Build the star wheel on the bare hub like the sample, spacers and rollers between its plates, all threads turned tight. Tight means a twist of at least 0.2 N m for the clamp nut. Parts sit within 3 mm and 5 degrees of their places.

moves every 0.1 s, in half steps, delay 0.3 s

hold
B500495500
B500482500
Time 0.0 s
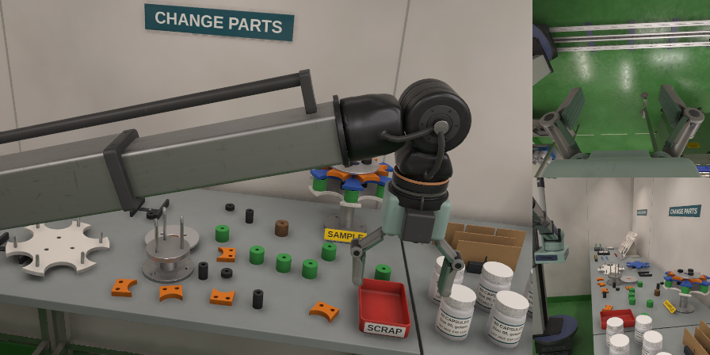C523 R549595393500600500599500486096e525545395

B500466500
B500458500
B500462501
B500476501
hold
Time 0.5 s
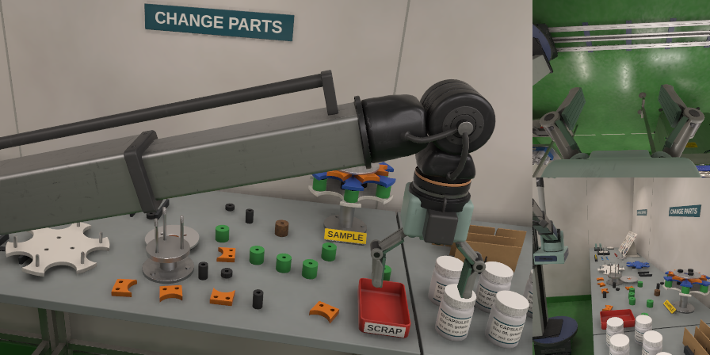C523 R558595392500600500599500486096e532545394

hold
hold
hold
hold
hold
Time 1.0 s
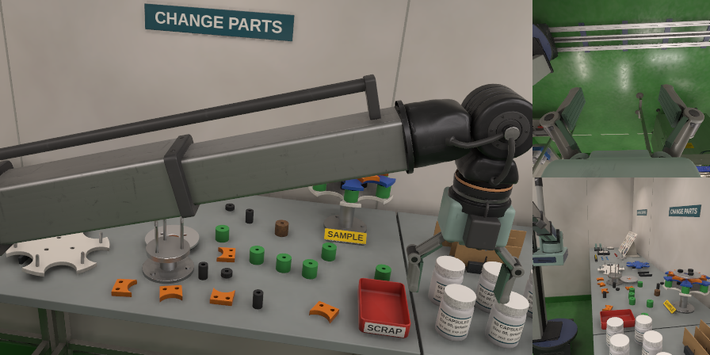C523 R566595391500600500599500486096e543545393

R482496521500502500460
R465494545500506500460
R442502575500510500460
R429516592500514500462
R423530598500518500500
R420536601500520500500
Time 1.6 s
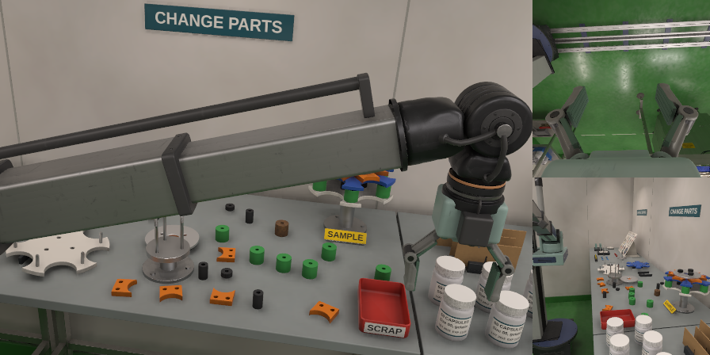C523 R564594394500600500599500485080e540544395

R420538601500524500500
R420540599500526500500
R422542600500526500500
R422544600502528501500
R422544600502528501500
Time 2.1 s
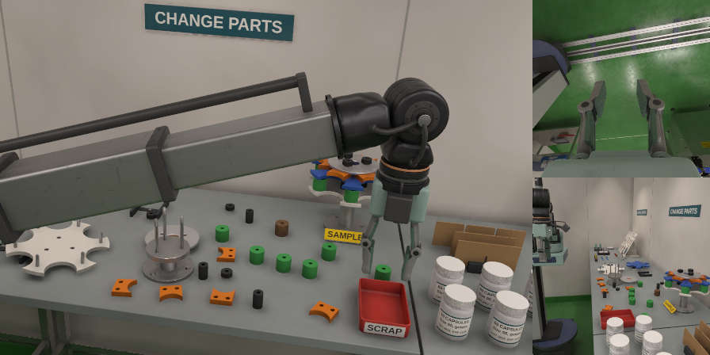C523 R548600414500600500596500472043e524550414

R422544600502530501500
R422546600500530500500
R422546600500532500500
R423546598500532500500
R423546598502532501500
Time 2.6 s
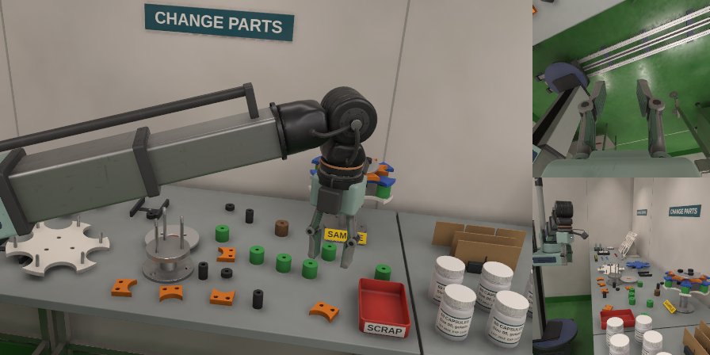C523 R531609436500600500588500453043e507558432

R423546598502530501500
R422548600502530501500
R422548600500530500500
R423548598500530500500
R423548598500530500500
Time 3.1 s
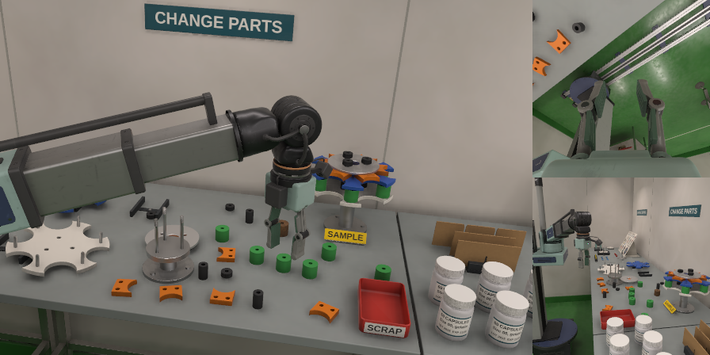C523 R515619457500600500575500433043e491568450

R423550598502528501500
R423552598502528501500
R424552596502526501500
R424554596500524500500
R426556595500522500500
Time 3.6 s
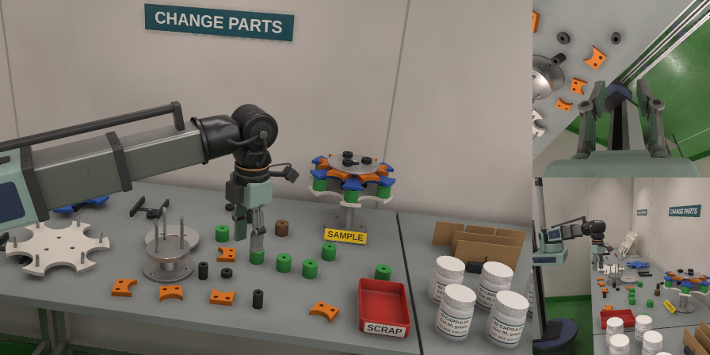C523 R498630478500600499558499419043e475577468

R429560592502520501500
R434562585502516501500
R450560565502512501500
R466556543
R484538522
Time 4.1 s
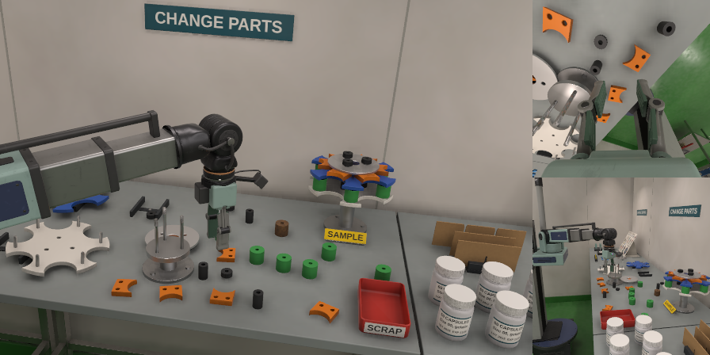C523 R482642499500600499543499409043e461587485

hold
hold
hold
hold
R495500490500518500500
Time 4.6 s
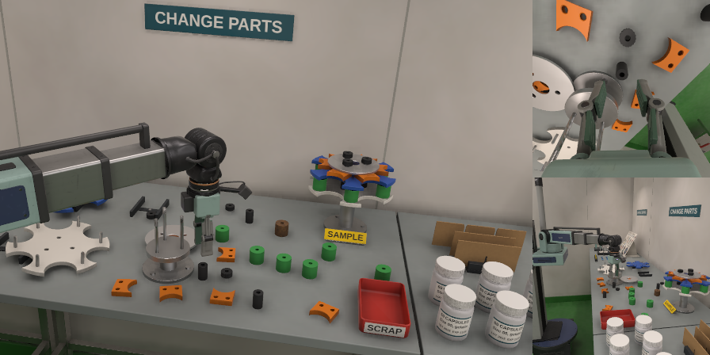C523 R475652508500600500538500407043e455596493

R491500482500534500500
R491510478500544500500
R491518482500540500500
R495518490500526500500
hold
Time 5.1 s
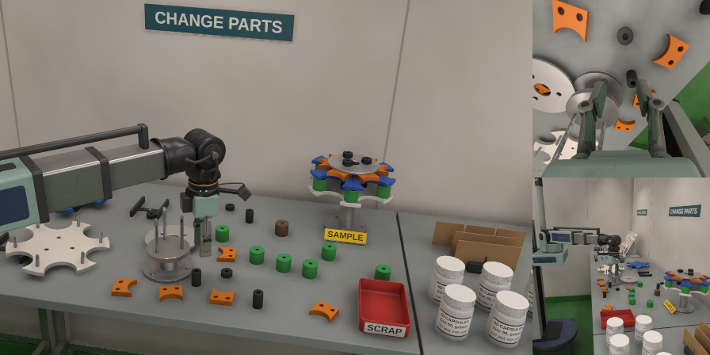C523 R474652507500600500530500405043e454596492

hold
hold
R496506488
R491512478
R491524478
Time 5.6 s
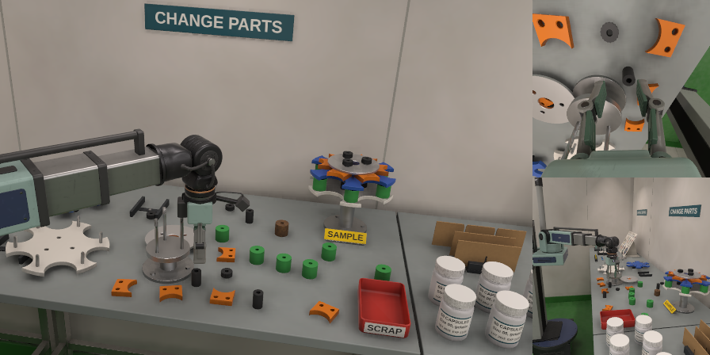C523 R473654504500600500512500401043e453598489

R495530485
R498526495
hold
hold
hold
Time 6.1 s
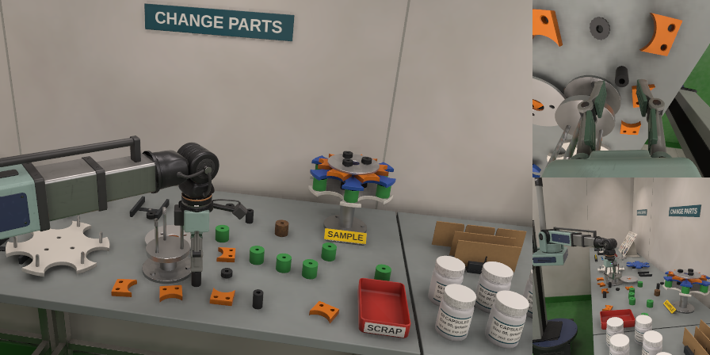C523 R472658501500600500512500401043e451601486

R502518501
R502536501
R502546501
R500540500
R500524500
hold
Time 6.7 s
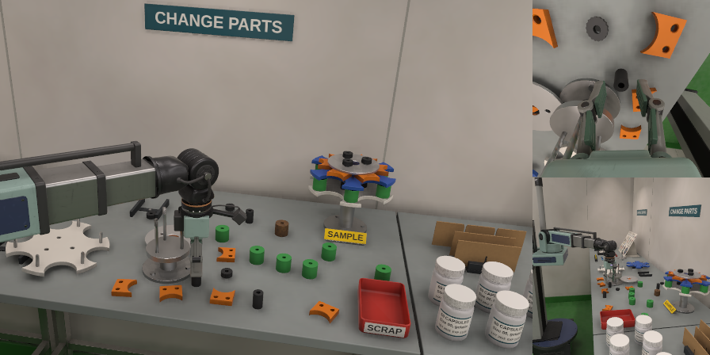C523 R472662501500600500512500401043e451604486

hold
R500500500499500502460
R500500500499500502460
R500500500500500500460
R500500500500500500471
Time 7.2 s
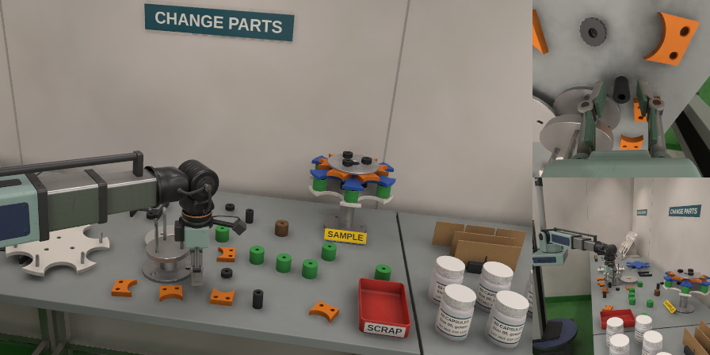C523 R472667501500600500512500401043e452608486

hold
hold
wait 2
R502478501
R508456501
R534438501
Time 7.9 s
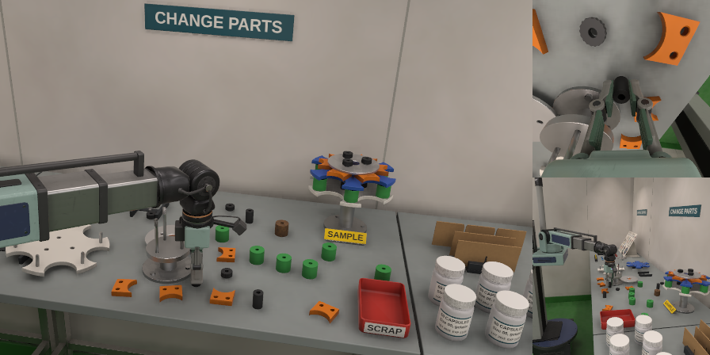C523 R472667501500600500512500401021e452608487

R561438502
R593456507
R609480509
R611510510
R599532507
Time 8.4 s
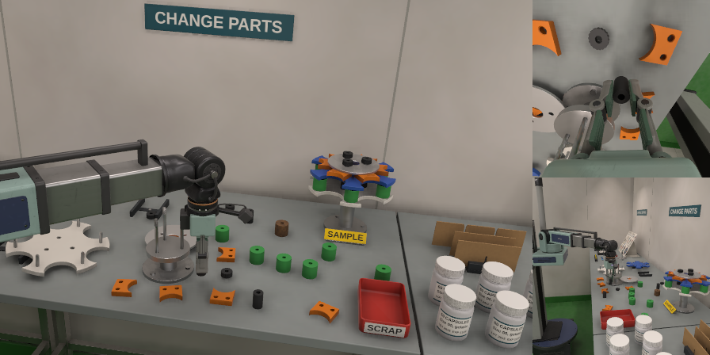C523 R476658501500600500512500401021e456601487

R568548505
R540556501
R515548501501500498500
R504534501
R500518500
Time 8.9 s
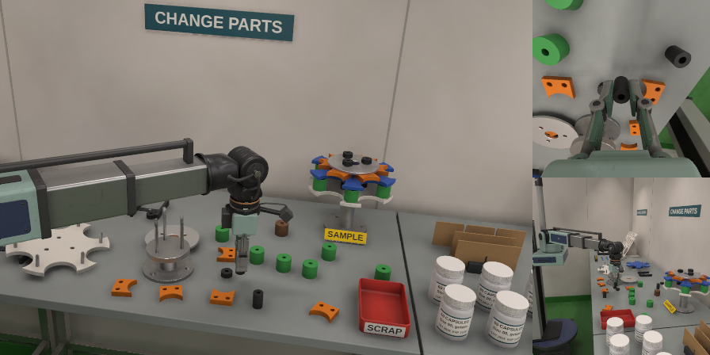C523 R498660503499600500512500401021e477603490

hold
hold
hold
R500500500500500500514
hold
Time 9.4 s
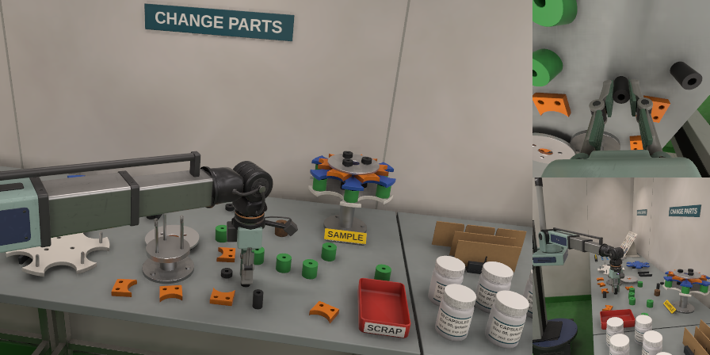C523 R500667503500600500512500401021e478609490

hold
hold
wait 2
R498470499
R492442497500496500528
R467430491500472500500
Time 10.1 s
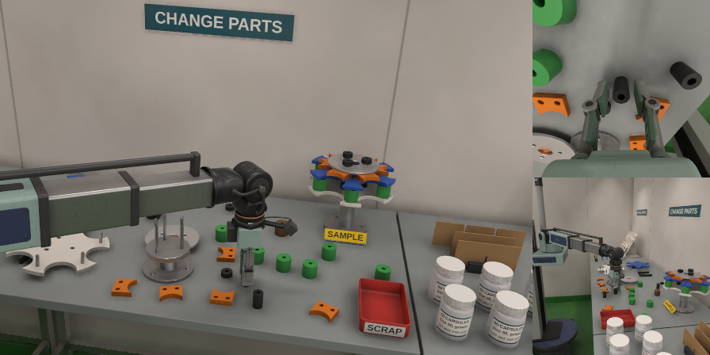C523 R500667503500600500512500401035e478609490

R441442481500446500500
R428464477500424500500
R426480474500416500500
R434492477500414500500
R438496478500414500500
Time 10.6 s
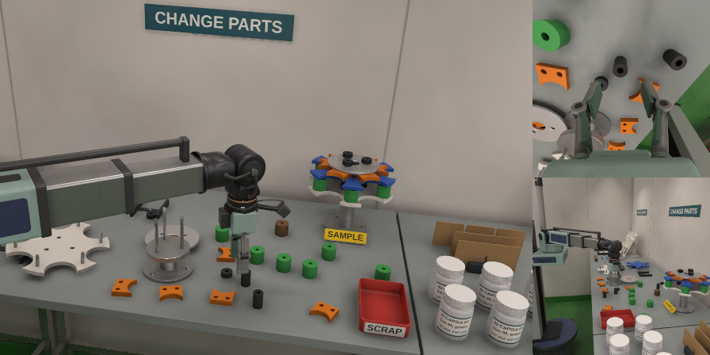C523 R494656501500600500531500405063e474600489

R440498479500412500500
R440500479500412500500
R437502480500412500500
R435502479500414500500
R430506477500414500500
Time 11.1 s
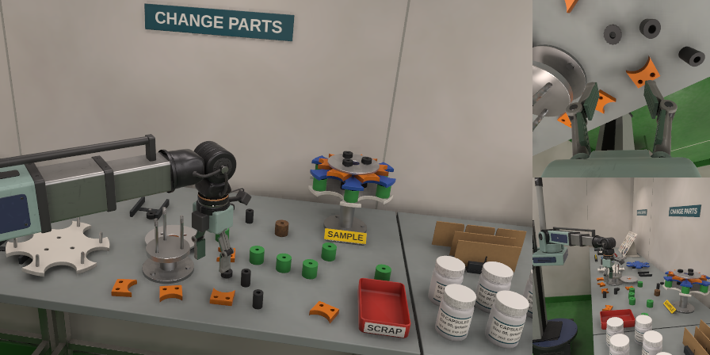C523 R479654496500600500582500442063e460598483

R428510475498416499500
R434524477498432499500
R447532481500452500500
R467528491499474502500
R485516495499488502500
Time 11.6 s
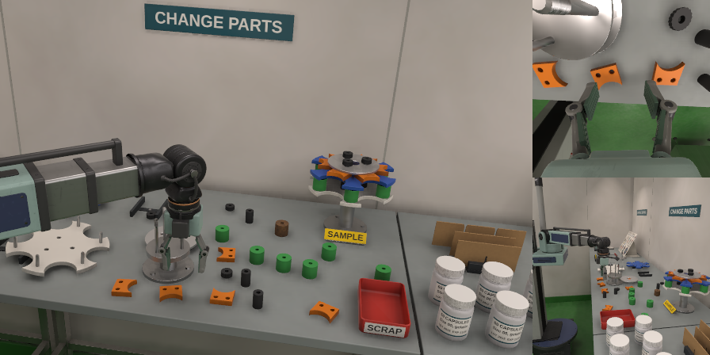C523 R465656491500600500600500502063e446599478

hold
hold
R500500500
R500502500
R499516502
R501532503
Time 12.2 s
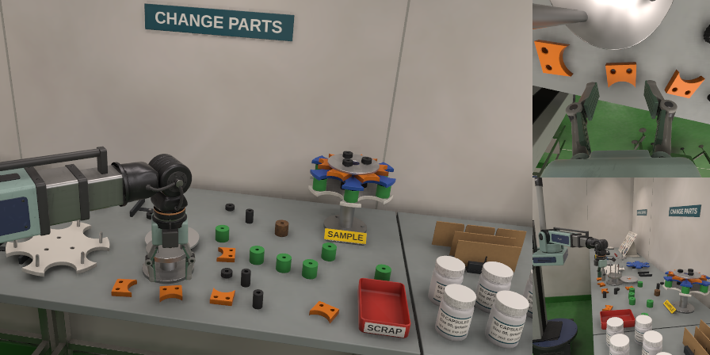C523 R459660489500600500598500518063e439603475

R501544503
R502548501
R500540500
R500532500
R500518500
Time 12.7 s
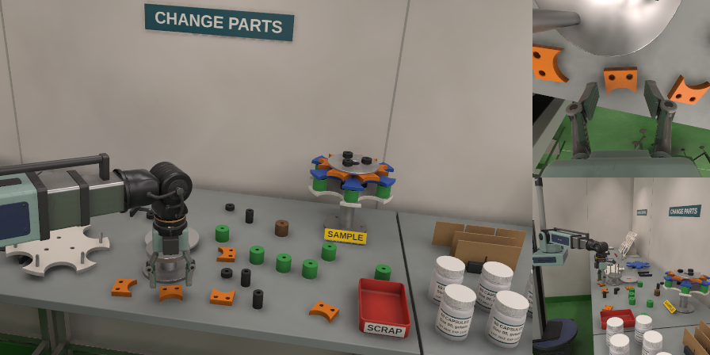C523 R460665490500600500598500518063e439606475

hold
hold
R500500500502500501460
R500500500500500500460
R498500499500500500460
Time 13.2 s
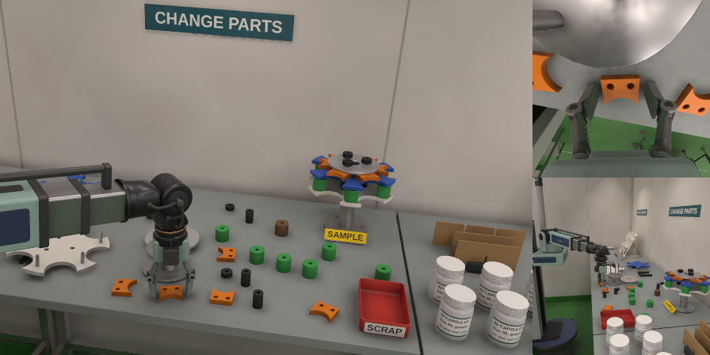C523 R460670490500600500598500518063e439611475

R498500499500500500460
R500500500500500500490
R500500500500500500490
R500500500500500500490
hold
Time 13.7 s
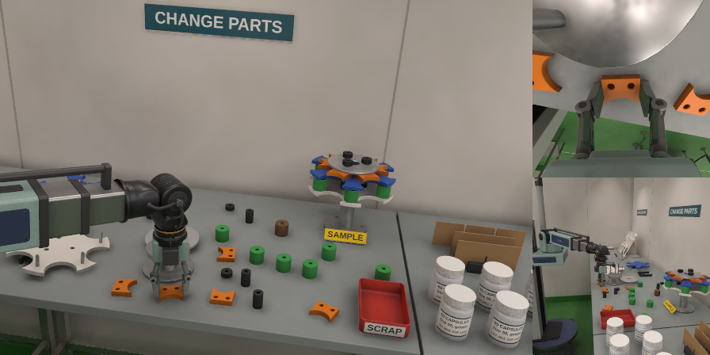C523 R459670490500600500598500518047e439611475

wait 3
R504478501
R510454501500498500500
R532434505500494500500
R556430509500490500500
R586442514500486500500
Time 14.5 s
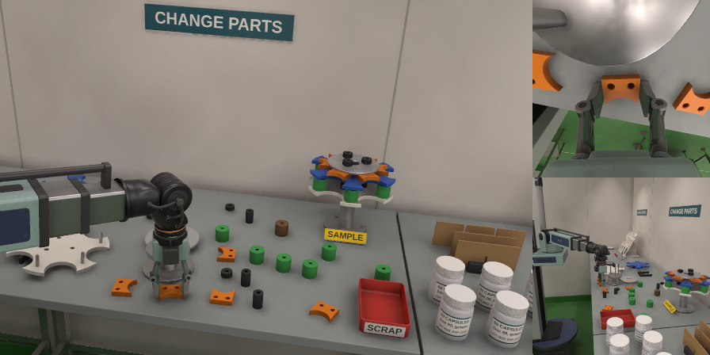C523 R460669490500600500598500518047e439611475

R607456516500482500500
R619474517500480500500
R624486521500478500500
R627496519500478500500
R626504521501476498500
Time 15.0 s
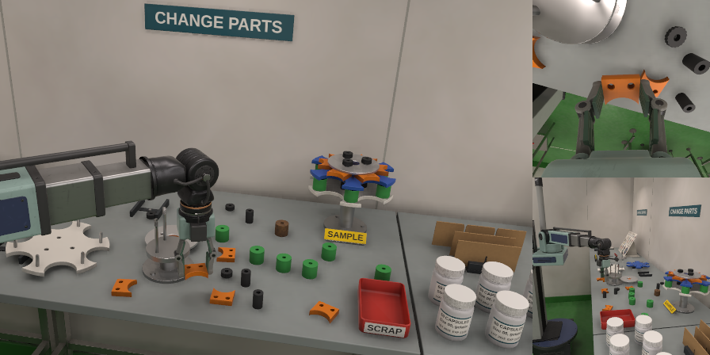C523 R475656492500600500596500527047e451600478

R625514519499478497500
R619526519499478497500
R605540516500482500500
R585554513500486500500
R557560507500492500500
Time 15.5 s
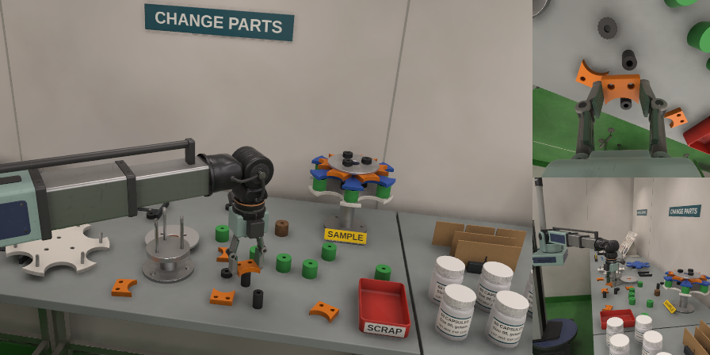C523 R502656496500600500590500543047e478599483

R530556504501494498500
R512544502
R502528501
R499514502
hold
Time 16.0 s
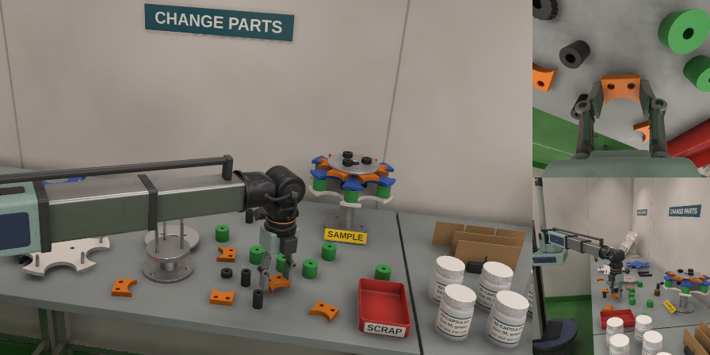C523 R516668499500600500586500551047e494609487

R500502500
hold
hold
R500500500500500500514
hold
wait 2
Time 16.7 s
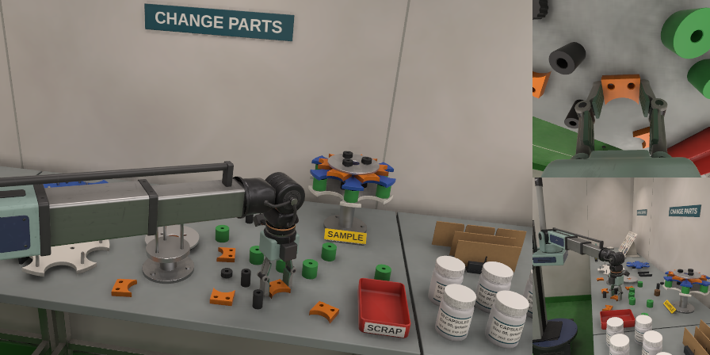C523 R516670499500600500586500551047e494612487

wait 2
R500468500
R498436499
R496398501500496500503
R490378499500492500500
R475370498500484500500
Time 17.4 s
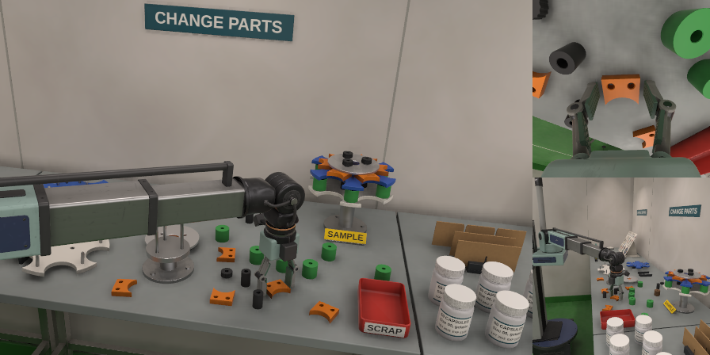C523 R516670499500600500586500551061e494611487

R457374495500478500500
R432386495500472500500
R411402494499468502500
R390424493499464502500
R378442491500462500500
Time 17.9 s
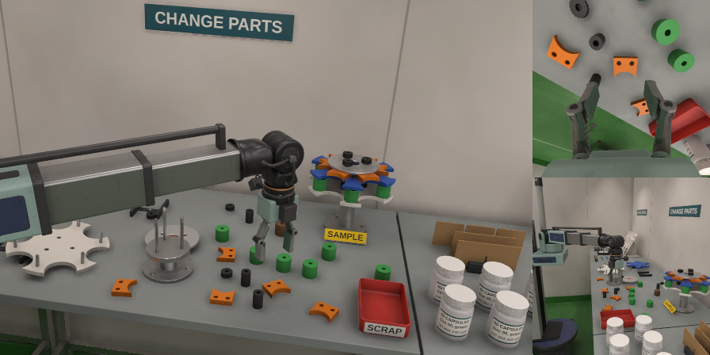C523 R513645498500600500582499557064e491590486

R369462492500458500500
R365476491500458500500
R364488490499456502500
R362498489499456502500
R362508489499456502500
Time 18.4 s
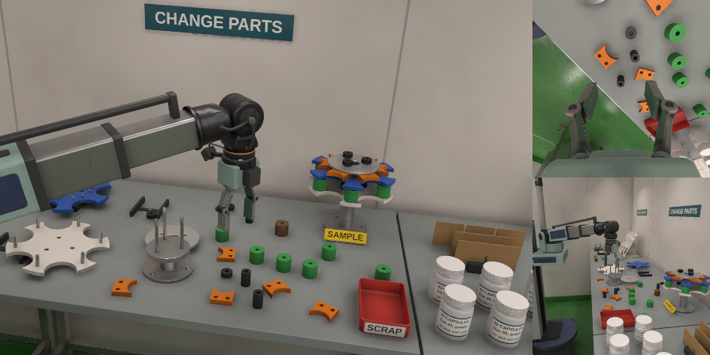C523 R490628497500600500564499577064e469576484

R364520490500458500500
R368534489500460500500
R374548490500462500500
R386568492499464502500
R401588493499466502500
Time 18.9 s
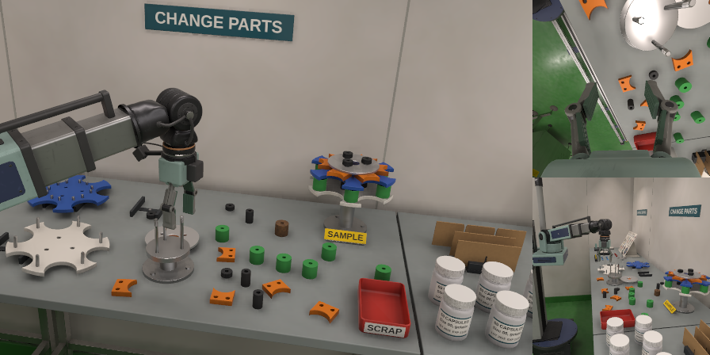C523 R461628495500600500536500593064e441576480

R425606495502470501500
R446614496502474501500
R469604498502480501500
R485584499500488500500
R496552501500494500500
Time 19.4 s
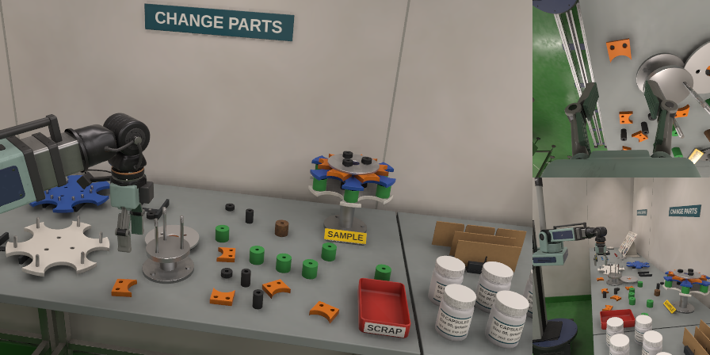C523 R437644493500600500510500599064e419589476

hold
R500506500
hold
hold
R500516500
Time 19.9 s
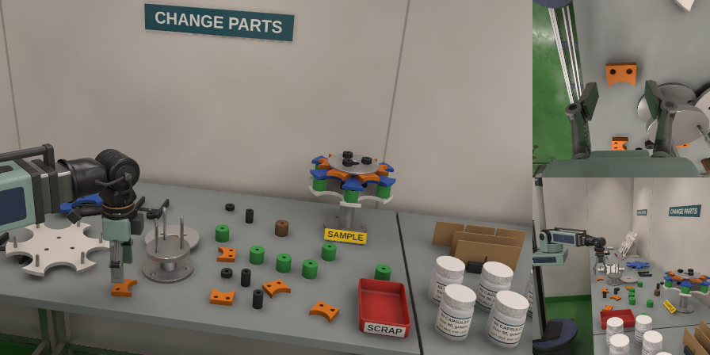C523 R433660492500600500501500600064e415603475

R500530500
R500544500
R500546500
R500540500
R500532500
hold
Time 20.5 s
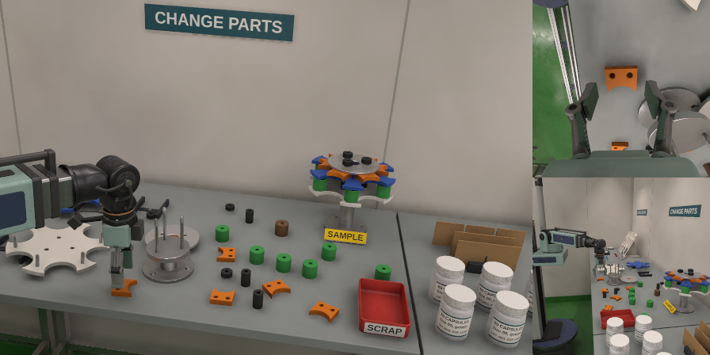C523 R433664492500600500501500600064e415606475

hold
hold
R500500500500500500460
R500500500500500500460
R500500500500500500460
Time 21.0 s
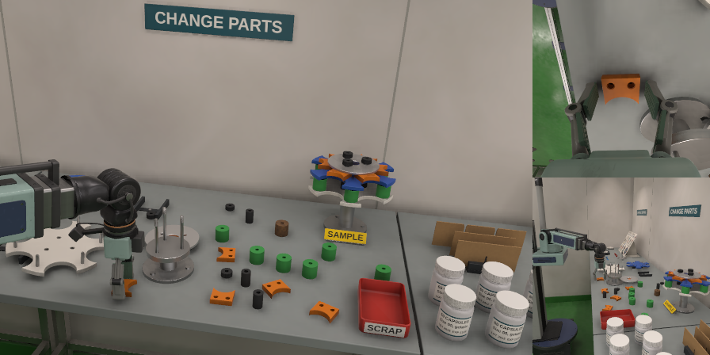C523 R433670492500600500501500600064e415611475

R500500500500500500460
R500500500500500500490
R500500500500500500490
R500500500500500500490
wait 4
R499474504
R498448512500498500500
R490428541500494500500
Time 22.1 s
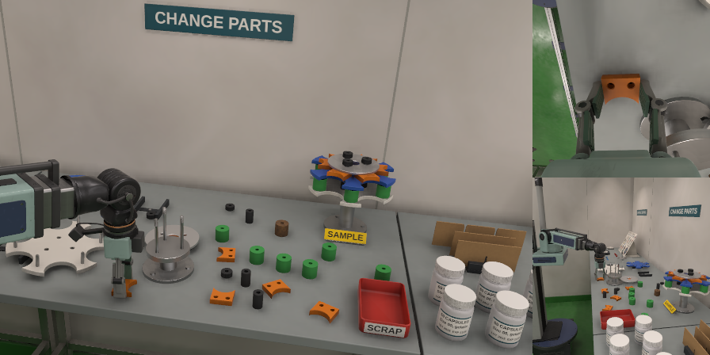C523 R433670492500600500501500600047e415611475

R483428572500488500500
R474444603500482500500
R469462623500478500500
R468480633499476502500
R467494637501474503500
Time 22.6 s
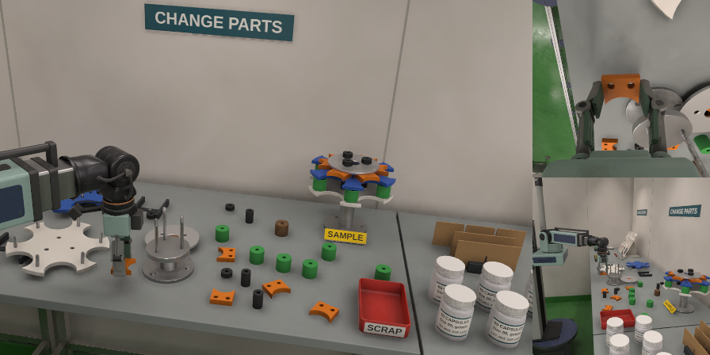C523 R431659500500600500496500600047e414603480

R467506637502474501500
R467516635502474501500
R469532625500478500500
R474550610500480500500
R482562576502486501500
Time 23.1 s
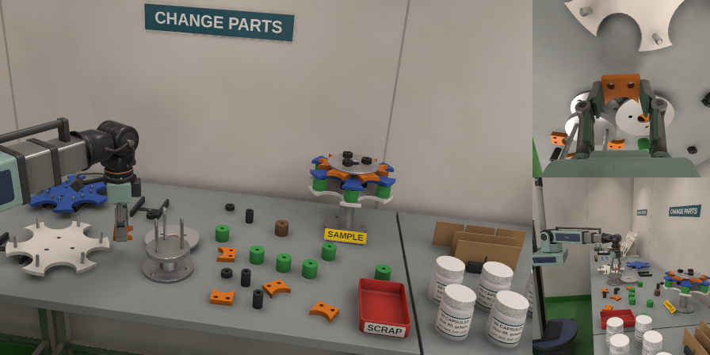C523 R424656528500600500478500598047e411599505

R488564545502490501500
R496552518
R498536506
R499520502
hold
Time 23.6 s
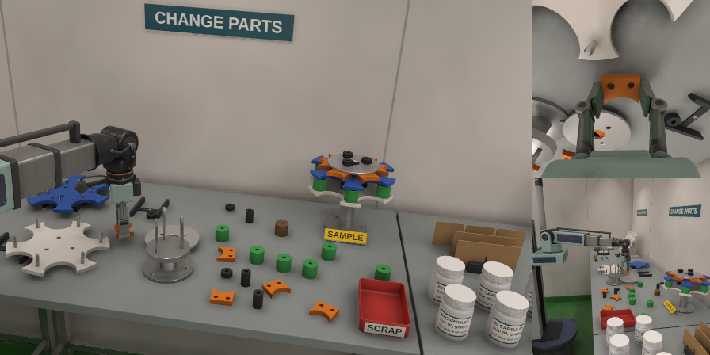C523 R420667547500600500467500594047e408607525

hold
R500502500500500500514
hold
hold
R500500500
hold
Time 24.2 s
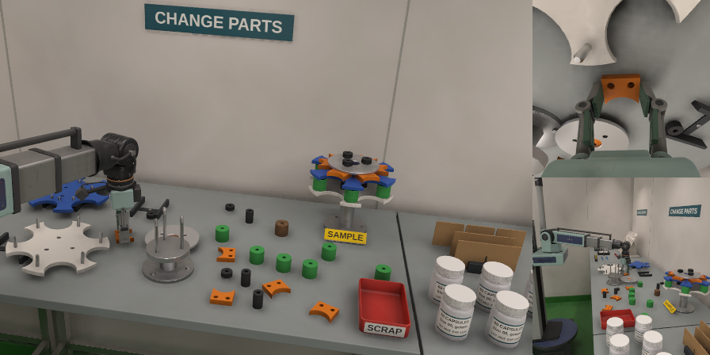C523 R420670547500600500466500594047e408611525

hold
R508474501
R522450504500498500505
R555438511500492500500
R588444516498484499500
R613456521498478499500
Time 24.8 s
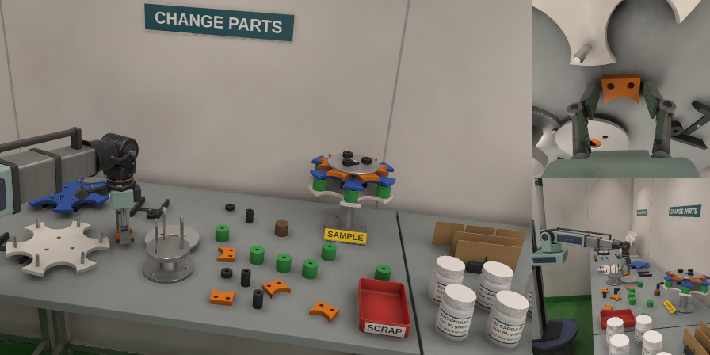C523 R420670547500600500466500594061e408611525

R617468522498478499500
R598490518498482499500
R570510512
R538518507
R516512502501498498500
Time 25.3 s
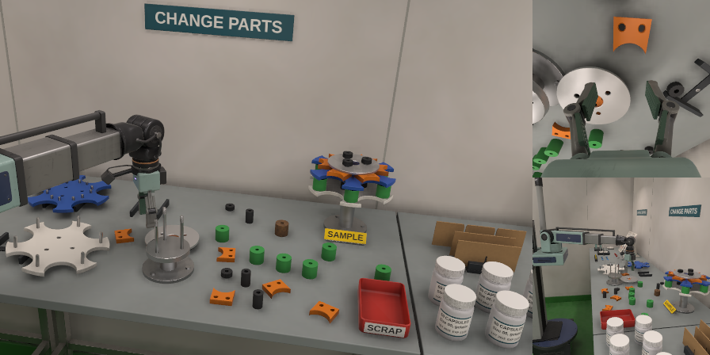C523 R437659551500600499456501590066e424601530

hold
hold
hold
R500518500
R500536500
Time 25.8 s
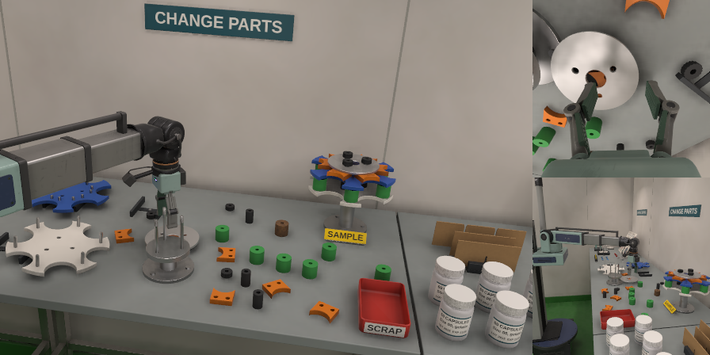C523 R447660552501600499452501588066e432603532

R500546500
R500540500
R500524500
hold
hold
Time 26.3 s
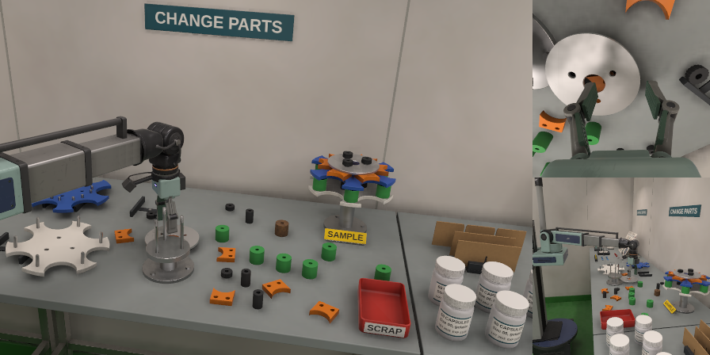C523 R447665552501600499452501588066e432607532

R500500500498500499460
R500500500498500499460
R500500500500500500460
R500500500500500500460
R500500500500500500490
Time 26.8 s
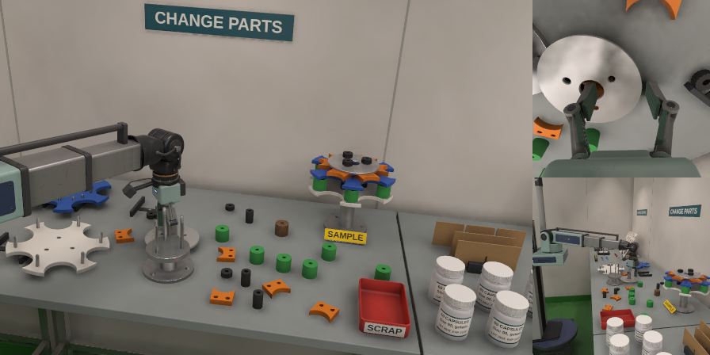C523 R447668552501600499452501588066e432609532

R500500500500500500490
R500500500500500500490
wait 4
R497480514
R493458532500502500500
R483440560500506500500
R471434581500512500500
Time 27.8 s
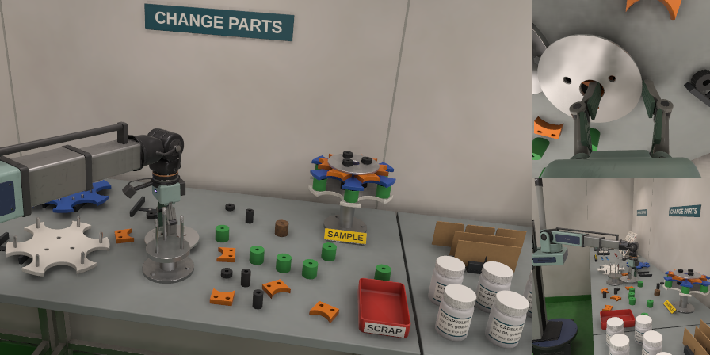C523 R447668552501600499452502588056e432609533

R460448602500520500500
R450462616500526500500
R444482622500532500500
R441496624502534501500
R442512617502532501500
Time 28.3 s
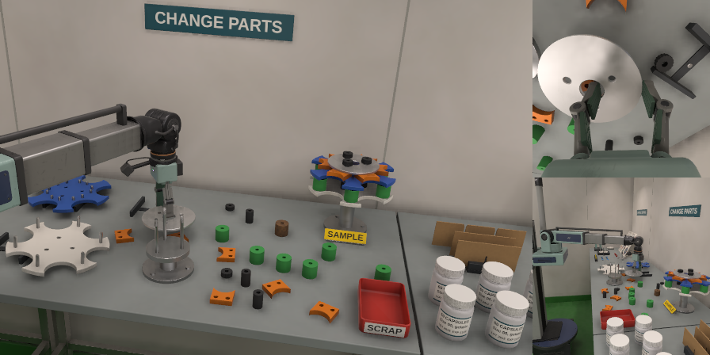C523 R442657565501600499457502590056e429600544

R446528604502526501500
R460544577500518500500
R476552549500512500500
R488546523
R497534508
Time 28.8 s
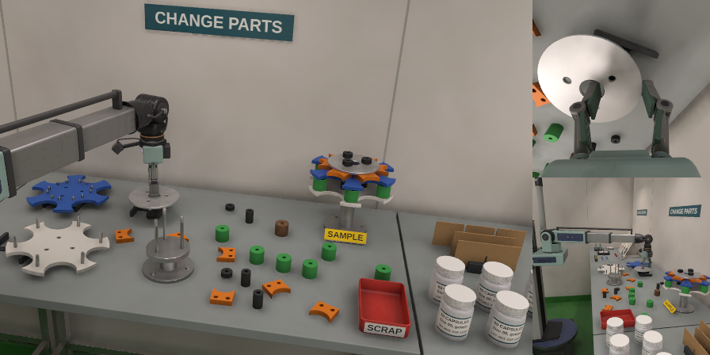C523 R430657590501600499479501598056e420600568

hold
R501508498
hold
R500500500
hold
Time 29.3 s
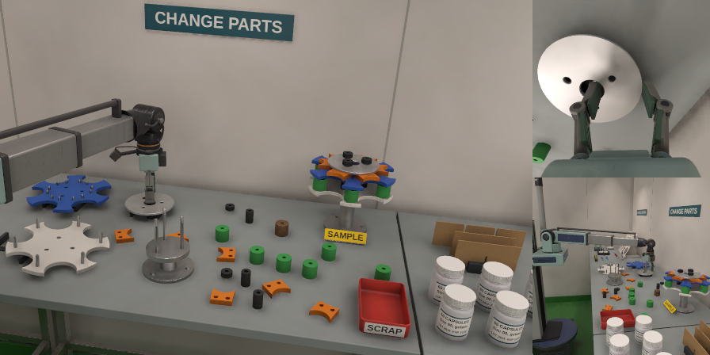C523 R427666597500600499484501599056e417608574

R500500500500500500510
R500500500500500500508
hold
hold
hold
hold
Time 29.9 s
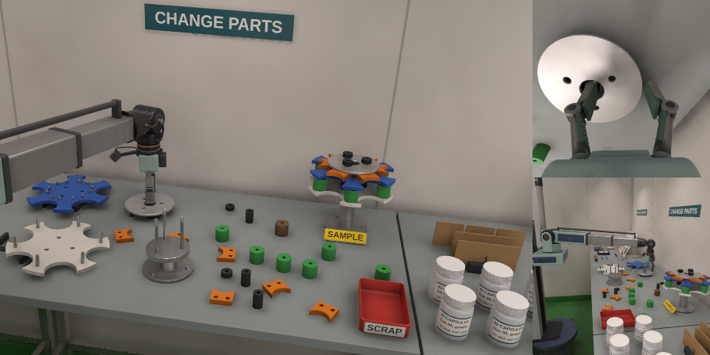C523 R427666597500600500484501599065e417608574

R496478486500502500500
R492456468500506500497
R483444433499514502500
R475452402499522502500
R471464379499530504500
R467472372499536504500
R468478370496540505500
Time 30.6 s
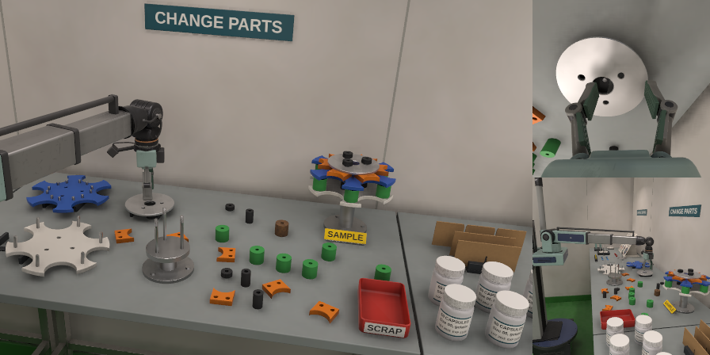C523 R426661592500600499487501599061e416603569

R468482370496542505500
R468486368498544506500
R468488368498546506500
R466490369498544506500
R468490370498544506500
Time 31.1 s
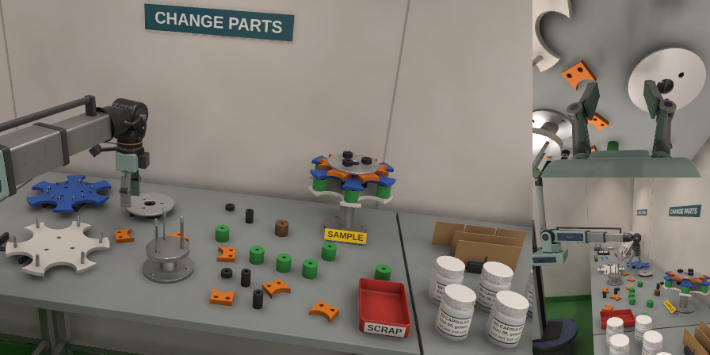C523 R420654565497600498513502599062e410598544

R468494370498542506500
R466496369500540506500
R465504371500536506500
R467512378501530504500
R475526404499520502500
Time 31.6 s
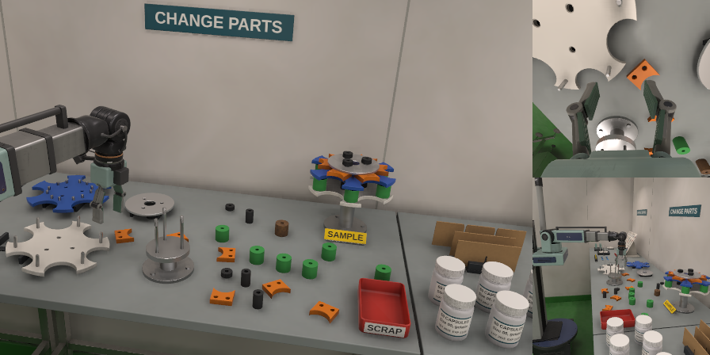C523 R413652537493600500545504589062e405596515

R480536436499512502500
R490532469
hold
hold
hold
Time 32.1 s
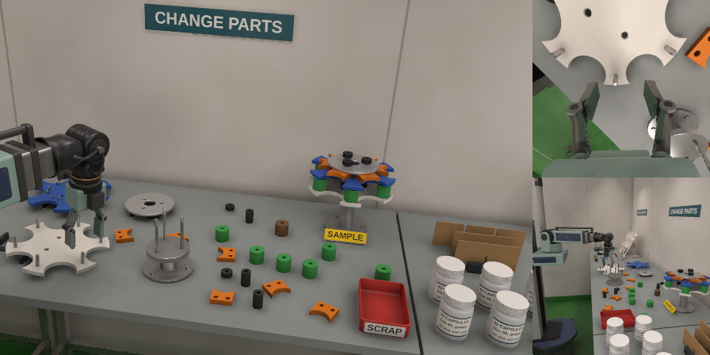C523 R406656513490599502562505578062e399599492

hold
R496518501
R494536500
R493552502
R494554500
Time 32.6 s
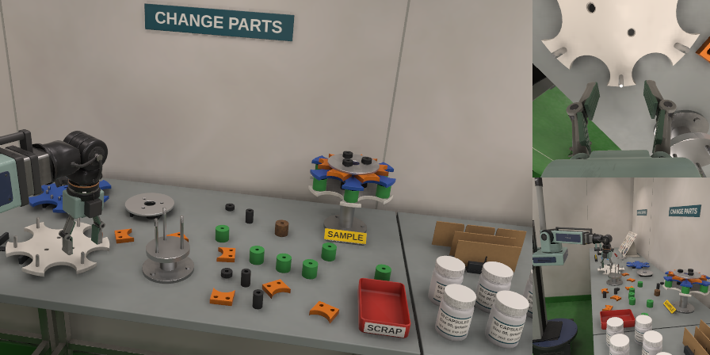C523 R406658512489599502563505578062e398601490

R496546501
R496534501
R497520501
hold
hold
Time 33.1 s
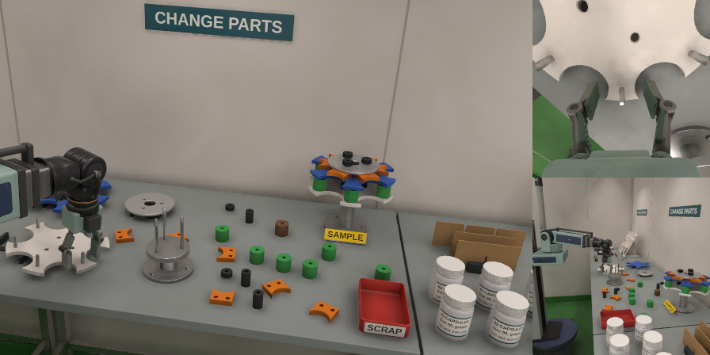C523 R404668512489599502563505578062e397608490

R500500500500500500460
R500500500500500500460
R500500500500500500460
R500500500500500500460
R500500500500500500490
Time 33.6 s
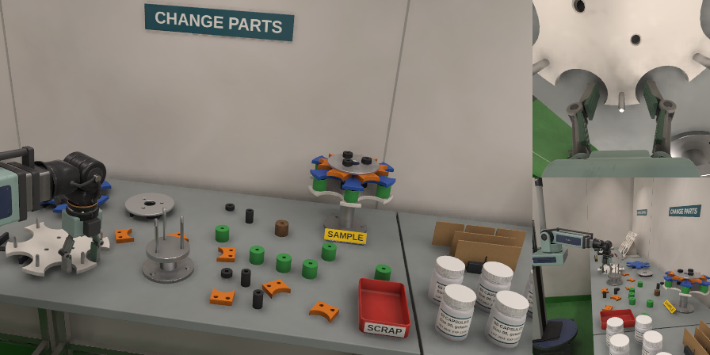C523 R404670512489599502563505578061e397611490

R500500500500500500490
R500500500500500500490
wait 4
R500482500
R500464500
R500436500
R505416498
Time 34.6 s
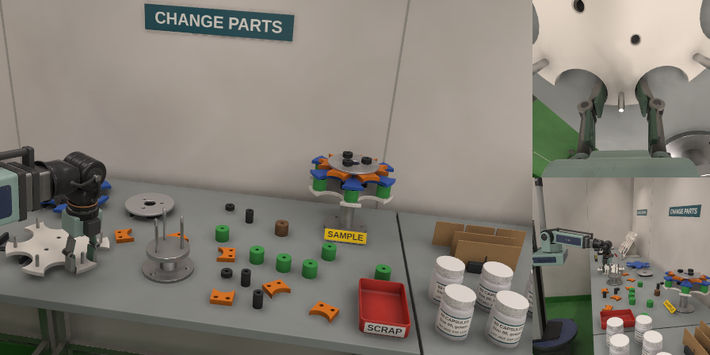C523 R404670512489599501563506578043e397611491

R525402496500500500500
R549398492
R574406488501500498500
R593416484501500496500
R602428481499500496500
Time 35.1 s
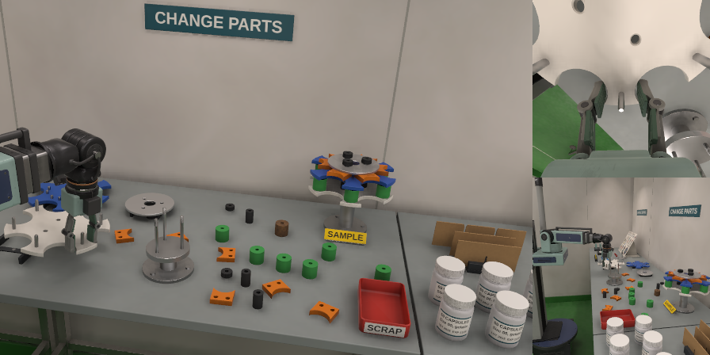C523 R406654512490600501562505578043e397600490

R607434480499500496500
R610438482499500496500
R612440482499498496500
R613442481500498494500
R613444481
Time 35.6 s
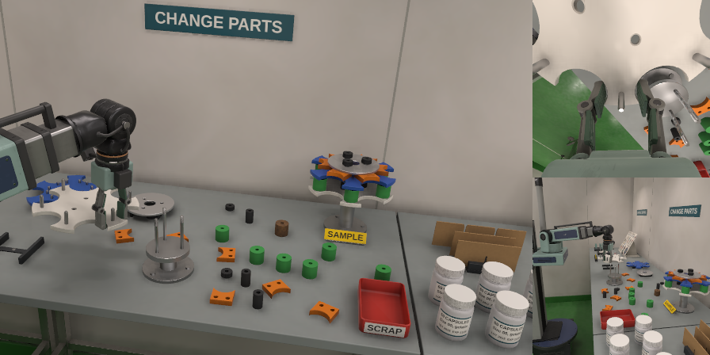C523 R427638508493600500562504578043e412586490

R613448481500500494500
R617452482
R617462482499500496500
R610476482
R588502484501498498500
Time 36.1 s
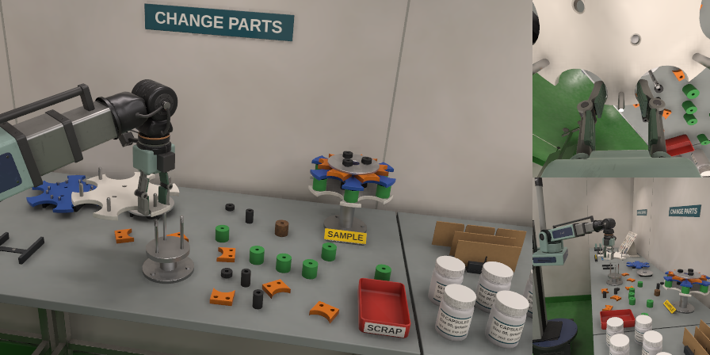C523 R451626504498600500562502579043e432575488

R562524488
R532530492
R513522498
hold
hold
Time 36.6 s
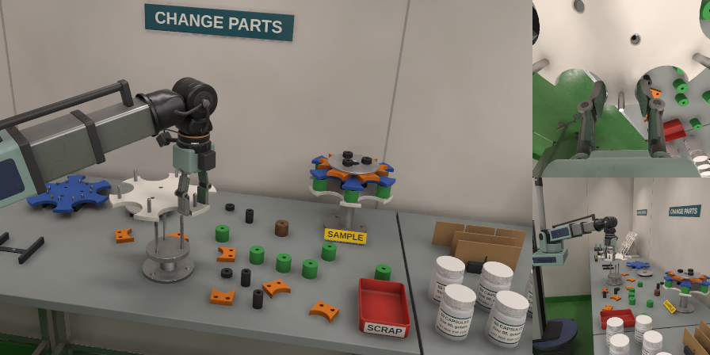C523 R471625501500600499561501579043e450572487

hold
R498506499503502503500
R498514499
R500520500505502504500
R500522500
R500522500
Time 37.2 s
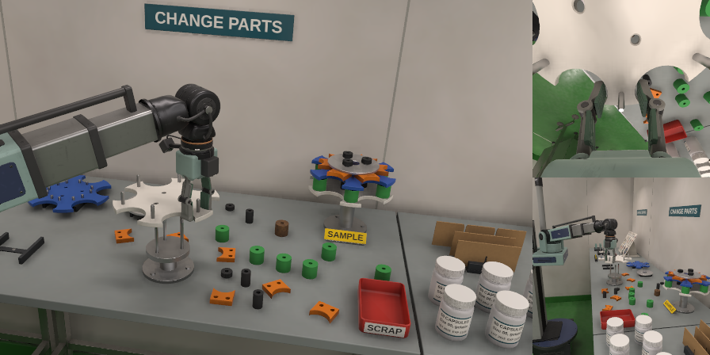C523 R472627501500600499561500579043e452575487

R498522499503500503500
R500522500
R500524500
R500534500
R498542499
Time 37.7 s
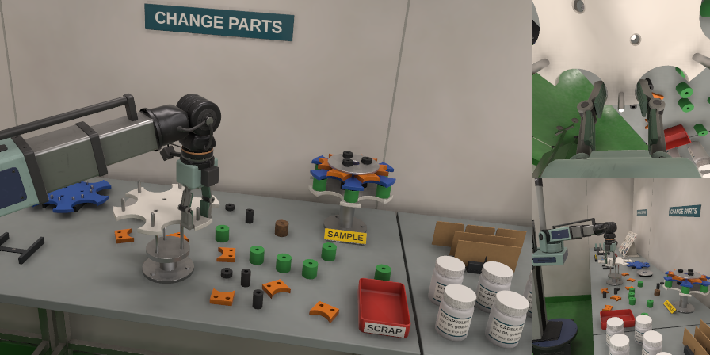C523 R472632501499600501562500579043e452579486

R500552500
R500556500
R500558500
R500558500
R498554499
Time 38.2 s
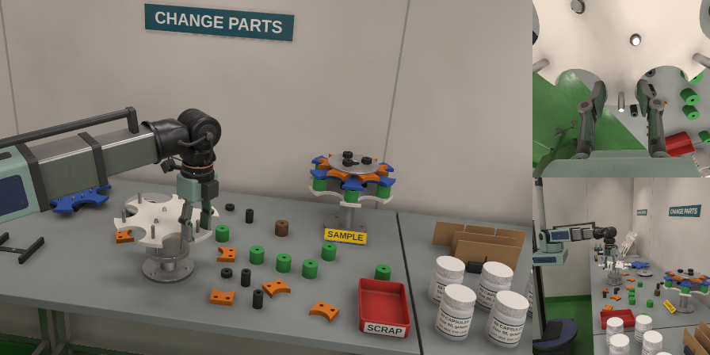C523 R471640501498600501562500579043e452586486

R500550500
R500534500
R500520500
hold
hold
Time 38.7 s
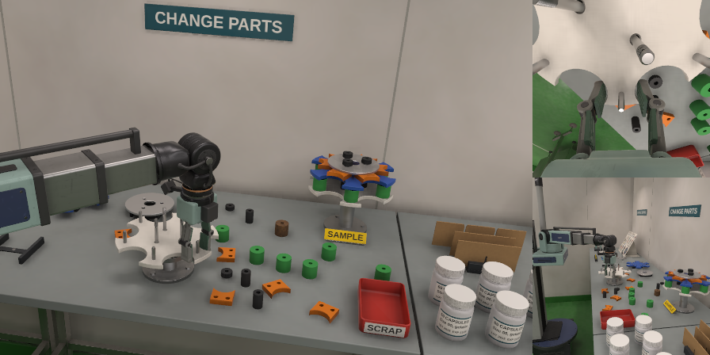C523 R472653501499600501562500579043e452597486

hold
R500500500500500500513
hold
hold
hold
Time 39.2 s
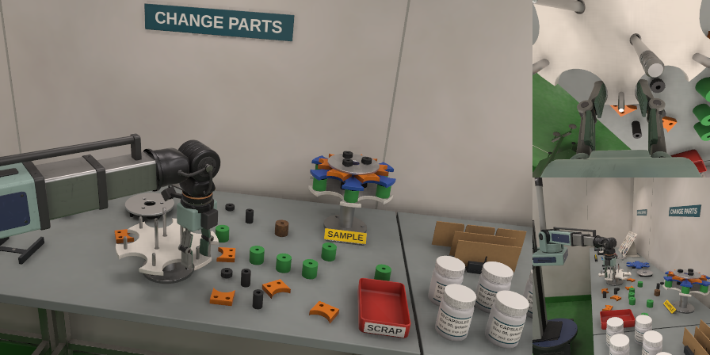C523 R472656501499600501562500579043e452599486

hold
hold
R500476500
R504448499500502500486
R519422500500512500500
R540416501500524500500
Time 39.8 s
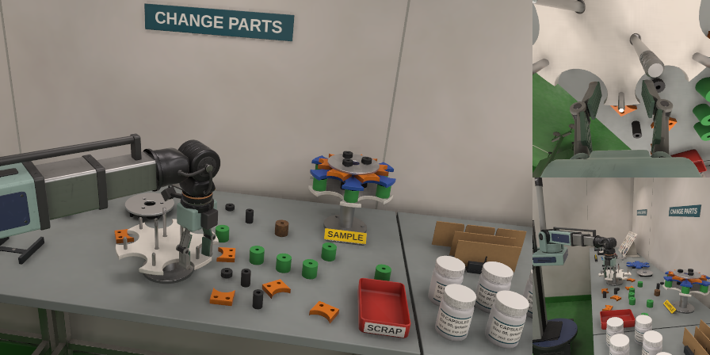C523 R472656501499600501562500579056e452599486

R571436504498536499500
R595466508498542499500
R607506508498548499500
R607536510498548499500
R587566507498546499500
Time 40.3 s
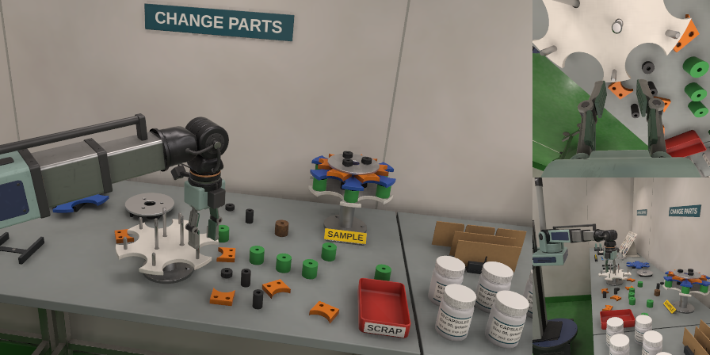C523 R477642501499600501570500571042e457587486

R564584506498538499500
R535584502499528497500
R516570502
R504544501501506498500
hold
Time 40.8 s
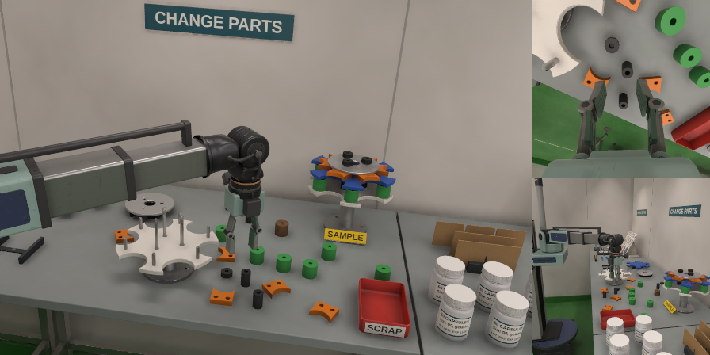C523 R497650503499600500590501544042e477594490

hold
R500500500500500500500
hold
R500502500
R498518499
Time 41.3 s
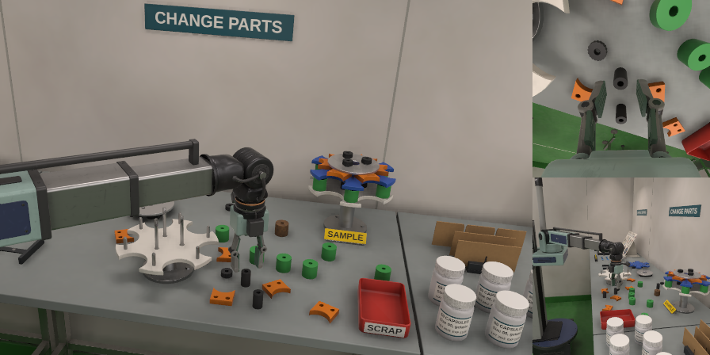C523 R500659503500600500593500537042e478602490

R498534499
R498542499499500502500
R500538500
R501526498
hold
hold
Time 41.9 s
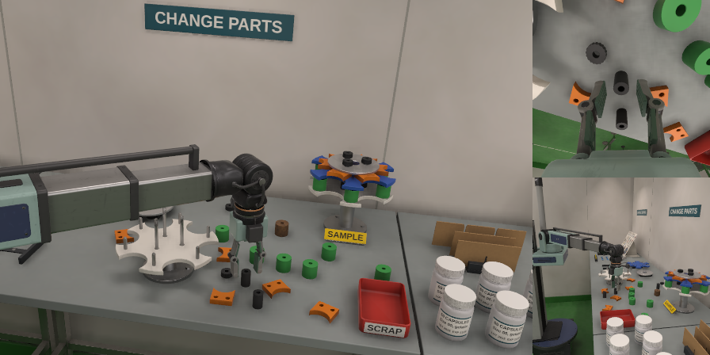C523 R499664503500600500593500537042e478606490

R500500500500500500460
R500500500500500500460
R500500500500500500460
hold
R500500500500500500473
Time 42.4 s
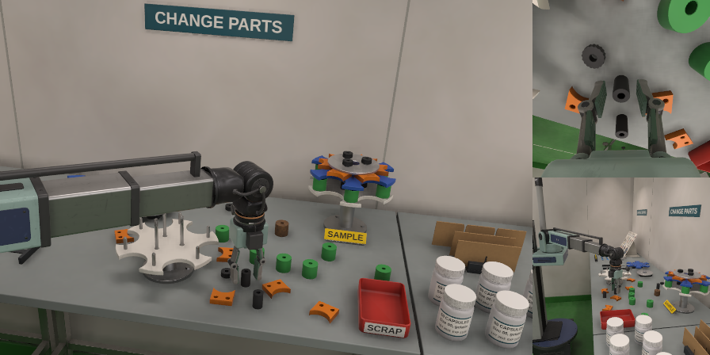C523 R499667503499600500593501537042e478609490

hold
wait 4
R493474502
R485446505
R462418512
R441408517
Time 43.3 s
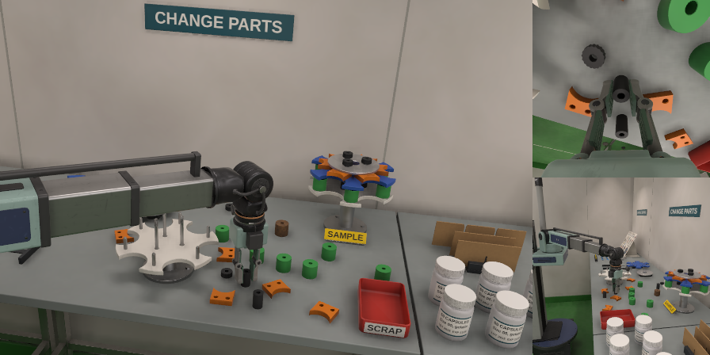C523 R499667503499600500593501537021e478609490

R422406521
R413406524
R410408526500500500500
R410408527
R408410527
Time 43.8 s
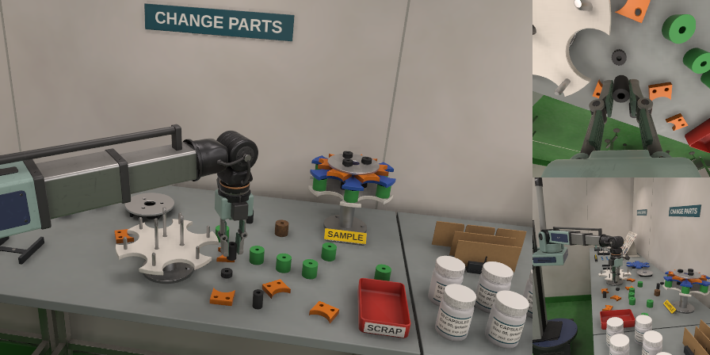C523 R489649506500600500593500537021e470595492

R408416527
R415440523
R429466520
R455492514
R478504507
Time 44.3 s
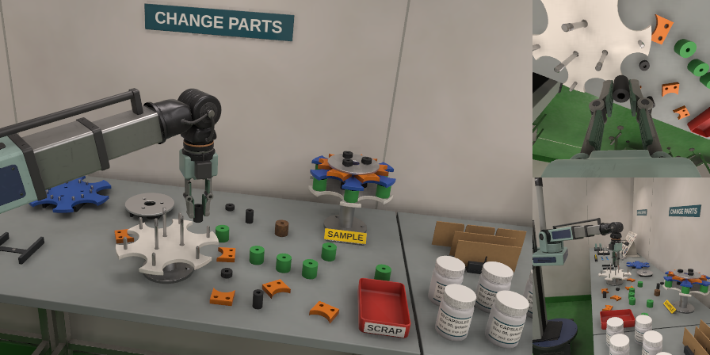C523 R469630512500600500593500537021e452579496

hold
hold
R502502501
hold
hold
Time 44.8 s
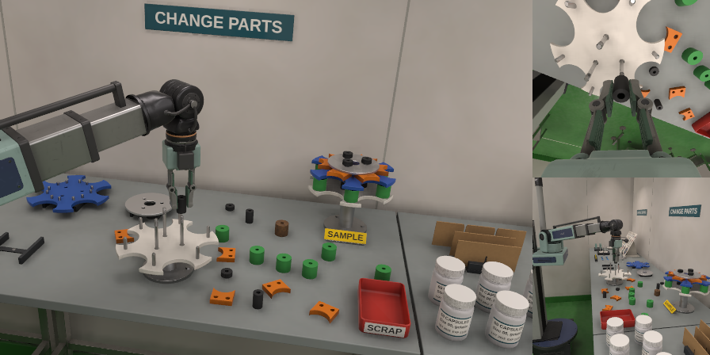C523 R462628514500600500593500537021e444576498

R500508500
R501514498
R501522498
R501526498
R500538500
R500552500
R500564500
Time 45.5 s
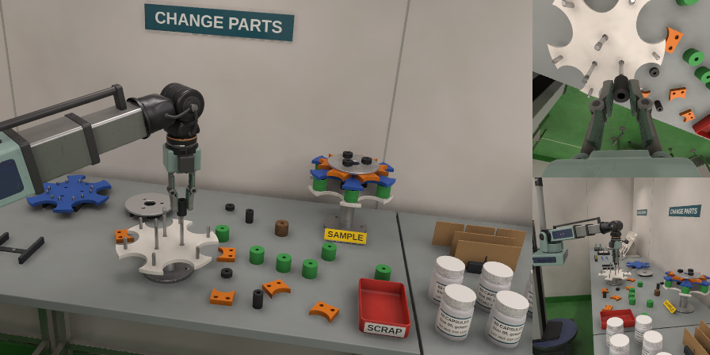C523 R462630514500600500593500537021e444578497

R500568500
R500564500
R500556500
R500538500
R500522500
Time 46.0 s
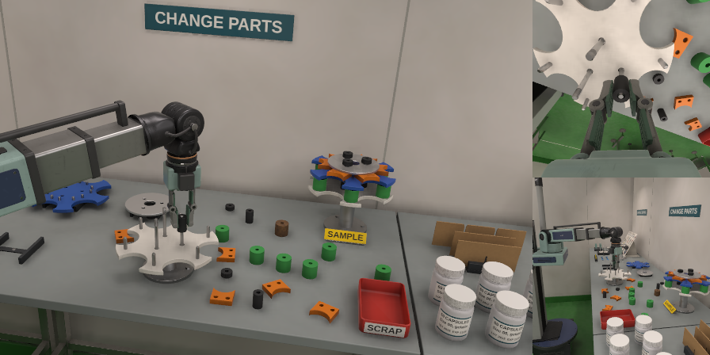C523 R462641514500600500593501537021e444587497

hold
hold
hold
R500502500501500498514
hold
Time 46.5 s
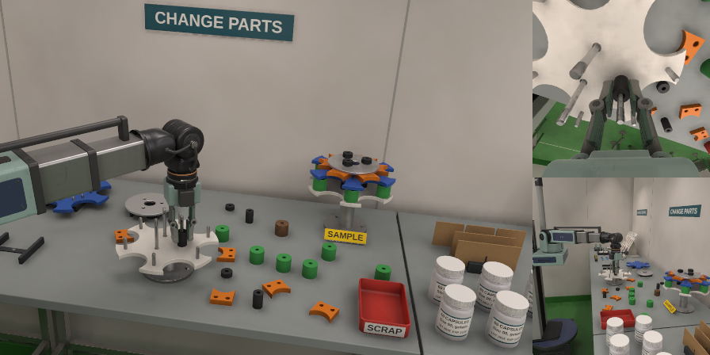C523 R462649514500600500593500537021e444594497

hold
hold
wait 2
R500468500
R500436500
R500398500
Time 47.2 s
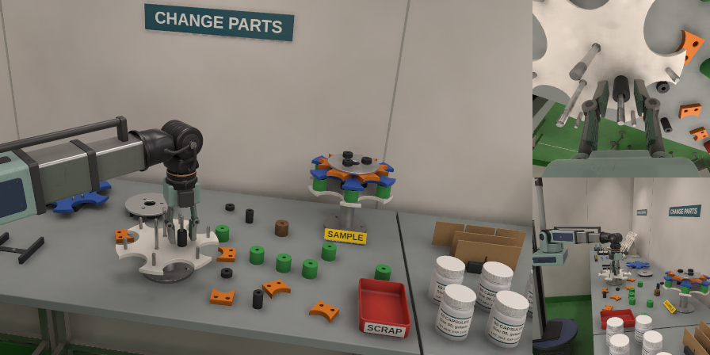C523 R462650514500600500593500537035e443594497

R504384508499500502507
R520400535499504502500
R538434566500510500500
R554480593500516500500
R562514607500520500500
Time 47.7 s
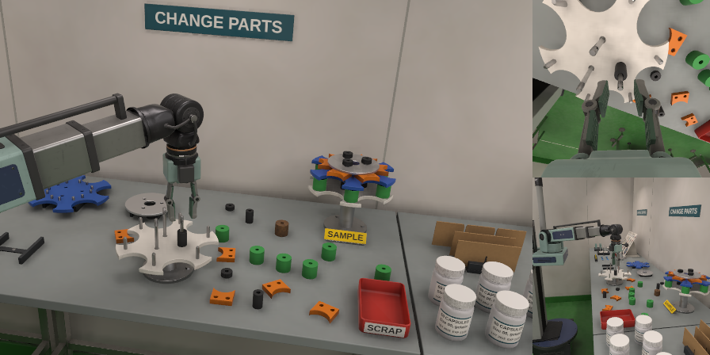C523 R462633514500600500593500537036e444582497

R567536611500524500500
R568542613500526500500
R566544614500530500500
R566542614500530500500
R566544613502530501500
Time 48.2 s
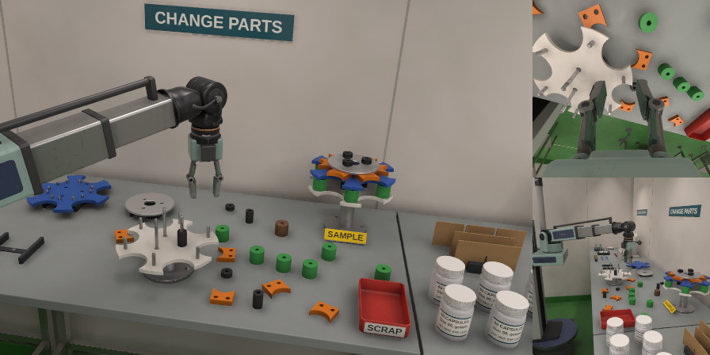C523 R474631534500600500597500525042e455577515

R566544613502530501500
R566544613503528499500
R563546611501528498500
R558558599501524498500
R549574583500520500500
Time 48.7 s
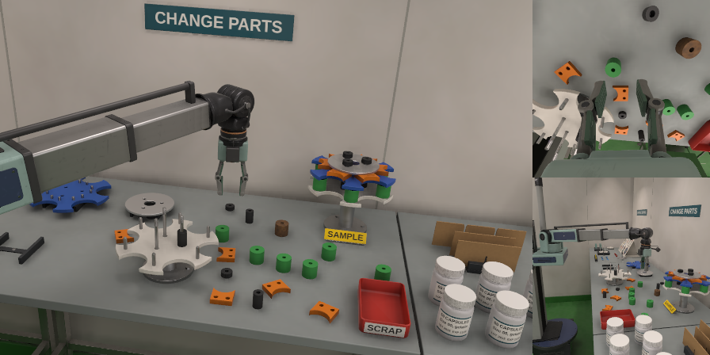C523 R488640559499600500600501503042e470585538

R534582554500514500500
R517574529
R505548510500504500500
R499522502
hold
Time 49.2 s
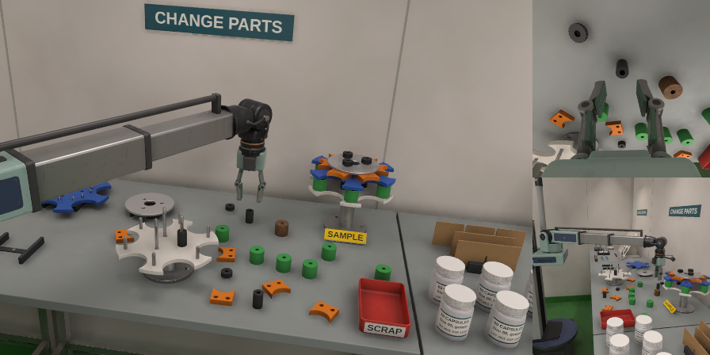C523 R499655577500600500599500487042e482596558

hold
R500500500
R500504500
R500520500503500499500
R500536500
R500544500
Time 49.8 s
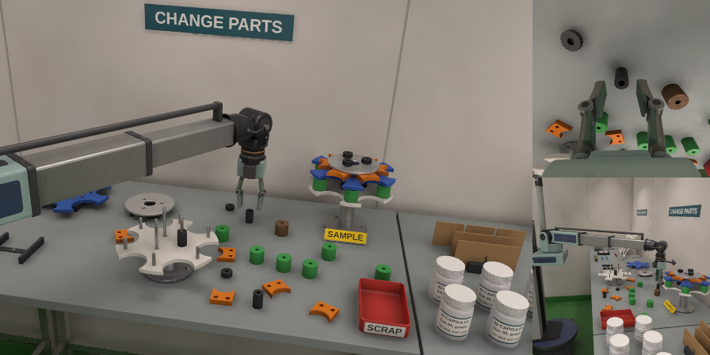C523 R499659578500600500599500486042e482602559

R502538501
R500524500
R500512500
hold
R500500500500500500460
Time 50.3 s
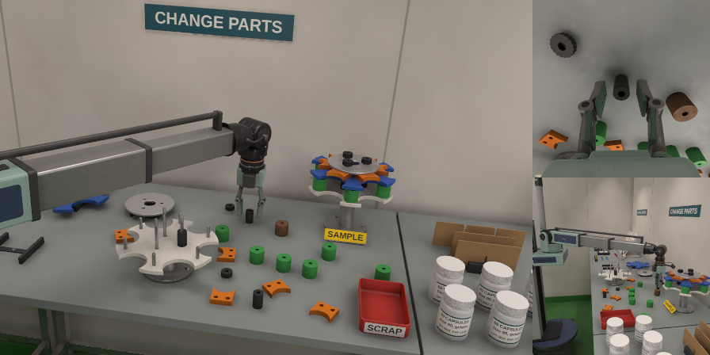C523 R499666578500600501599500486042e482608559

R500500500500500500460
R500500500500500500460
hold
hold
hold
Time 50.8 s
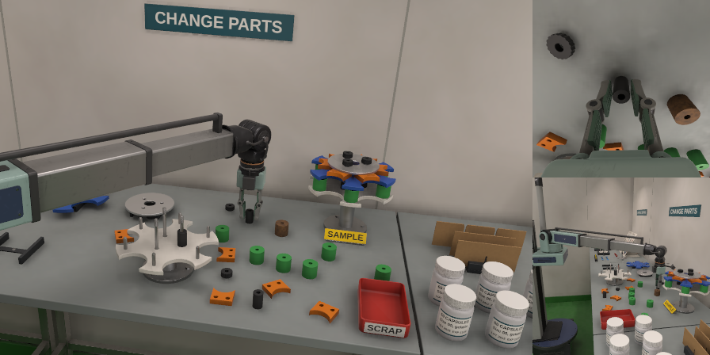C523 R499667578500600501599500486021e482609559

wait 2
R494472492
R485444482
R463420459
R444416438
R429418420
R421422411
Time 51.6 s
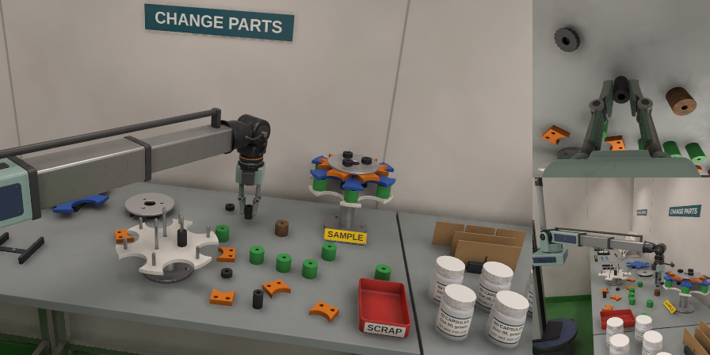C523 R498661576500600501599500486021e481606558

R418428407
R416432407
R416434407
R417436405
R417438405
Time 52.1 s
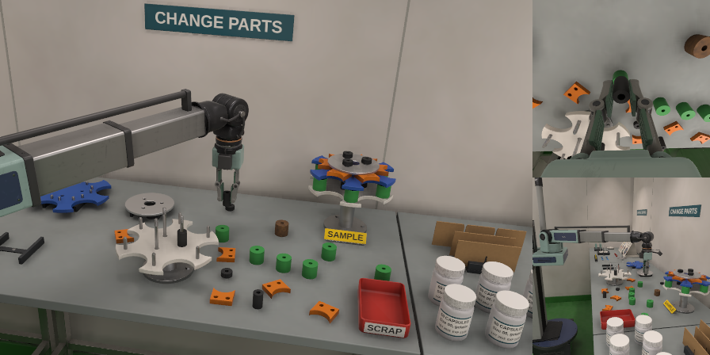C523 R483645559501600501599500486021e467591542

R415440404497500501500
R413442404
R415452404
R424474414
R438498429
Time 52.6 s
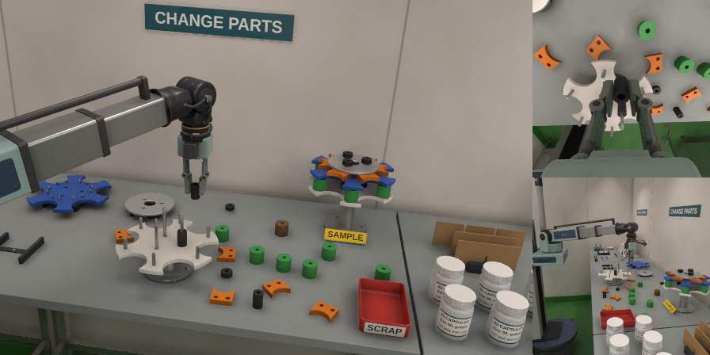C523 R464631538500600501599500486021e449579522

R462514457
R481516481
hold
hold
hold
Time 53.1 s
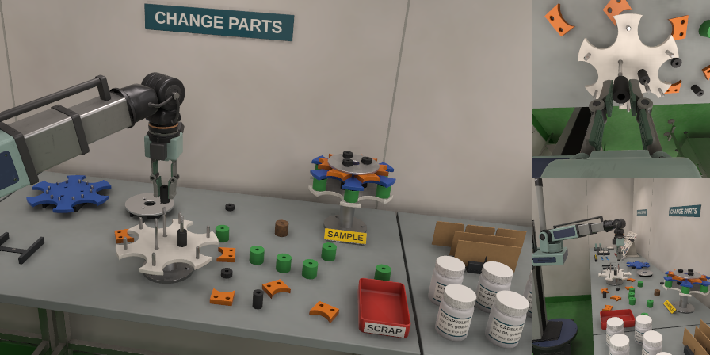C523 R451628523500600500599500486021e434575505

hold
R502508501
R502516501
R502524501
R500528500
R500538500
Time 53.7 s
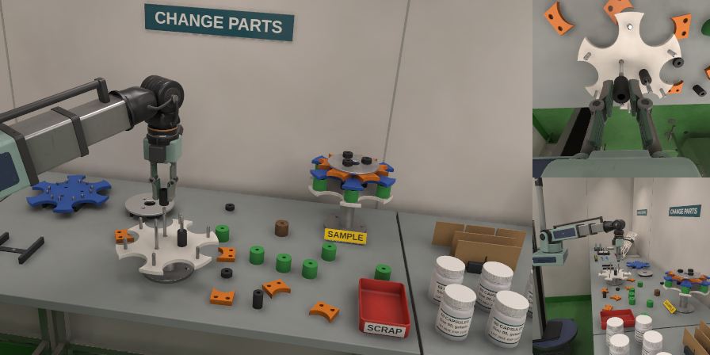C523 R451629523500600500599500486021e434576505

R500550500
R500562500
R500568500
R500566500
R500556500
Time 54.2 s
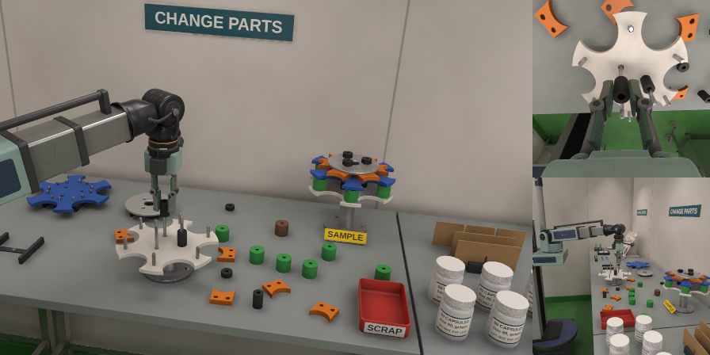C523 R451637523500600500599500486021e434582505

R500538500
R500522500
hold
hold
hold
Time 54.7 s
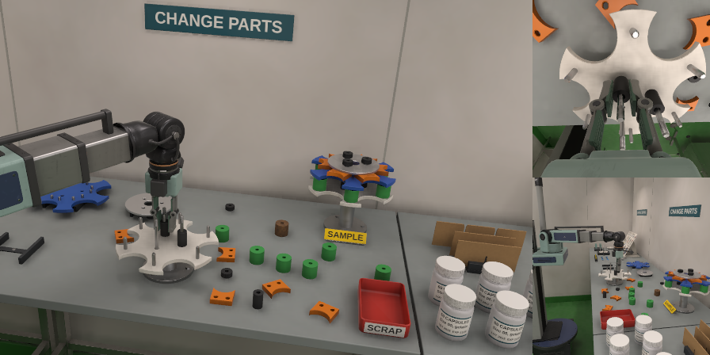C523 R451649523500600500599500486021e434593504

R500500500500500500514
hold
hold
hold
hold
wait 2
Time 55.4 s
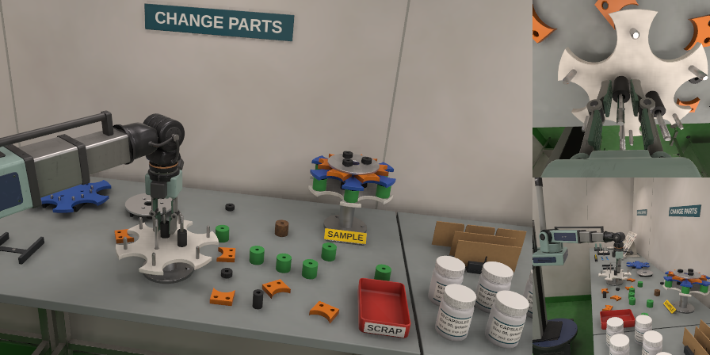C523 R451650523500600500599500486034e434594504

hold
R500468500
R500434500
R500394500
R505378498500502500507
R522376485500504500500
R548390466500506500500
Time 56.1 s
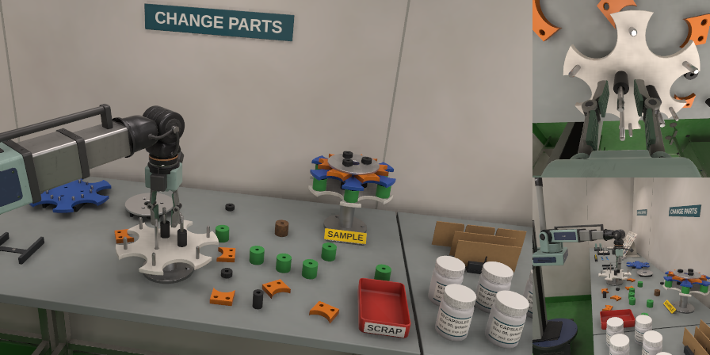C523 R451643523500600500599500486035e434590504

R576434446500508500500
R599480431500510500500
R608520423499512502500
R613538421500514500500
R610546422498514499500
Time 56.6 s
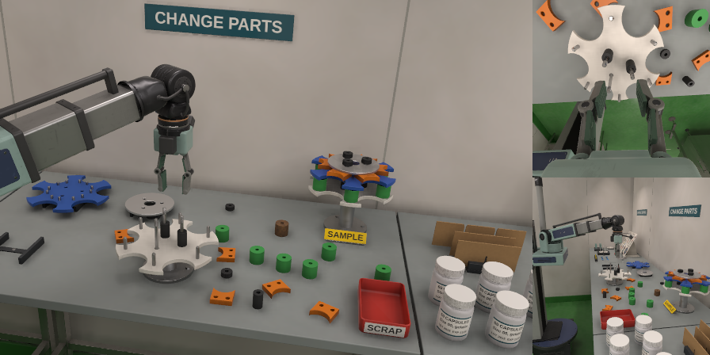C523 R459621517500600500598500482042e440570501

R610548422498514499500
R610548424498514499500
R608550423500516500500
R602560428501514498500
R594576433501514498500
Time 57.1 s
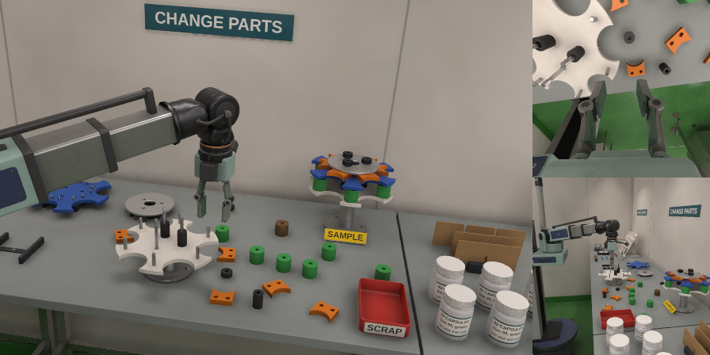C523 R483629500500600500596500473042e461576488

R576596446499512497500
R556608461498510499500
R534604476
R517588489500504500500
R506554496
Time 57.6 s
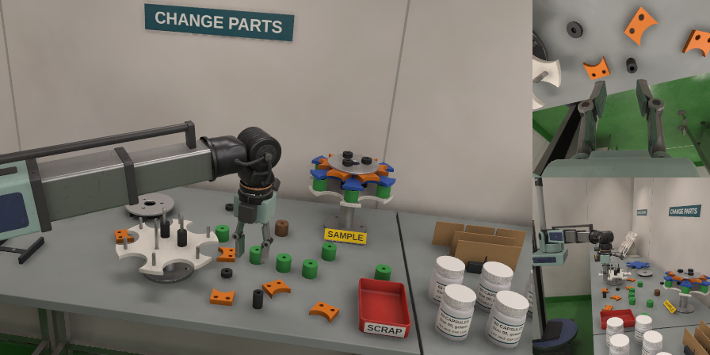C523 R503645486500600500593500463042e480588476

R501526498
hold
hold
hold
R500518500
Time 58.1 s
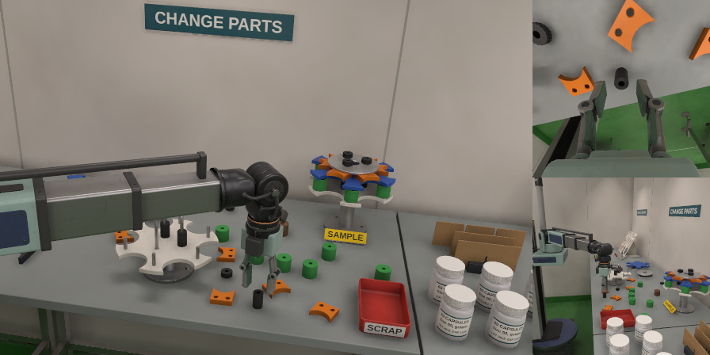C523 R506659484500600500592500461042e484602473

R500534500
R500544500
R502538501
R500524500
hold
hold
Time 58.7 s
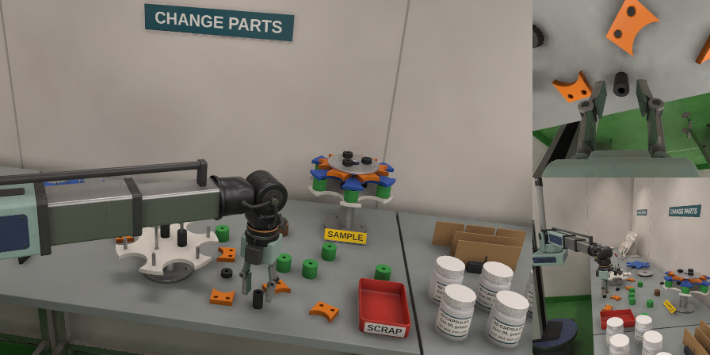C523 R506665484500600500592500461042e484606473

R500500500500502500460
R500500500500502500460
R500500500500500500460
hold
R500500500500500500471
hold
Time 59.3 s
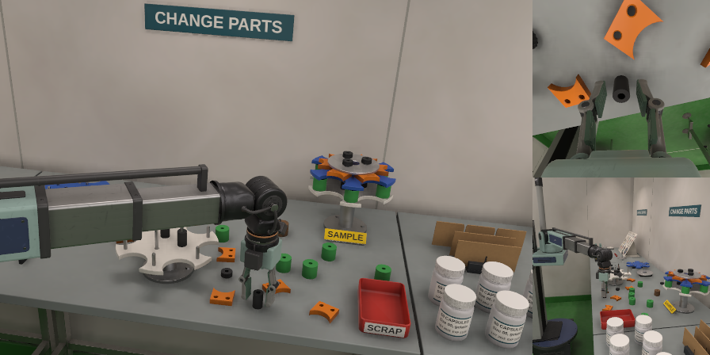C523 R506667484500600500592500460042e484609473

hold
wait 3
R495476502
R485450507
R462426516
R438418527
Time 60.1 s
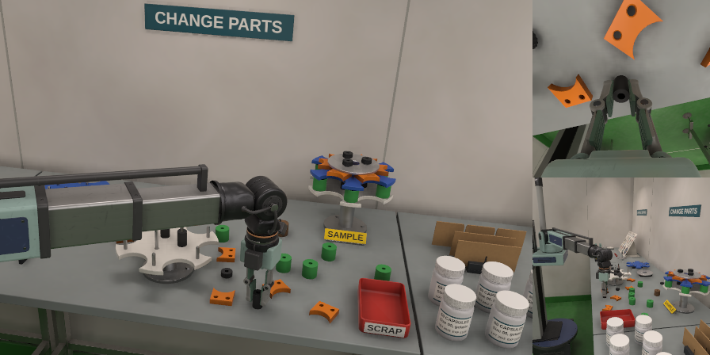C523 R506667484500600500592500460020e484609473

R418418535
R406422539
R402426542
R400432543500500500500
R399434545
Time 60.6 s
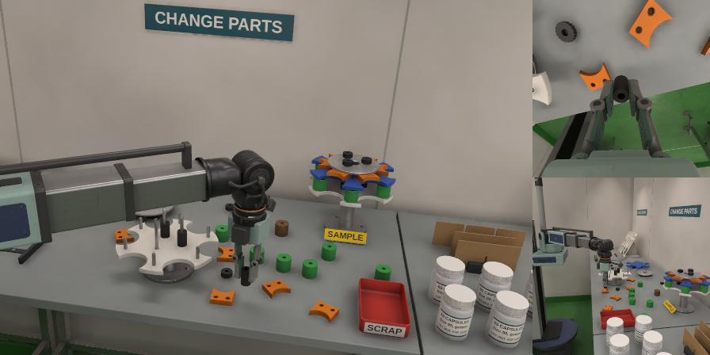C523 R498653488500600500592500460020e475597476

R398434542
R397436544
R395438544
R395442546
R395452544
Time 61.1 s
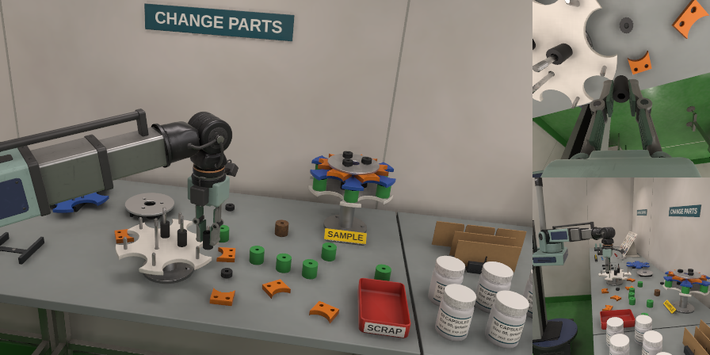C523 R476638497501600500592499460020e455584483

R409474540
R427500532
R457514519
R480516508
hold
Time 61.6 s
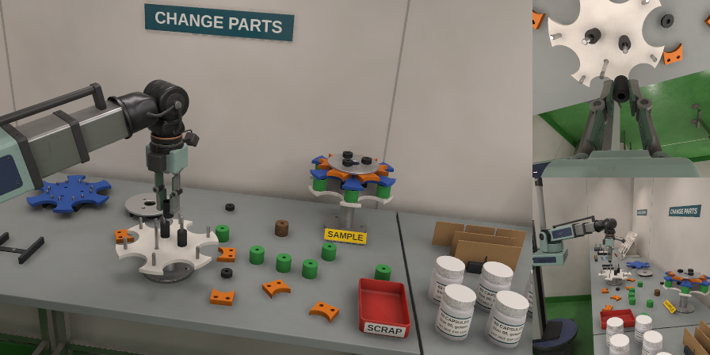C523 R454626506501600500592499460020e436575490

hold
hold
hold
R500508500
R500516500
R500522500
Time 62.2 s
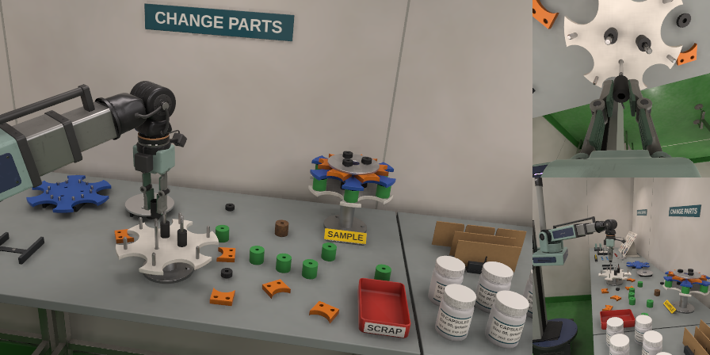C523 R449628508500600500592500460020e431577492

R500528500
R500538500
R500552500
R500562500
R500568500
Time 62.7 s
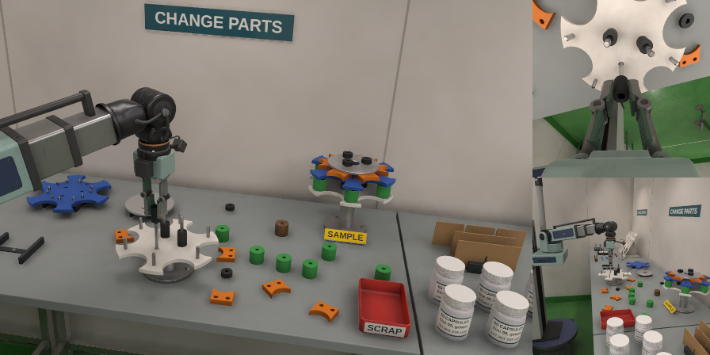C523 R449632508500600500592500460020e431579491

R500562500
R500554500
R500538500
R500522500
hold
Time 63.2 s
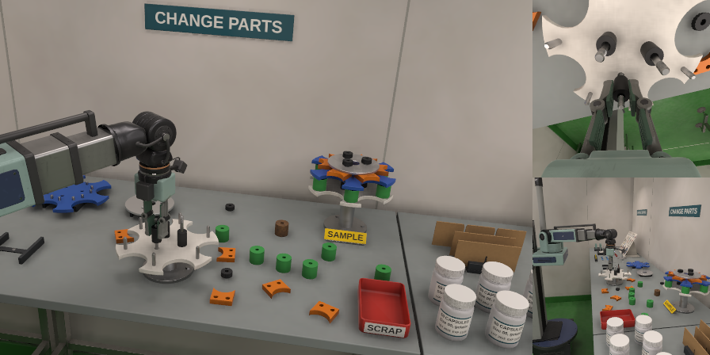C523 R449646509500600500592500460020e431590491

hold
R500502500500500500515
hold
hold
hold
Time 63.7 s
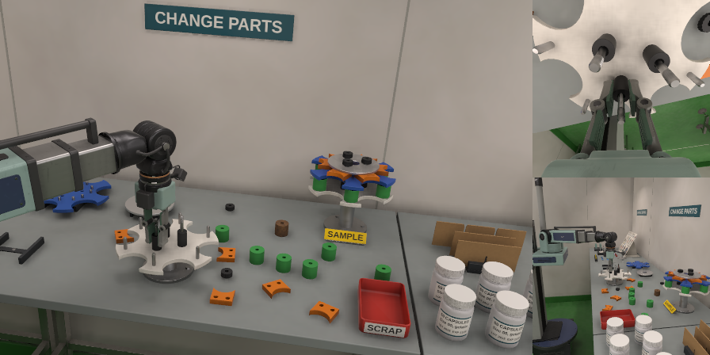C523 R449649509500600500592500460020e431594491

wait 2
R500470500
R500438500
R502402501
R509386503500500500519
R540400514
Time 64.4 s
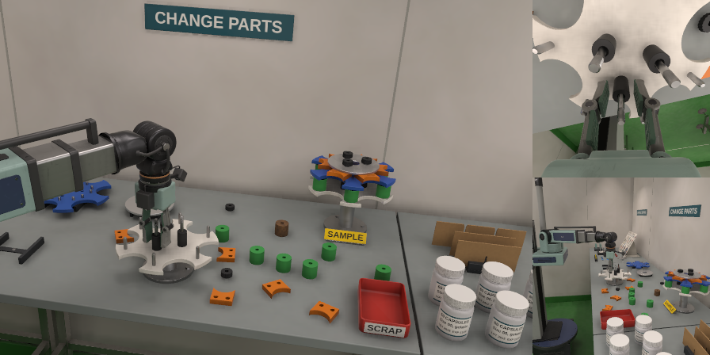C523 R449649509500600500592500460035e431593491

R574428526
R604472537
R619506540
R621532541
R621544541
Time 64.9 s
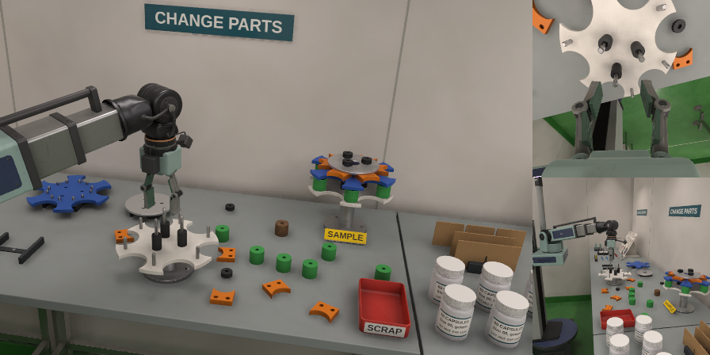C523 R454628510500600500592500460054e436576494

R619550542
R615556541
R611562539
R606570535
R596582534
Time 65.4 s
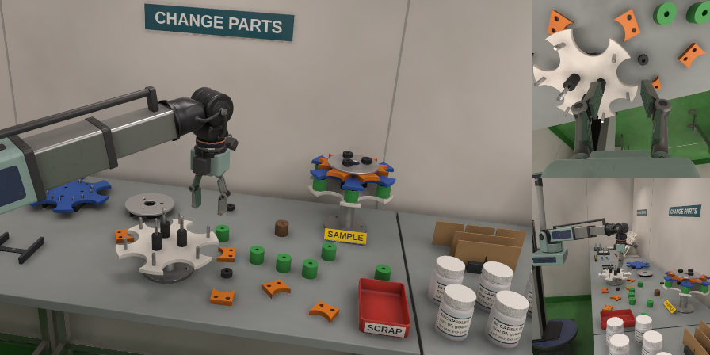C523 R479634519500600500592500460054e460580504

R582592527
R555588517
R530576511
R509548503
hold
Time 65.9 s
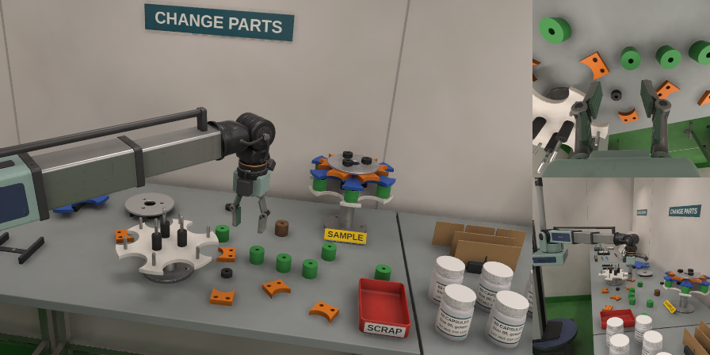C523 R501650527500600500592500460054e482594512

R500506500
hold
hold
R500520500
R500540500
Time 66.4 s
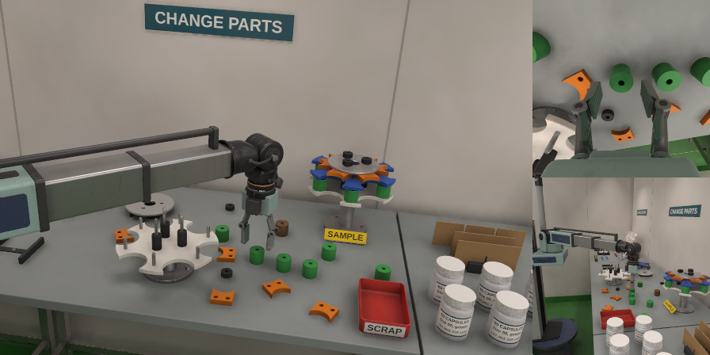C523 R505660528500600500592500460054e485602513

R500550500
R502544501500498500500
R500528500
hold
hold
R500500500500500500460
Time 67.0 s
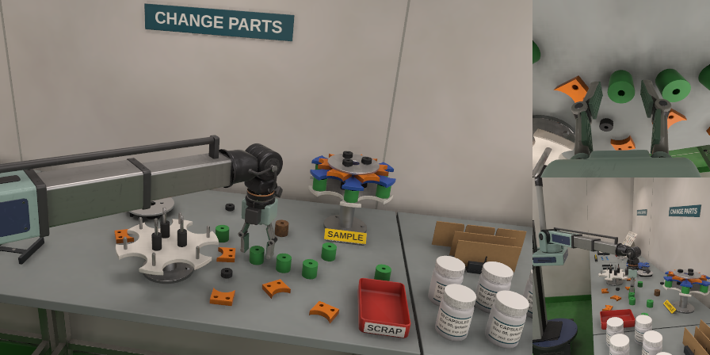C523 R505667528500600500592500460054e485609513

R500500500500500500460
R500500500500500500460
hold
R500500500500500500460
hold
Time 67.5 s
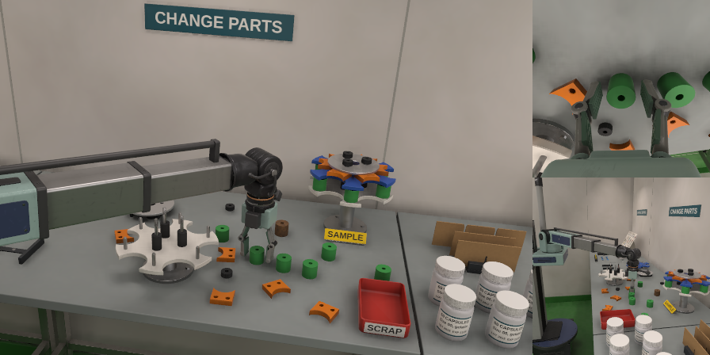C523 R505668528500600500592500461049e485610513

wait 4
R496474501
R488446498
R467418497
R444406491
R423404490
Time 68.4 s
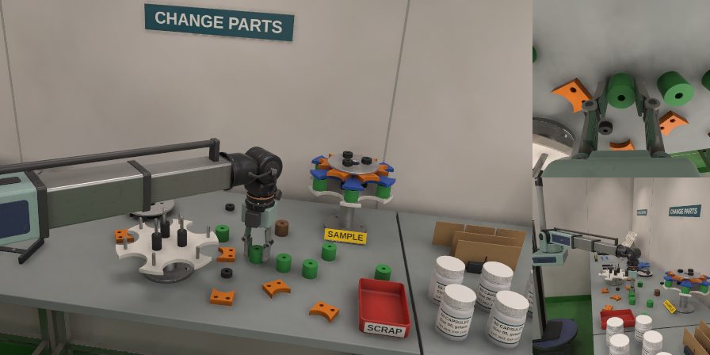C523 R505666528500600500592500461035e485609513

R412408486
R403412485
R403422487
R413454488
R431486491
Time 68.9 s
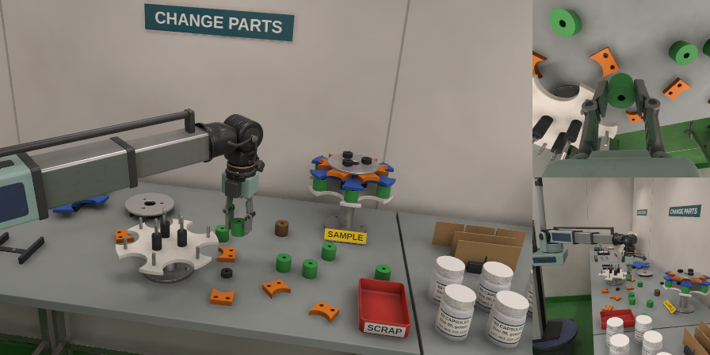C523 R491647526500600500592500461035e474593511

R458510494
R480514497
R496510499
hold
hold
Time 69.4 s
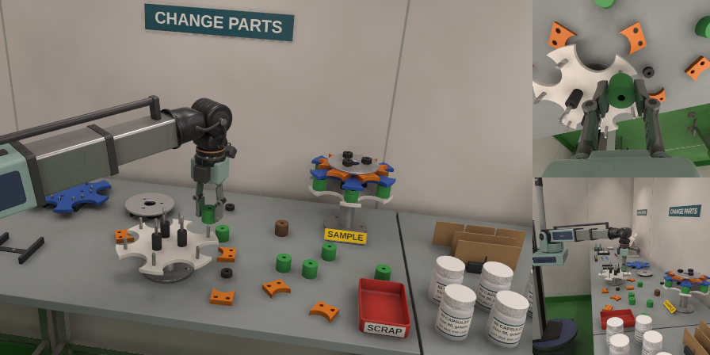C523 R476640524500600500592500461035e457585508

R500500500
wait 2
R500508500
R500516500
R500524500
R500530500
R500536500
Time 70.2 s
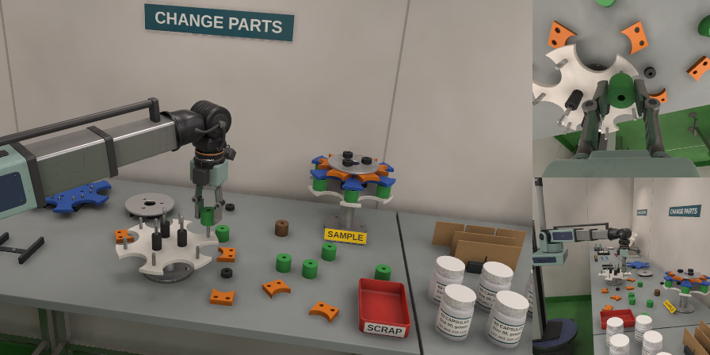C523 R476641524500600500592500461035e457587508

R500540500
R500534500
R500522500
hold
hold
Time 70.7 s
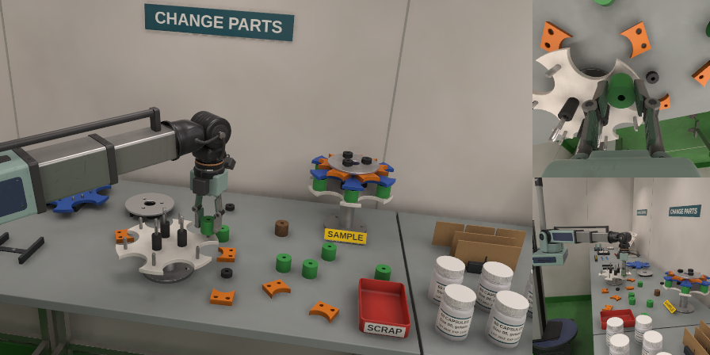C523 R476648524500600500592500461035e457592508

hold
R500502500500500500514
hold
hold
hold
hold
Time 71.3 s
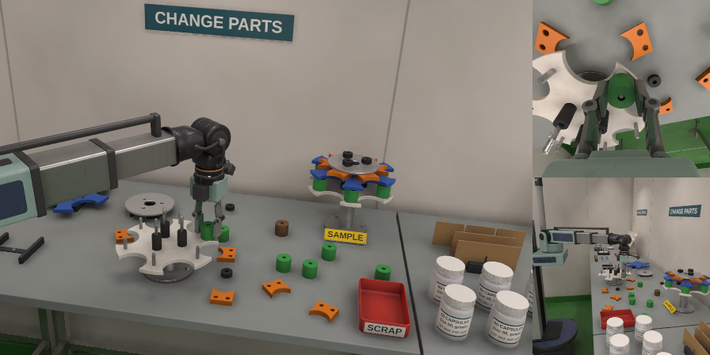C523 R476651524500600500592500461035e457595508

hold
R500474500
R501454504500500500505
R508456532
R515482567
R524516595
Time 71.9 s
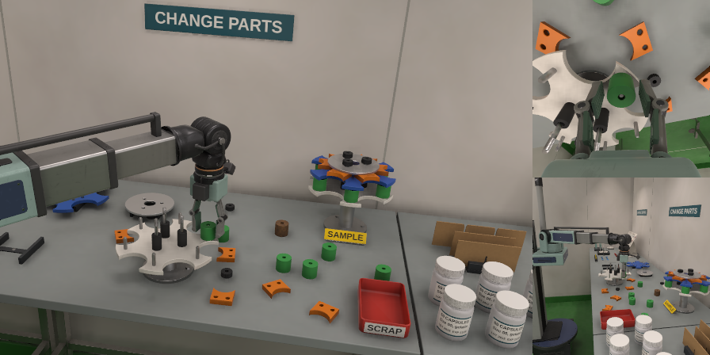C523 R476649524500600500592500461049e457594508

R526538607
R525552604
R521558597
R516558574
R511554546
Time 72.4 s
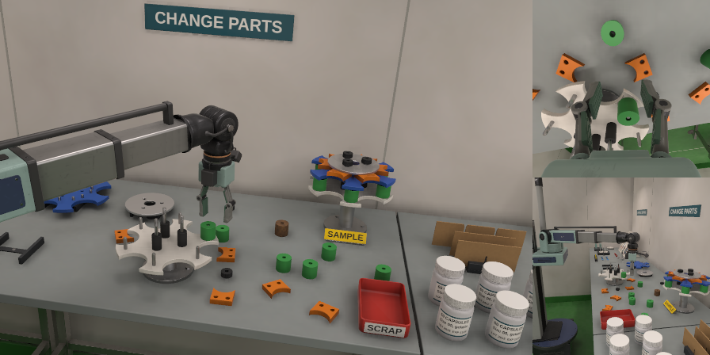C523 R480649540500600500592500461054e461592520

R505536521
hold
hold
hold
R500520500
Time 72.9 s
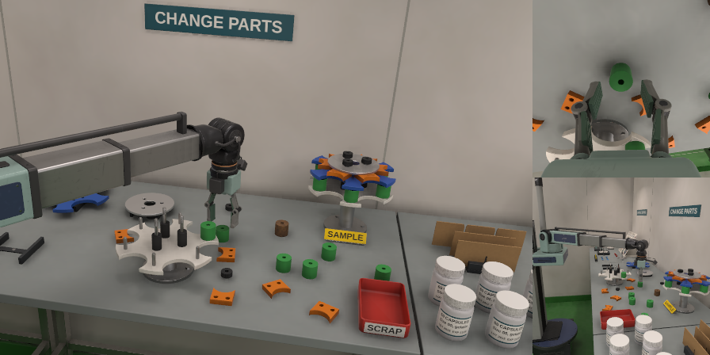C523 R482660552500600500592500461054e465602534

R499540502
R499550502
R499544502
R500528500
hold
hold
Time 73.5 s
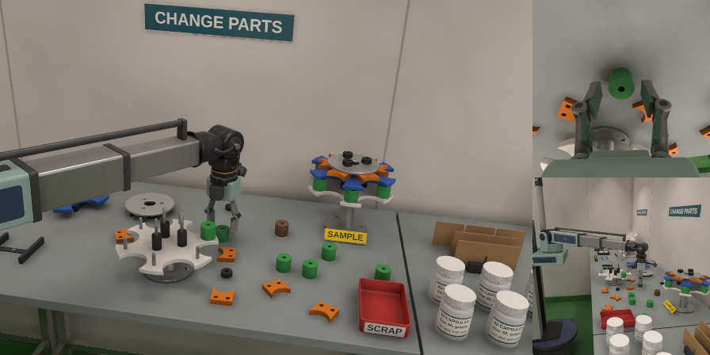C523 R482665552500600500592500461054e465607534

R501500498500502500460
R501500498500502500460
R500500500500500500460
hold
R500500500500500500460
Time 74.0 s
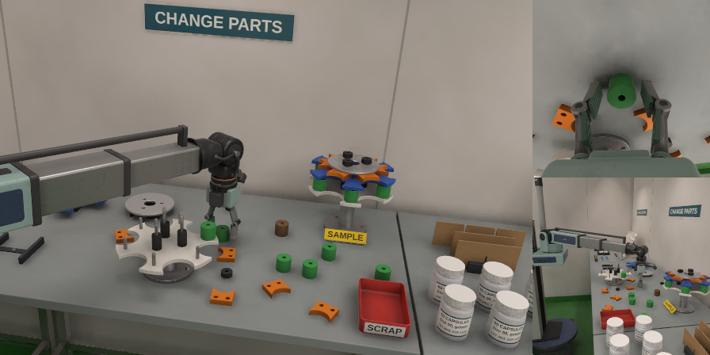C523 R482668552500600500592500460054e465610534

R500500500500500500490
R500500500500500500490
R500500500500500500490
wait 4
R496474499
R489448494
R471420486
R452408474
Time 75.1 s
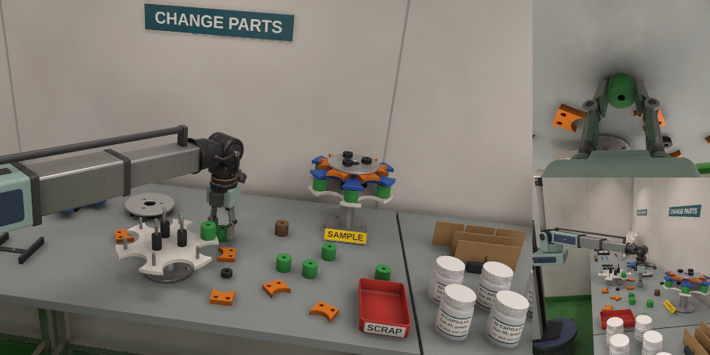C523 R482668552500600500592500460034e465610534

R436404465
R424406458
R418412456
R416422455
R425454461
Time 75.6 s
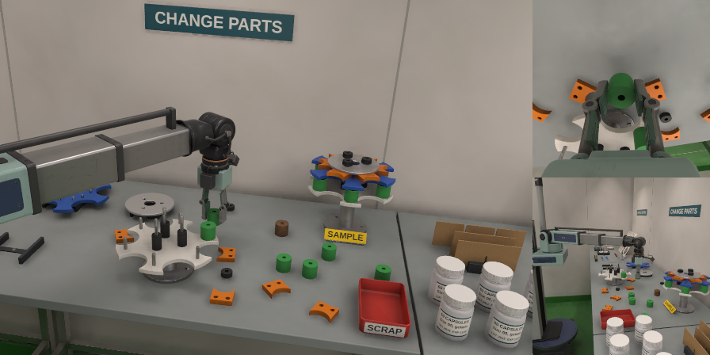C523 R476653549500600500592500460034e458597530

R442486467
R464510481
R484514492
hold
hold
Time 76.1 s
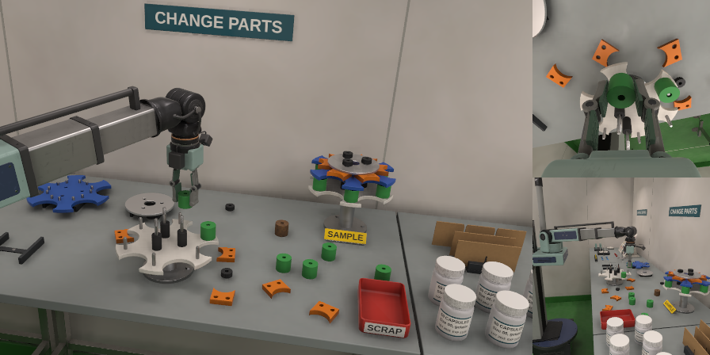C523 R459639540500600500592500460034e443585521

hold
hold
R500508500
R500516500
R500524500
R500530500
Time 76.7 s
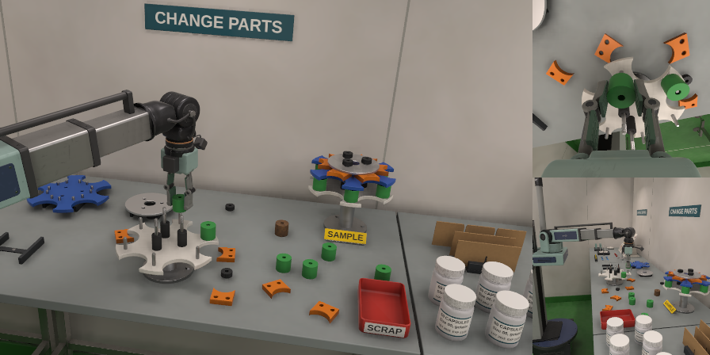C523 R457641539500600500592500460034e441587520

R500536500
R500542500
R500534500
R500522500
R500508500
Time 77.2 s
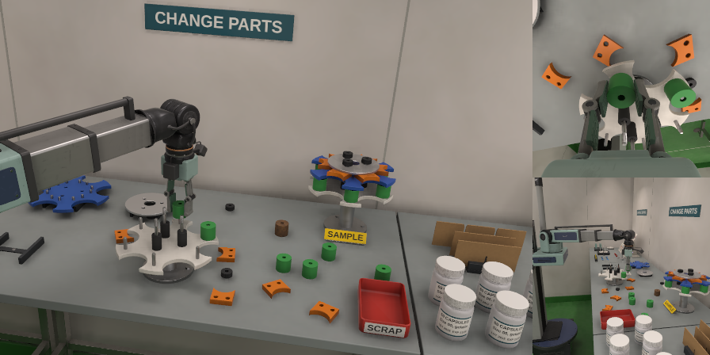C523 R457646539500600500592500460034e441591520

hold
hold
R500502500500500500515
hold
hold
hold
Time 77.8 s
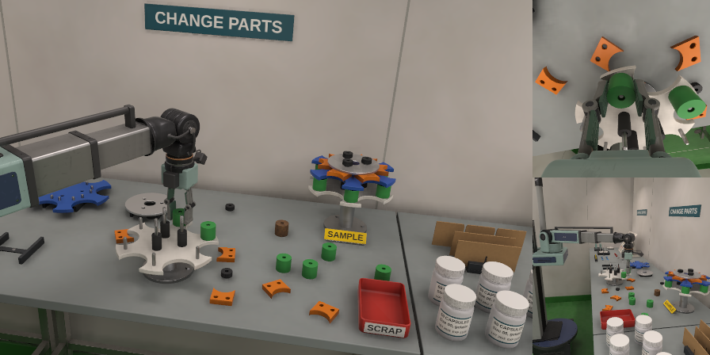C523 R457651539500600500592500460034e441595520

hold
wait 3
R500472500
R503442499500500500505
R519414494500504500500
R541410487500508500500
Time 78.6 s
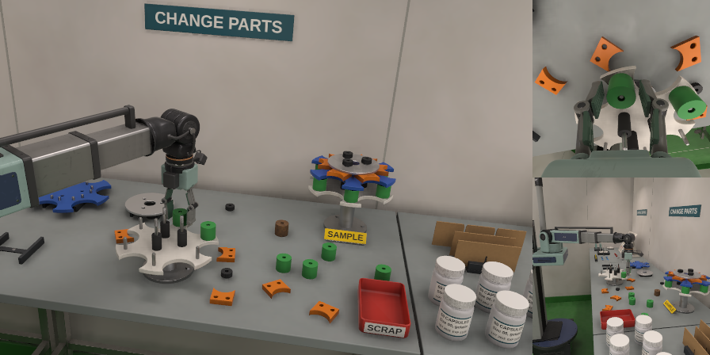C523 R457651539500600500592500460049e441595520

R575432480500514500500
R601460472500520500500
R618490467500524500500
R625508466500528500500
R625520466500528500500
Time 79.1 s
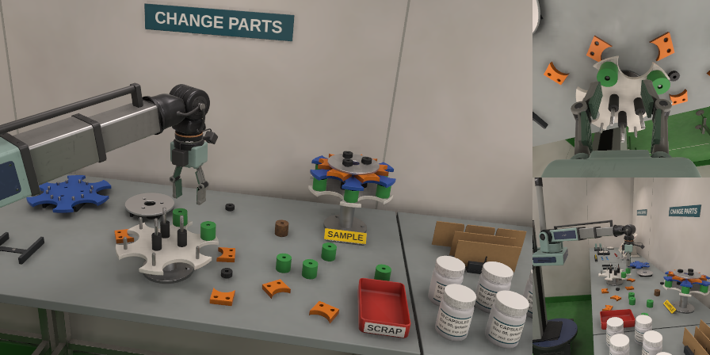C523 R465635536500600500590500455054e446582519

R623526465500530500500
R620532466500530500500
R618536465500532500500
R618544467498530499500
R613552468498528499500
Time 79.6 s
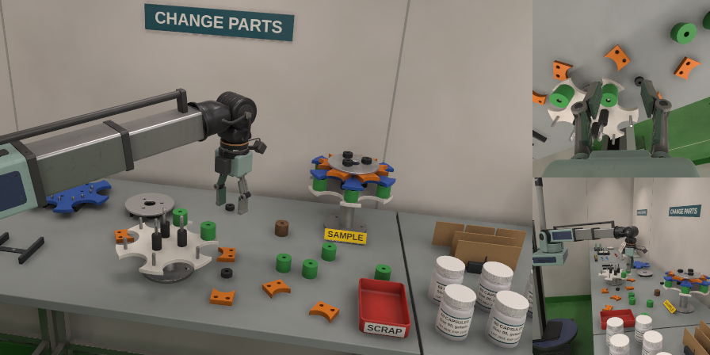C523 R491638529500600500578500438054e470583514

R601566472499524497500
R585576475501520498500
R558578485501514498500
R533568490500510500500
R511546498
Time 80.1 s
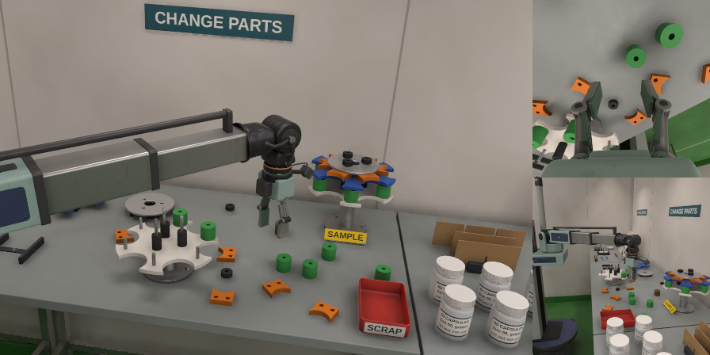C523 R515649523500600500564500423054e493591509

hold
hold
hold
hold
hold
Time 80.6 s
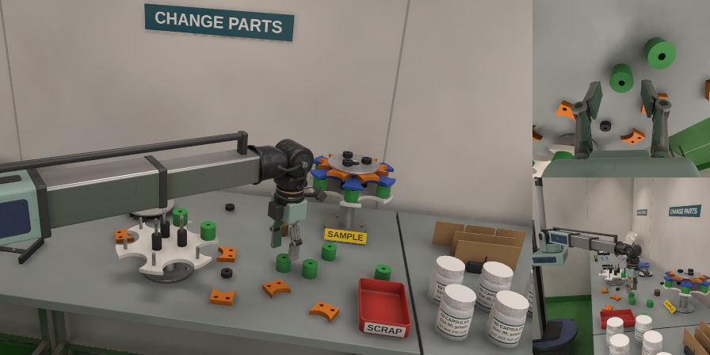C523 R521660521500600500559500419054e500603508

R501520498
R503540499501498498500
R503550499
R502544501
R500528500
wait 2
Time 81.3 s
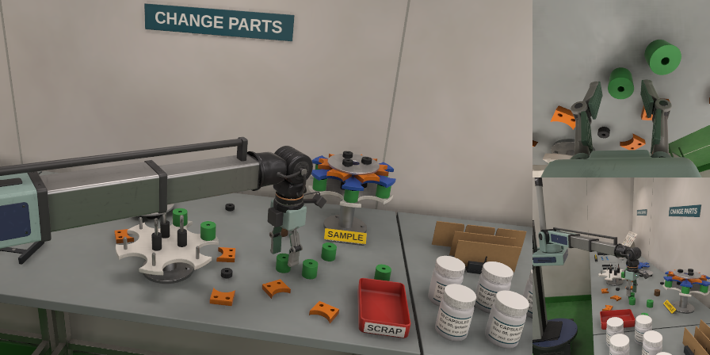C523 R522665521500600500560500420054e500607507

R500500500500500500460
R500500500500500500460
R500500500500500500460
R500500500500500500460
R500500500500500500490
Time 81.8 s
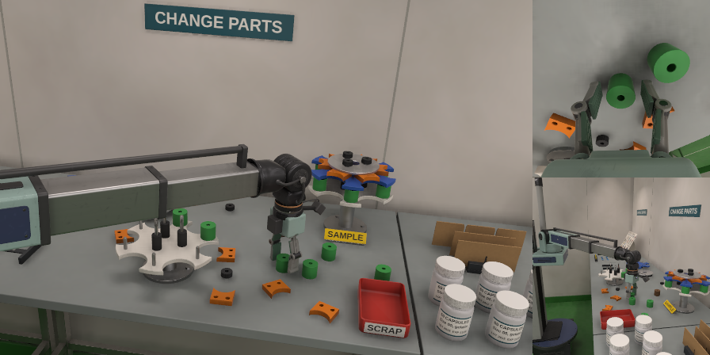C523 R522668521501600500560500420054e500610507

R500500500500500500490
R500500500500500500490
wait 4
R494476498
R486452493
R461430484
R435426473
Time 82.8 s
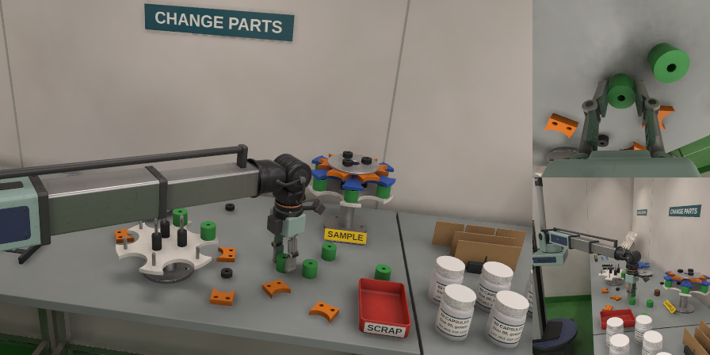C523 R521668521501600500560500420034e500610507

R415430466
R405432462
R400438460
R398442460499500502500
R396446457
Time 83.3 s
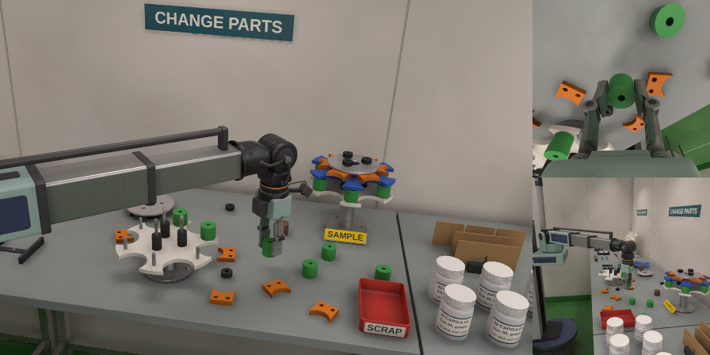C523 R510654516501600500560500420034e491599503

R396448457
R395454456
R396460457
R410482462
R430504471
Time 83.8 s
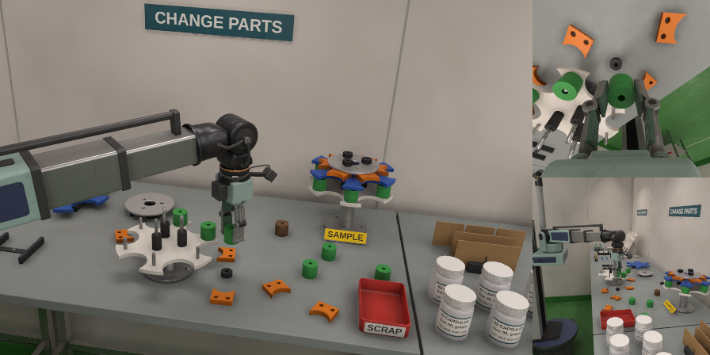C523 R488642507500600500560500420034e470588494

R457518483
R481518493
R496510499
hold
hold
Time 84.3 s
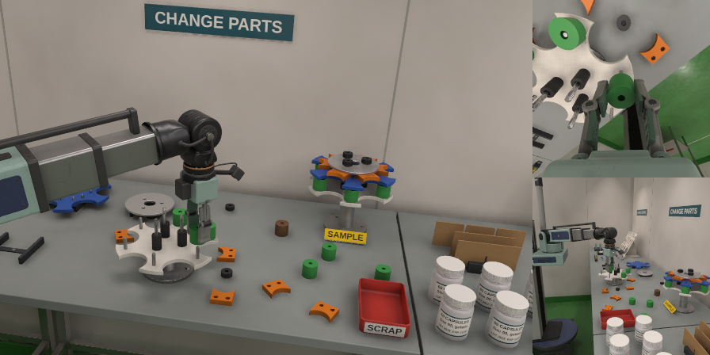C523 R472640500500600500560500420034e452586486

hold
R502508501
R502516501
R502524501
R502530501
R500536500
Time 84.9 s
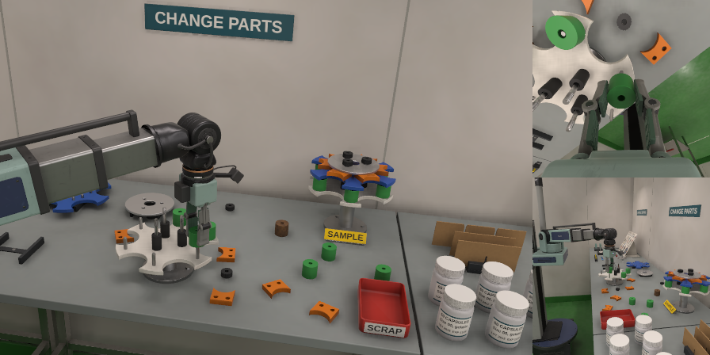C523 R472642501500600500560500420034e452587486

R500540500
R500534500
R500522500
hold
R500502500
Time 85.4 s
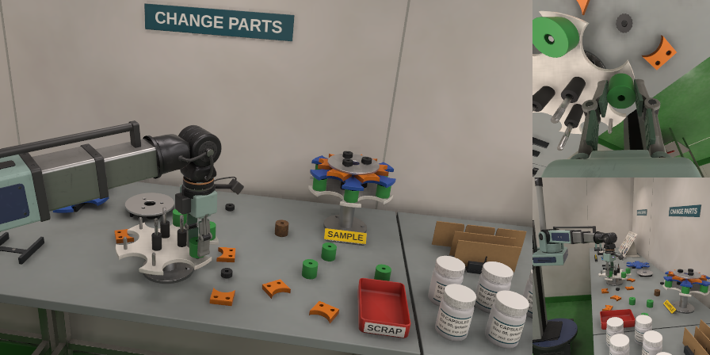C523 R473649501500600500560500420034e452593486

hold
hold
R500502500500500500515
hold
hold
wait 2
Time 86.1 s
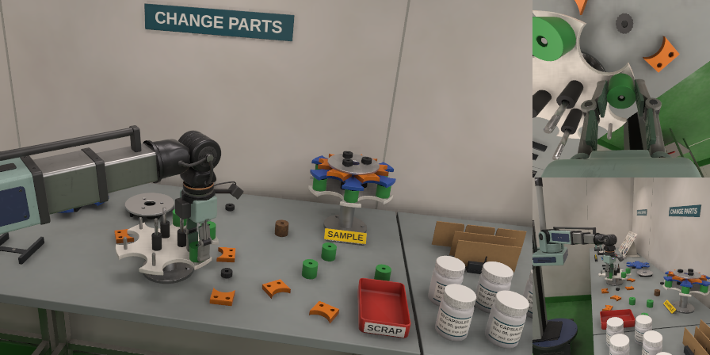C523 R473651501500600500560500420044e452595486

hold
R500470500
R506446500500500500505
R540436508
R577452517
R610478526
R621498530
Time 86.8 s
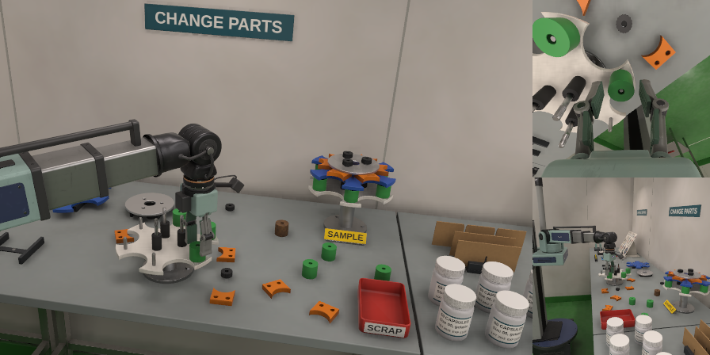C523 R473645501500600500560500420050e452592486

R625514529
R625522529
R625526529
R623528529
R623530529
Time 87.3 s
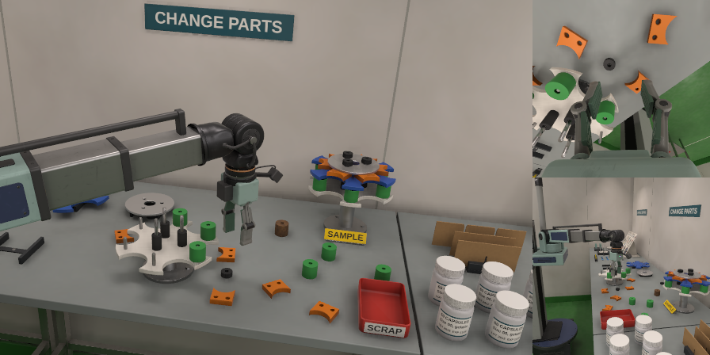C523 R496642506500600500560500420054e473587492

R621536530
R617542529
R610548526
R583554519
R553556512
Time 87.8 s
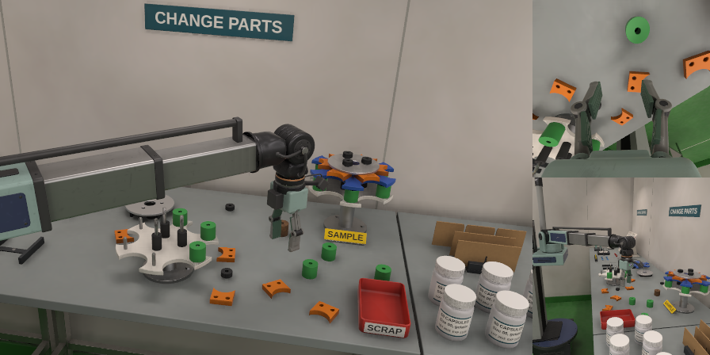C523 R523649513500600500560500420054e499592499

R523540506
hold
hold
hold
hold
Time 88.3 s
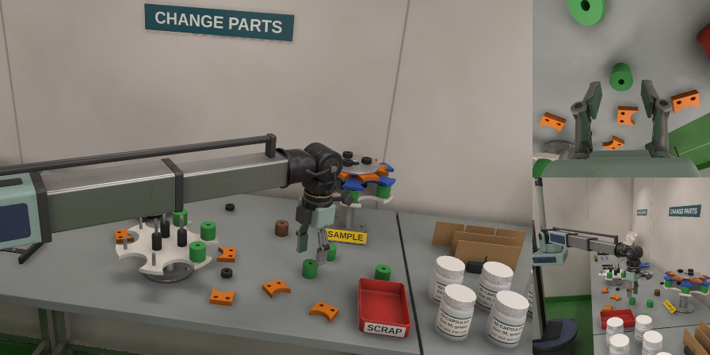C523 R537659516500600500560500420055e515602504

hold
R500520500
R500540500
R500552500
R500544500
R498528499
hold
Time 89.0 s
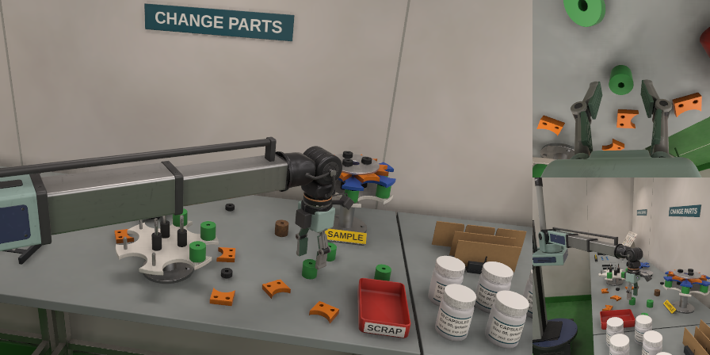C523 R537662516500600500560500420054e515605504

R500502500
R500500500500500500460
R500500500500500500460
R500500500500500500460
hold
R500500500500500500460
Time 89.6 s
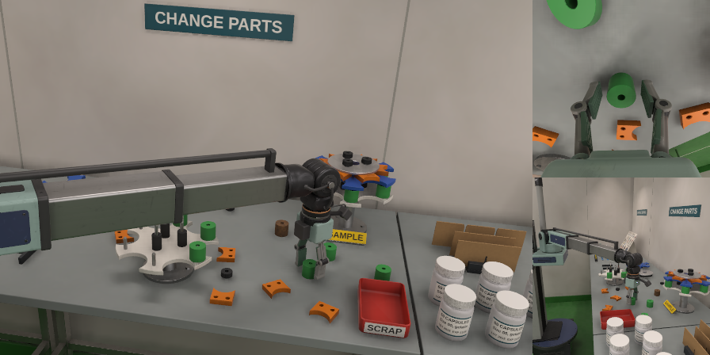C523 R537668516500600500560500420055e515610504

R500500500500500500490
R500500500500500500490
R500500500500500500490
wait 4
R494474498
R484450497
R455428488
R426426480
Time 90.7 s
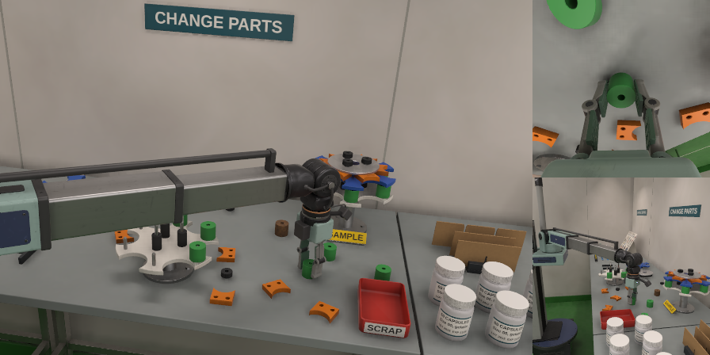C523 R537668516500600500560500420034e515610504

R404432472
R392438470
R386448468
R384454468
R382458467
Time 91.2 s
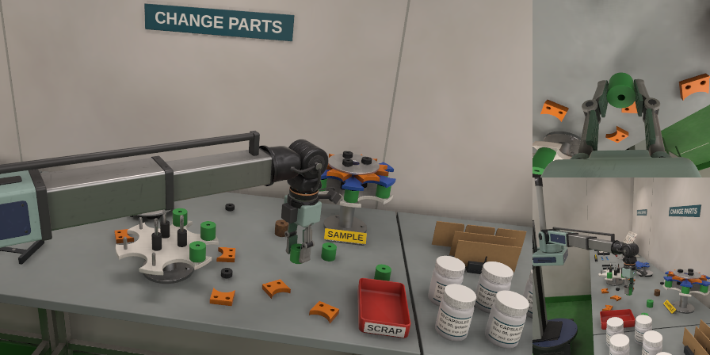C523 R526655513500600500560500420034e504599501

R382460467
R380462468
R380464466
R380466466
R380468466
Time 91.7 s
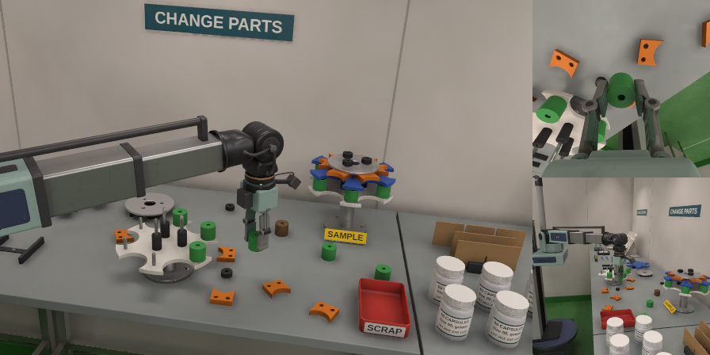C523 R502645506500600500560500420034e480590493

R378472467
R378474467
R377482465
R380494466
R402514472
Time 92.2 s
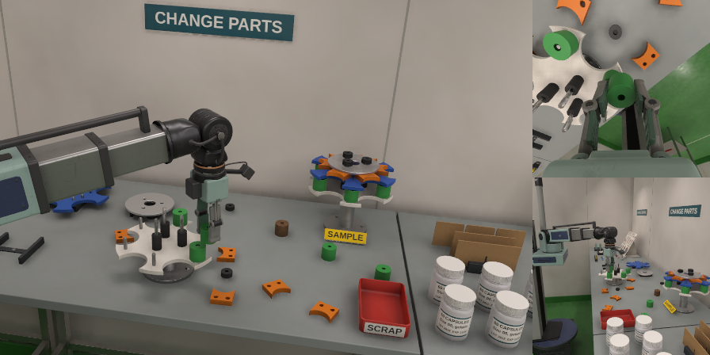C523 R476638499501600500560500420034e455584485

R426532480
R459534490
R482524496
R496512499
hold
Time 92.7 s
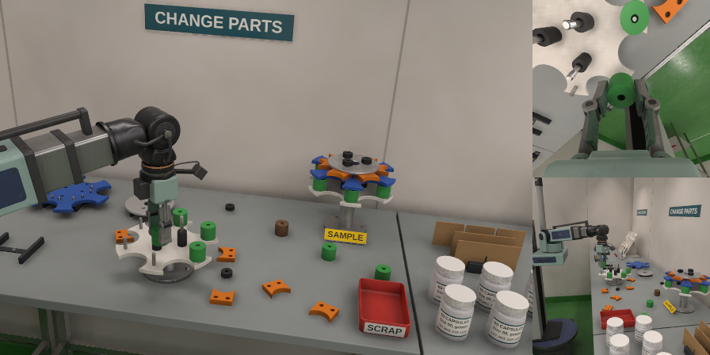C523 R452638492500600500560500420034e433585477

hold
hold
R500506500
R500514500
R500524500
R500530500
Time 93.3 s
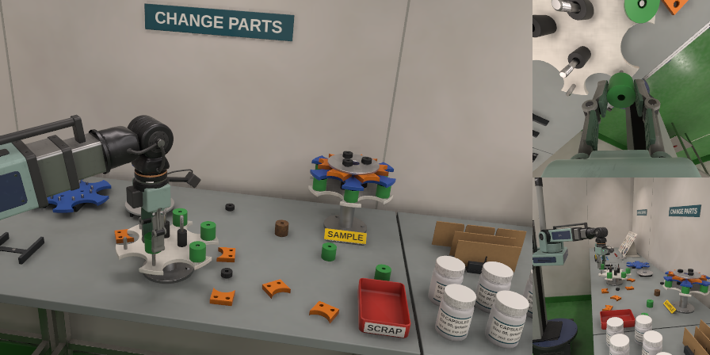C523 R450641492500600500560500420034e431587476

R500536500
R500540500
R500532500
R500520500
hold
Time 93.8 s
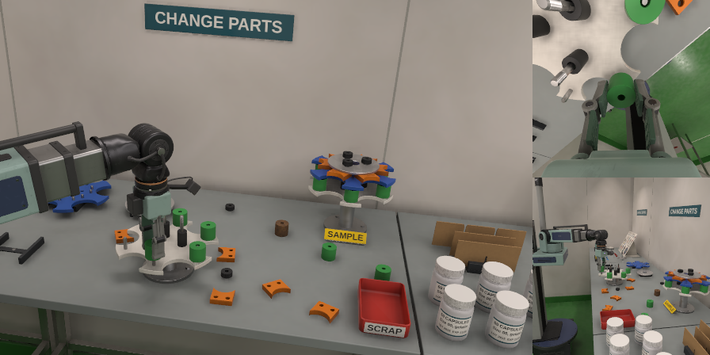C523 R450646492500600500560500420034e431591476

hold
R500500500
hold
hold
R500500500500500500515
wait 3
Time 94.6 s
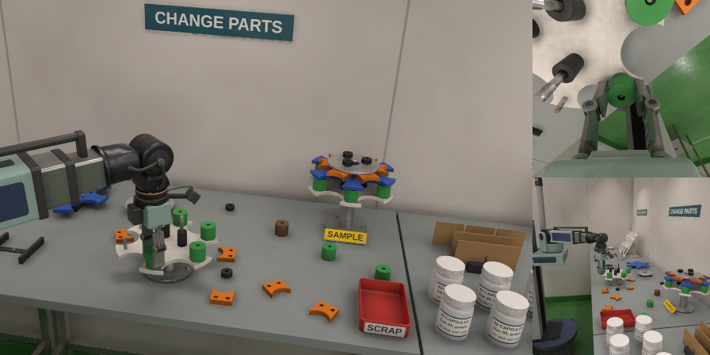C523 R450651492500600500560500420034e431595476

hold
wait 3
R502470501
R511442504500500500505
R546436520
R583454536
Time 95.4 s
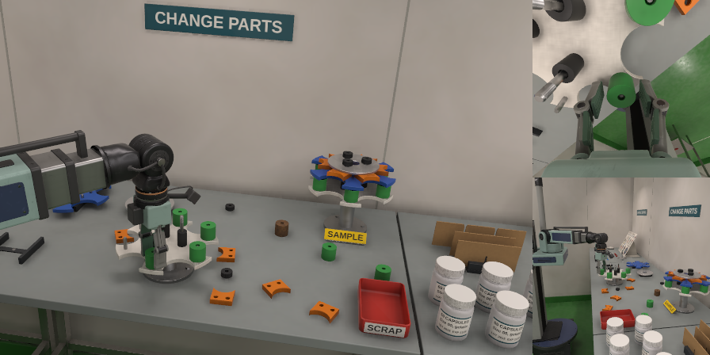C523 R450651492500600500560500420050e431595476

R614478551
R627494555
R628504558
R628510558
R627512555
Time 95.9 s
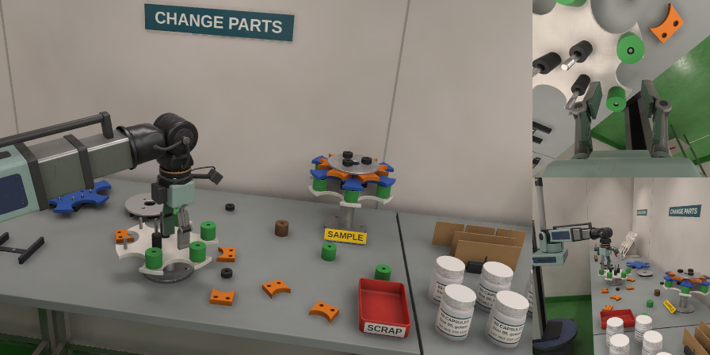C523 R464641498500600500560500420055e442587482

R627514555
R627516555
R626518557
R627518555
R627520555
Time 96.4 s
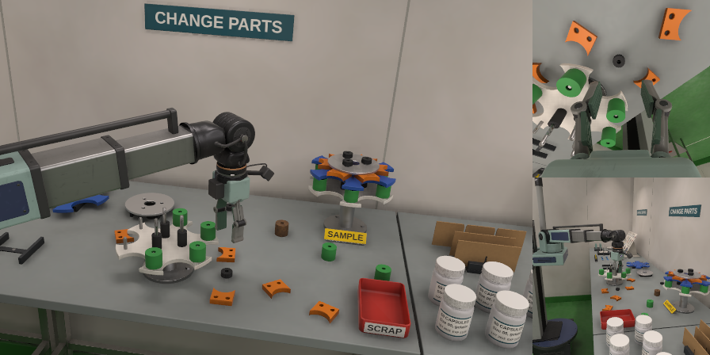C523 R491643510500600500560500420055e468588495

R627520555
R626522557
R624524557
R622528556
R621534553
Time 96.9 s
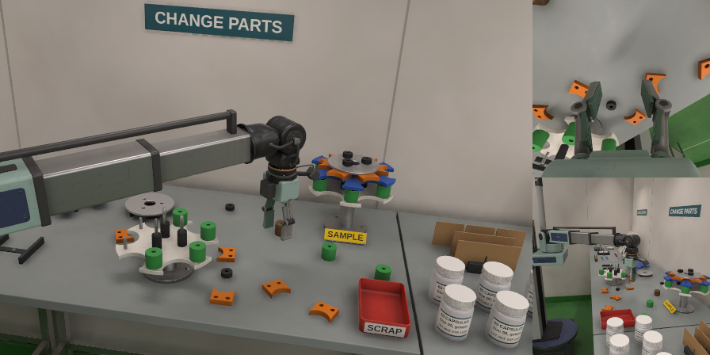C523 R519647522500600500560500420055e495591507

R614540551
R590548538
R561548526
R530536513
hold
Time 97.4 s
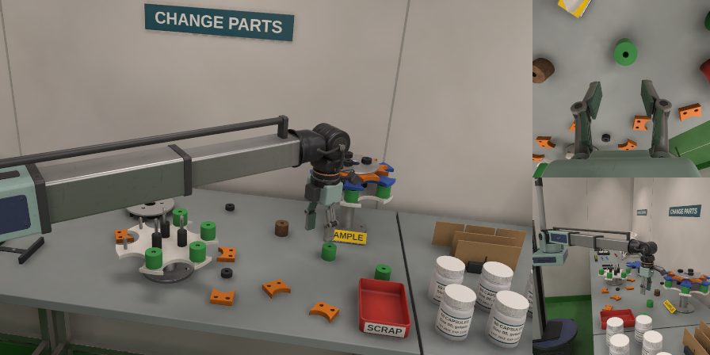C523 R544654534500600500560500420055e521597520

hold
hold
hold
hold
R500520500
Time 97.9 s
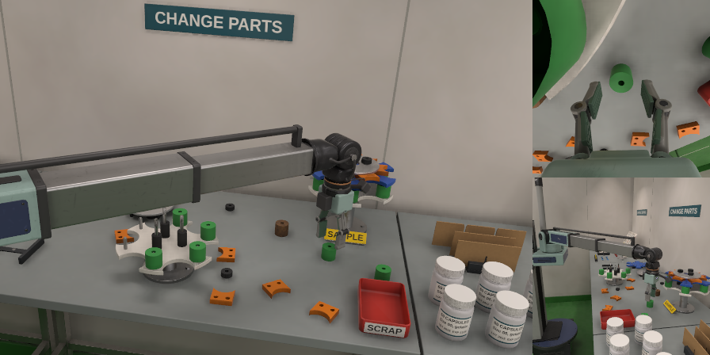C523 R550660536500600500560500420055e529603523

R502540501
R502552501
R502544501
R500528500
hold
hold
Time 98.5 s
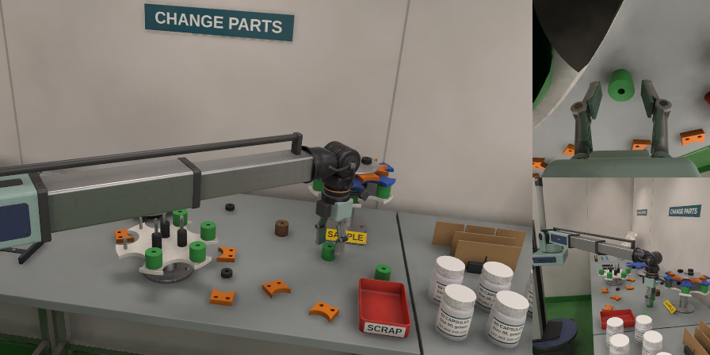C523 R550666536500600500560500420055e529607523

R500498500500500500460
R500498500500500500460
R500500500500500500460
R500500500500500500460
R500500500500500500466
hold
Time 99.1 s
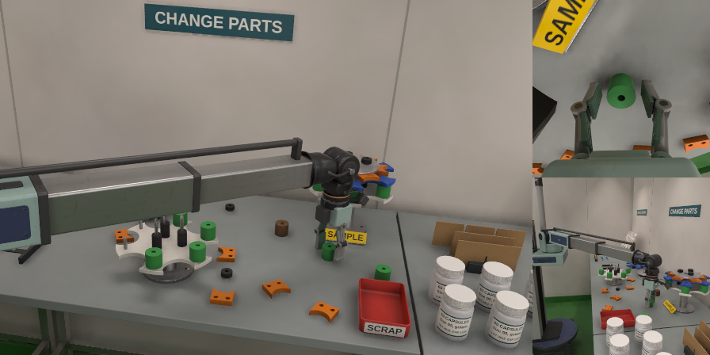C523 R550668536500600500560500420052e529610523

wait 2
R496472501
R485442499
R460412499
R432404495
R405410494
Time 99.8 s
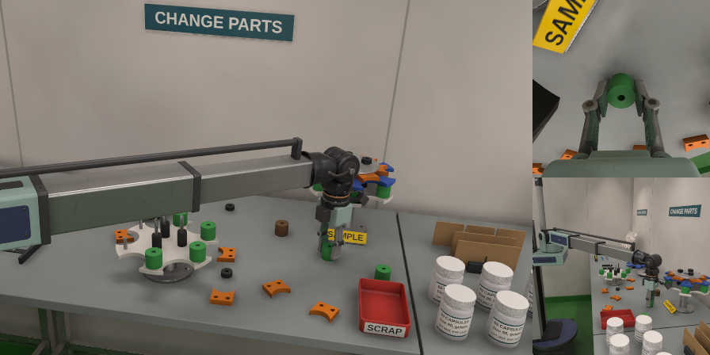C523 R550668536500600500560500420034e529610523

R388422492
R377434493
R373444493
R371450493
R367456493
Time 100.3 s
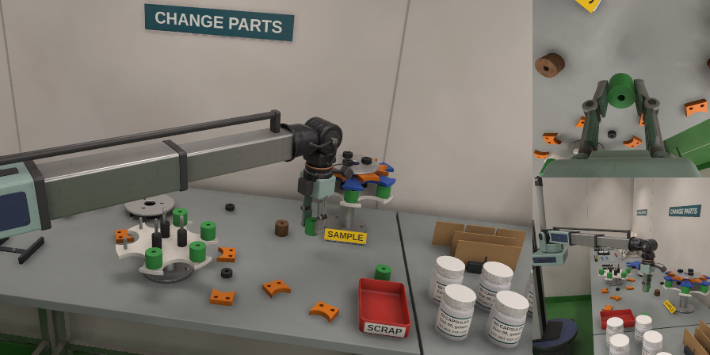C523 R536649535500600500560500420034e515593522

R367462493
R365464493
R365468493
R364470494
R364472494
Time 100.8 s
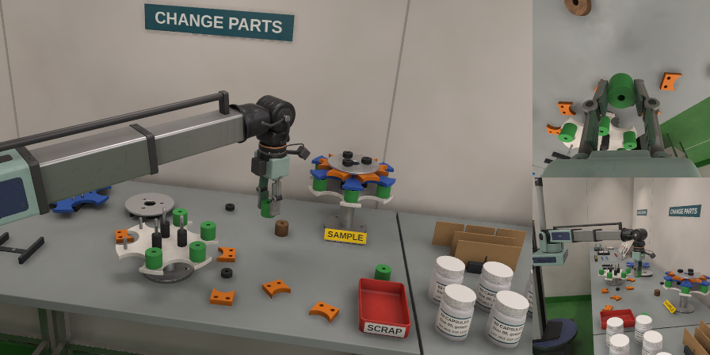C523 R508638534501600500560500420034e488584519

R363474492
R363478492
R363480492
R362488494
R363498492
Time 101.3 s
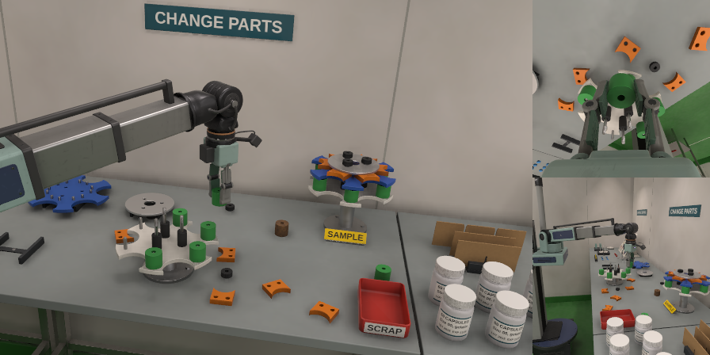C523 R479632532501600500560500420034e460578516

R365514493
R373530493
R402552495
R436566496
R469556498
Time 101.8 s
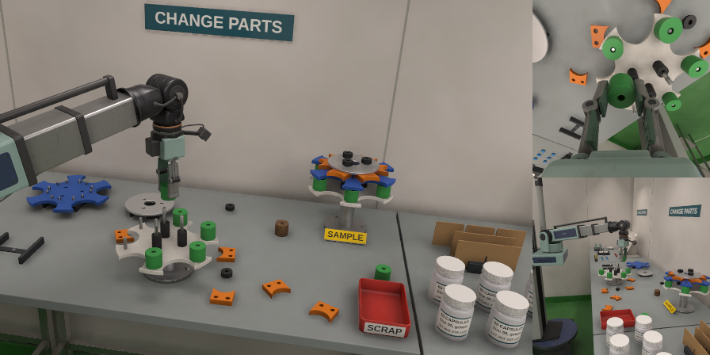C523 R449630531501600500560499420034e433577512

R487534500
R497514501
hold
hold
hold
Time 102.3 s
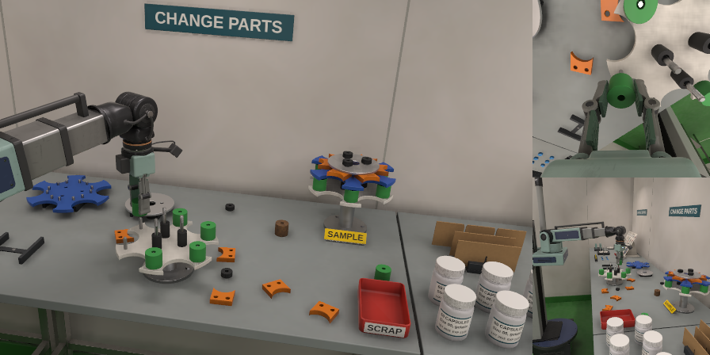C523 R435641530500600500560500420034e420586510

R501506498
R503514499
R503524499
R502530501
R500536500
R500540500
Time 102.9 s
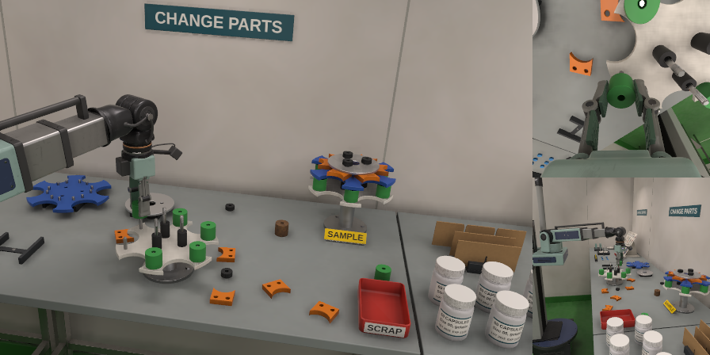C523 R435642530500600500560500420034e420588510

R500532500
R500522500
hold
hold
hold
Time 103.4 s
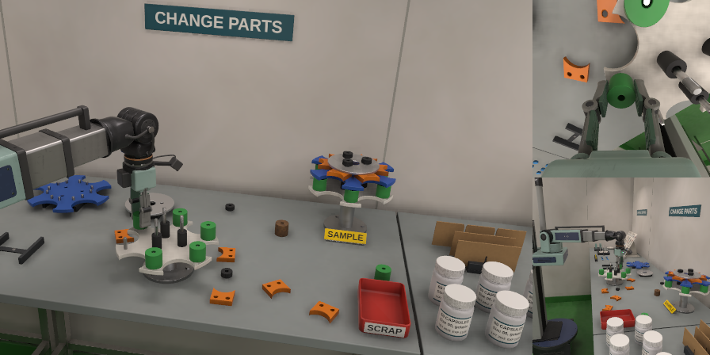C523 R435650530500600500560500420034e420594510

R500500500500500500515
hold
hold
hold
hold
hold
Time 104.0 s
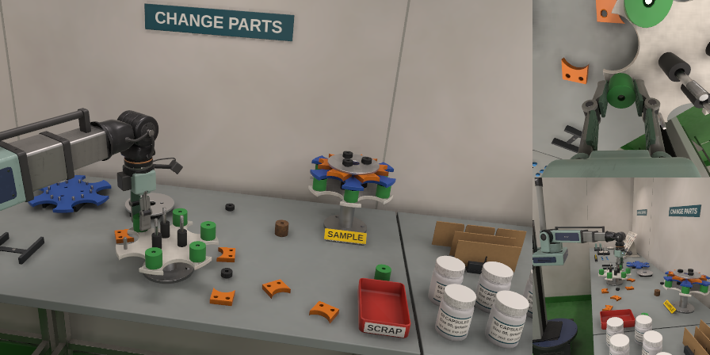C523 R435651530500600500560500420040e420595510

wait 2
R500468500
R502432501500500500505
R509394499
R522378497
R542374496
R564378493
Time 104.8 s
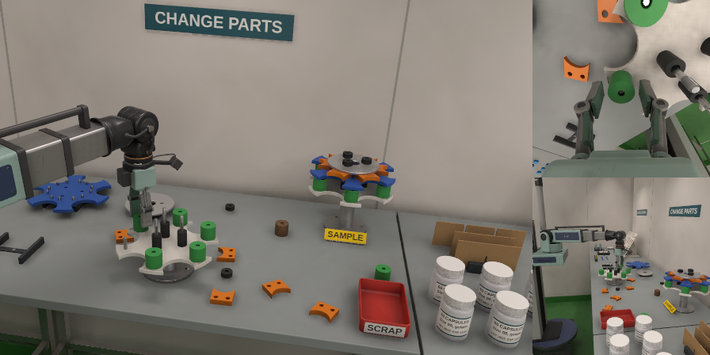C523 R435646530500600500560500420049e420591510

R586394490
R606410489
R621432488
R630448487
R637462485
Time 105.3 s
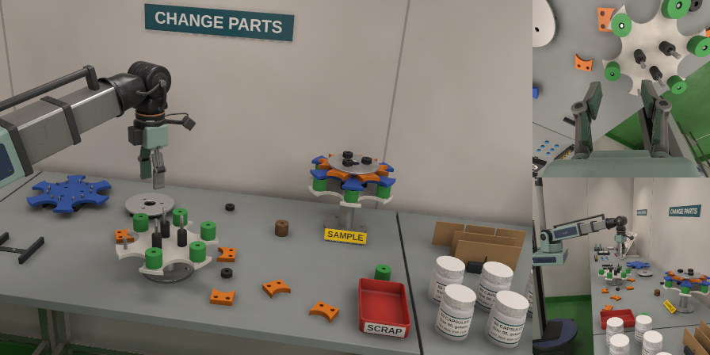C523 R445621529500600500560500420054e429569510

R639472484
R639484484
R641492484
R641500484
R641504484
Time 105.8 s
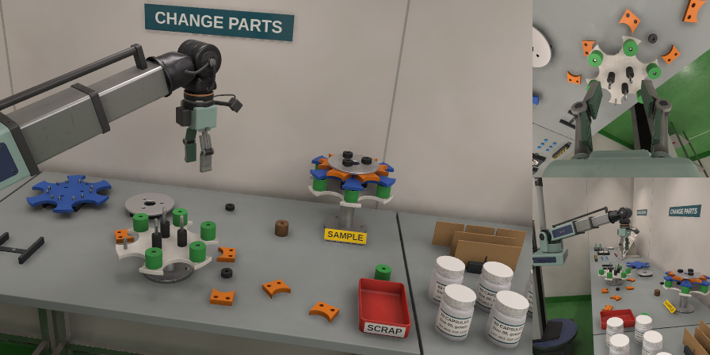C523 R472609526500600500560500420054e455559510

R641508484
R641512484
R639516484
R639520484
R638524483
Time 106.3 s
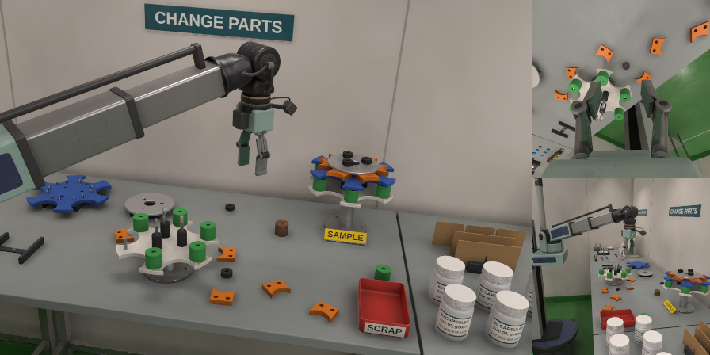C523 R503609523500600500560500420054e483558508

R637530485
R634538486
R634542486
R632552485
R628560486
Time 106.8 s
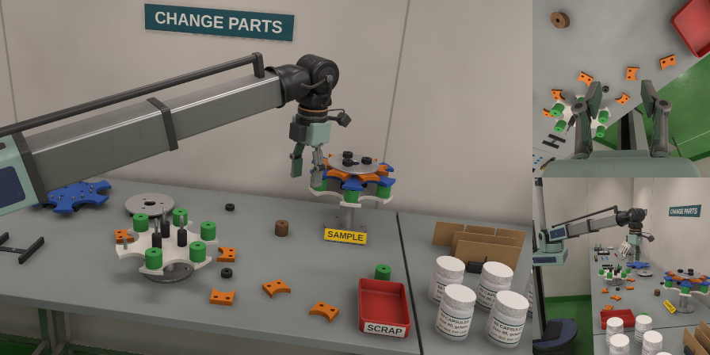C523 R532613519500600500560500420054e512561507

R619572487
R610584488
R598598488
R584610489
R564620493
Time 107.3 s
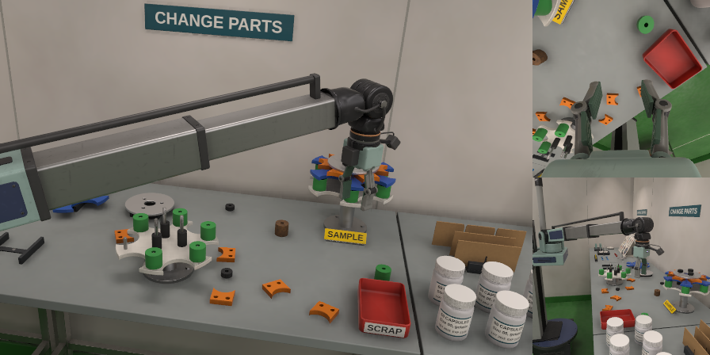C523 R560625516500600500560500420054e538571505

R546622495
R527610497
R513586498
R504552499
hold
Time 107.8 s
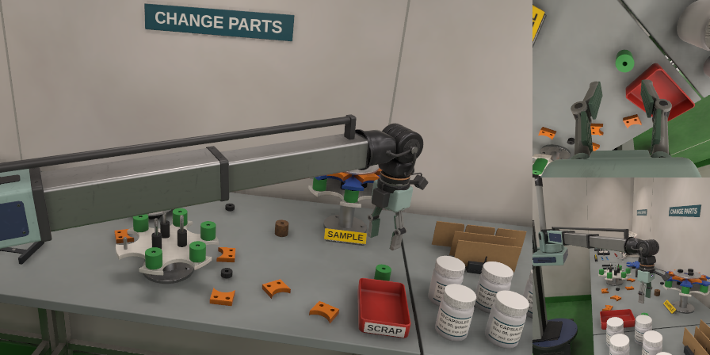C523 R578648514500600500560500420054e555592504

R500506500
hold
hold
R500522500
R499540502
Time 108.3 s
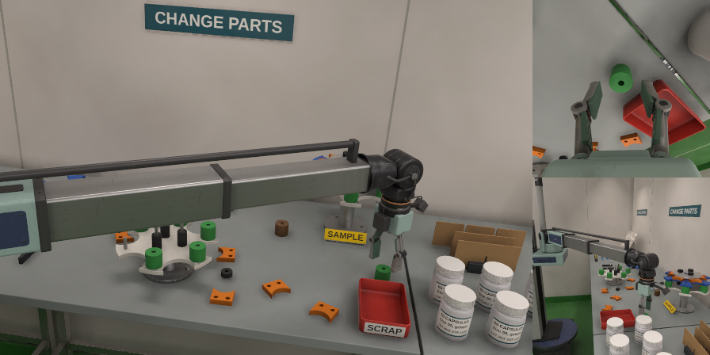C523 R579660514500600500560500420054e557602504

R499552502
R499544502
R500528500
hold
hold
R500500500500502500460
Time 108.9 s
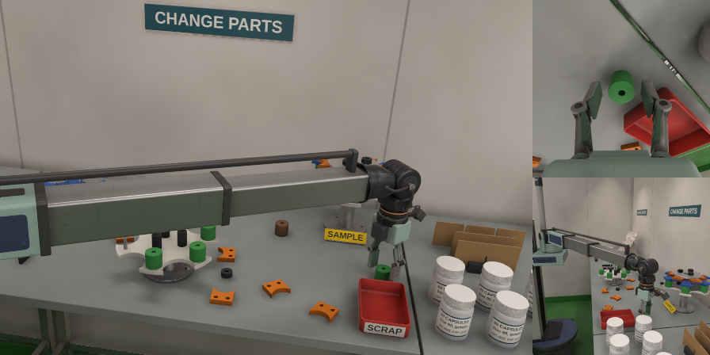C523 R579667514500600500560500420054e557609504

R500500500500502500460
R500500500500500500460
R500500500500500500460
hold
hold
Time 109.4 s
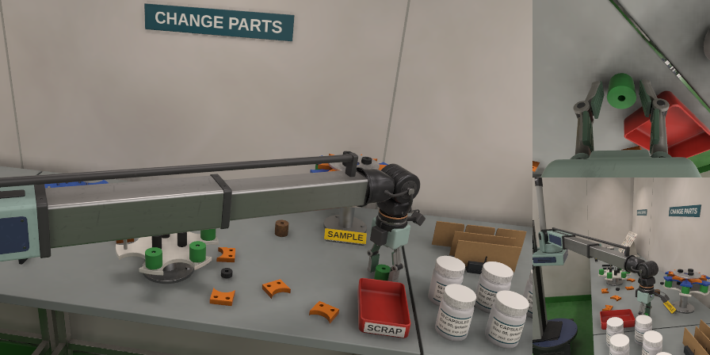C523 R579668514500600500559500420041e557610504

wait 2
R496468499
R487438500
R465406498
R439398498
R413400495
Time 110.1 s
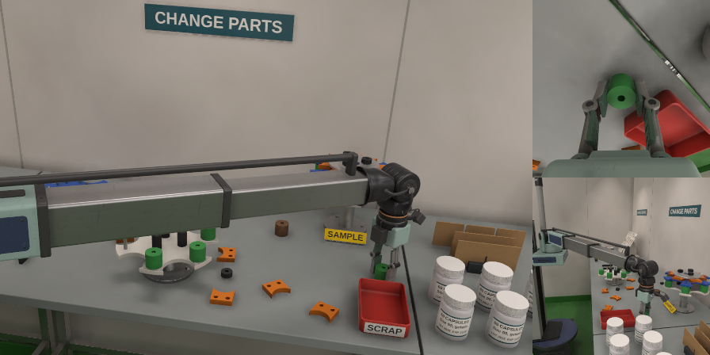C523 R579666514500600500559500420034e556610504

R394412494
R382426492
R375438494
R370446495
R367452493
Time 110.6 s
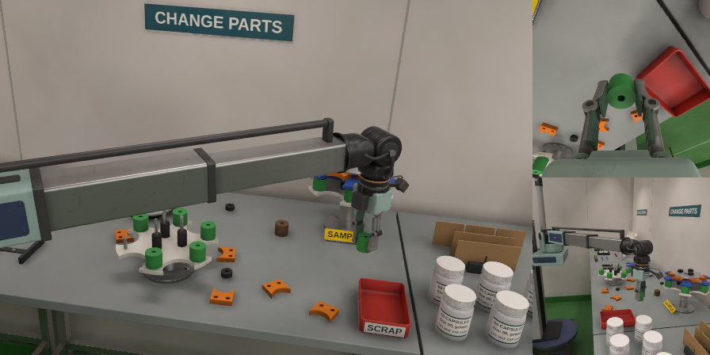C523 R563646513500600500559500420034e543592503

R367458493
R365462493
R364466494
R365468493
R363472492
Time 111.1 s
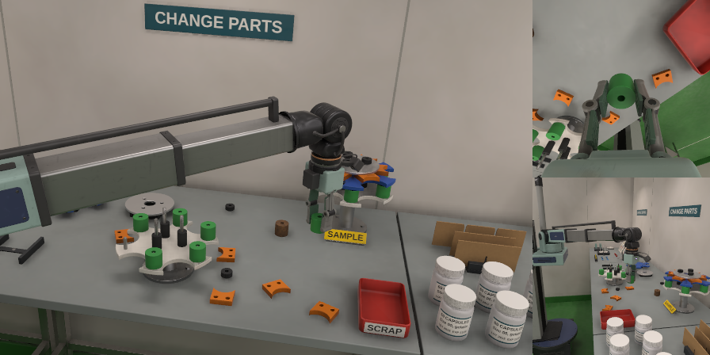C523 R535635512500600500559500420034e516581500

R363474492
R362476494
R360476493
R360480493
R360482493
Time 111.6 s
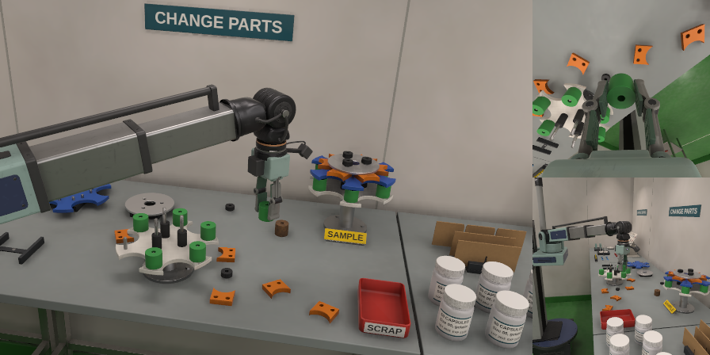C523 R506628510501600500559500420034e488576497

R360486493
R360490493
R360494493
R360498493
R360508493
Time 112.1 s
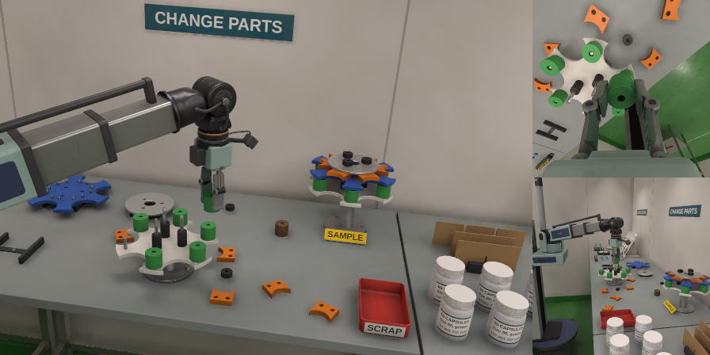C523 R476624509501600500559499420034e459572494

R363520492
R371540493
R384560493
R415576495
R448578498
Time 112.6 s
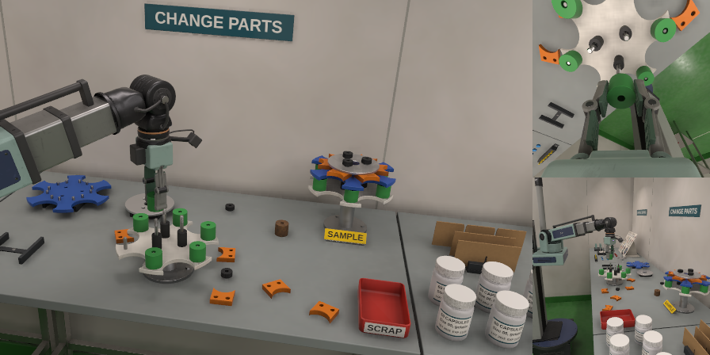C523 R446626507501600500559499420034e431574491

R477560500
R492536499
R498514499
hold
hold
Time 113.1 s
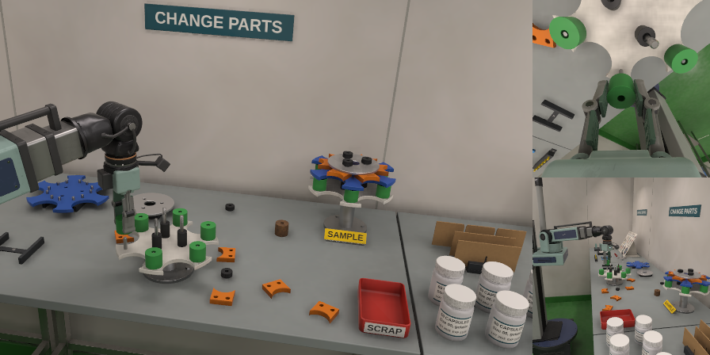C523 R432640506500600500559500420034e415586488

hold
R502508501
R502516501
R502524501
R500528500
R500536500
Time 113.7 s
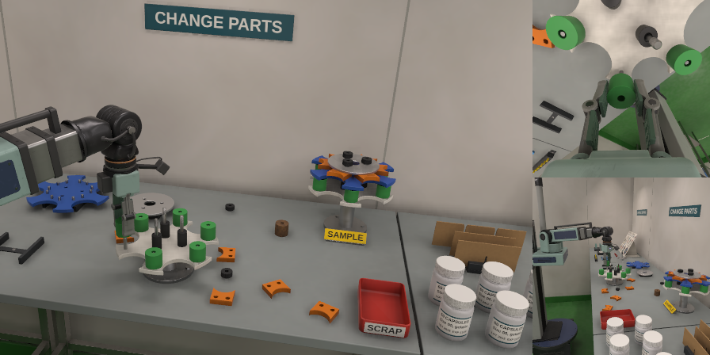C523 R432641506500600500559500420034e415588488

R500542500
R500534500
R500522500
hold
hold
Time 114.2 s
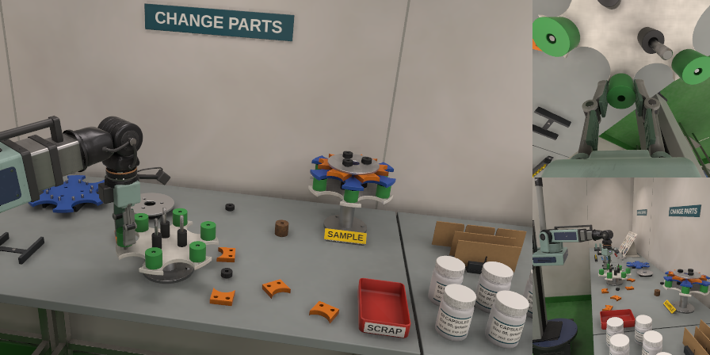C523 R432648506500600500559500420034e415593488

hold
R500500500500500500515
hold
hold
hold
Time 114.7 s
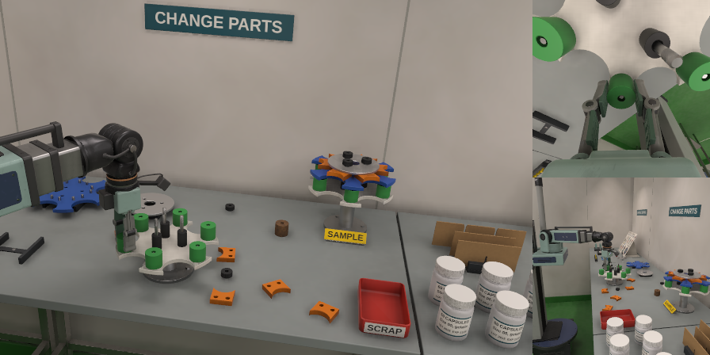C523 R432651506500600500559500420034e415595488

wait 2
R500472500
R497444503500498500513
R478430526500492500500
R455438554500484500500
R432464580500474500500
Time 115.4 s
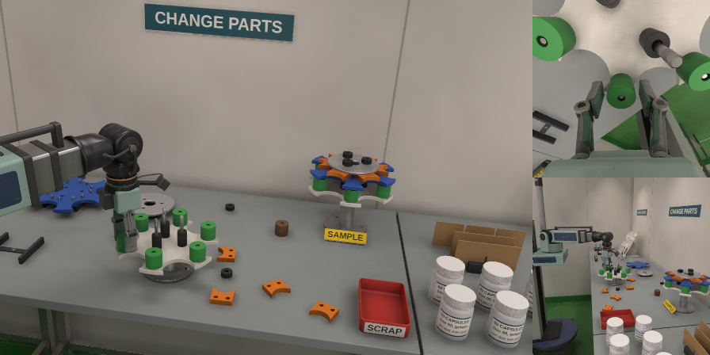C523 R432650506500600500559500420049e415595488

R420486595500466500500
R414504599500458500500
R413512601500452500500
R413516601501448503500
R413518601501446503500
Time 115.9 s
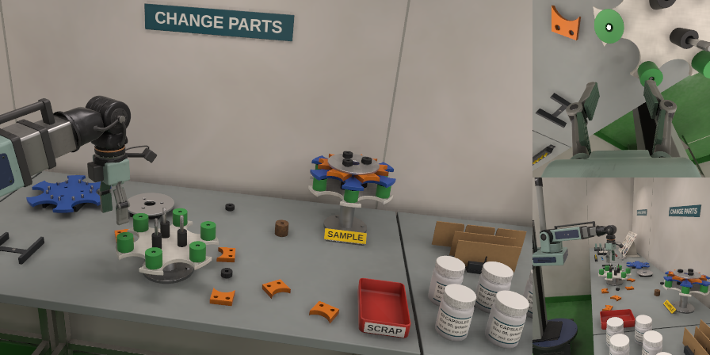C523 R422639518500600500569499428062e408586498

R413520601501444503500
R413520601500444500500
R413522601500444500500
R414526599500446500500
R414528599502448501500
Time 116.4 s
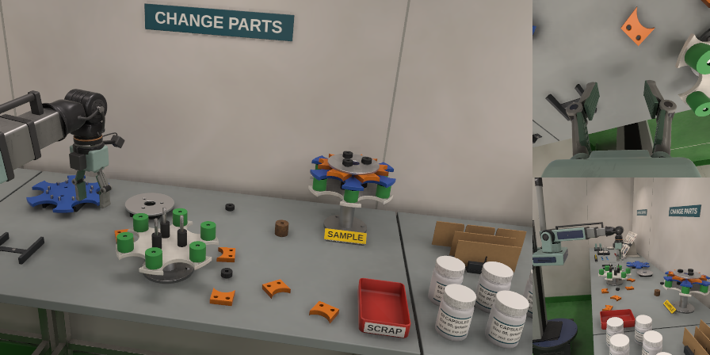C523 R404642539500600500591500459062e393588517

R415530597502452501500
R417536596501458503500
R424544590499464502500
R442550569499474502500
R461550544502484501500
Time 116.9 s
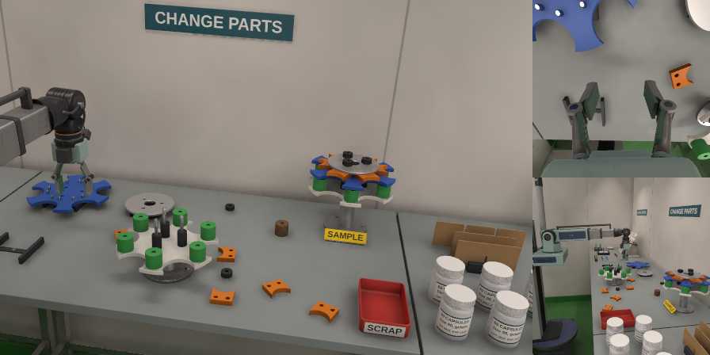C523 R385648561501600500600499498062e378592537

R482538521502492501500
hold
hold
hold
hold
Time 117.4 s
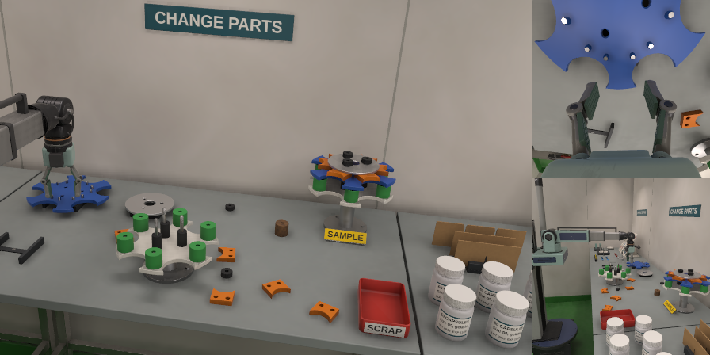C523 R373658574500600500599500516062e369601550

R501518498
R501536498
R501544498
R500538500
R500524500
hold
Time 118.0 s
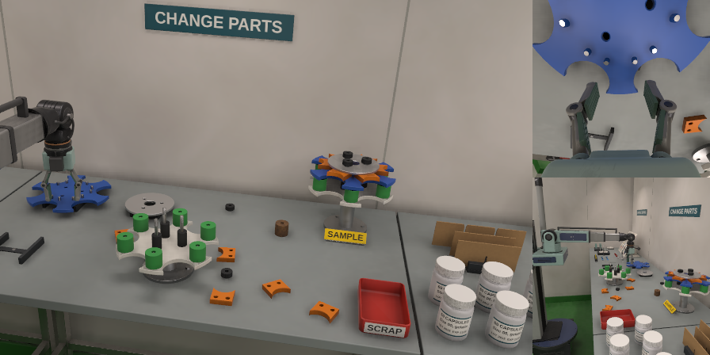C523 R373661574500600500599500517062e369603550

hold
R500500500500500500460
R500500500500500500460
R500500500500500500460
R500500500500500500460
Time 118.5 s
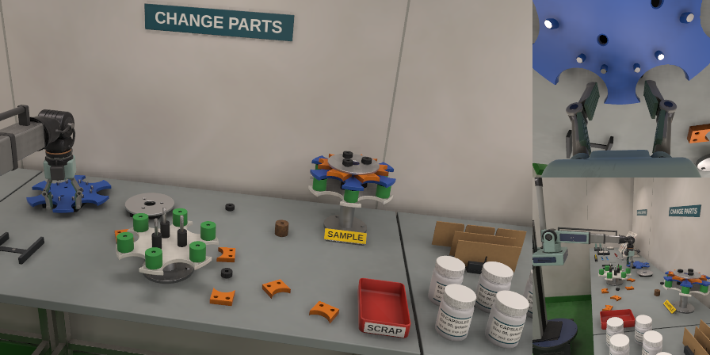C523 R373666574500600500599500517062e369608550

R500500500500500500460
R500500500500500500490
R500500500500500500490
R500500500500500500490
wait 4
R500484500
R503466499
R506444494
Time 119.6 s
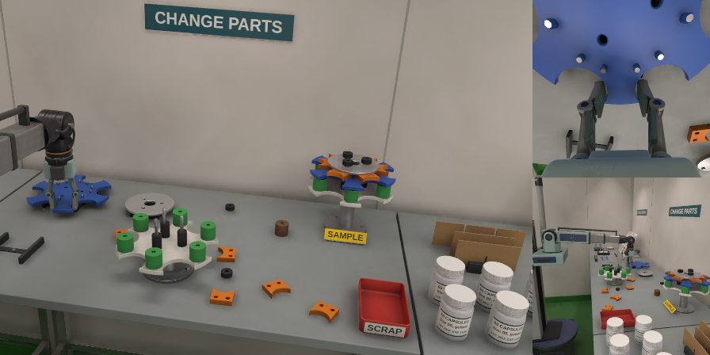C523 R373666574500600500599500517043e369608550

R517430483500502500500
R534426463500504500500
R552426444502506501500
R566434428502506501500
R572442422502508501500
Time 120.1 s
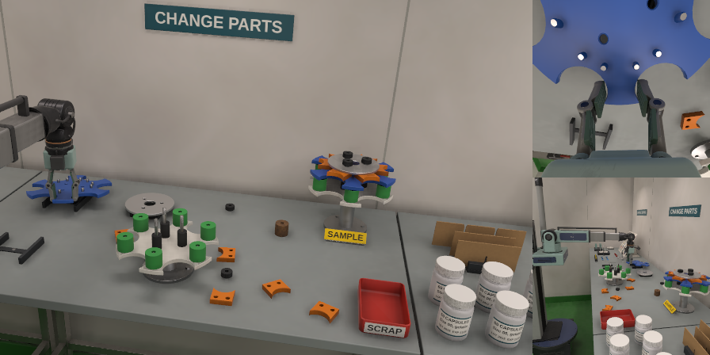C523 R375657573500600499599500516043e370601549

R575448420502508501500
R575454418503508499500
R575456418501508498500
R576458417501510498500
R578458417500510500500
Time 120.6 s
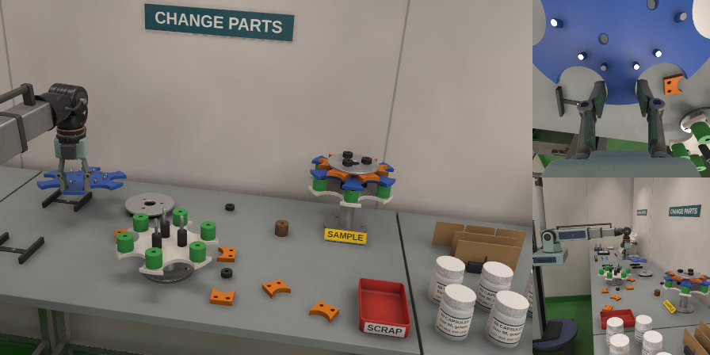C523 R389644558499600499599501511043e381590536

R579460415502510501500
R579462415502510501500
R578464417503512499500
R578464417501512498500
R579464415501512498500
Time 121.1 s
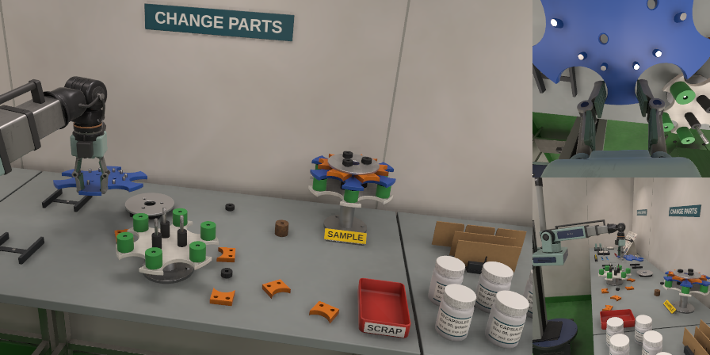C523 R406635540499600499600501504043e394583519

R579466415501510498500
R579468415501510498500
R579468415501510498500
R579470413500510500500
R581474414502508501500
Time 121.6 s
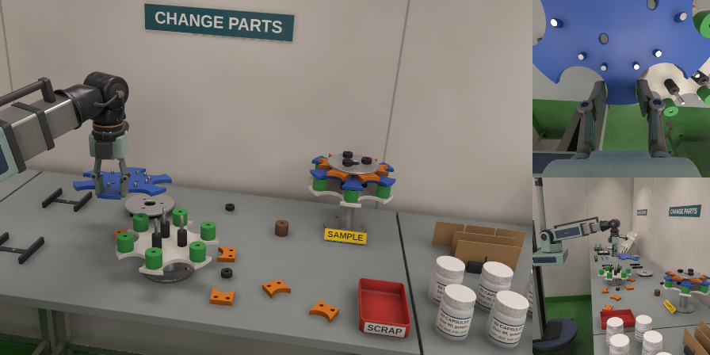C523 R423628522500600500600500496043e408577503

R581478414502508501500
R578484417503506499500
R572494422501506498500
R558512438501504498500
R541526455
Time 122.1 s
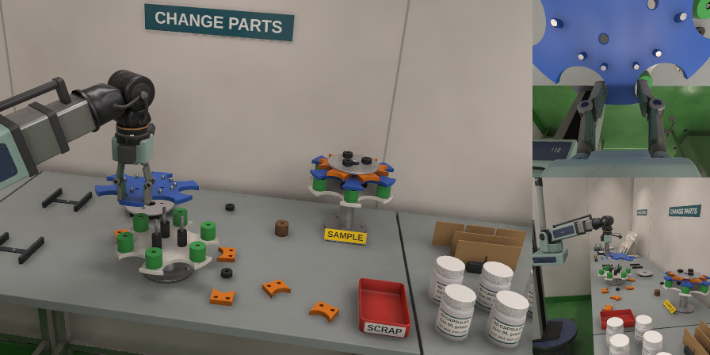C523 R440622503499600500599501489043e422572488

R523528476501502498500
R510520489
hold
hold
hold
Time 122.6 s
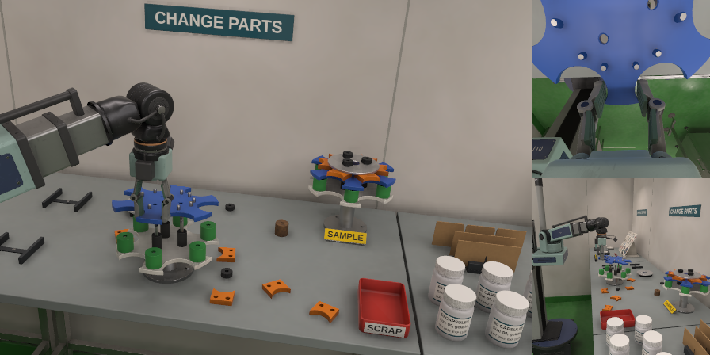C523 R450626492500600499599500486043e431574478

R500510500511500500500
R498520499518500498500
R498528499524500498500
R498526499522500497500
R500516500516500497500
hold
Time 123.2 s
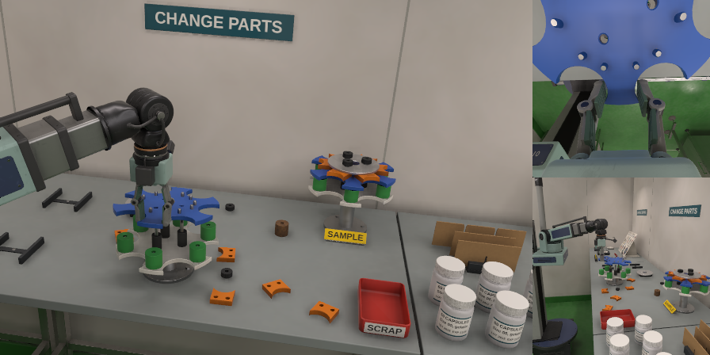C523 R451628492500600503599500486043e431577475

hold
hold
R500504500
R501512498502502501500
R501518498
R500522500
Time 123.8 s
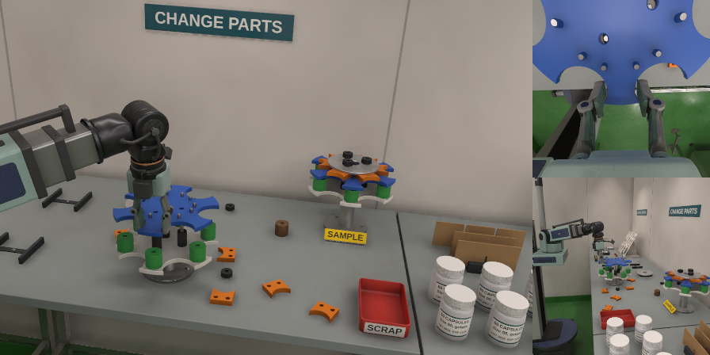C523 R450632492502599512599500486043e429580471

R500528500
R500534500
R500538500
R500536500
R500528500
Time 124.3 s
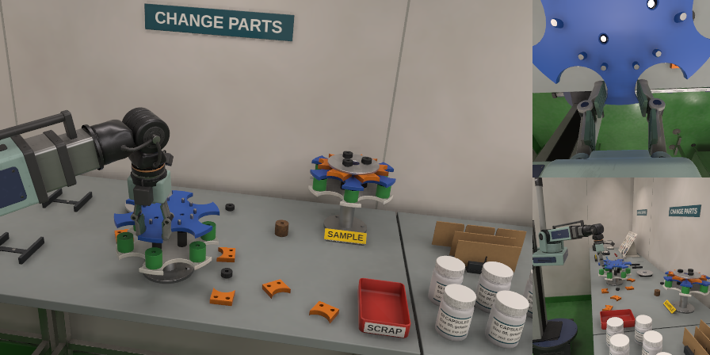C523 R450636492502599512599500485043e430584470

R500516500
R500506500
hold
hold
R500500500500500500513
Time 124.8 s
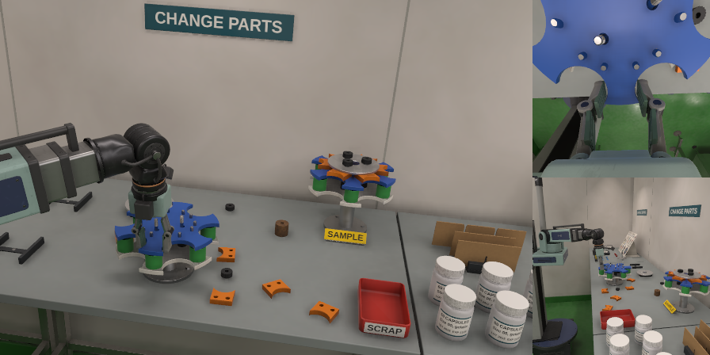C523 R451644492502599512599500486043e430590470

hold
hold
hold
hold
hold
hold
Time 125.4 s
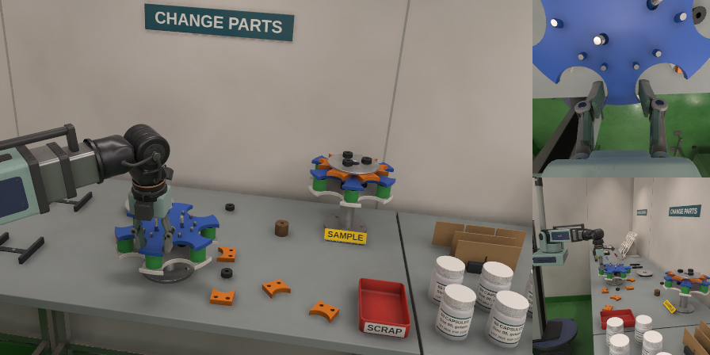C523 R451644492502599512599500486056e430590470

hold
R506472496
R519446490500502500507
R553434483498506499500
R590446481497510501500
R621470481496512501500
R634490482495514502500
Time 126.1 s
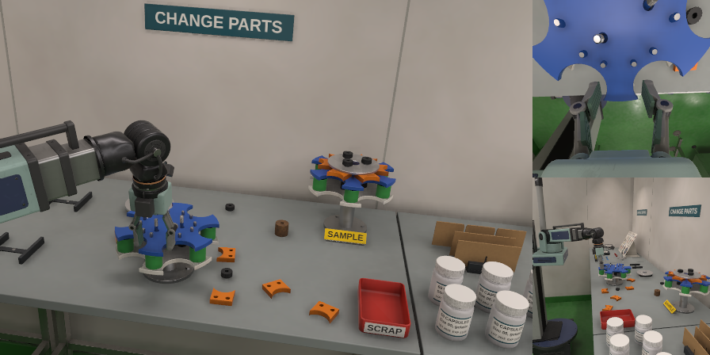C523 R451640491502599513599500485058e430587470

R636504480494516500500
R636512482494520500500
R636518482494520500500
R635522484495522502500
R635526484495520502500
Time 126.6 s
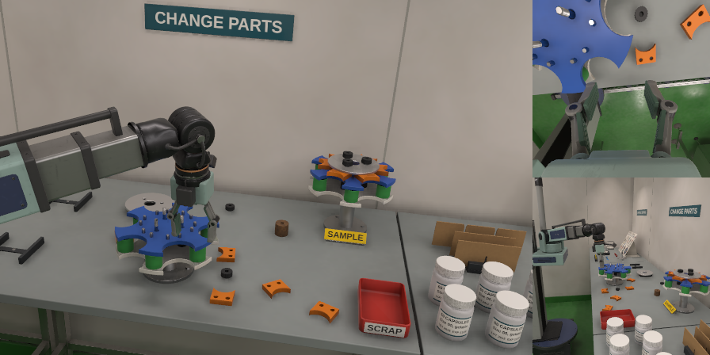C523 R475633487502600510597501477063e452581470

R635528484493522502500
R632532485494520500500
R632536485494520500500
R630542487496518501500
R628550486495518502500
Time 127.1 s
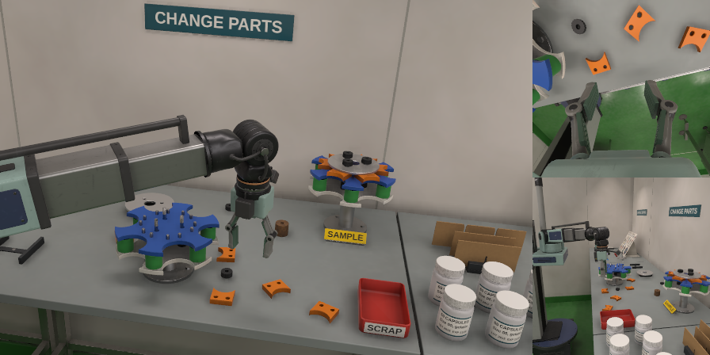C523 R504638484501600505592501462063e481584471

R619560487496516501500
R605570486497514501500
R575574491497510501500
R544570494
R518548498
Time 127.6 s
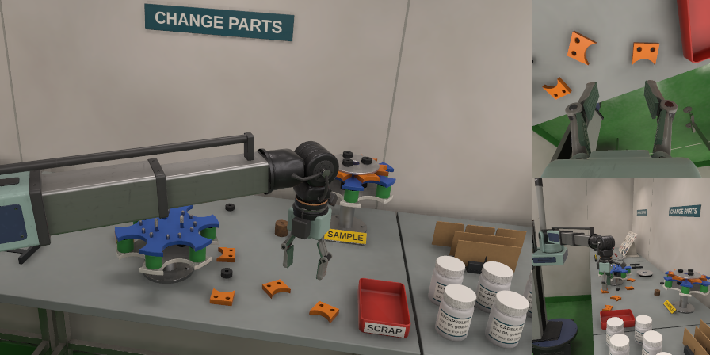C523 R532648481500600501586500449063e508592471

hold
hold
hold
hold
hold
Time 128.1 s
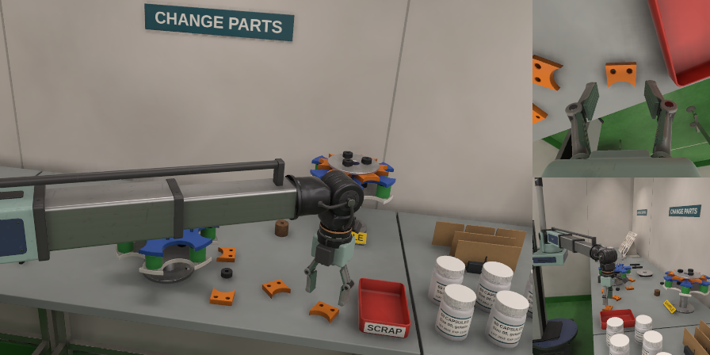C523 R542660480500600500584500446063e519603471

R501514503501502498500
R501530503
R501544503
R501548503
R499542502
R500532500
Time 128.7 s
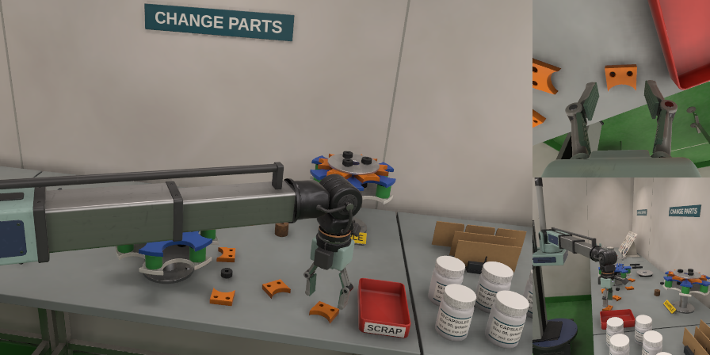C523 R542663480500600500583500445063e518605471

R500516500
hold
R500502500
R500502500500500500460
R500502500500500500460
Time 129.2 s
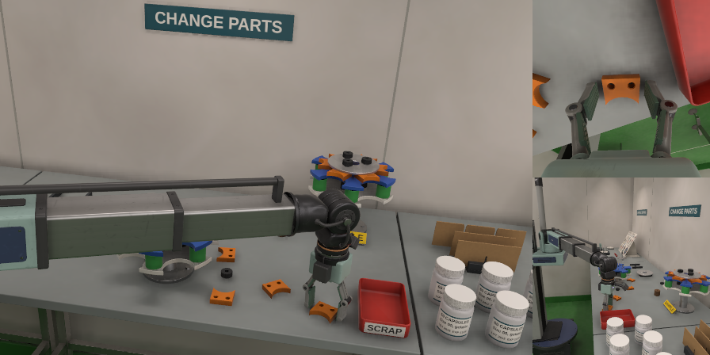C523 R542670480501600500583500445063e518612472

R500500500500500500460
R500500500500500500460
R500500500500500500490
R500500500500500500490
R500500500500500500490
hold
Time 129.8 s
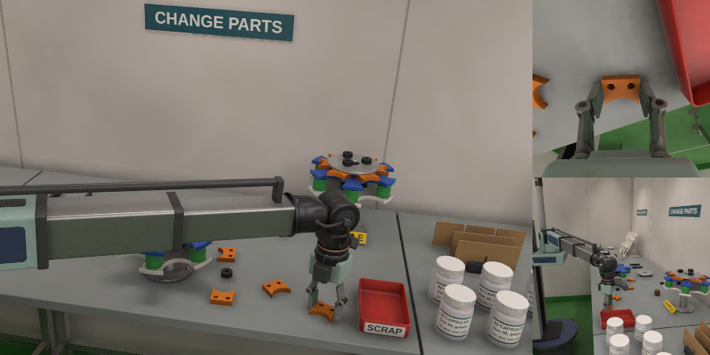C523 R542670480501600500583500445047e518612472

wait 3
R493474502
R480448503
R452424511
R424420518500502500500
R399426522
R388434524500502500500
R381442524499504502500
R380446528
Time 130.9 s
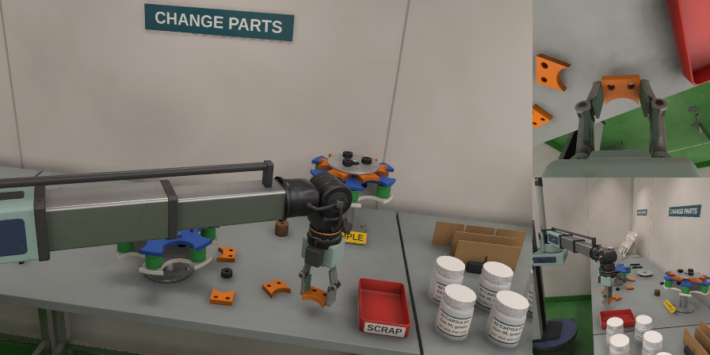C523 R536660481501600500583500445047e512603472

R380450528499504502500
R380452528
R378454527500504500500
R376456528
R376456526500504500500
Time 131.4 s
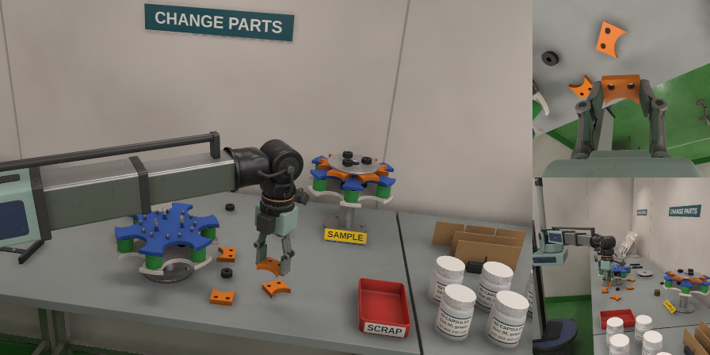C523 R511647487501600500582499443047e488592476

R376458526501504503500
R376460526
R376462528501504503500
R374466527
R373470529
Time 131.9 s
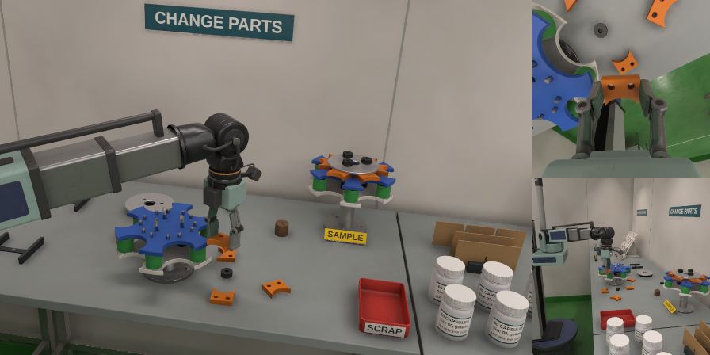C523 R484637493501600500580499441047e462584480

R371480529500502500500
R378492527
R403520521
R436542513
R470544506
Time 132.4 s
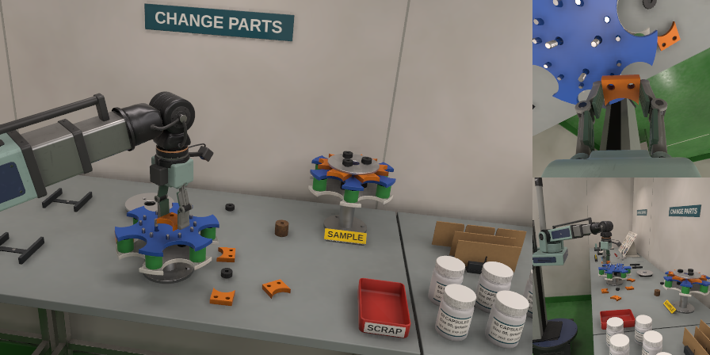C523 R457630499501600500579500439047e438578483

R489530502
R497512501
hold
hold
hold
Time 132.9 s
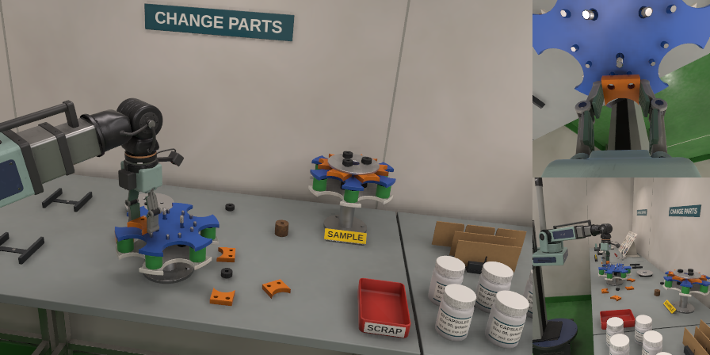C523 R443636502500600500579500438047e425583485

R502508501500502500500
R504514501
R504522501
R502522501
R500518500
R500514500
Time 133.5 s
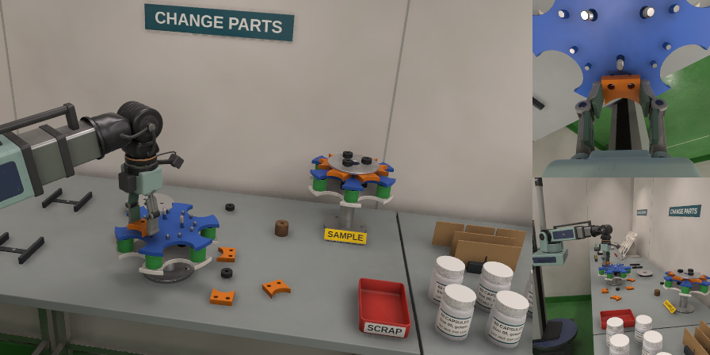C523 R443638502500600500578500438047e425584485

hold
hold
hold
R500500500500500500514
hold
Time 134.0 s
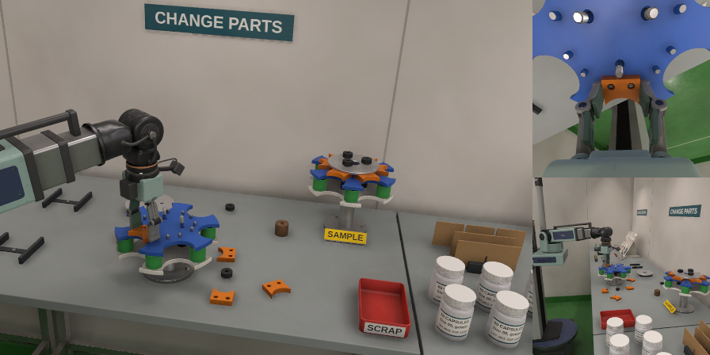C523 R444641502500600500578500438047e425587485

hold
hold
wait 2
R496474505
R493448514500504500500
R476434543500510500503
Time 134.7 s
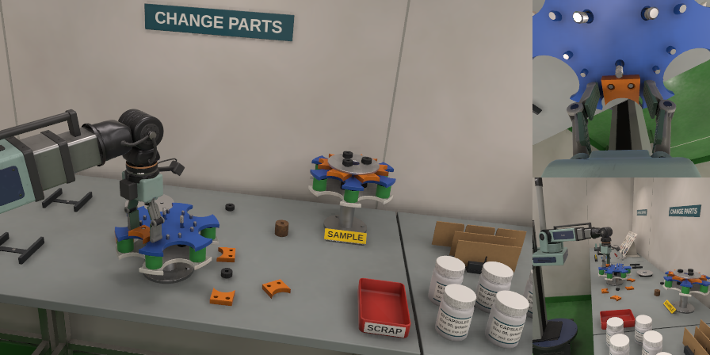C523 R444641502500600500578500438061e425587485

R462440571500516500500
R448460598500522500500
R442476609500528500500
R441492613500532500500
R440504615501534503500
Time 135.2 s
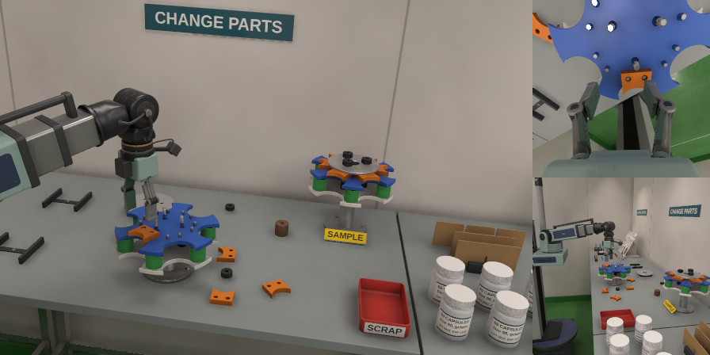C523 R439631510501600500574500433061e423580490

R442524611501536503500
R446544604502536501500
R452570589500534500500
R462590571500532500500
R472606549502528501500
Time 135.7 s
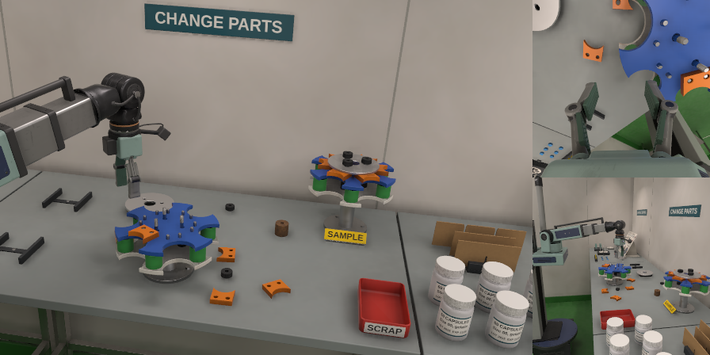C523 R427631534500600500556500417064e414578511

R482612534502524501500
R490600518502518501500
R495582509
R499550502
hold
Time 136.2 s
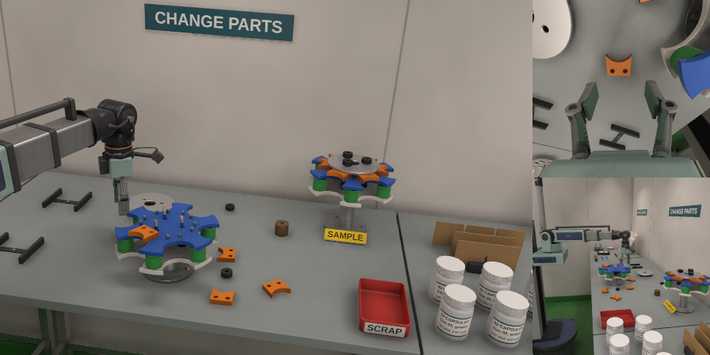C523 R420652547500600500537500407064e408594524

hold
hold
R500514500500502500500
R502530501
R502544501
R500548500
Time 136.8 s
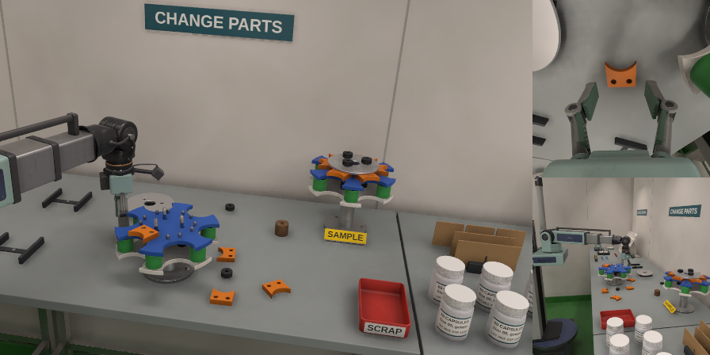C523 R420660547500600500534500406064e408603525

R500540500
R500530500
R500518500
hold
hold
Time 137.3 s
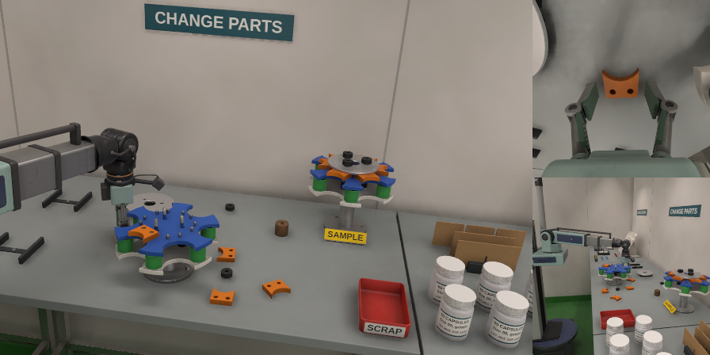C523 R420668547500600500533500406064e408610525

R500500500500500500460
R500500500500500500460
R500500500500500500460
R500500500500500500460
R500500500500500500490
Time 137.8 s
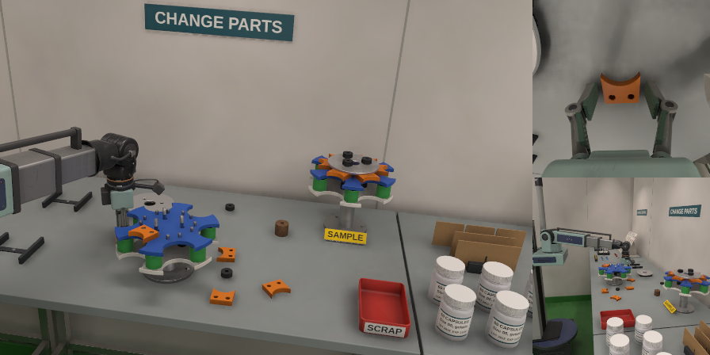C523 R420670547500600500533500406064e408611525

R500500500500500500490
R500500500500500500490
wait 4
R500472500500498500500
R502440501500496500500
R505402498500490500500
R510382495500484500500
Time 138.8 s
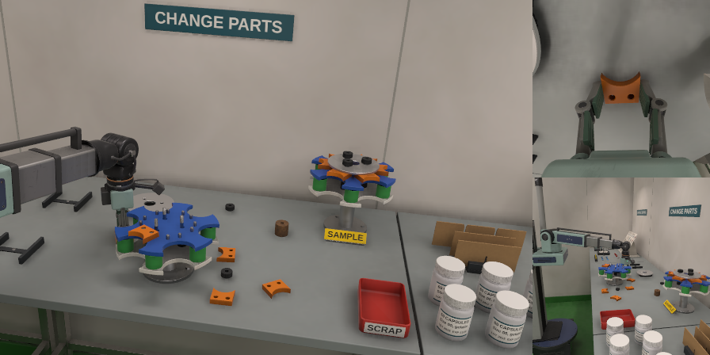C523 R420670547500600500533500406047e408611525

R518372491500478500500
R527370488500472500500
R543376481500470500500
R560386475500466500500
R582408465500466500500
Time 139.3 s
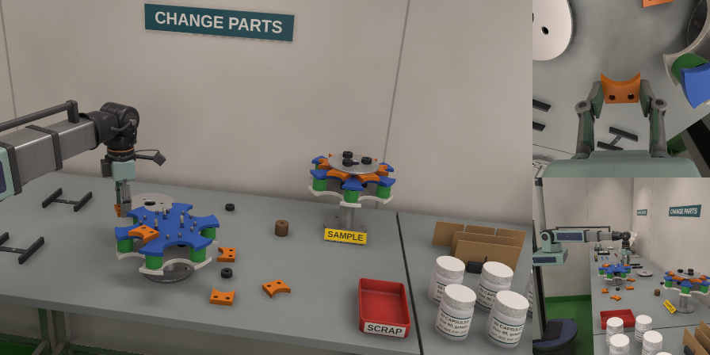C523 R422648546500600500542500409047e409595525

R602432458500466500500
R615462450498466499500
R622486448498468499500
R623508446498470499500
R619526451500474500500
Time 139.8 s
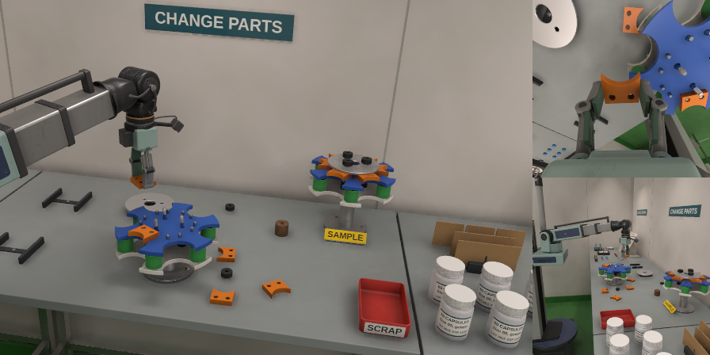C523 R437627540500600501563501422047e421576520

R595544459500480500500
R568556471500486500500
R535548485499492497500
R515532495
R503514499
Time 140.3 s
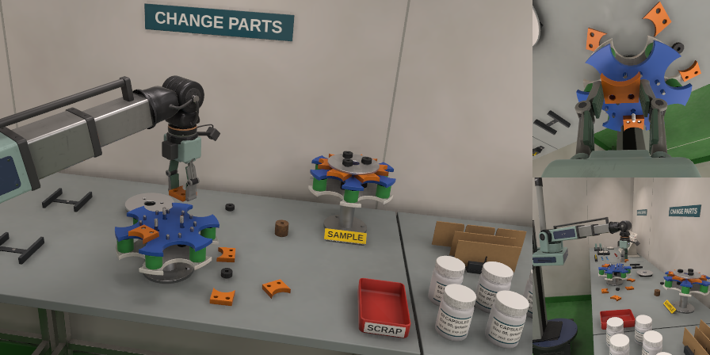C523 R461631530499600500577501437047e443577512

hold
hold
hold
R500506500500502500500
R503512499
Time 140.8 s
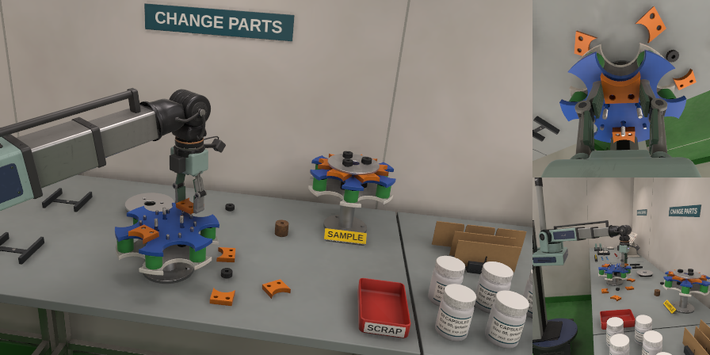C523 R464637528500600500579500438047e447583511

R503520499
R502522501
R500518500
R500514500
hold
hold
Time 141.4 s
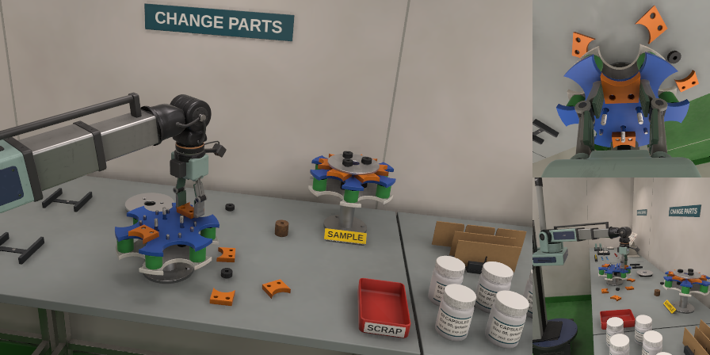C523 R465640528500600500578500438047e447585511

hold
hold
R500500500500500500514
hold
hold
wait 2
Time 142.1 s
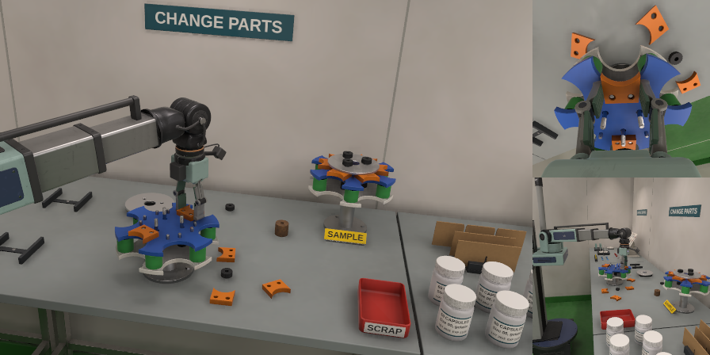C523 R465641528500600500578500438047e447587511

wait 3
R503474497
R513452492500494500503
R542448477500482500500
R572466460500466500500
R596494445500450500500
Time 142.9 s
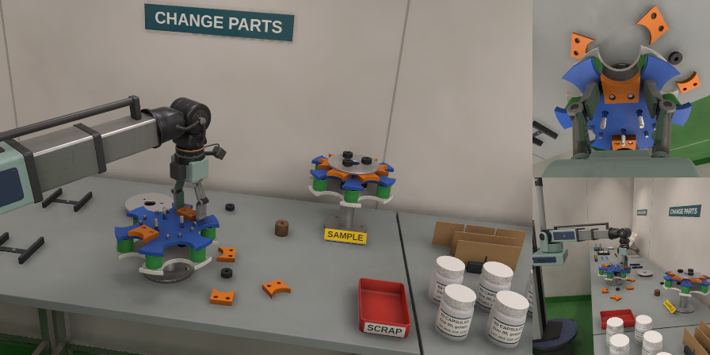C523 R465641528500600500578500438061e447586511

R604512439500438500500
R604526439500430500500
R602534440500426500500
R599540442500424500500
R598542444498422499500
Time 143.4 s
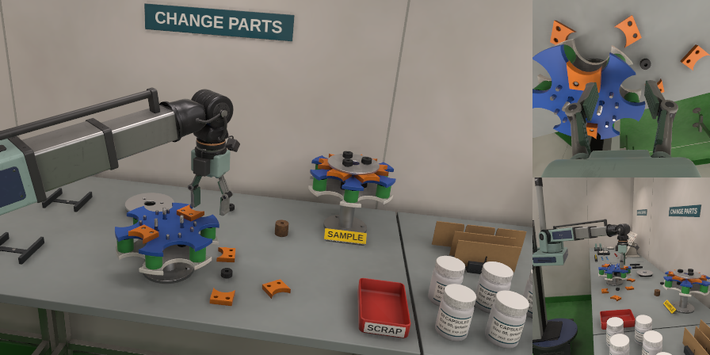C523 R479635520500600500592500460064e460581504

R598548444498424499500
R596556445498428499500
R588564448500436500500
R577572455501446498500
R556572469501462498500
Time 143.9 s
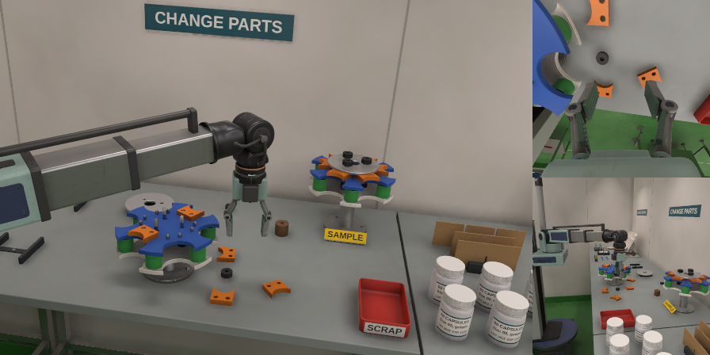C523 R501643507500600500599500515064e480588494

R532564482501476498500
R513542492
hold
hold
hold
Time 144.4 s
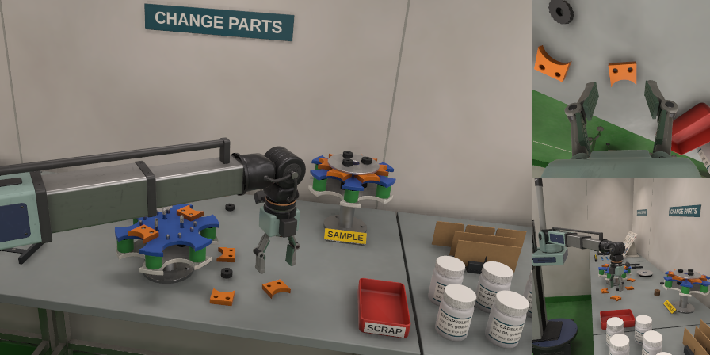C523 R516657499500600500587500549064e494601487

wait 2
R500516500
R500530500
R500544500497500501500
R500546500
R500542500
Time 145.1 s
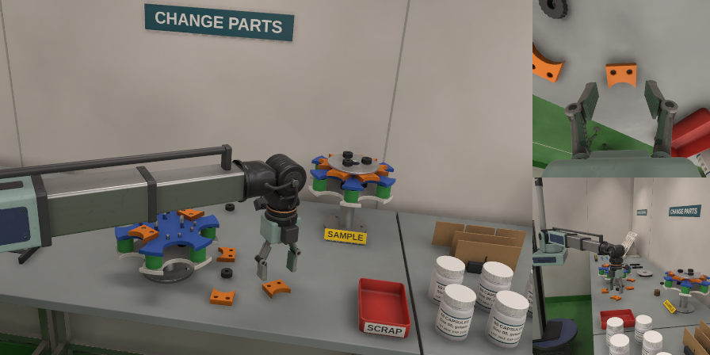C523 R516660498500600500586500551064e494603487

R500532500500500500500
hold
R500508500
hold
R500500500500500500460
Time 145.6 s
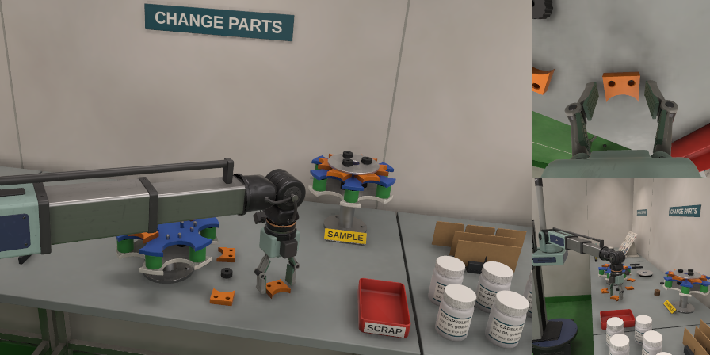C523 R516669498500600499586501551064e494611487

R500500500500500500460
R500500500500500500460
R500500500500500500460
R500500500500500500490
R500500500500500500490
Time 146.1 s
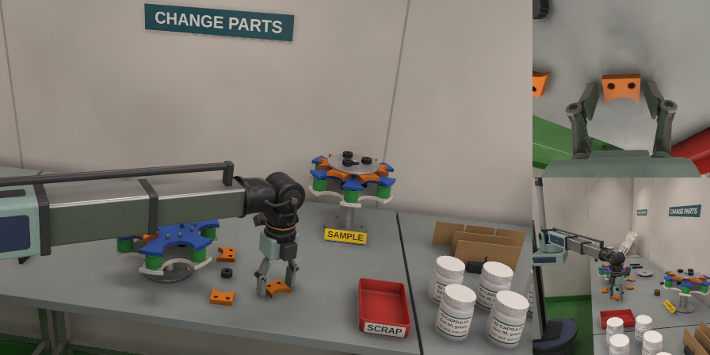C523 R516670498500600499586500551057e494612487

R500500500500500500490
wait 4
R497474501
R493448502
R474418501500502500500
R453404500500504500500
R430402501500506500500
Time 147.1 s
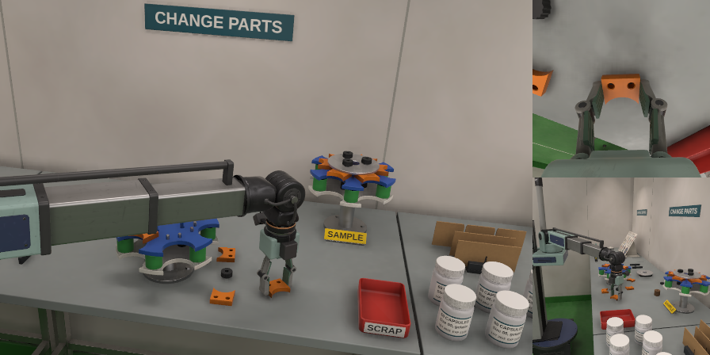C523 R516668499500600499586501551047e494611487

R415408500500508500500
R404420500500508500500
R398426500500510500500
R391432502502510501500
R389434501502510501500
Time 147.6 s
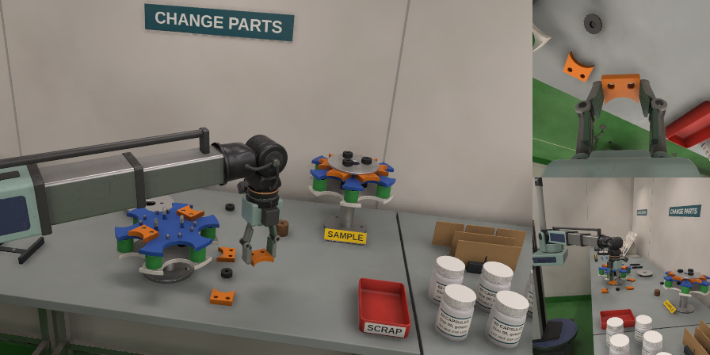C523 R504649499500600499588500548047e484595487

R387440502502508501500
R387444502499508502500
R383458501499508502500
R386476500499508502500
R408510502
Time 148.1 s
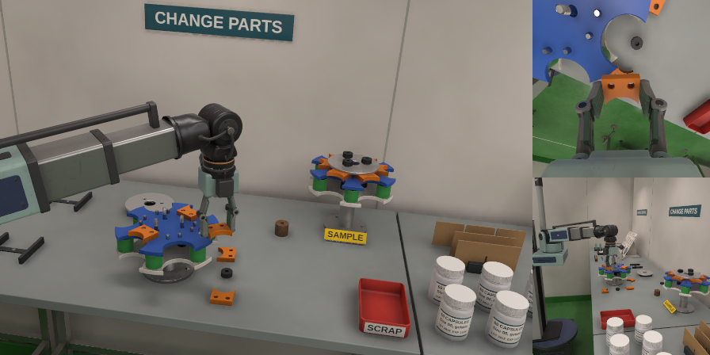C523 R481634499501600500591499541047e462582485

R438538501500504500500
R470544502
R489532500
hold
hold
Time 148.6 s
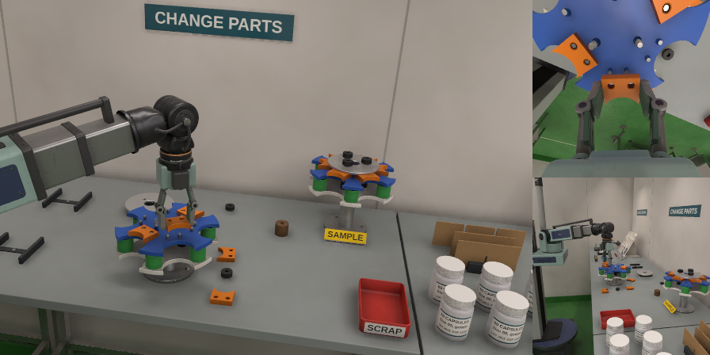C523 R461634499500600500593500537047e442580484

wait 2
R502506501
R502514501
R502520501
R500522500
R500520500
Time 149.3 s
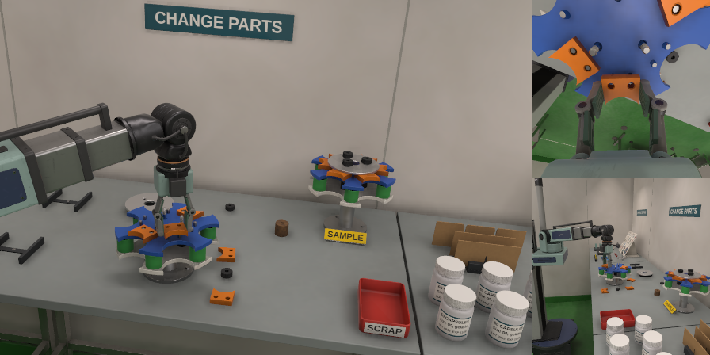C523 R460637499500600500593500537047e440583484

R500514500
R500508500
hold
hold
hold
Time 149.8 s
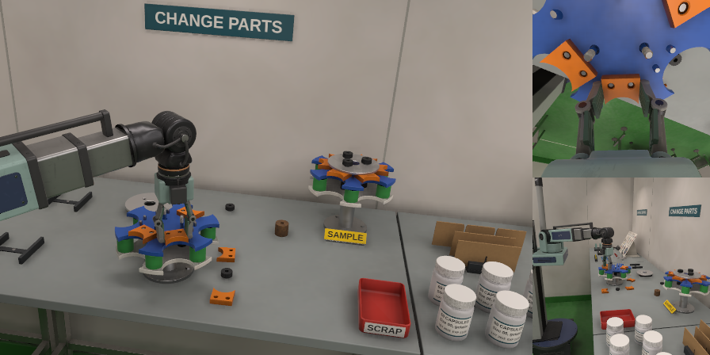C523 R460641499500600500593500537047e441587484

R500500500500500500514
hold
hold
hold
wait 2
R502472501500502500500
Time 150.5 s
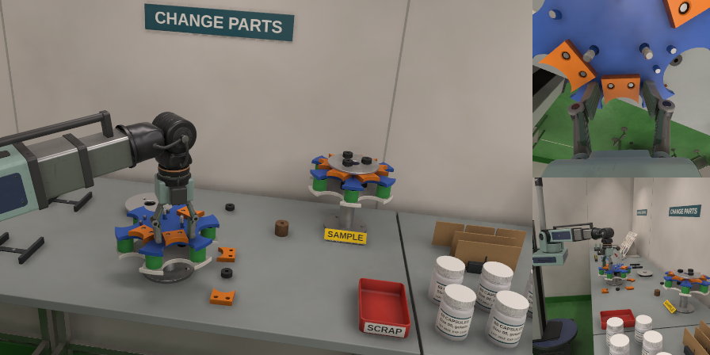C523 R460641499500600500593500537061e441587484

R507444498500504500496
R529418489500516500500
R555416477500526500500
R587438465500538500500
R605468456500546500500
R609514456500548500500
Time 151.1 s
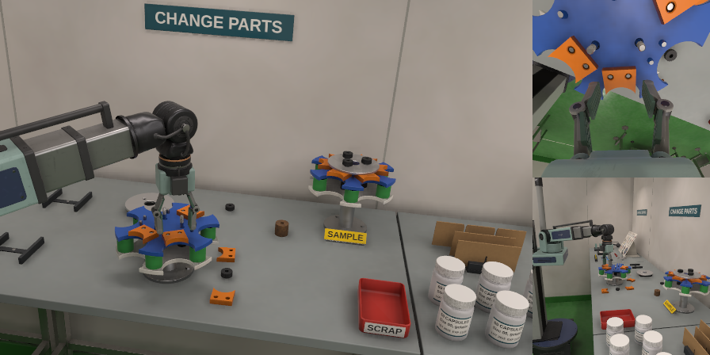C523 R462634499500600500594500534057e442581484

R598550458500548500500
R570588470500540500500
R543610481500530500500
R520624492
R507624498
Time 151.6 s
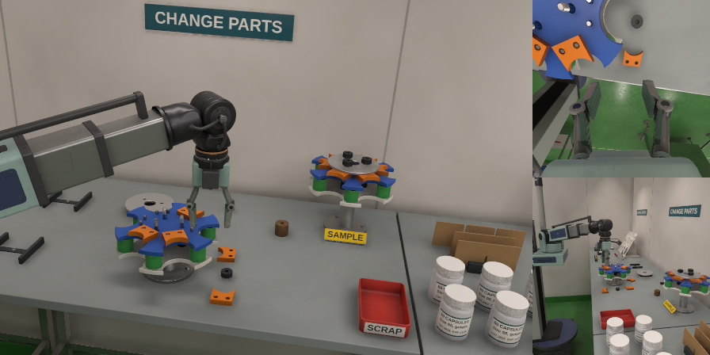C523 R482629491500600500600500503057e461577478

R500608500498502499500
R498584499
R498550499
hold
R500506500
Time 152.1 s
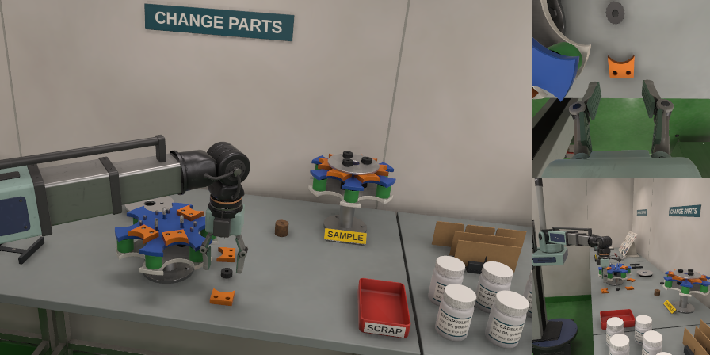C523 R487654488500600500599500490057e466597476

hold
hold
R502514501503500499500
R502530501
R502544501
R500548500
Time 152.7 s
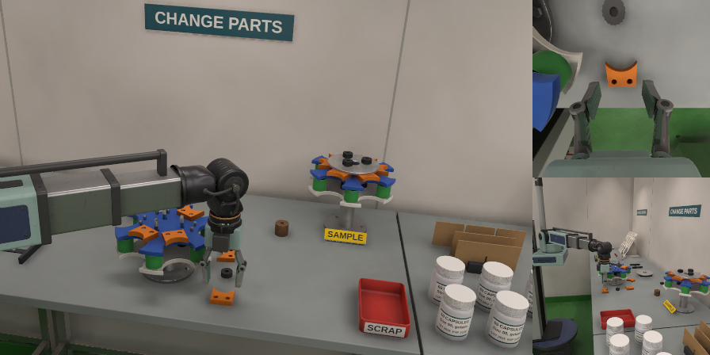C523 R487660488500600500599500490057e466603476

R500540500
R500530500
R500518500
hold
hold
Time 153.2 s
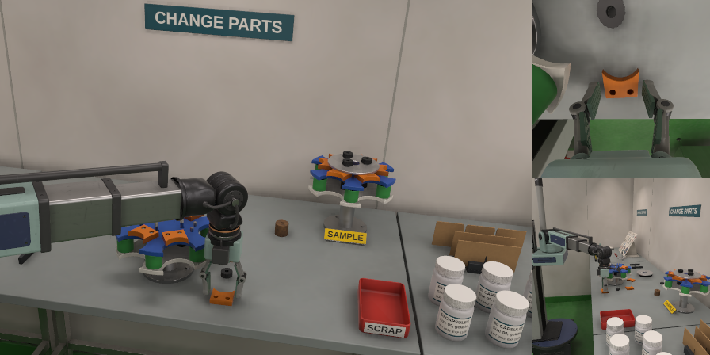C523 R487668488500600501599500490057e466610476

R500500500500500500460
R500500500500500500460
R500500500500500500460
R500500500500500500490
R500500500500500500490
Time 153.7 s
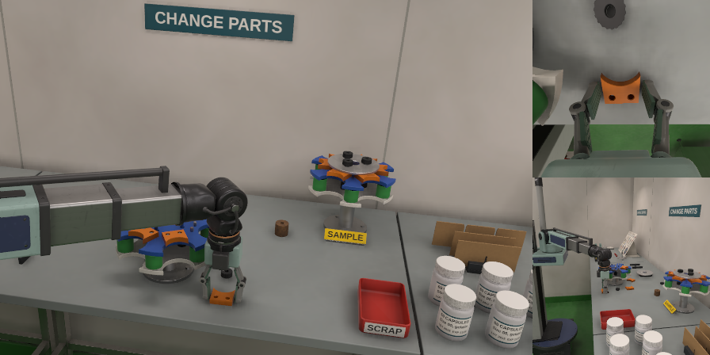C523 R487670488500600501599500490056e466612476

R500500500500500500490
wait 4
R500470500
R500436500
R500398500
R497376501
R497364503500498500500
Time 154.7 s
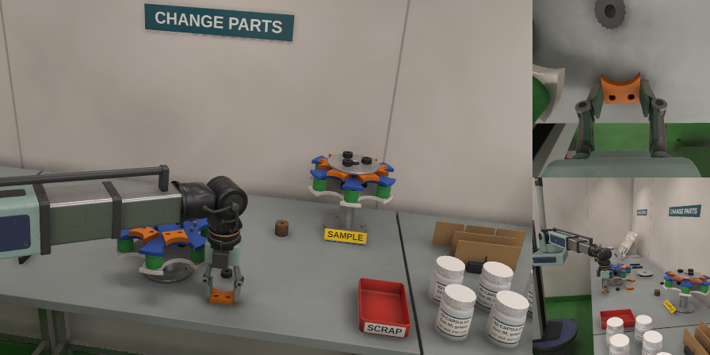C523 R488668488500600501599500490047e466611476

R493362508500496500500
R479370522500488500500
R462382542499482502500
R438414567499474502500
R419446584499470502500
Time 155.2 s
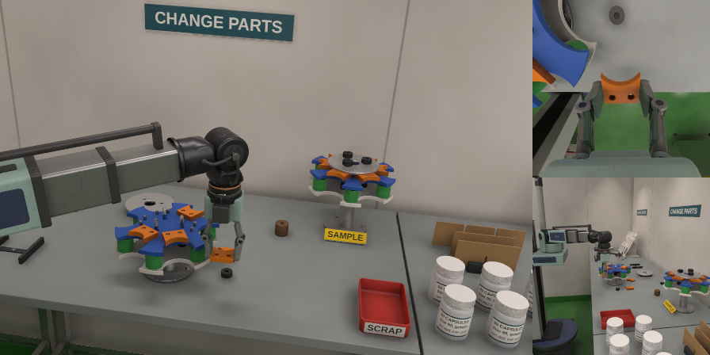C523 R487641489501600501600499491047e465589476

R408476599500466500500
R402490603500464500500
R402498603500464500500
R403502601500466500500
R405510602500470500500
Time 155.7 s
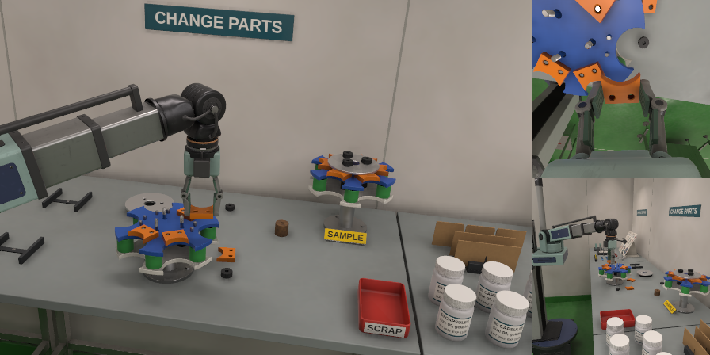C523 R472626505500600500599500511047e454575488

R408520597499474502500
R428542577501482503500
R455558550501488503500
R479552522502494501500
R493534508
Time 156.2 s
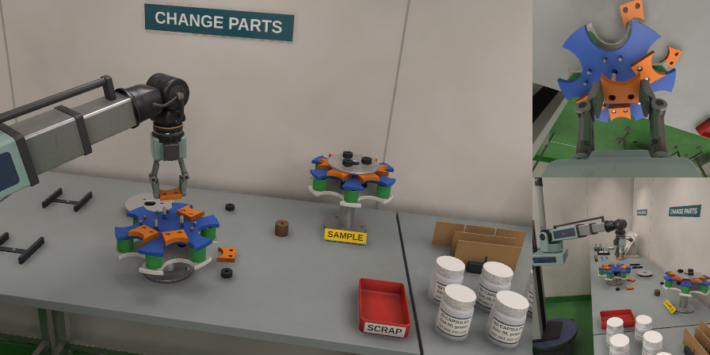C523 R452628526501600499594500534047e436575507

R497514501
hold
hold
hold
R500508500
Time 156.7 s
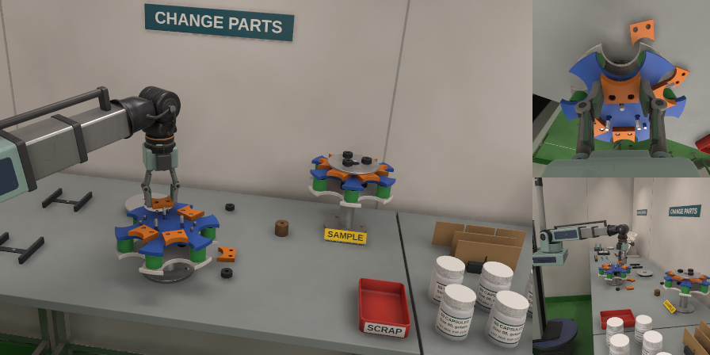C523 R447637531500600500593500537047e432583512

R502514501502502501500
R502522501
R502522501
R500518500
R500512500
hold
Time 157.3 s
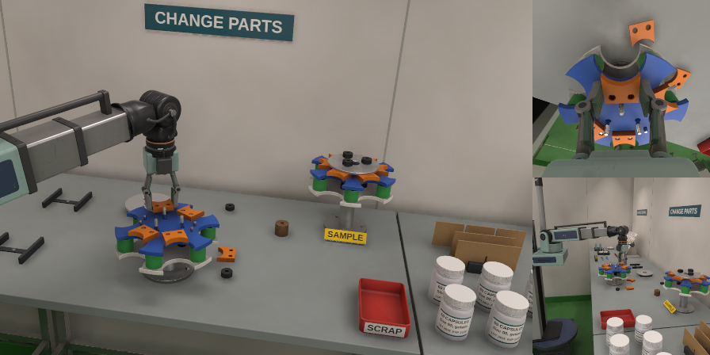C523 R448639531500600501593500537047e432585511

R500504500
hold
hold
hold
R500500500500500500514
hold
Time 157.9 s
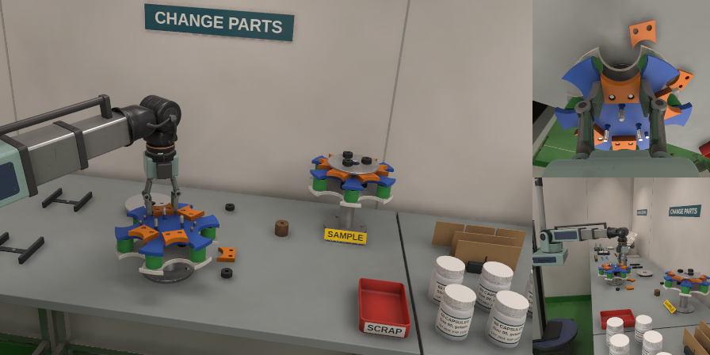C523 R448641531500600501593500537047e432587511

hold
hold
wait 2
R500484513
R499468527494498498500
R501468558481492493503
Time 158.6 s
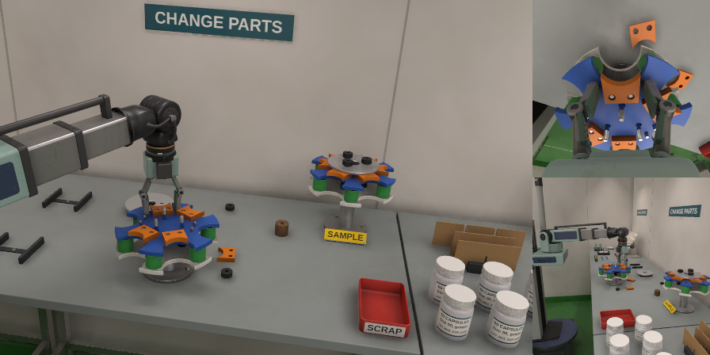C523 R448641531500600501593500537061e432587511

R502480579467486486500
R503496594456482480500
R502508592451482476500
R502532579452482474500
R501558562456482476500
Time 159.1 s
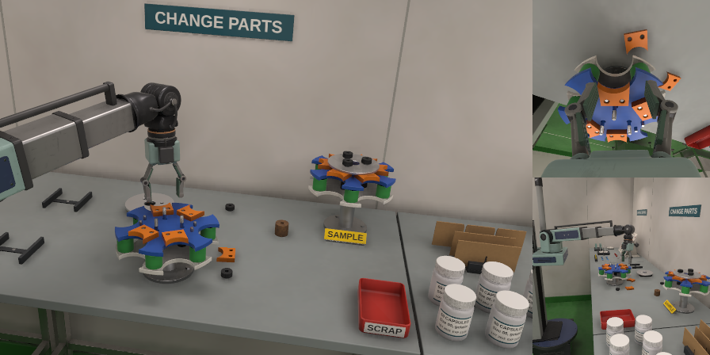C523 R448637540505599489591500541064e431583523

R505586534468488482500
R509598505
R514590484495498496500
R514572477
R510542482
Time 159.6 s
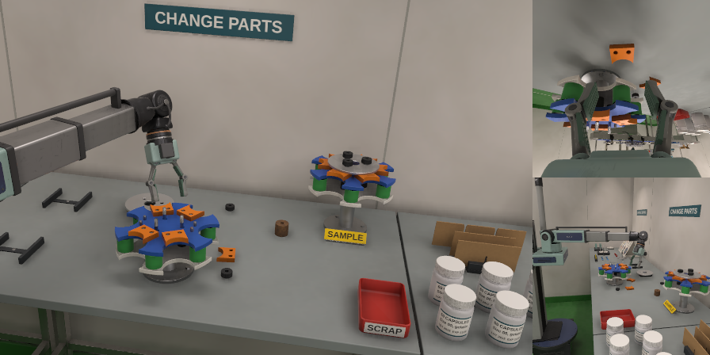C523 R449647554523589461586500552064e424595554

hold
hold
R500500500
hold
R500502500
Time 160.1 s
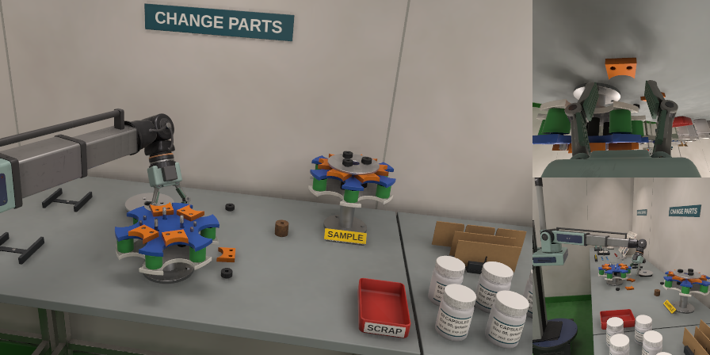C523 R451659551524588460585500552064e425608552

R505516493
R509530486
R514544479
R512546479
R510542482
R507530486
R505518491
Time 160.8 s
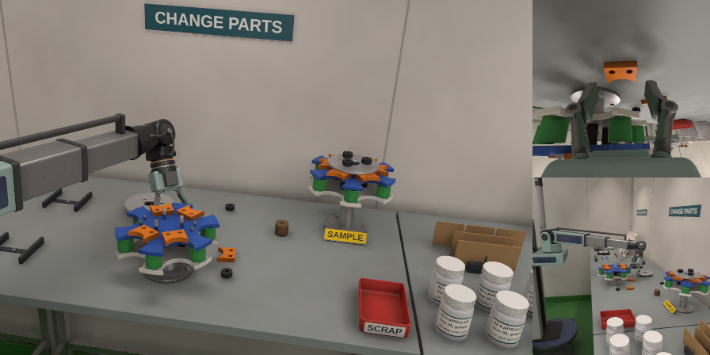C523 R452663549524588460585500552064e426611550

hold
hold
R500500500500500500460
R500500500500500500460
R500500500500500500460
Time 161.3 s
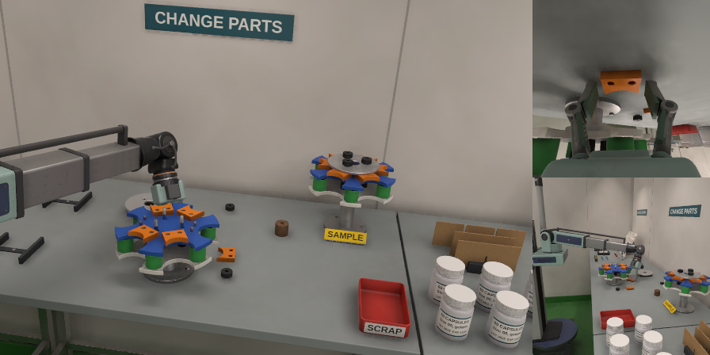C523 R454669546524588460585500552064e427617548

R500500500500500500460
R500500500500500500460
R500500500500500500490
R500500500500500500490
R500500500500500500490
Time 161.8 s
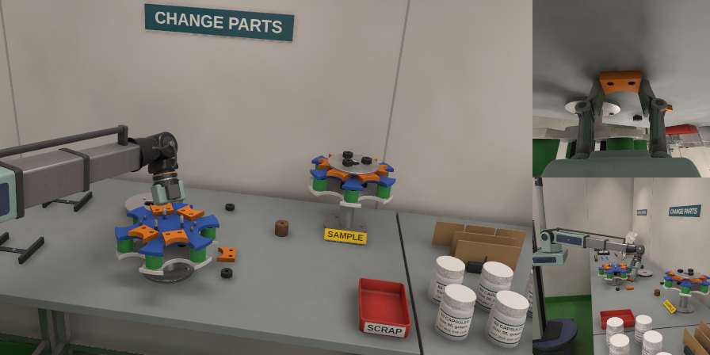C523 R454669546524588460585500552047e427617548

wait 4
R488482517
R475462534
R468432544
R468408542498498499500
R482386528500490500500
R492376512500478500500
R505374493500466500500
R512378477500458500500
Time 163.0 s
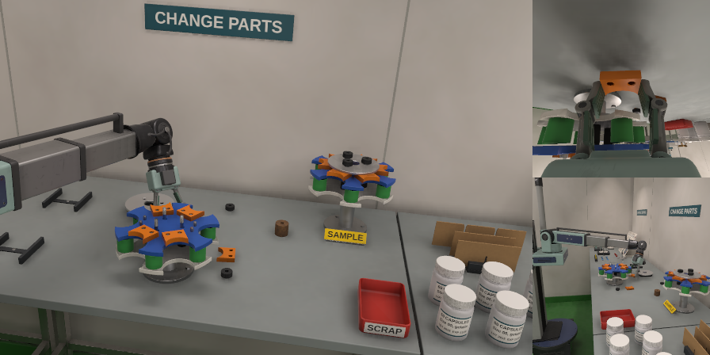C523 R449660552525588460585500553047e423608553

R527394452500450500500
R541416427500446500500
R552444406498442499500
R561466394499442497500
R563486389499444497500
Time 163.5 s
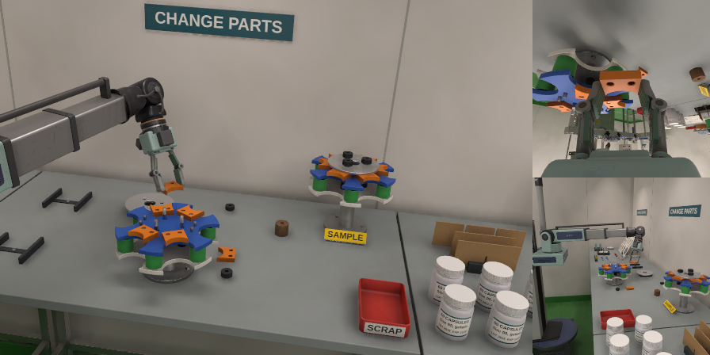C523 R450634551533589467570500571047e419586548

R563498387501448498500
R561510388500452500500
R557520393500458500500
R545538416500470500500
R530552445500482500500
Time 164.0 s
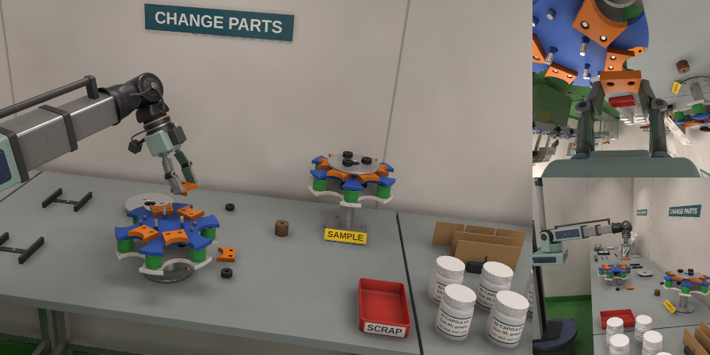C523 R462626529544588484535500594047e423580518

R513546475
R505530491
R501512498
hold
R500502500
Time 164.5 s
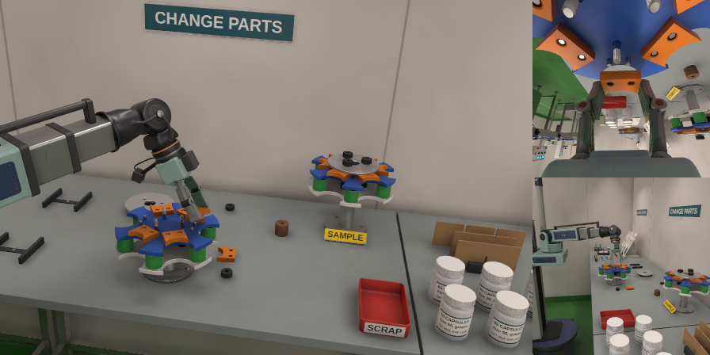C523 R471634513546588493515500599047e428587498

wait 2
R500506500500498500500
R500514500
R500522500498498499500
R500524500
R500520500
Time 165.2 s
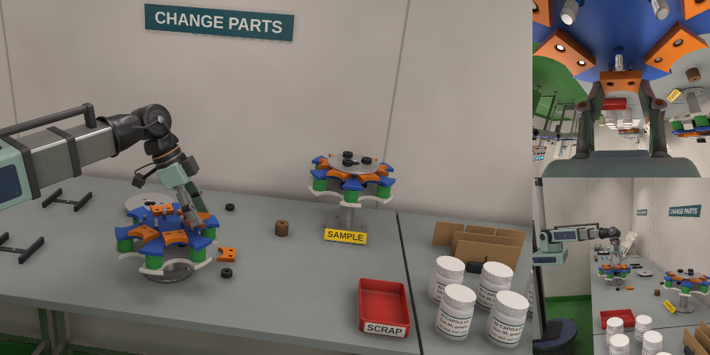C523 R471636513546588493515500599047e428588498

R498514499
hold
hold
hold
R500502500500500500514
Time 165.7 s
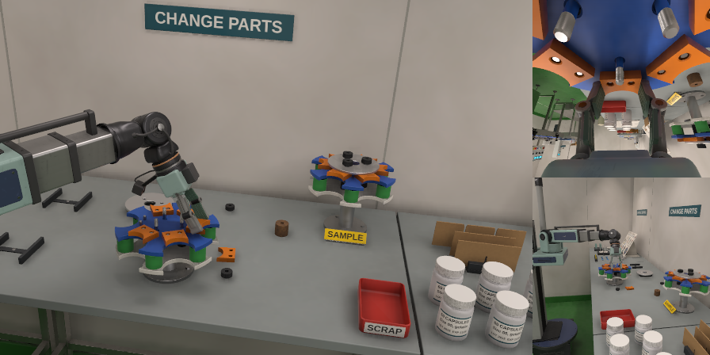C523 R471640512547588493514501599047e428592498

hold
hold
hold
hold
hold
hold
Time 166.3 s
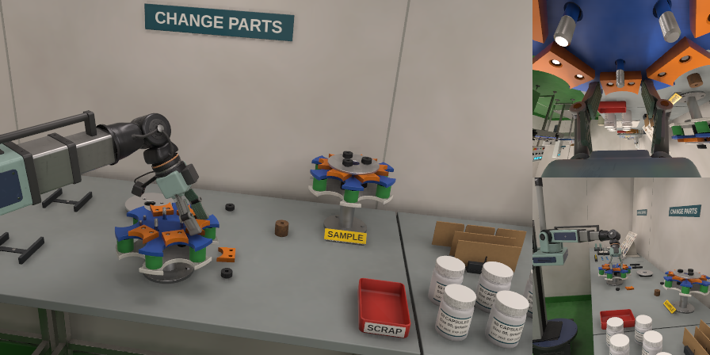C523 R471641512547588493514500599061e428592498

hold
R496476505
R497458514501500504503
R523452531503496520500
R558466546504494536500
R586482556505490551500
R595494557507490560500
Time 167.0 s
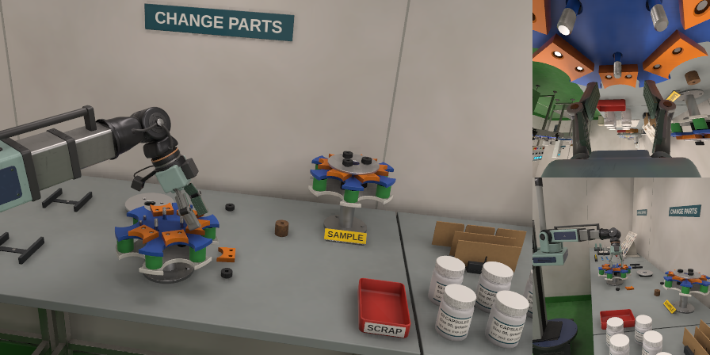C523 R471636514545589493514500599061e428589499

R590506553507488564500
R582520550505488565500
R561550543503488565500
R536578536501490562500
R505600523502492554500
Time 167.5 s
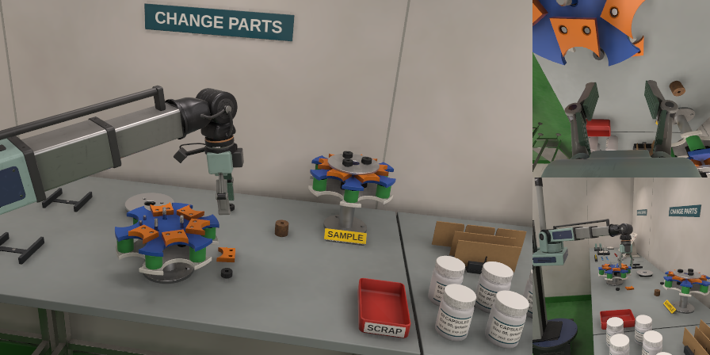C523 R488634525508600499506500600064e460580508

R483606513502494541500
R473594505501496526500
R474574501
R483544500
hold
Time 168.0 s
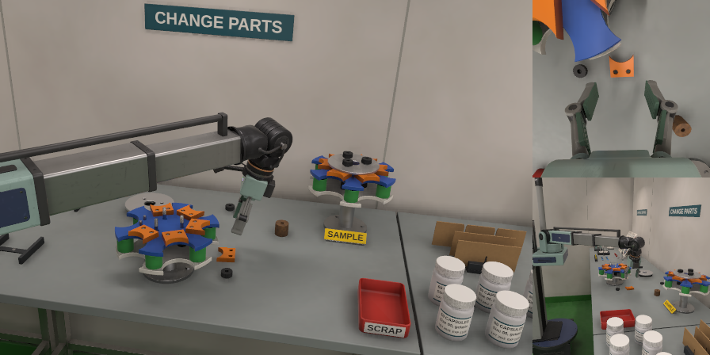C523 R492652531469595500499500600064e490596516

hold
hold
R496516501
R492532499
R485546499
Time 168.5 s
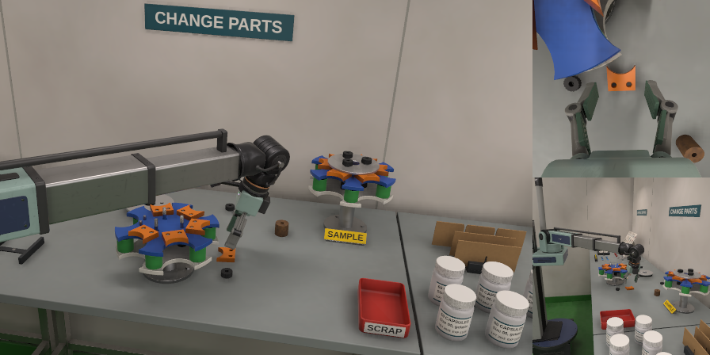C523 R489659531466594500499500600064e489605516

R484548498
R485540501
R489530500
R494518500
hold
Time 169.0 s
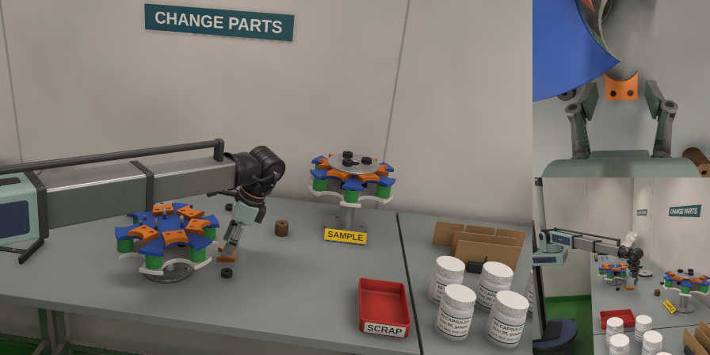C523 R487666531466594500499500600064e487611516

hold
R500500500500500500460
R500500500500500500460
R500500500500500500460
hold
R500500500500500500460
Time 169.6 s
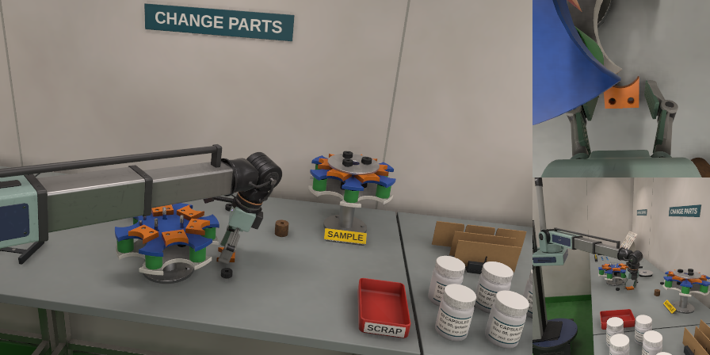C523 R486670531466594500499500600064e486614516

R500500500500500500490
R500500500500500500490
R500500500500500500490
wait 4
R509474505
R516444508
R523408512500502500500
R523388512500504500500
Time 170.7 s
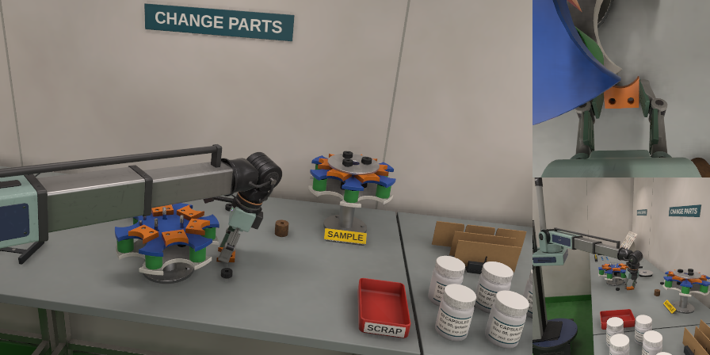C523 R486670531466594500499500600047e486614516

R517374512500504500500
R506370508500506500500
R478376501500506500500
R450386491500508500500
R418414480500508500500
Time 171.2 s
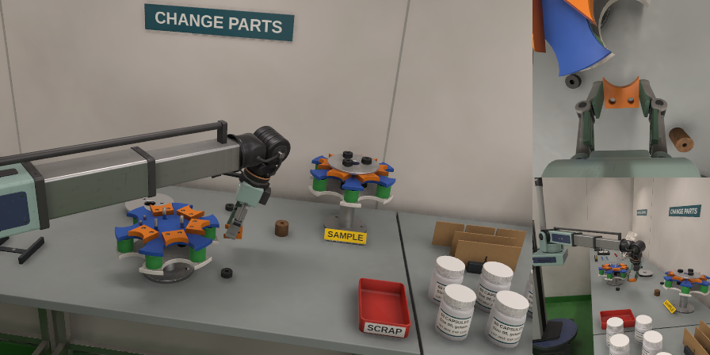C523 R490651533466594500501500600047e489598518

R394444469500508500500
R379474464499508502500
R374490462499508502500
R372498461499508502500
R372502459500508500500
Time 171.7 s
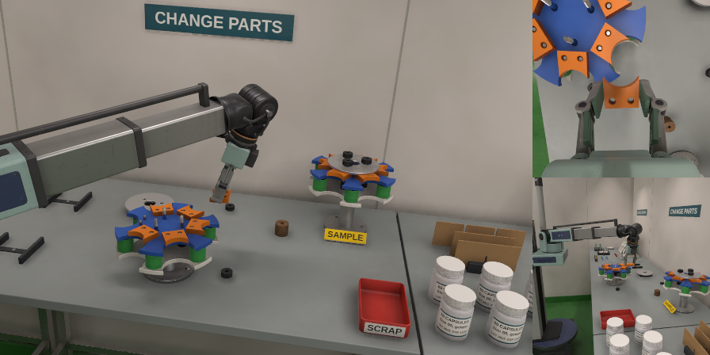C523 R479629531467594502506500600047e479579514

R372508459500506500500
R378516461500506500500
R397530468
R421540476499504502500
R456538487
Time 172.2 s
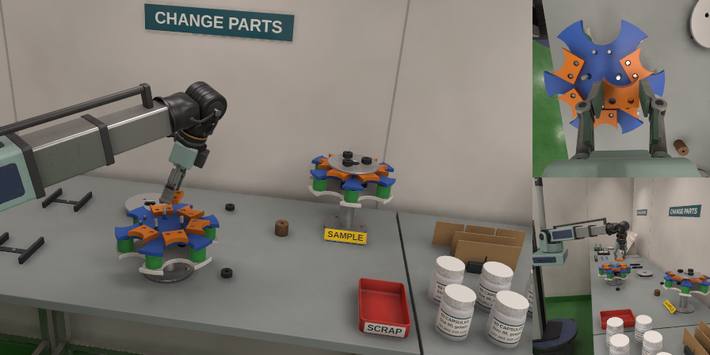C523 R452628523467594504512500599047e452579504

R481526493
hold
hold
hold
hold
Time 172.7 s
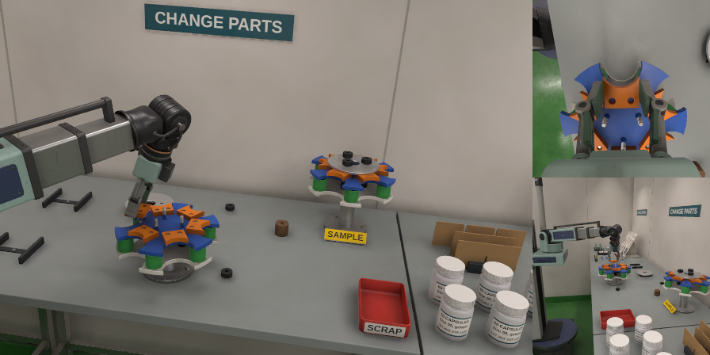C523 R436635518466594505514500599047e437585498

R502508501502500501500
R502514501
R502522501
R502524501
R500520500
R500514500
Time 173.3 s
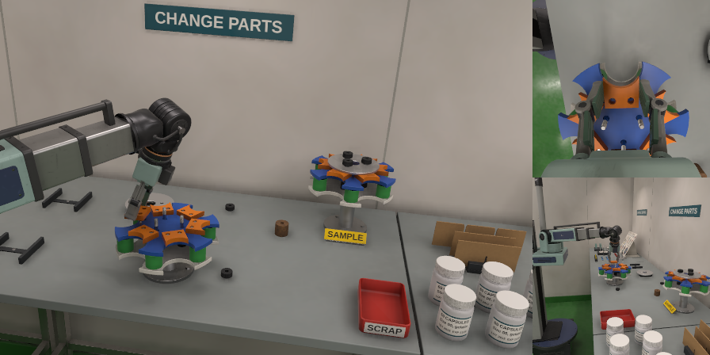C523 R436637518466594505514500599047e438586497

hold
hold
hold
R500500500500500500514
hold
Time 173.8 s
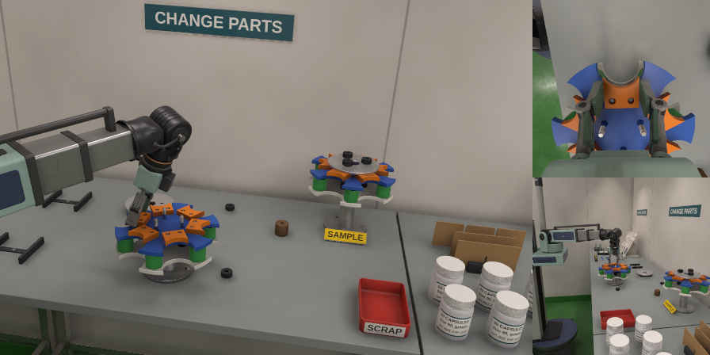C523 R436640518466594505514500599047e438589497

hold
hold
hold
hold
R509474505501502498500
R514452515501504498505
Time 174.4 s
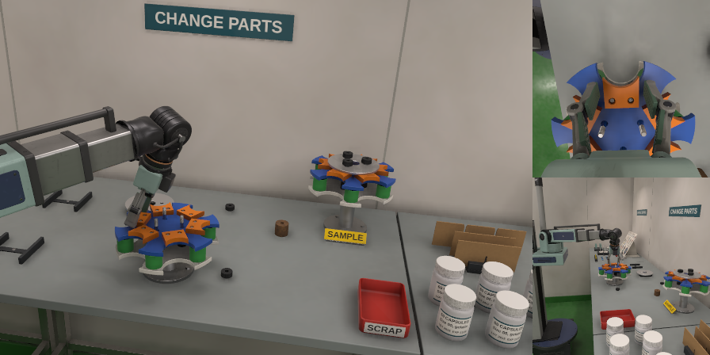C523 R436640518466594505514500599061e438589497

R507450551500512494500
R494468589497522490500
R478496617495532485500
R471514625493538483500
R465528623494542481500
R463534623492546480500
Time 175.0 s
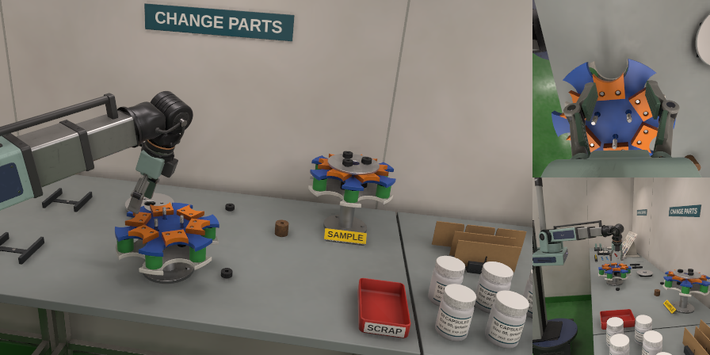C523 R437633525469595507520499598066e438583503

R461540622492548480500
R462542620490548481500
R462546618489546483500
R466552615488544485500
R466562609488538485500
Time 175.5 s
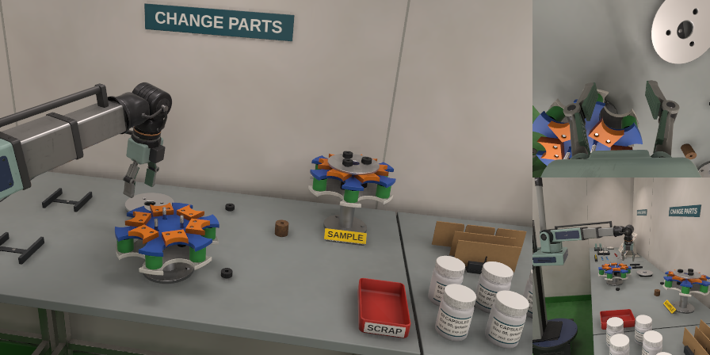C523 R430639551485599508549500587066e425585526

R470570596489534488500
R478572569492524493500
R488566540495514496500
R494544517
R496522505
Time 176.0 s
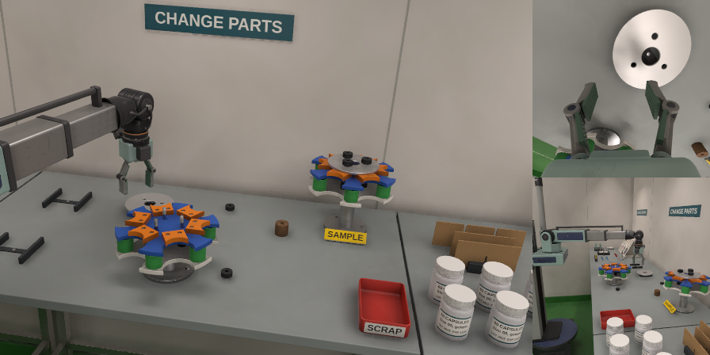C523 R423651575498600502574500568066e413595552

hold
hold
hold
R502518501
R503534499502502501500
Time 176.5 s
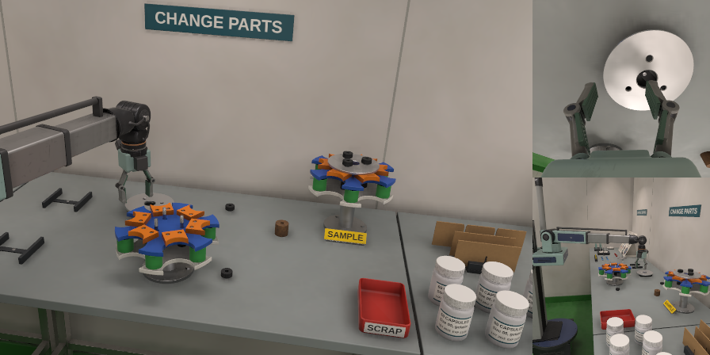C523 R421660581500600500578500563066e411602558

R502542501
R500534500
R500522500
hold
hold
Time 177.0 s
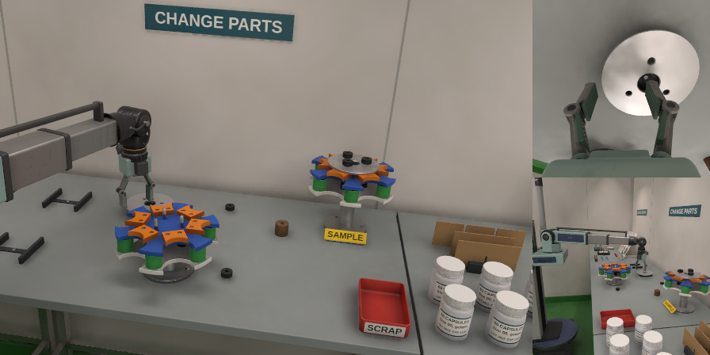C523 R421664580500600500578500563066e411606557

R500500500500500500460
R500500500500500500460
R500500500500500500460
hold
R500500500500500500490
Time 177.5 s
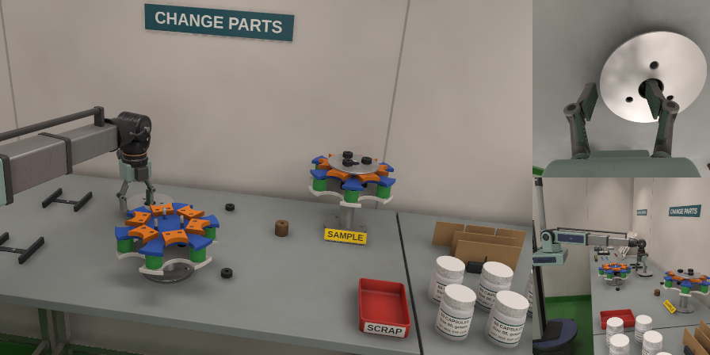C523 R421667580500600500578500562066e411609557

R500500500500500500490
R500500500500500500490
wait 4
R500482500
R501464498
R503440492
R505424479501502498500
R513416456501504498500
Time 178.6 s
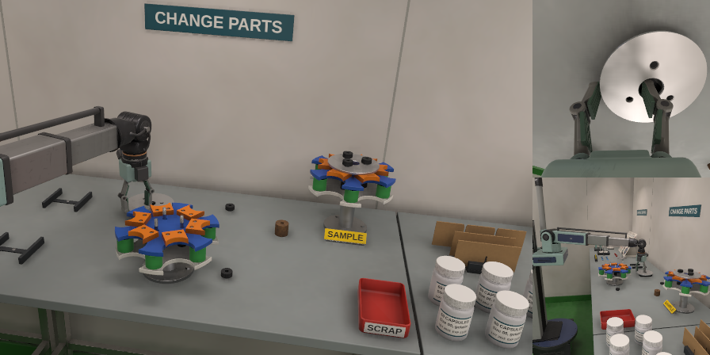C523 R421666580500600500578500562056e411608557

R522416431500508500500
R529424411500510500500
R533432399500512500500
R535438396500514500500
R535444394498514499500
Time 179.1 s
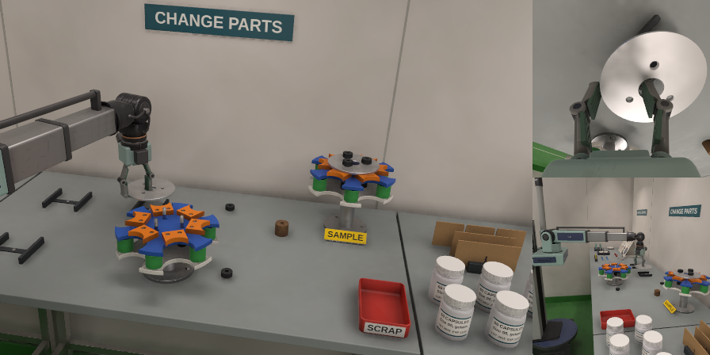C523 R423651574500600501579500561056e412595551

R538448393498516499500
R539450391498516499500
R537450390500516500500
R537454390500514500500
R537458388500514500500
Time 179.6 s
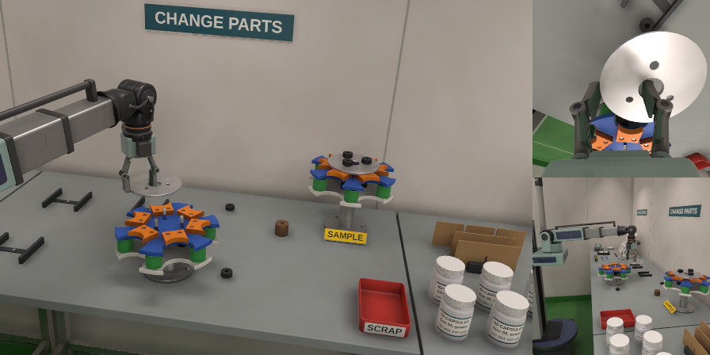C523 R431638552500600500585500552056e418584531

R537462388499514497500
R537470388499512497500
R535484396499510497500
R527508416500508500500
R519528441
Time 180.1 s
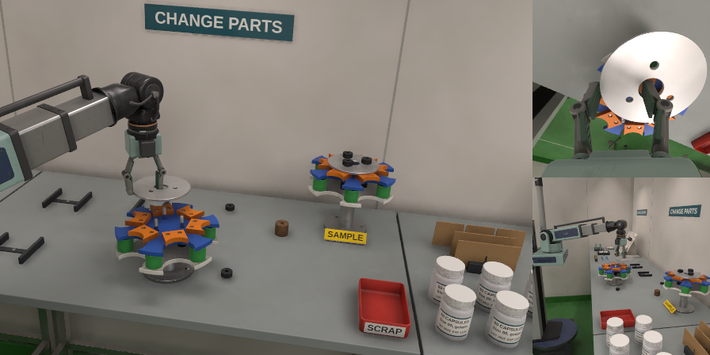C523 R439628528499600500590500543056e424576509

R509532469
R505522487
R501510496
hold
R500500500
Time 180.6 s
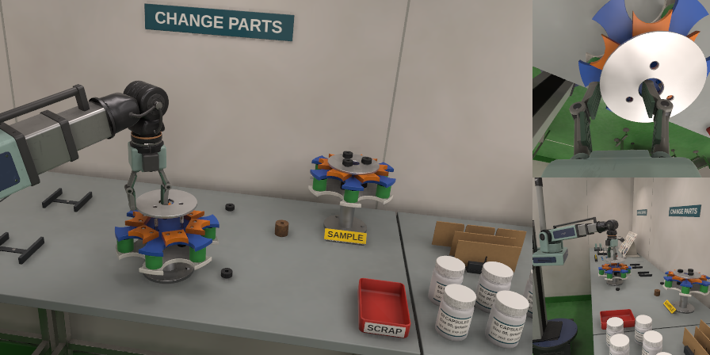C523 R444630512499600500593500538056e427578494

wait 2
R500506500501502498500
R500512500
R500520500
R502522501
R502526501
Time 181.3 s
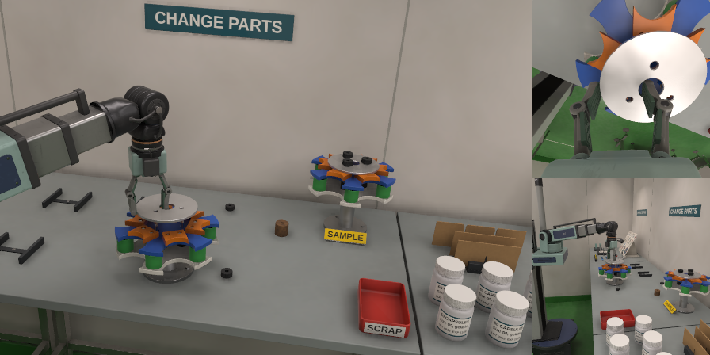C523 R444632511500600500593500537056e427579493

R500528500
R498524499
R500514500
R500506500
hold
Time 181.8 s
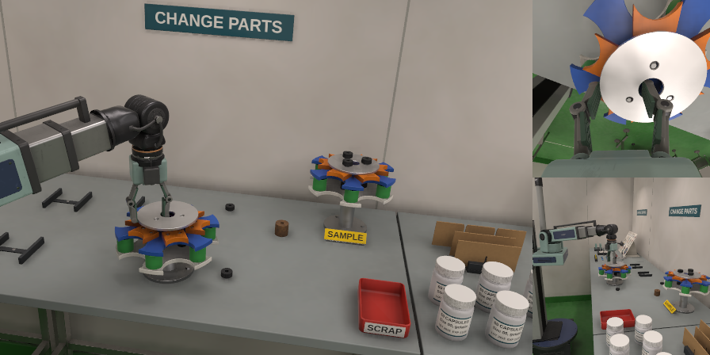C523 R445637511500600500593500537056e427584493

hold
hold
R500500500500500500510
R500500500500500500508
hold
hold
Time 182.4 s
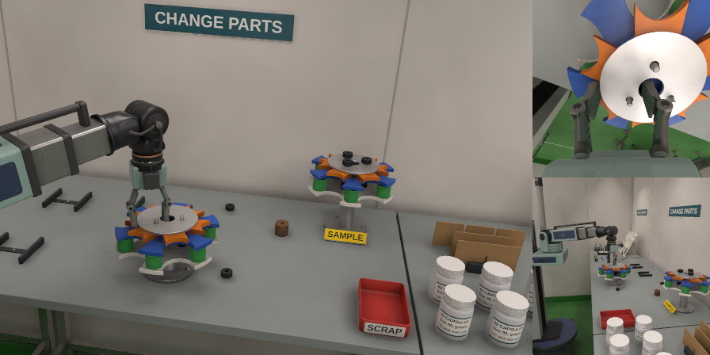C523 R445639511500600500593500537056e427585493

hold
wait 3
R504474508
R511448523500502500480
R527440556500504500500
R543454587500506500500
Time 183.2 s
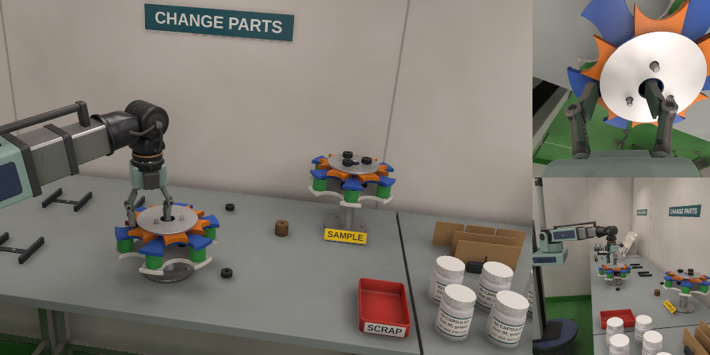C523 R445639511500600500593500537065e427585493

R556480611500508500500
R559496621500510500500
R559510622500510500500
R559518622500512500500
R561524621500512500500
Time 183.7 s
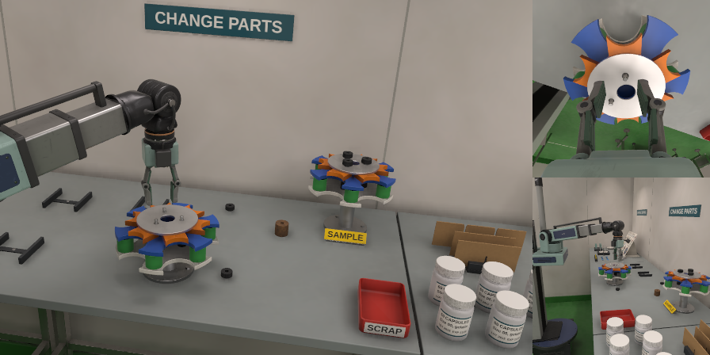C523 R451630524500600500594500534045e434578505

R559528621500512500500
R559530621502512501500
R557532620502512501500
R558536618500512500500
R556538617500512500500
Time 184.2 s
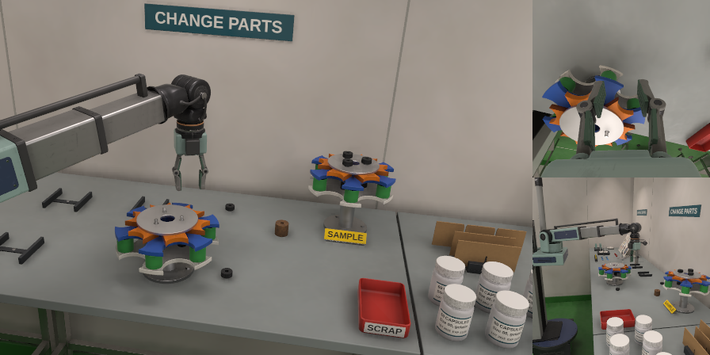C523 R463634550500600500597500526044e447580531

R557546616500512500500
R556552613500512500500
R552564605501510498500
R546574593501508498500
R532578564
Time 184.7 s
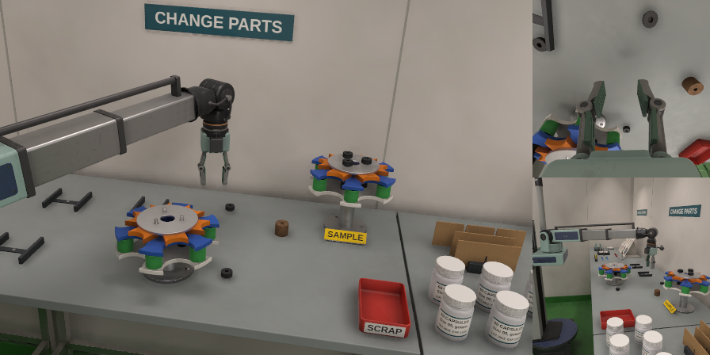C523 R476642576500600500599500517044e461587556

R518570538
R507546515502502501500
R501522504
R500506500
hold
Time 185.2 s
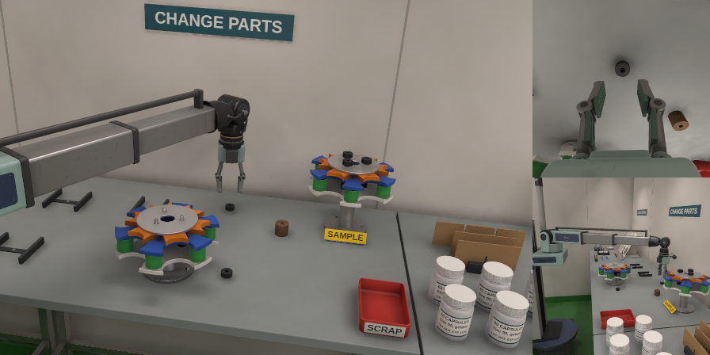C523 R485657593500600499599500512045e469600574

hold
R500514500
R500530500
R500544500
R500546500
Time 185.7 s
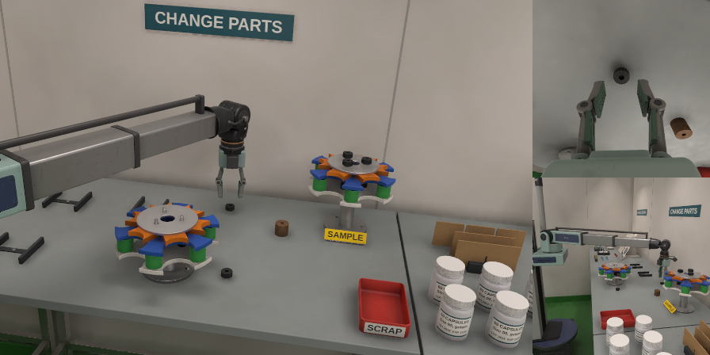C523 R485659594500600500599500511045e470602574

R500540500
R500532500
R500518500
R500508500
hold
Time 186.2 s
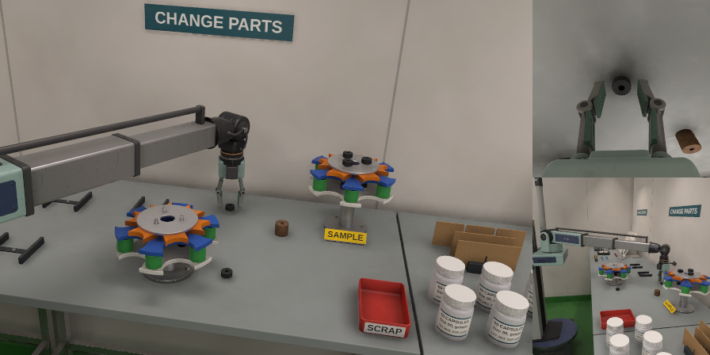C523 R485668594500600500599500511045e470609574

R500500500498500499460
R500500500498500499460
R500500500500500500460
R500500500500500500460
hold
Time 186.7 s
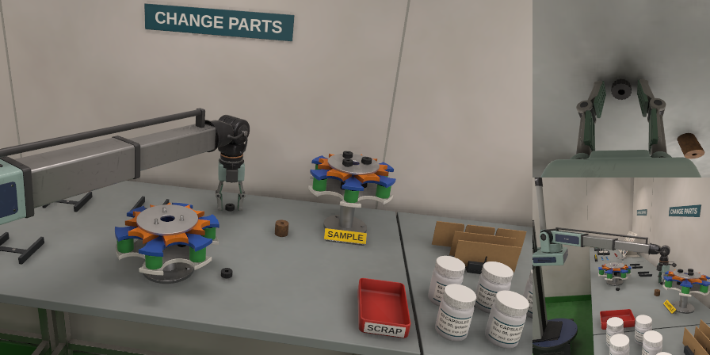C523 R485670594500600500599500511044e470611574

hold
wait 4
R496474492500496500500
R491450482500490500500
R479426457500472500500
R465422430500452500500
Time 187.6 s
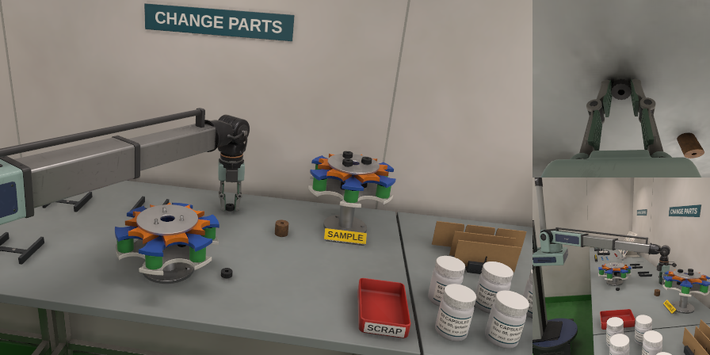C523 R485670594500600500599500511026e470611574

R455426410500434500500
R451428398500422500500
R450436395500412500500
R451438393500404500500
R449442393500398500500
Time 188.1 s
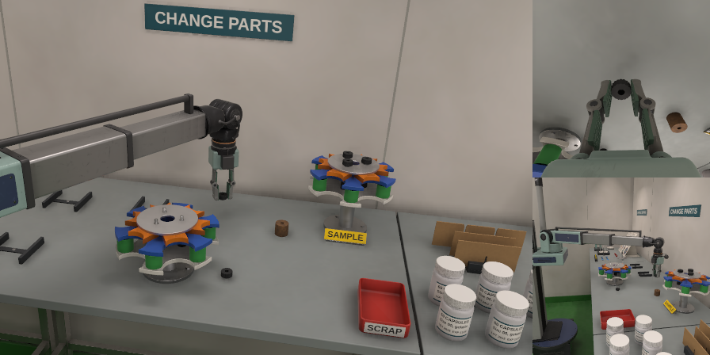C523 R479655582500600500592500540026e464599564

R449442393500394500500
R447444392499392502500
R447444392497394501500
R448446390498398499500
R448448390500404500500
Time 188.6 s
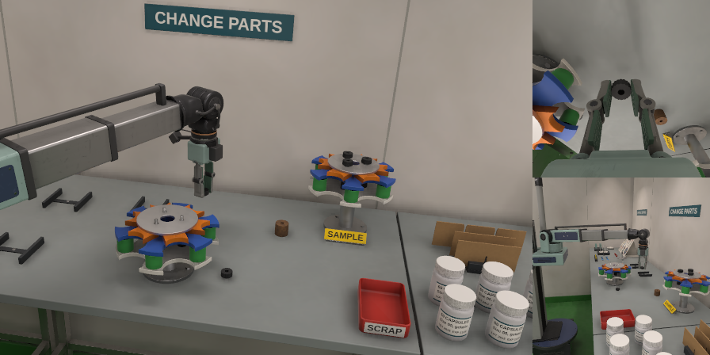C523 R468642559500600501542499591026e453588541

R446452390500412500500
R447462392499422502500
R453482405498440499500
R463504423498460499500
R478514454500478500500
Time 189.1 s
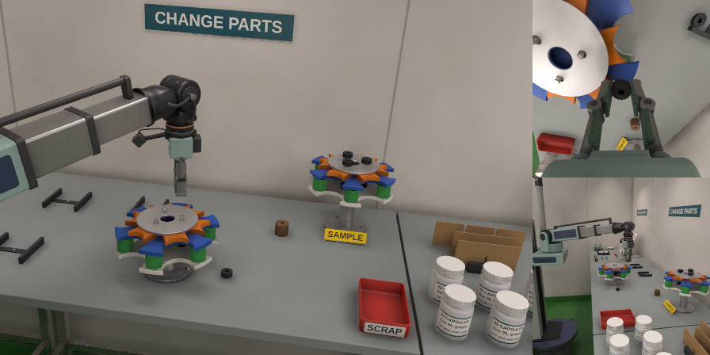C523 R457630535500600501472499596026e441578519

R491516478
hold
hold
hold
hold
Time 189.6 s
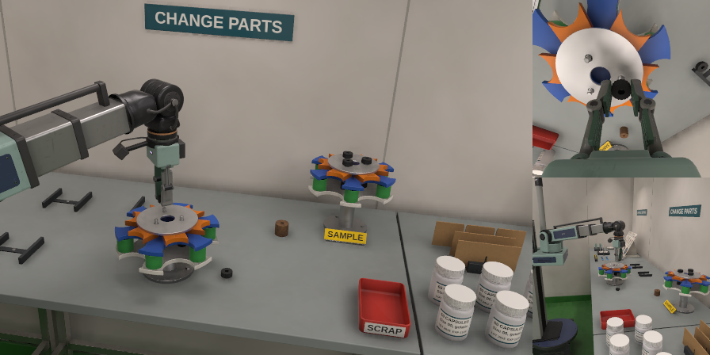C523 R451631522500600500450500586026e434578504

R499508502
R501514503
R501518503
R502520501
R500516500
R500514500
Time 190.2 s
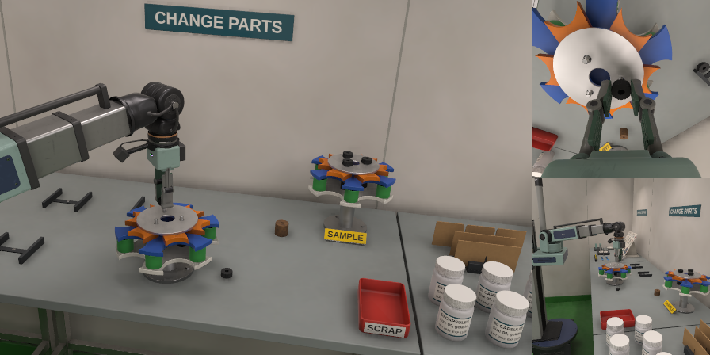C523 R451632523500600500450500587026e434579504

hold
hold
R500504500500546500500
R500504500500592500500
R500504500500628500500
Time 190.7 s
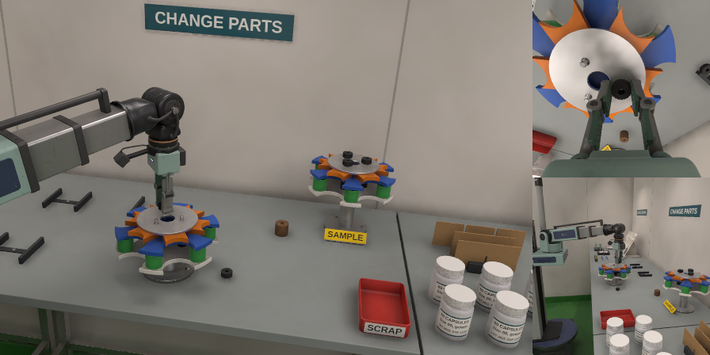C523 R451635523500600500450500587026e434582504

R499504502500636500500
R499504502500640500500
R499504502500640500500
R499504502500642500500
R499504502500640500500
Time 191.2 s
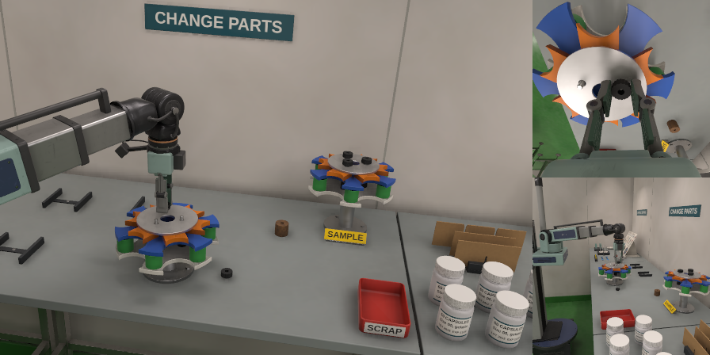C523 R451635523500600500518500598026e434582504

R501502503500640500500
R501502503500640500500
R501502503500642500500
R501502503500642500500
R501502503500642500500
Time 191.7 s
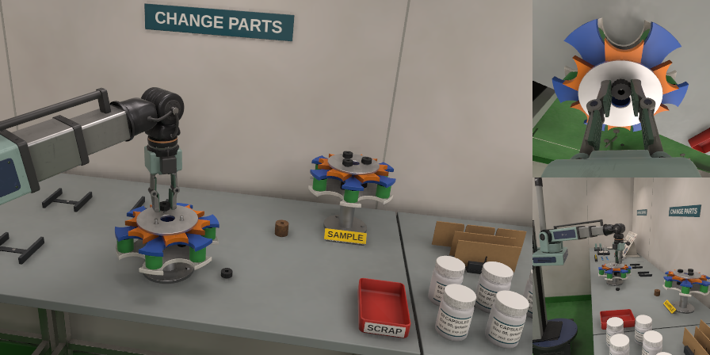C523 R451635523500600500593500535026e434582505

R501502503500640500500
R501502503500640500500
R501502503500640500500
R501502503500642500500
R501502503500642500500
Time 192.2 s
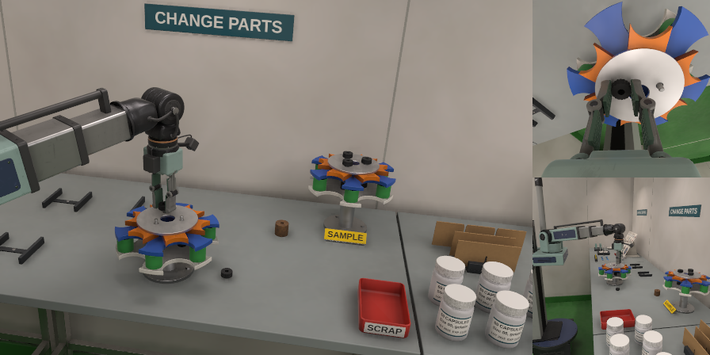C523 R451635523500600500578500438026e434582505

R502502501500642500500
R502502501500640500500
R502502501500640500500
R502502501500640500500
R502502501500642500500
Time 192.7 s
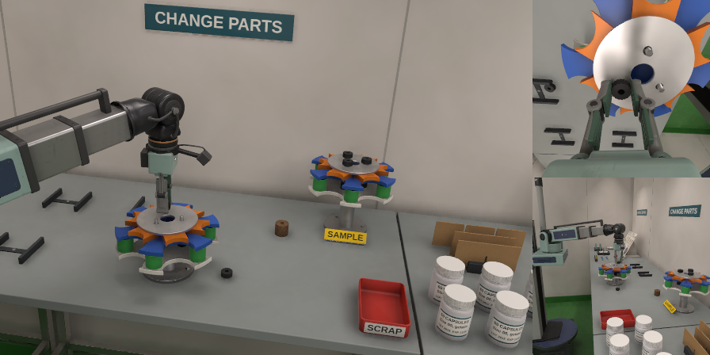C523 R451635523500600500487500401026e434582505

R502502501500642500500
R502502501500642500500
R502502501500640500500
R502502501500640500500
R502502501500634500500
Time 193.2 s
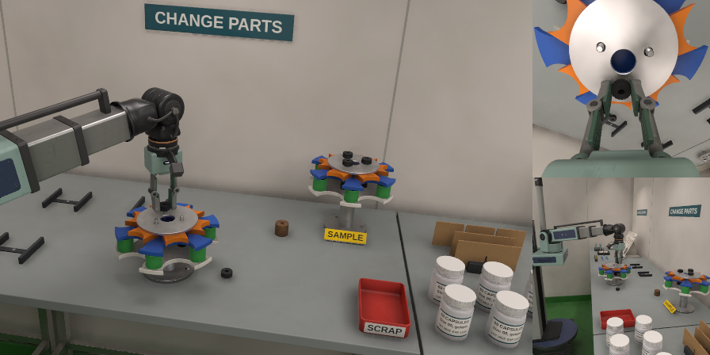C523 R451635523500600500408500460026e434582504

R500502500500596500500
R500502500500552500500
hold
hold
hold
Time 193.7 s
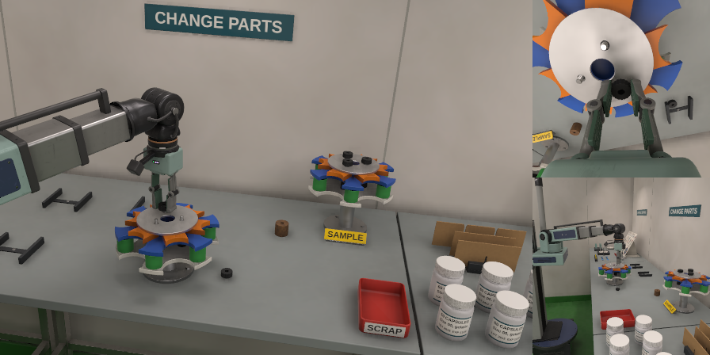C523 R451635523500600500411500546026e434582504

R500502500500500500511
hold
hold
hold
R500500500500492500500
R500498500500454500500
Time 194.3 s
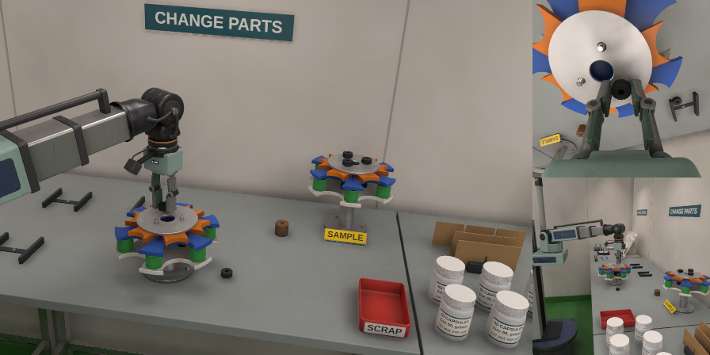C523 R451635523500600500413500550034e434582504

R500500500500410500500
R500500500500376500500
R500500500500364500500
R500500500500360500500
R500500500500360500500
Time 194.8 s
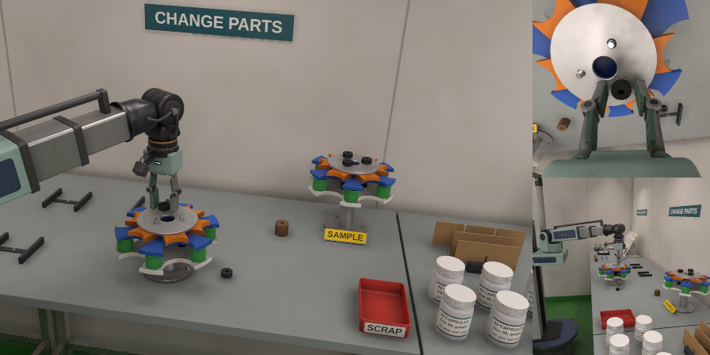C523 R451635523500600500402500520037e434582504

R500500500500358500500
R500500500500358500500
R500500500500358500500
R500500500500360500500
R500500500500360500500
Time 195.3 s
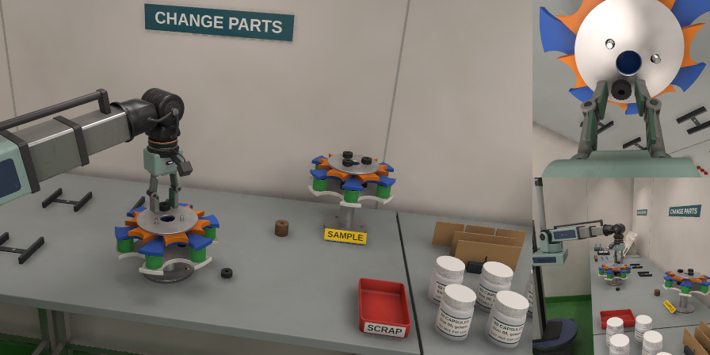C523 R451635523500600500432500426037e434582504

R500500500500360500500
R500500500500358500500
R500500500500358500500
R500500500500358500500
R500500500500360500500
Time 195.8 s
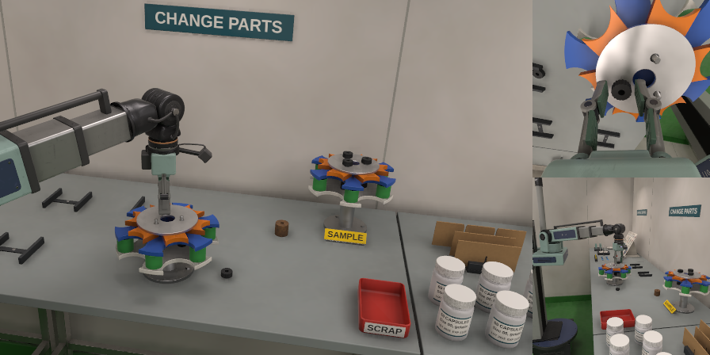C523 R451635523500600500529500404037e434582504

R500500500500360500500
R500500500501360498500
R500500500501358498500
R500500500500358500500
R500500500500358500500
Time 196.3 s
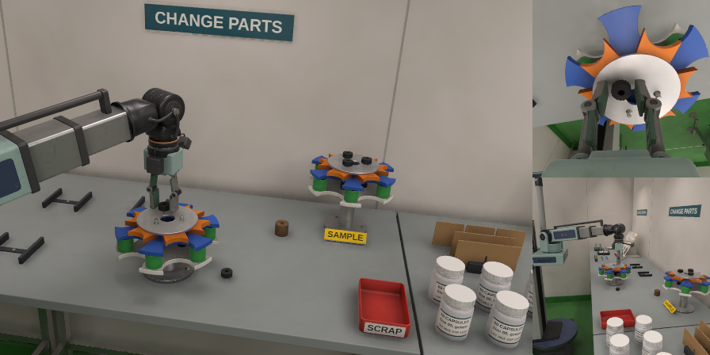C523 R451635523499600500597501477037e434582505

R500500500500360500500
R500500500500360500500
R500500500500360500500
R500500500500358500500
R498500499500358500500
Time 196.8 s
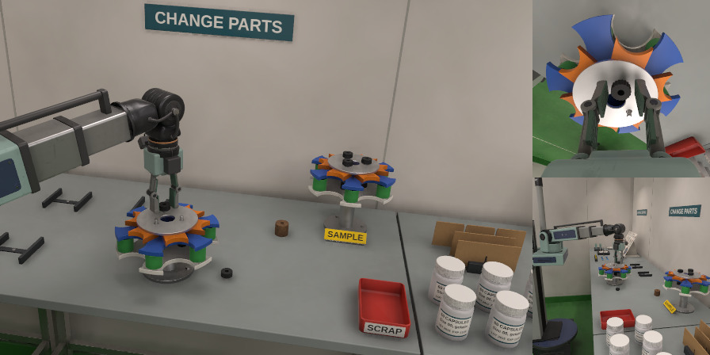C523 R451635523500600500569500572037e434582504

R498500499500358500500
R500500500500368500500
R500500500500406500500
R500500500500450500500
R500500500
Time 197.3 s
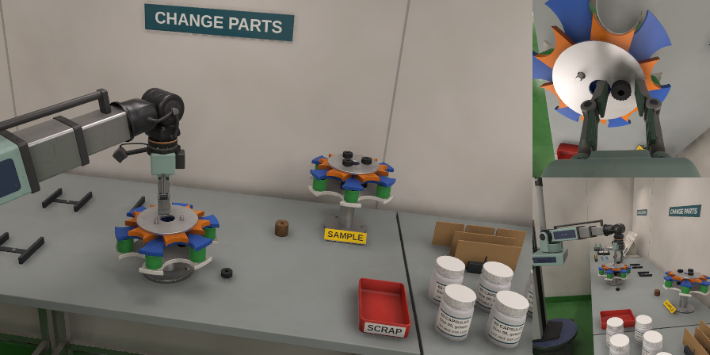C523 R451635523500600500473500596037e434582505

R500500500500496500477
hold
hold
hold
hold
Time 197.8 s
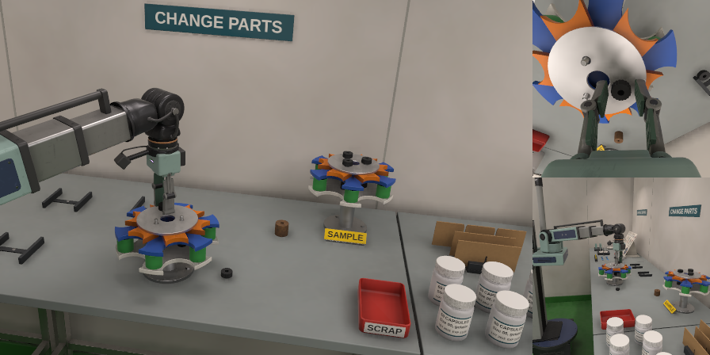C523 R451635523500600500444500583037e434582505

hold
R500500500500508500500
R500500500500546500500
R500500500500592500500
R500500500500626500500
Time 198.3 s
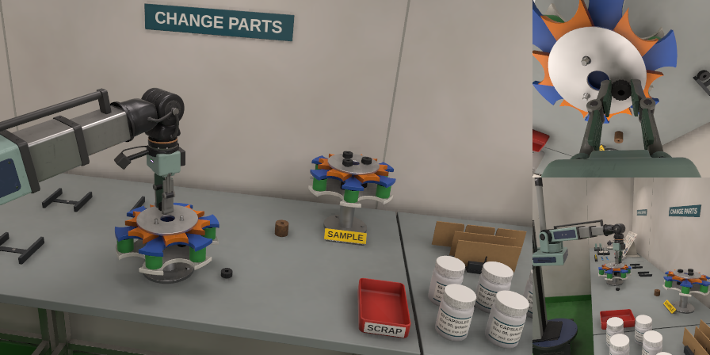C523 R451635523500600500444500583026e434582505

R500500500500638500500
R500500500500640500500
R500500500500640500500
R500500500500640500500
R500500500500642500500
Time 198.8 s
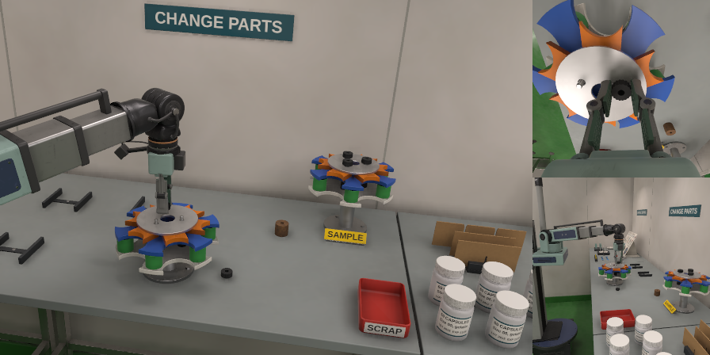C523 R451635523500600500513500599026e434582505

R500500500500642500500
R500500500500642500500
R500500500500640500500
R500500500500640500500
R500500500500642500500
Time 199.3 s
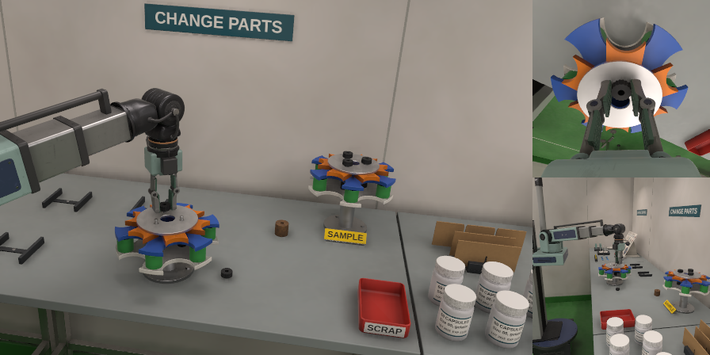C523 R451635523500600500592500539026e434582504

R500500500500642500500
R500500500500642500500
R500500500500642500500
R500500500500642500500
R500500500500640500500
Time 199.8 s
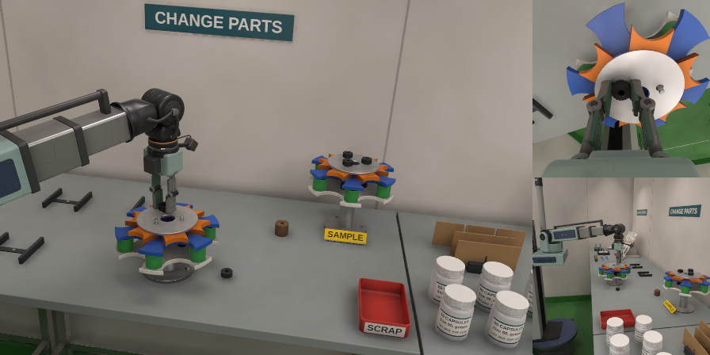C523 R451636523500600500580500440026e434582504

R500500500500640500500
R500500500500640500500
R500500500500642500500
R500500500500642500500
R500500500500642500500
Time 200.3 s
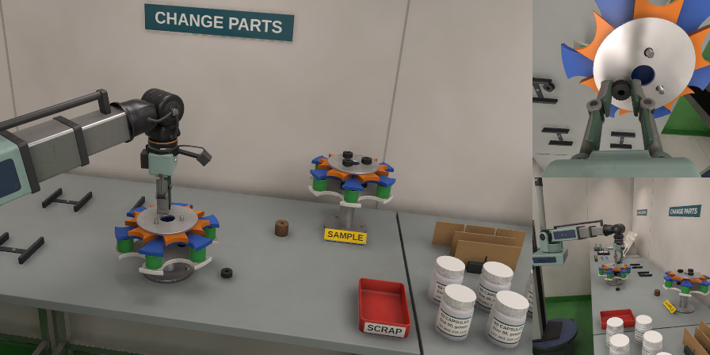C523 R451636523500600500489500401026e434582504

R500500500500642500500
R500500500500642500500
R500500500500642500500
R500500500500640500500
R500500500500632500500
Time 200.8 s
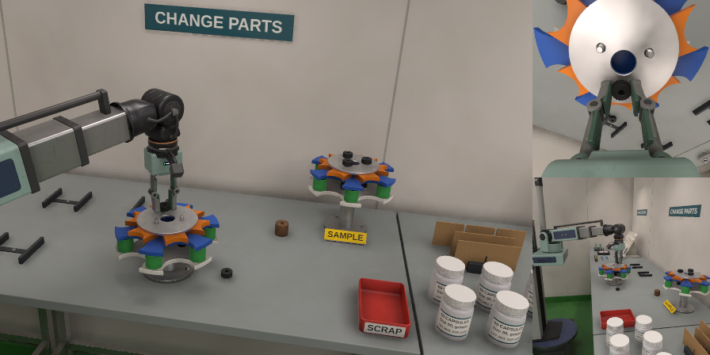C523 R451636523500600500409500460026e434582504

R500500500500594500500
R500500500500552500500
hold
hold
hold
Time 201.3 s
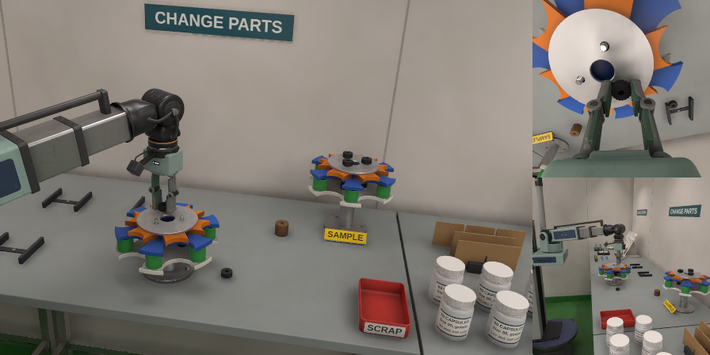C523 R451636523500600500412500547026e434582505

R500500500500500500511
hold
hold
hold
R500500500500492500500
R500500500500452500500
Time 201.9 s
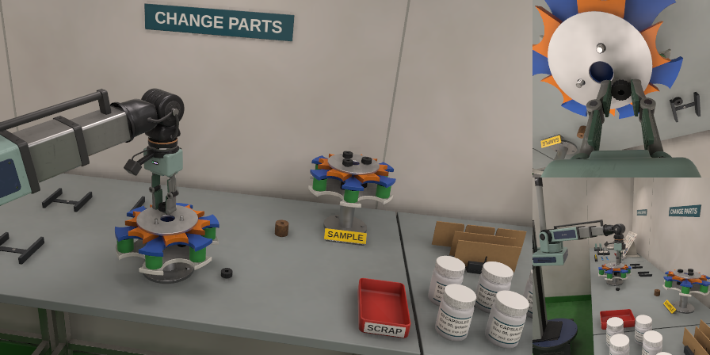C523 R451636523500600500414500551032e434582505

R500500500500408500500
R500500500500376500500
R500500500500364500500
R500500500500360500500
R500500500500358500500
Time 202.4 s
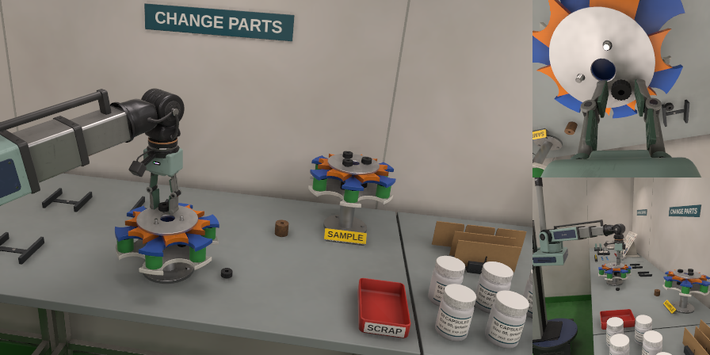C523 R451636523500600500405500530037e434582505

R500500500500358500500
R500500500500358500500
R500500500500358500500
R500500500499358502500
R500500500499360502500
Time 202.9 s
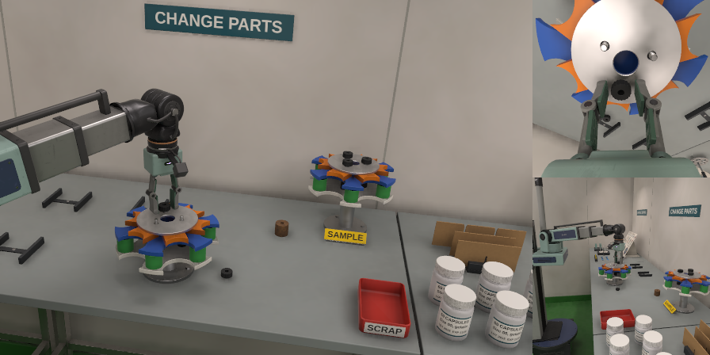C523 R451636523500600500425500434037e434582504

R500500500500360500500
R500500500500360500500
R500500500500358500500
R500500500500358500500
R500500500500358500500
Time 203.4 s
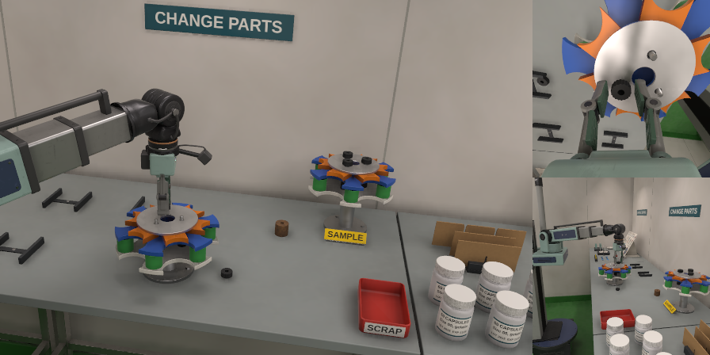C523 R451636523500600500519500402037e434582504

R500500500500358500500
R500500500500358500500
R500500500500358500500
R500500500500360500500
R500500500500360500500
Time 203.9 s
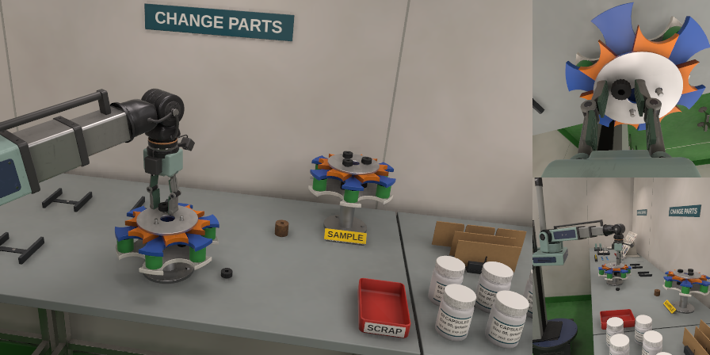C523 R451636523500600500594500467037e434582504

R500500500500360500500
R500500500500358500500
R500500500500358500500
R500500500500358500500
R500500500500358500500
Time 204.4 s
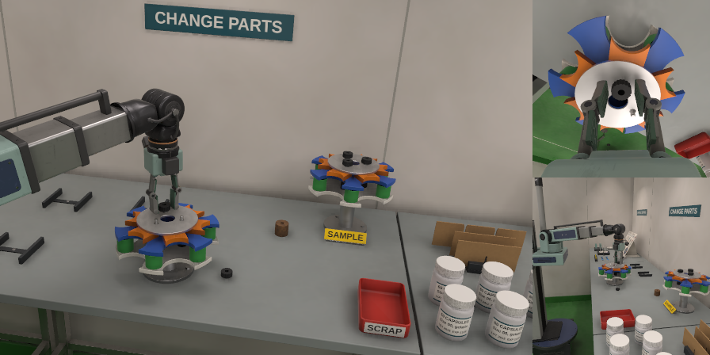C523 R451636523500600500576500565037e434582504

R500500500500360500500
R500500500500366500500
R500500500500406500500
R500500500500450500500
hold
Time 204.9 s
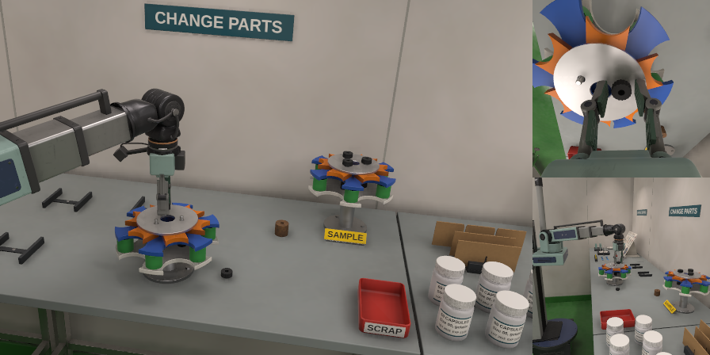C523 R451636523500600500482500598037e434582505

R500500500500496500477
hold
hold
hold
R500500500
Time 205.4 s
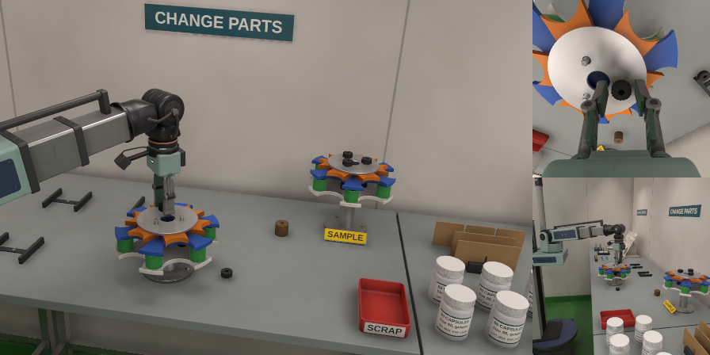C523 R451636523500600500444500583037e434582505

hold
R500500500500508500500
R500500500500546500500
R500500500500592500500
R500500500500626500500
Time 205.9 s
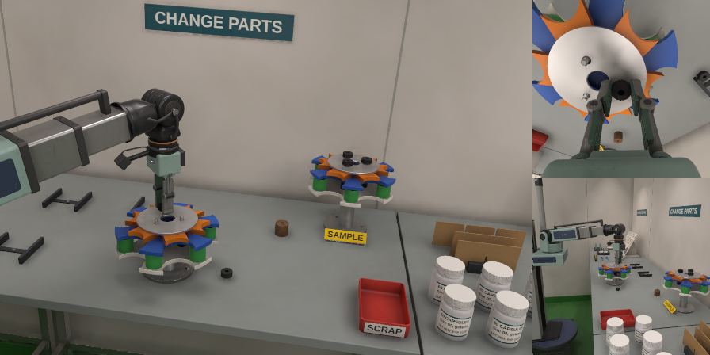C523 R451636523500600500443500582026e434582505

R500500500500638500500
R500500500500640500500
R500500500500640500500
R500500500500640500500
R500500500501642498500
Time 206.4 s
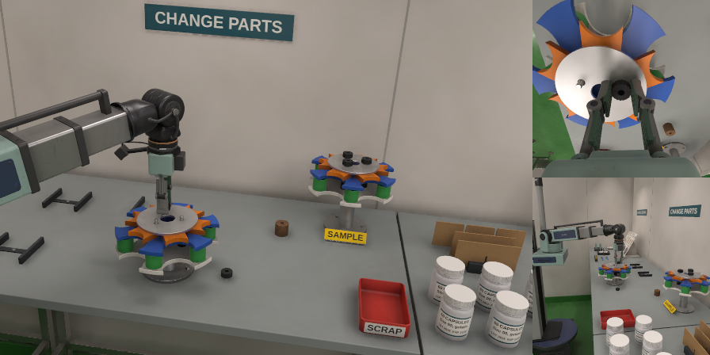C523 R451636523500600500513500599026e434582505

R500500500501642498500
R500500500501642498500
R500500500500640500500
R500500500500640500500
R500500500500642500500
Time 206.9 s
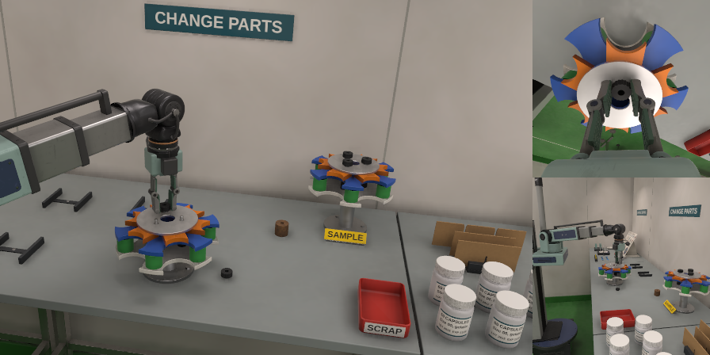C523 R451636523500600500592500539026e434582505

R500500500500642500500
R500500500500642500500
R500500500498642499500
R500500500498642499500
R500500500498640499500
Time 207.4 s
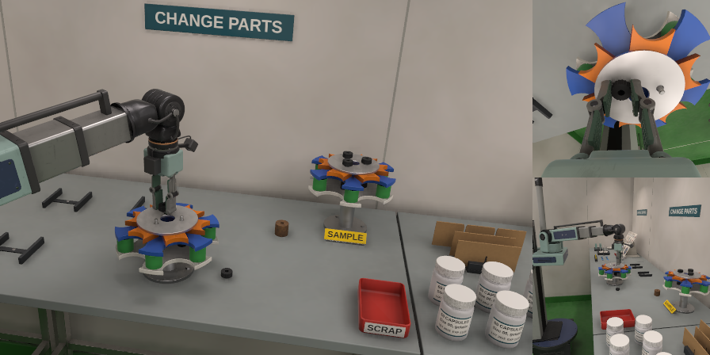C523 R451636523500600500580501441025e434582504

R500500500500640500500
R500500500500640500500
R500500500500642500500
R500500500500642500500
R500500500499642502500
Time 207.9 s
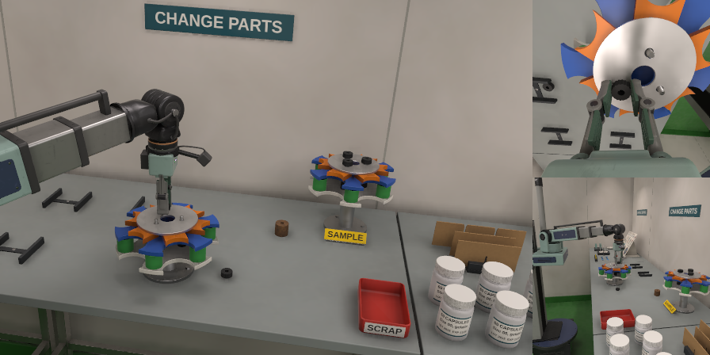C523 R451636523500600501490501401025e434582504

R500500500499642502500
R500500500499642502500
R500500500499642502500
R500500500500640500500
R500500500500632500500
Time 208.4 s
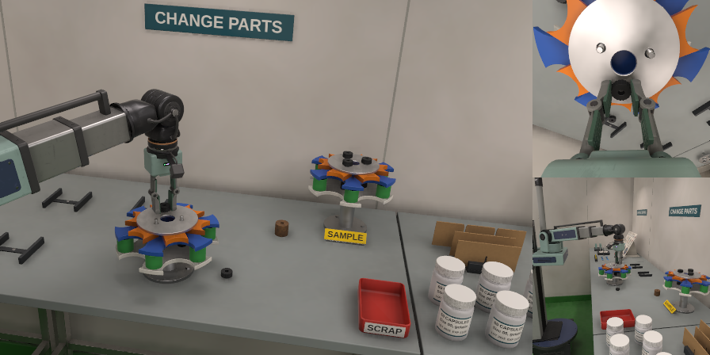C523 R451636523500600500409500459025e434582504

R500500500500594500500
R500500500500552500500
hold
hold
hold
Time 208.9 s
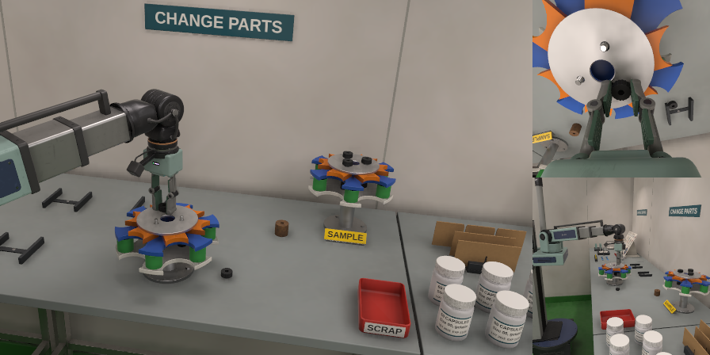C523 R451636523500600500411500546025e434583504

R500500500500500500512
hold
hold
hold
R500500500500492500500
R500500500500452500500
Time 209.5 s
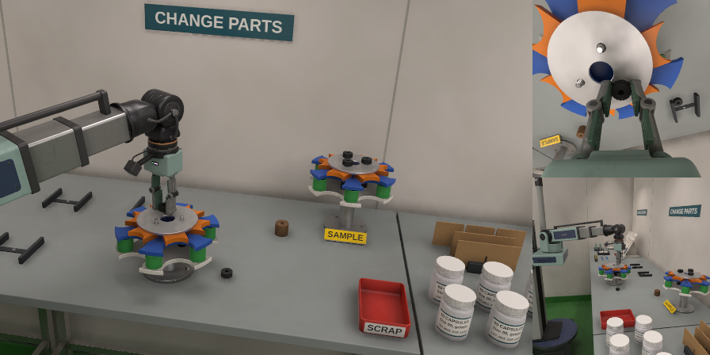C523 R451636523500600500413500550033e434583505

R500500500500408500500
R500500500500376500500
R500500500500364500500
R500500500500360500500
R500500500499358502500
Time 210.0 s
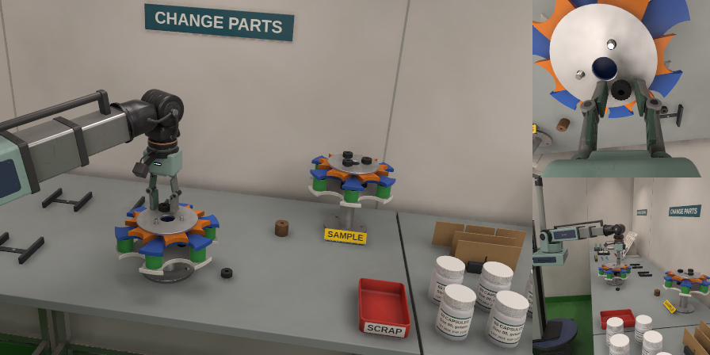C523 R451636523500600500402500520038e434583504

R500500500499358502500
R500500500500358500500
R500500500500360500500
R500500500500360500500
R500500500500360500500
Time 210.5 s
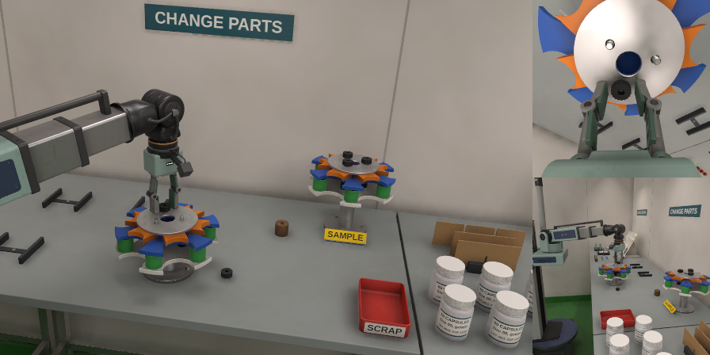C523 R451636523500600500433500426038e434583505

R500500500500358500500
R500500500500358500500
R500500500500358500500
R500500500500360500500
R500500500500360500500
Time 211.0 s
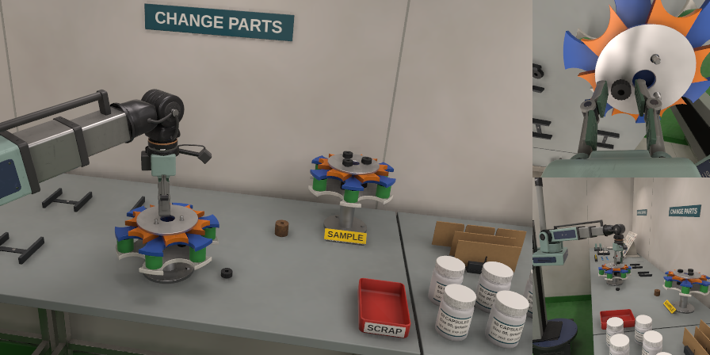C523 R451636523500600500530500404038e434583504

R500500500500360500500
R500500500500358500500
R500500500500358500500
R500500500500358500500
R500500500500360500500
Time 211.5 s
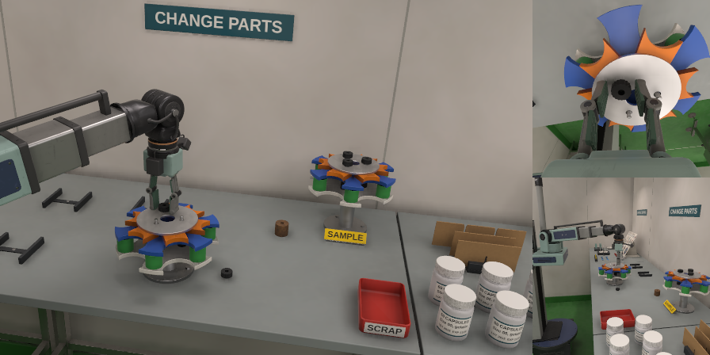C523 R451636523500600500597500477038e434583504

R500500500500360500500
R500500500500358500500
R500500500500358500500
R500500500500358500500
R500500500500360500500
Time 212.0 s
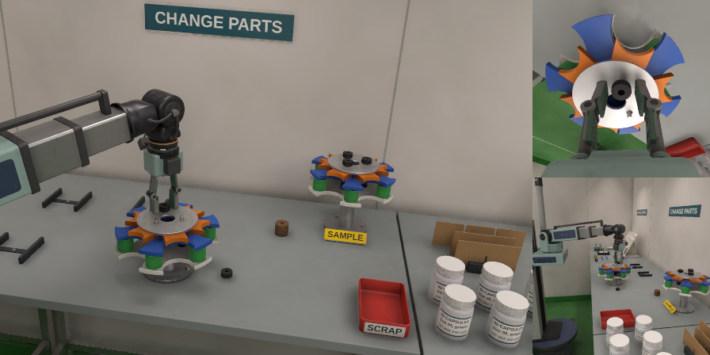C523 R451636523500600500569500572038e434583504

R500500500500360500500
R500500500500366500500
R500500500500404500500
hold
hold
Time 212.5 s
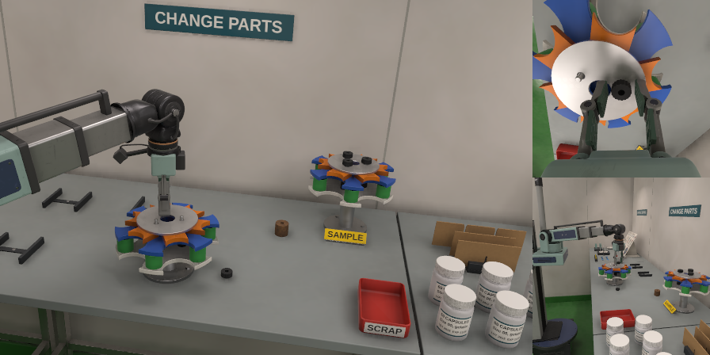C523 R451636523500600500472500596038e434583505

R500500500500498500477
hold
hold
hold
hold
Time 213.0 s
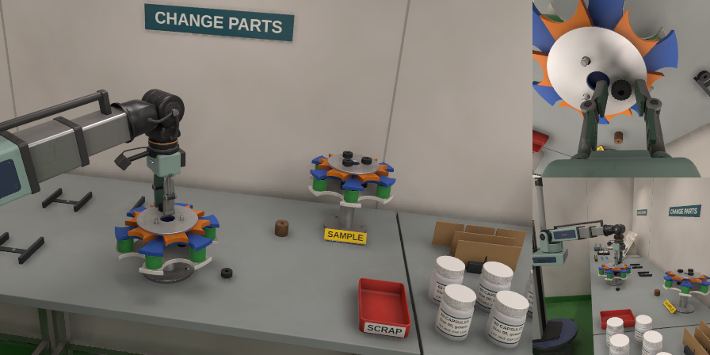C523 R451636523500600500444500583038e434583505

hold
R500500500500508500500
R500500500500546500500
R500500500500590500500
R500500500500624500500
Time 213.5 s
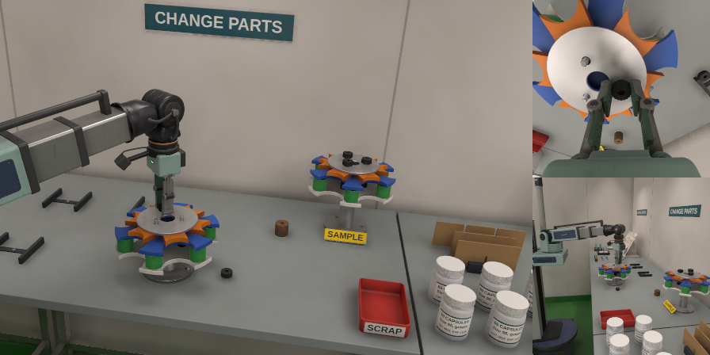C523 R451636523500600500444500583025e434583505

R500500500500636500500
R500500500500640500500
R500500500500642500500
R500500500500642500500
R500500500500642500500
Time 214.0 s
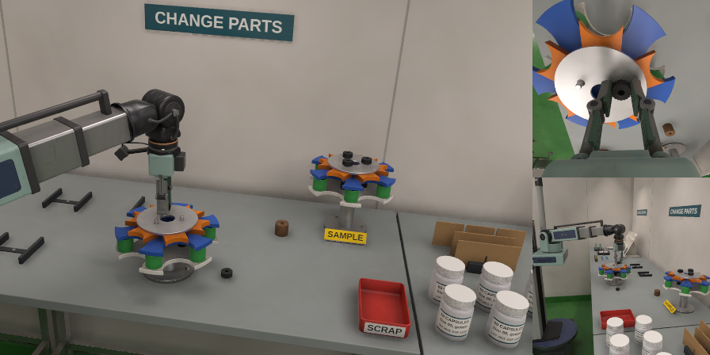C523 R451636523500600500512500599025e434583505

R500500500500640500500
R500500500500640500500
R500500500500642500500
R500500500500642500500
R500500500500642500500
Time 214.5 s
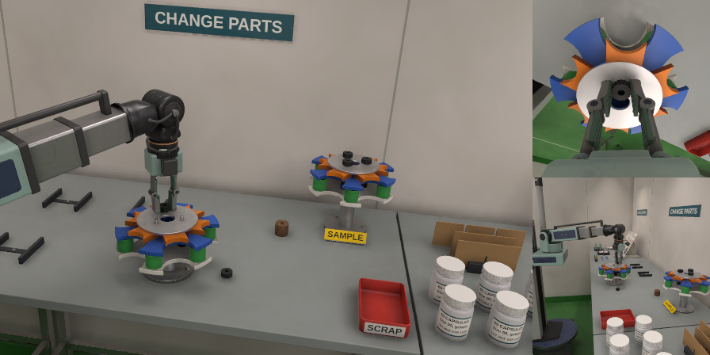C523 R451636523500600500592500540025e434583504

R500500500500640500500
R500500500500642500500
R500500500500642500500
R500500500500642500500
R500500500500640500500
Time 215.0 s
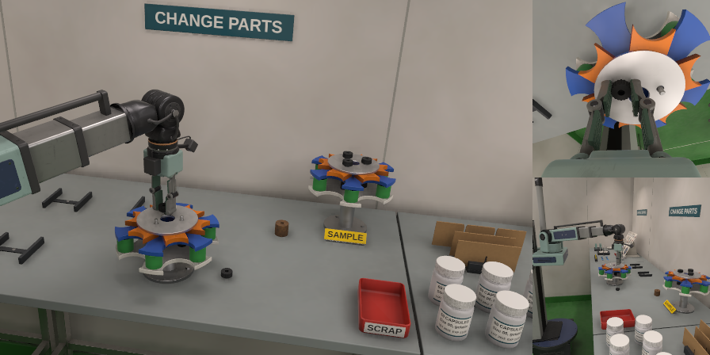C523 R451636523500600500581500441025e434583504

R500500500500640500500
R500500500500642500500
R500500500500642500500
R500500500500642500500
R500500500500640500500
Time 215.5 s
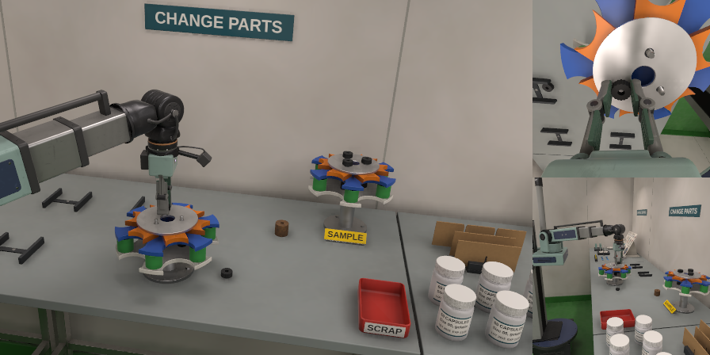C523 R451636523500600500490500401025e434583504

R500500500500642500500
R500500500500642500500
R500500500500642500500
R500500500500640500500
R500500500500634500500
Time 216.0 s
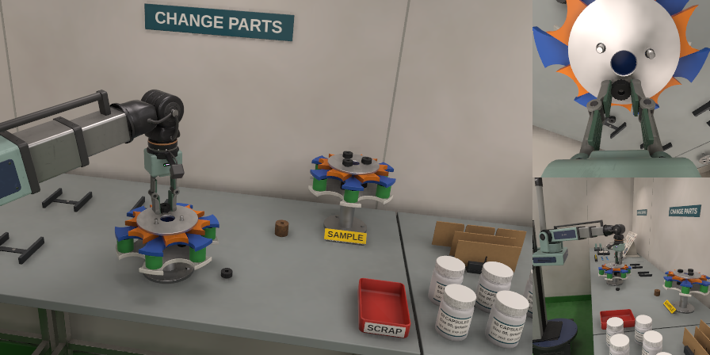C523 R451636523500600500409500459025e434583504

R500500500500594500500
R500500500500550500500
hold
hold
hold
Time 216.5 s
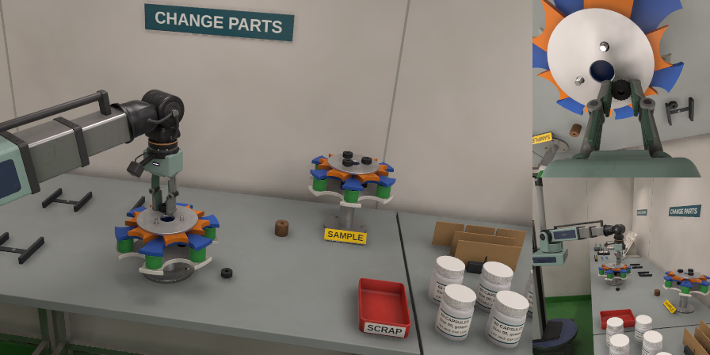C523 R451636523500600500411500546025e434583505

R500500500500500500512
hold
hold
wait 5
R500500500500494500500
R500500500500456500500
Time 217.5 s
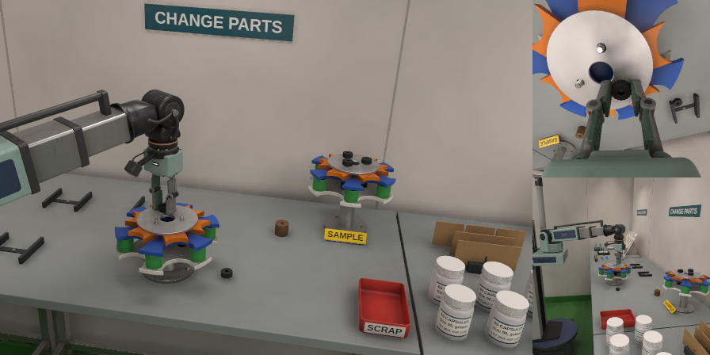C523 R451636523500600500413500549033e434583505

R500500500500412500500
R500500500500378500500
R500500500500364500500
R500500500500362500500
R500500500500360500500
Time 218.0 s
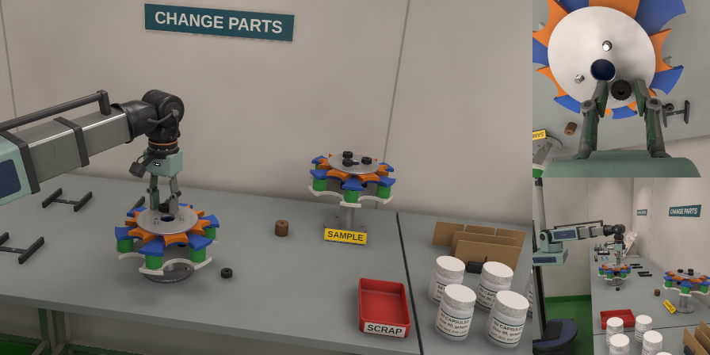C523 R451636523500600500405500530037e434583505

R500500500500362500500
R500500500499360502500
R500500500499362502500
R500500500500362500500
R500500500500362500500
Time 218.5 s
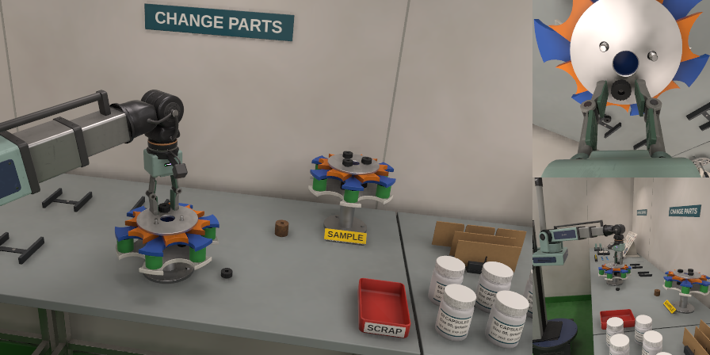C523 R451636523500600500424500435037e434583504

R500500500500360500500
R500500500500360500500
R500500500500360500500
R500500500500362500500
R500500500500362500500
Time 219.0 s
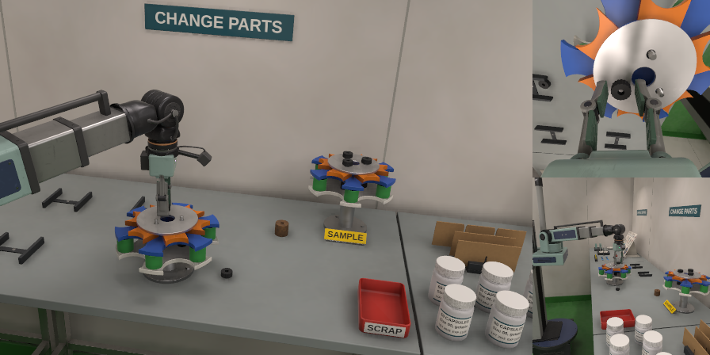C523 R451636523500600500516500401037e434583504

R500500500500362500500
R500500500500362500500
R500500500500362500500
R500500500500360500500
R500500500500360500500
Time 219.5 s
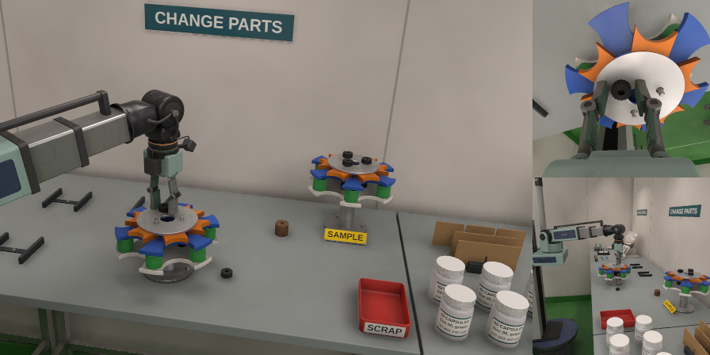C523 R451636523500600500593500462037e434583504

R500500500500360500500
R500500500500362500500
R500500500500370500500
R500500500500408500500
R500500500500450500500
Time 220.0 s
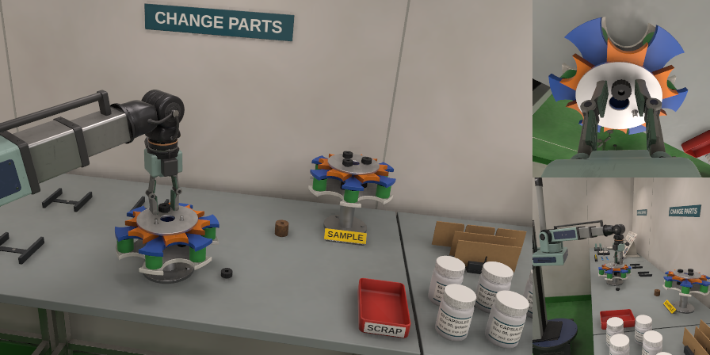C523 R451636523500600500580500560037e434583504

hold
R500500500500496500477
hold
hold
hold
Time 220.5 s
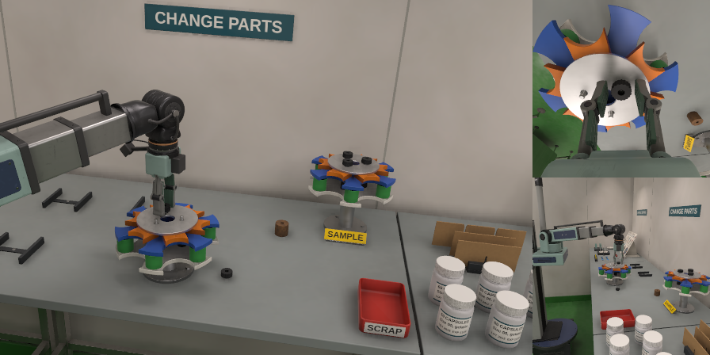C523 R451636523500600500531500595037e434583504

hold
hold
R500500500500508500500
R500500500500546500500
R500500500500590500500
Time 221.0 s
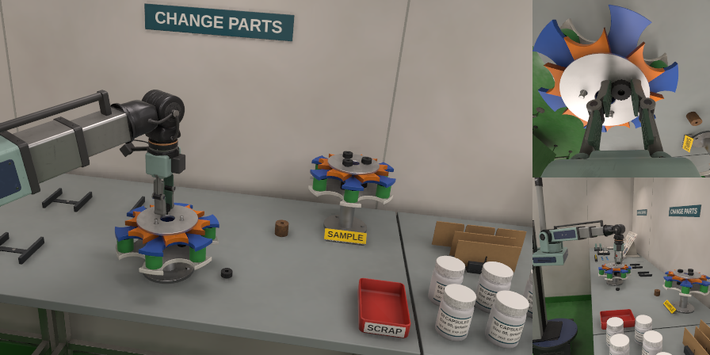C523 R451636523500600500531500595026e434583504

R500500500500624500500
R500500500500636500500
R500500500500638500500
R500500500500638500500
R500500500500640500500
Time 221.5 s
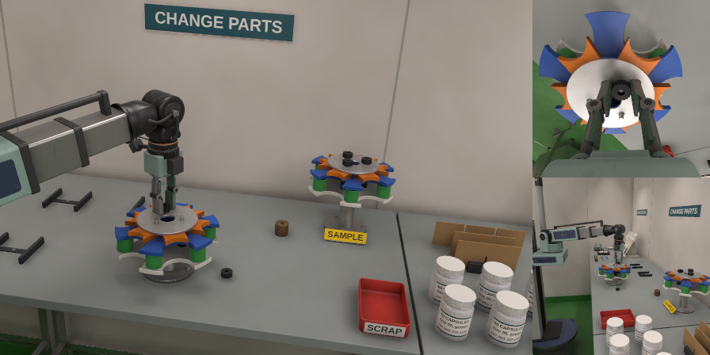C523 R451636523500600500566500575026e434583504

R500500500500640500500
R500500500500640500500
R500500500500640500500
R500500500500640500500
R500500500500640500500
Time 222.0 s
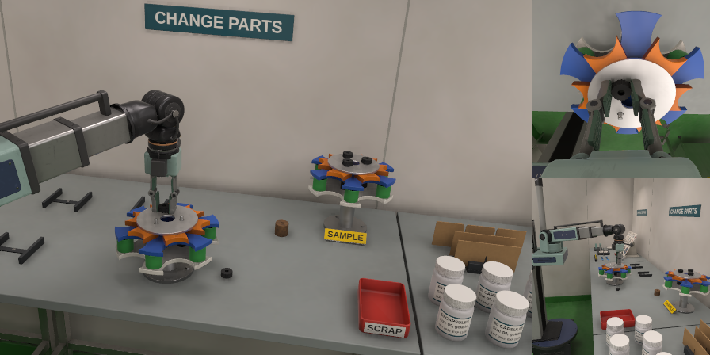C523 R451636523500600500598500482026e434583504

R500500500500640500500
R500500500500640500500
R500500500500640500500
R500500500500640500500
R500500500500642500500
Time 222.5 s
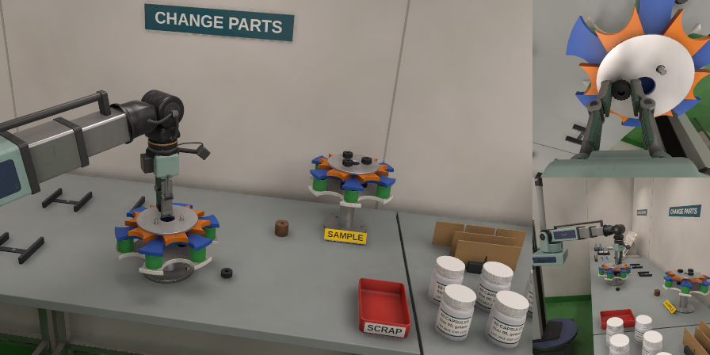C523 R451636523500600500536500407026e434583504

R500500500500638500500
R500500500500620500500
R500500500500598500500
R500500500500582500500
R500500500500576500500
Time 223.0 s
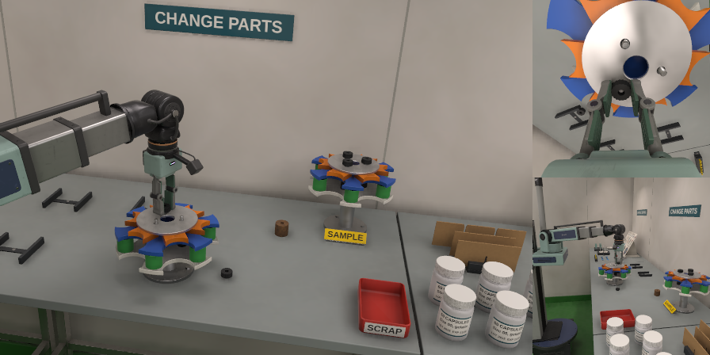C523 R451636523500600500440500420025e434583505

R500500500500576500500
R500500500500572500500
R500500500500550500500
R500500500500528500500
hold
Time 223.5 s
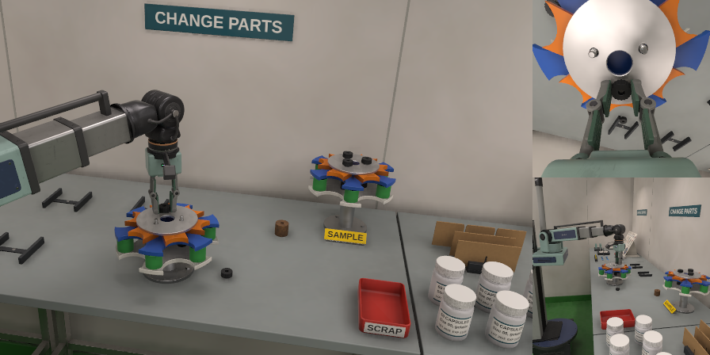C523 R451636523500600500404500471027e434583505

hold
hold
R500500500500520500500
R500500500500536500500
R500500500500536500500
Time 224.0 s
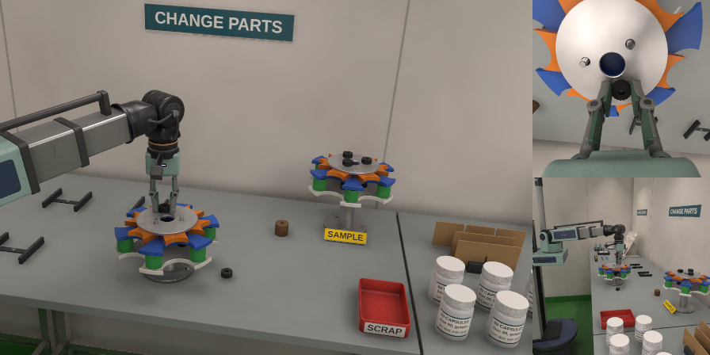C523 R451636523500600500400500493025e434583505

hold
hold
hold
hold
R500500500502502501515
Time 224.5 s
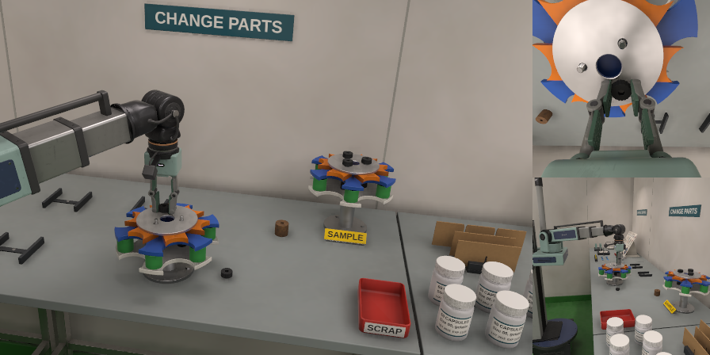C523 R451636523500600500400500509025e434583505

hold
hold
R500500500500502500500
hold
hold
hold
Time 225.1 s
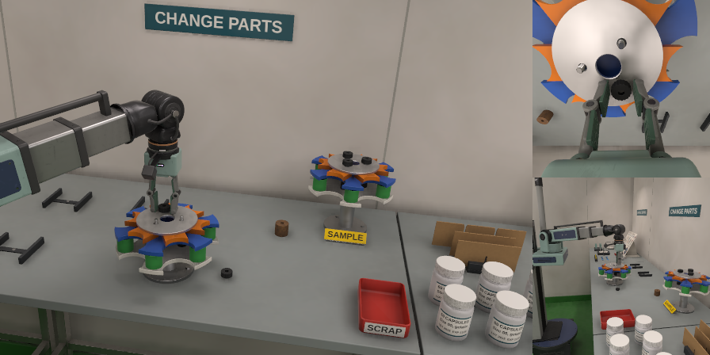C523 R451636523500600500400500510041e434583504

hold
R499474504
R495452513500496500504
R485456543500474500500
R473484577500448500500
R464516602500420500500
R461532609500404500500
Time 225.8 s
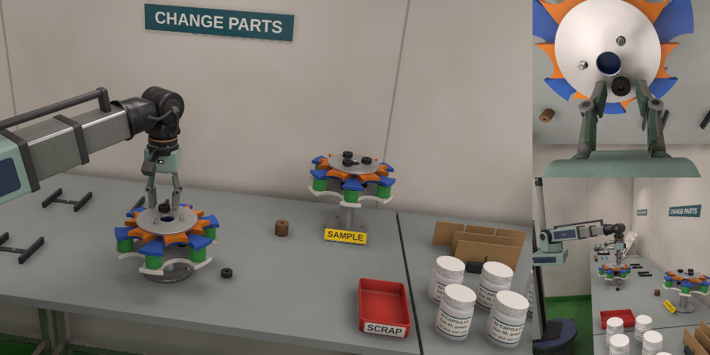C523 R451633523500600500401500510041e434580505

R463542604500396500500
R465546598500392500500
R467546592500390500500
R468546591502390501500
R467550592502390501500
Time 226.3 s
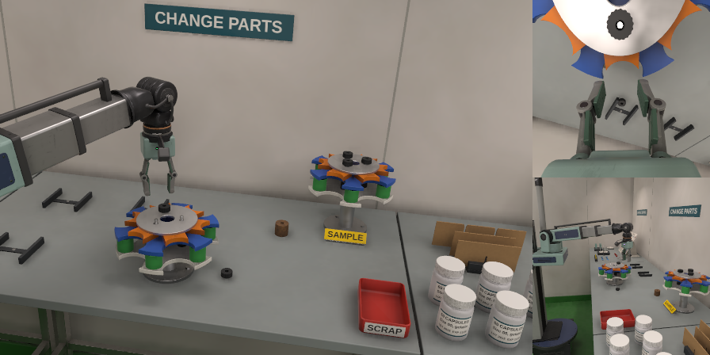C523 R444635542500600500410500457045e429581523

R467556594502390501500
R467564592500398500500
R469568587500410500500
R477568564500436500500
R485562541500460500500
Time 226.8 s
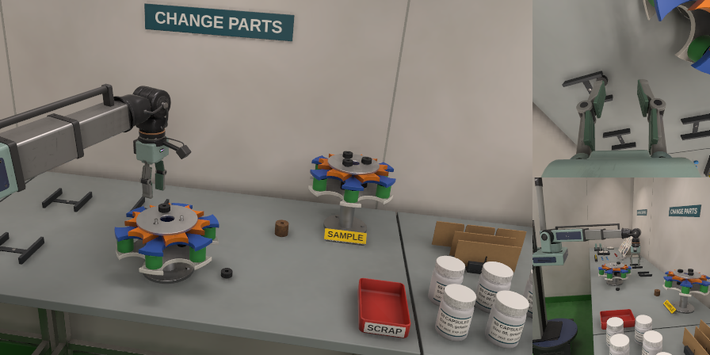C523 R436645562500600500470500405045e424590541

R492542516
hold
R500504500
hold
hold
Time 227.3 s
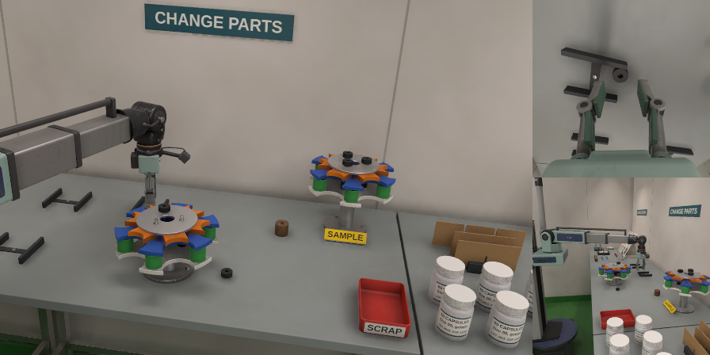C523 R432659575500600500515500401045e420602553

R502516501
R502532501499500502500
R502546501
R499546502
R500540500
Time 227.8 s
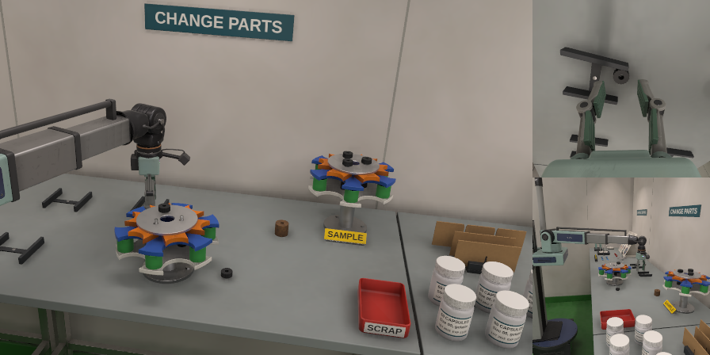C523 R432660575500600500515500401045e420603553

R500530500
R500518500
hold
hold
R500500500500500500460
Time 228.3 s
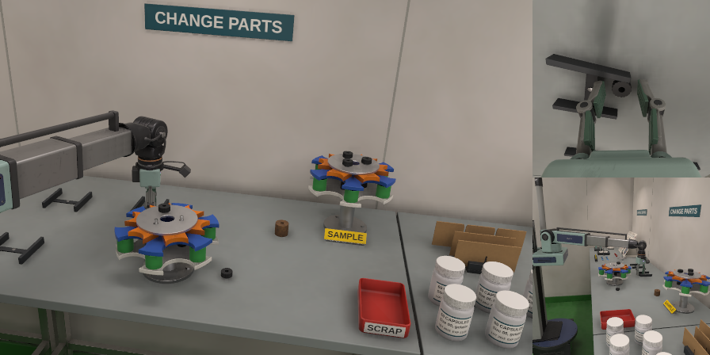C523 R432669576499600500515500401045e421610554

R500500500500500500460
R500500500500500500460
hold
R500500500500500500471
hold
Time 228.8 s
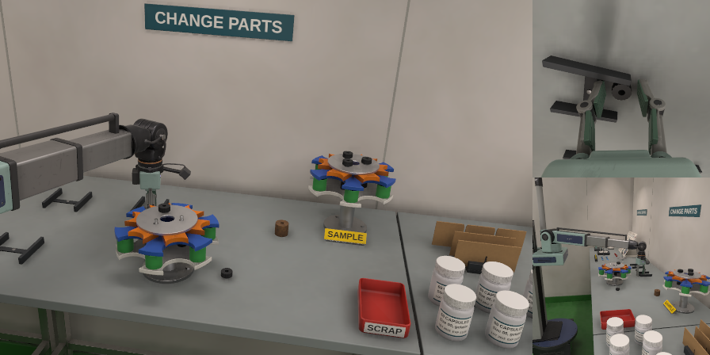C523 R432670576500600500515500401039e421611554

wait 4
R501470496500494500500
R506440489500484500500
R516408467500458500500
R528398444500430500500
R535400425500404500500
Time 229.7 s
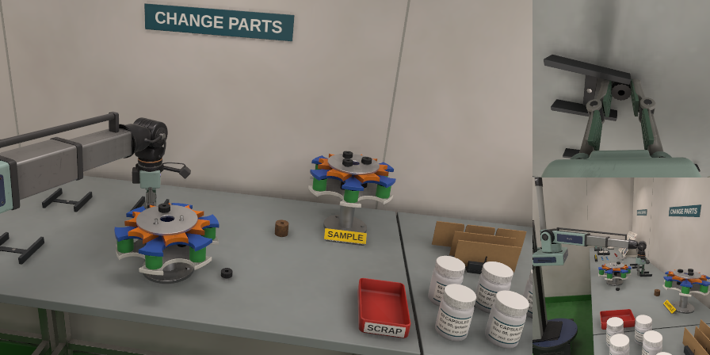C523 R432667575499600500517500401026e421610554

R541408415500388500500
R543420409500382500500
R543432409500378500500
R543440409500378500500
R544444412500378500500
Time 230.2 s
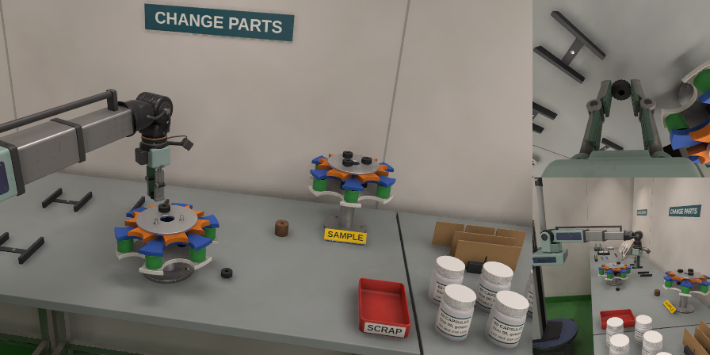C523 R439647562500600500569500428026e425593543

R544446412500378500500
R545446410500376500500
R547446404501376498500
R549448398501378498500
R551458391501382498500
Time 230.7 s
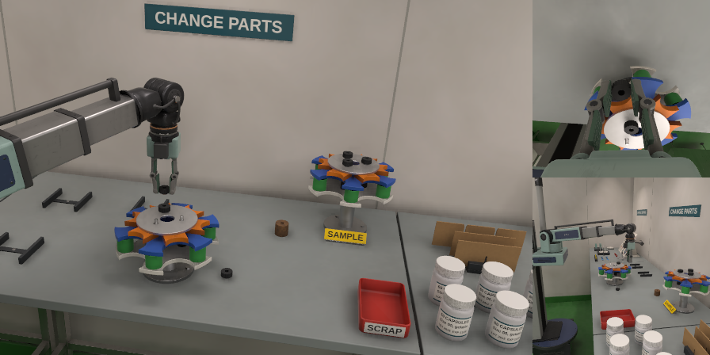C523 R448634543499600500600501509026e432581525

R552472389498390499500
R544506405498412499500
R532536433498438499500
R517544464498466499500
R508532484
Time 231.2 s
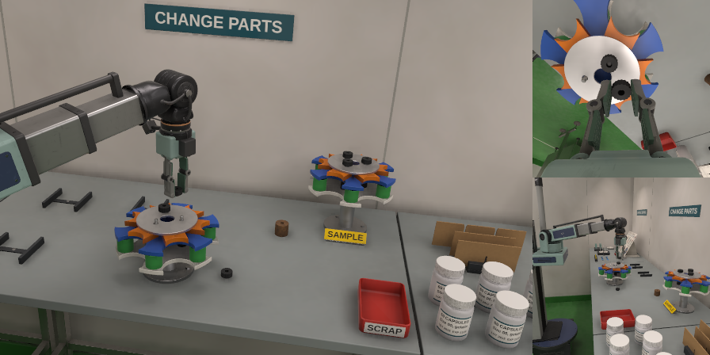C523 R459625520500600501558500582026e440573505

hold
hold
hold
R499506502
R499512502
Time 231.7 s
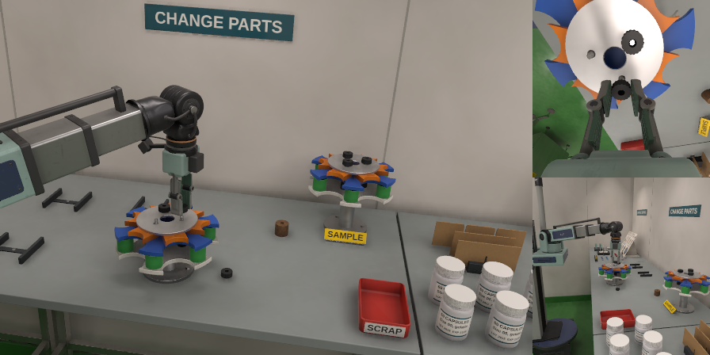C523 R462631514500600500540500592026e444578497

R499518502
R499520502
R500516500
R500512500
R500506500
hold
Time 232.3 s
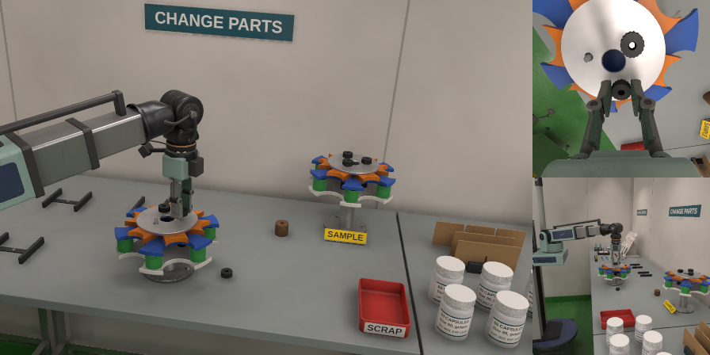C523 R462634514500600500540500592026e443580498

hold
R500502500502544501500
R500502500500590500500
R500502500500626500500
R500502500500638500500
R500502500500640500500
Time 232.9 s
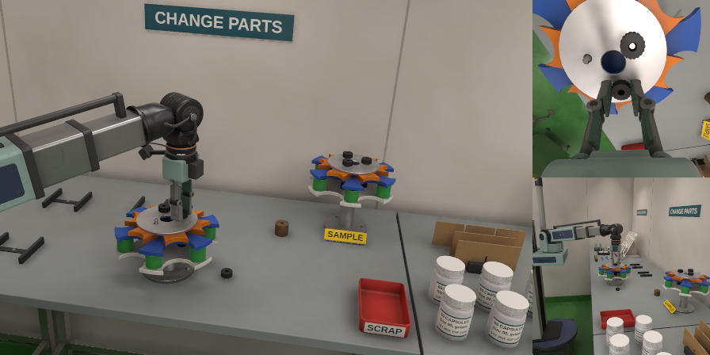C523 R462635514500600500544500590026e443582498

R500502500500640500500
R500502500500640500500
R500502500500640500500
R500502500500640500500
R500502500500640500500
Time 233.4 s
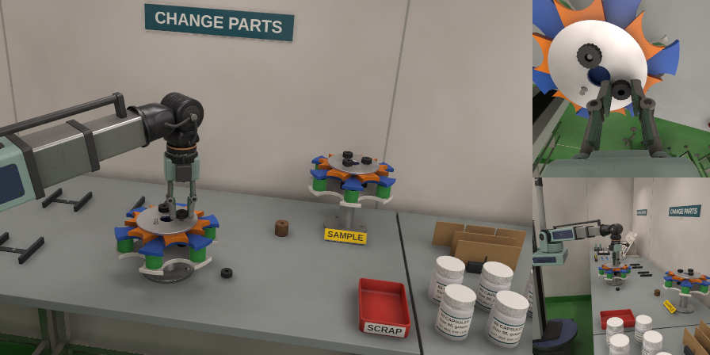C523 R462635514500600500599500515026e444582497

R498502499500640500500
R497502501500642500500
R497502501500642500500
R497502501500640500500
R497502501500640500500
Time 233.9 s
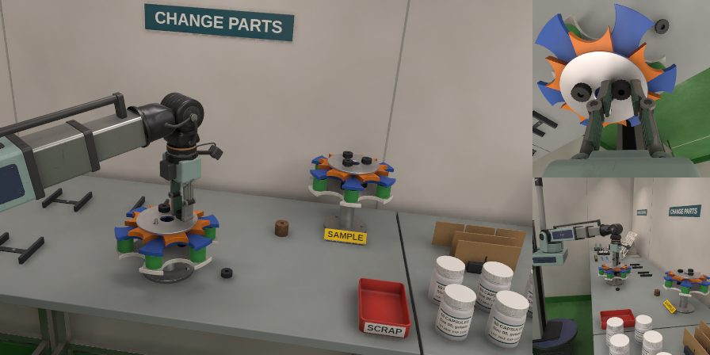C523 R462635514500600500565500424026e444582497

R497502501500640500500
R499502502500640500500
R499502502500640500500
R499502502500640500500
R499502502500640500500
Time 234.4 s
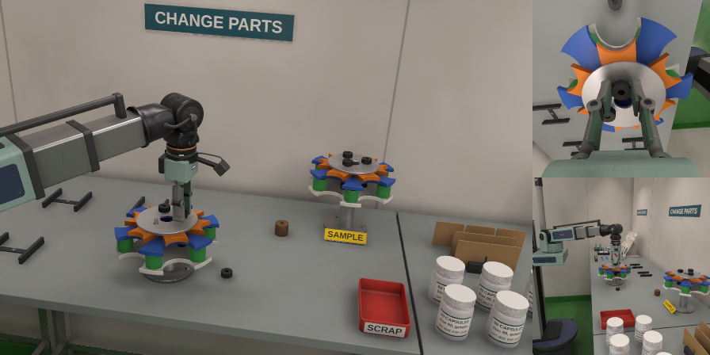C523 R462635514500600500468500405026e443582497

R499502504500640500500
R499502504500640500500
R499502504500642500500
R499502502500634500500
R499502502502596501500
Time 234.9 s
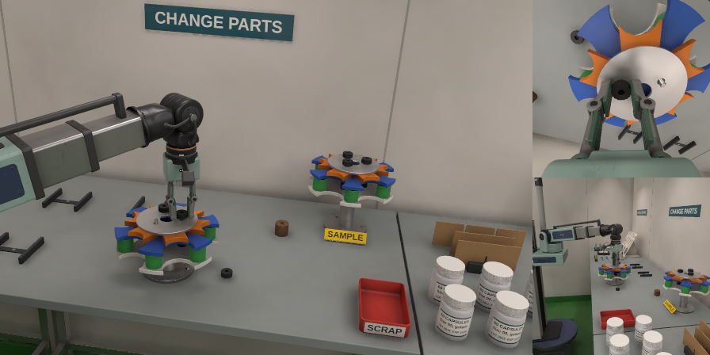C523 R462635514500600500403500478026e443582497

hold
hold
R499502502500504500500
hold
hold
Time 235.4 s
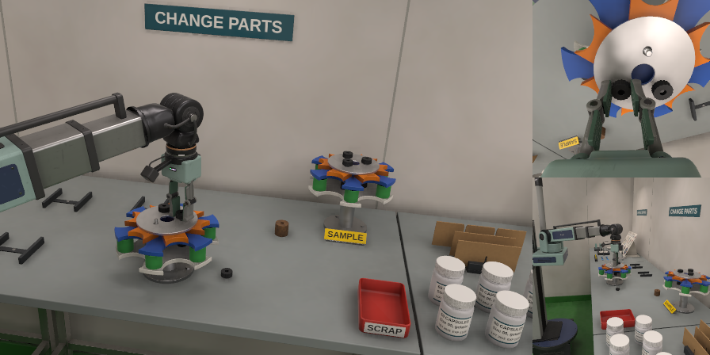C523 R462635514500600500417500555026e443582497

R499502502500500500511
hold
hold
hold
R500500500500494500500
R500500500500454500500
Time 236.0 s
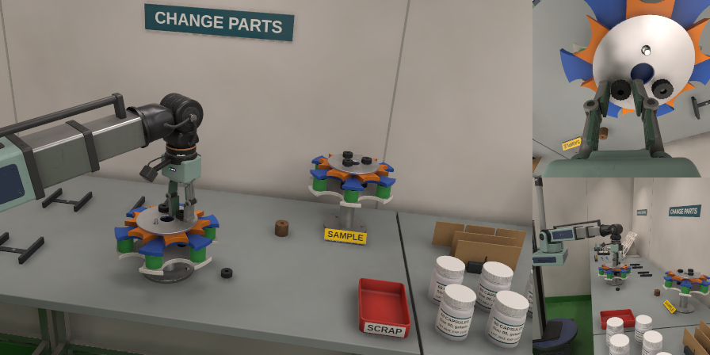C523 R462635514500600500418500557037e443582497

R500500500500410500500
R500500500500376500500
R500500500500364500500
R500500500500360500500
R500500500500360500500
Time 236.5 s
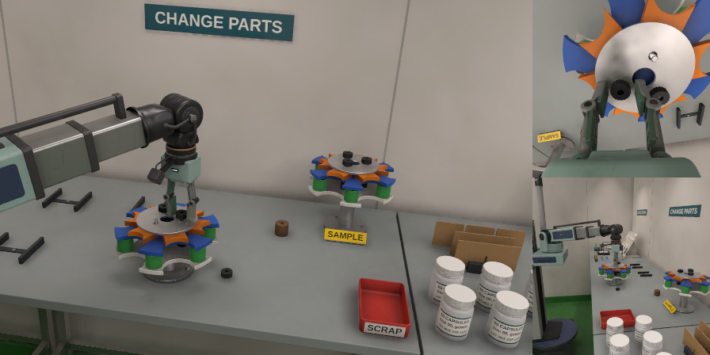C523 R462635514500600500404500529037e443582497

R500500500500358500500
R500500500500358500500
R500500500500358500500
R500500500499360502500
R500500500499360502500
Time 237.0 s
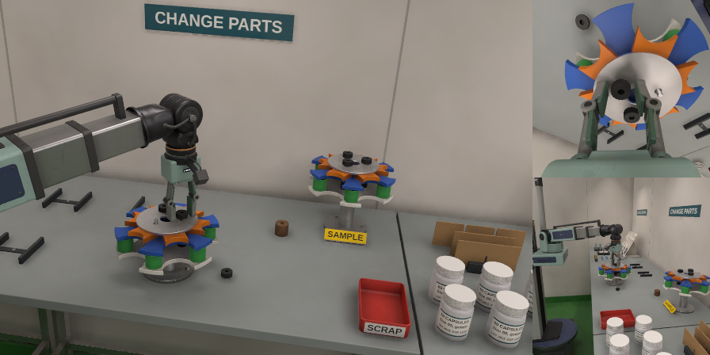C523 R462635514500600500426500433037e443582497

R500500500500360500500
R500500500500360500500
R500500500500358500500
R502500501500358500500
R500500500500358500500
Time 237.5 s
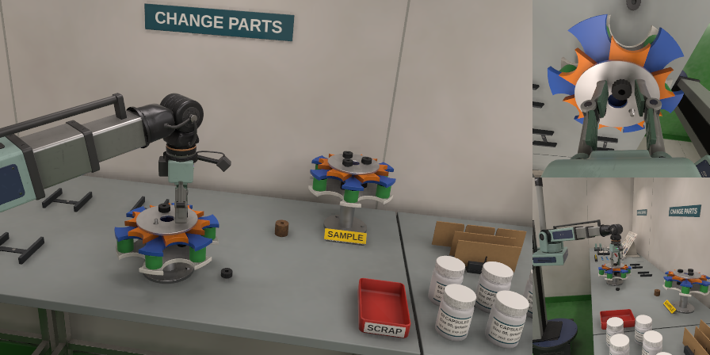C523 R462635514500600500520500402037e443582497

R500500500500360500500
R500500500500360500500
R500500500500360500500
R500500500500360500500
R500500500500358500500
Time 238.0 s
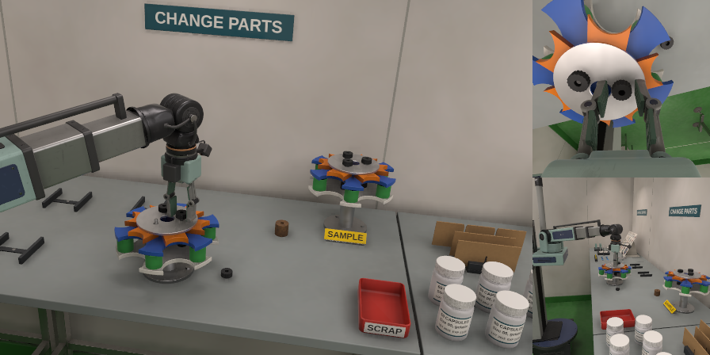C523 R462635514500600500595500468037e443582497

R500500500500358500500
R500500500500358500500
R500500500500360500500
R500500500500360500500
R500500500500360500500
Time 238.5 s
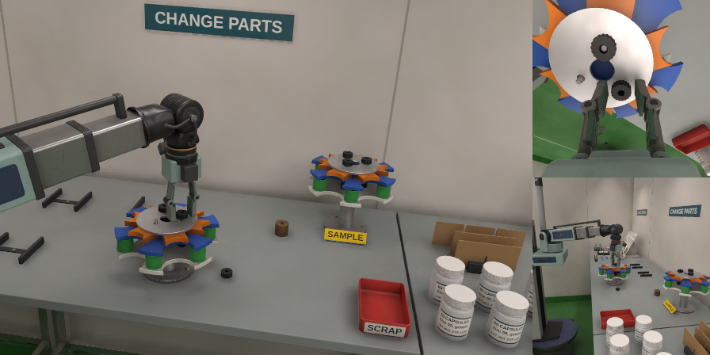C523 R462635514500600500575500566037e444582497

R500500500500360500500
R500500500500366500500
R500500500500404500500
hold
hold
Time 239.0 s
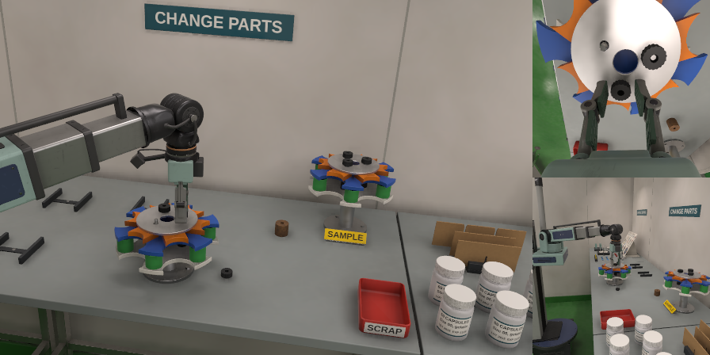C523 R462635514500600500482500598037e443582498

R500500500500498500477
hold
hold
hold
R500500500
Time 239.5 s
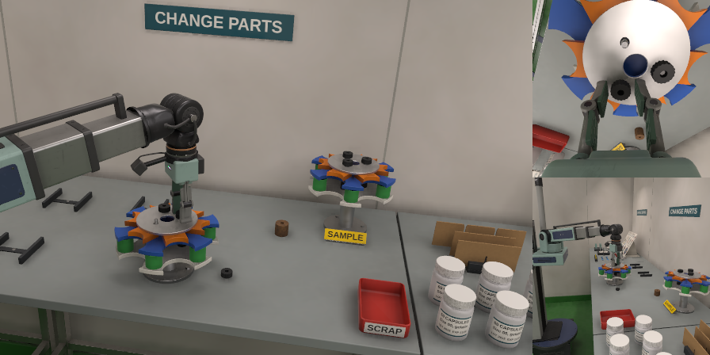C523 R462635514500600500452500588036e443582498

hold
R500500500502508501500
R500500500500546500500
R500500500500590500500
R500500500500624500500
R500500500500636500500
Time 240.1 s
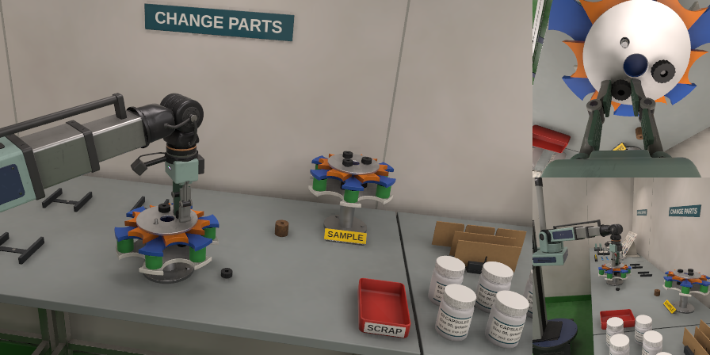C523 R462635514500600500454500589026e443582497

R500500500500640500500
R500500500500642500500
R500500500500642500500
R500500500500642500500
R500500500500640500500
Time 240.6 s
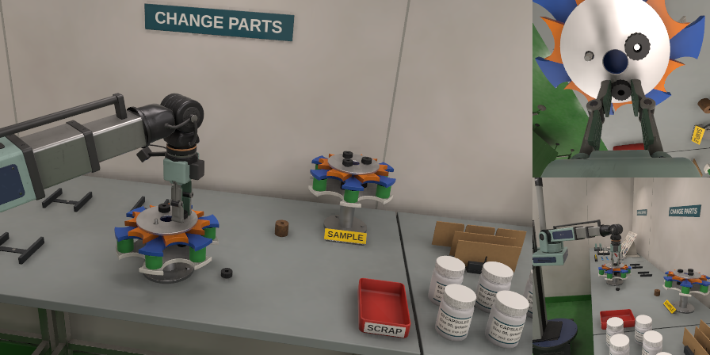C523 R462635514500600500542500591026e444582497

R500500500500640500500
R500500500500642500500
R500500500500642500500
R500500500500642500500
R500500500500640500500
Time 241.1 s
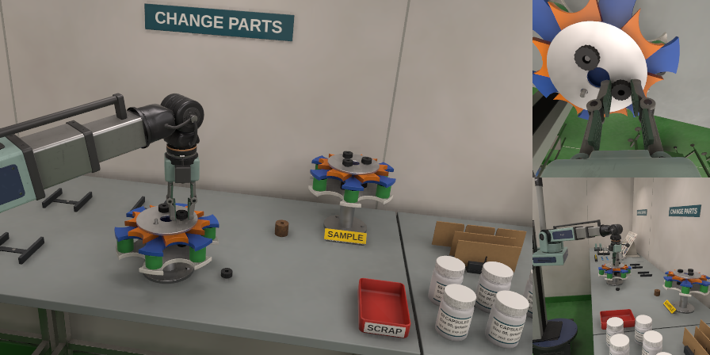C523 R462636514500600500599500510026e444582497

R500500500500640500500
R500500500500642500500
R500500500500642500500
R500500500500642500500
R500500500500642500500
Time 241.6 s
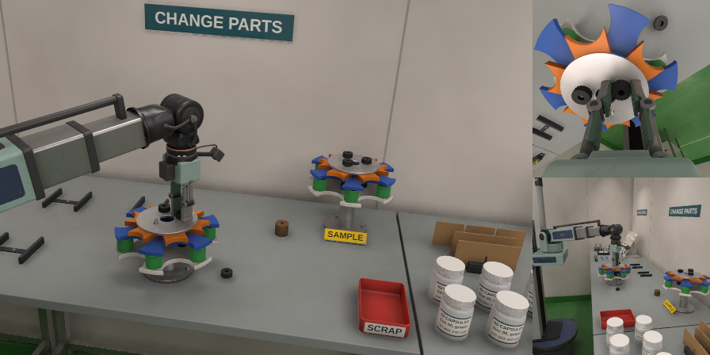C523 R462636514500600500559500419026e444582497

R500500500500642500500
R500500500500640500500
R500500500500640500500
R500500500500640500500
R500500500500642500500
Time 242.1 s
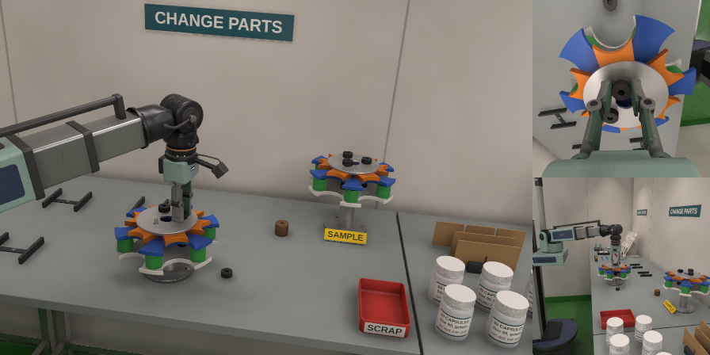C523 R462636514500600500460500408026e443582497

R500500500500642500500
R500500500500642500500
R500500500500642500500
R500500500500634500500
R500500500500594500500
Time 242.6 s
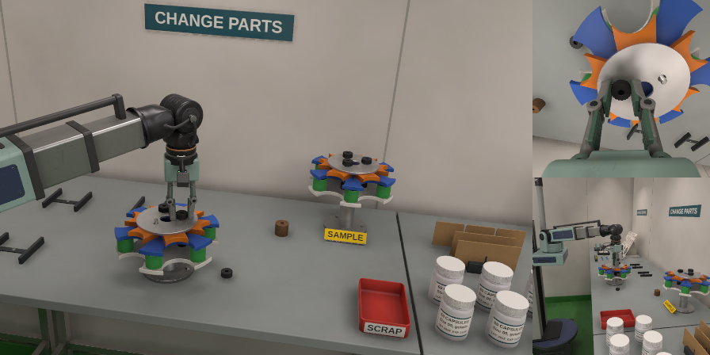C523 R462636514500600500401500488026e443582497

R500500500500550500500
hold
hold
hold
R500500500500500500511
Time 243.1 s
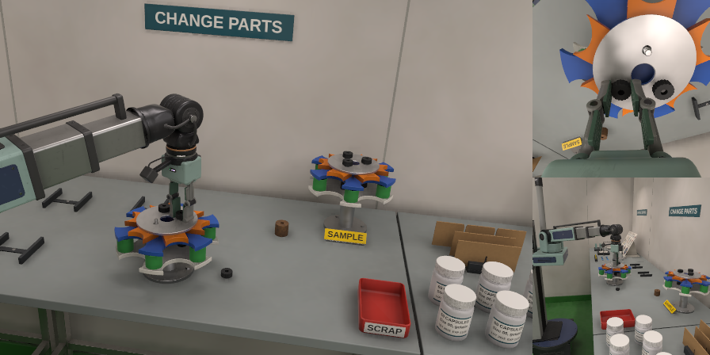C523 R462636514500600500418500557026e443582497

hold
hold
hold
R500500500500492500500
R500500500500454500500
R500500500500410500500
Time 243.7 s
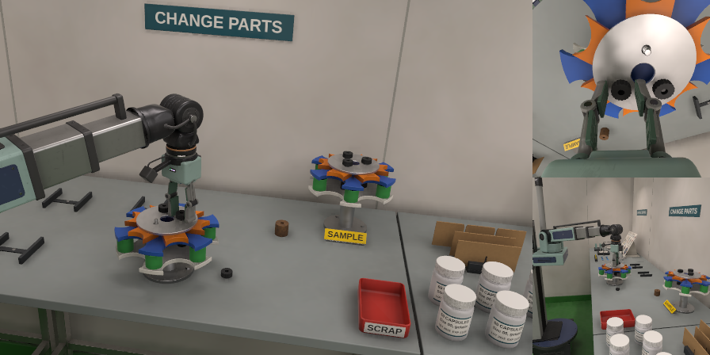C523 R462636514500600500418500558037e443582497

R500500500500376500500
R500500500500362500500
R500500500500360500500
R500500500499358502500
R500500500499358502500
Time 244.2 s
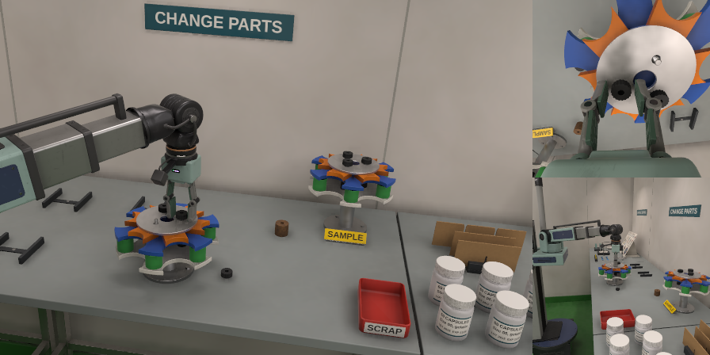C523 R462636514500600500402500520037e443582497

R500500500500358500500
R500500500500360500500
R500500500500360500500
R500500500500360500500
R500500500500358500500
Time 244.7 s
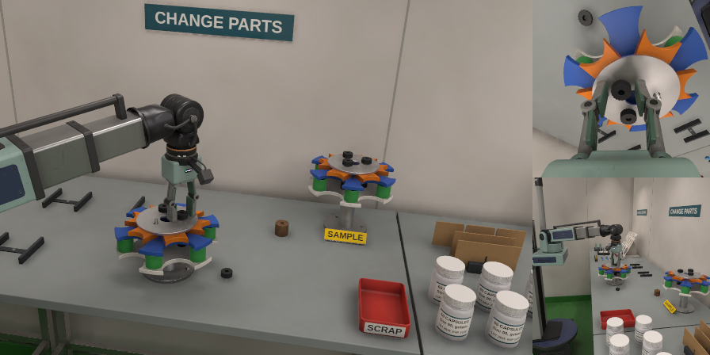C523 R462636514500600500433500426037e444582497

R500500500500358500500
R500500500500358500500
R500500500500360500500
R500500500500360500500
R500500500500358500500
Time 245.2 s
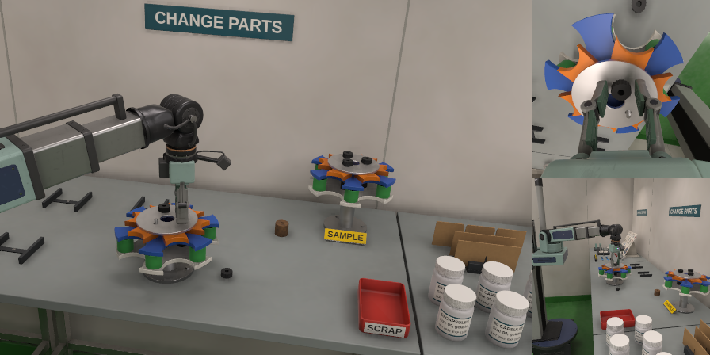C523 R462636514500600500530500405037e443582497

R500500500500358500500
R500500500500358500500
R500500500500360500500
R500500500500360500500
R500500500500358500500
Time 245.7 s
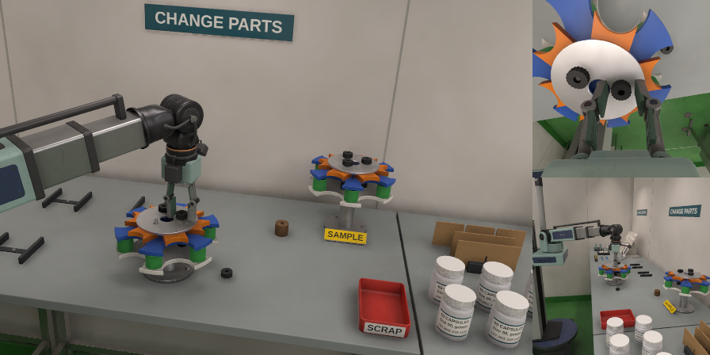C523 R462636514500600500598500478037e443582497

R500500500500358500500
R500500500500358500500
R500500500500360500500
R500500500500360500500
R500500500500358500500
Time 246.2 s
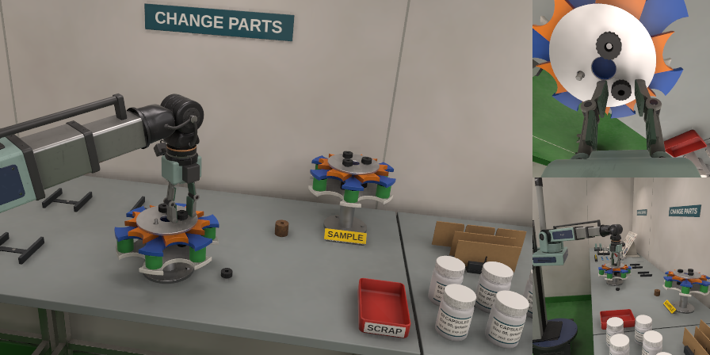C523 R462636514500600500568500573037e444582497

R500500500500366500500
R500500500500404500500
hold
hold
R500500500500498500477
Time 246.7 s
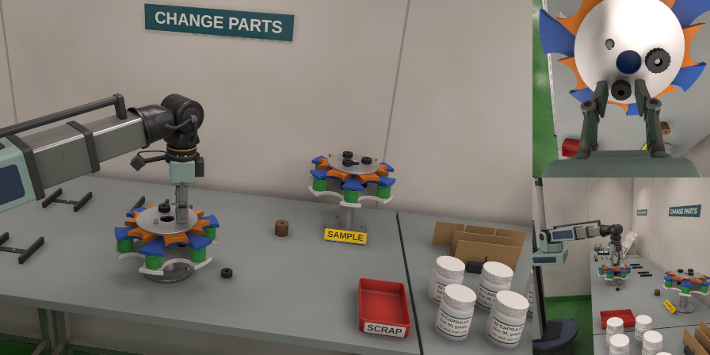C523 R462636514500600500472500596037e444582497

hold
hold
hold
hold
hold
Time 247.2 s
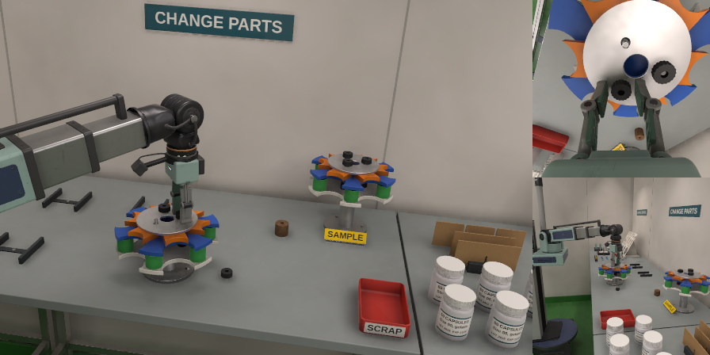C523 R462636514500600500452500588037e444582497

R500500500500506500500
R500500500500546500500
R500500500500590500500
R500500500500624500500
R500500500501638498500
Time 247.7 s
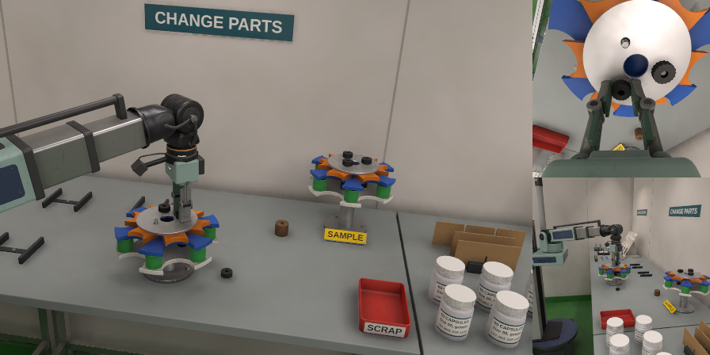C523 R462636514500600500452500588026e444582497

R500500500501640498500
R500500500500642500500
R500500500500642500500
R500500500500642500500
R500500500500640500500
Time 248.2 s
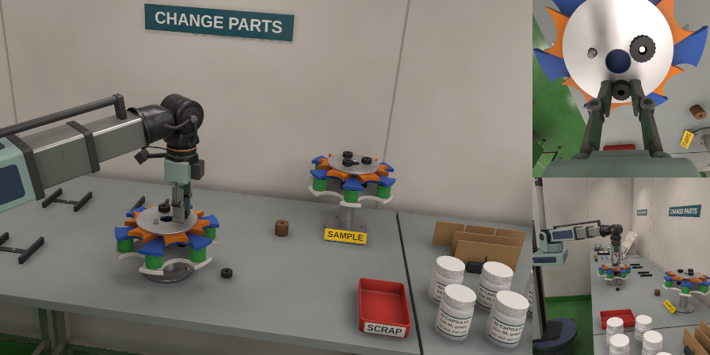C523 R462636514500600500532500595026e444582497

R500500500500640500500
R500500500500642500500
R500500500500642500500
R500500500500642500500
R500500500500640500500
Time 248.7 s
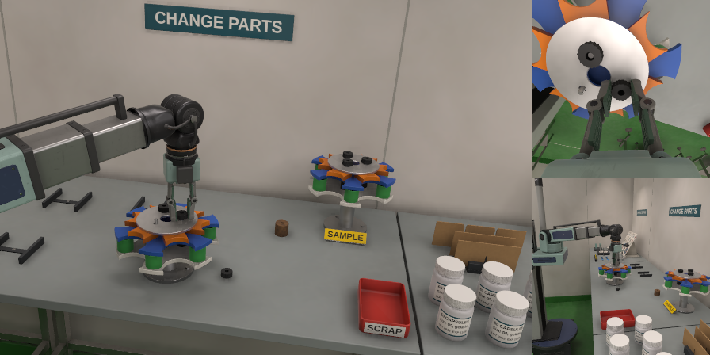C523 R462636514500600500598500521026e444582497

R500500500500640500500
R500500500500642500500
R500500500500642500500
R500500500500642500500
R500500500500642500500
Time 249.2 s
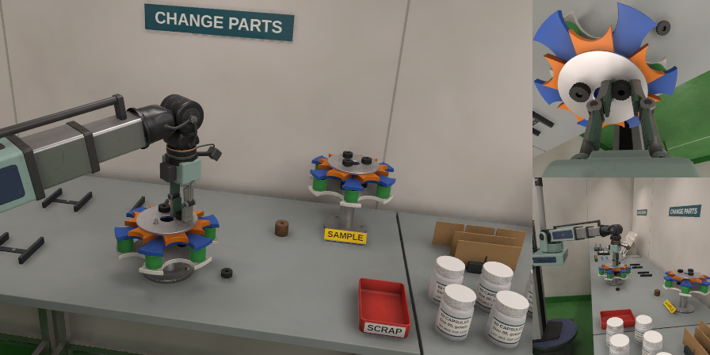C523 R462636514500600500567500426026e444582497

R500500500500642500500
R500500500500640500500
R500500500500640500500
R500500500500640500500
R500500500500642500500
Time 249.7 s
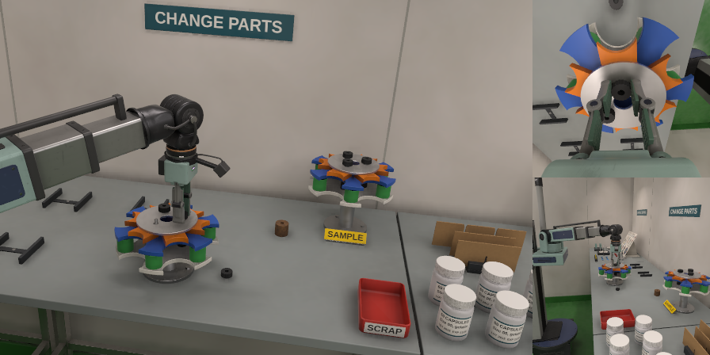C523 R462636514500600500470500405026e443582497

R500500500500642500500
R500500500500642500500
R500500500500642500500
R500500500500634500500
R500500500500594500500
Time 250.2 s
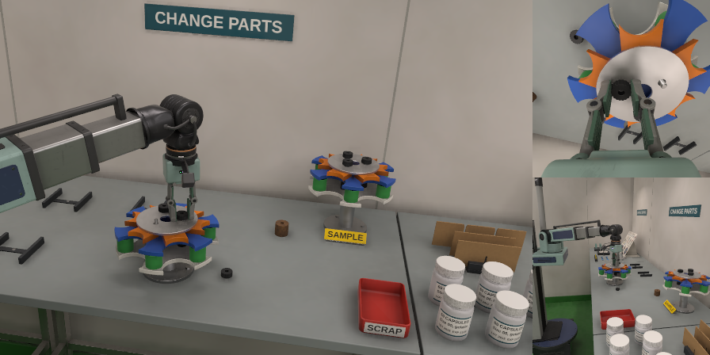C523 R462636514500600500403500478026e443582497

R500500500500550500500
hold
hold
hold
R500500500500500500511
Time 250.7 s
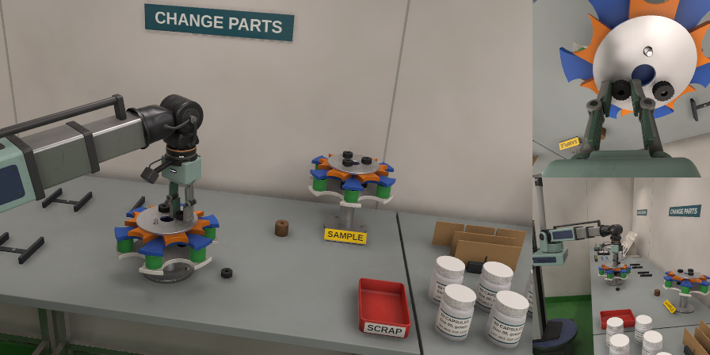C523 R462636514500600500417500556026e443583497

hold
hold
hold
R500500500500492500500
R500500500500454500500
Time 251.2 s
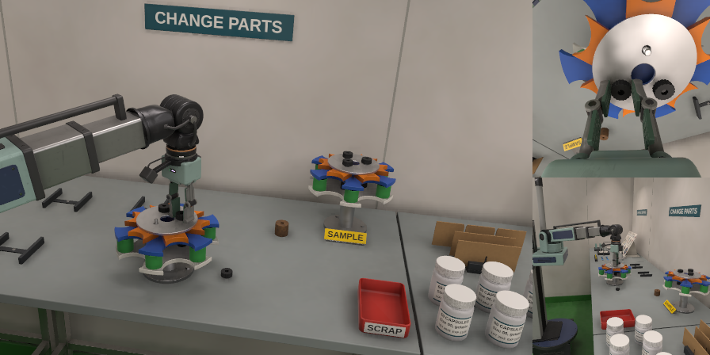C523 R462636514500600500418500558036e443583497

R500500500500410500500
R500500500500376500500
R500500500500362500500
R500500500500360500500
R500500500500358500500
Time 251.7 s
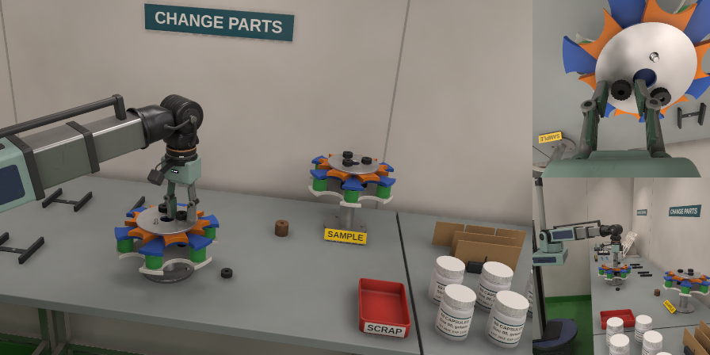C523 R462636514500600500404500529037e443583497

R500500500500360500500
R500500500500358500500
R500500500500360500500
R500500500500358500500
R500500500500358500500
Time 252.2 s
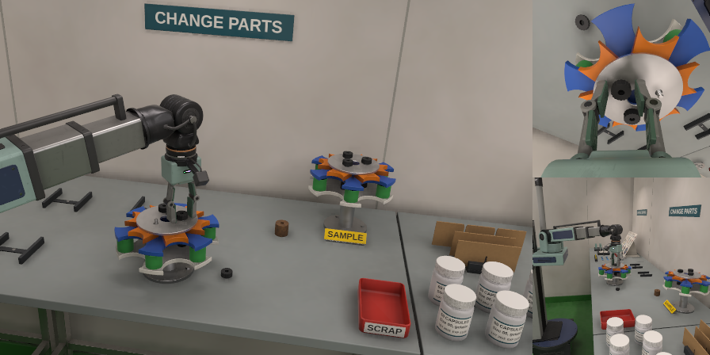C523 R462636514500600500426500433037e443583497

R500500500500358500500
R500500500500360500500
R500500500498360499500
R500500500498360499500
R500500500500358500500
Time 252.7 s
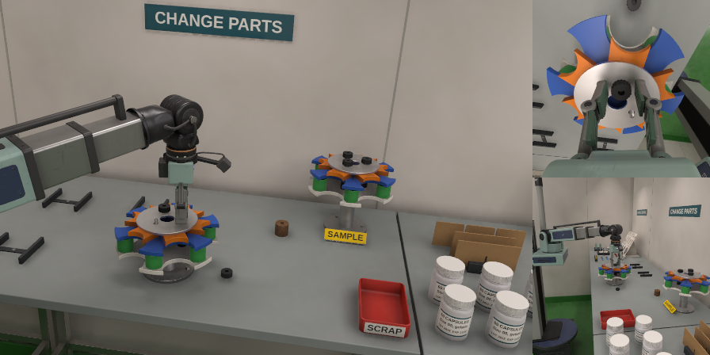C523 R462636514500600501521500402037e443583497

R500500500500358500500
R500500500500358500500
R500500500500360500500
R500500500500360500500
R500500500500360500500
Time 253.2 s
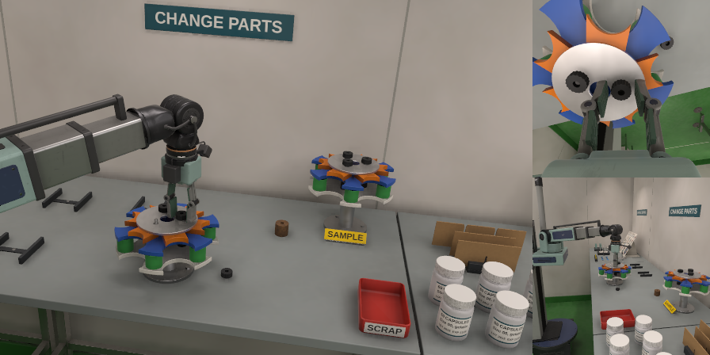C523 R462636514500600500595500468037e444583497

R500500500500358500500
R500500500500358500500
R500500500500358500500
R500500500500360500500
R500500500500360500500
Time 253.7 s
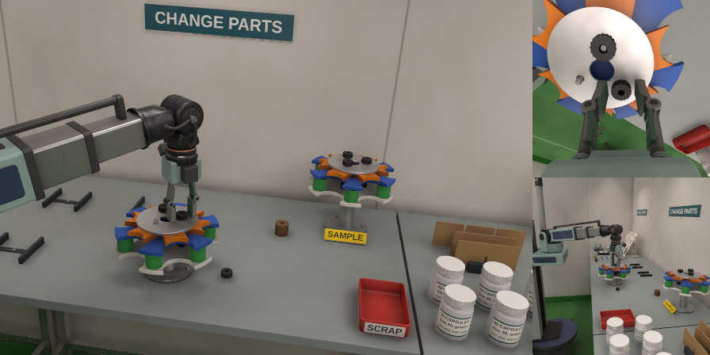C523 R462636514500600500575500566037e444583497

R500500500500360500500
R500500500500366500500
R500500500500404500500
hold
R500500500500484500500
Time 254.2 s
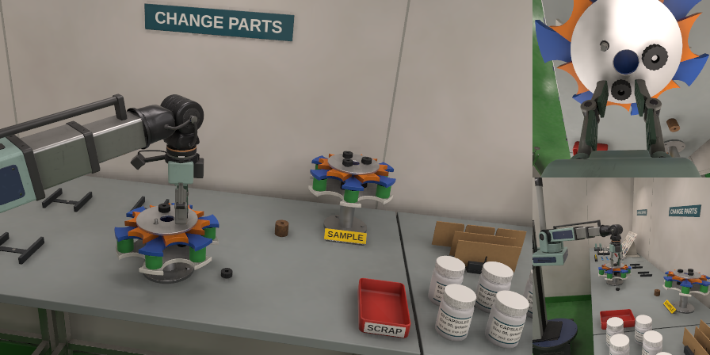C523 R462636514500600500482500598037e444583497

R500500500500496500477
hold
hold
hold
R500500500500508500500
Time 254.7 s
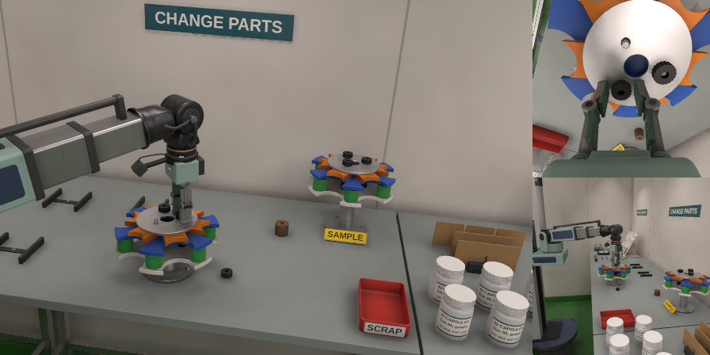C523 R462636514500600500451500587028e444583497

R500500500500548500500
R500500500500592500500
R500500500500624500500
R500500500500636500500
R500500500500640500500
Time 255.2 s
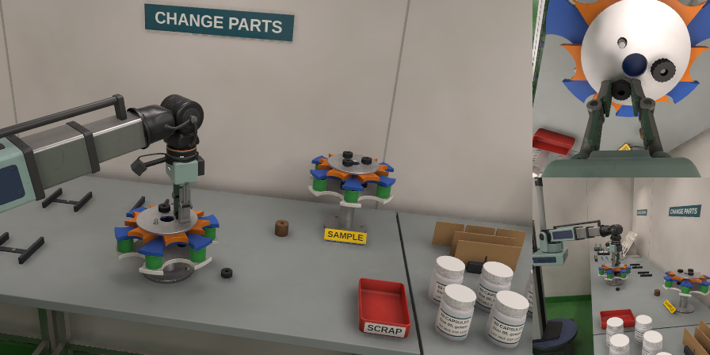C523 R462636514500600500464500593026e444583497

R500500500500642500500
R500500500500642500500
R500500500500642500500
R500500500500642500500
R500500500500642500500
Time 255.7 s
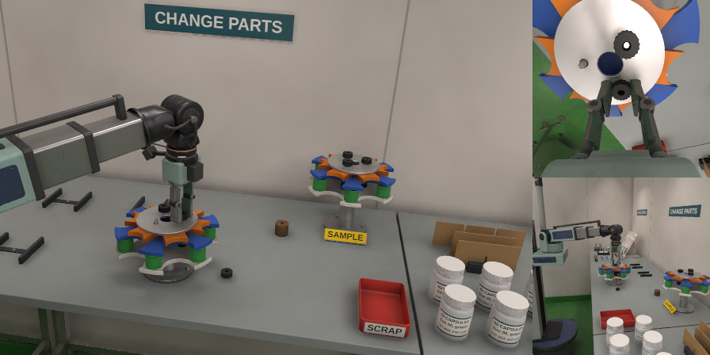C523 R462636514500600500559500581026e444583497

R500500500500640500500
R500500500500640500500
R500500500500640500500
R500500500500642500500
R500500500500642500500
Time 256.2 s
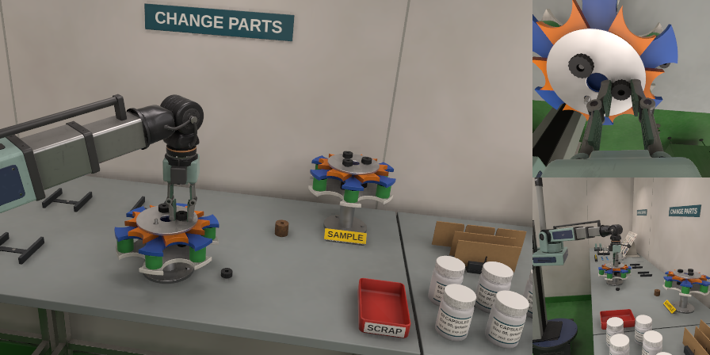C523 R462636514500600500599500490026e444583497

R500500500500642500500
R500500500500642500500
R500500500500642500500
R500500500500642500500
R500500500500640500500
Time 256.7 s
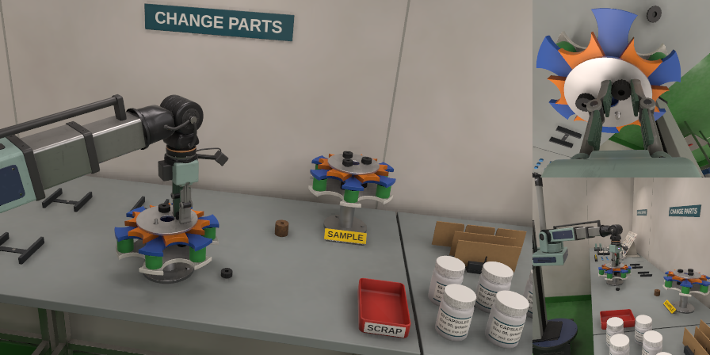C523 R462636514500600500541500409026e443583497

R500500500500640500500
R500500500500640500500
R500500500500642500500
R500500500500642500500
R500500500500642500500
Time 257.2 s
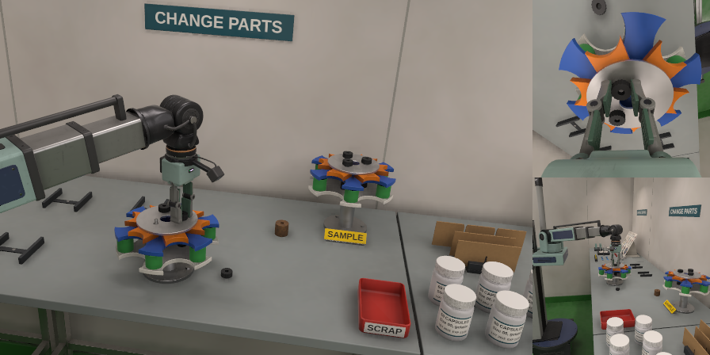C523 R462636514500600500442500418026e443583497

R500500500500642500500
R500500500500642500500
R500500500500634500500
R500500500500594500500
R500500500500550500500
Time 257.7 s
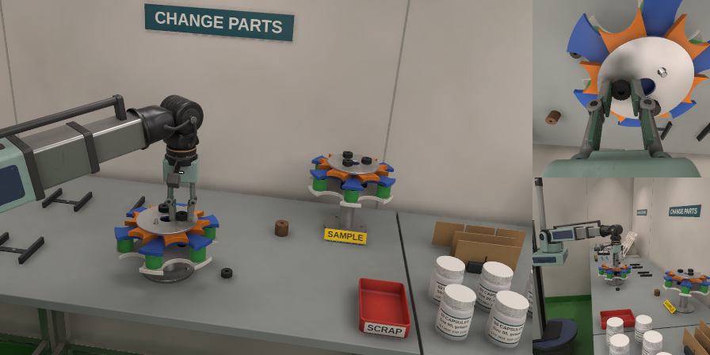C523 R462636514500600500400500509026e443583497

hold
hold
hold
R500500500500500500511
hold
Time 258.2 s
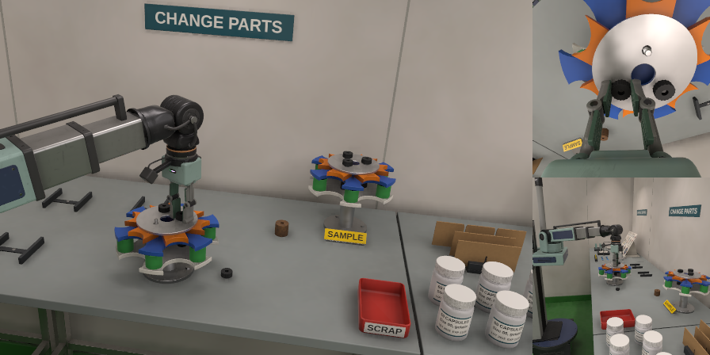C523 R462636514500600500418500558026e443583497

hold
hold
R500500500500492500500
R500500500500454500500
R500500500500410500500
R500500500500376500500
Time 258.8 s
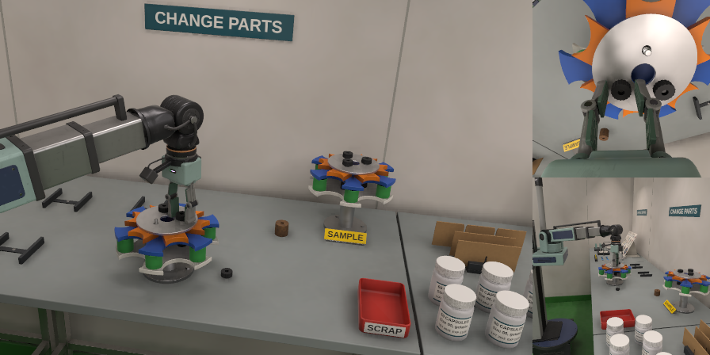C523 R462636514500600500418500558037e443583497

R500500500500364500500
R500500500500362500500
R500500500500362500500
R500500500500360500500
R500500500500360500500
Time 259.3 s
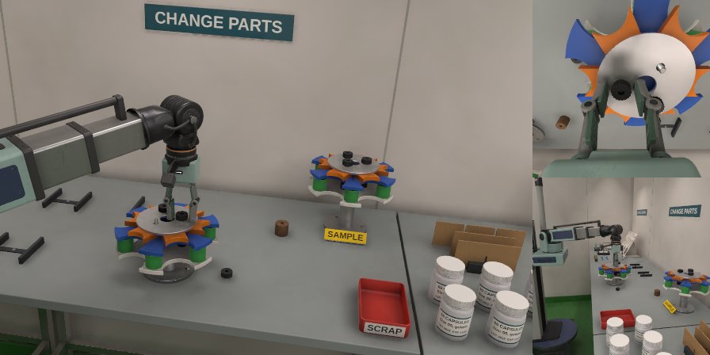C523 R462636514500600500400500500037e443583497

R500500500500360500500
R500500500500360500500
R500500500500360500500
R500500500500360500500
R500500500500362500500
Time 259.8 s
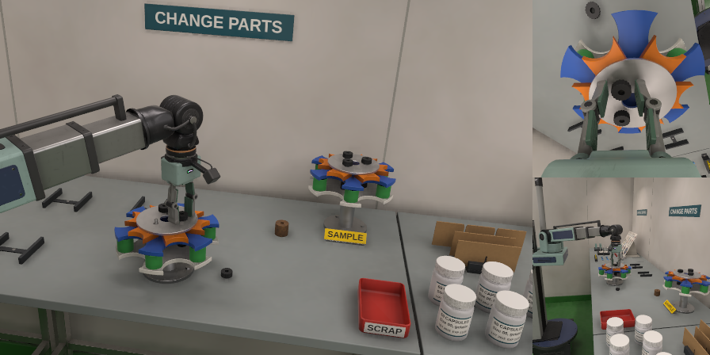C523 R462636514500600500449500414037e443583497

R500500500500362500500
R500500500500360500500
R500500500498360499500
R500500500498360499500
R500500500500360500500
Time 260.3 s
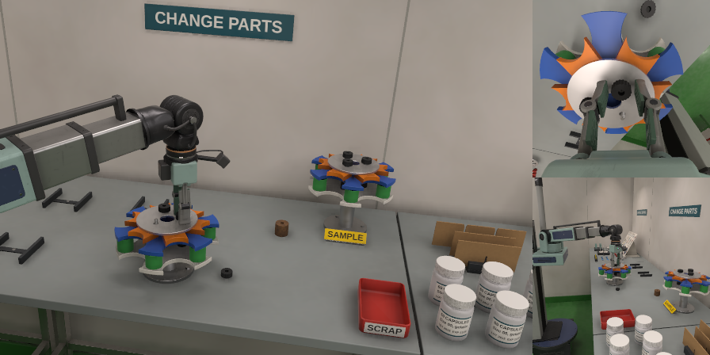C523 R462636514500600501547500412037e443583497

R500500500500360500500
R500500500500360500500
R500500500500362500500
R500500500500362500500
R500500500500360500500
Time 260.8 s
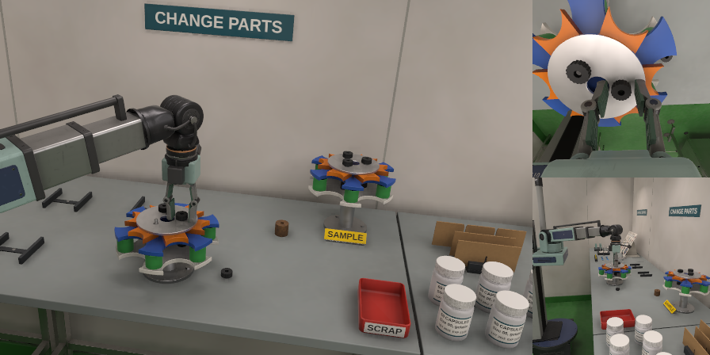C523 R462636514500600500600500495037e443583497

R500500500500360500500
R500500500500360500500
R500500500500360500500
R500500500500360500500
R500500500500368500500
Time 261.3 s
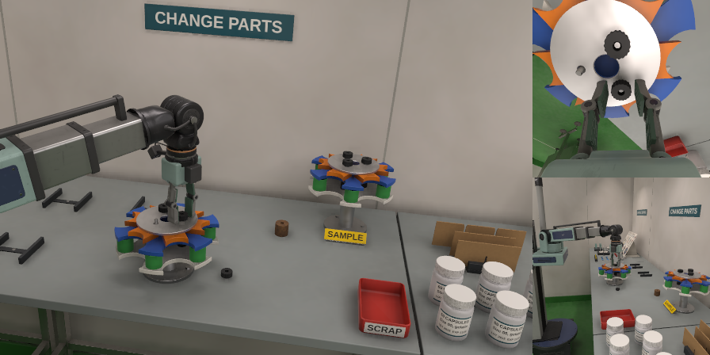C523 R462636514500600500556500583037e444583497

R500500500500406500500
hold
hold
R500500500500498500477
hold
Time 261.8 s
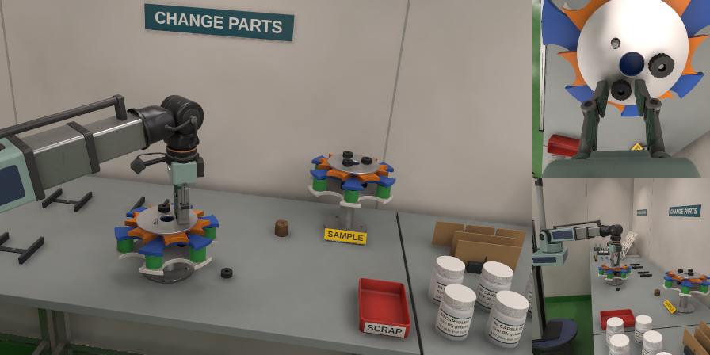C523 R462636514500600500464500593037e444583497

hold
hold
hold
hold
R500500500500508500500
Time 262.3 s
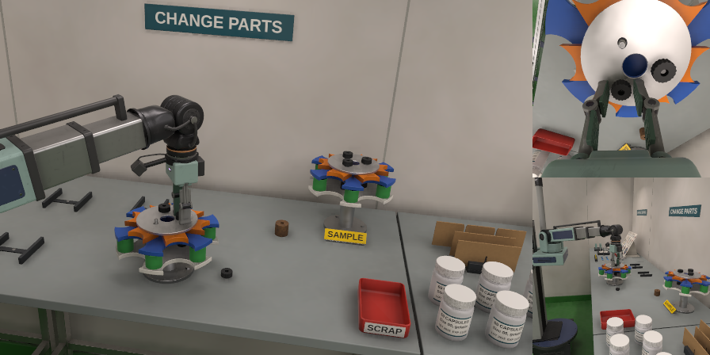C523 R462636514500600500458500591026e444583497

R500500500500546500500
R500500500500590500500
R500500500500622500500
R500500500500636500500
R500500500500640500500
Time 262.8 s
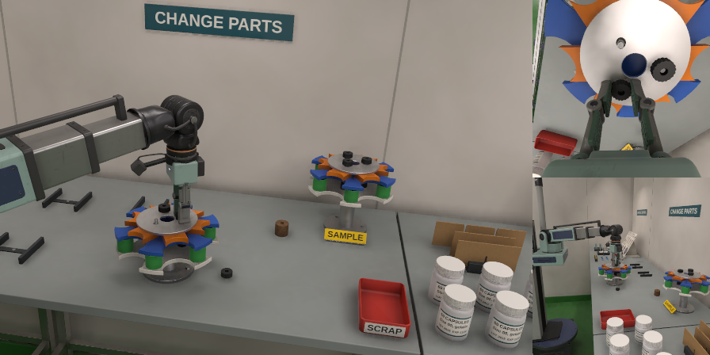C523 R462636514500600500464500593026e444583497

R500500500500640500500
R500500500500640500500
R500500500500640500500
R500500500500640500500
R500500500500640500500
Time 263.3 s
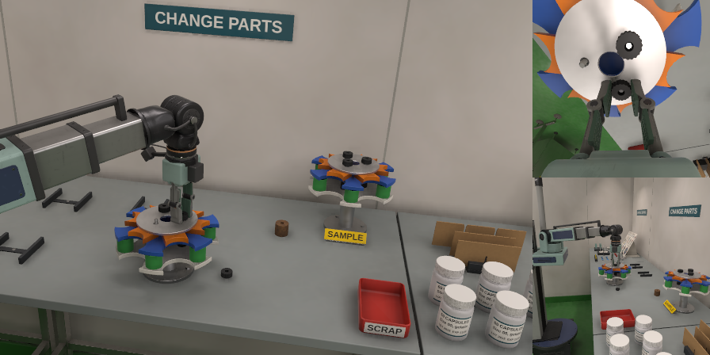C523 R462636514500600500556500583026e444583497

R500500500500640500500
R500500500500640500500
R500500500500640500500
R500500500500640500500
R500500500500640500500
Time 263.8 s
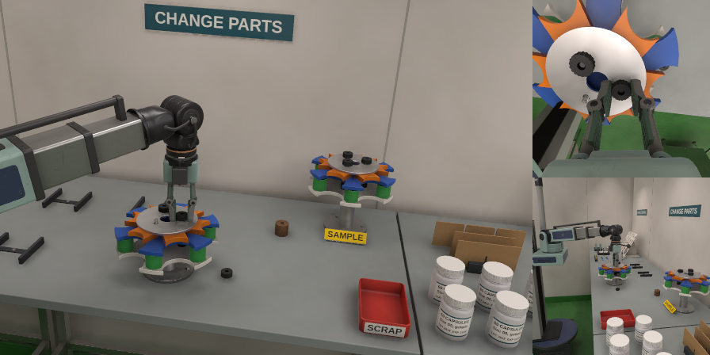C523 R462636514500600500600500495026e443583497

R500500500500642500500
R500500500500642500500
R500500500500644500500
R500500500500642500500
R500500500500642500500
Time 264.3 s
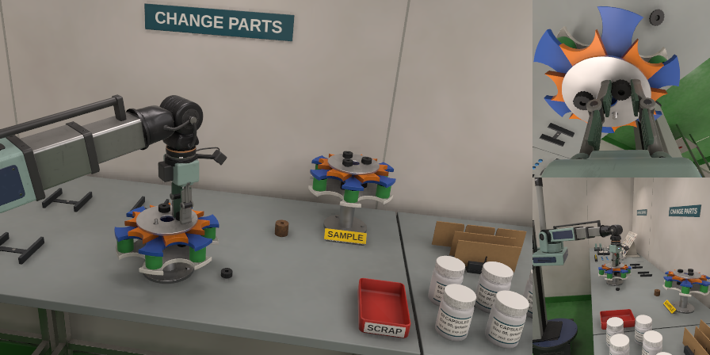C523 R462636514500600500548500413027e443583497

R500500500500644500500
R500500500500640500500
R500500500500620500500
R500500500500600500500
R500500500500582500500
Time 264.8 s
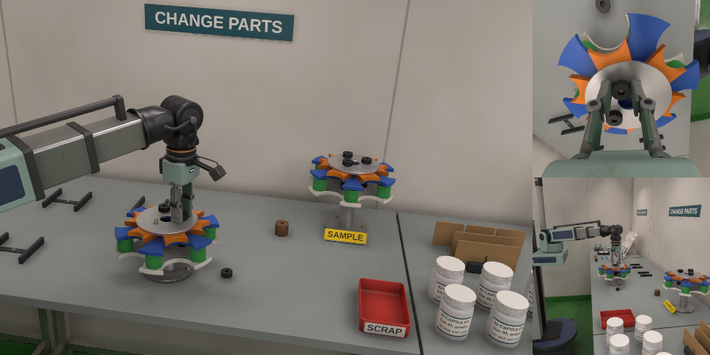C523 R462636514500600500449500414026e443583497

R500500500500574500500
R500500500500574500500
R500500500500570500500
R500500500500550500500
hold
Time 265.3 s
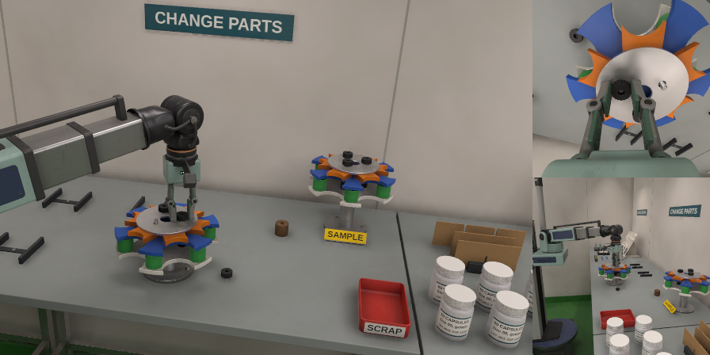C523 R462636514500600500405500470027e444583497

hold
hold
hold
R500500500500504500515
hold
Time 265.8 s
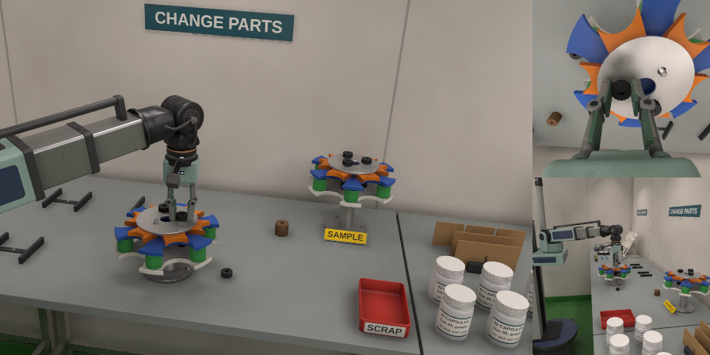C523 R462636514500600500400500500025e444583497

hold
hold
hold
hold
R504472499
R518448496503494499504
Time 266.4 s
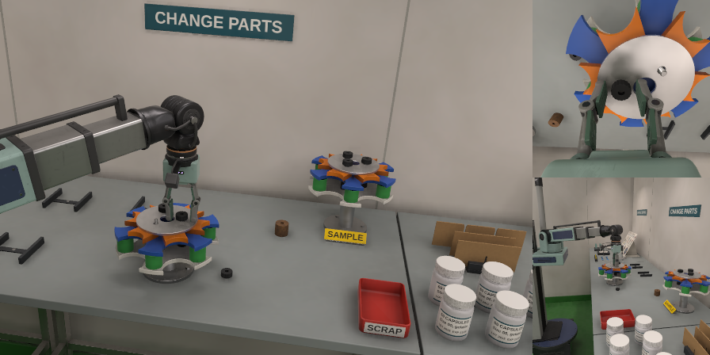C523 R462636514500600500400500502040e444583497

R557444488508474501500
R596464481515448501500
R621486477520424505500
R624498478523412506500
R614508479524406511500
R602524481523402512500
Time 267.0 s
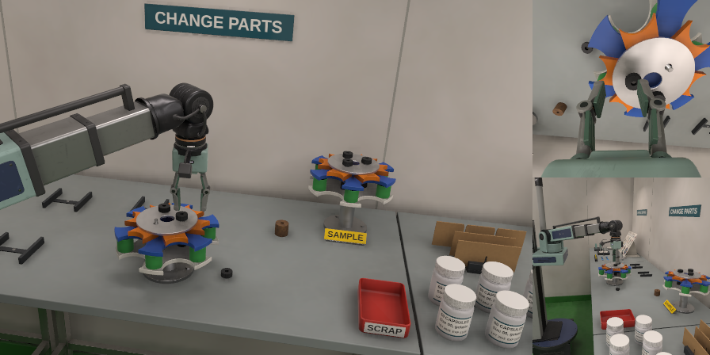C523 R469629512499600503401500490045e451576495

R577556485520402516500
R549588492517404519500
R513614500512412519500
R487622506509424516500
R472612507507450511500
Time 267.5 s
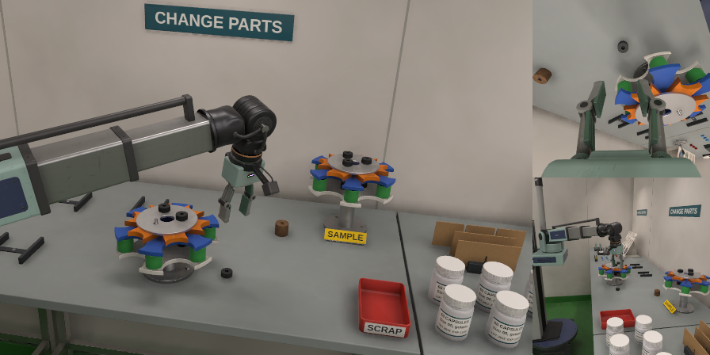C523 R493632508484598515430500429045e480580487

R472588507502474505500
R482554504
R490526503500498500500
R497506501
hold
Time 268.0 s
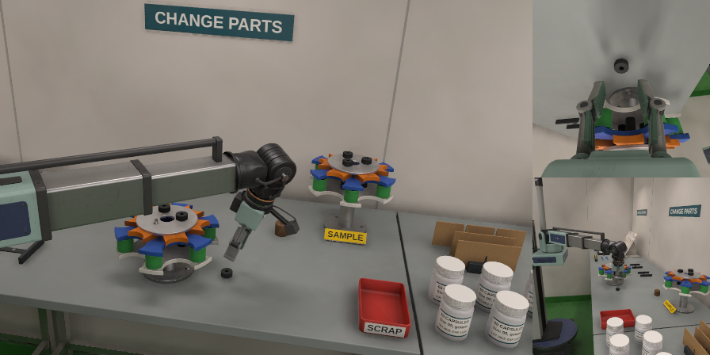C523 R492655509467594510472500404045e489602491

hold
R495516502
R489532502
R483546505
R483548505
R486540504
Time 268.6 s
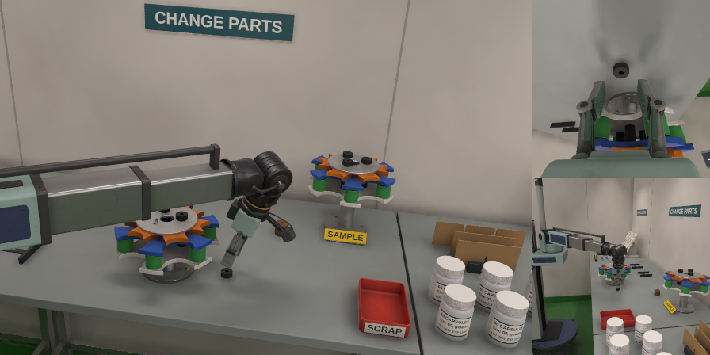C523 R491659509467594510472500404045e488605491

R489530502
R493518502
hold
hold
R500500500500500500460
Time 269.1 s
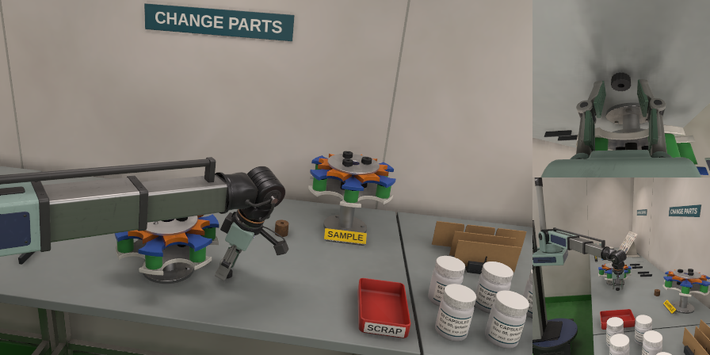C523 R488668510467594509472500404045e485613492

R500500500500500500460
R500500500500500500460
R500500500500500500460
hold
hold
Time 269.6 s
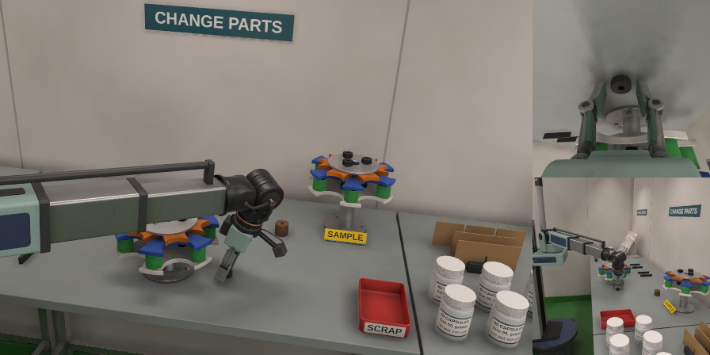C523 R487669510467594510472500404033e485614492

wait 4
R500470500
R500436500
R500398500
R500378500
R500364500
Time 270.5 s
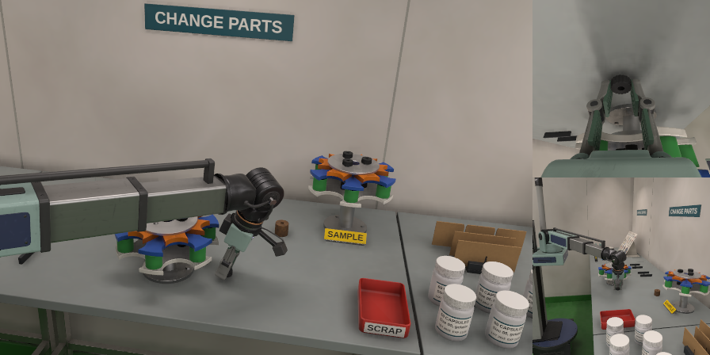C523 R487667510467594510472500404025e484613492

R494362500
R466372499
R435392498
R399424496
R374454496
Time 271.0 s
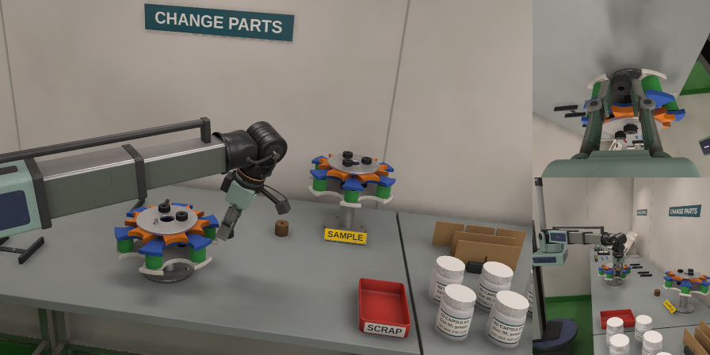C523 R487640510467594510472500404025e484591492

R362482496
R362496496
R379512495
R401520497
R439522498
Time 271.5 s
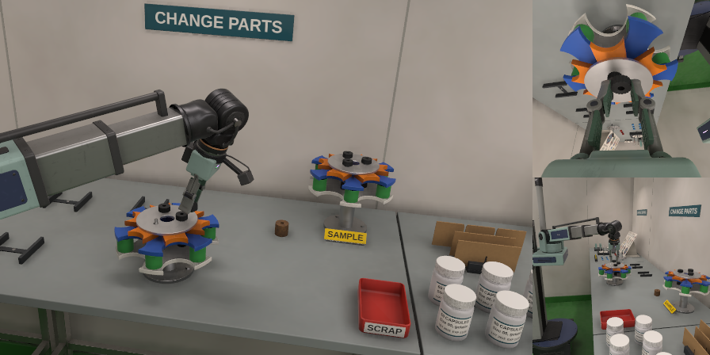C523 R464627509468594509472500404025e465577490

R470516500
R494510500
hold
hold
hold
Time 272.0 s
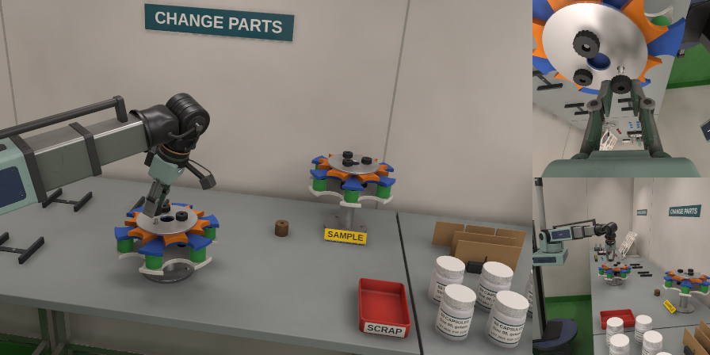C523 R448630509467594510472500404025e447581488

R500504500
R500510500
R501516498
R501518498
R501516498
R500512500
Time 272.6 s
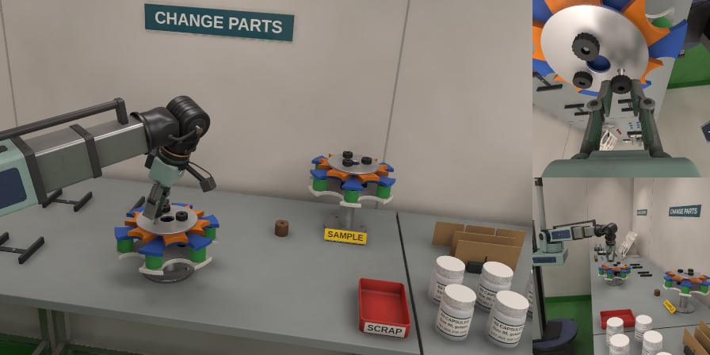C523 R448632509467594510472500404025e447582488

hold
hold
R500502500500500500513
hold
hold
hold
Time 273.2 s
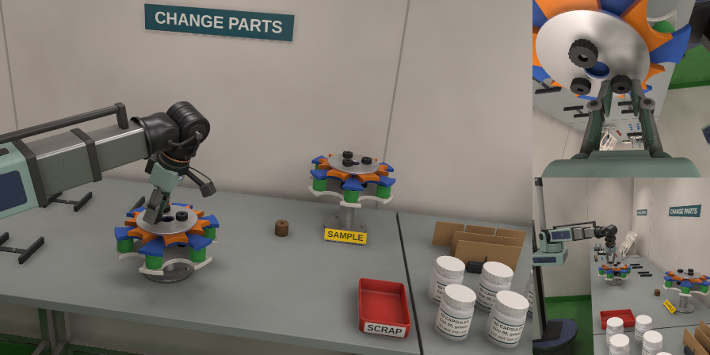C523 R448634509467594509472500404025e447584488

hold
hold
R501498498496500488500
R503498499492500474500
R503498499491500465500
R502500501490500462500
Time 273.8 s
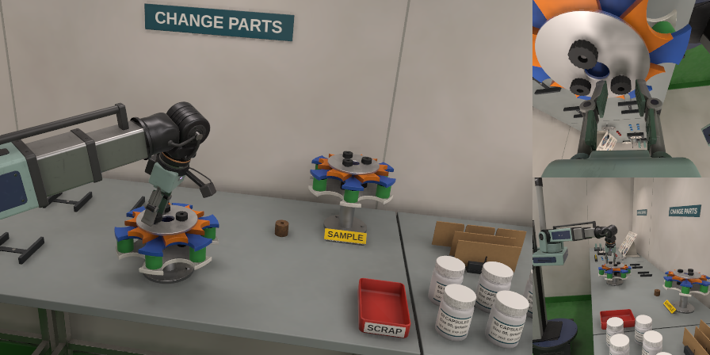C523 R448635509467594509472500404039e447584488

R504502499490500462500
R504504501489500464500
R503504499492500474500
hold
hold
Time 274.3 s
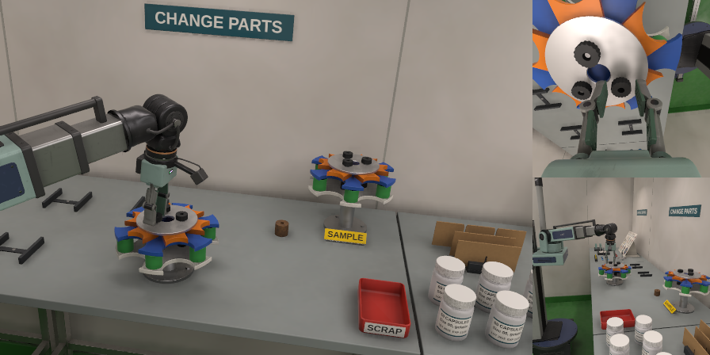C523 R448635509491600503472500404039e436582490

hold
hold
hold
hold
R497502501
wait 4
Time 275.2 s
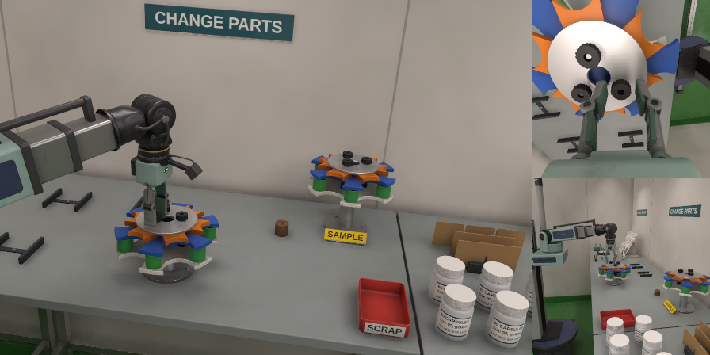C523 R448635508500600500472500404039e431582491

R500500500500458500500
R500500500500412500500
R500500500500378500500
R500500500500368500500
R500500500500366500500
R500500500500366500500
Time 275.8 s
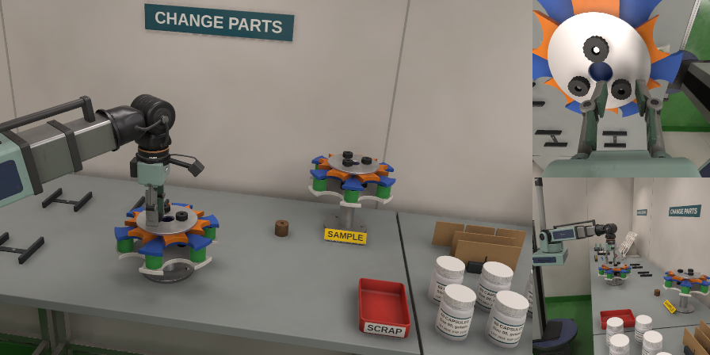C523 R448635509500600500502500400039e431582491

R500500500500366500500
R500500500500366500500
R500500500500366500500
R500500500500366500500
R500500500500366500500
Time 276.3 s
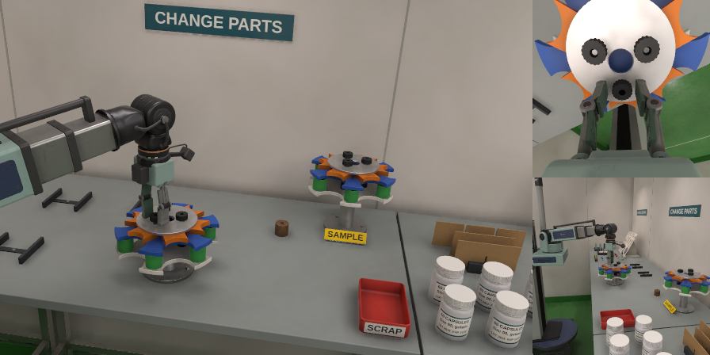C523 R448635509500600500584500446039e431582491

R500500500500366500500
R500500500500366500500
R500500500500366500500
R500500500500366500500
R500500500500366500500
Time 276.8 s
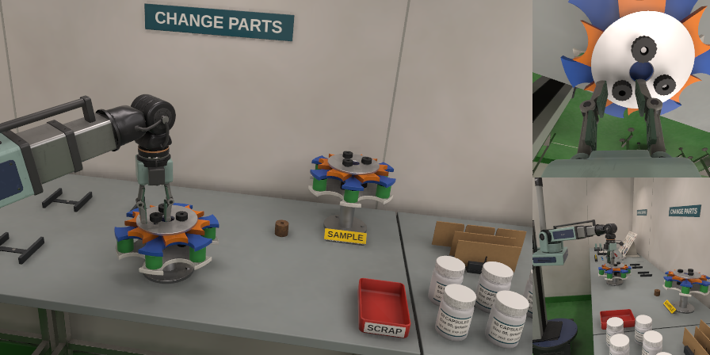C523 R448635509500600500591500541039e431582491

R500500500500366500500
R500500500500366500500
R500500500500366500500
R500500500500374500500
R500500500500410500500
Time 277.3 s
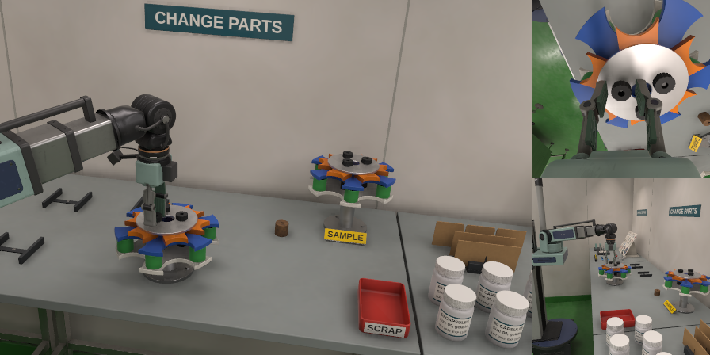C523 R448635509500600500516500599039e431582491

R500500500500452500500
hold
R500500500500496500476
hold
hold
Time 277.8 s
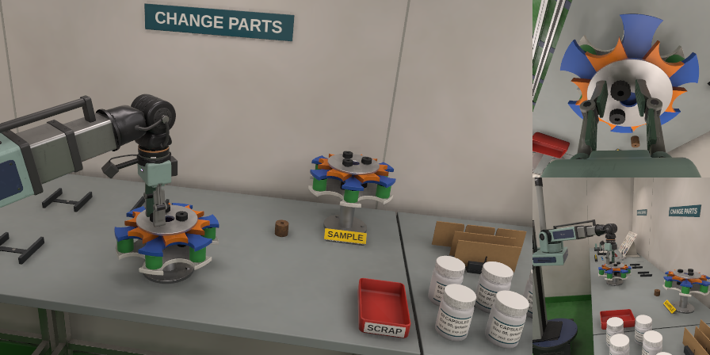C523 R448635509500600500449500586039e431582492

hold
R499500502502508501500
R499500502502548501500
R499500502500592500500
R499500502500624500500
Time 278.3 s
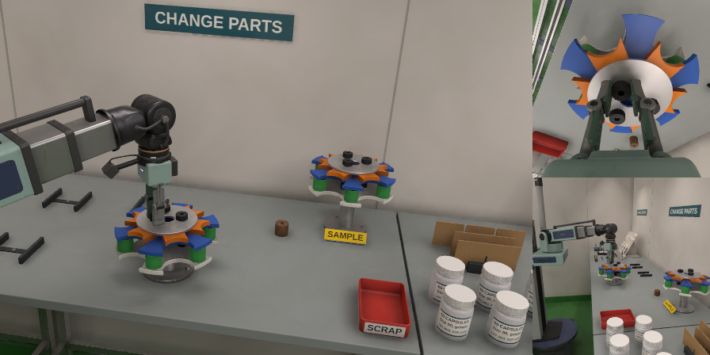C523 R448635508500600499449500586026e431582492

R500500500501636498500
R500500500501640498500
R500500500500642500500
R500500500500642500500
R500500500500642500500
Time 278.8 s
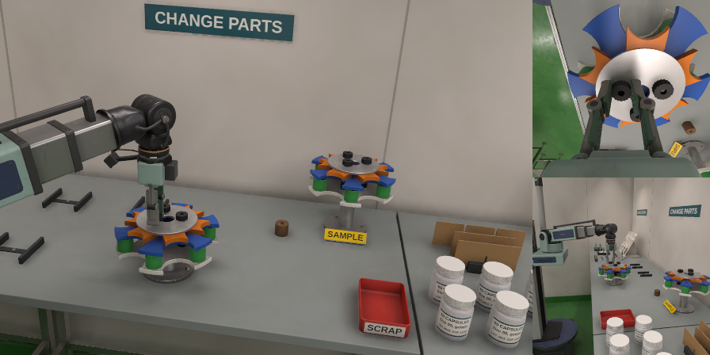C523 R448635508500600500518500598026e431582492

R500500500500642500500
R498500499500642500500
R499500497500642500500
R499500497500640500500
R499500497500640500500
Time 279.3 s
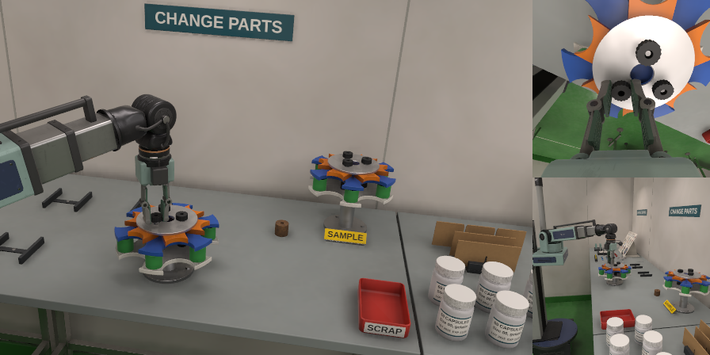C523 R449635509500600500594500533026e431582492

R498500499500642500500
R496500499500642500500
R496500499498642499500
R496500499498640499500
R496500499500640500500
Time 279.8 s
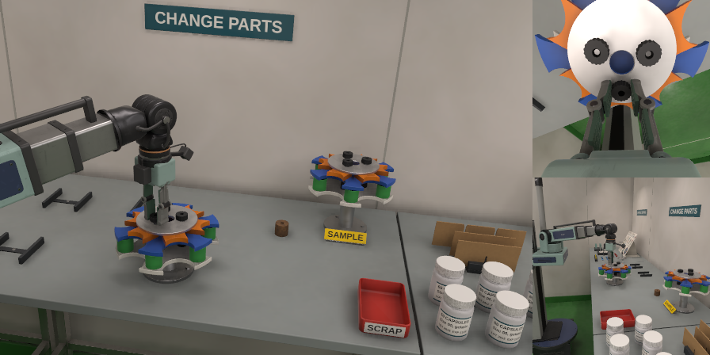C523 R449635509500600500577500436026e431582491

R496500499500642500500
R496500499499642502500
R496500501499642502500
R496500501499640502500
R496500501500640500500
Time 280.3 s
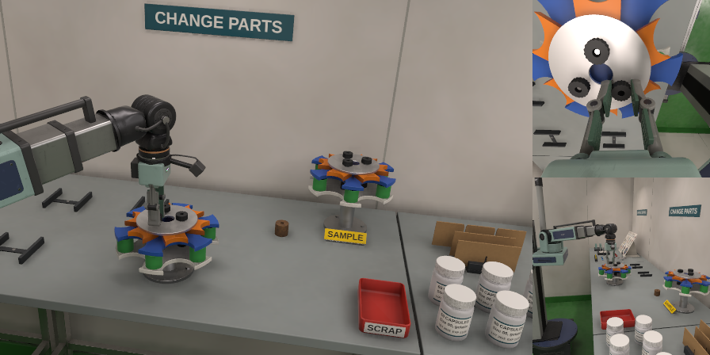C523 R449635508500600500483500401026e431582491

R497500501500640500500
R497500501500642500500
R497500501499642502500
R497500501502642501500
R497500501502634501500
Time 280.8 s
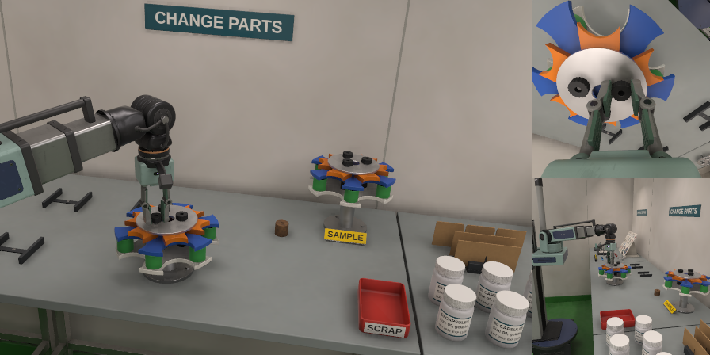C523 R449635508501600500407500464026e431582491

R497500501502594501500
R499500502500550500500
hold
R499500502
hold
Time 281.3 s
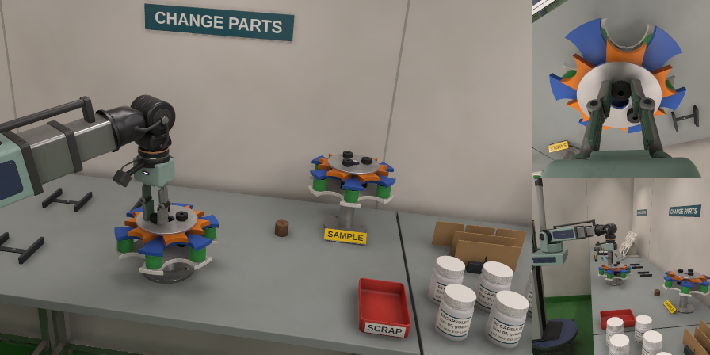C523 R449636508500600500414500552026e430582491

R499500502502500501511
hold
hold
hold
hold
hold
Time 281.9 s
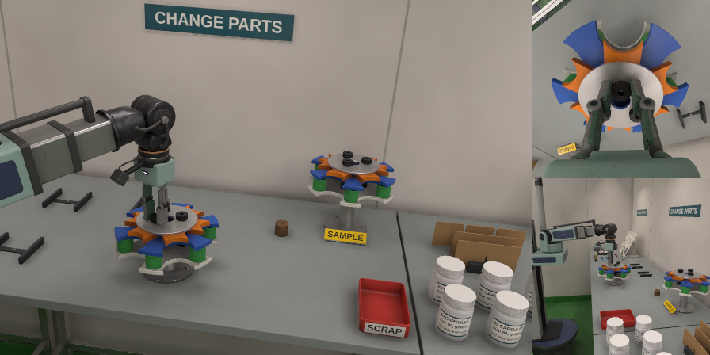C523 R449636508500600500417500555026e430582491

R500500500500492500500
R500500500500454500500
R500500500498408499500
R500500500498374499500
R500500500500362500500
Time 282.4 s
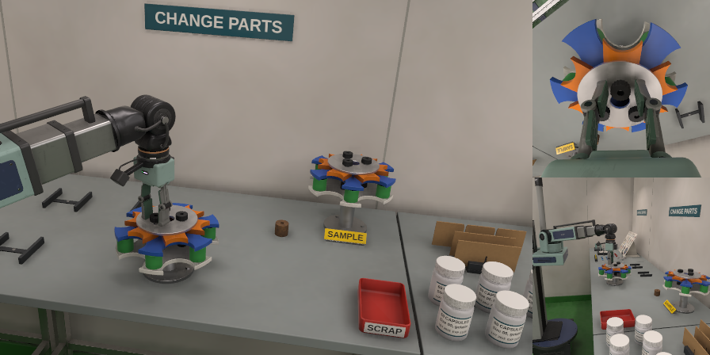C523 R448636509500600501415500553037e431582491

R500500500500360500500
R500500500500360500500
R500500500500360500500
R500500500500358500500
R500500500500358500500
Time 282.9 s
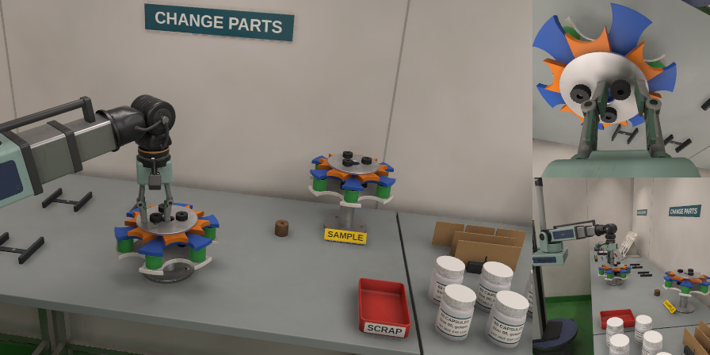C523 R448636508500600500406500466037e431582491

R500500500500358500500
R500500500500360500500
R500500500500360500500
R500500500500358500500
R500500500500358500500
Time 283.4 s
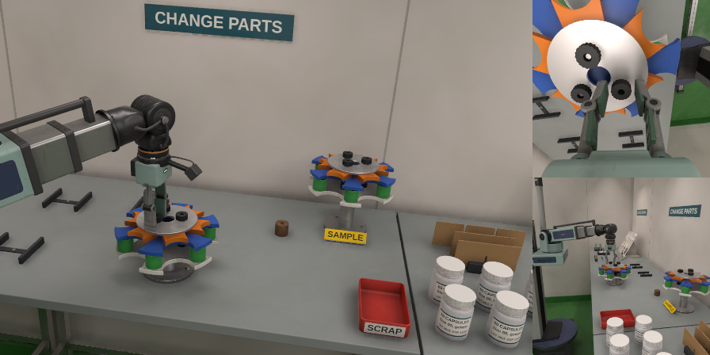C523 R448636509500600500483500402037e431582491

R500500500500358500500
R500500500500360500500
R500500500500360500500
R500500500500358500500
R500500500500358500500
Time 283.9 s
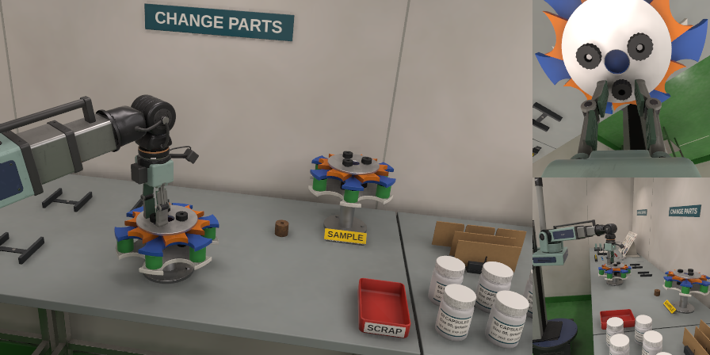C523 R448636509500600500576500435037e431582491

R500500500501358498500
R500500500501360498500
R500500500501360498500
R500500500500358500500
R500500500500358500500
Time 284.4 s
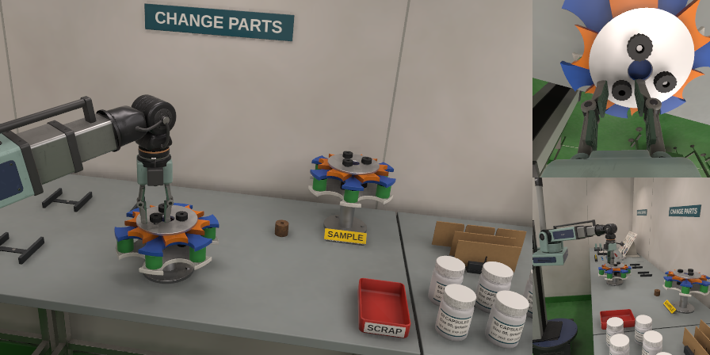C523 R448636509500600500594500533037e431582491

R500500500500358500500
R500500500500360500500
R500500500500360500500
R500500500500366500500
R500500500500404500500
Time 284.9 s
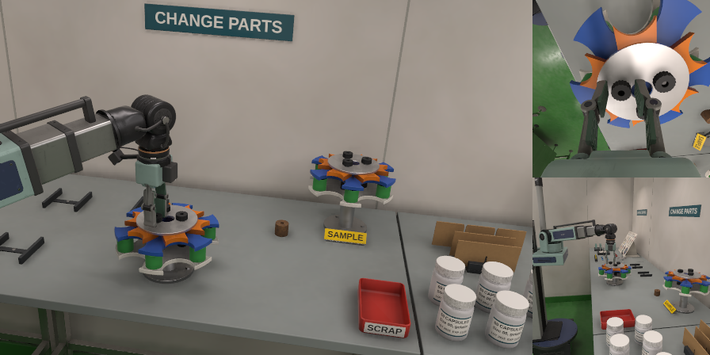C523 R448636508500600500519500598037e431582491

hold
R500500500500484500500
R500500500500496500477
hold
hold
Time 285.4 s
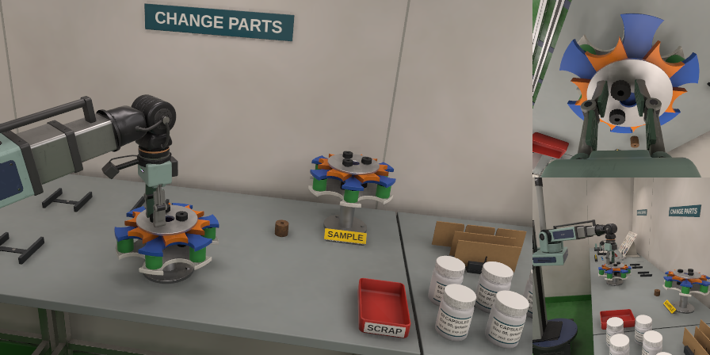C523 R448636509500600500449500586037e431582491

hold
hold
hold
R499500502500508500500
R499500502500548500500
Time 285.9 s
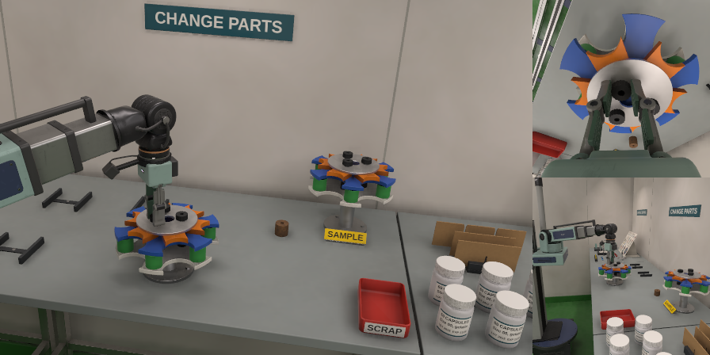C523 R449635508500600500448500585026e431582491

R499500502500592500500
R500500500500626500500
R500500500500638500500
R500500500500640500500
R500500500500640500500
R500500500500642500500
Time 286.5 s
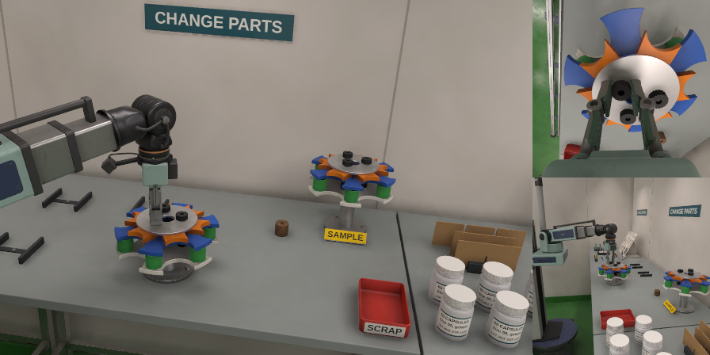C523 R448636508500600500487500599026e431582491

R498500499500642500500
R498500499500642500500
R498500499500640500500
R498500499500640500500
R498500499500642500500
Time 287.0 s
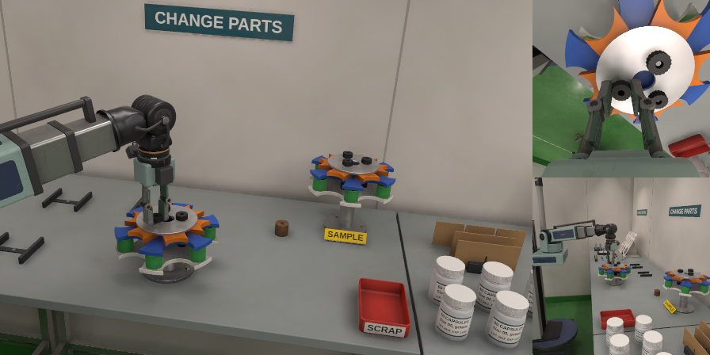C523 R449636509500600500579500561026e431582491

R498500499500642500500
R498500499500642500500
R498500499500640500500
R498500499499640502500
R498500499499642502500
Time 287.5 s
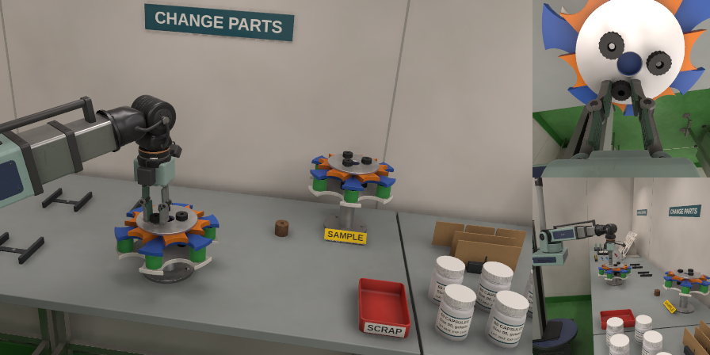C523 R449636509500600500593500463025e431582491

R498500499500642500500
R496500499500642500500
R496500501500640500500
R497500501499642502500
R497500501500642500500
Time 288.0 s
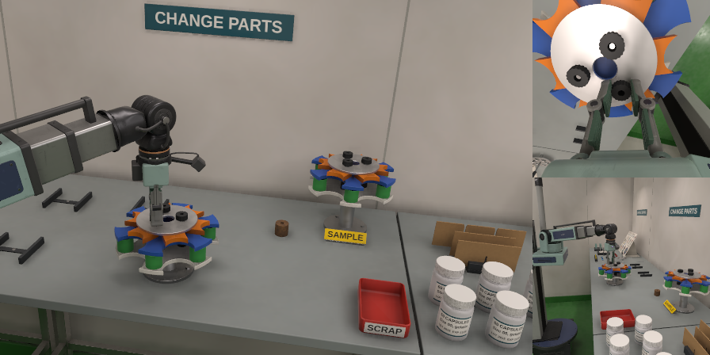C523 R449636508500600500515500401025e431583491

R497500501500642500500
R497500501500640500500
R497500501502640501500
R497500501502640501500
R497500501502642501500
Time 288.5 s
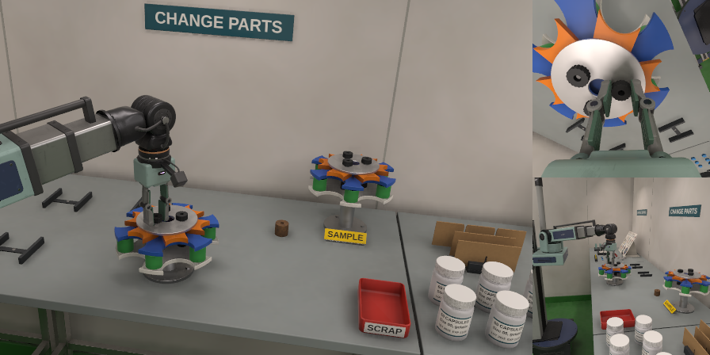C523 R449636508500600500422500438025e431583491

R497500501500634500500
R497500501500596500500
hold
hold
hold
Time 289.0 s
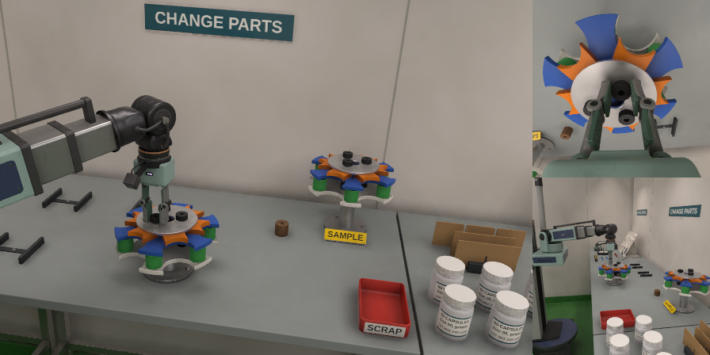C523 R449636508500600500406500535025e431583491

hold
R499500502500500500511
hold
hold
hold
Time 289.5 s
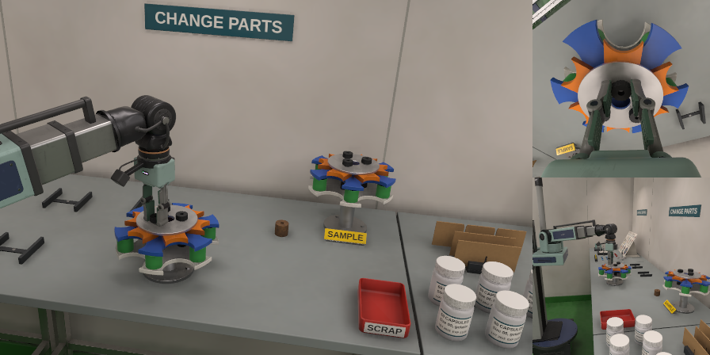C523 R449636508500600500416500555025e431583491

R500500500500492500500
R500500500500454500500
R500500500500410500500
R500500500500376500500
R500500500500362500500
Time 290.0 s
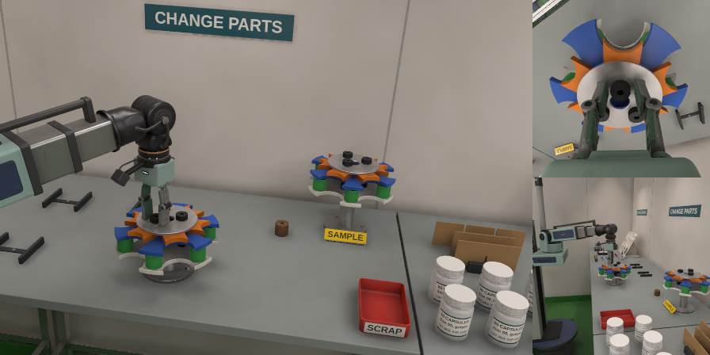C523 R448636509500600500415500553037e431583492

R500500500500358500500
R500500500500358500500
R500500500500360500500
R500500500500360500500
R500500500500360500500
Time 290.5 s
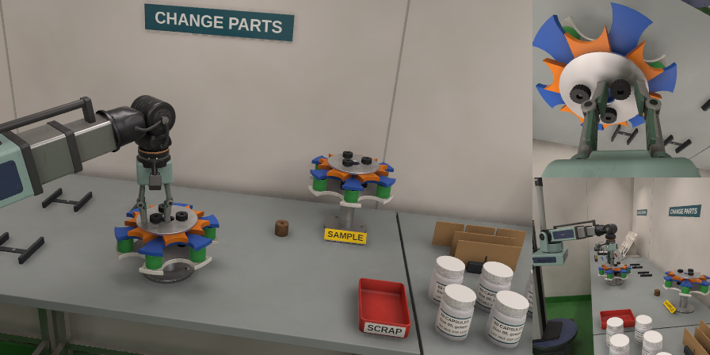C523 R448636509500600500406500465037e431583491

R500500500500358500500
R500500500500358500500
R500500500500358500500
R500500500500360500500
R500500500500360500500
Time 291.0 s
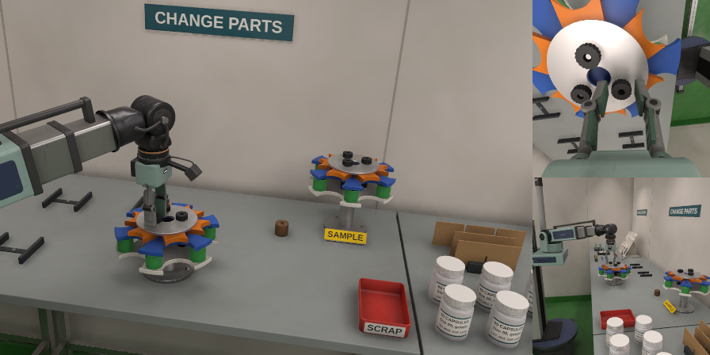C523 R448636509500600500483500402037e430583491

R500500500500360500500
R500500500498358499500
R500500500498358499500
R500500500500358500500
R500500500500360500500
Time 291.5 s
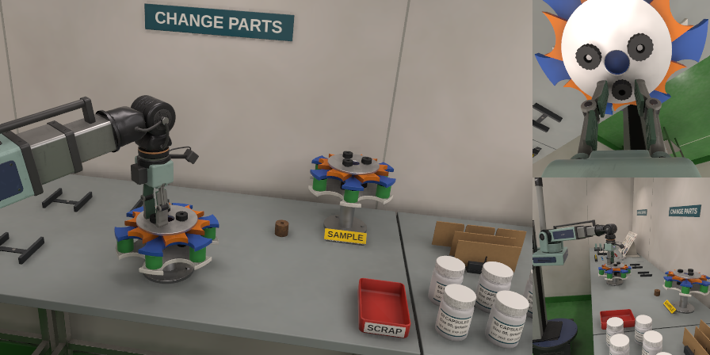C523 R448636509500600501576500435037e431583491

R500500500500360500500
R500500500500360500500
R500500500500358500500
R500500500500358500500
R500500500500358500500
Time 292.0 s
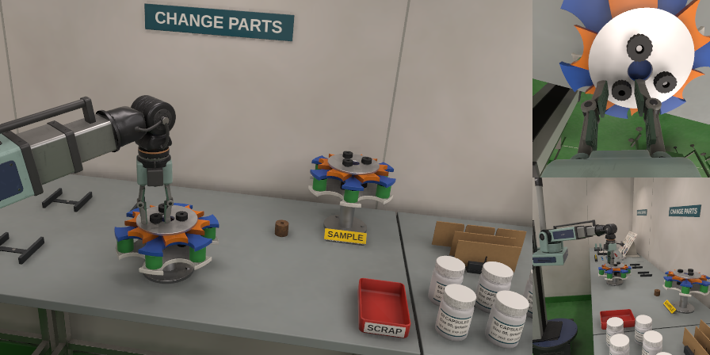C523 R448636509500600500595500533037e431583491

R500500500500360500500
R500500500500360500500
R500500500500360500500
R500500500500366500500
R500500500500404500500
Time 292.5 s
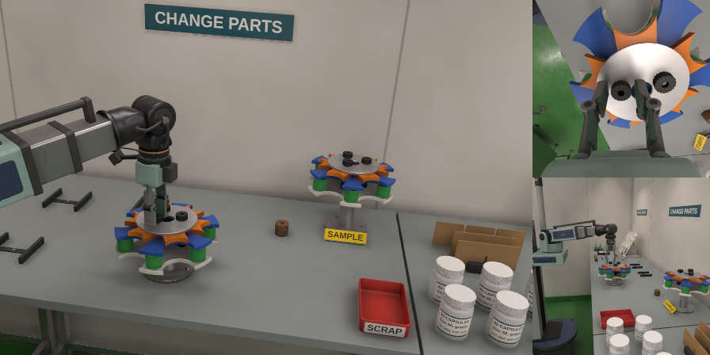C523 R448636509500600500519500598037e431583491

hold
R500500500500484500500
R500500500500498500478
hold
R500500500500500500500
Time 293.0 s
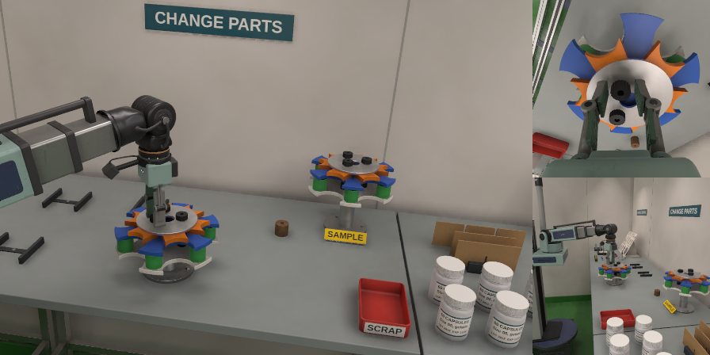C523 R448636509500600500449500586037e431583492

hold
R500500500500508500500
R500500500500546500500
R500500500500590500500
R498500499500624500500
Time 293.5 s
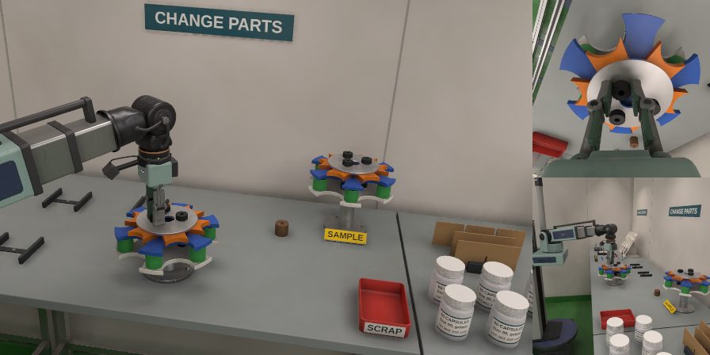C523 R449636508500600500449500586025e431583491

R498500499500638500500
R498500499500640500500
R498500499500642500500
R498500499500642500500
R498500499500642500500
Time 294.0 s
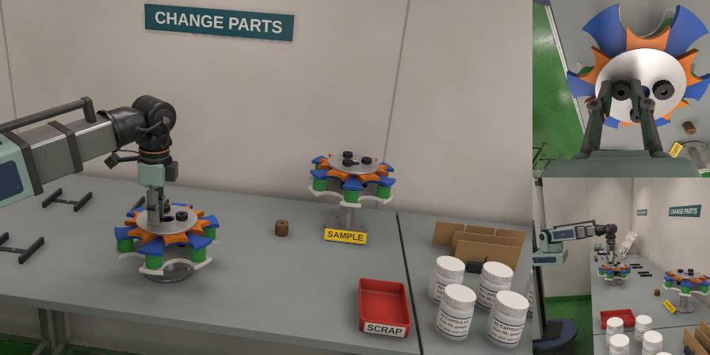C523 R449636508500600500519500598025e431583491

R498500499500640500500
R498500499500640500500
R498500499500642500500
R498500499500642500500
R498500499500642500500
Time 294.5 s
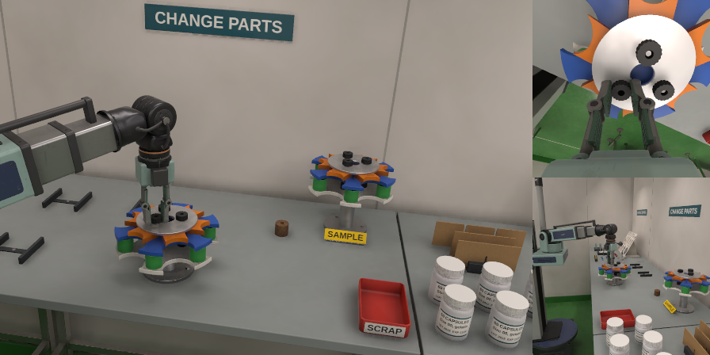C523 R449636509500600500594500534025e431583491

R498500499500640500500
R498500499500640500500
R498500499500642500500
R498500499500642500500
R498500499500642500500
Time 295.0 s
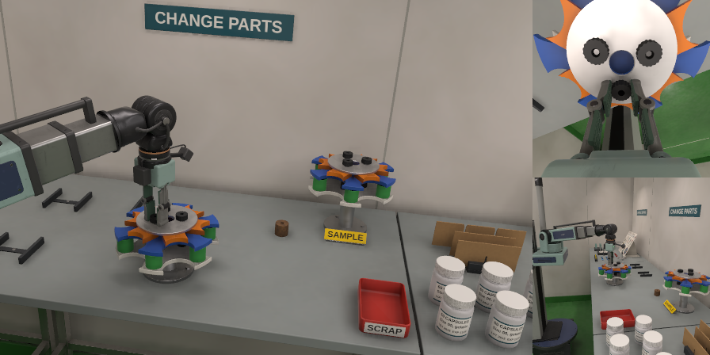C523 R449636509500600500577500436025e431583491

R498500499500640500500
R497500501499640502500
R497500501499642502500
R497500501499642502500
R497500501499642502500
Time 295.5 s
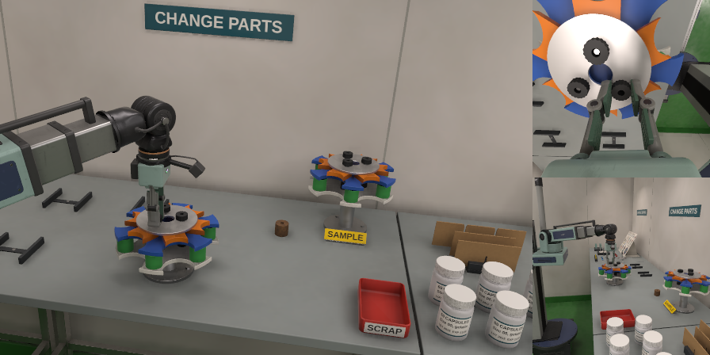C523 R449636508500600500484501401025e431583491

R497500501499640502500
R497500501499640502500
R497500501500642500500
R497500501500642500500
R497500501502634501500
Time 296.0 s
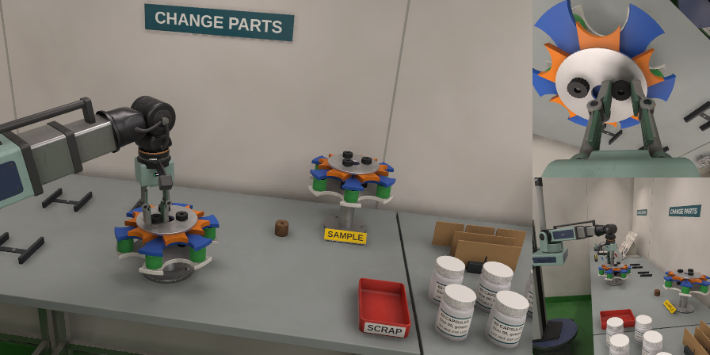C523 R449636508501600500407500464025e431583491

R497500501502594501500
R497500501502550501500
hold
hold
hold
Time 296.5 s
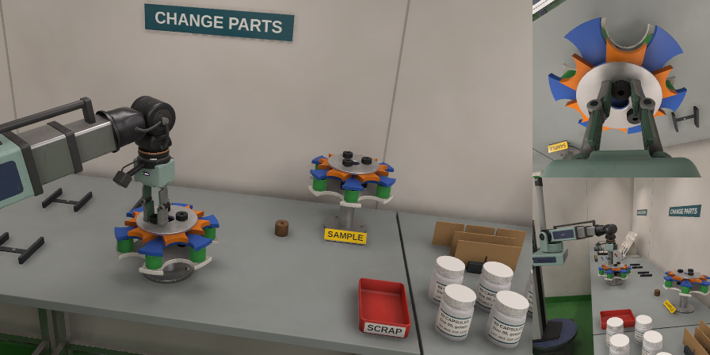C523 R449636508500600500414500552025e430583491

R497500501500500500512
hold
hold
hold
hold
hold
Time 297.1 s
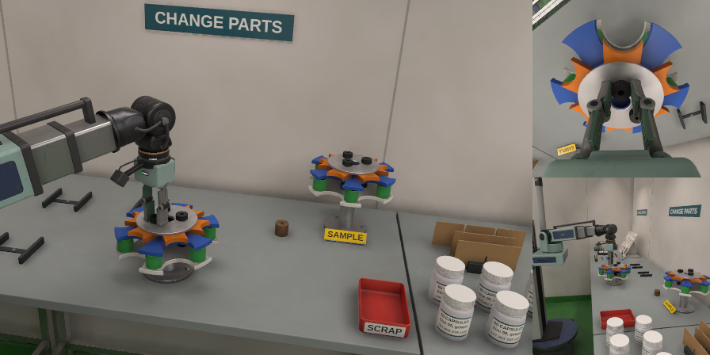C523 R448636508500600500417500555030e430583491

R502500501500492500500
R502500501500452500500
R500500500500408500500
R500500500500376500500
R500500500500364500500
R500500500499360502500
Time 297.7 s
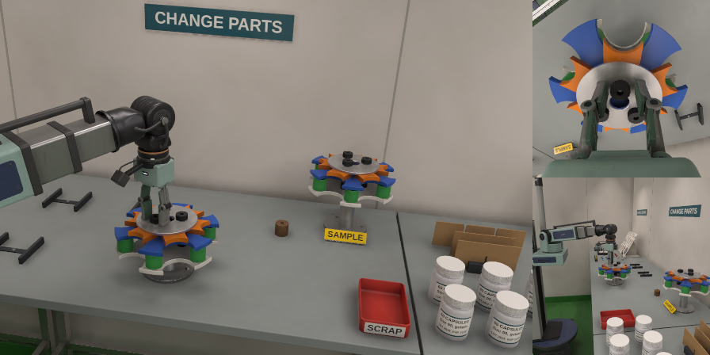C523 R448636509500600500413500549037e430583491

R500500500499358502500
R500500500500358500500
R500500500500358500500
R500500500500360500500
R500500500500360500500
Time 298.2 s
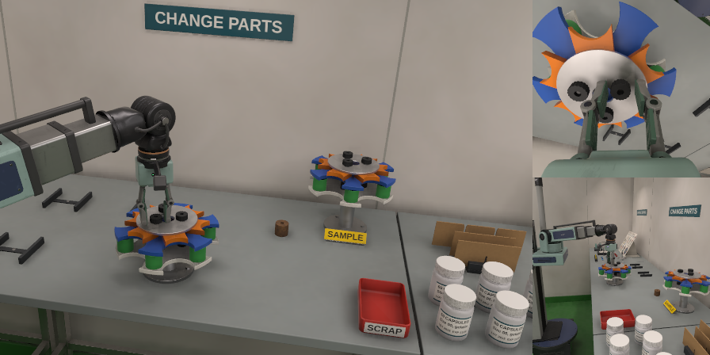C523 R448636509500600500410500456037e431583491

R500500500500360500500
R500500500500358500500
R500500500500358500500
R500500500500358500500
R500500500500358500500
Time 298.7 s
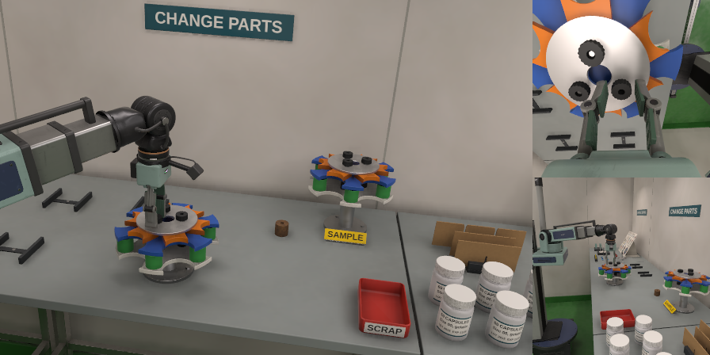C523 R448636509500600500492500400037e431583491

R500500500500358500500
R500500500500360500500
R500500500500360500500
R500500500500360500500
R500500500500358500500
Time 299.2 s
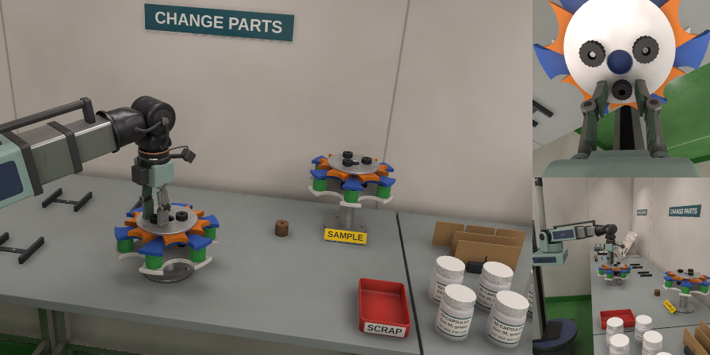C523 R448636509500600500583500444037e431583491

R500500500500358500500
R500500500500358500500
R500500500500360500500
R500500500500360500500
R500500500500358500500
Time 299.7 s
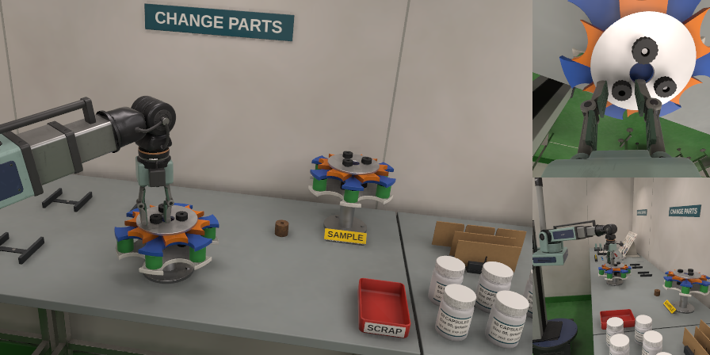C523 R448636509500600500590500543037e431583491

R500500500500358500500
R500500500500358500500
R500500500500366500500
R500500500500406500500
R500500500500450500500
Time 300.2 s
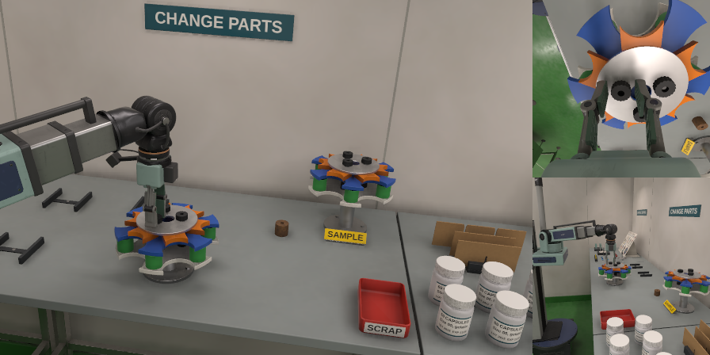C523 R448636509500600500509500600037e431583491

hold
R500500500500496500477
hold
hold
hold
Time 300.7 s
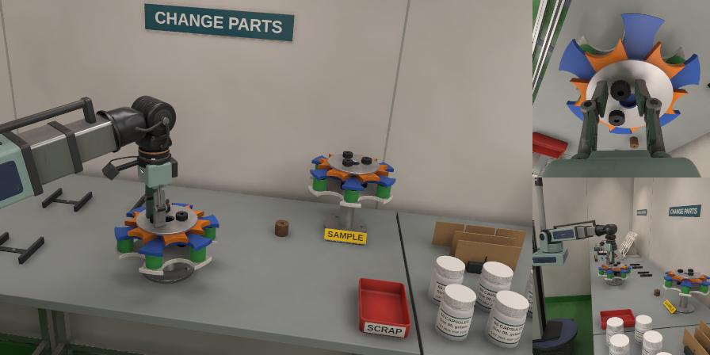C523 R448636509500600500449500586037e431583492

R500500500502508501500
R500500500502548501500
R499500502502592501500
R499500502500624500500
R499500502500636500500
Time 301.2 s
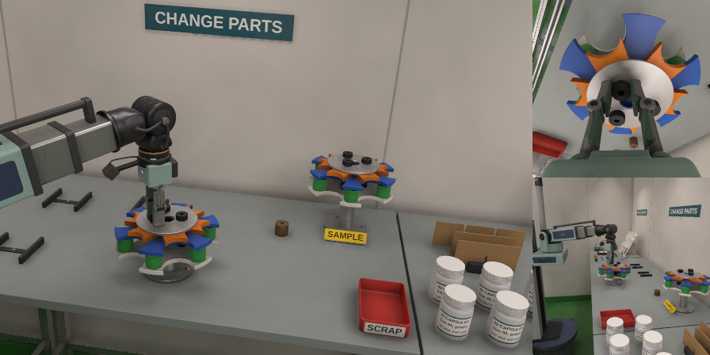C523 R449636508500600499449500586025e431583492

R500500500500640500500
R500500500500642500500
R500500500500642500500
R498500499501642498500
R498500499500642500500
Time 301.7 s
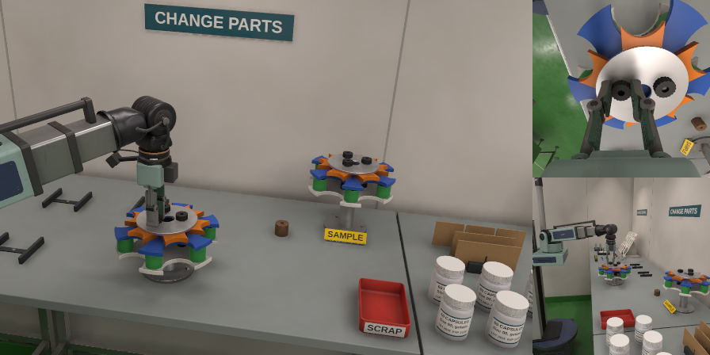C523 R449636509500600500528500596025e431583492

R498500499500640500500
R498500499500640500500
R498500499500640500500
R498500499500642500500
R498500499500642500500
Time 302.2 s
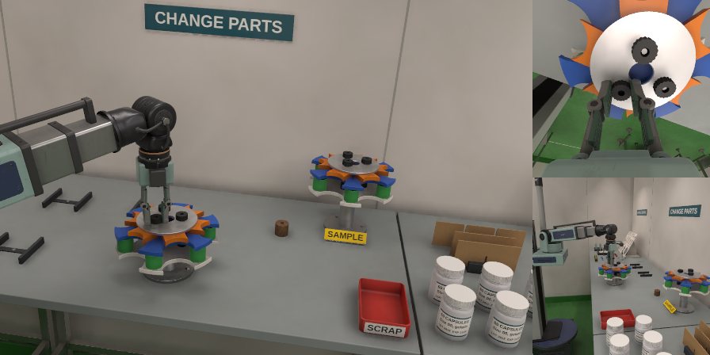C523 R449636509500600500597500524025e431583491

R498500499500642500500
R498500499500642500500
R498500499500642500500
R498500499500642500500
R496500499500640500500
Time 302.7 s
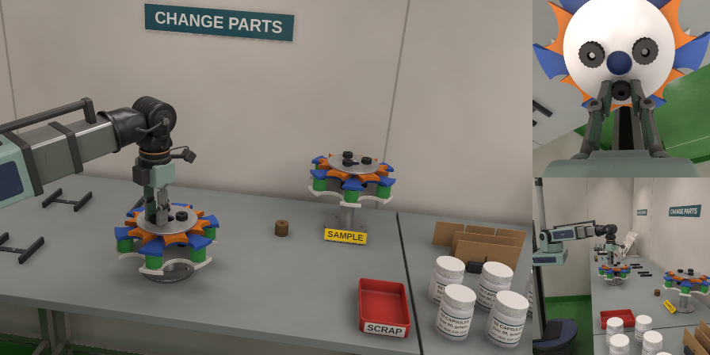C523 R449636509500600500570500428025e431583491

R496500501500640500500
R497500501500640500500
R497500501499642502500
R497500501499642502500
R497500501499642502500
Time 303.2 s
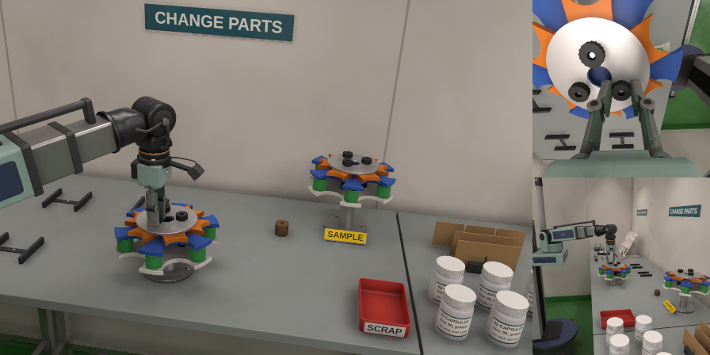C523 R449636508500600500474500404025e431583491

R497500501500640500500
R497500501500640500500
R497500501500642500500
R497500501500634500500
R497500501500596500500
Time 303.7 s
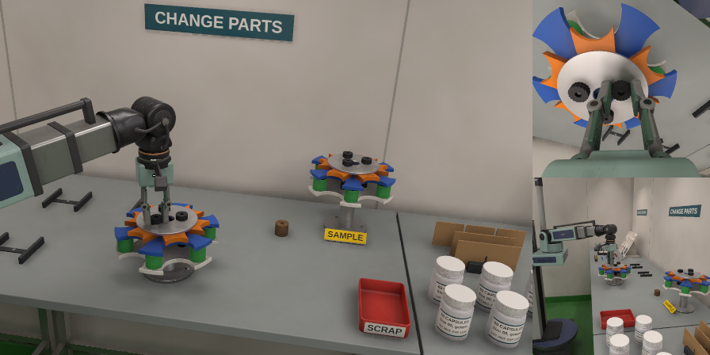C523 R449636508500600500403500474025e431583491

hold
hold
hold
hold
R499500502500500500512
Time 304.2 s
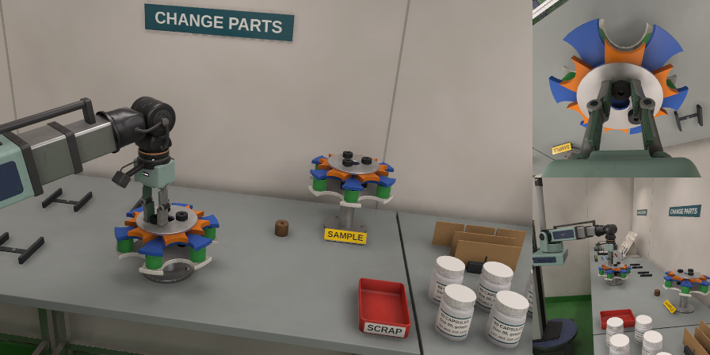C523 R449636508500600500415500553025e431583491

hold
hold
hold
R500500500500492500500
R500500500500454500500
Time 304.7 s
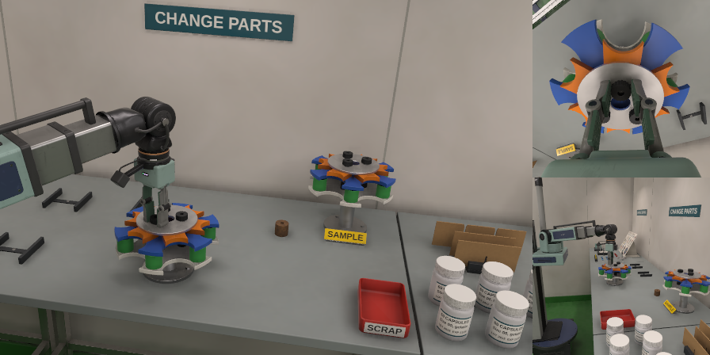C523 R448637509500600500416500555036e431583491

R500500500500412500500
R500500500500378500500
R500500500500366500500
R500500500500364500500
R500500500500364500500
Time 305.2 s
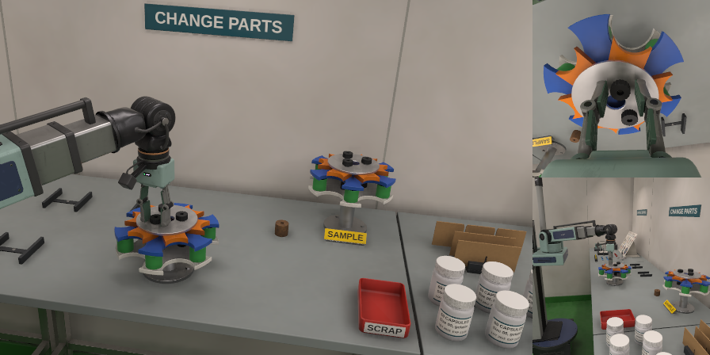C523 R448636509500600500404500527038e430583492

R500500500499364502500
R500500500499364502500
R500500500500362500500
R500500500500362500500
R500500500500362500500
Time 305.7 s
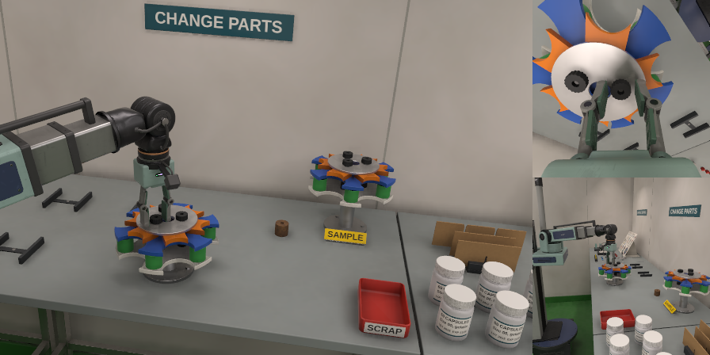C523 R448636509500600500426500433038e430583491

R500500500500364500500
R500500500500364500500
R500500500500364500500
R500500500500362500500
R500500500500362500500
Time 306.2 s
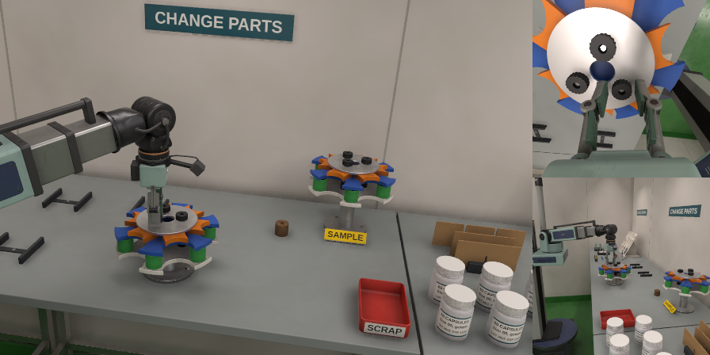C523 R448636509500600500517500401038e431583491

R500500500500364500500
R500500500500364500500
R500500500500364500500
R500500500500362500500
R500500500500362500500
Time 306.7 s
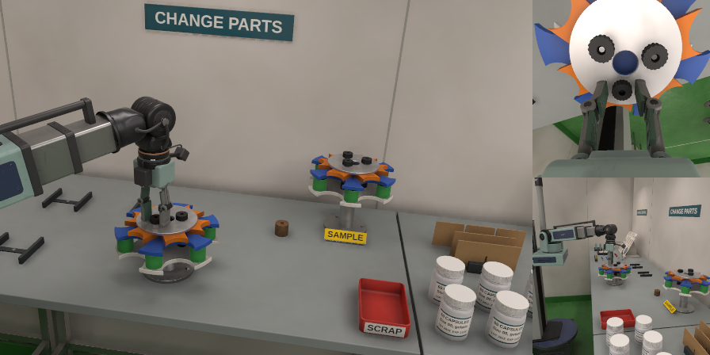C523 R448636509500600500593500462038e431583491

R500500500500362500500
R500500500500364500500
R500500500500372500500
R500500500500408500500
hold
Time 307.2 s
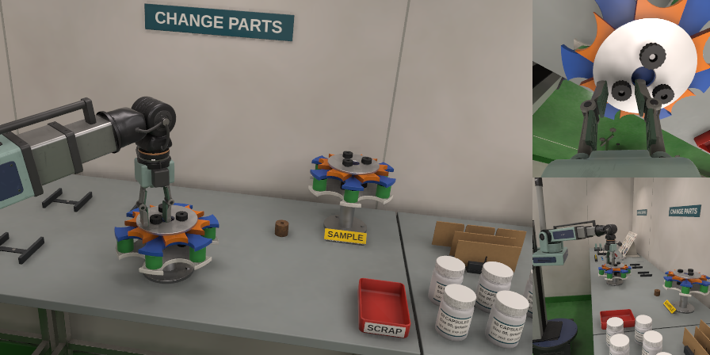C523 R448636509500600500581500559038e431583491

R500500500500484500500
R500500500500496500477
hold
hold
hold
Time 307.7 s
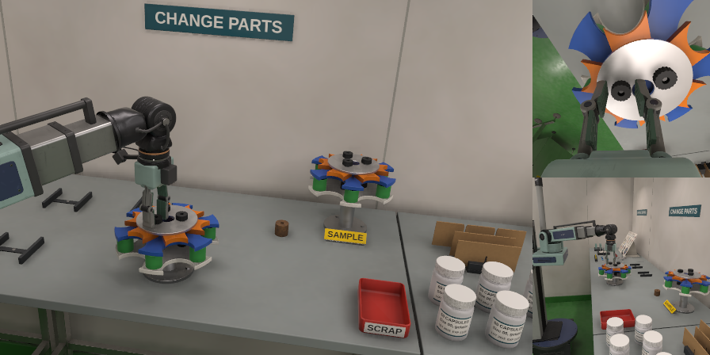C523 R448636509500600500542500591038e431583491

hold
hold
R500500500500508500500
R500500500500546500500
R500500500500588500500
R500500500500622500500
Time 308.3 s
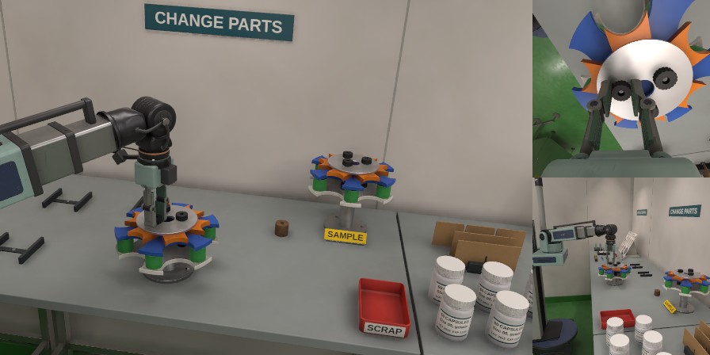C523 R448636509500600500542500591026e431583491

R500500500500632500500
R498500499500636500500
R498500499500636500500
R498500499500638500500
R499500497500638500500
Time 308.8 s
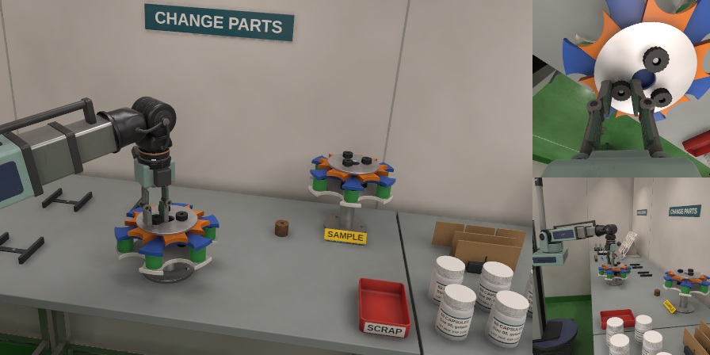C523 R449636509500600500586500551026e431583491

R498500499500636500500
R498500499500636500500
R496500499500636500500
R496500499500638500500
R496500499500638500500
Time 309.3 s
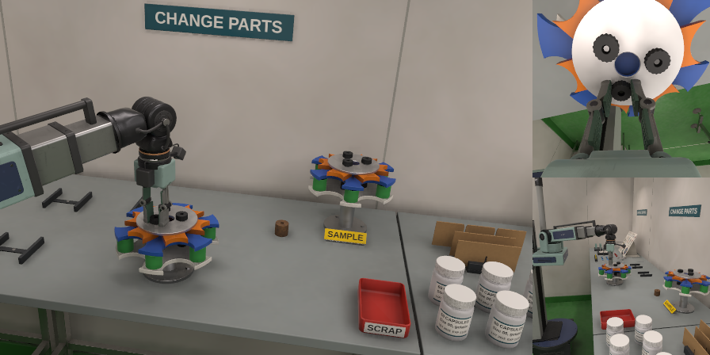C523 R449637509500600500589500454026e431583491

R496500499500638500500
R496500499499636502500
R496500501499638502500
R496500501499638502500
R497500501500636500500
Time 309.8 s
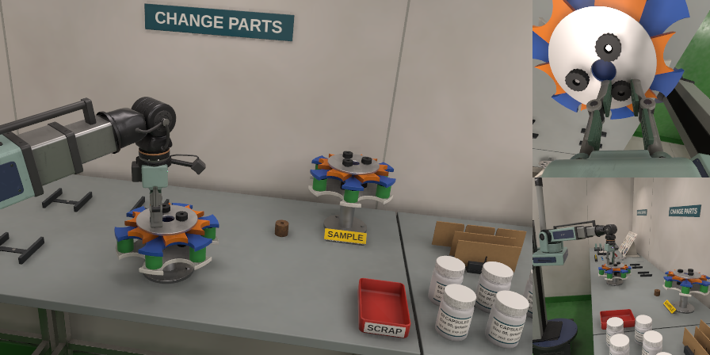C523 R449637508500600500509500400026e431583491

R498498499500616500500
R498498499500596500500
R498498499500582500500
R498498499500576500500
R498498499500574500500
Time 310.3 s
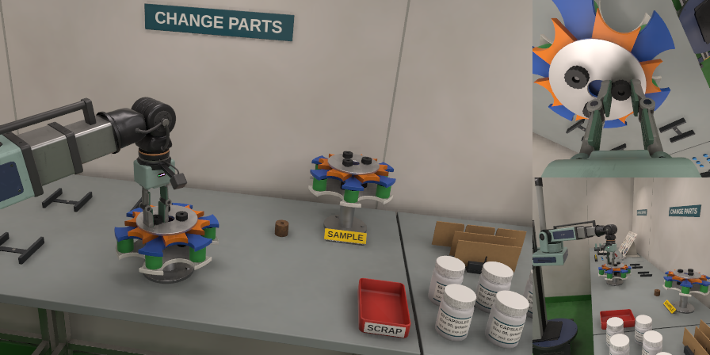C523 R449637509500600500423500436025e431583491

R498498499500570500500
R498498499500552500500
hold
hold
hold
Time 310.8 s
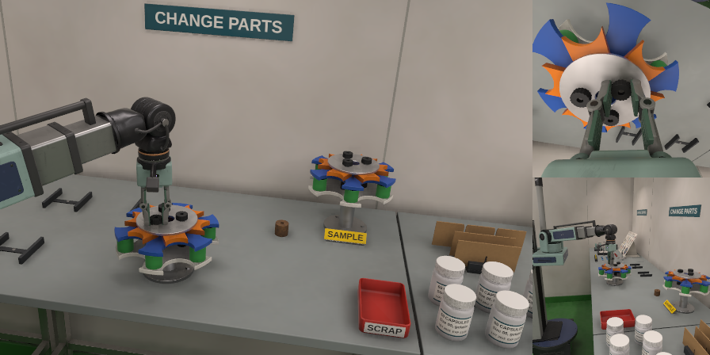C523 R449637509501600500401501485025e430583491

hold
R498498499499502502515
hold
hold
R500500500500502500500
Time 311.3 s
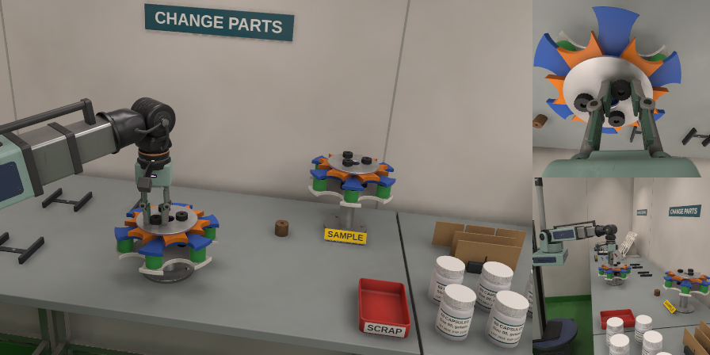C523 R449637509501600500400501497025e430584491

hold
hold
hold
R500472500
R499442497500498500540
R493410491500488500540
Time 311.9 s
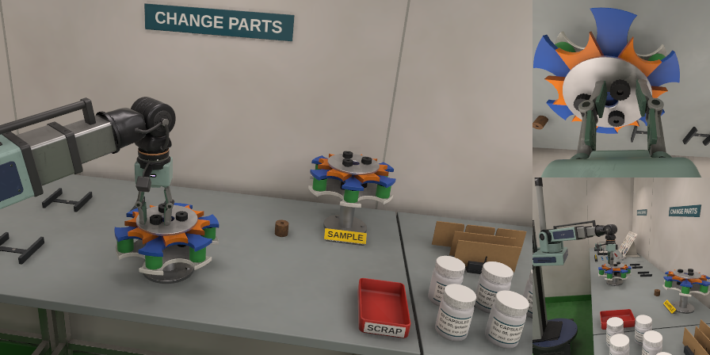C523 R448637509500600500400500499041e431583491

R483398483500476500540
R468404470500466500536
R455420459500458500500
R445438447500456500500
R440448443500456500500
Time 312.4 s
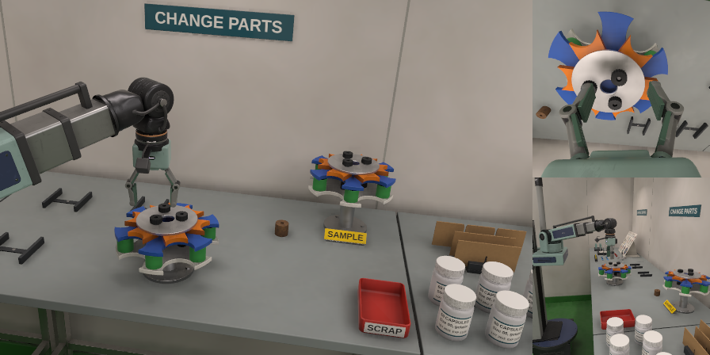C523 R447624507500600500400500493081e430573491

R442454443500462500500
R450462450500470500500
R468476470
R484490484
hold
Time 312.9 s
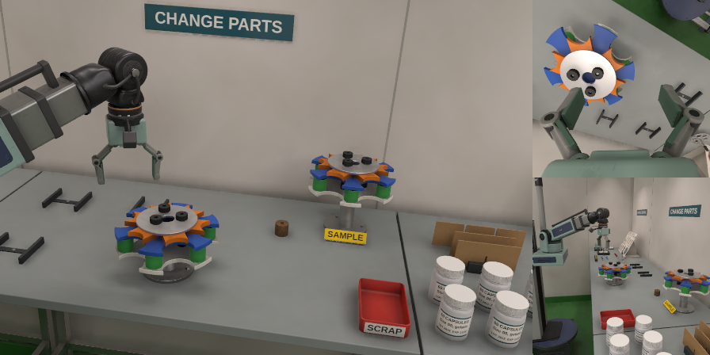C523 R436610497501600500407501463096e419562480

R500500500
hold
hold
hold
hold
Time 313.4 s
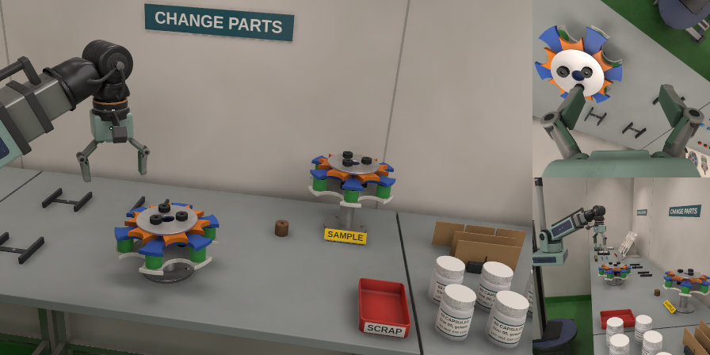C523 R432607493501600501410501456096e415559477

hold
hold
hold
hold
hold
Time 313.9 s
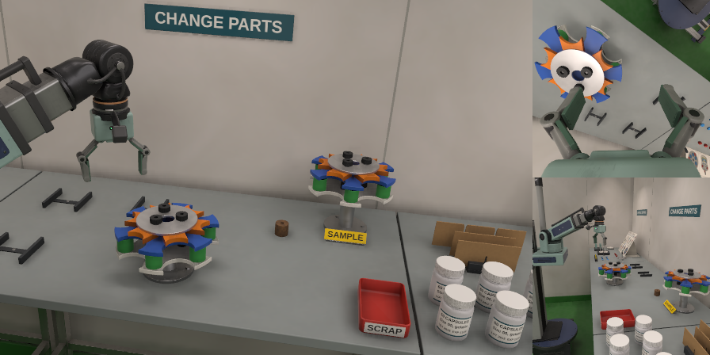C523 R432607493500600500410501457096e415559477

done
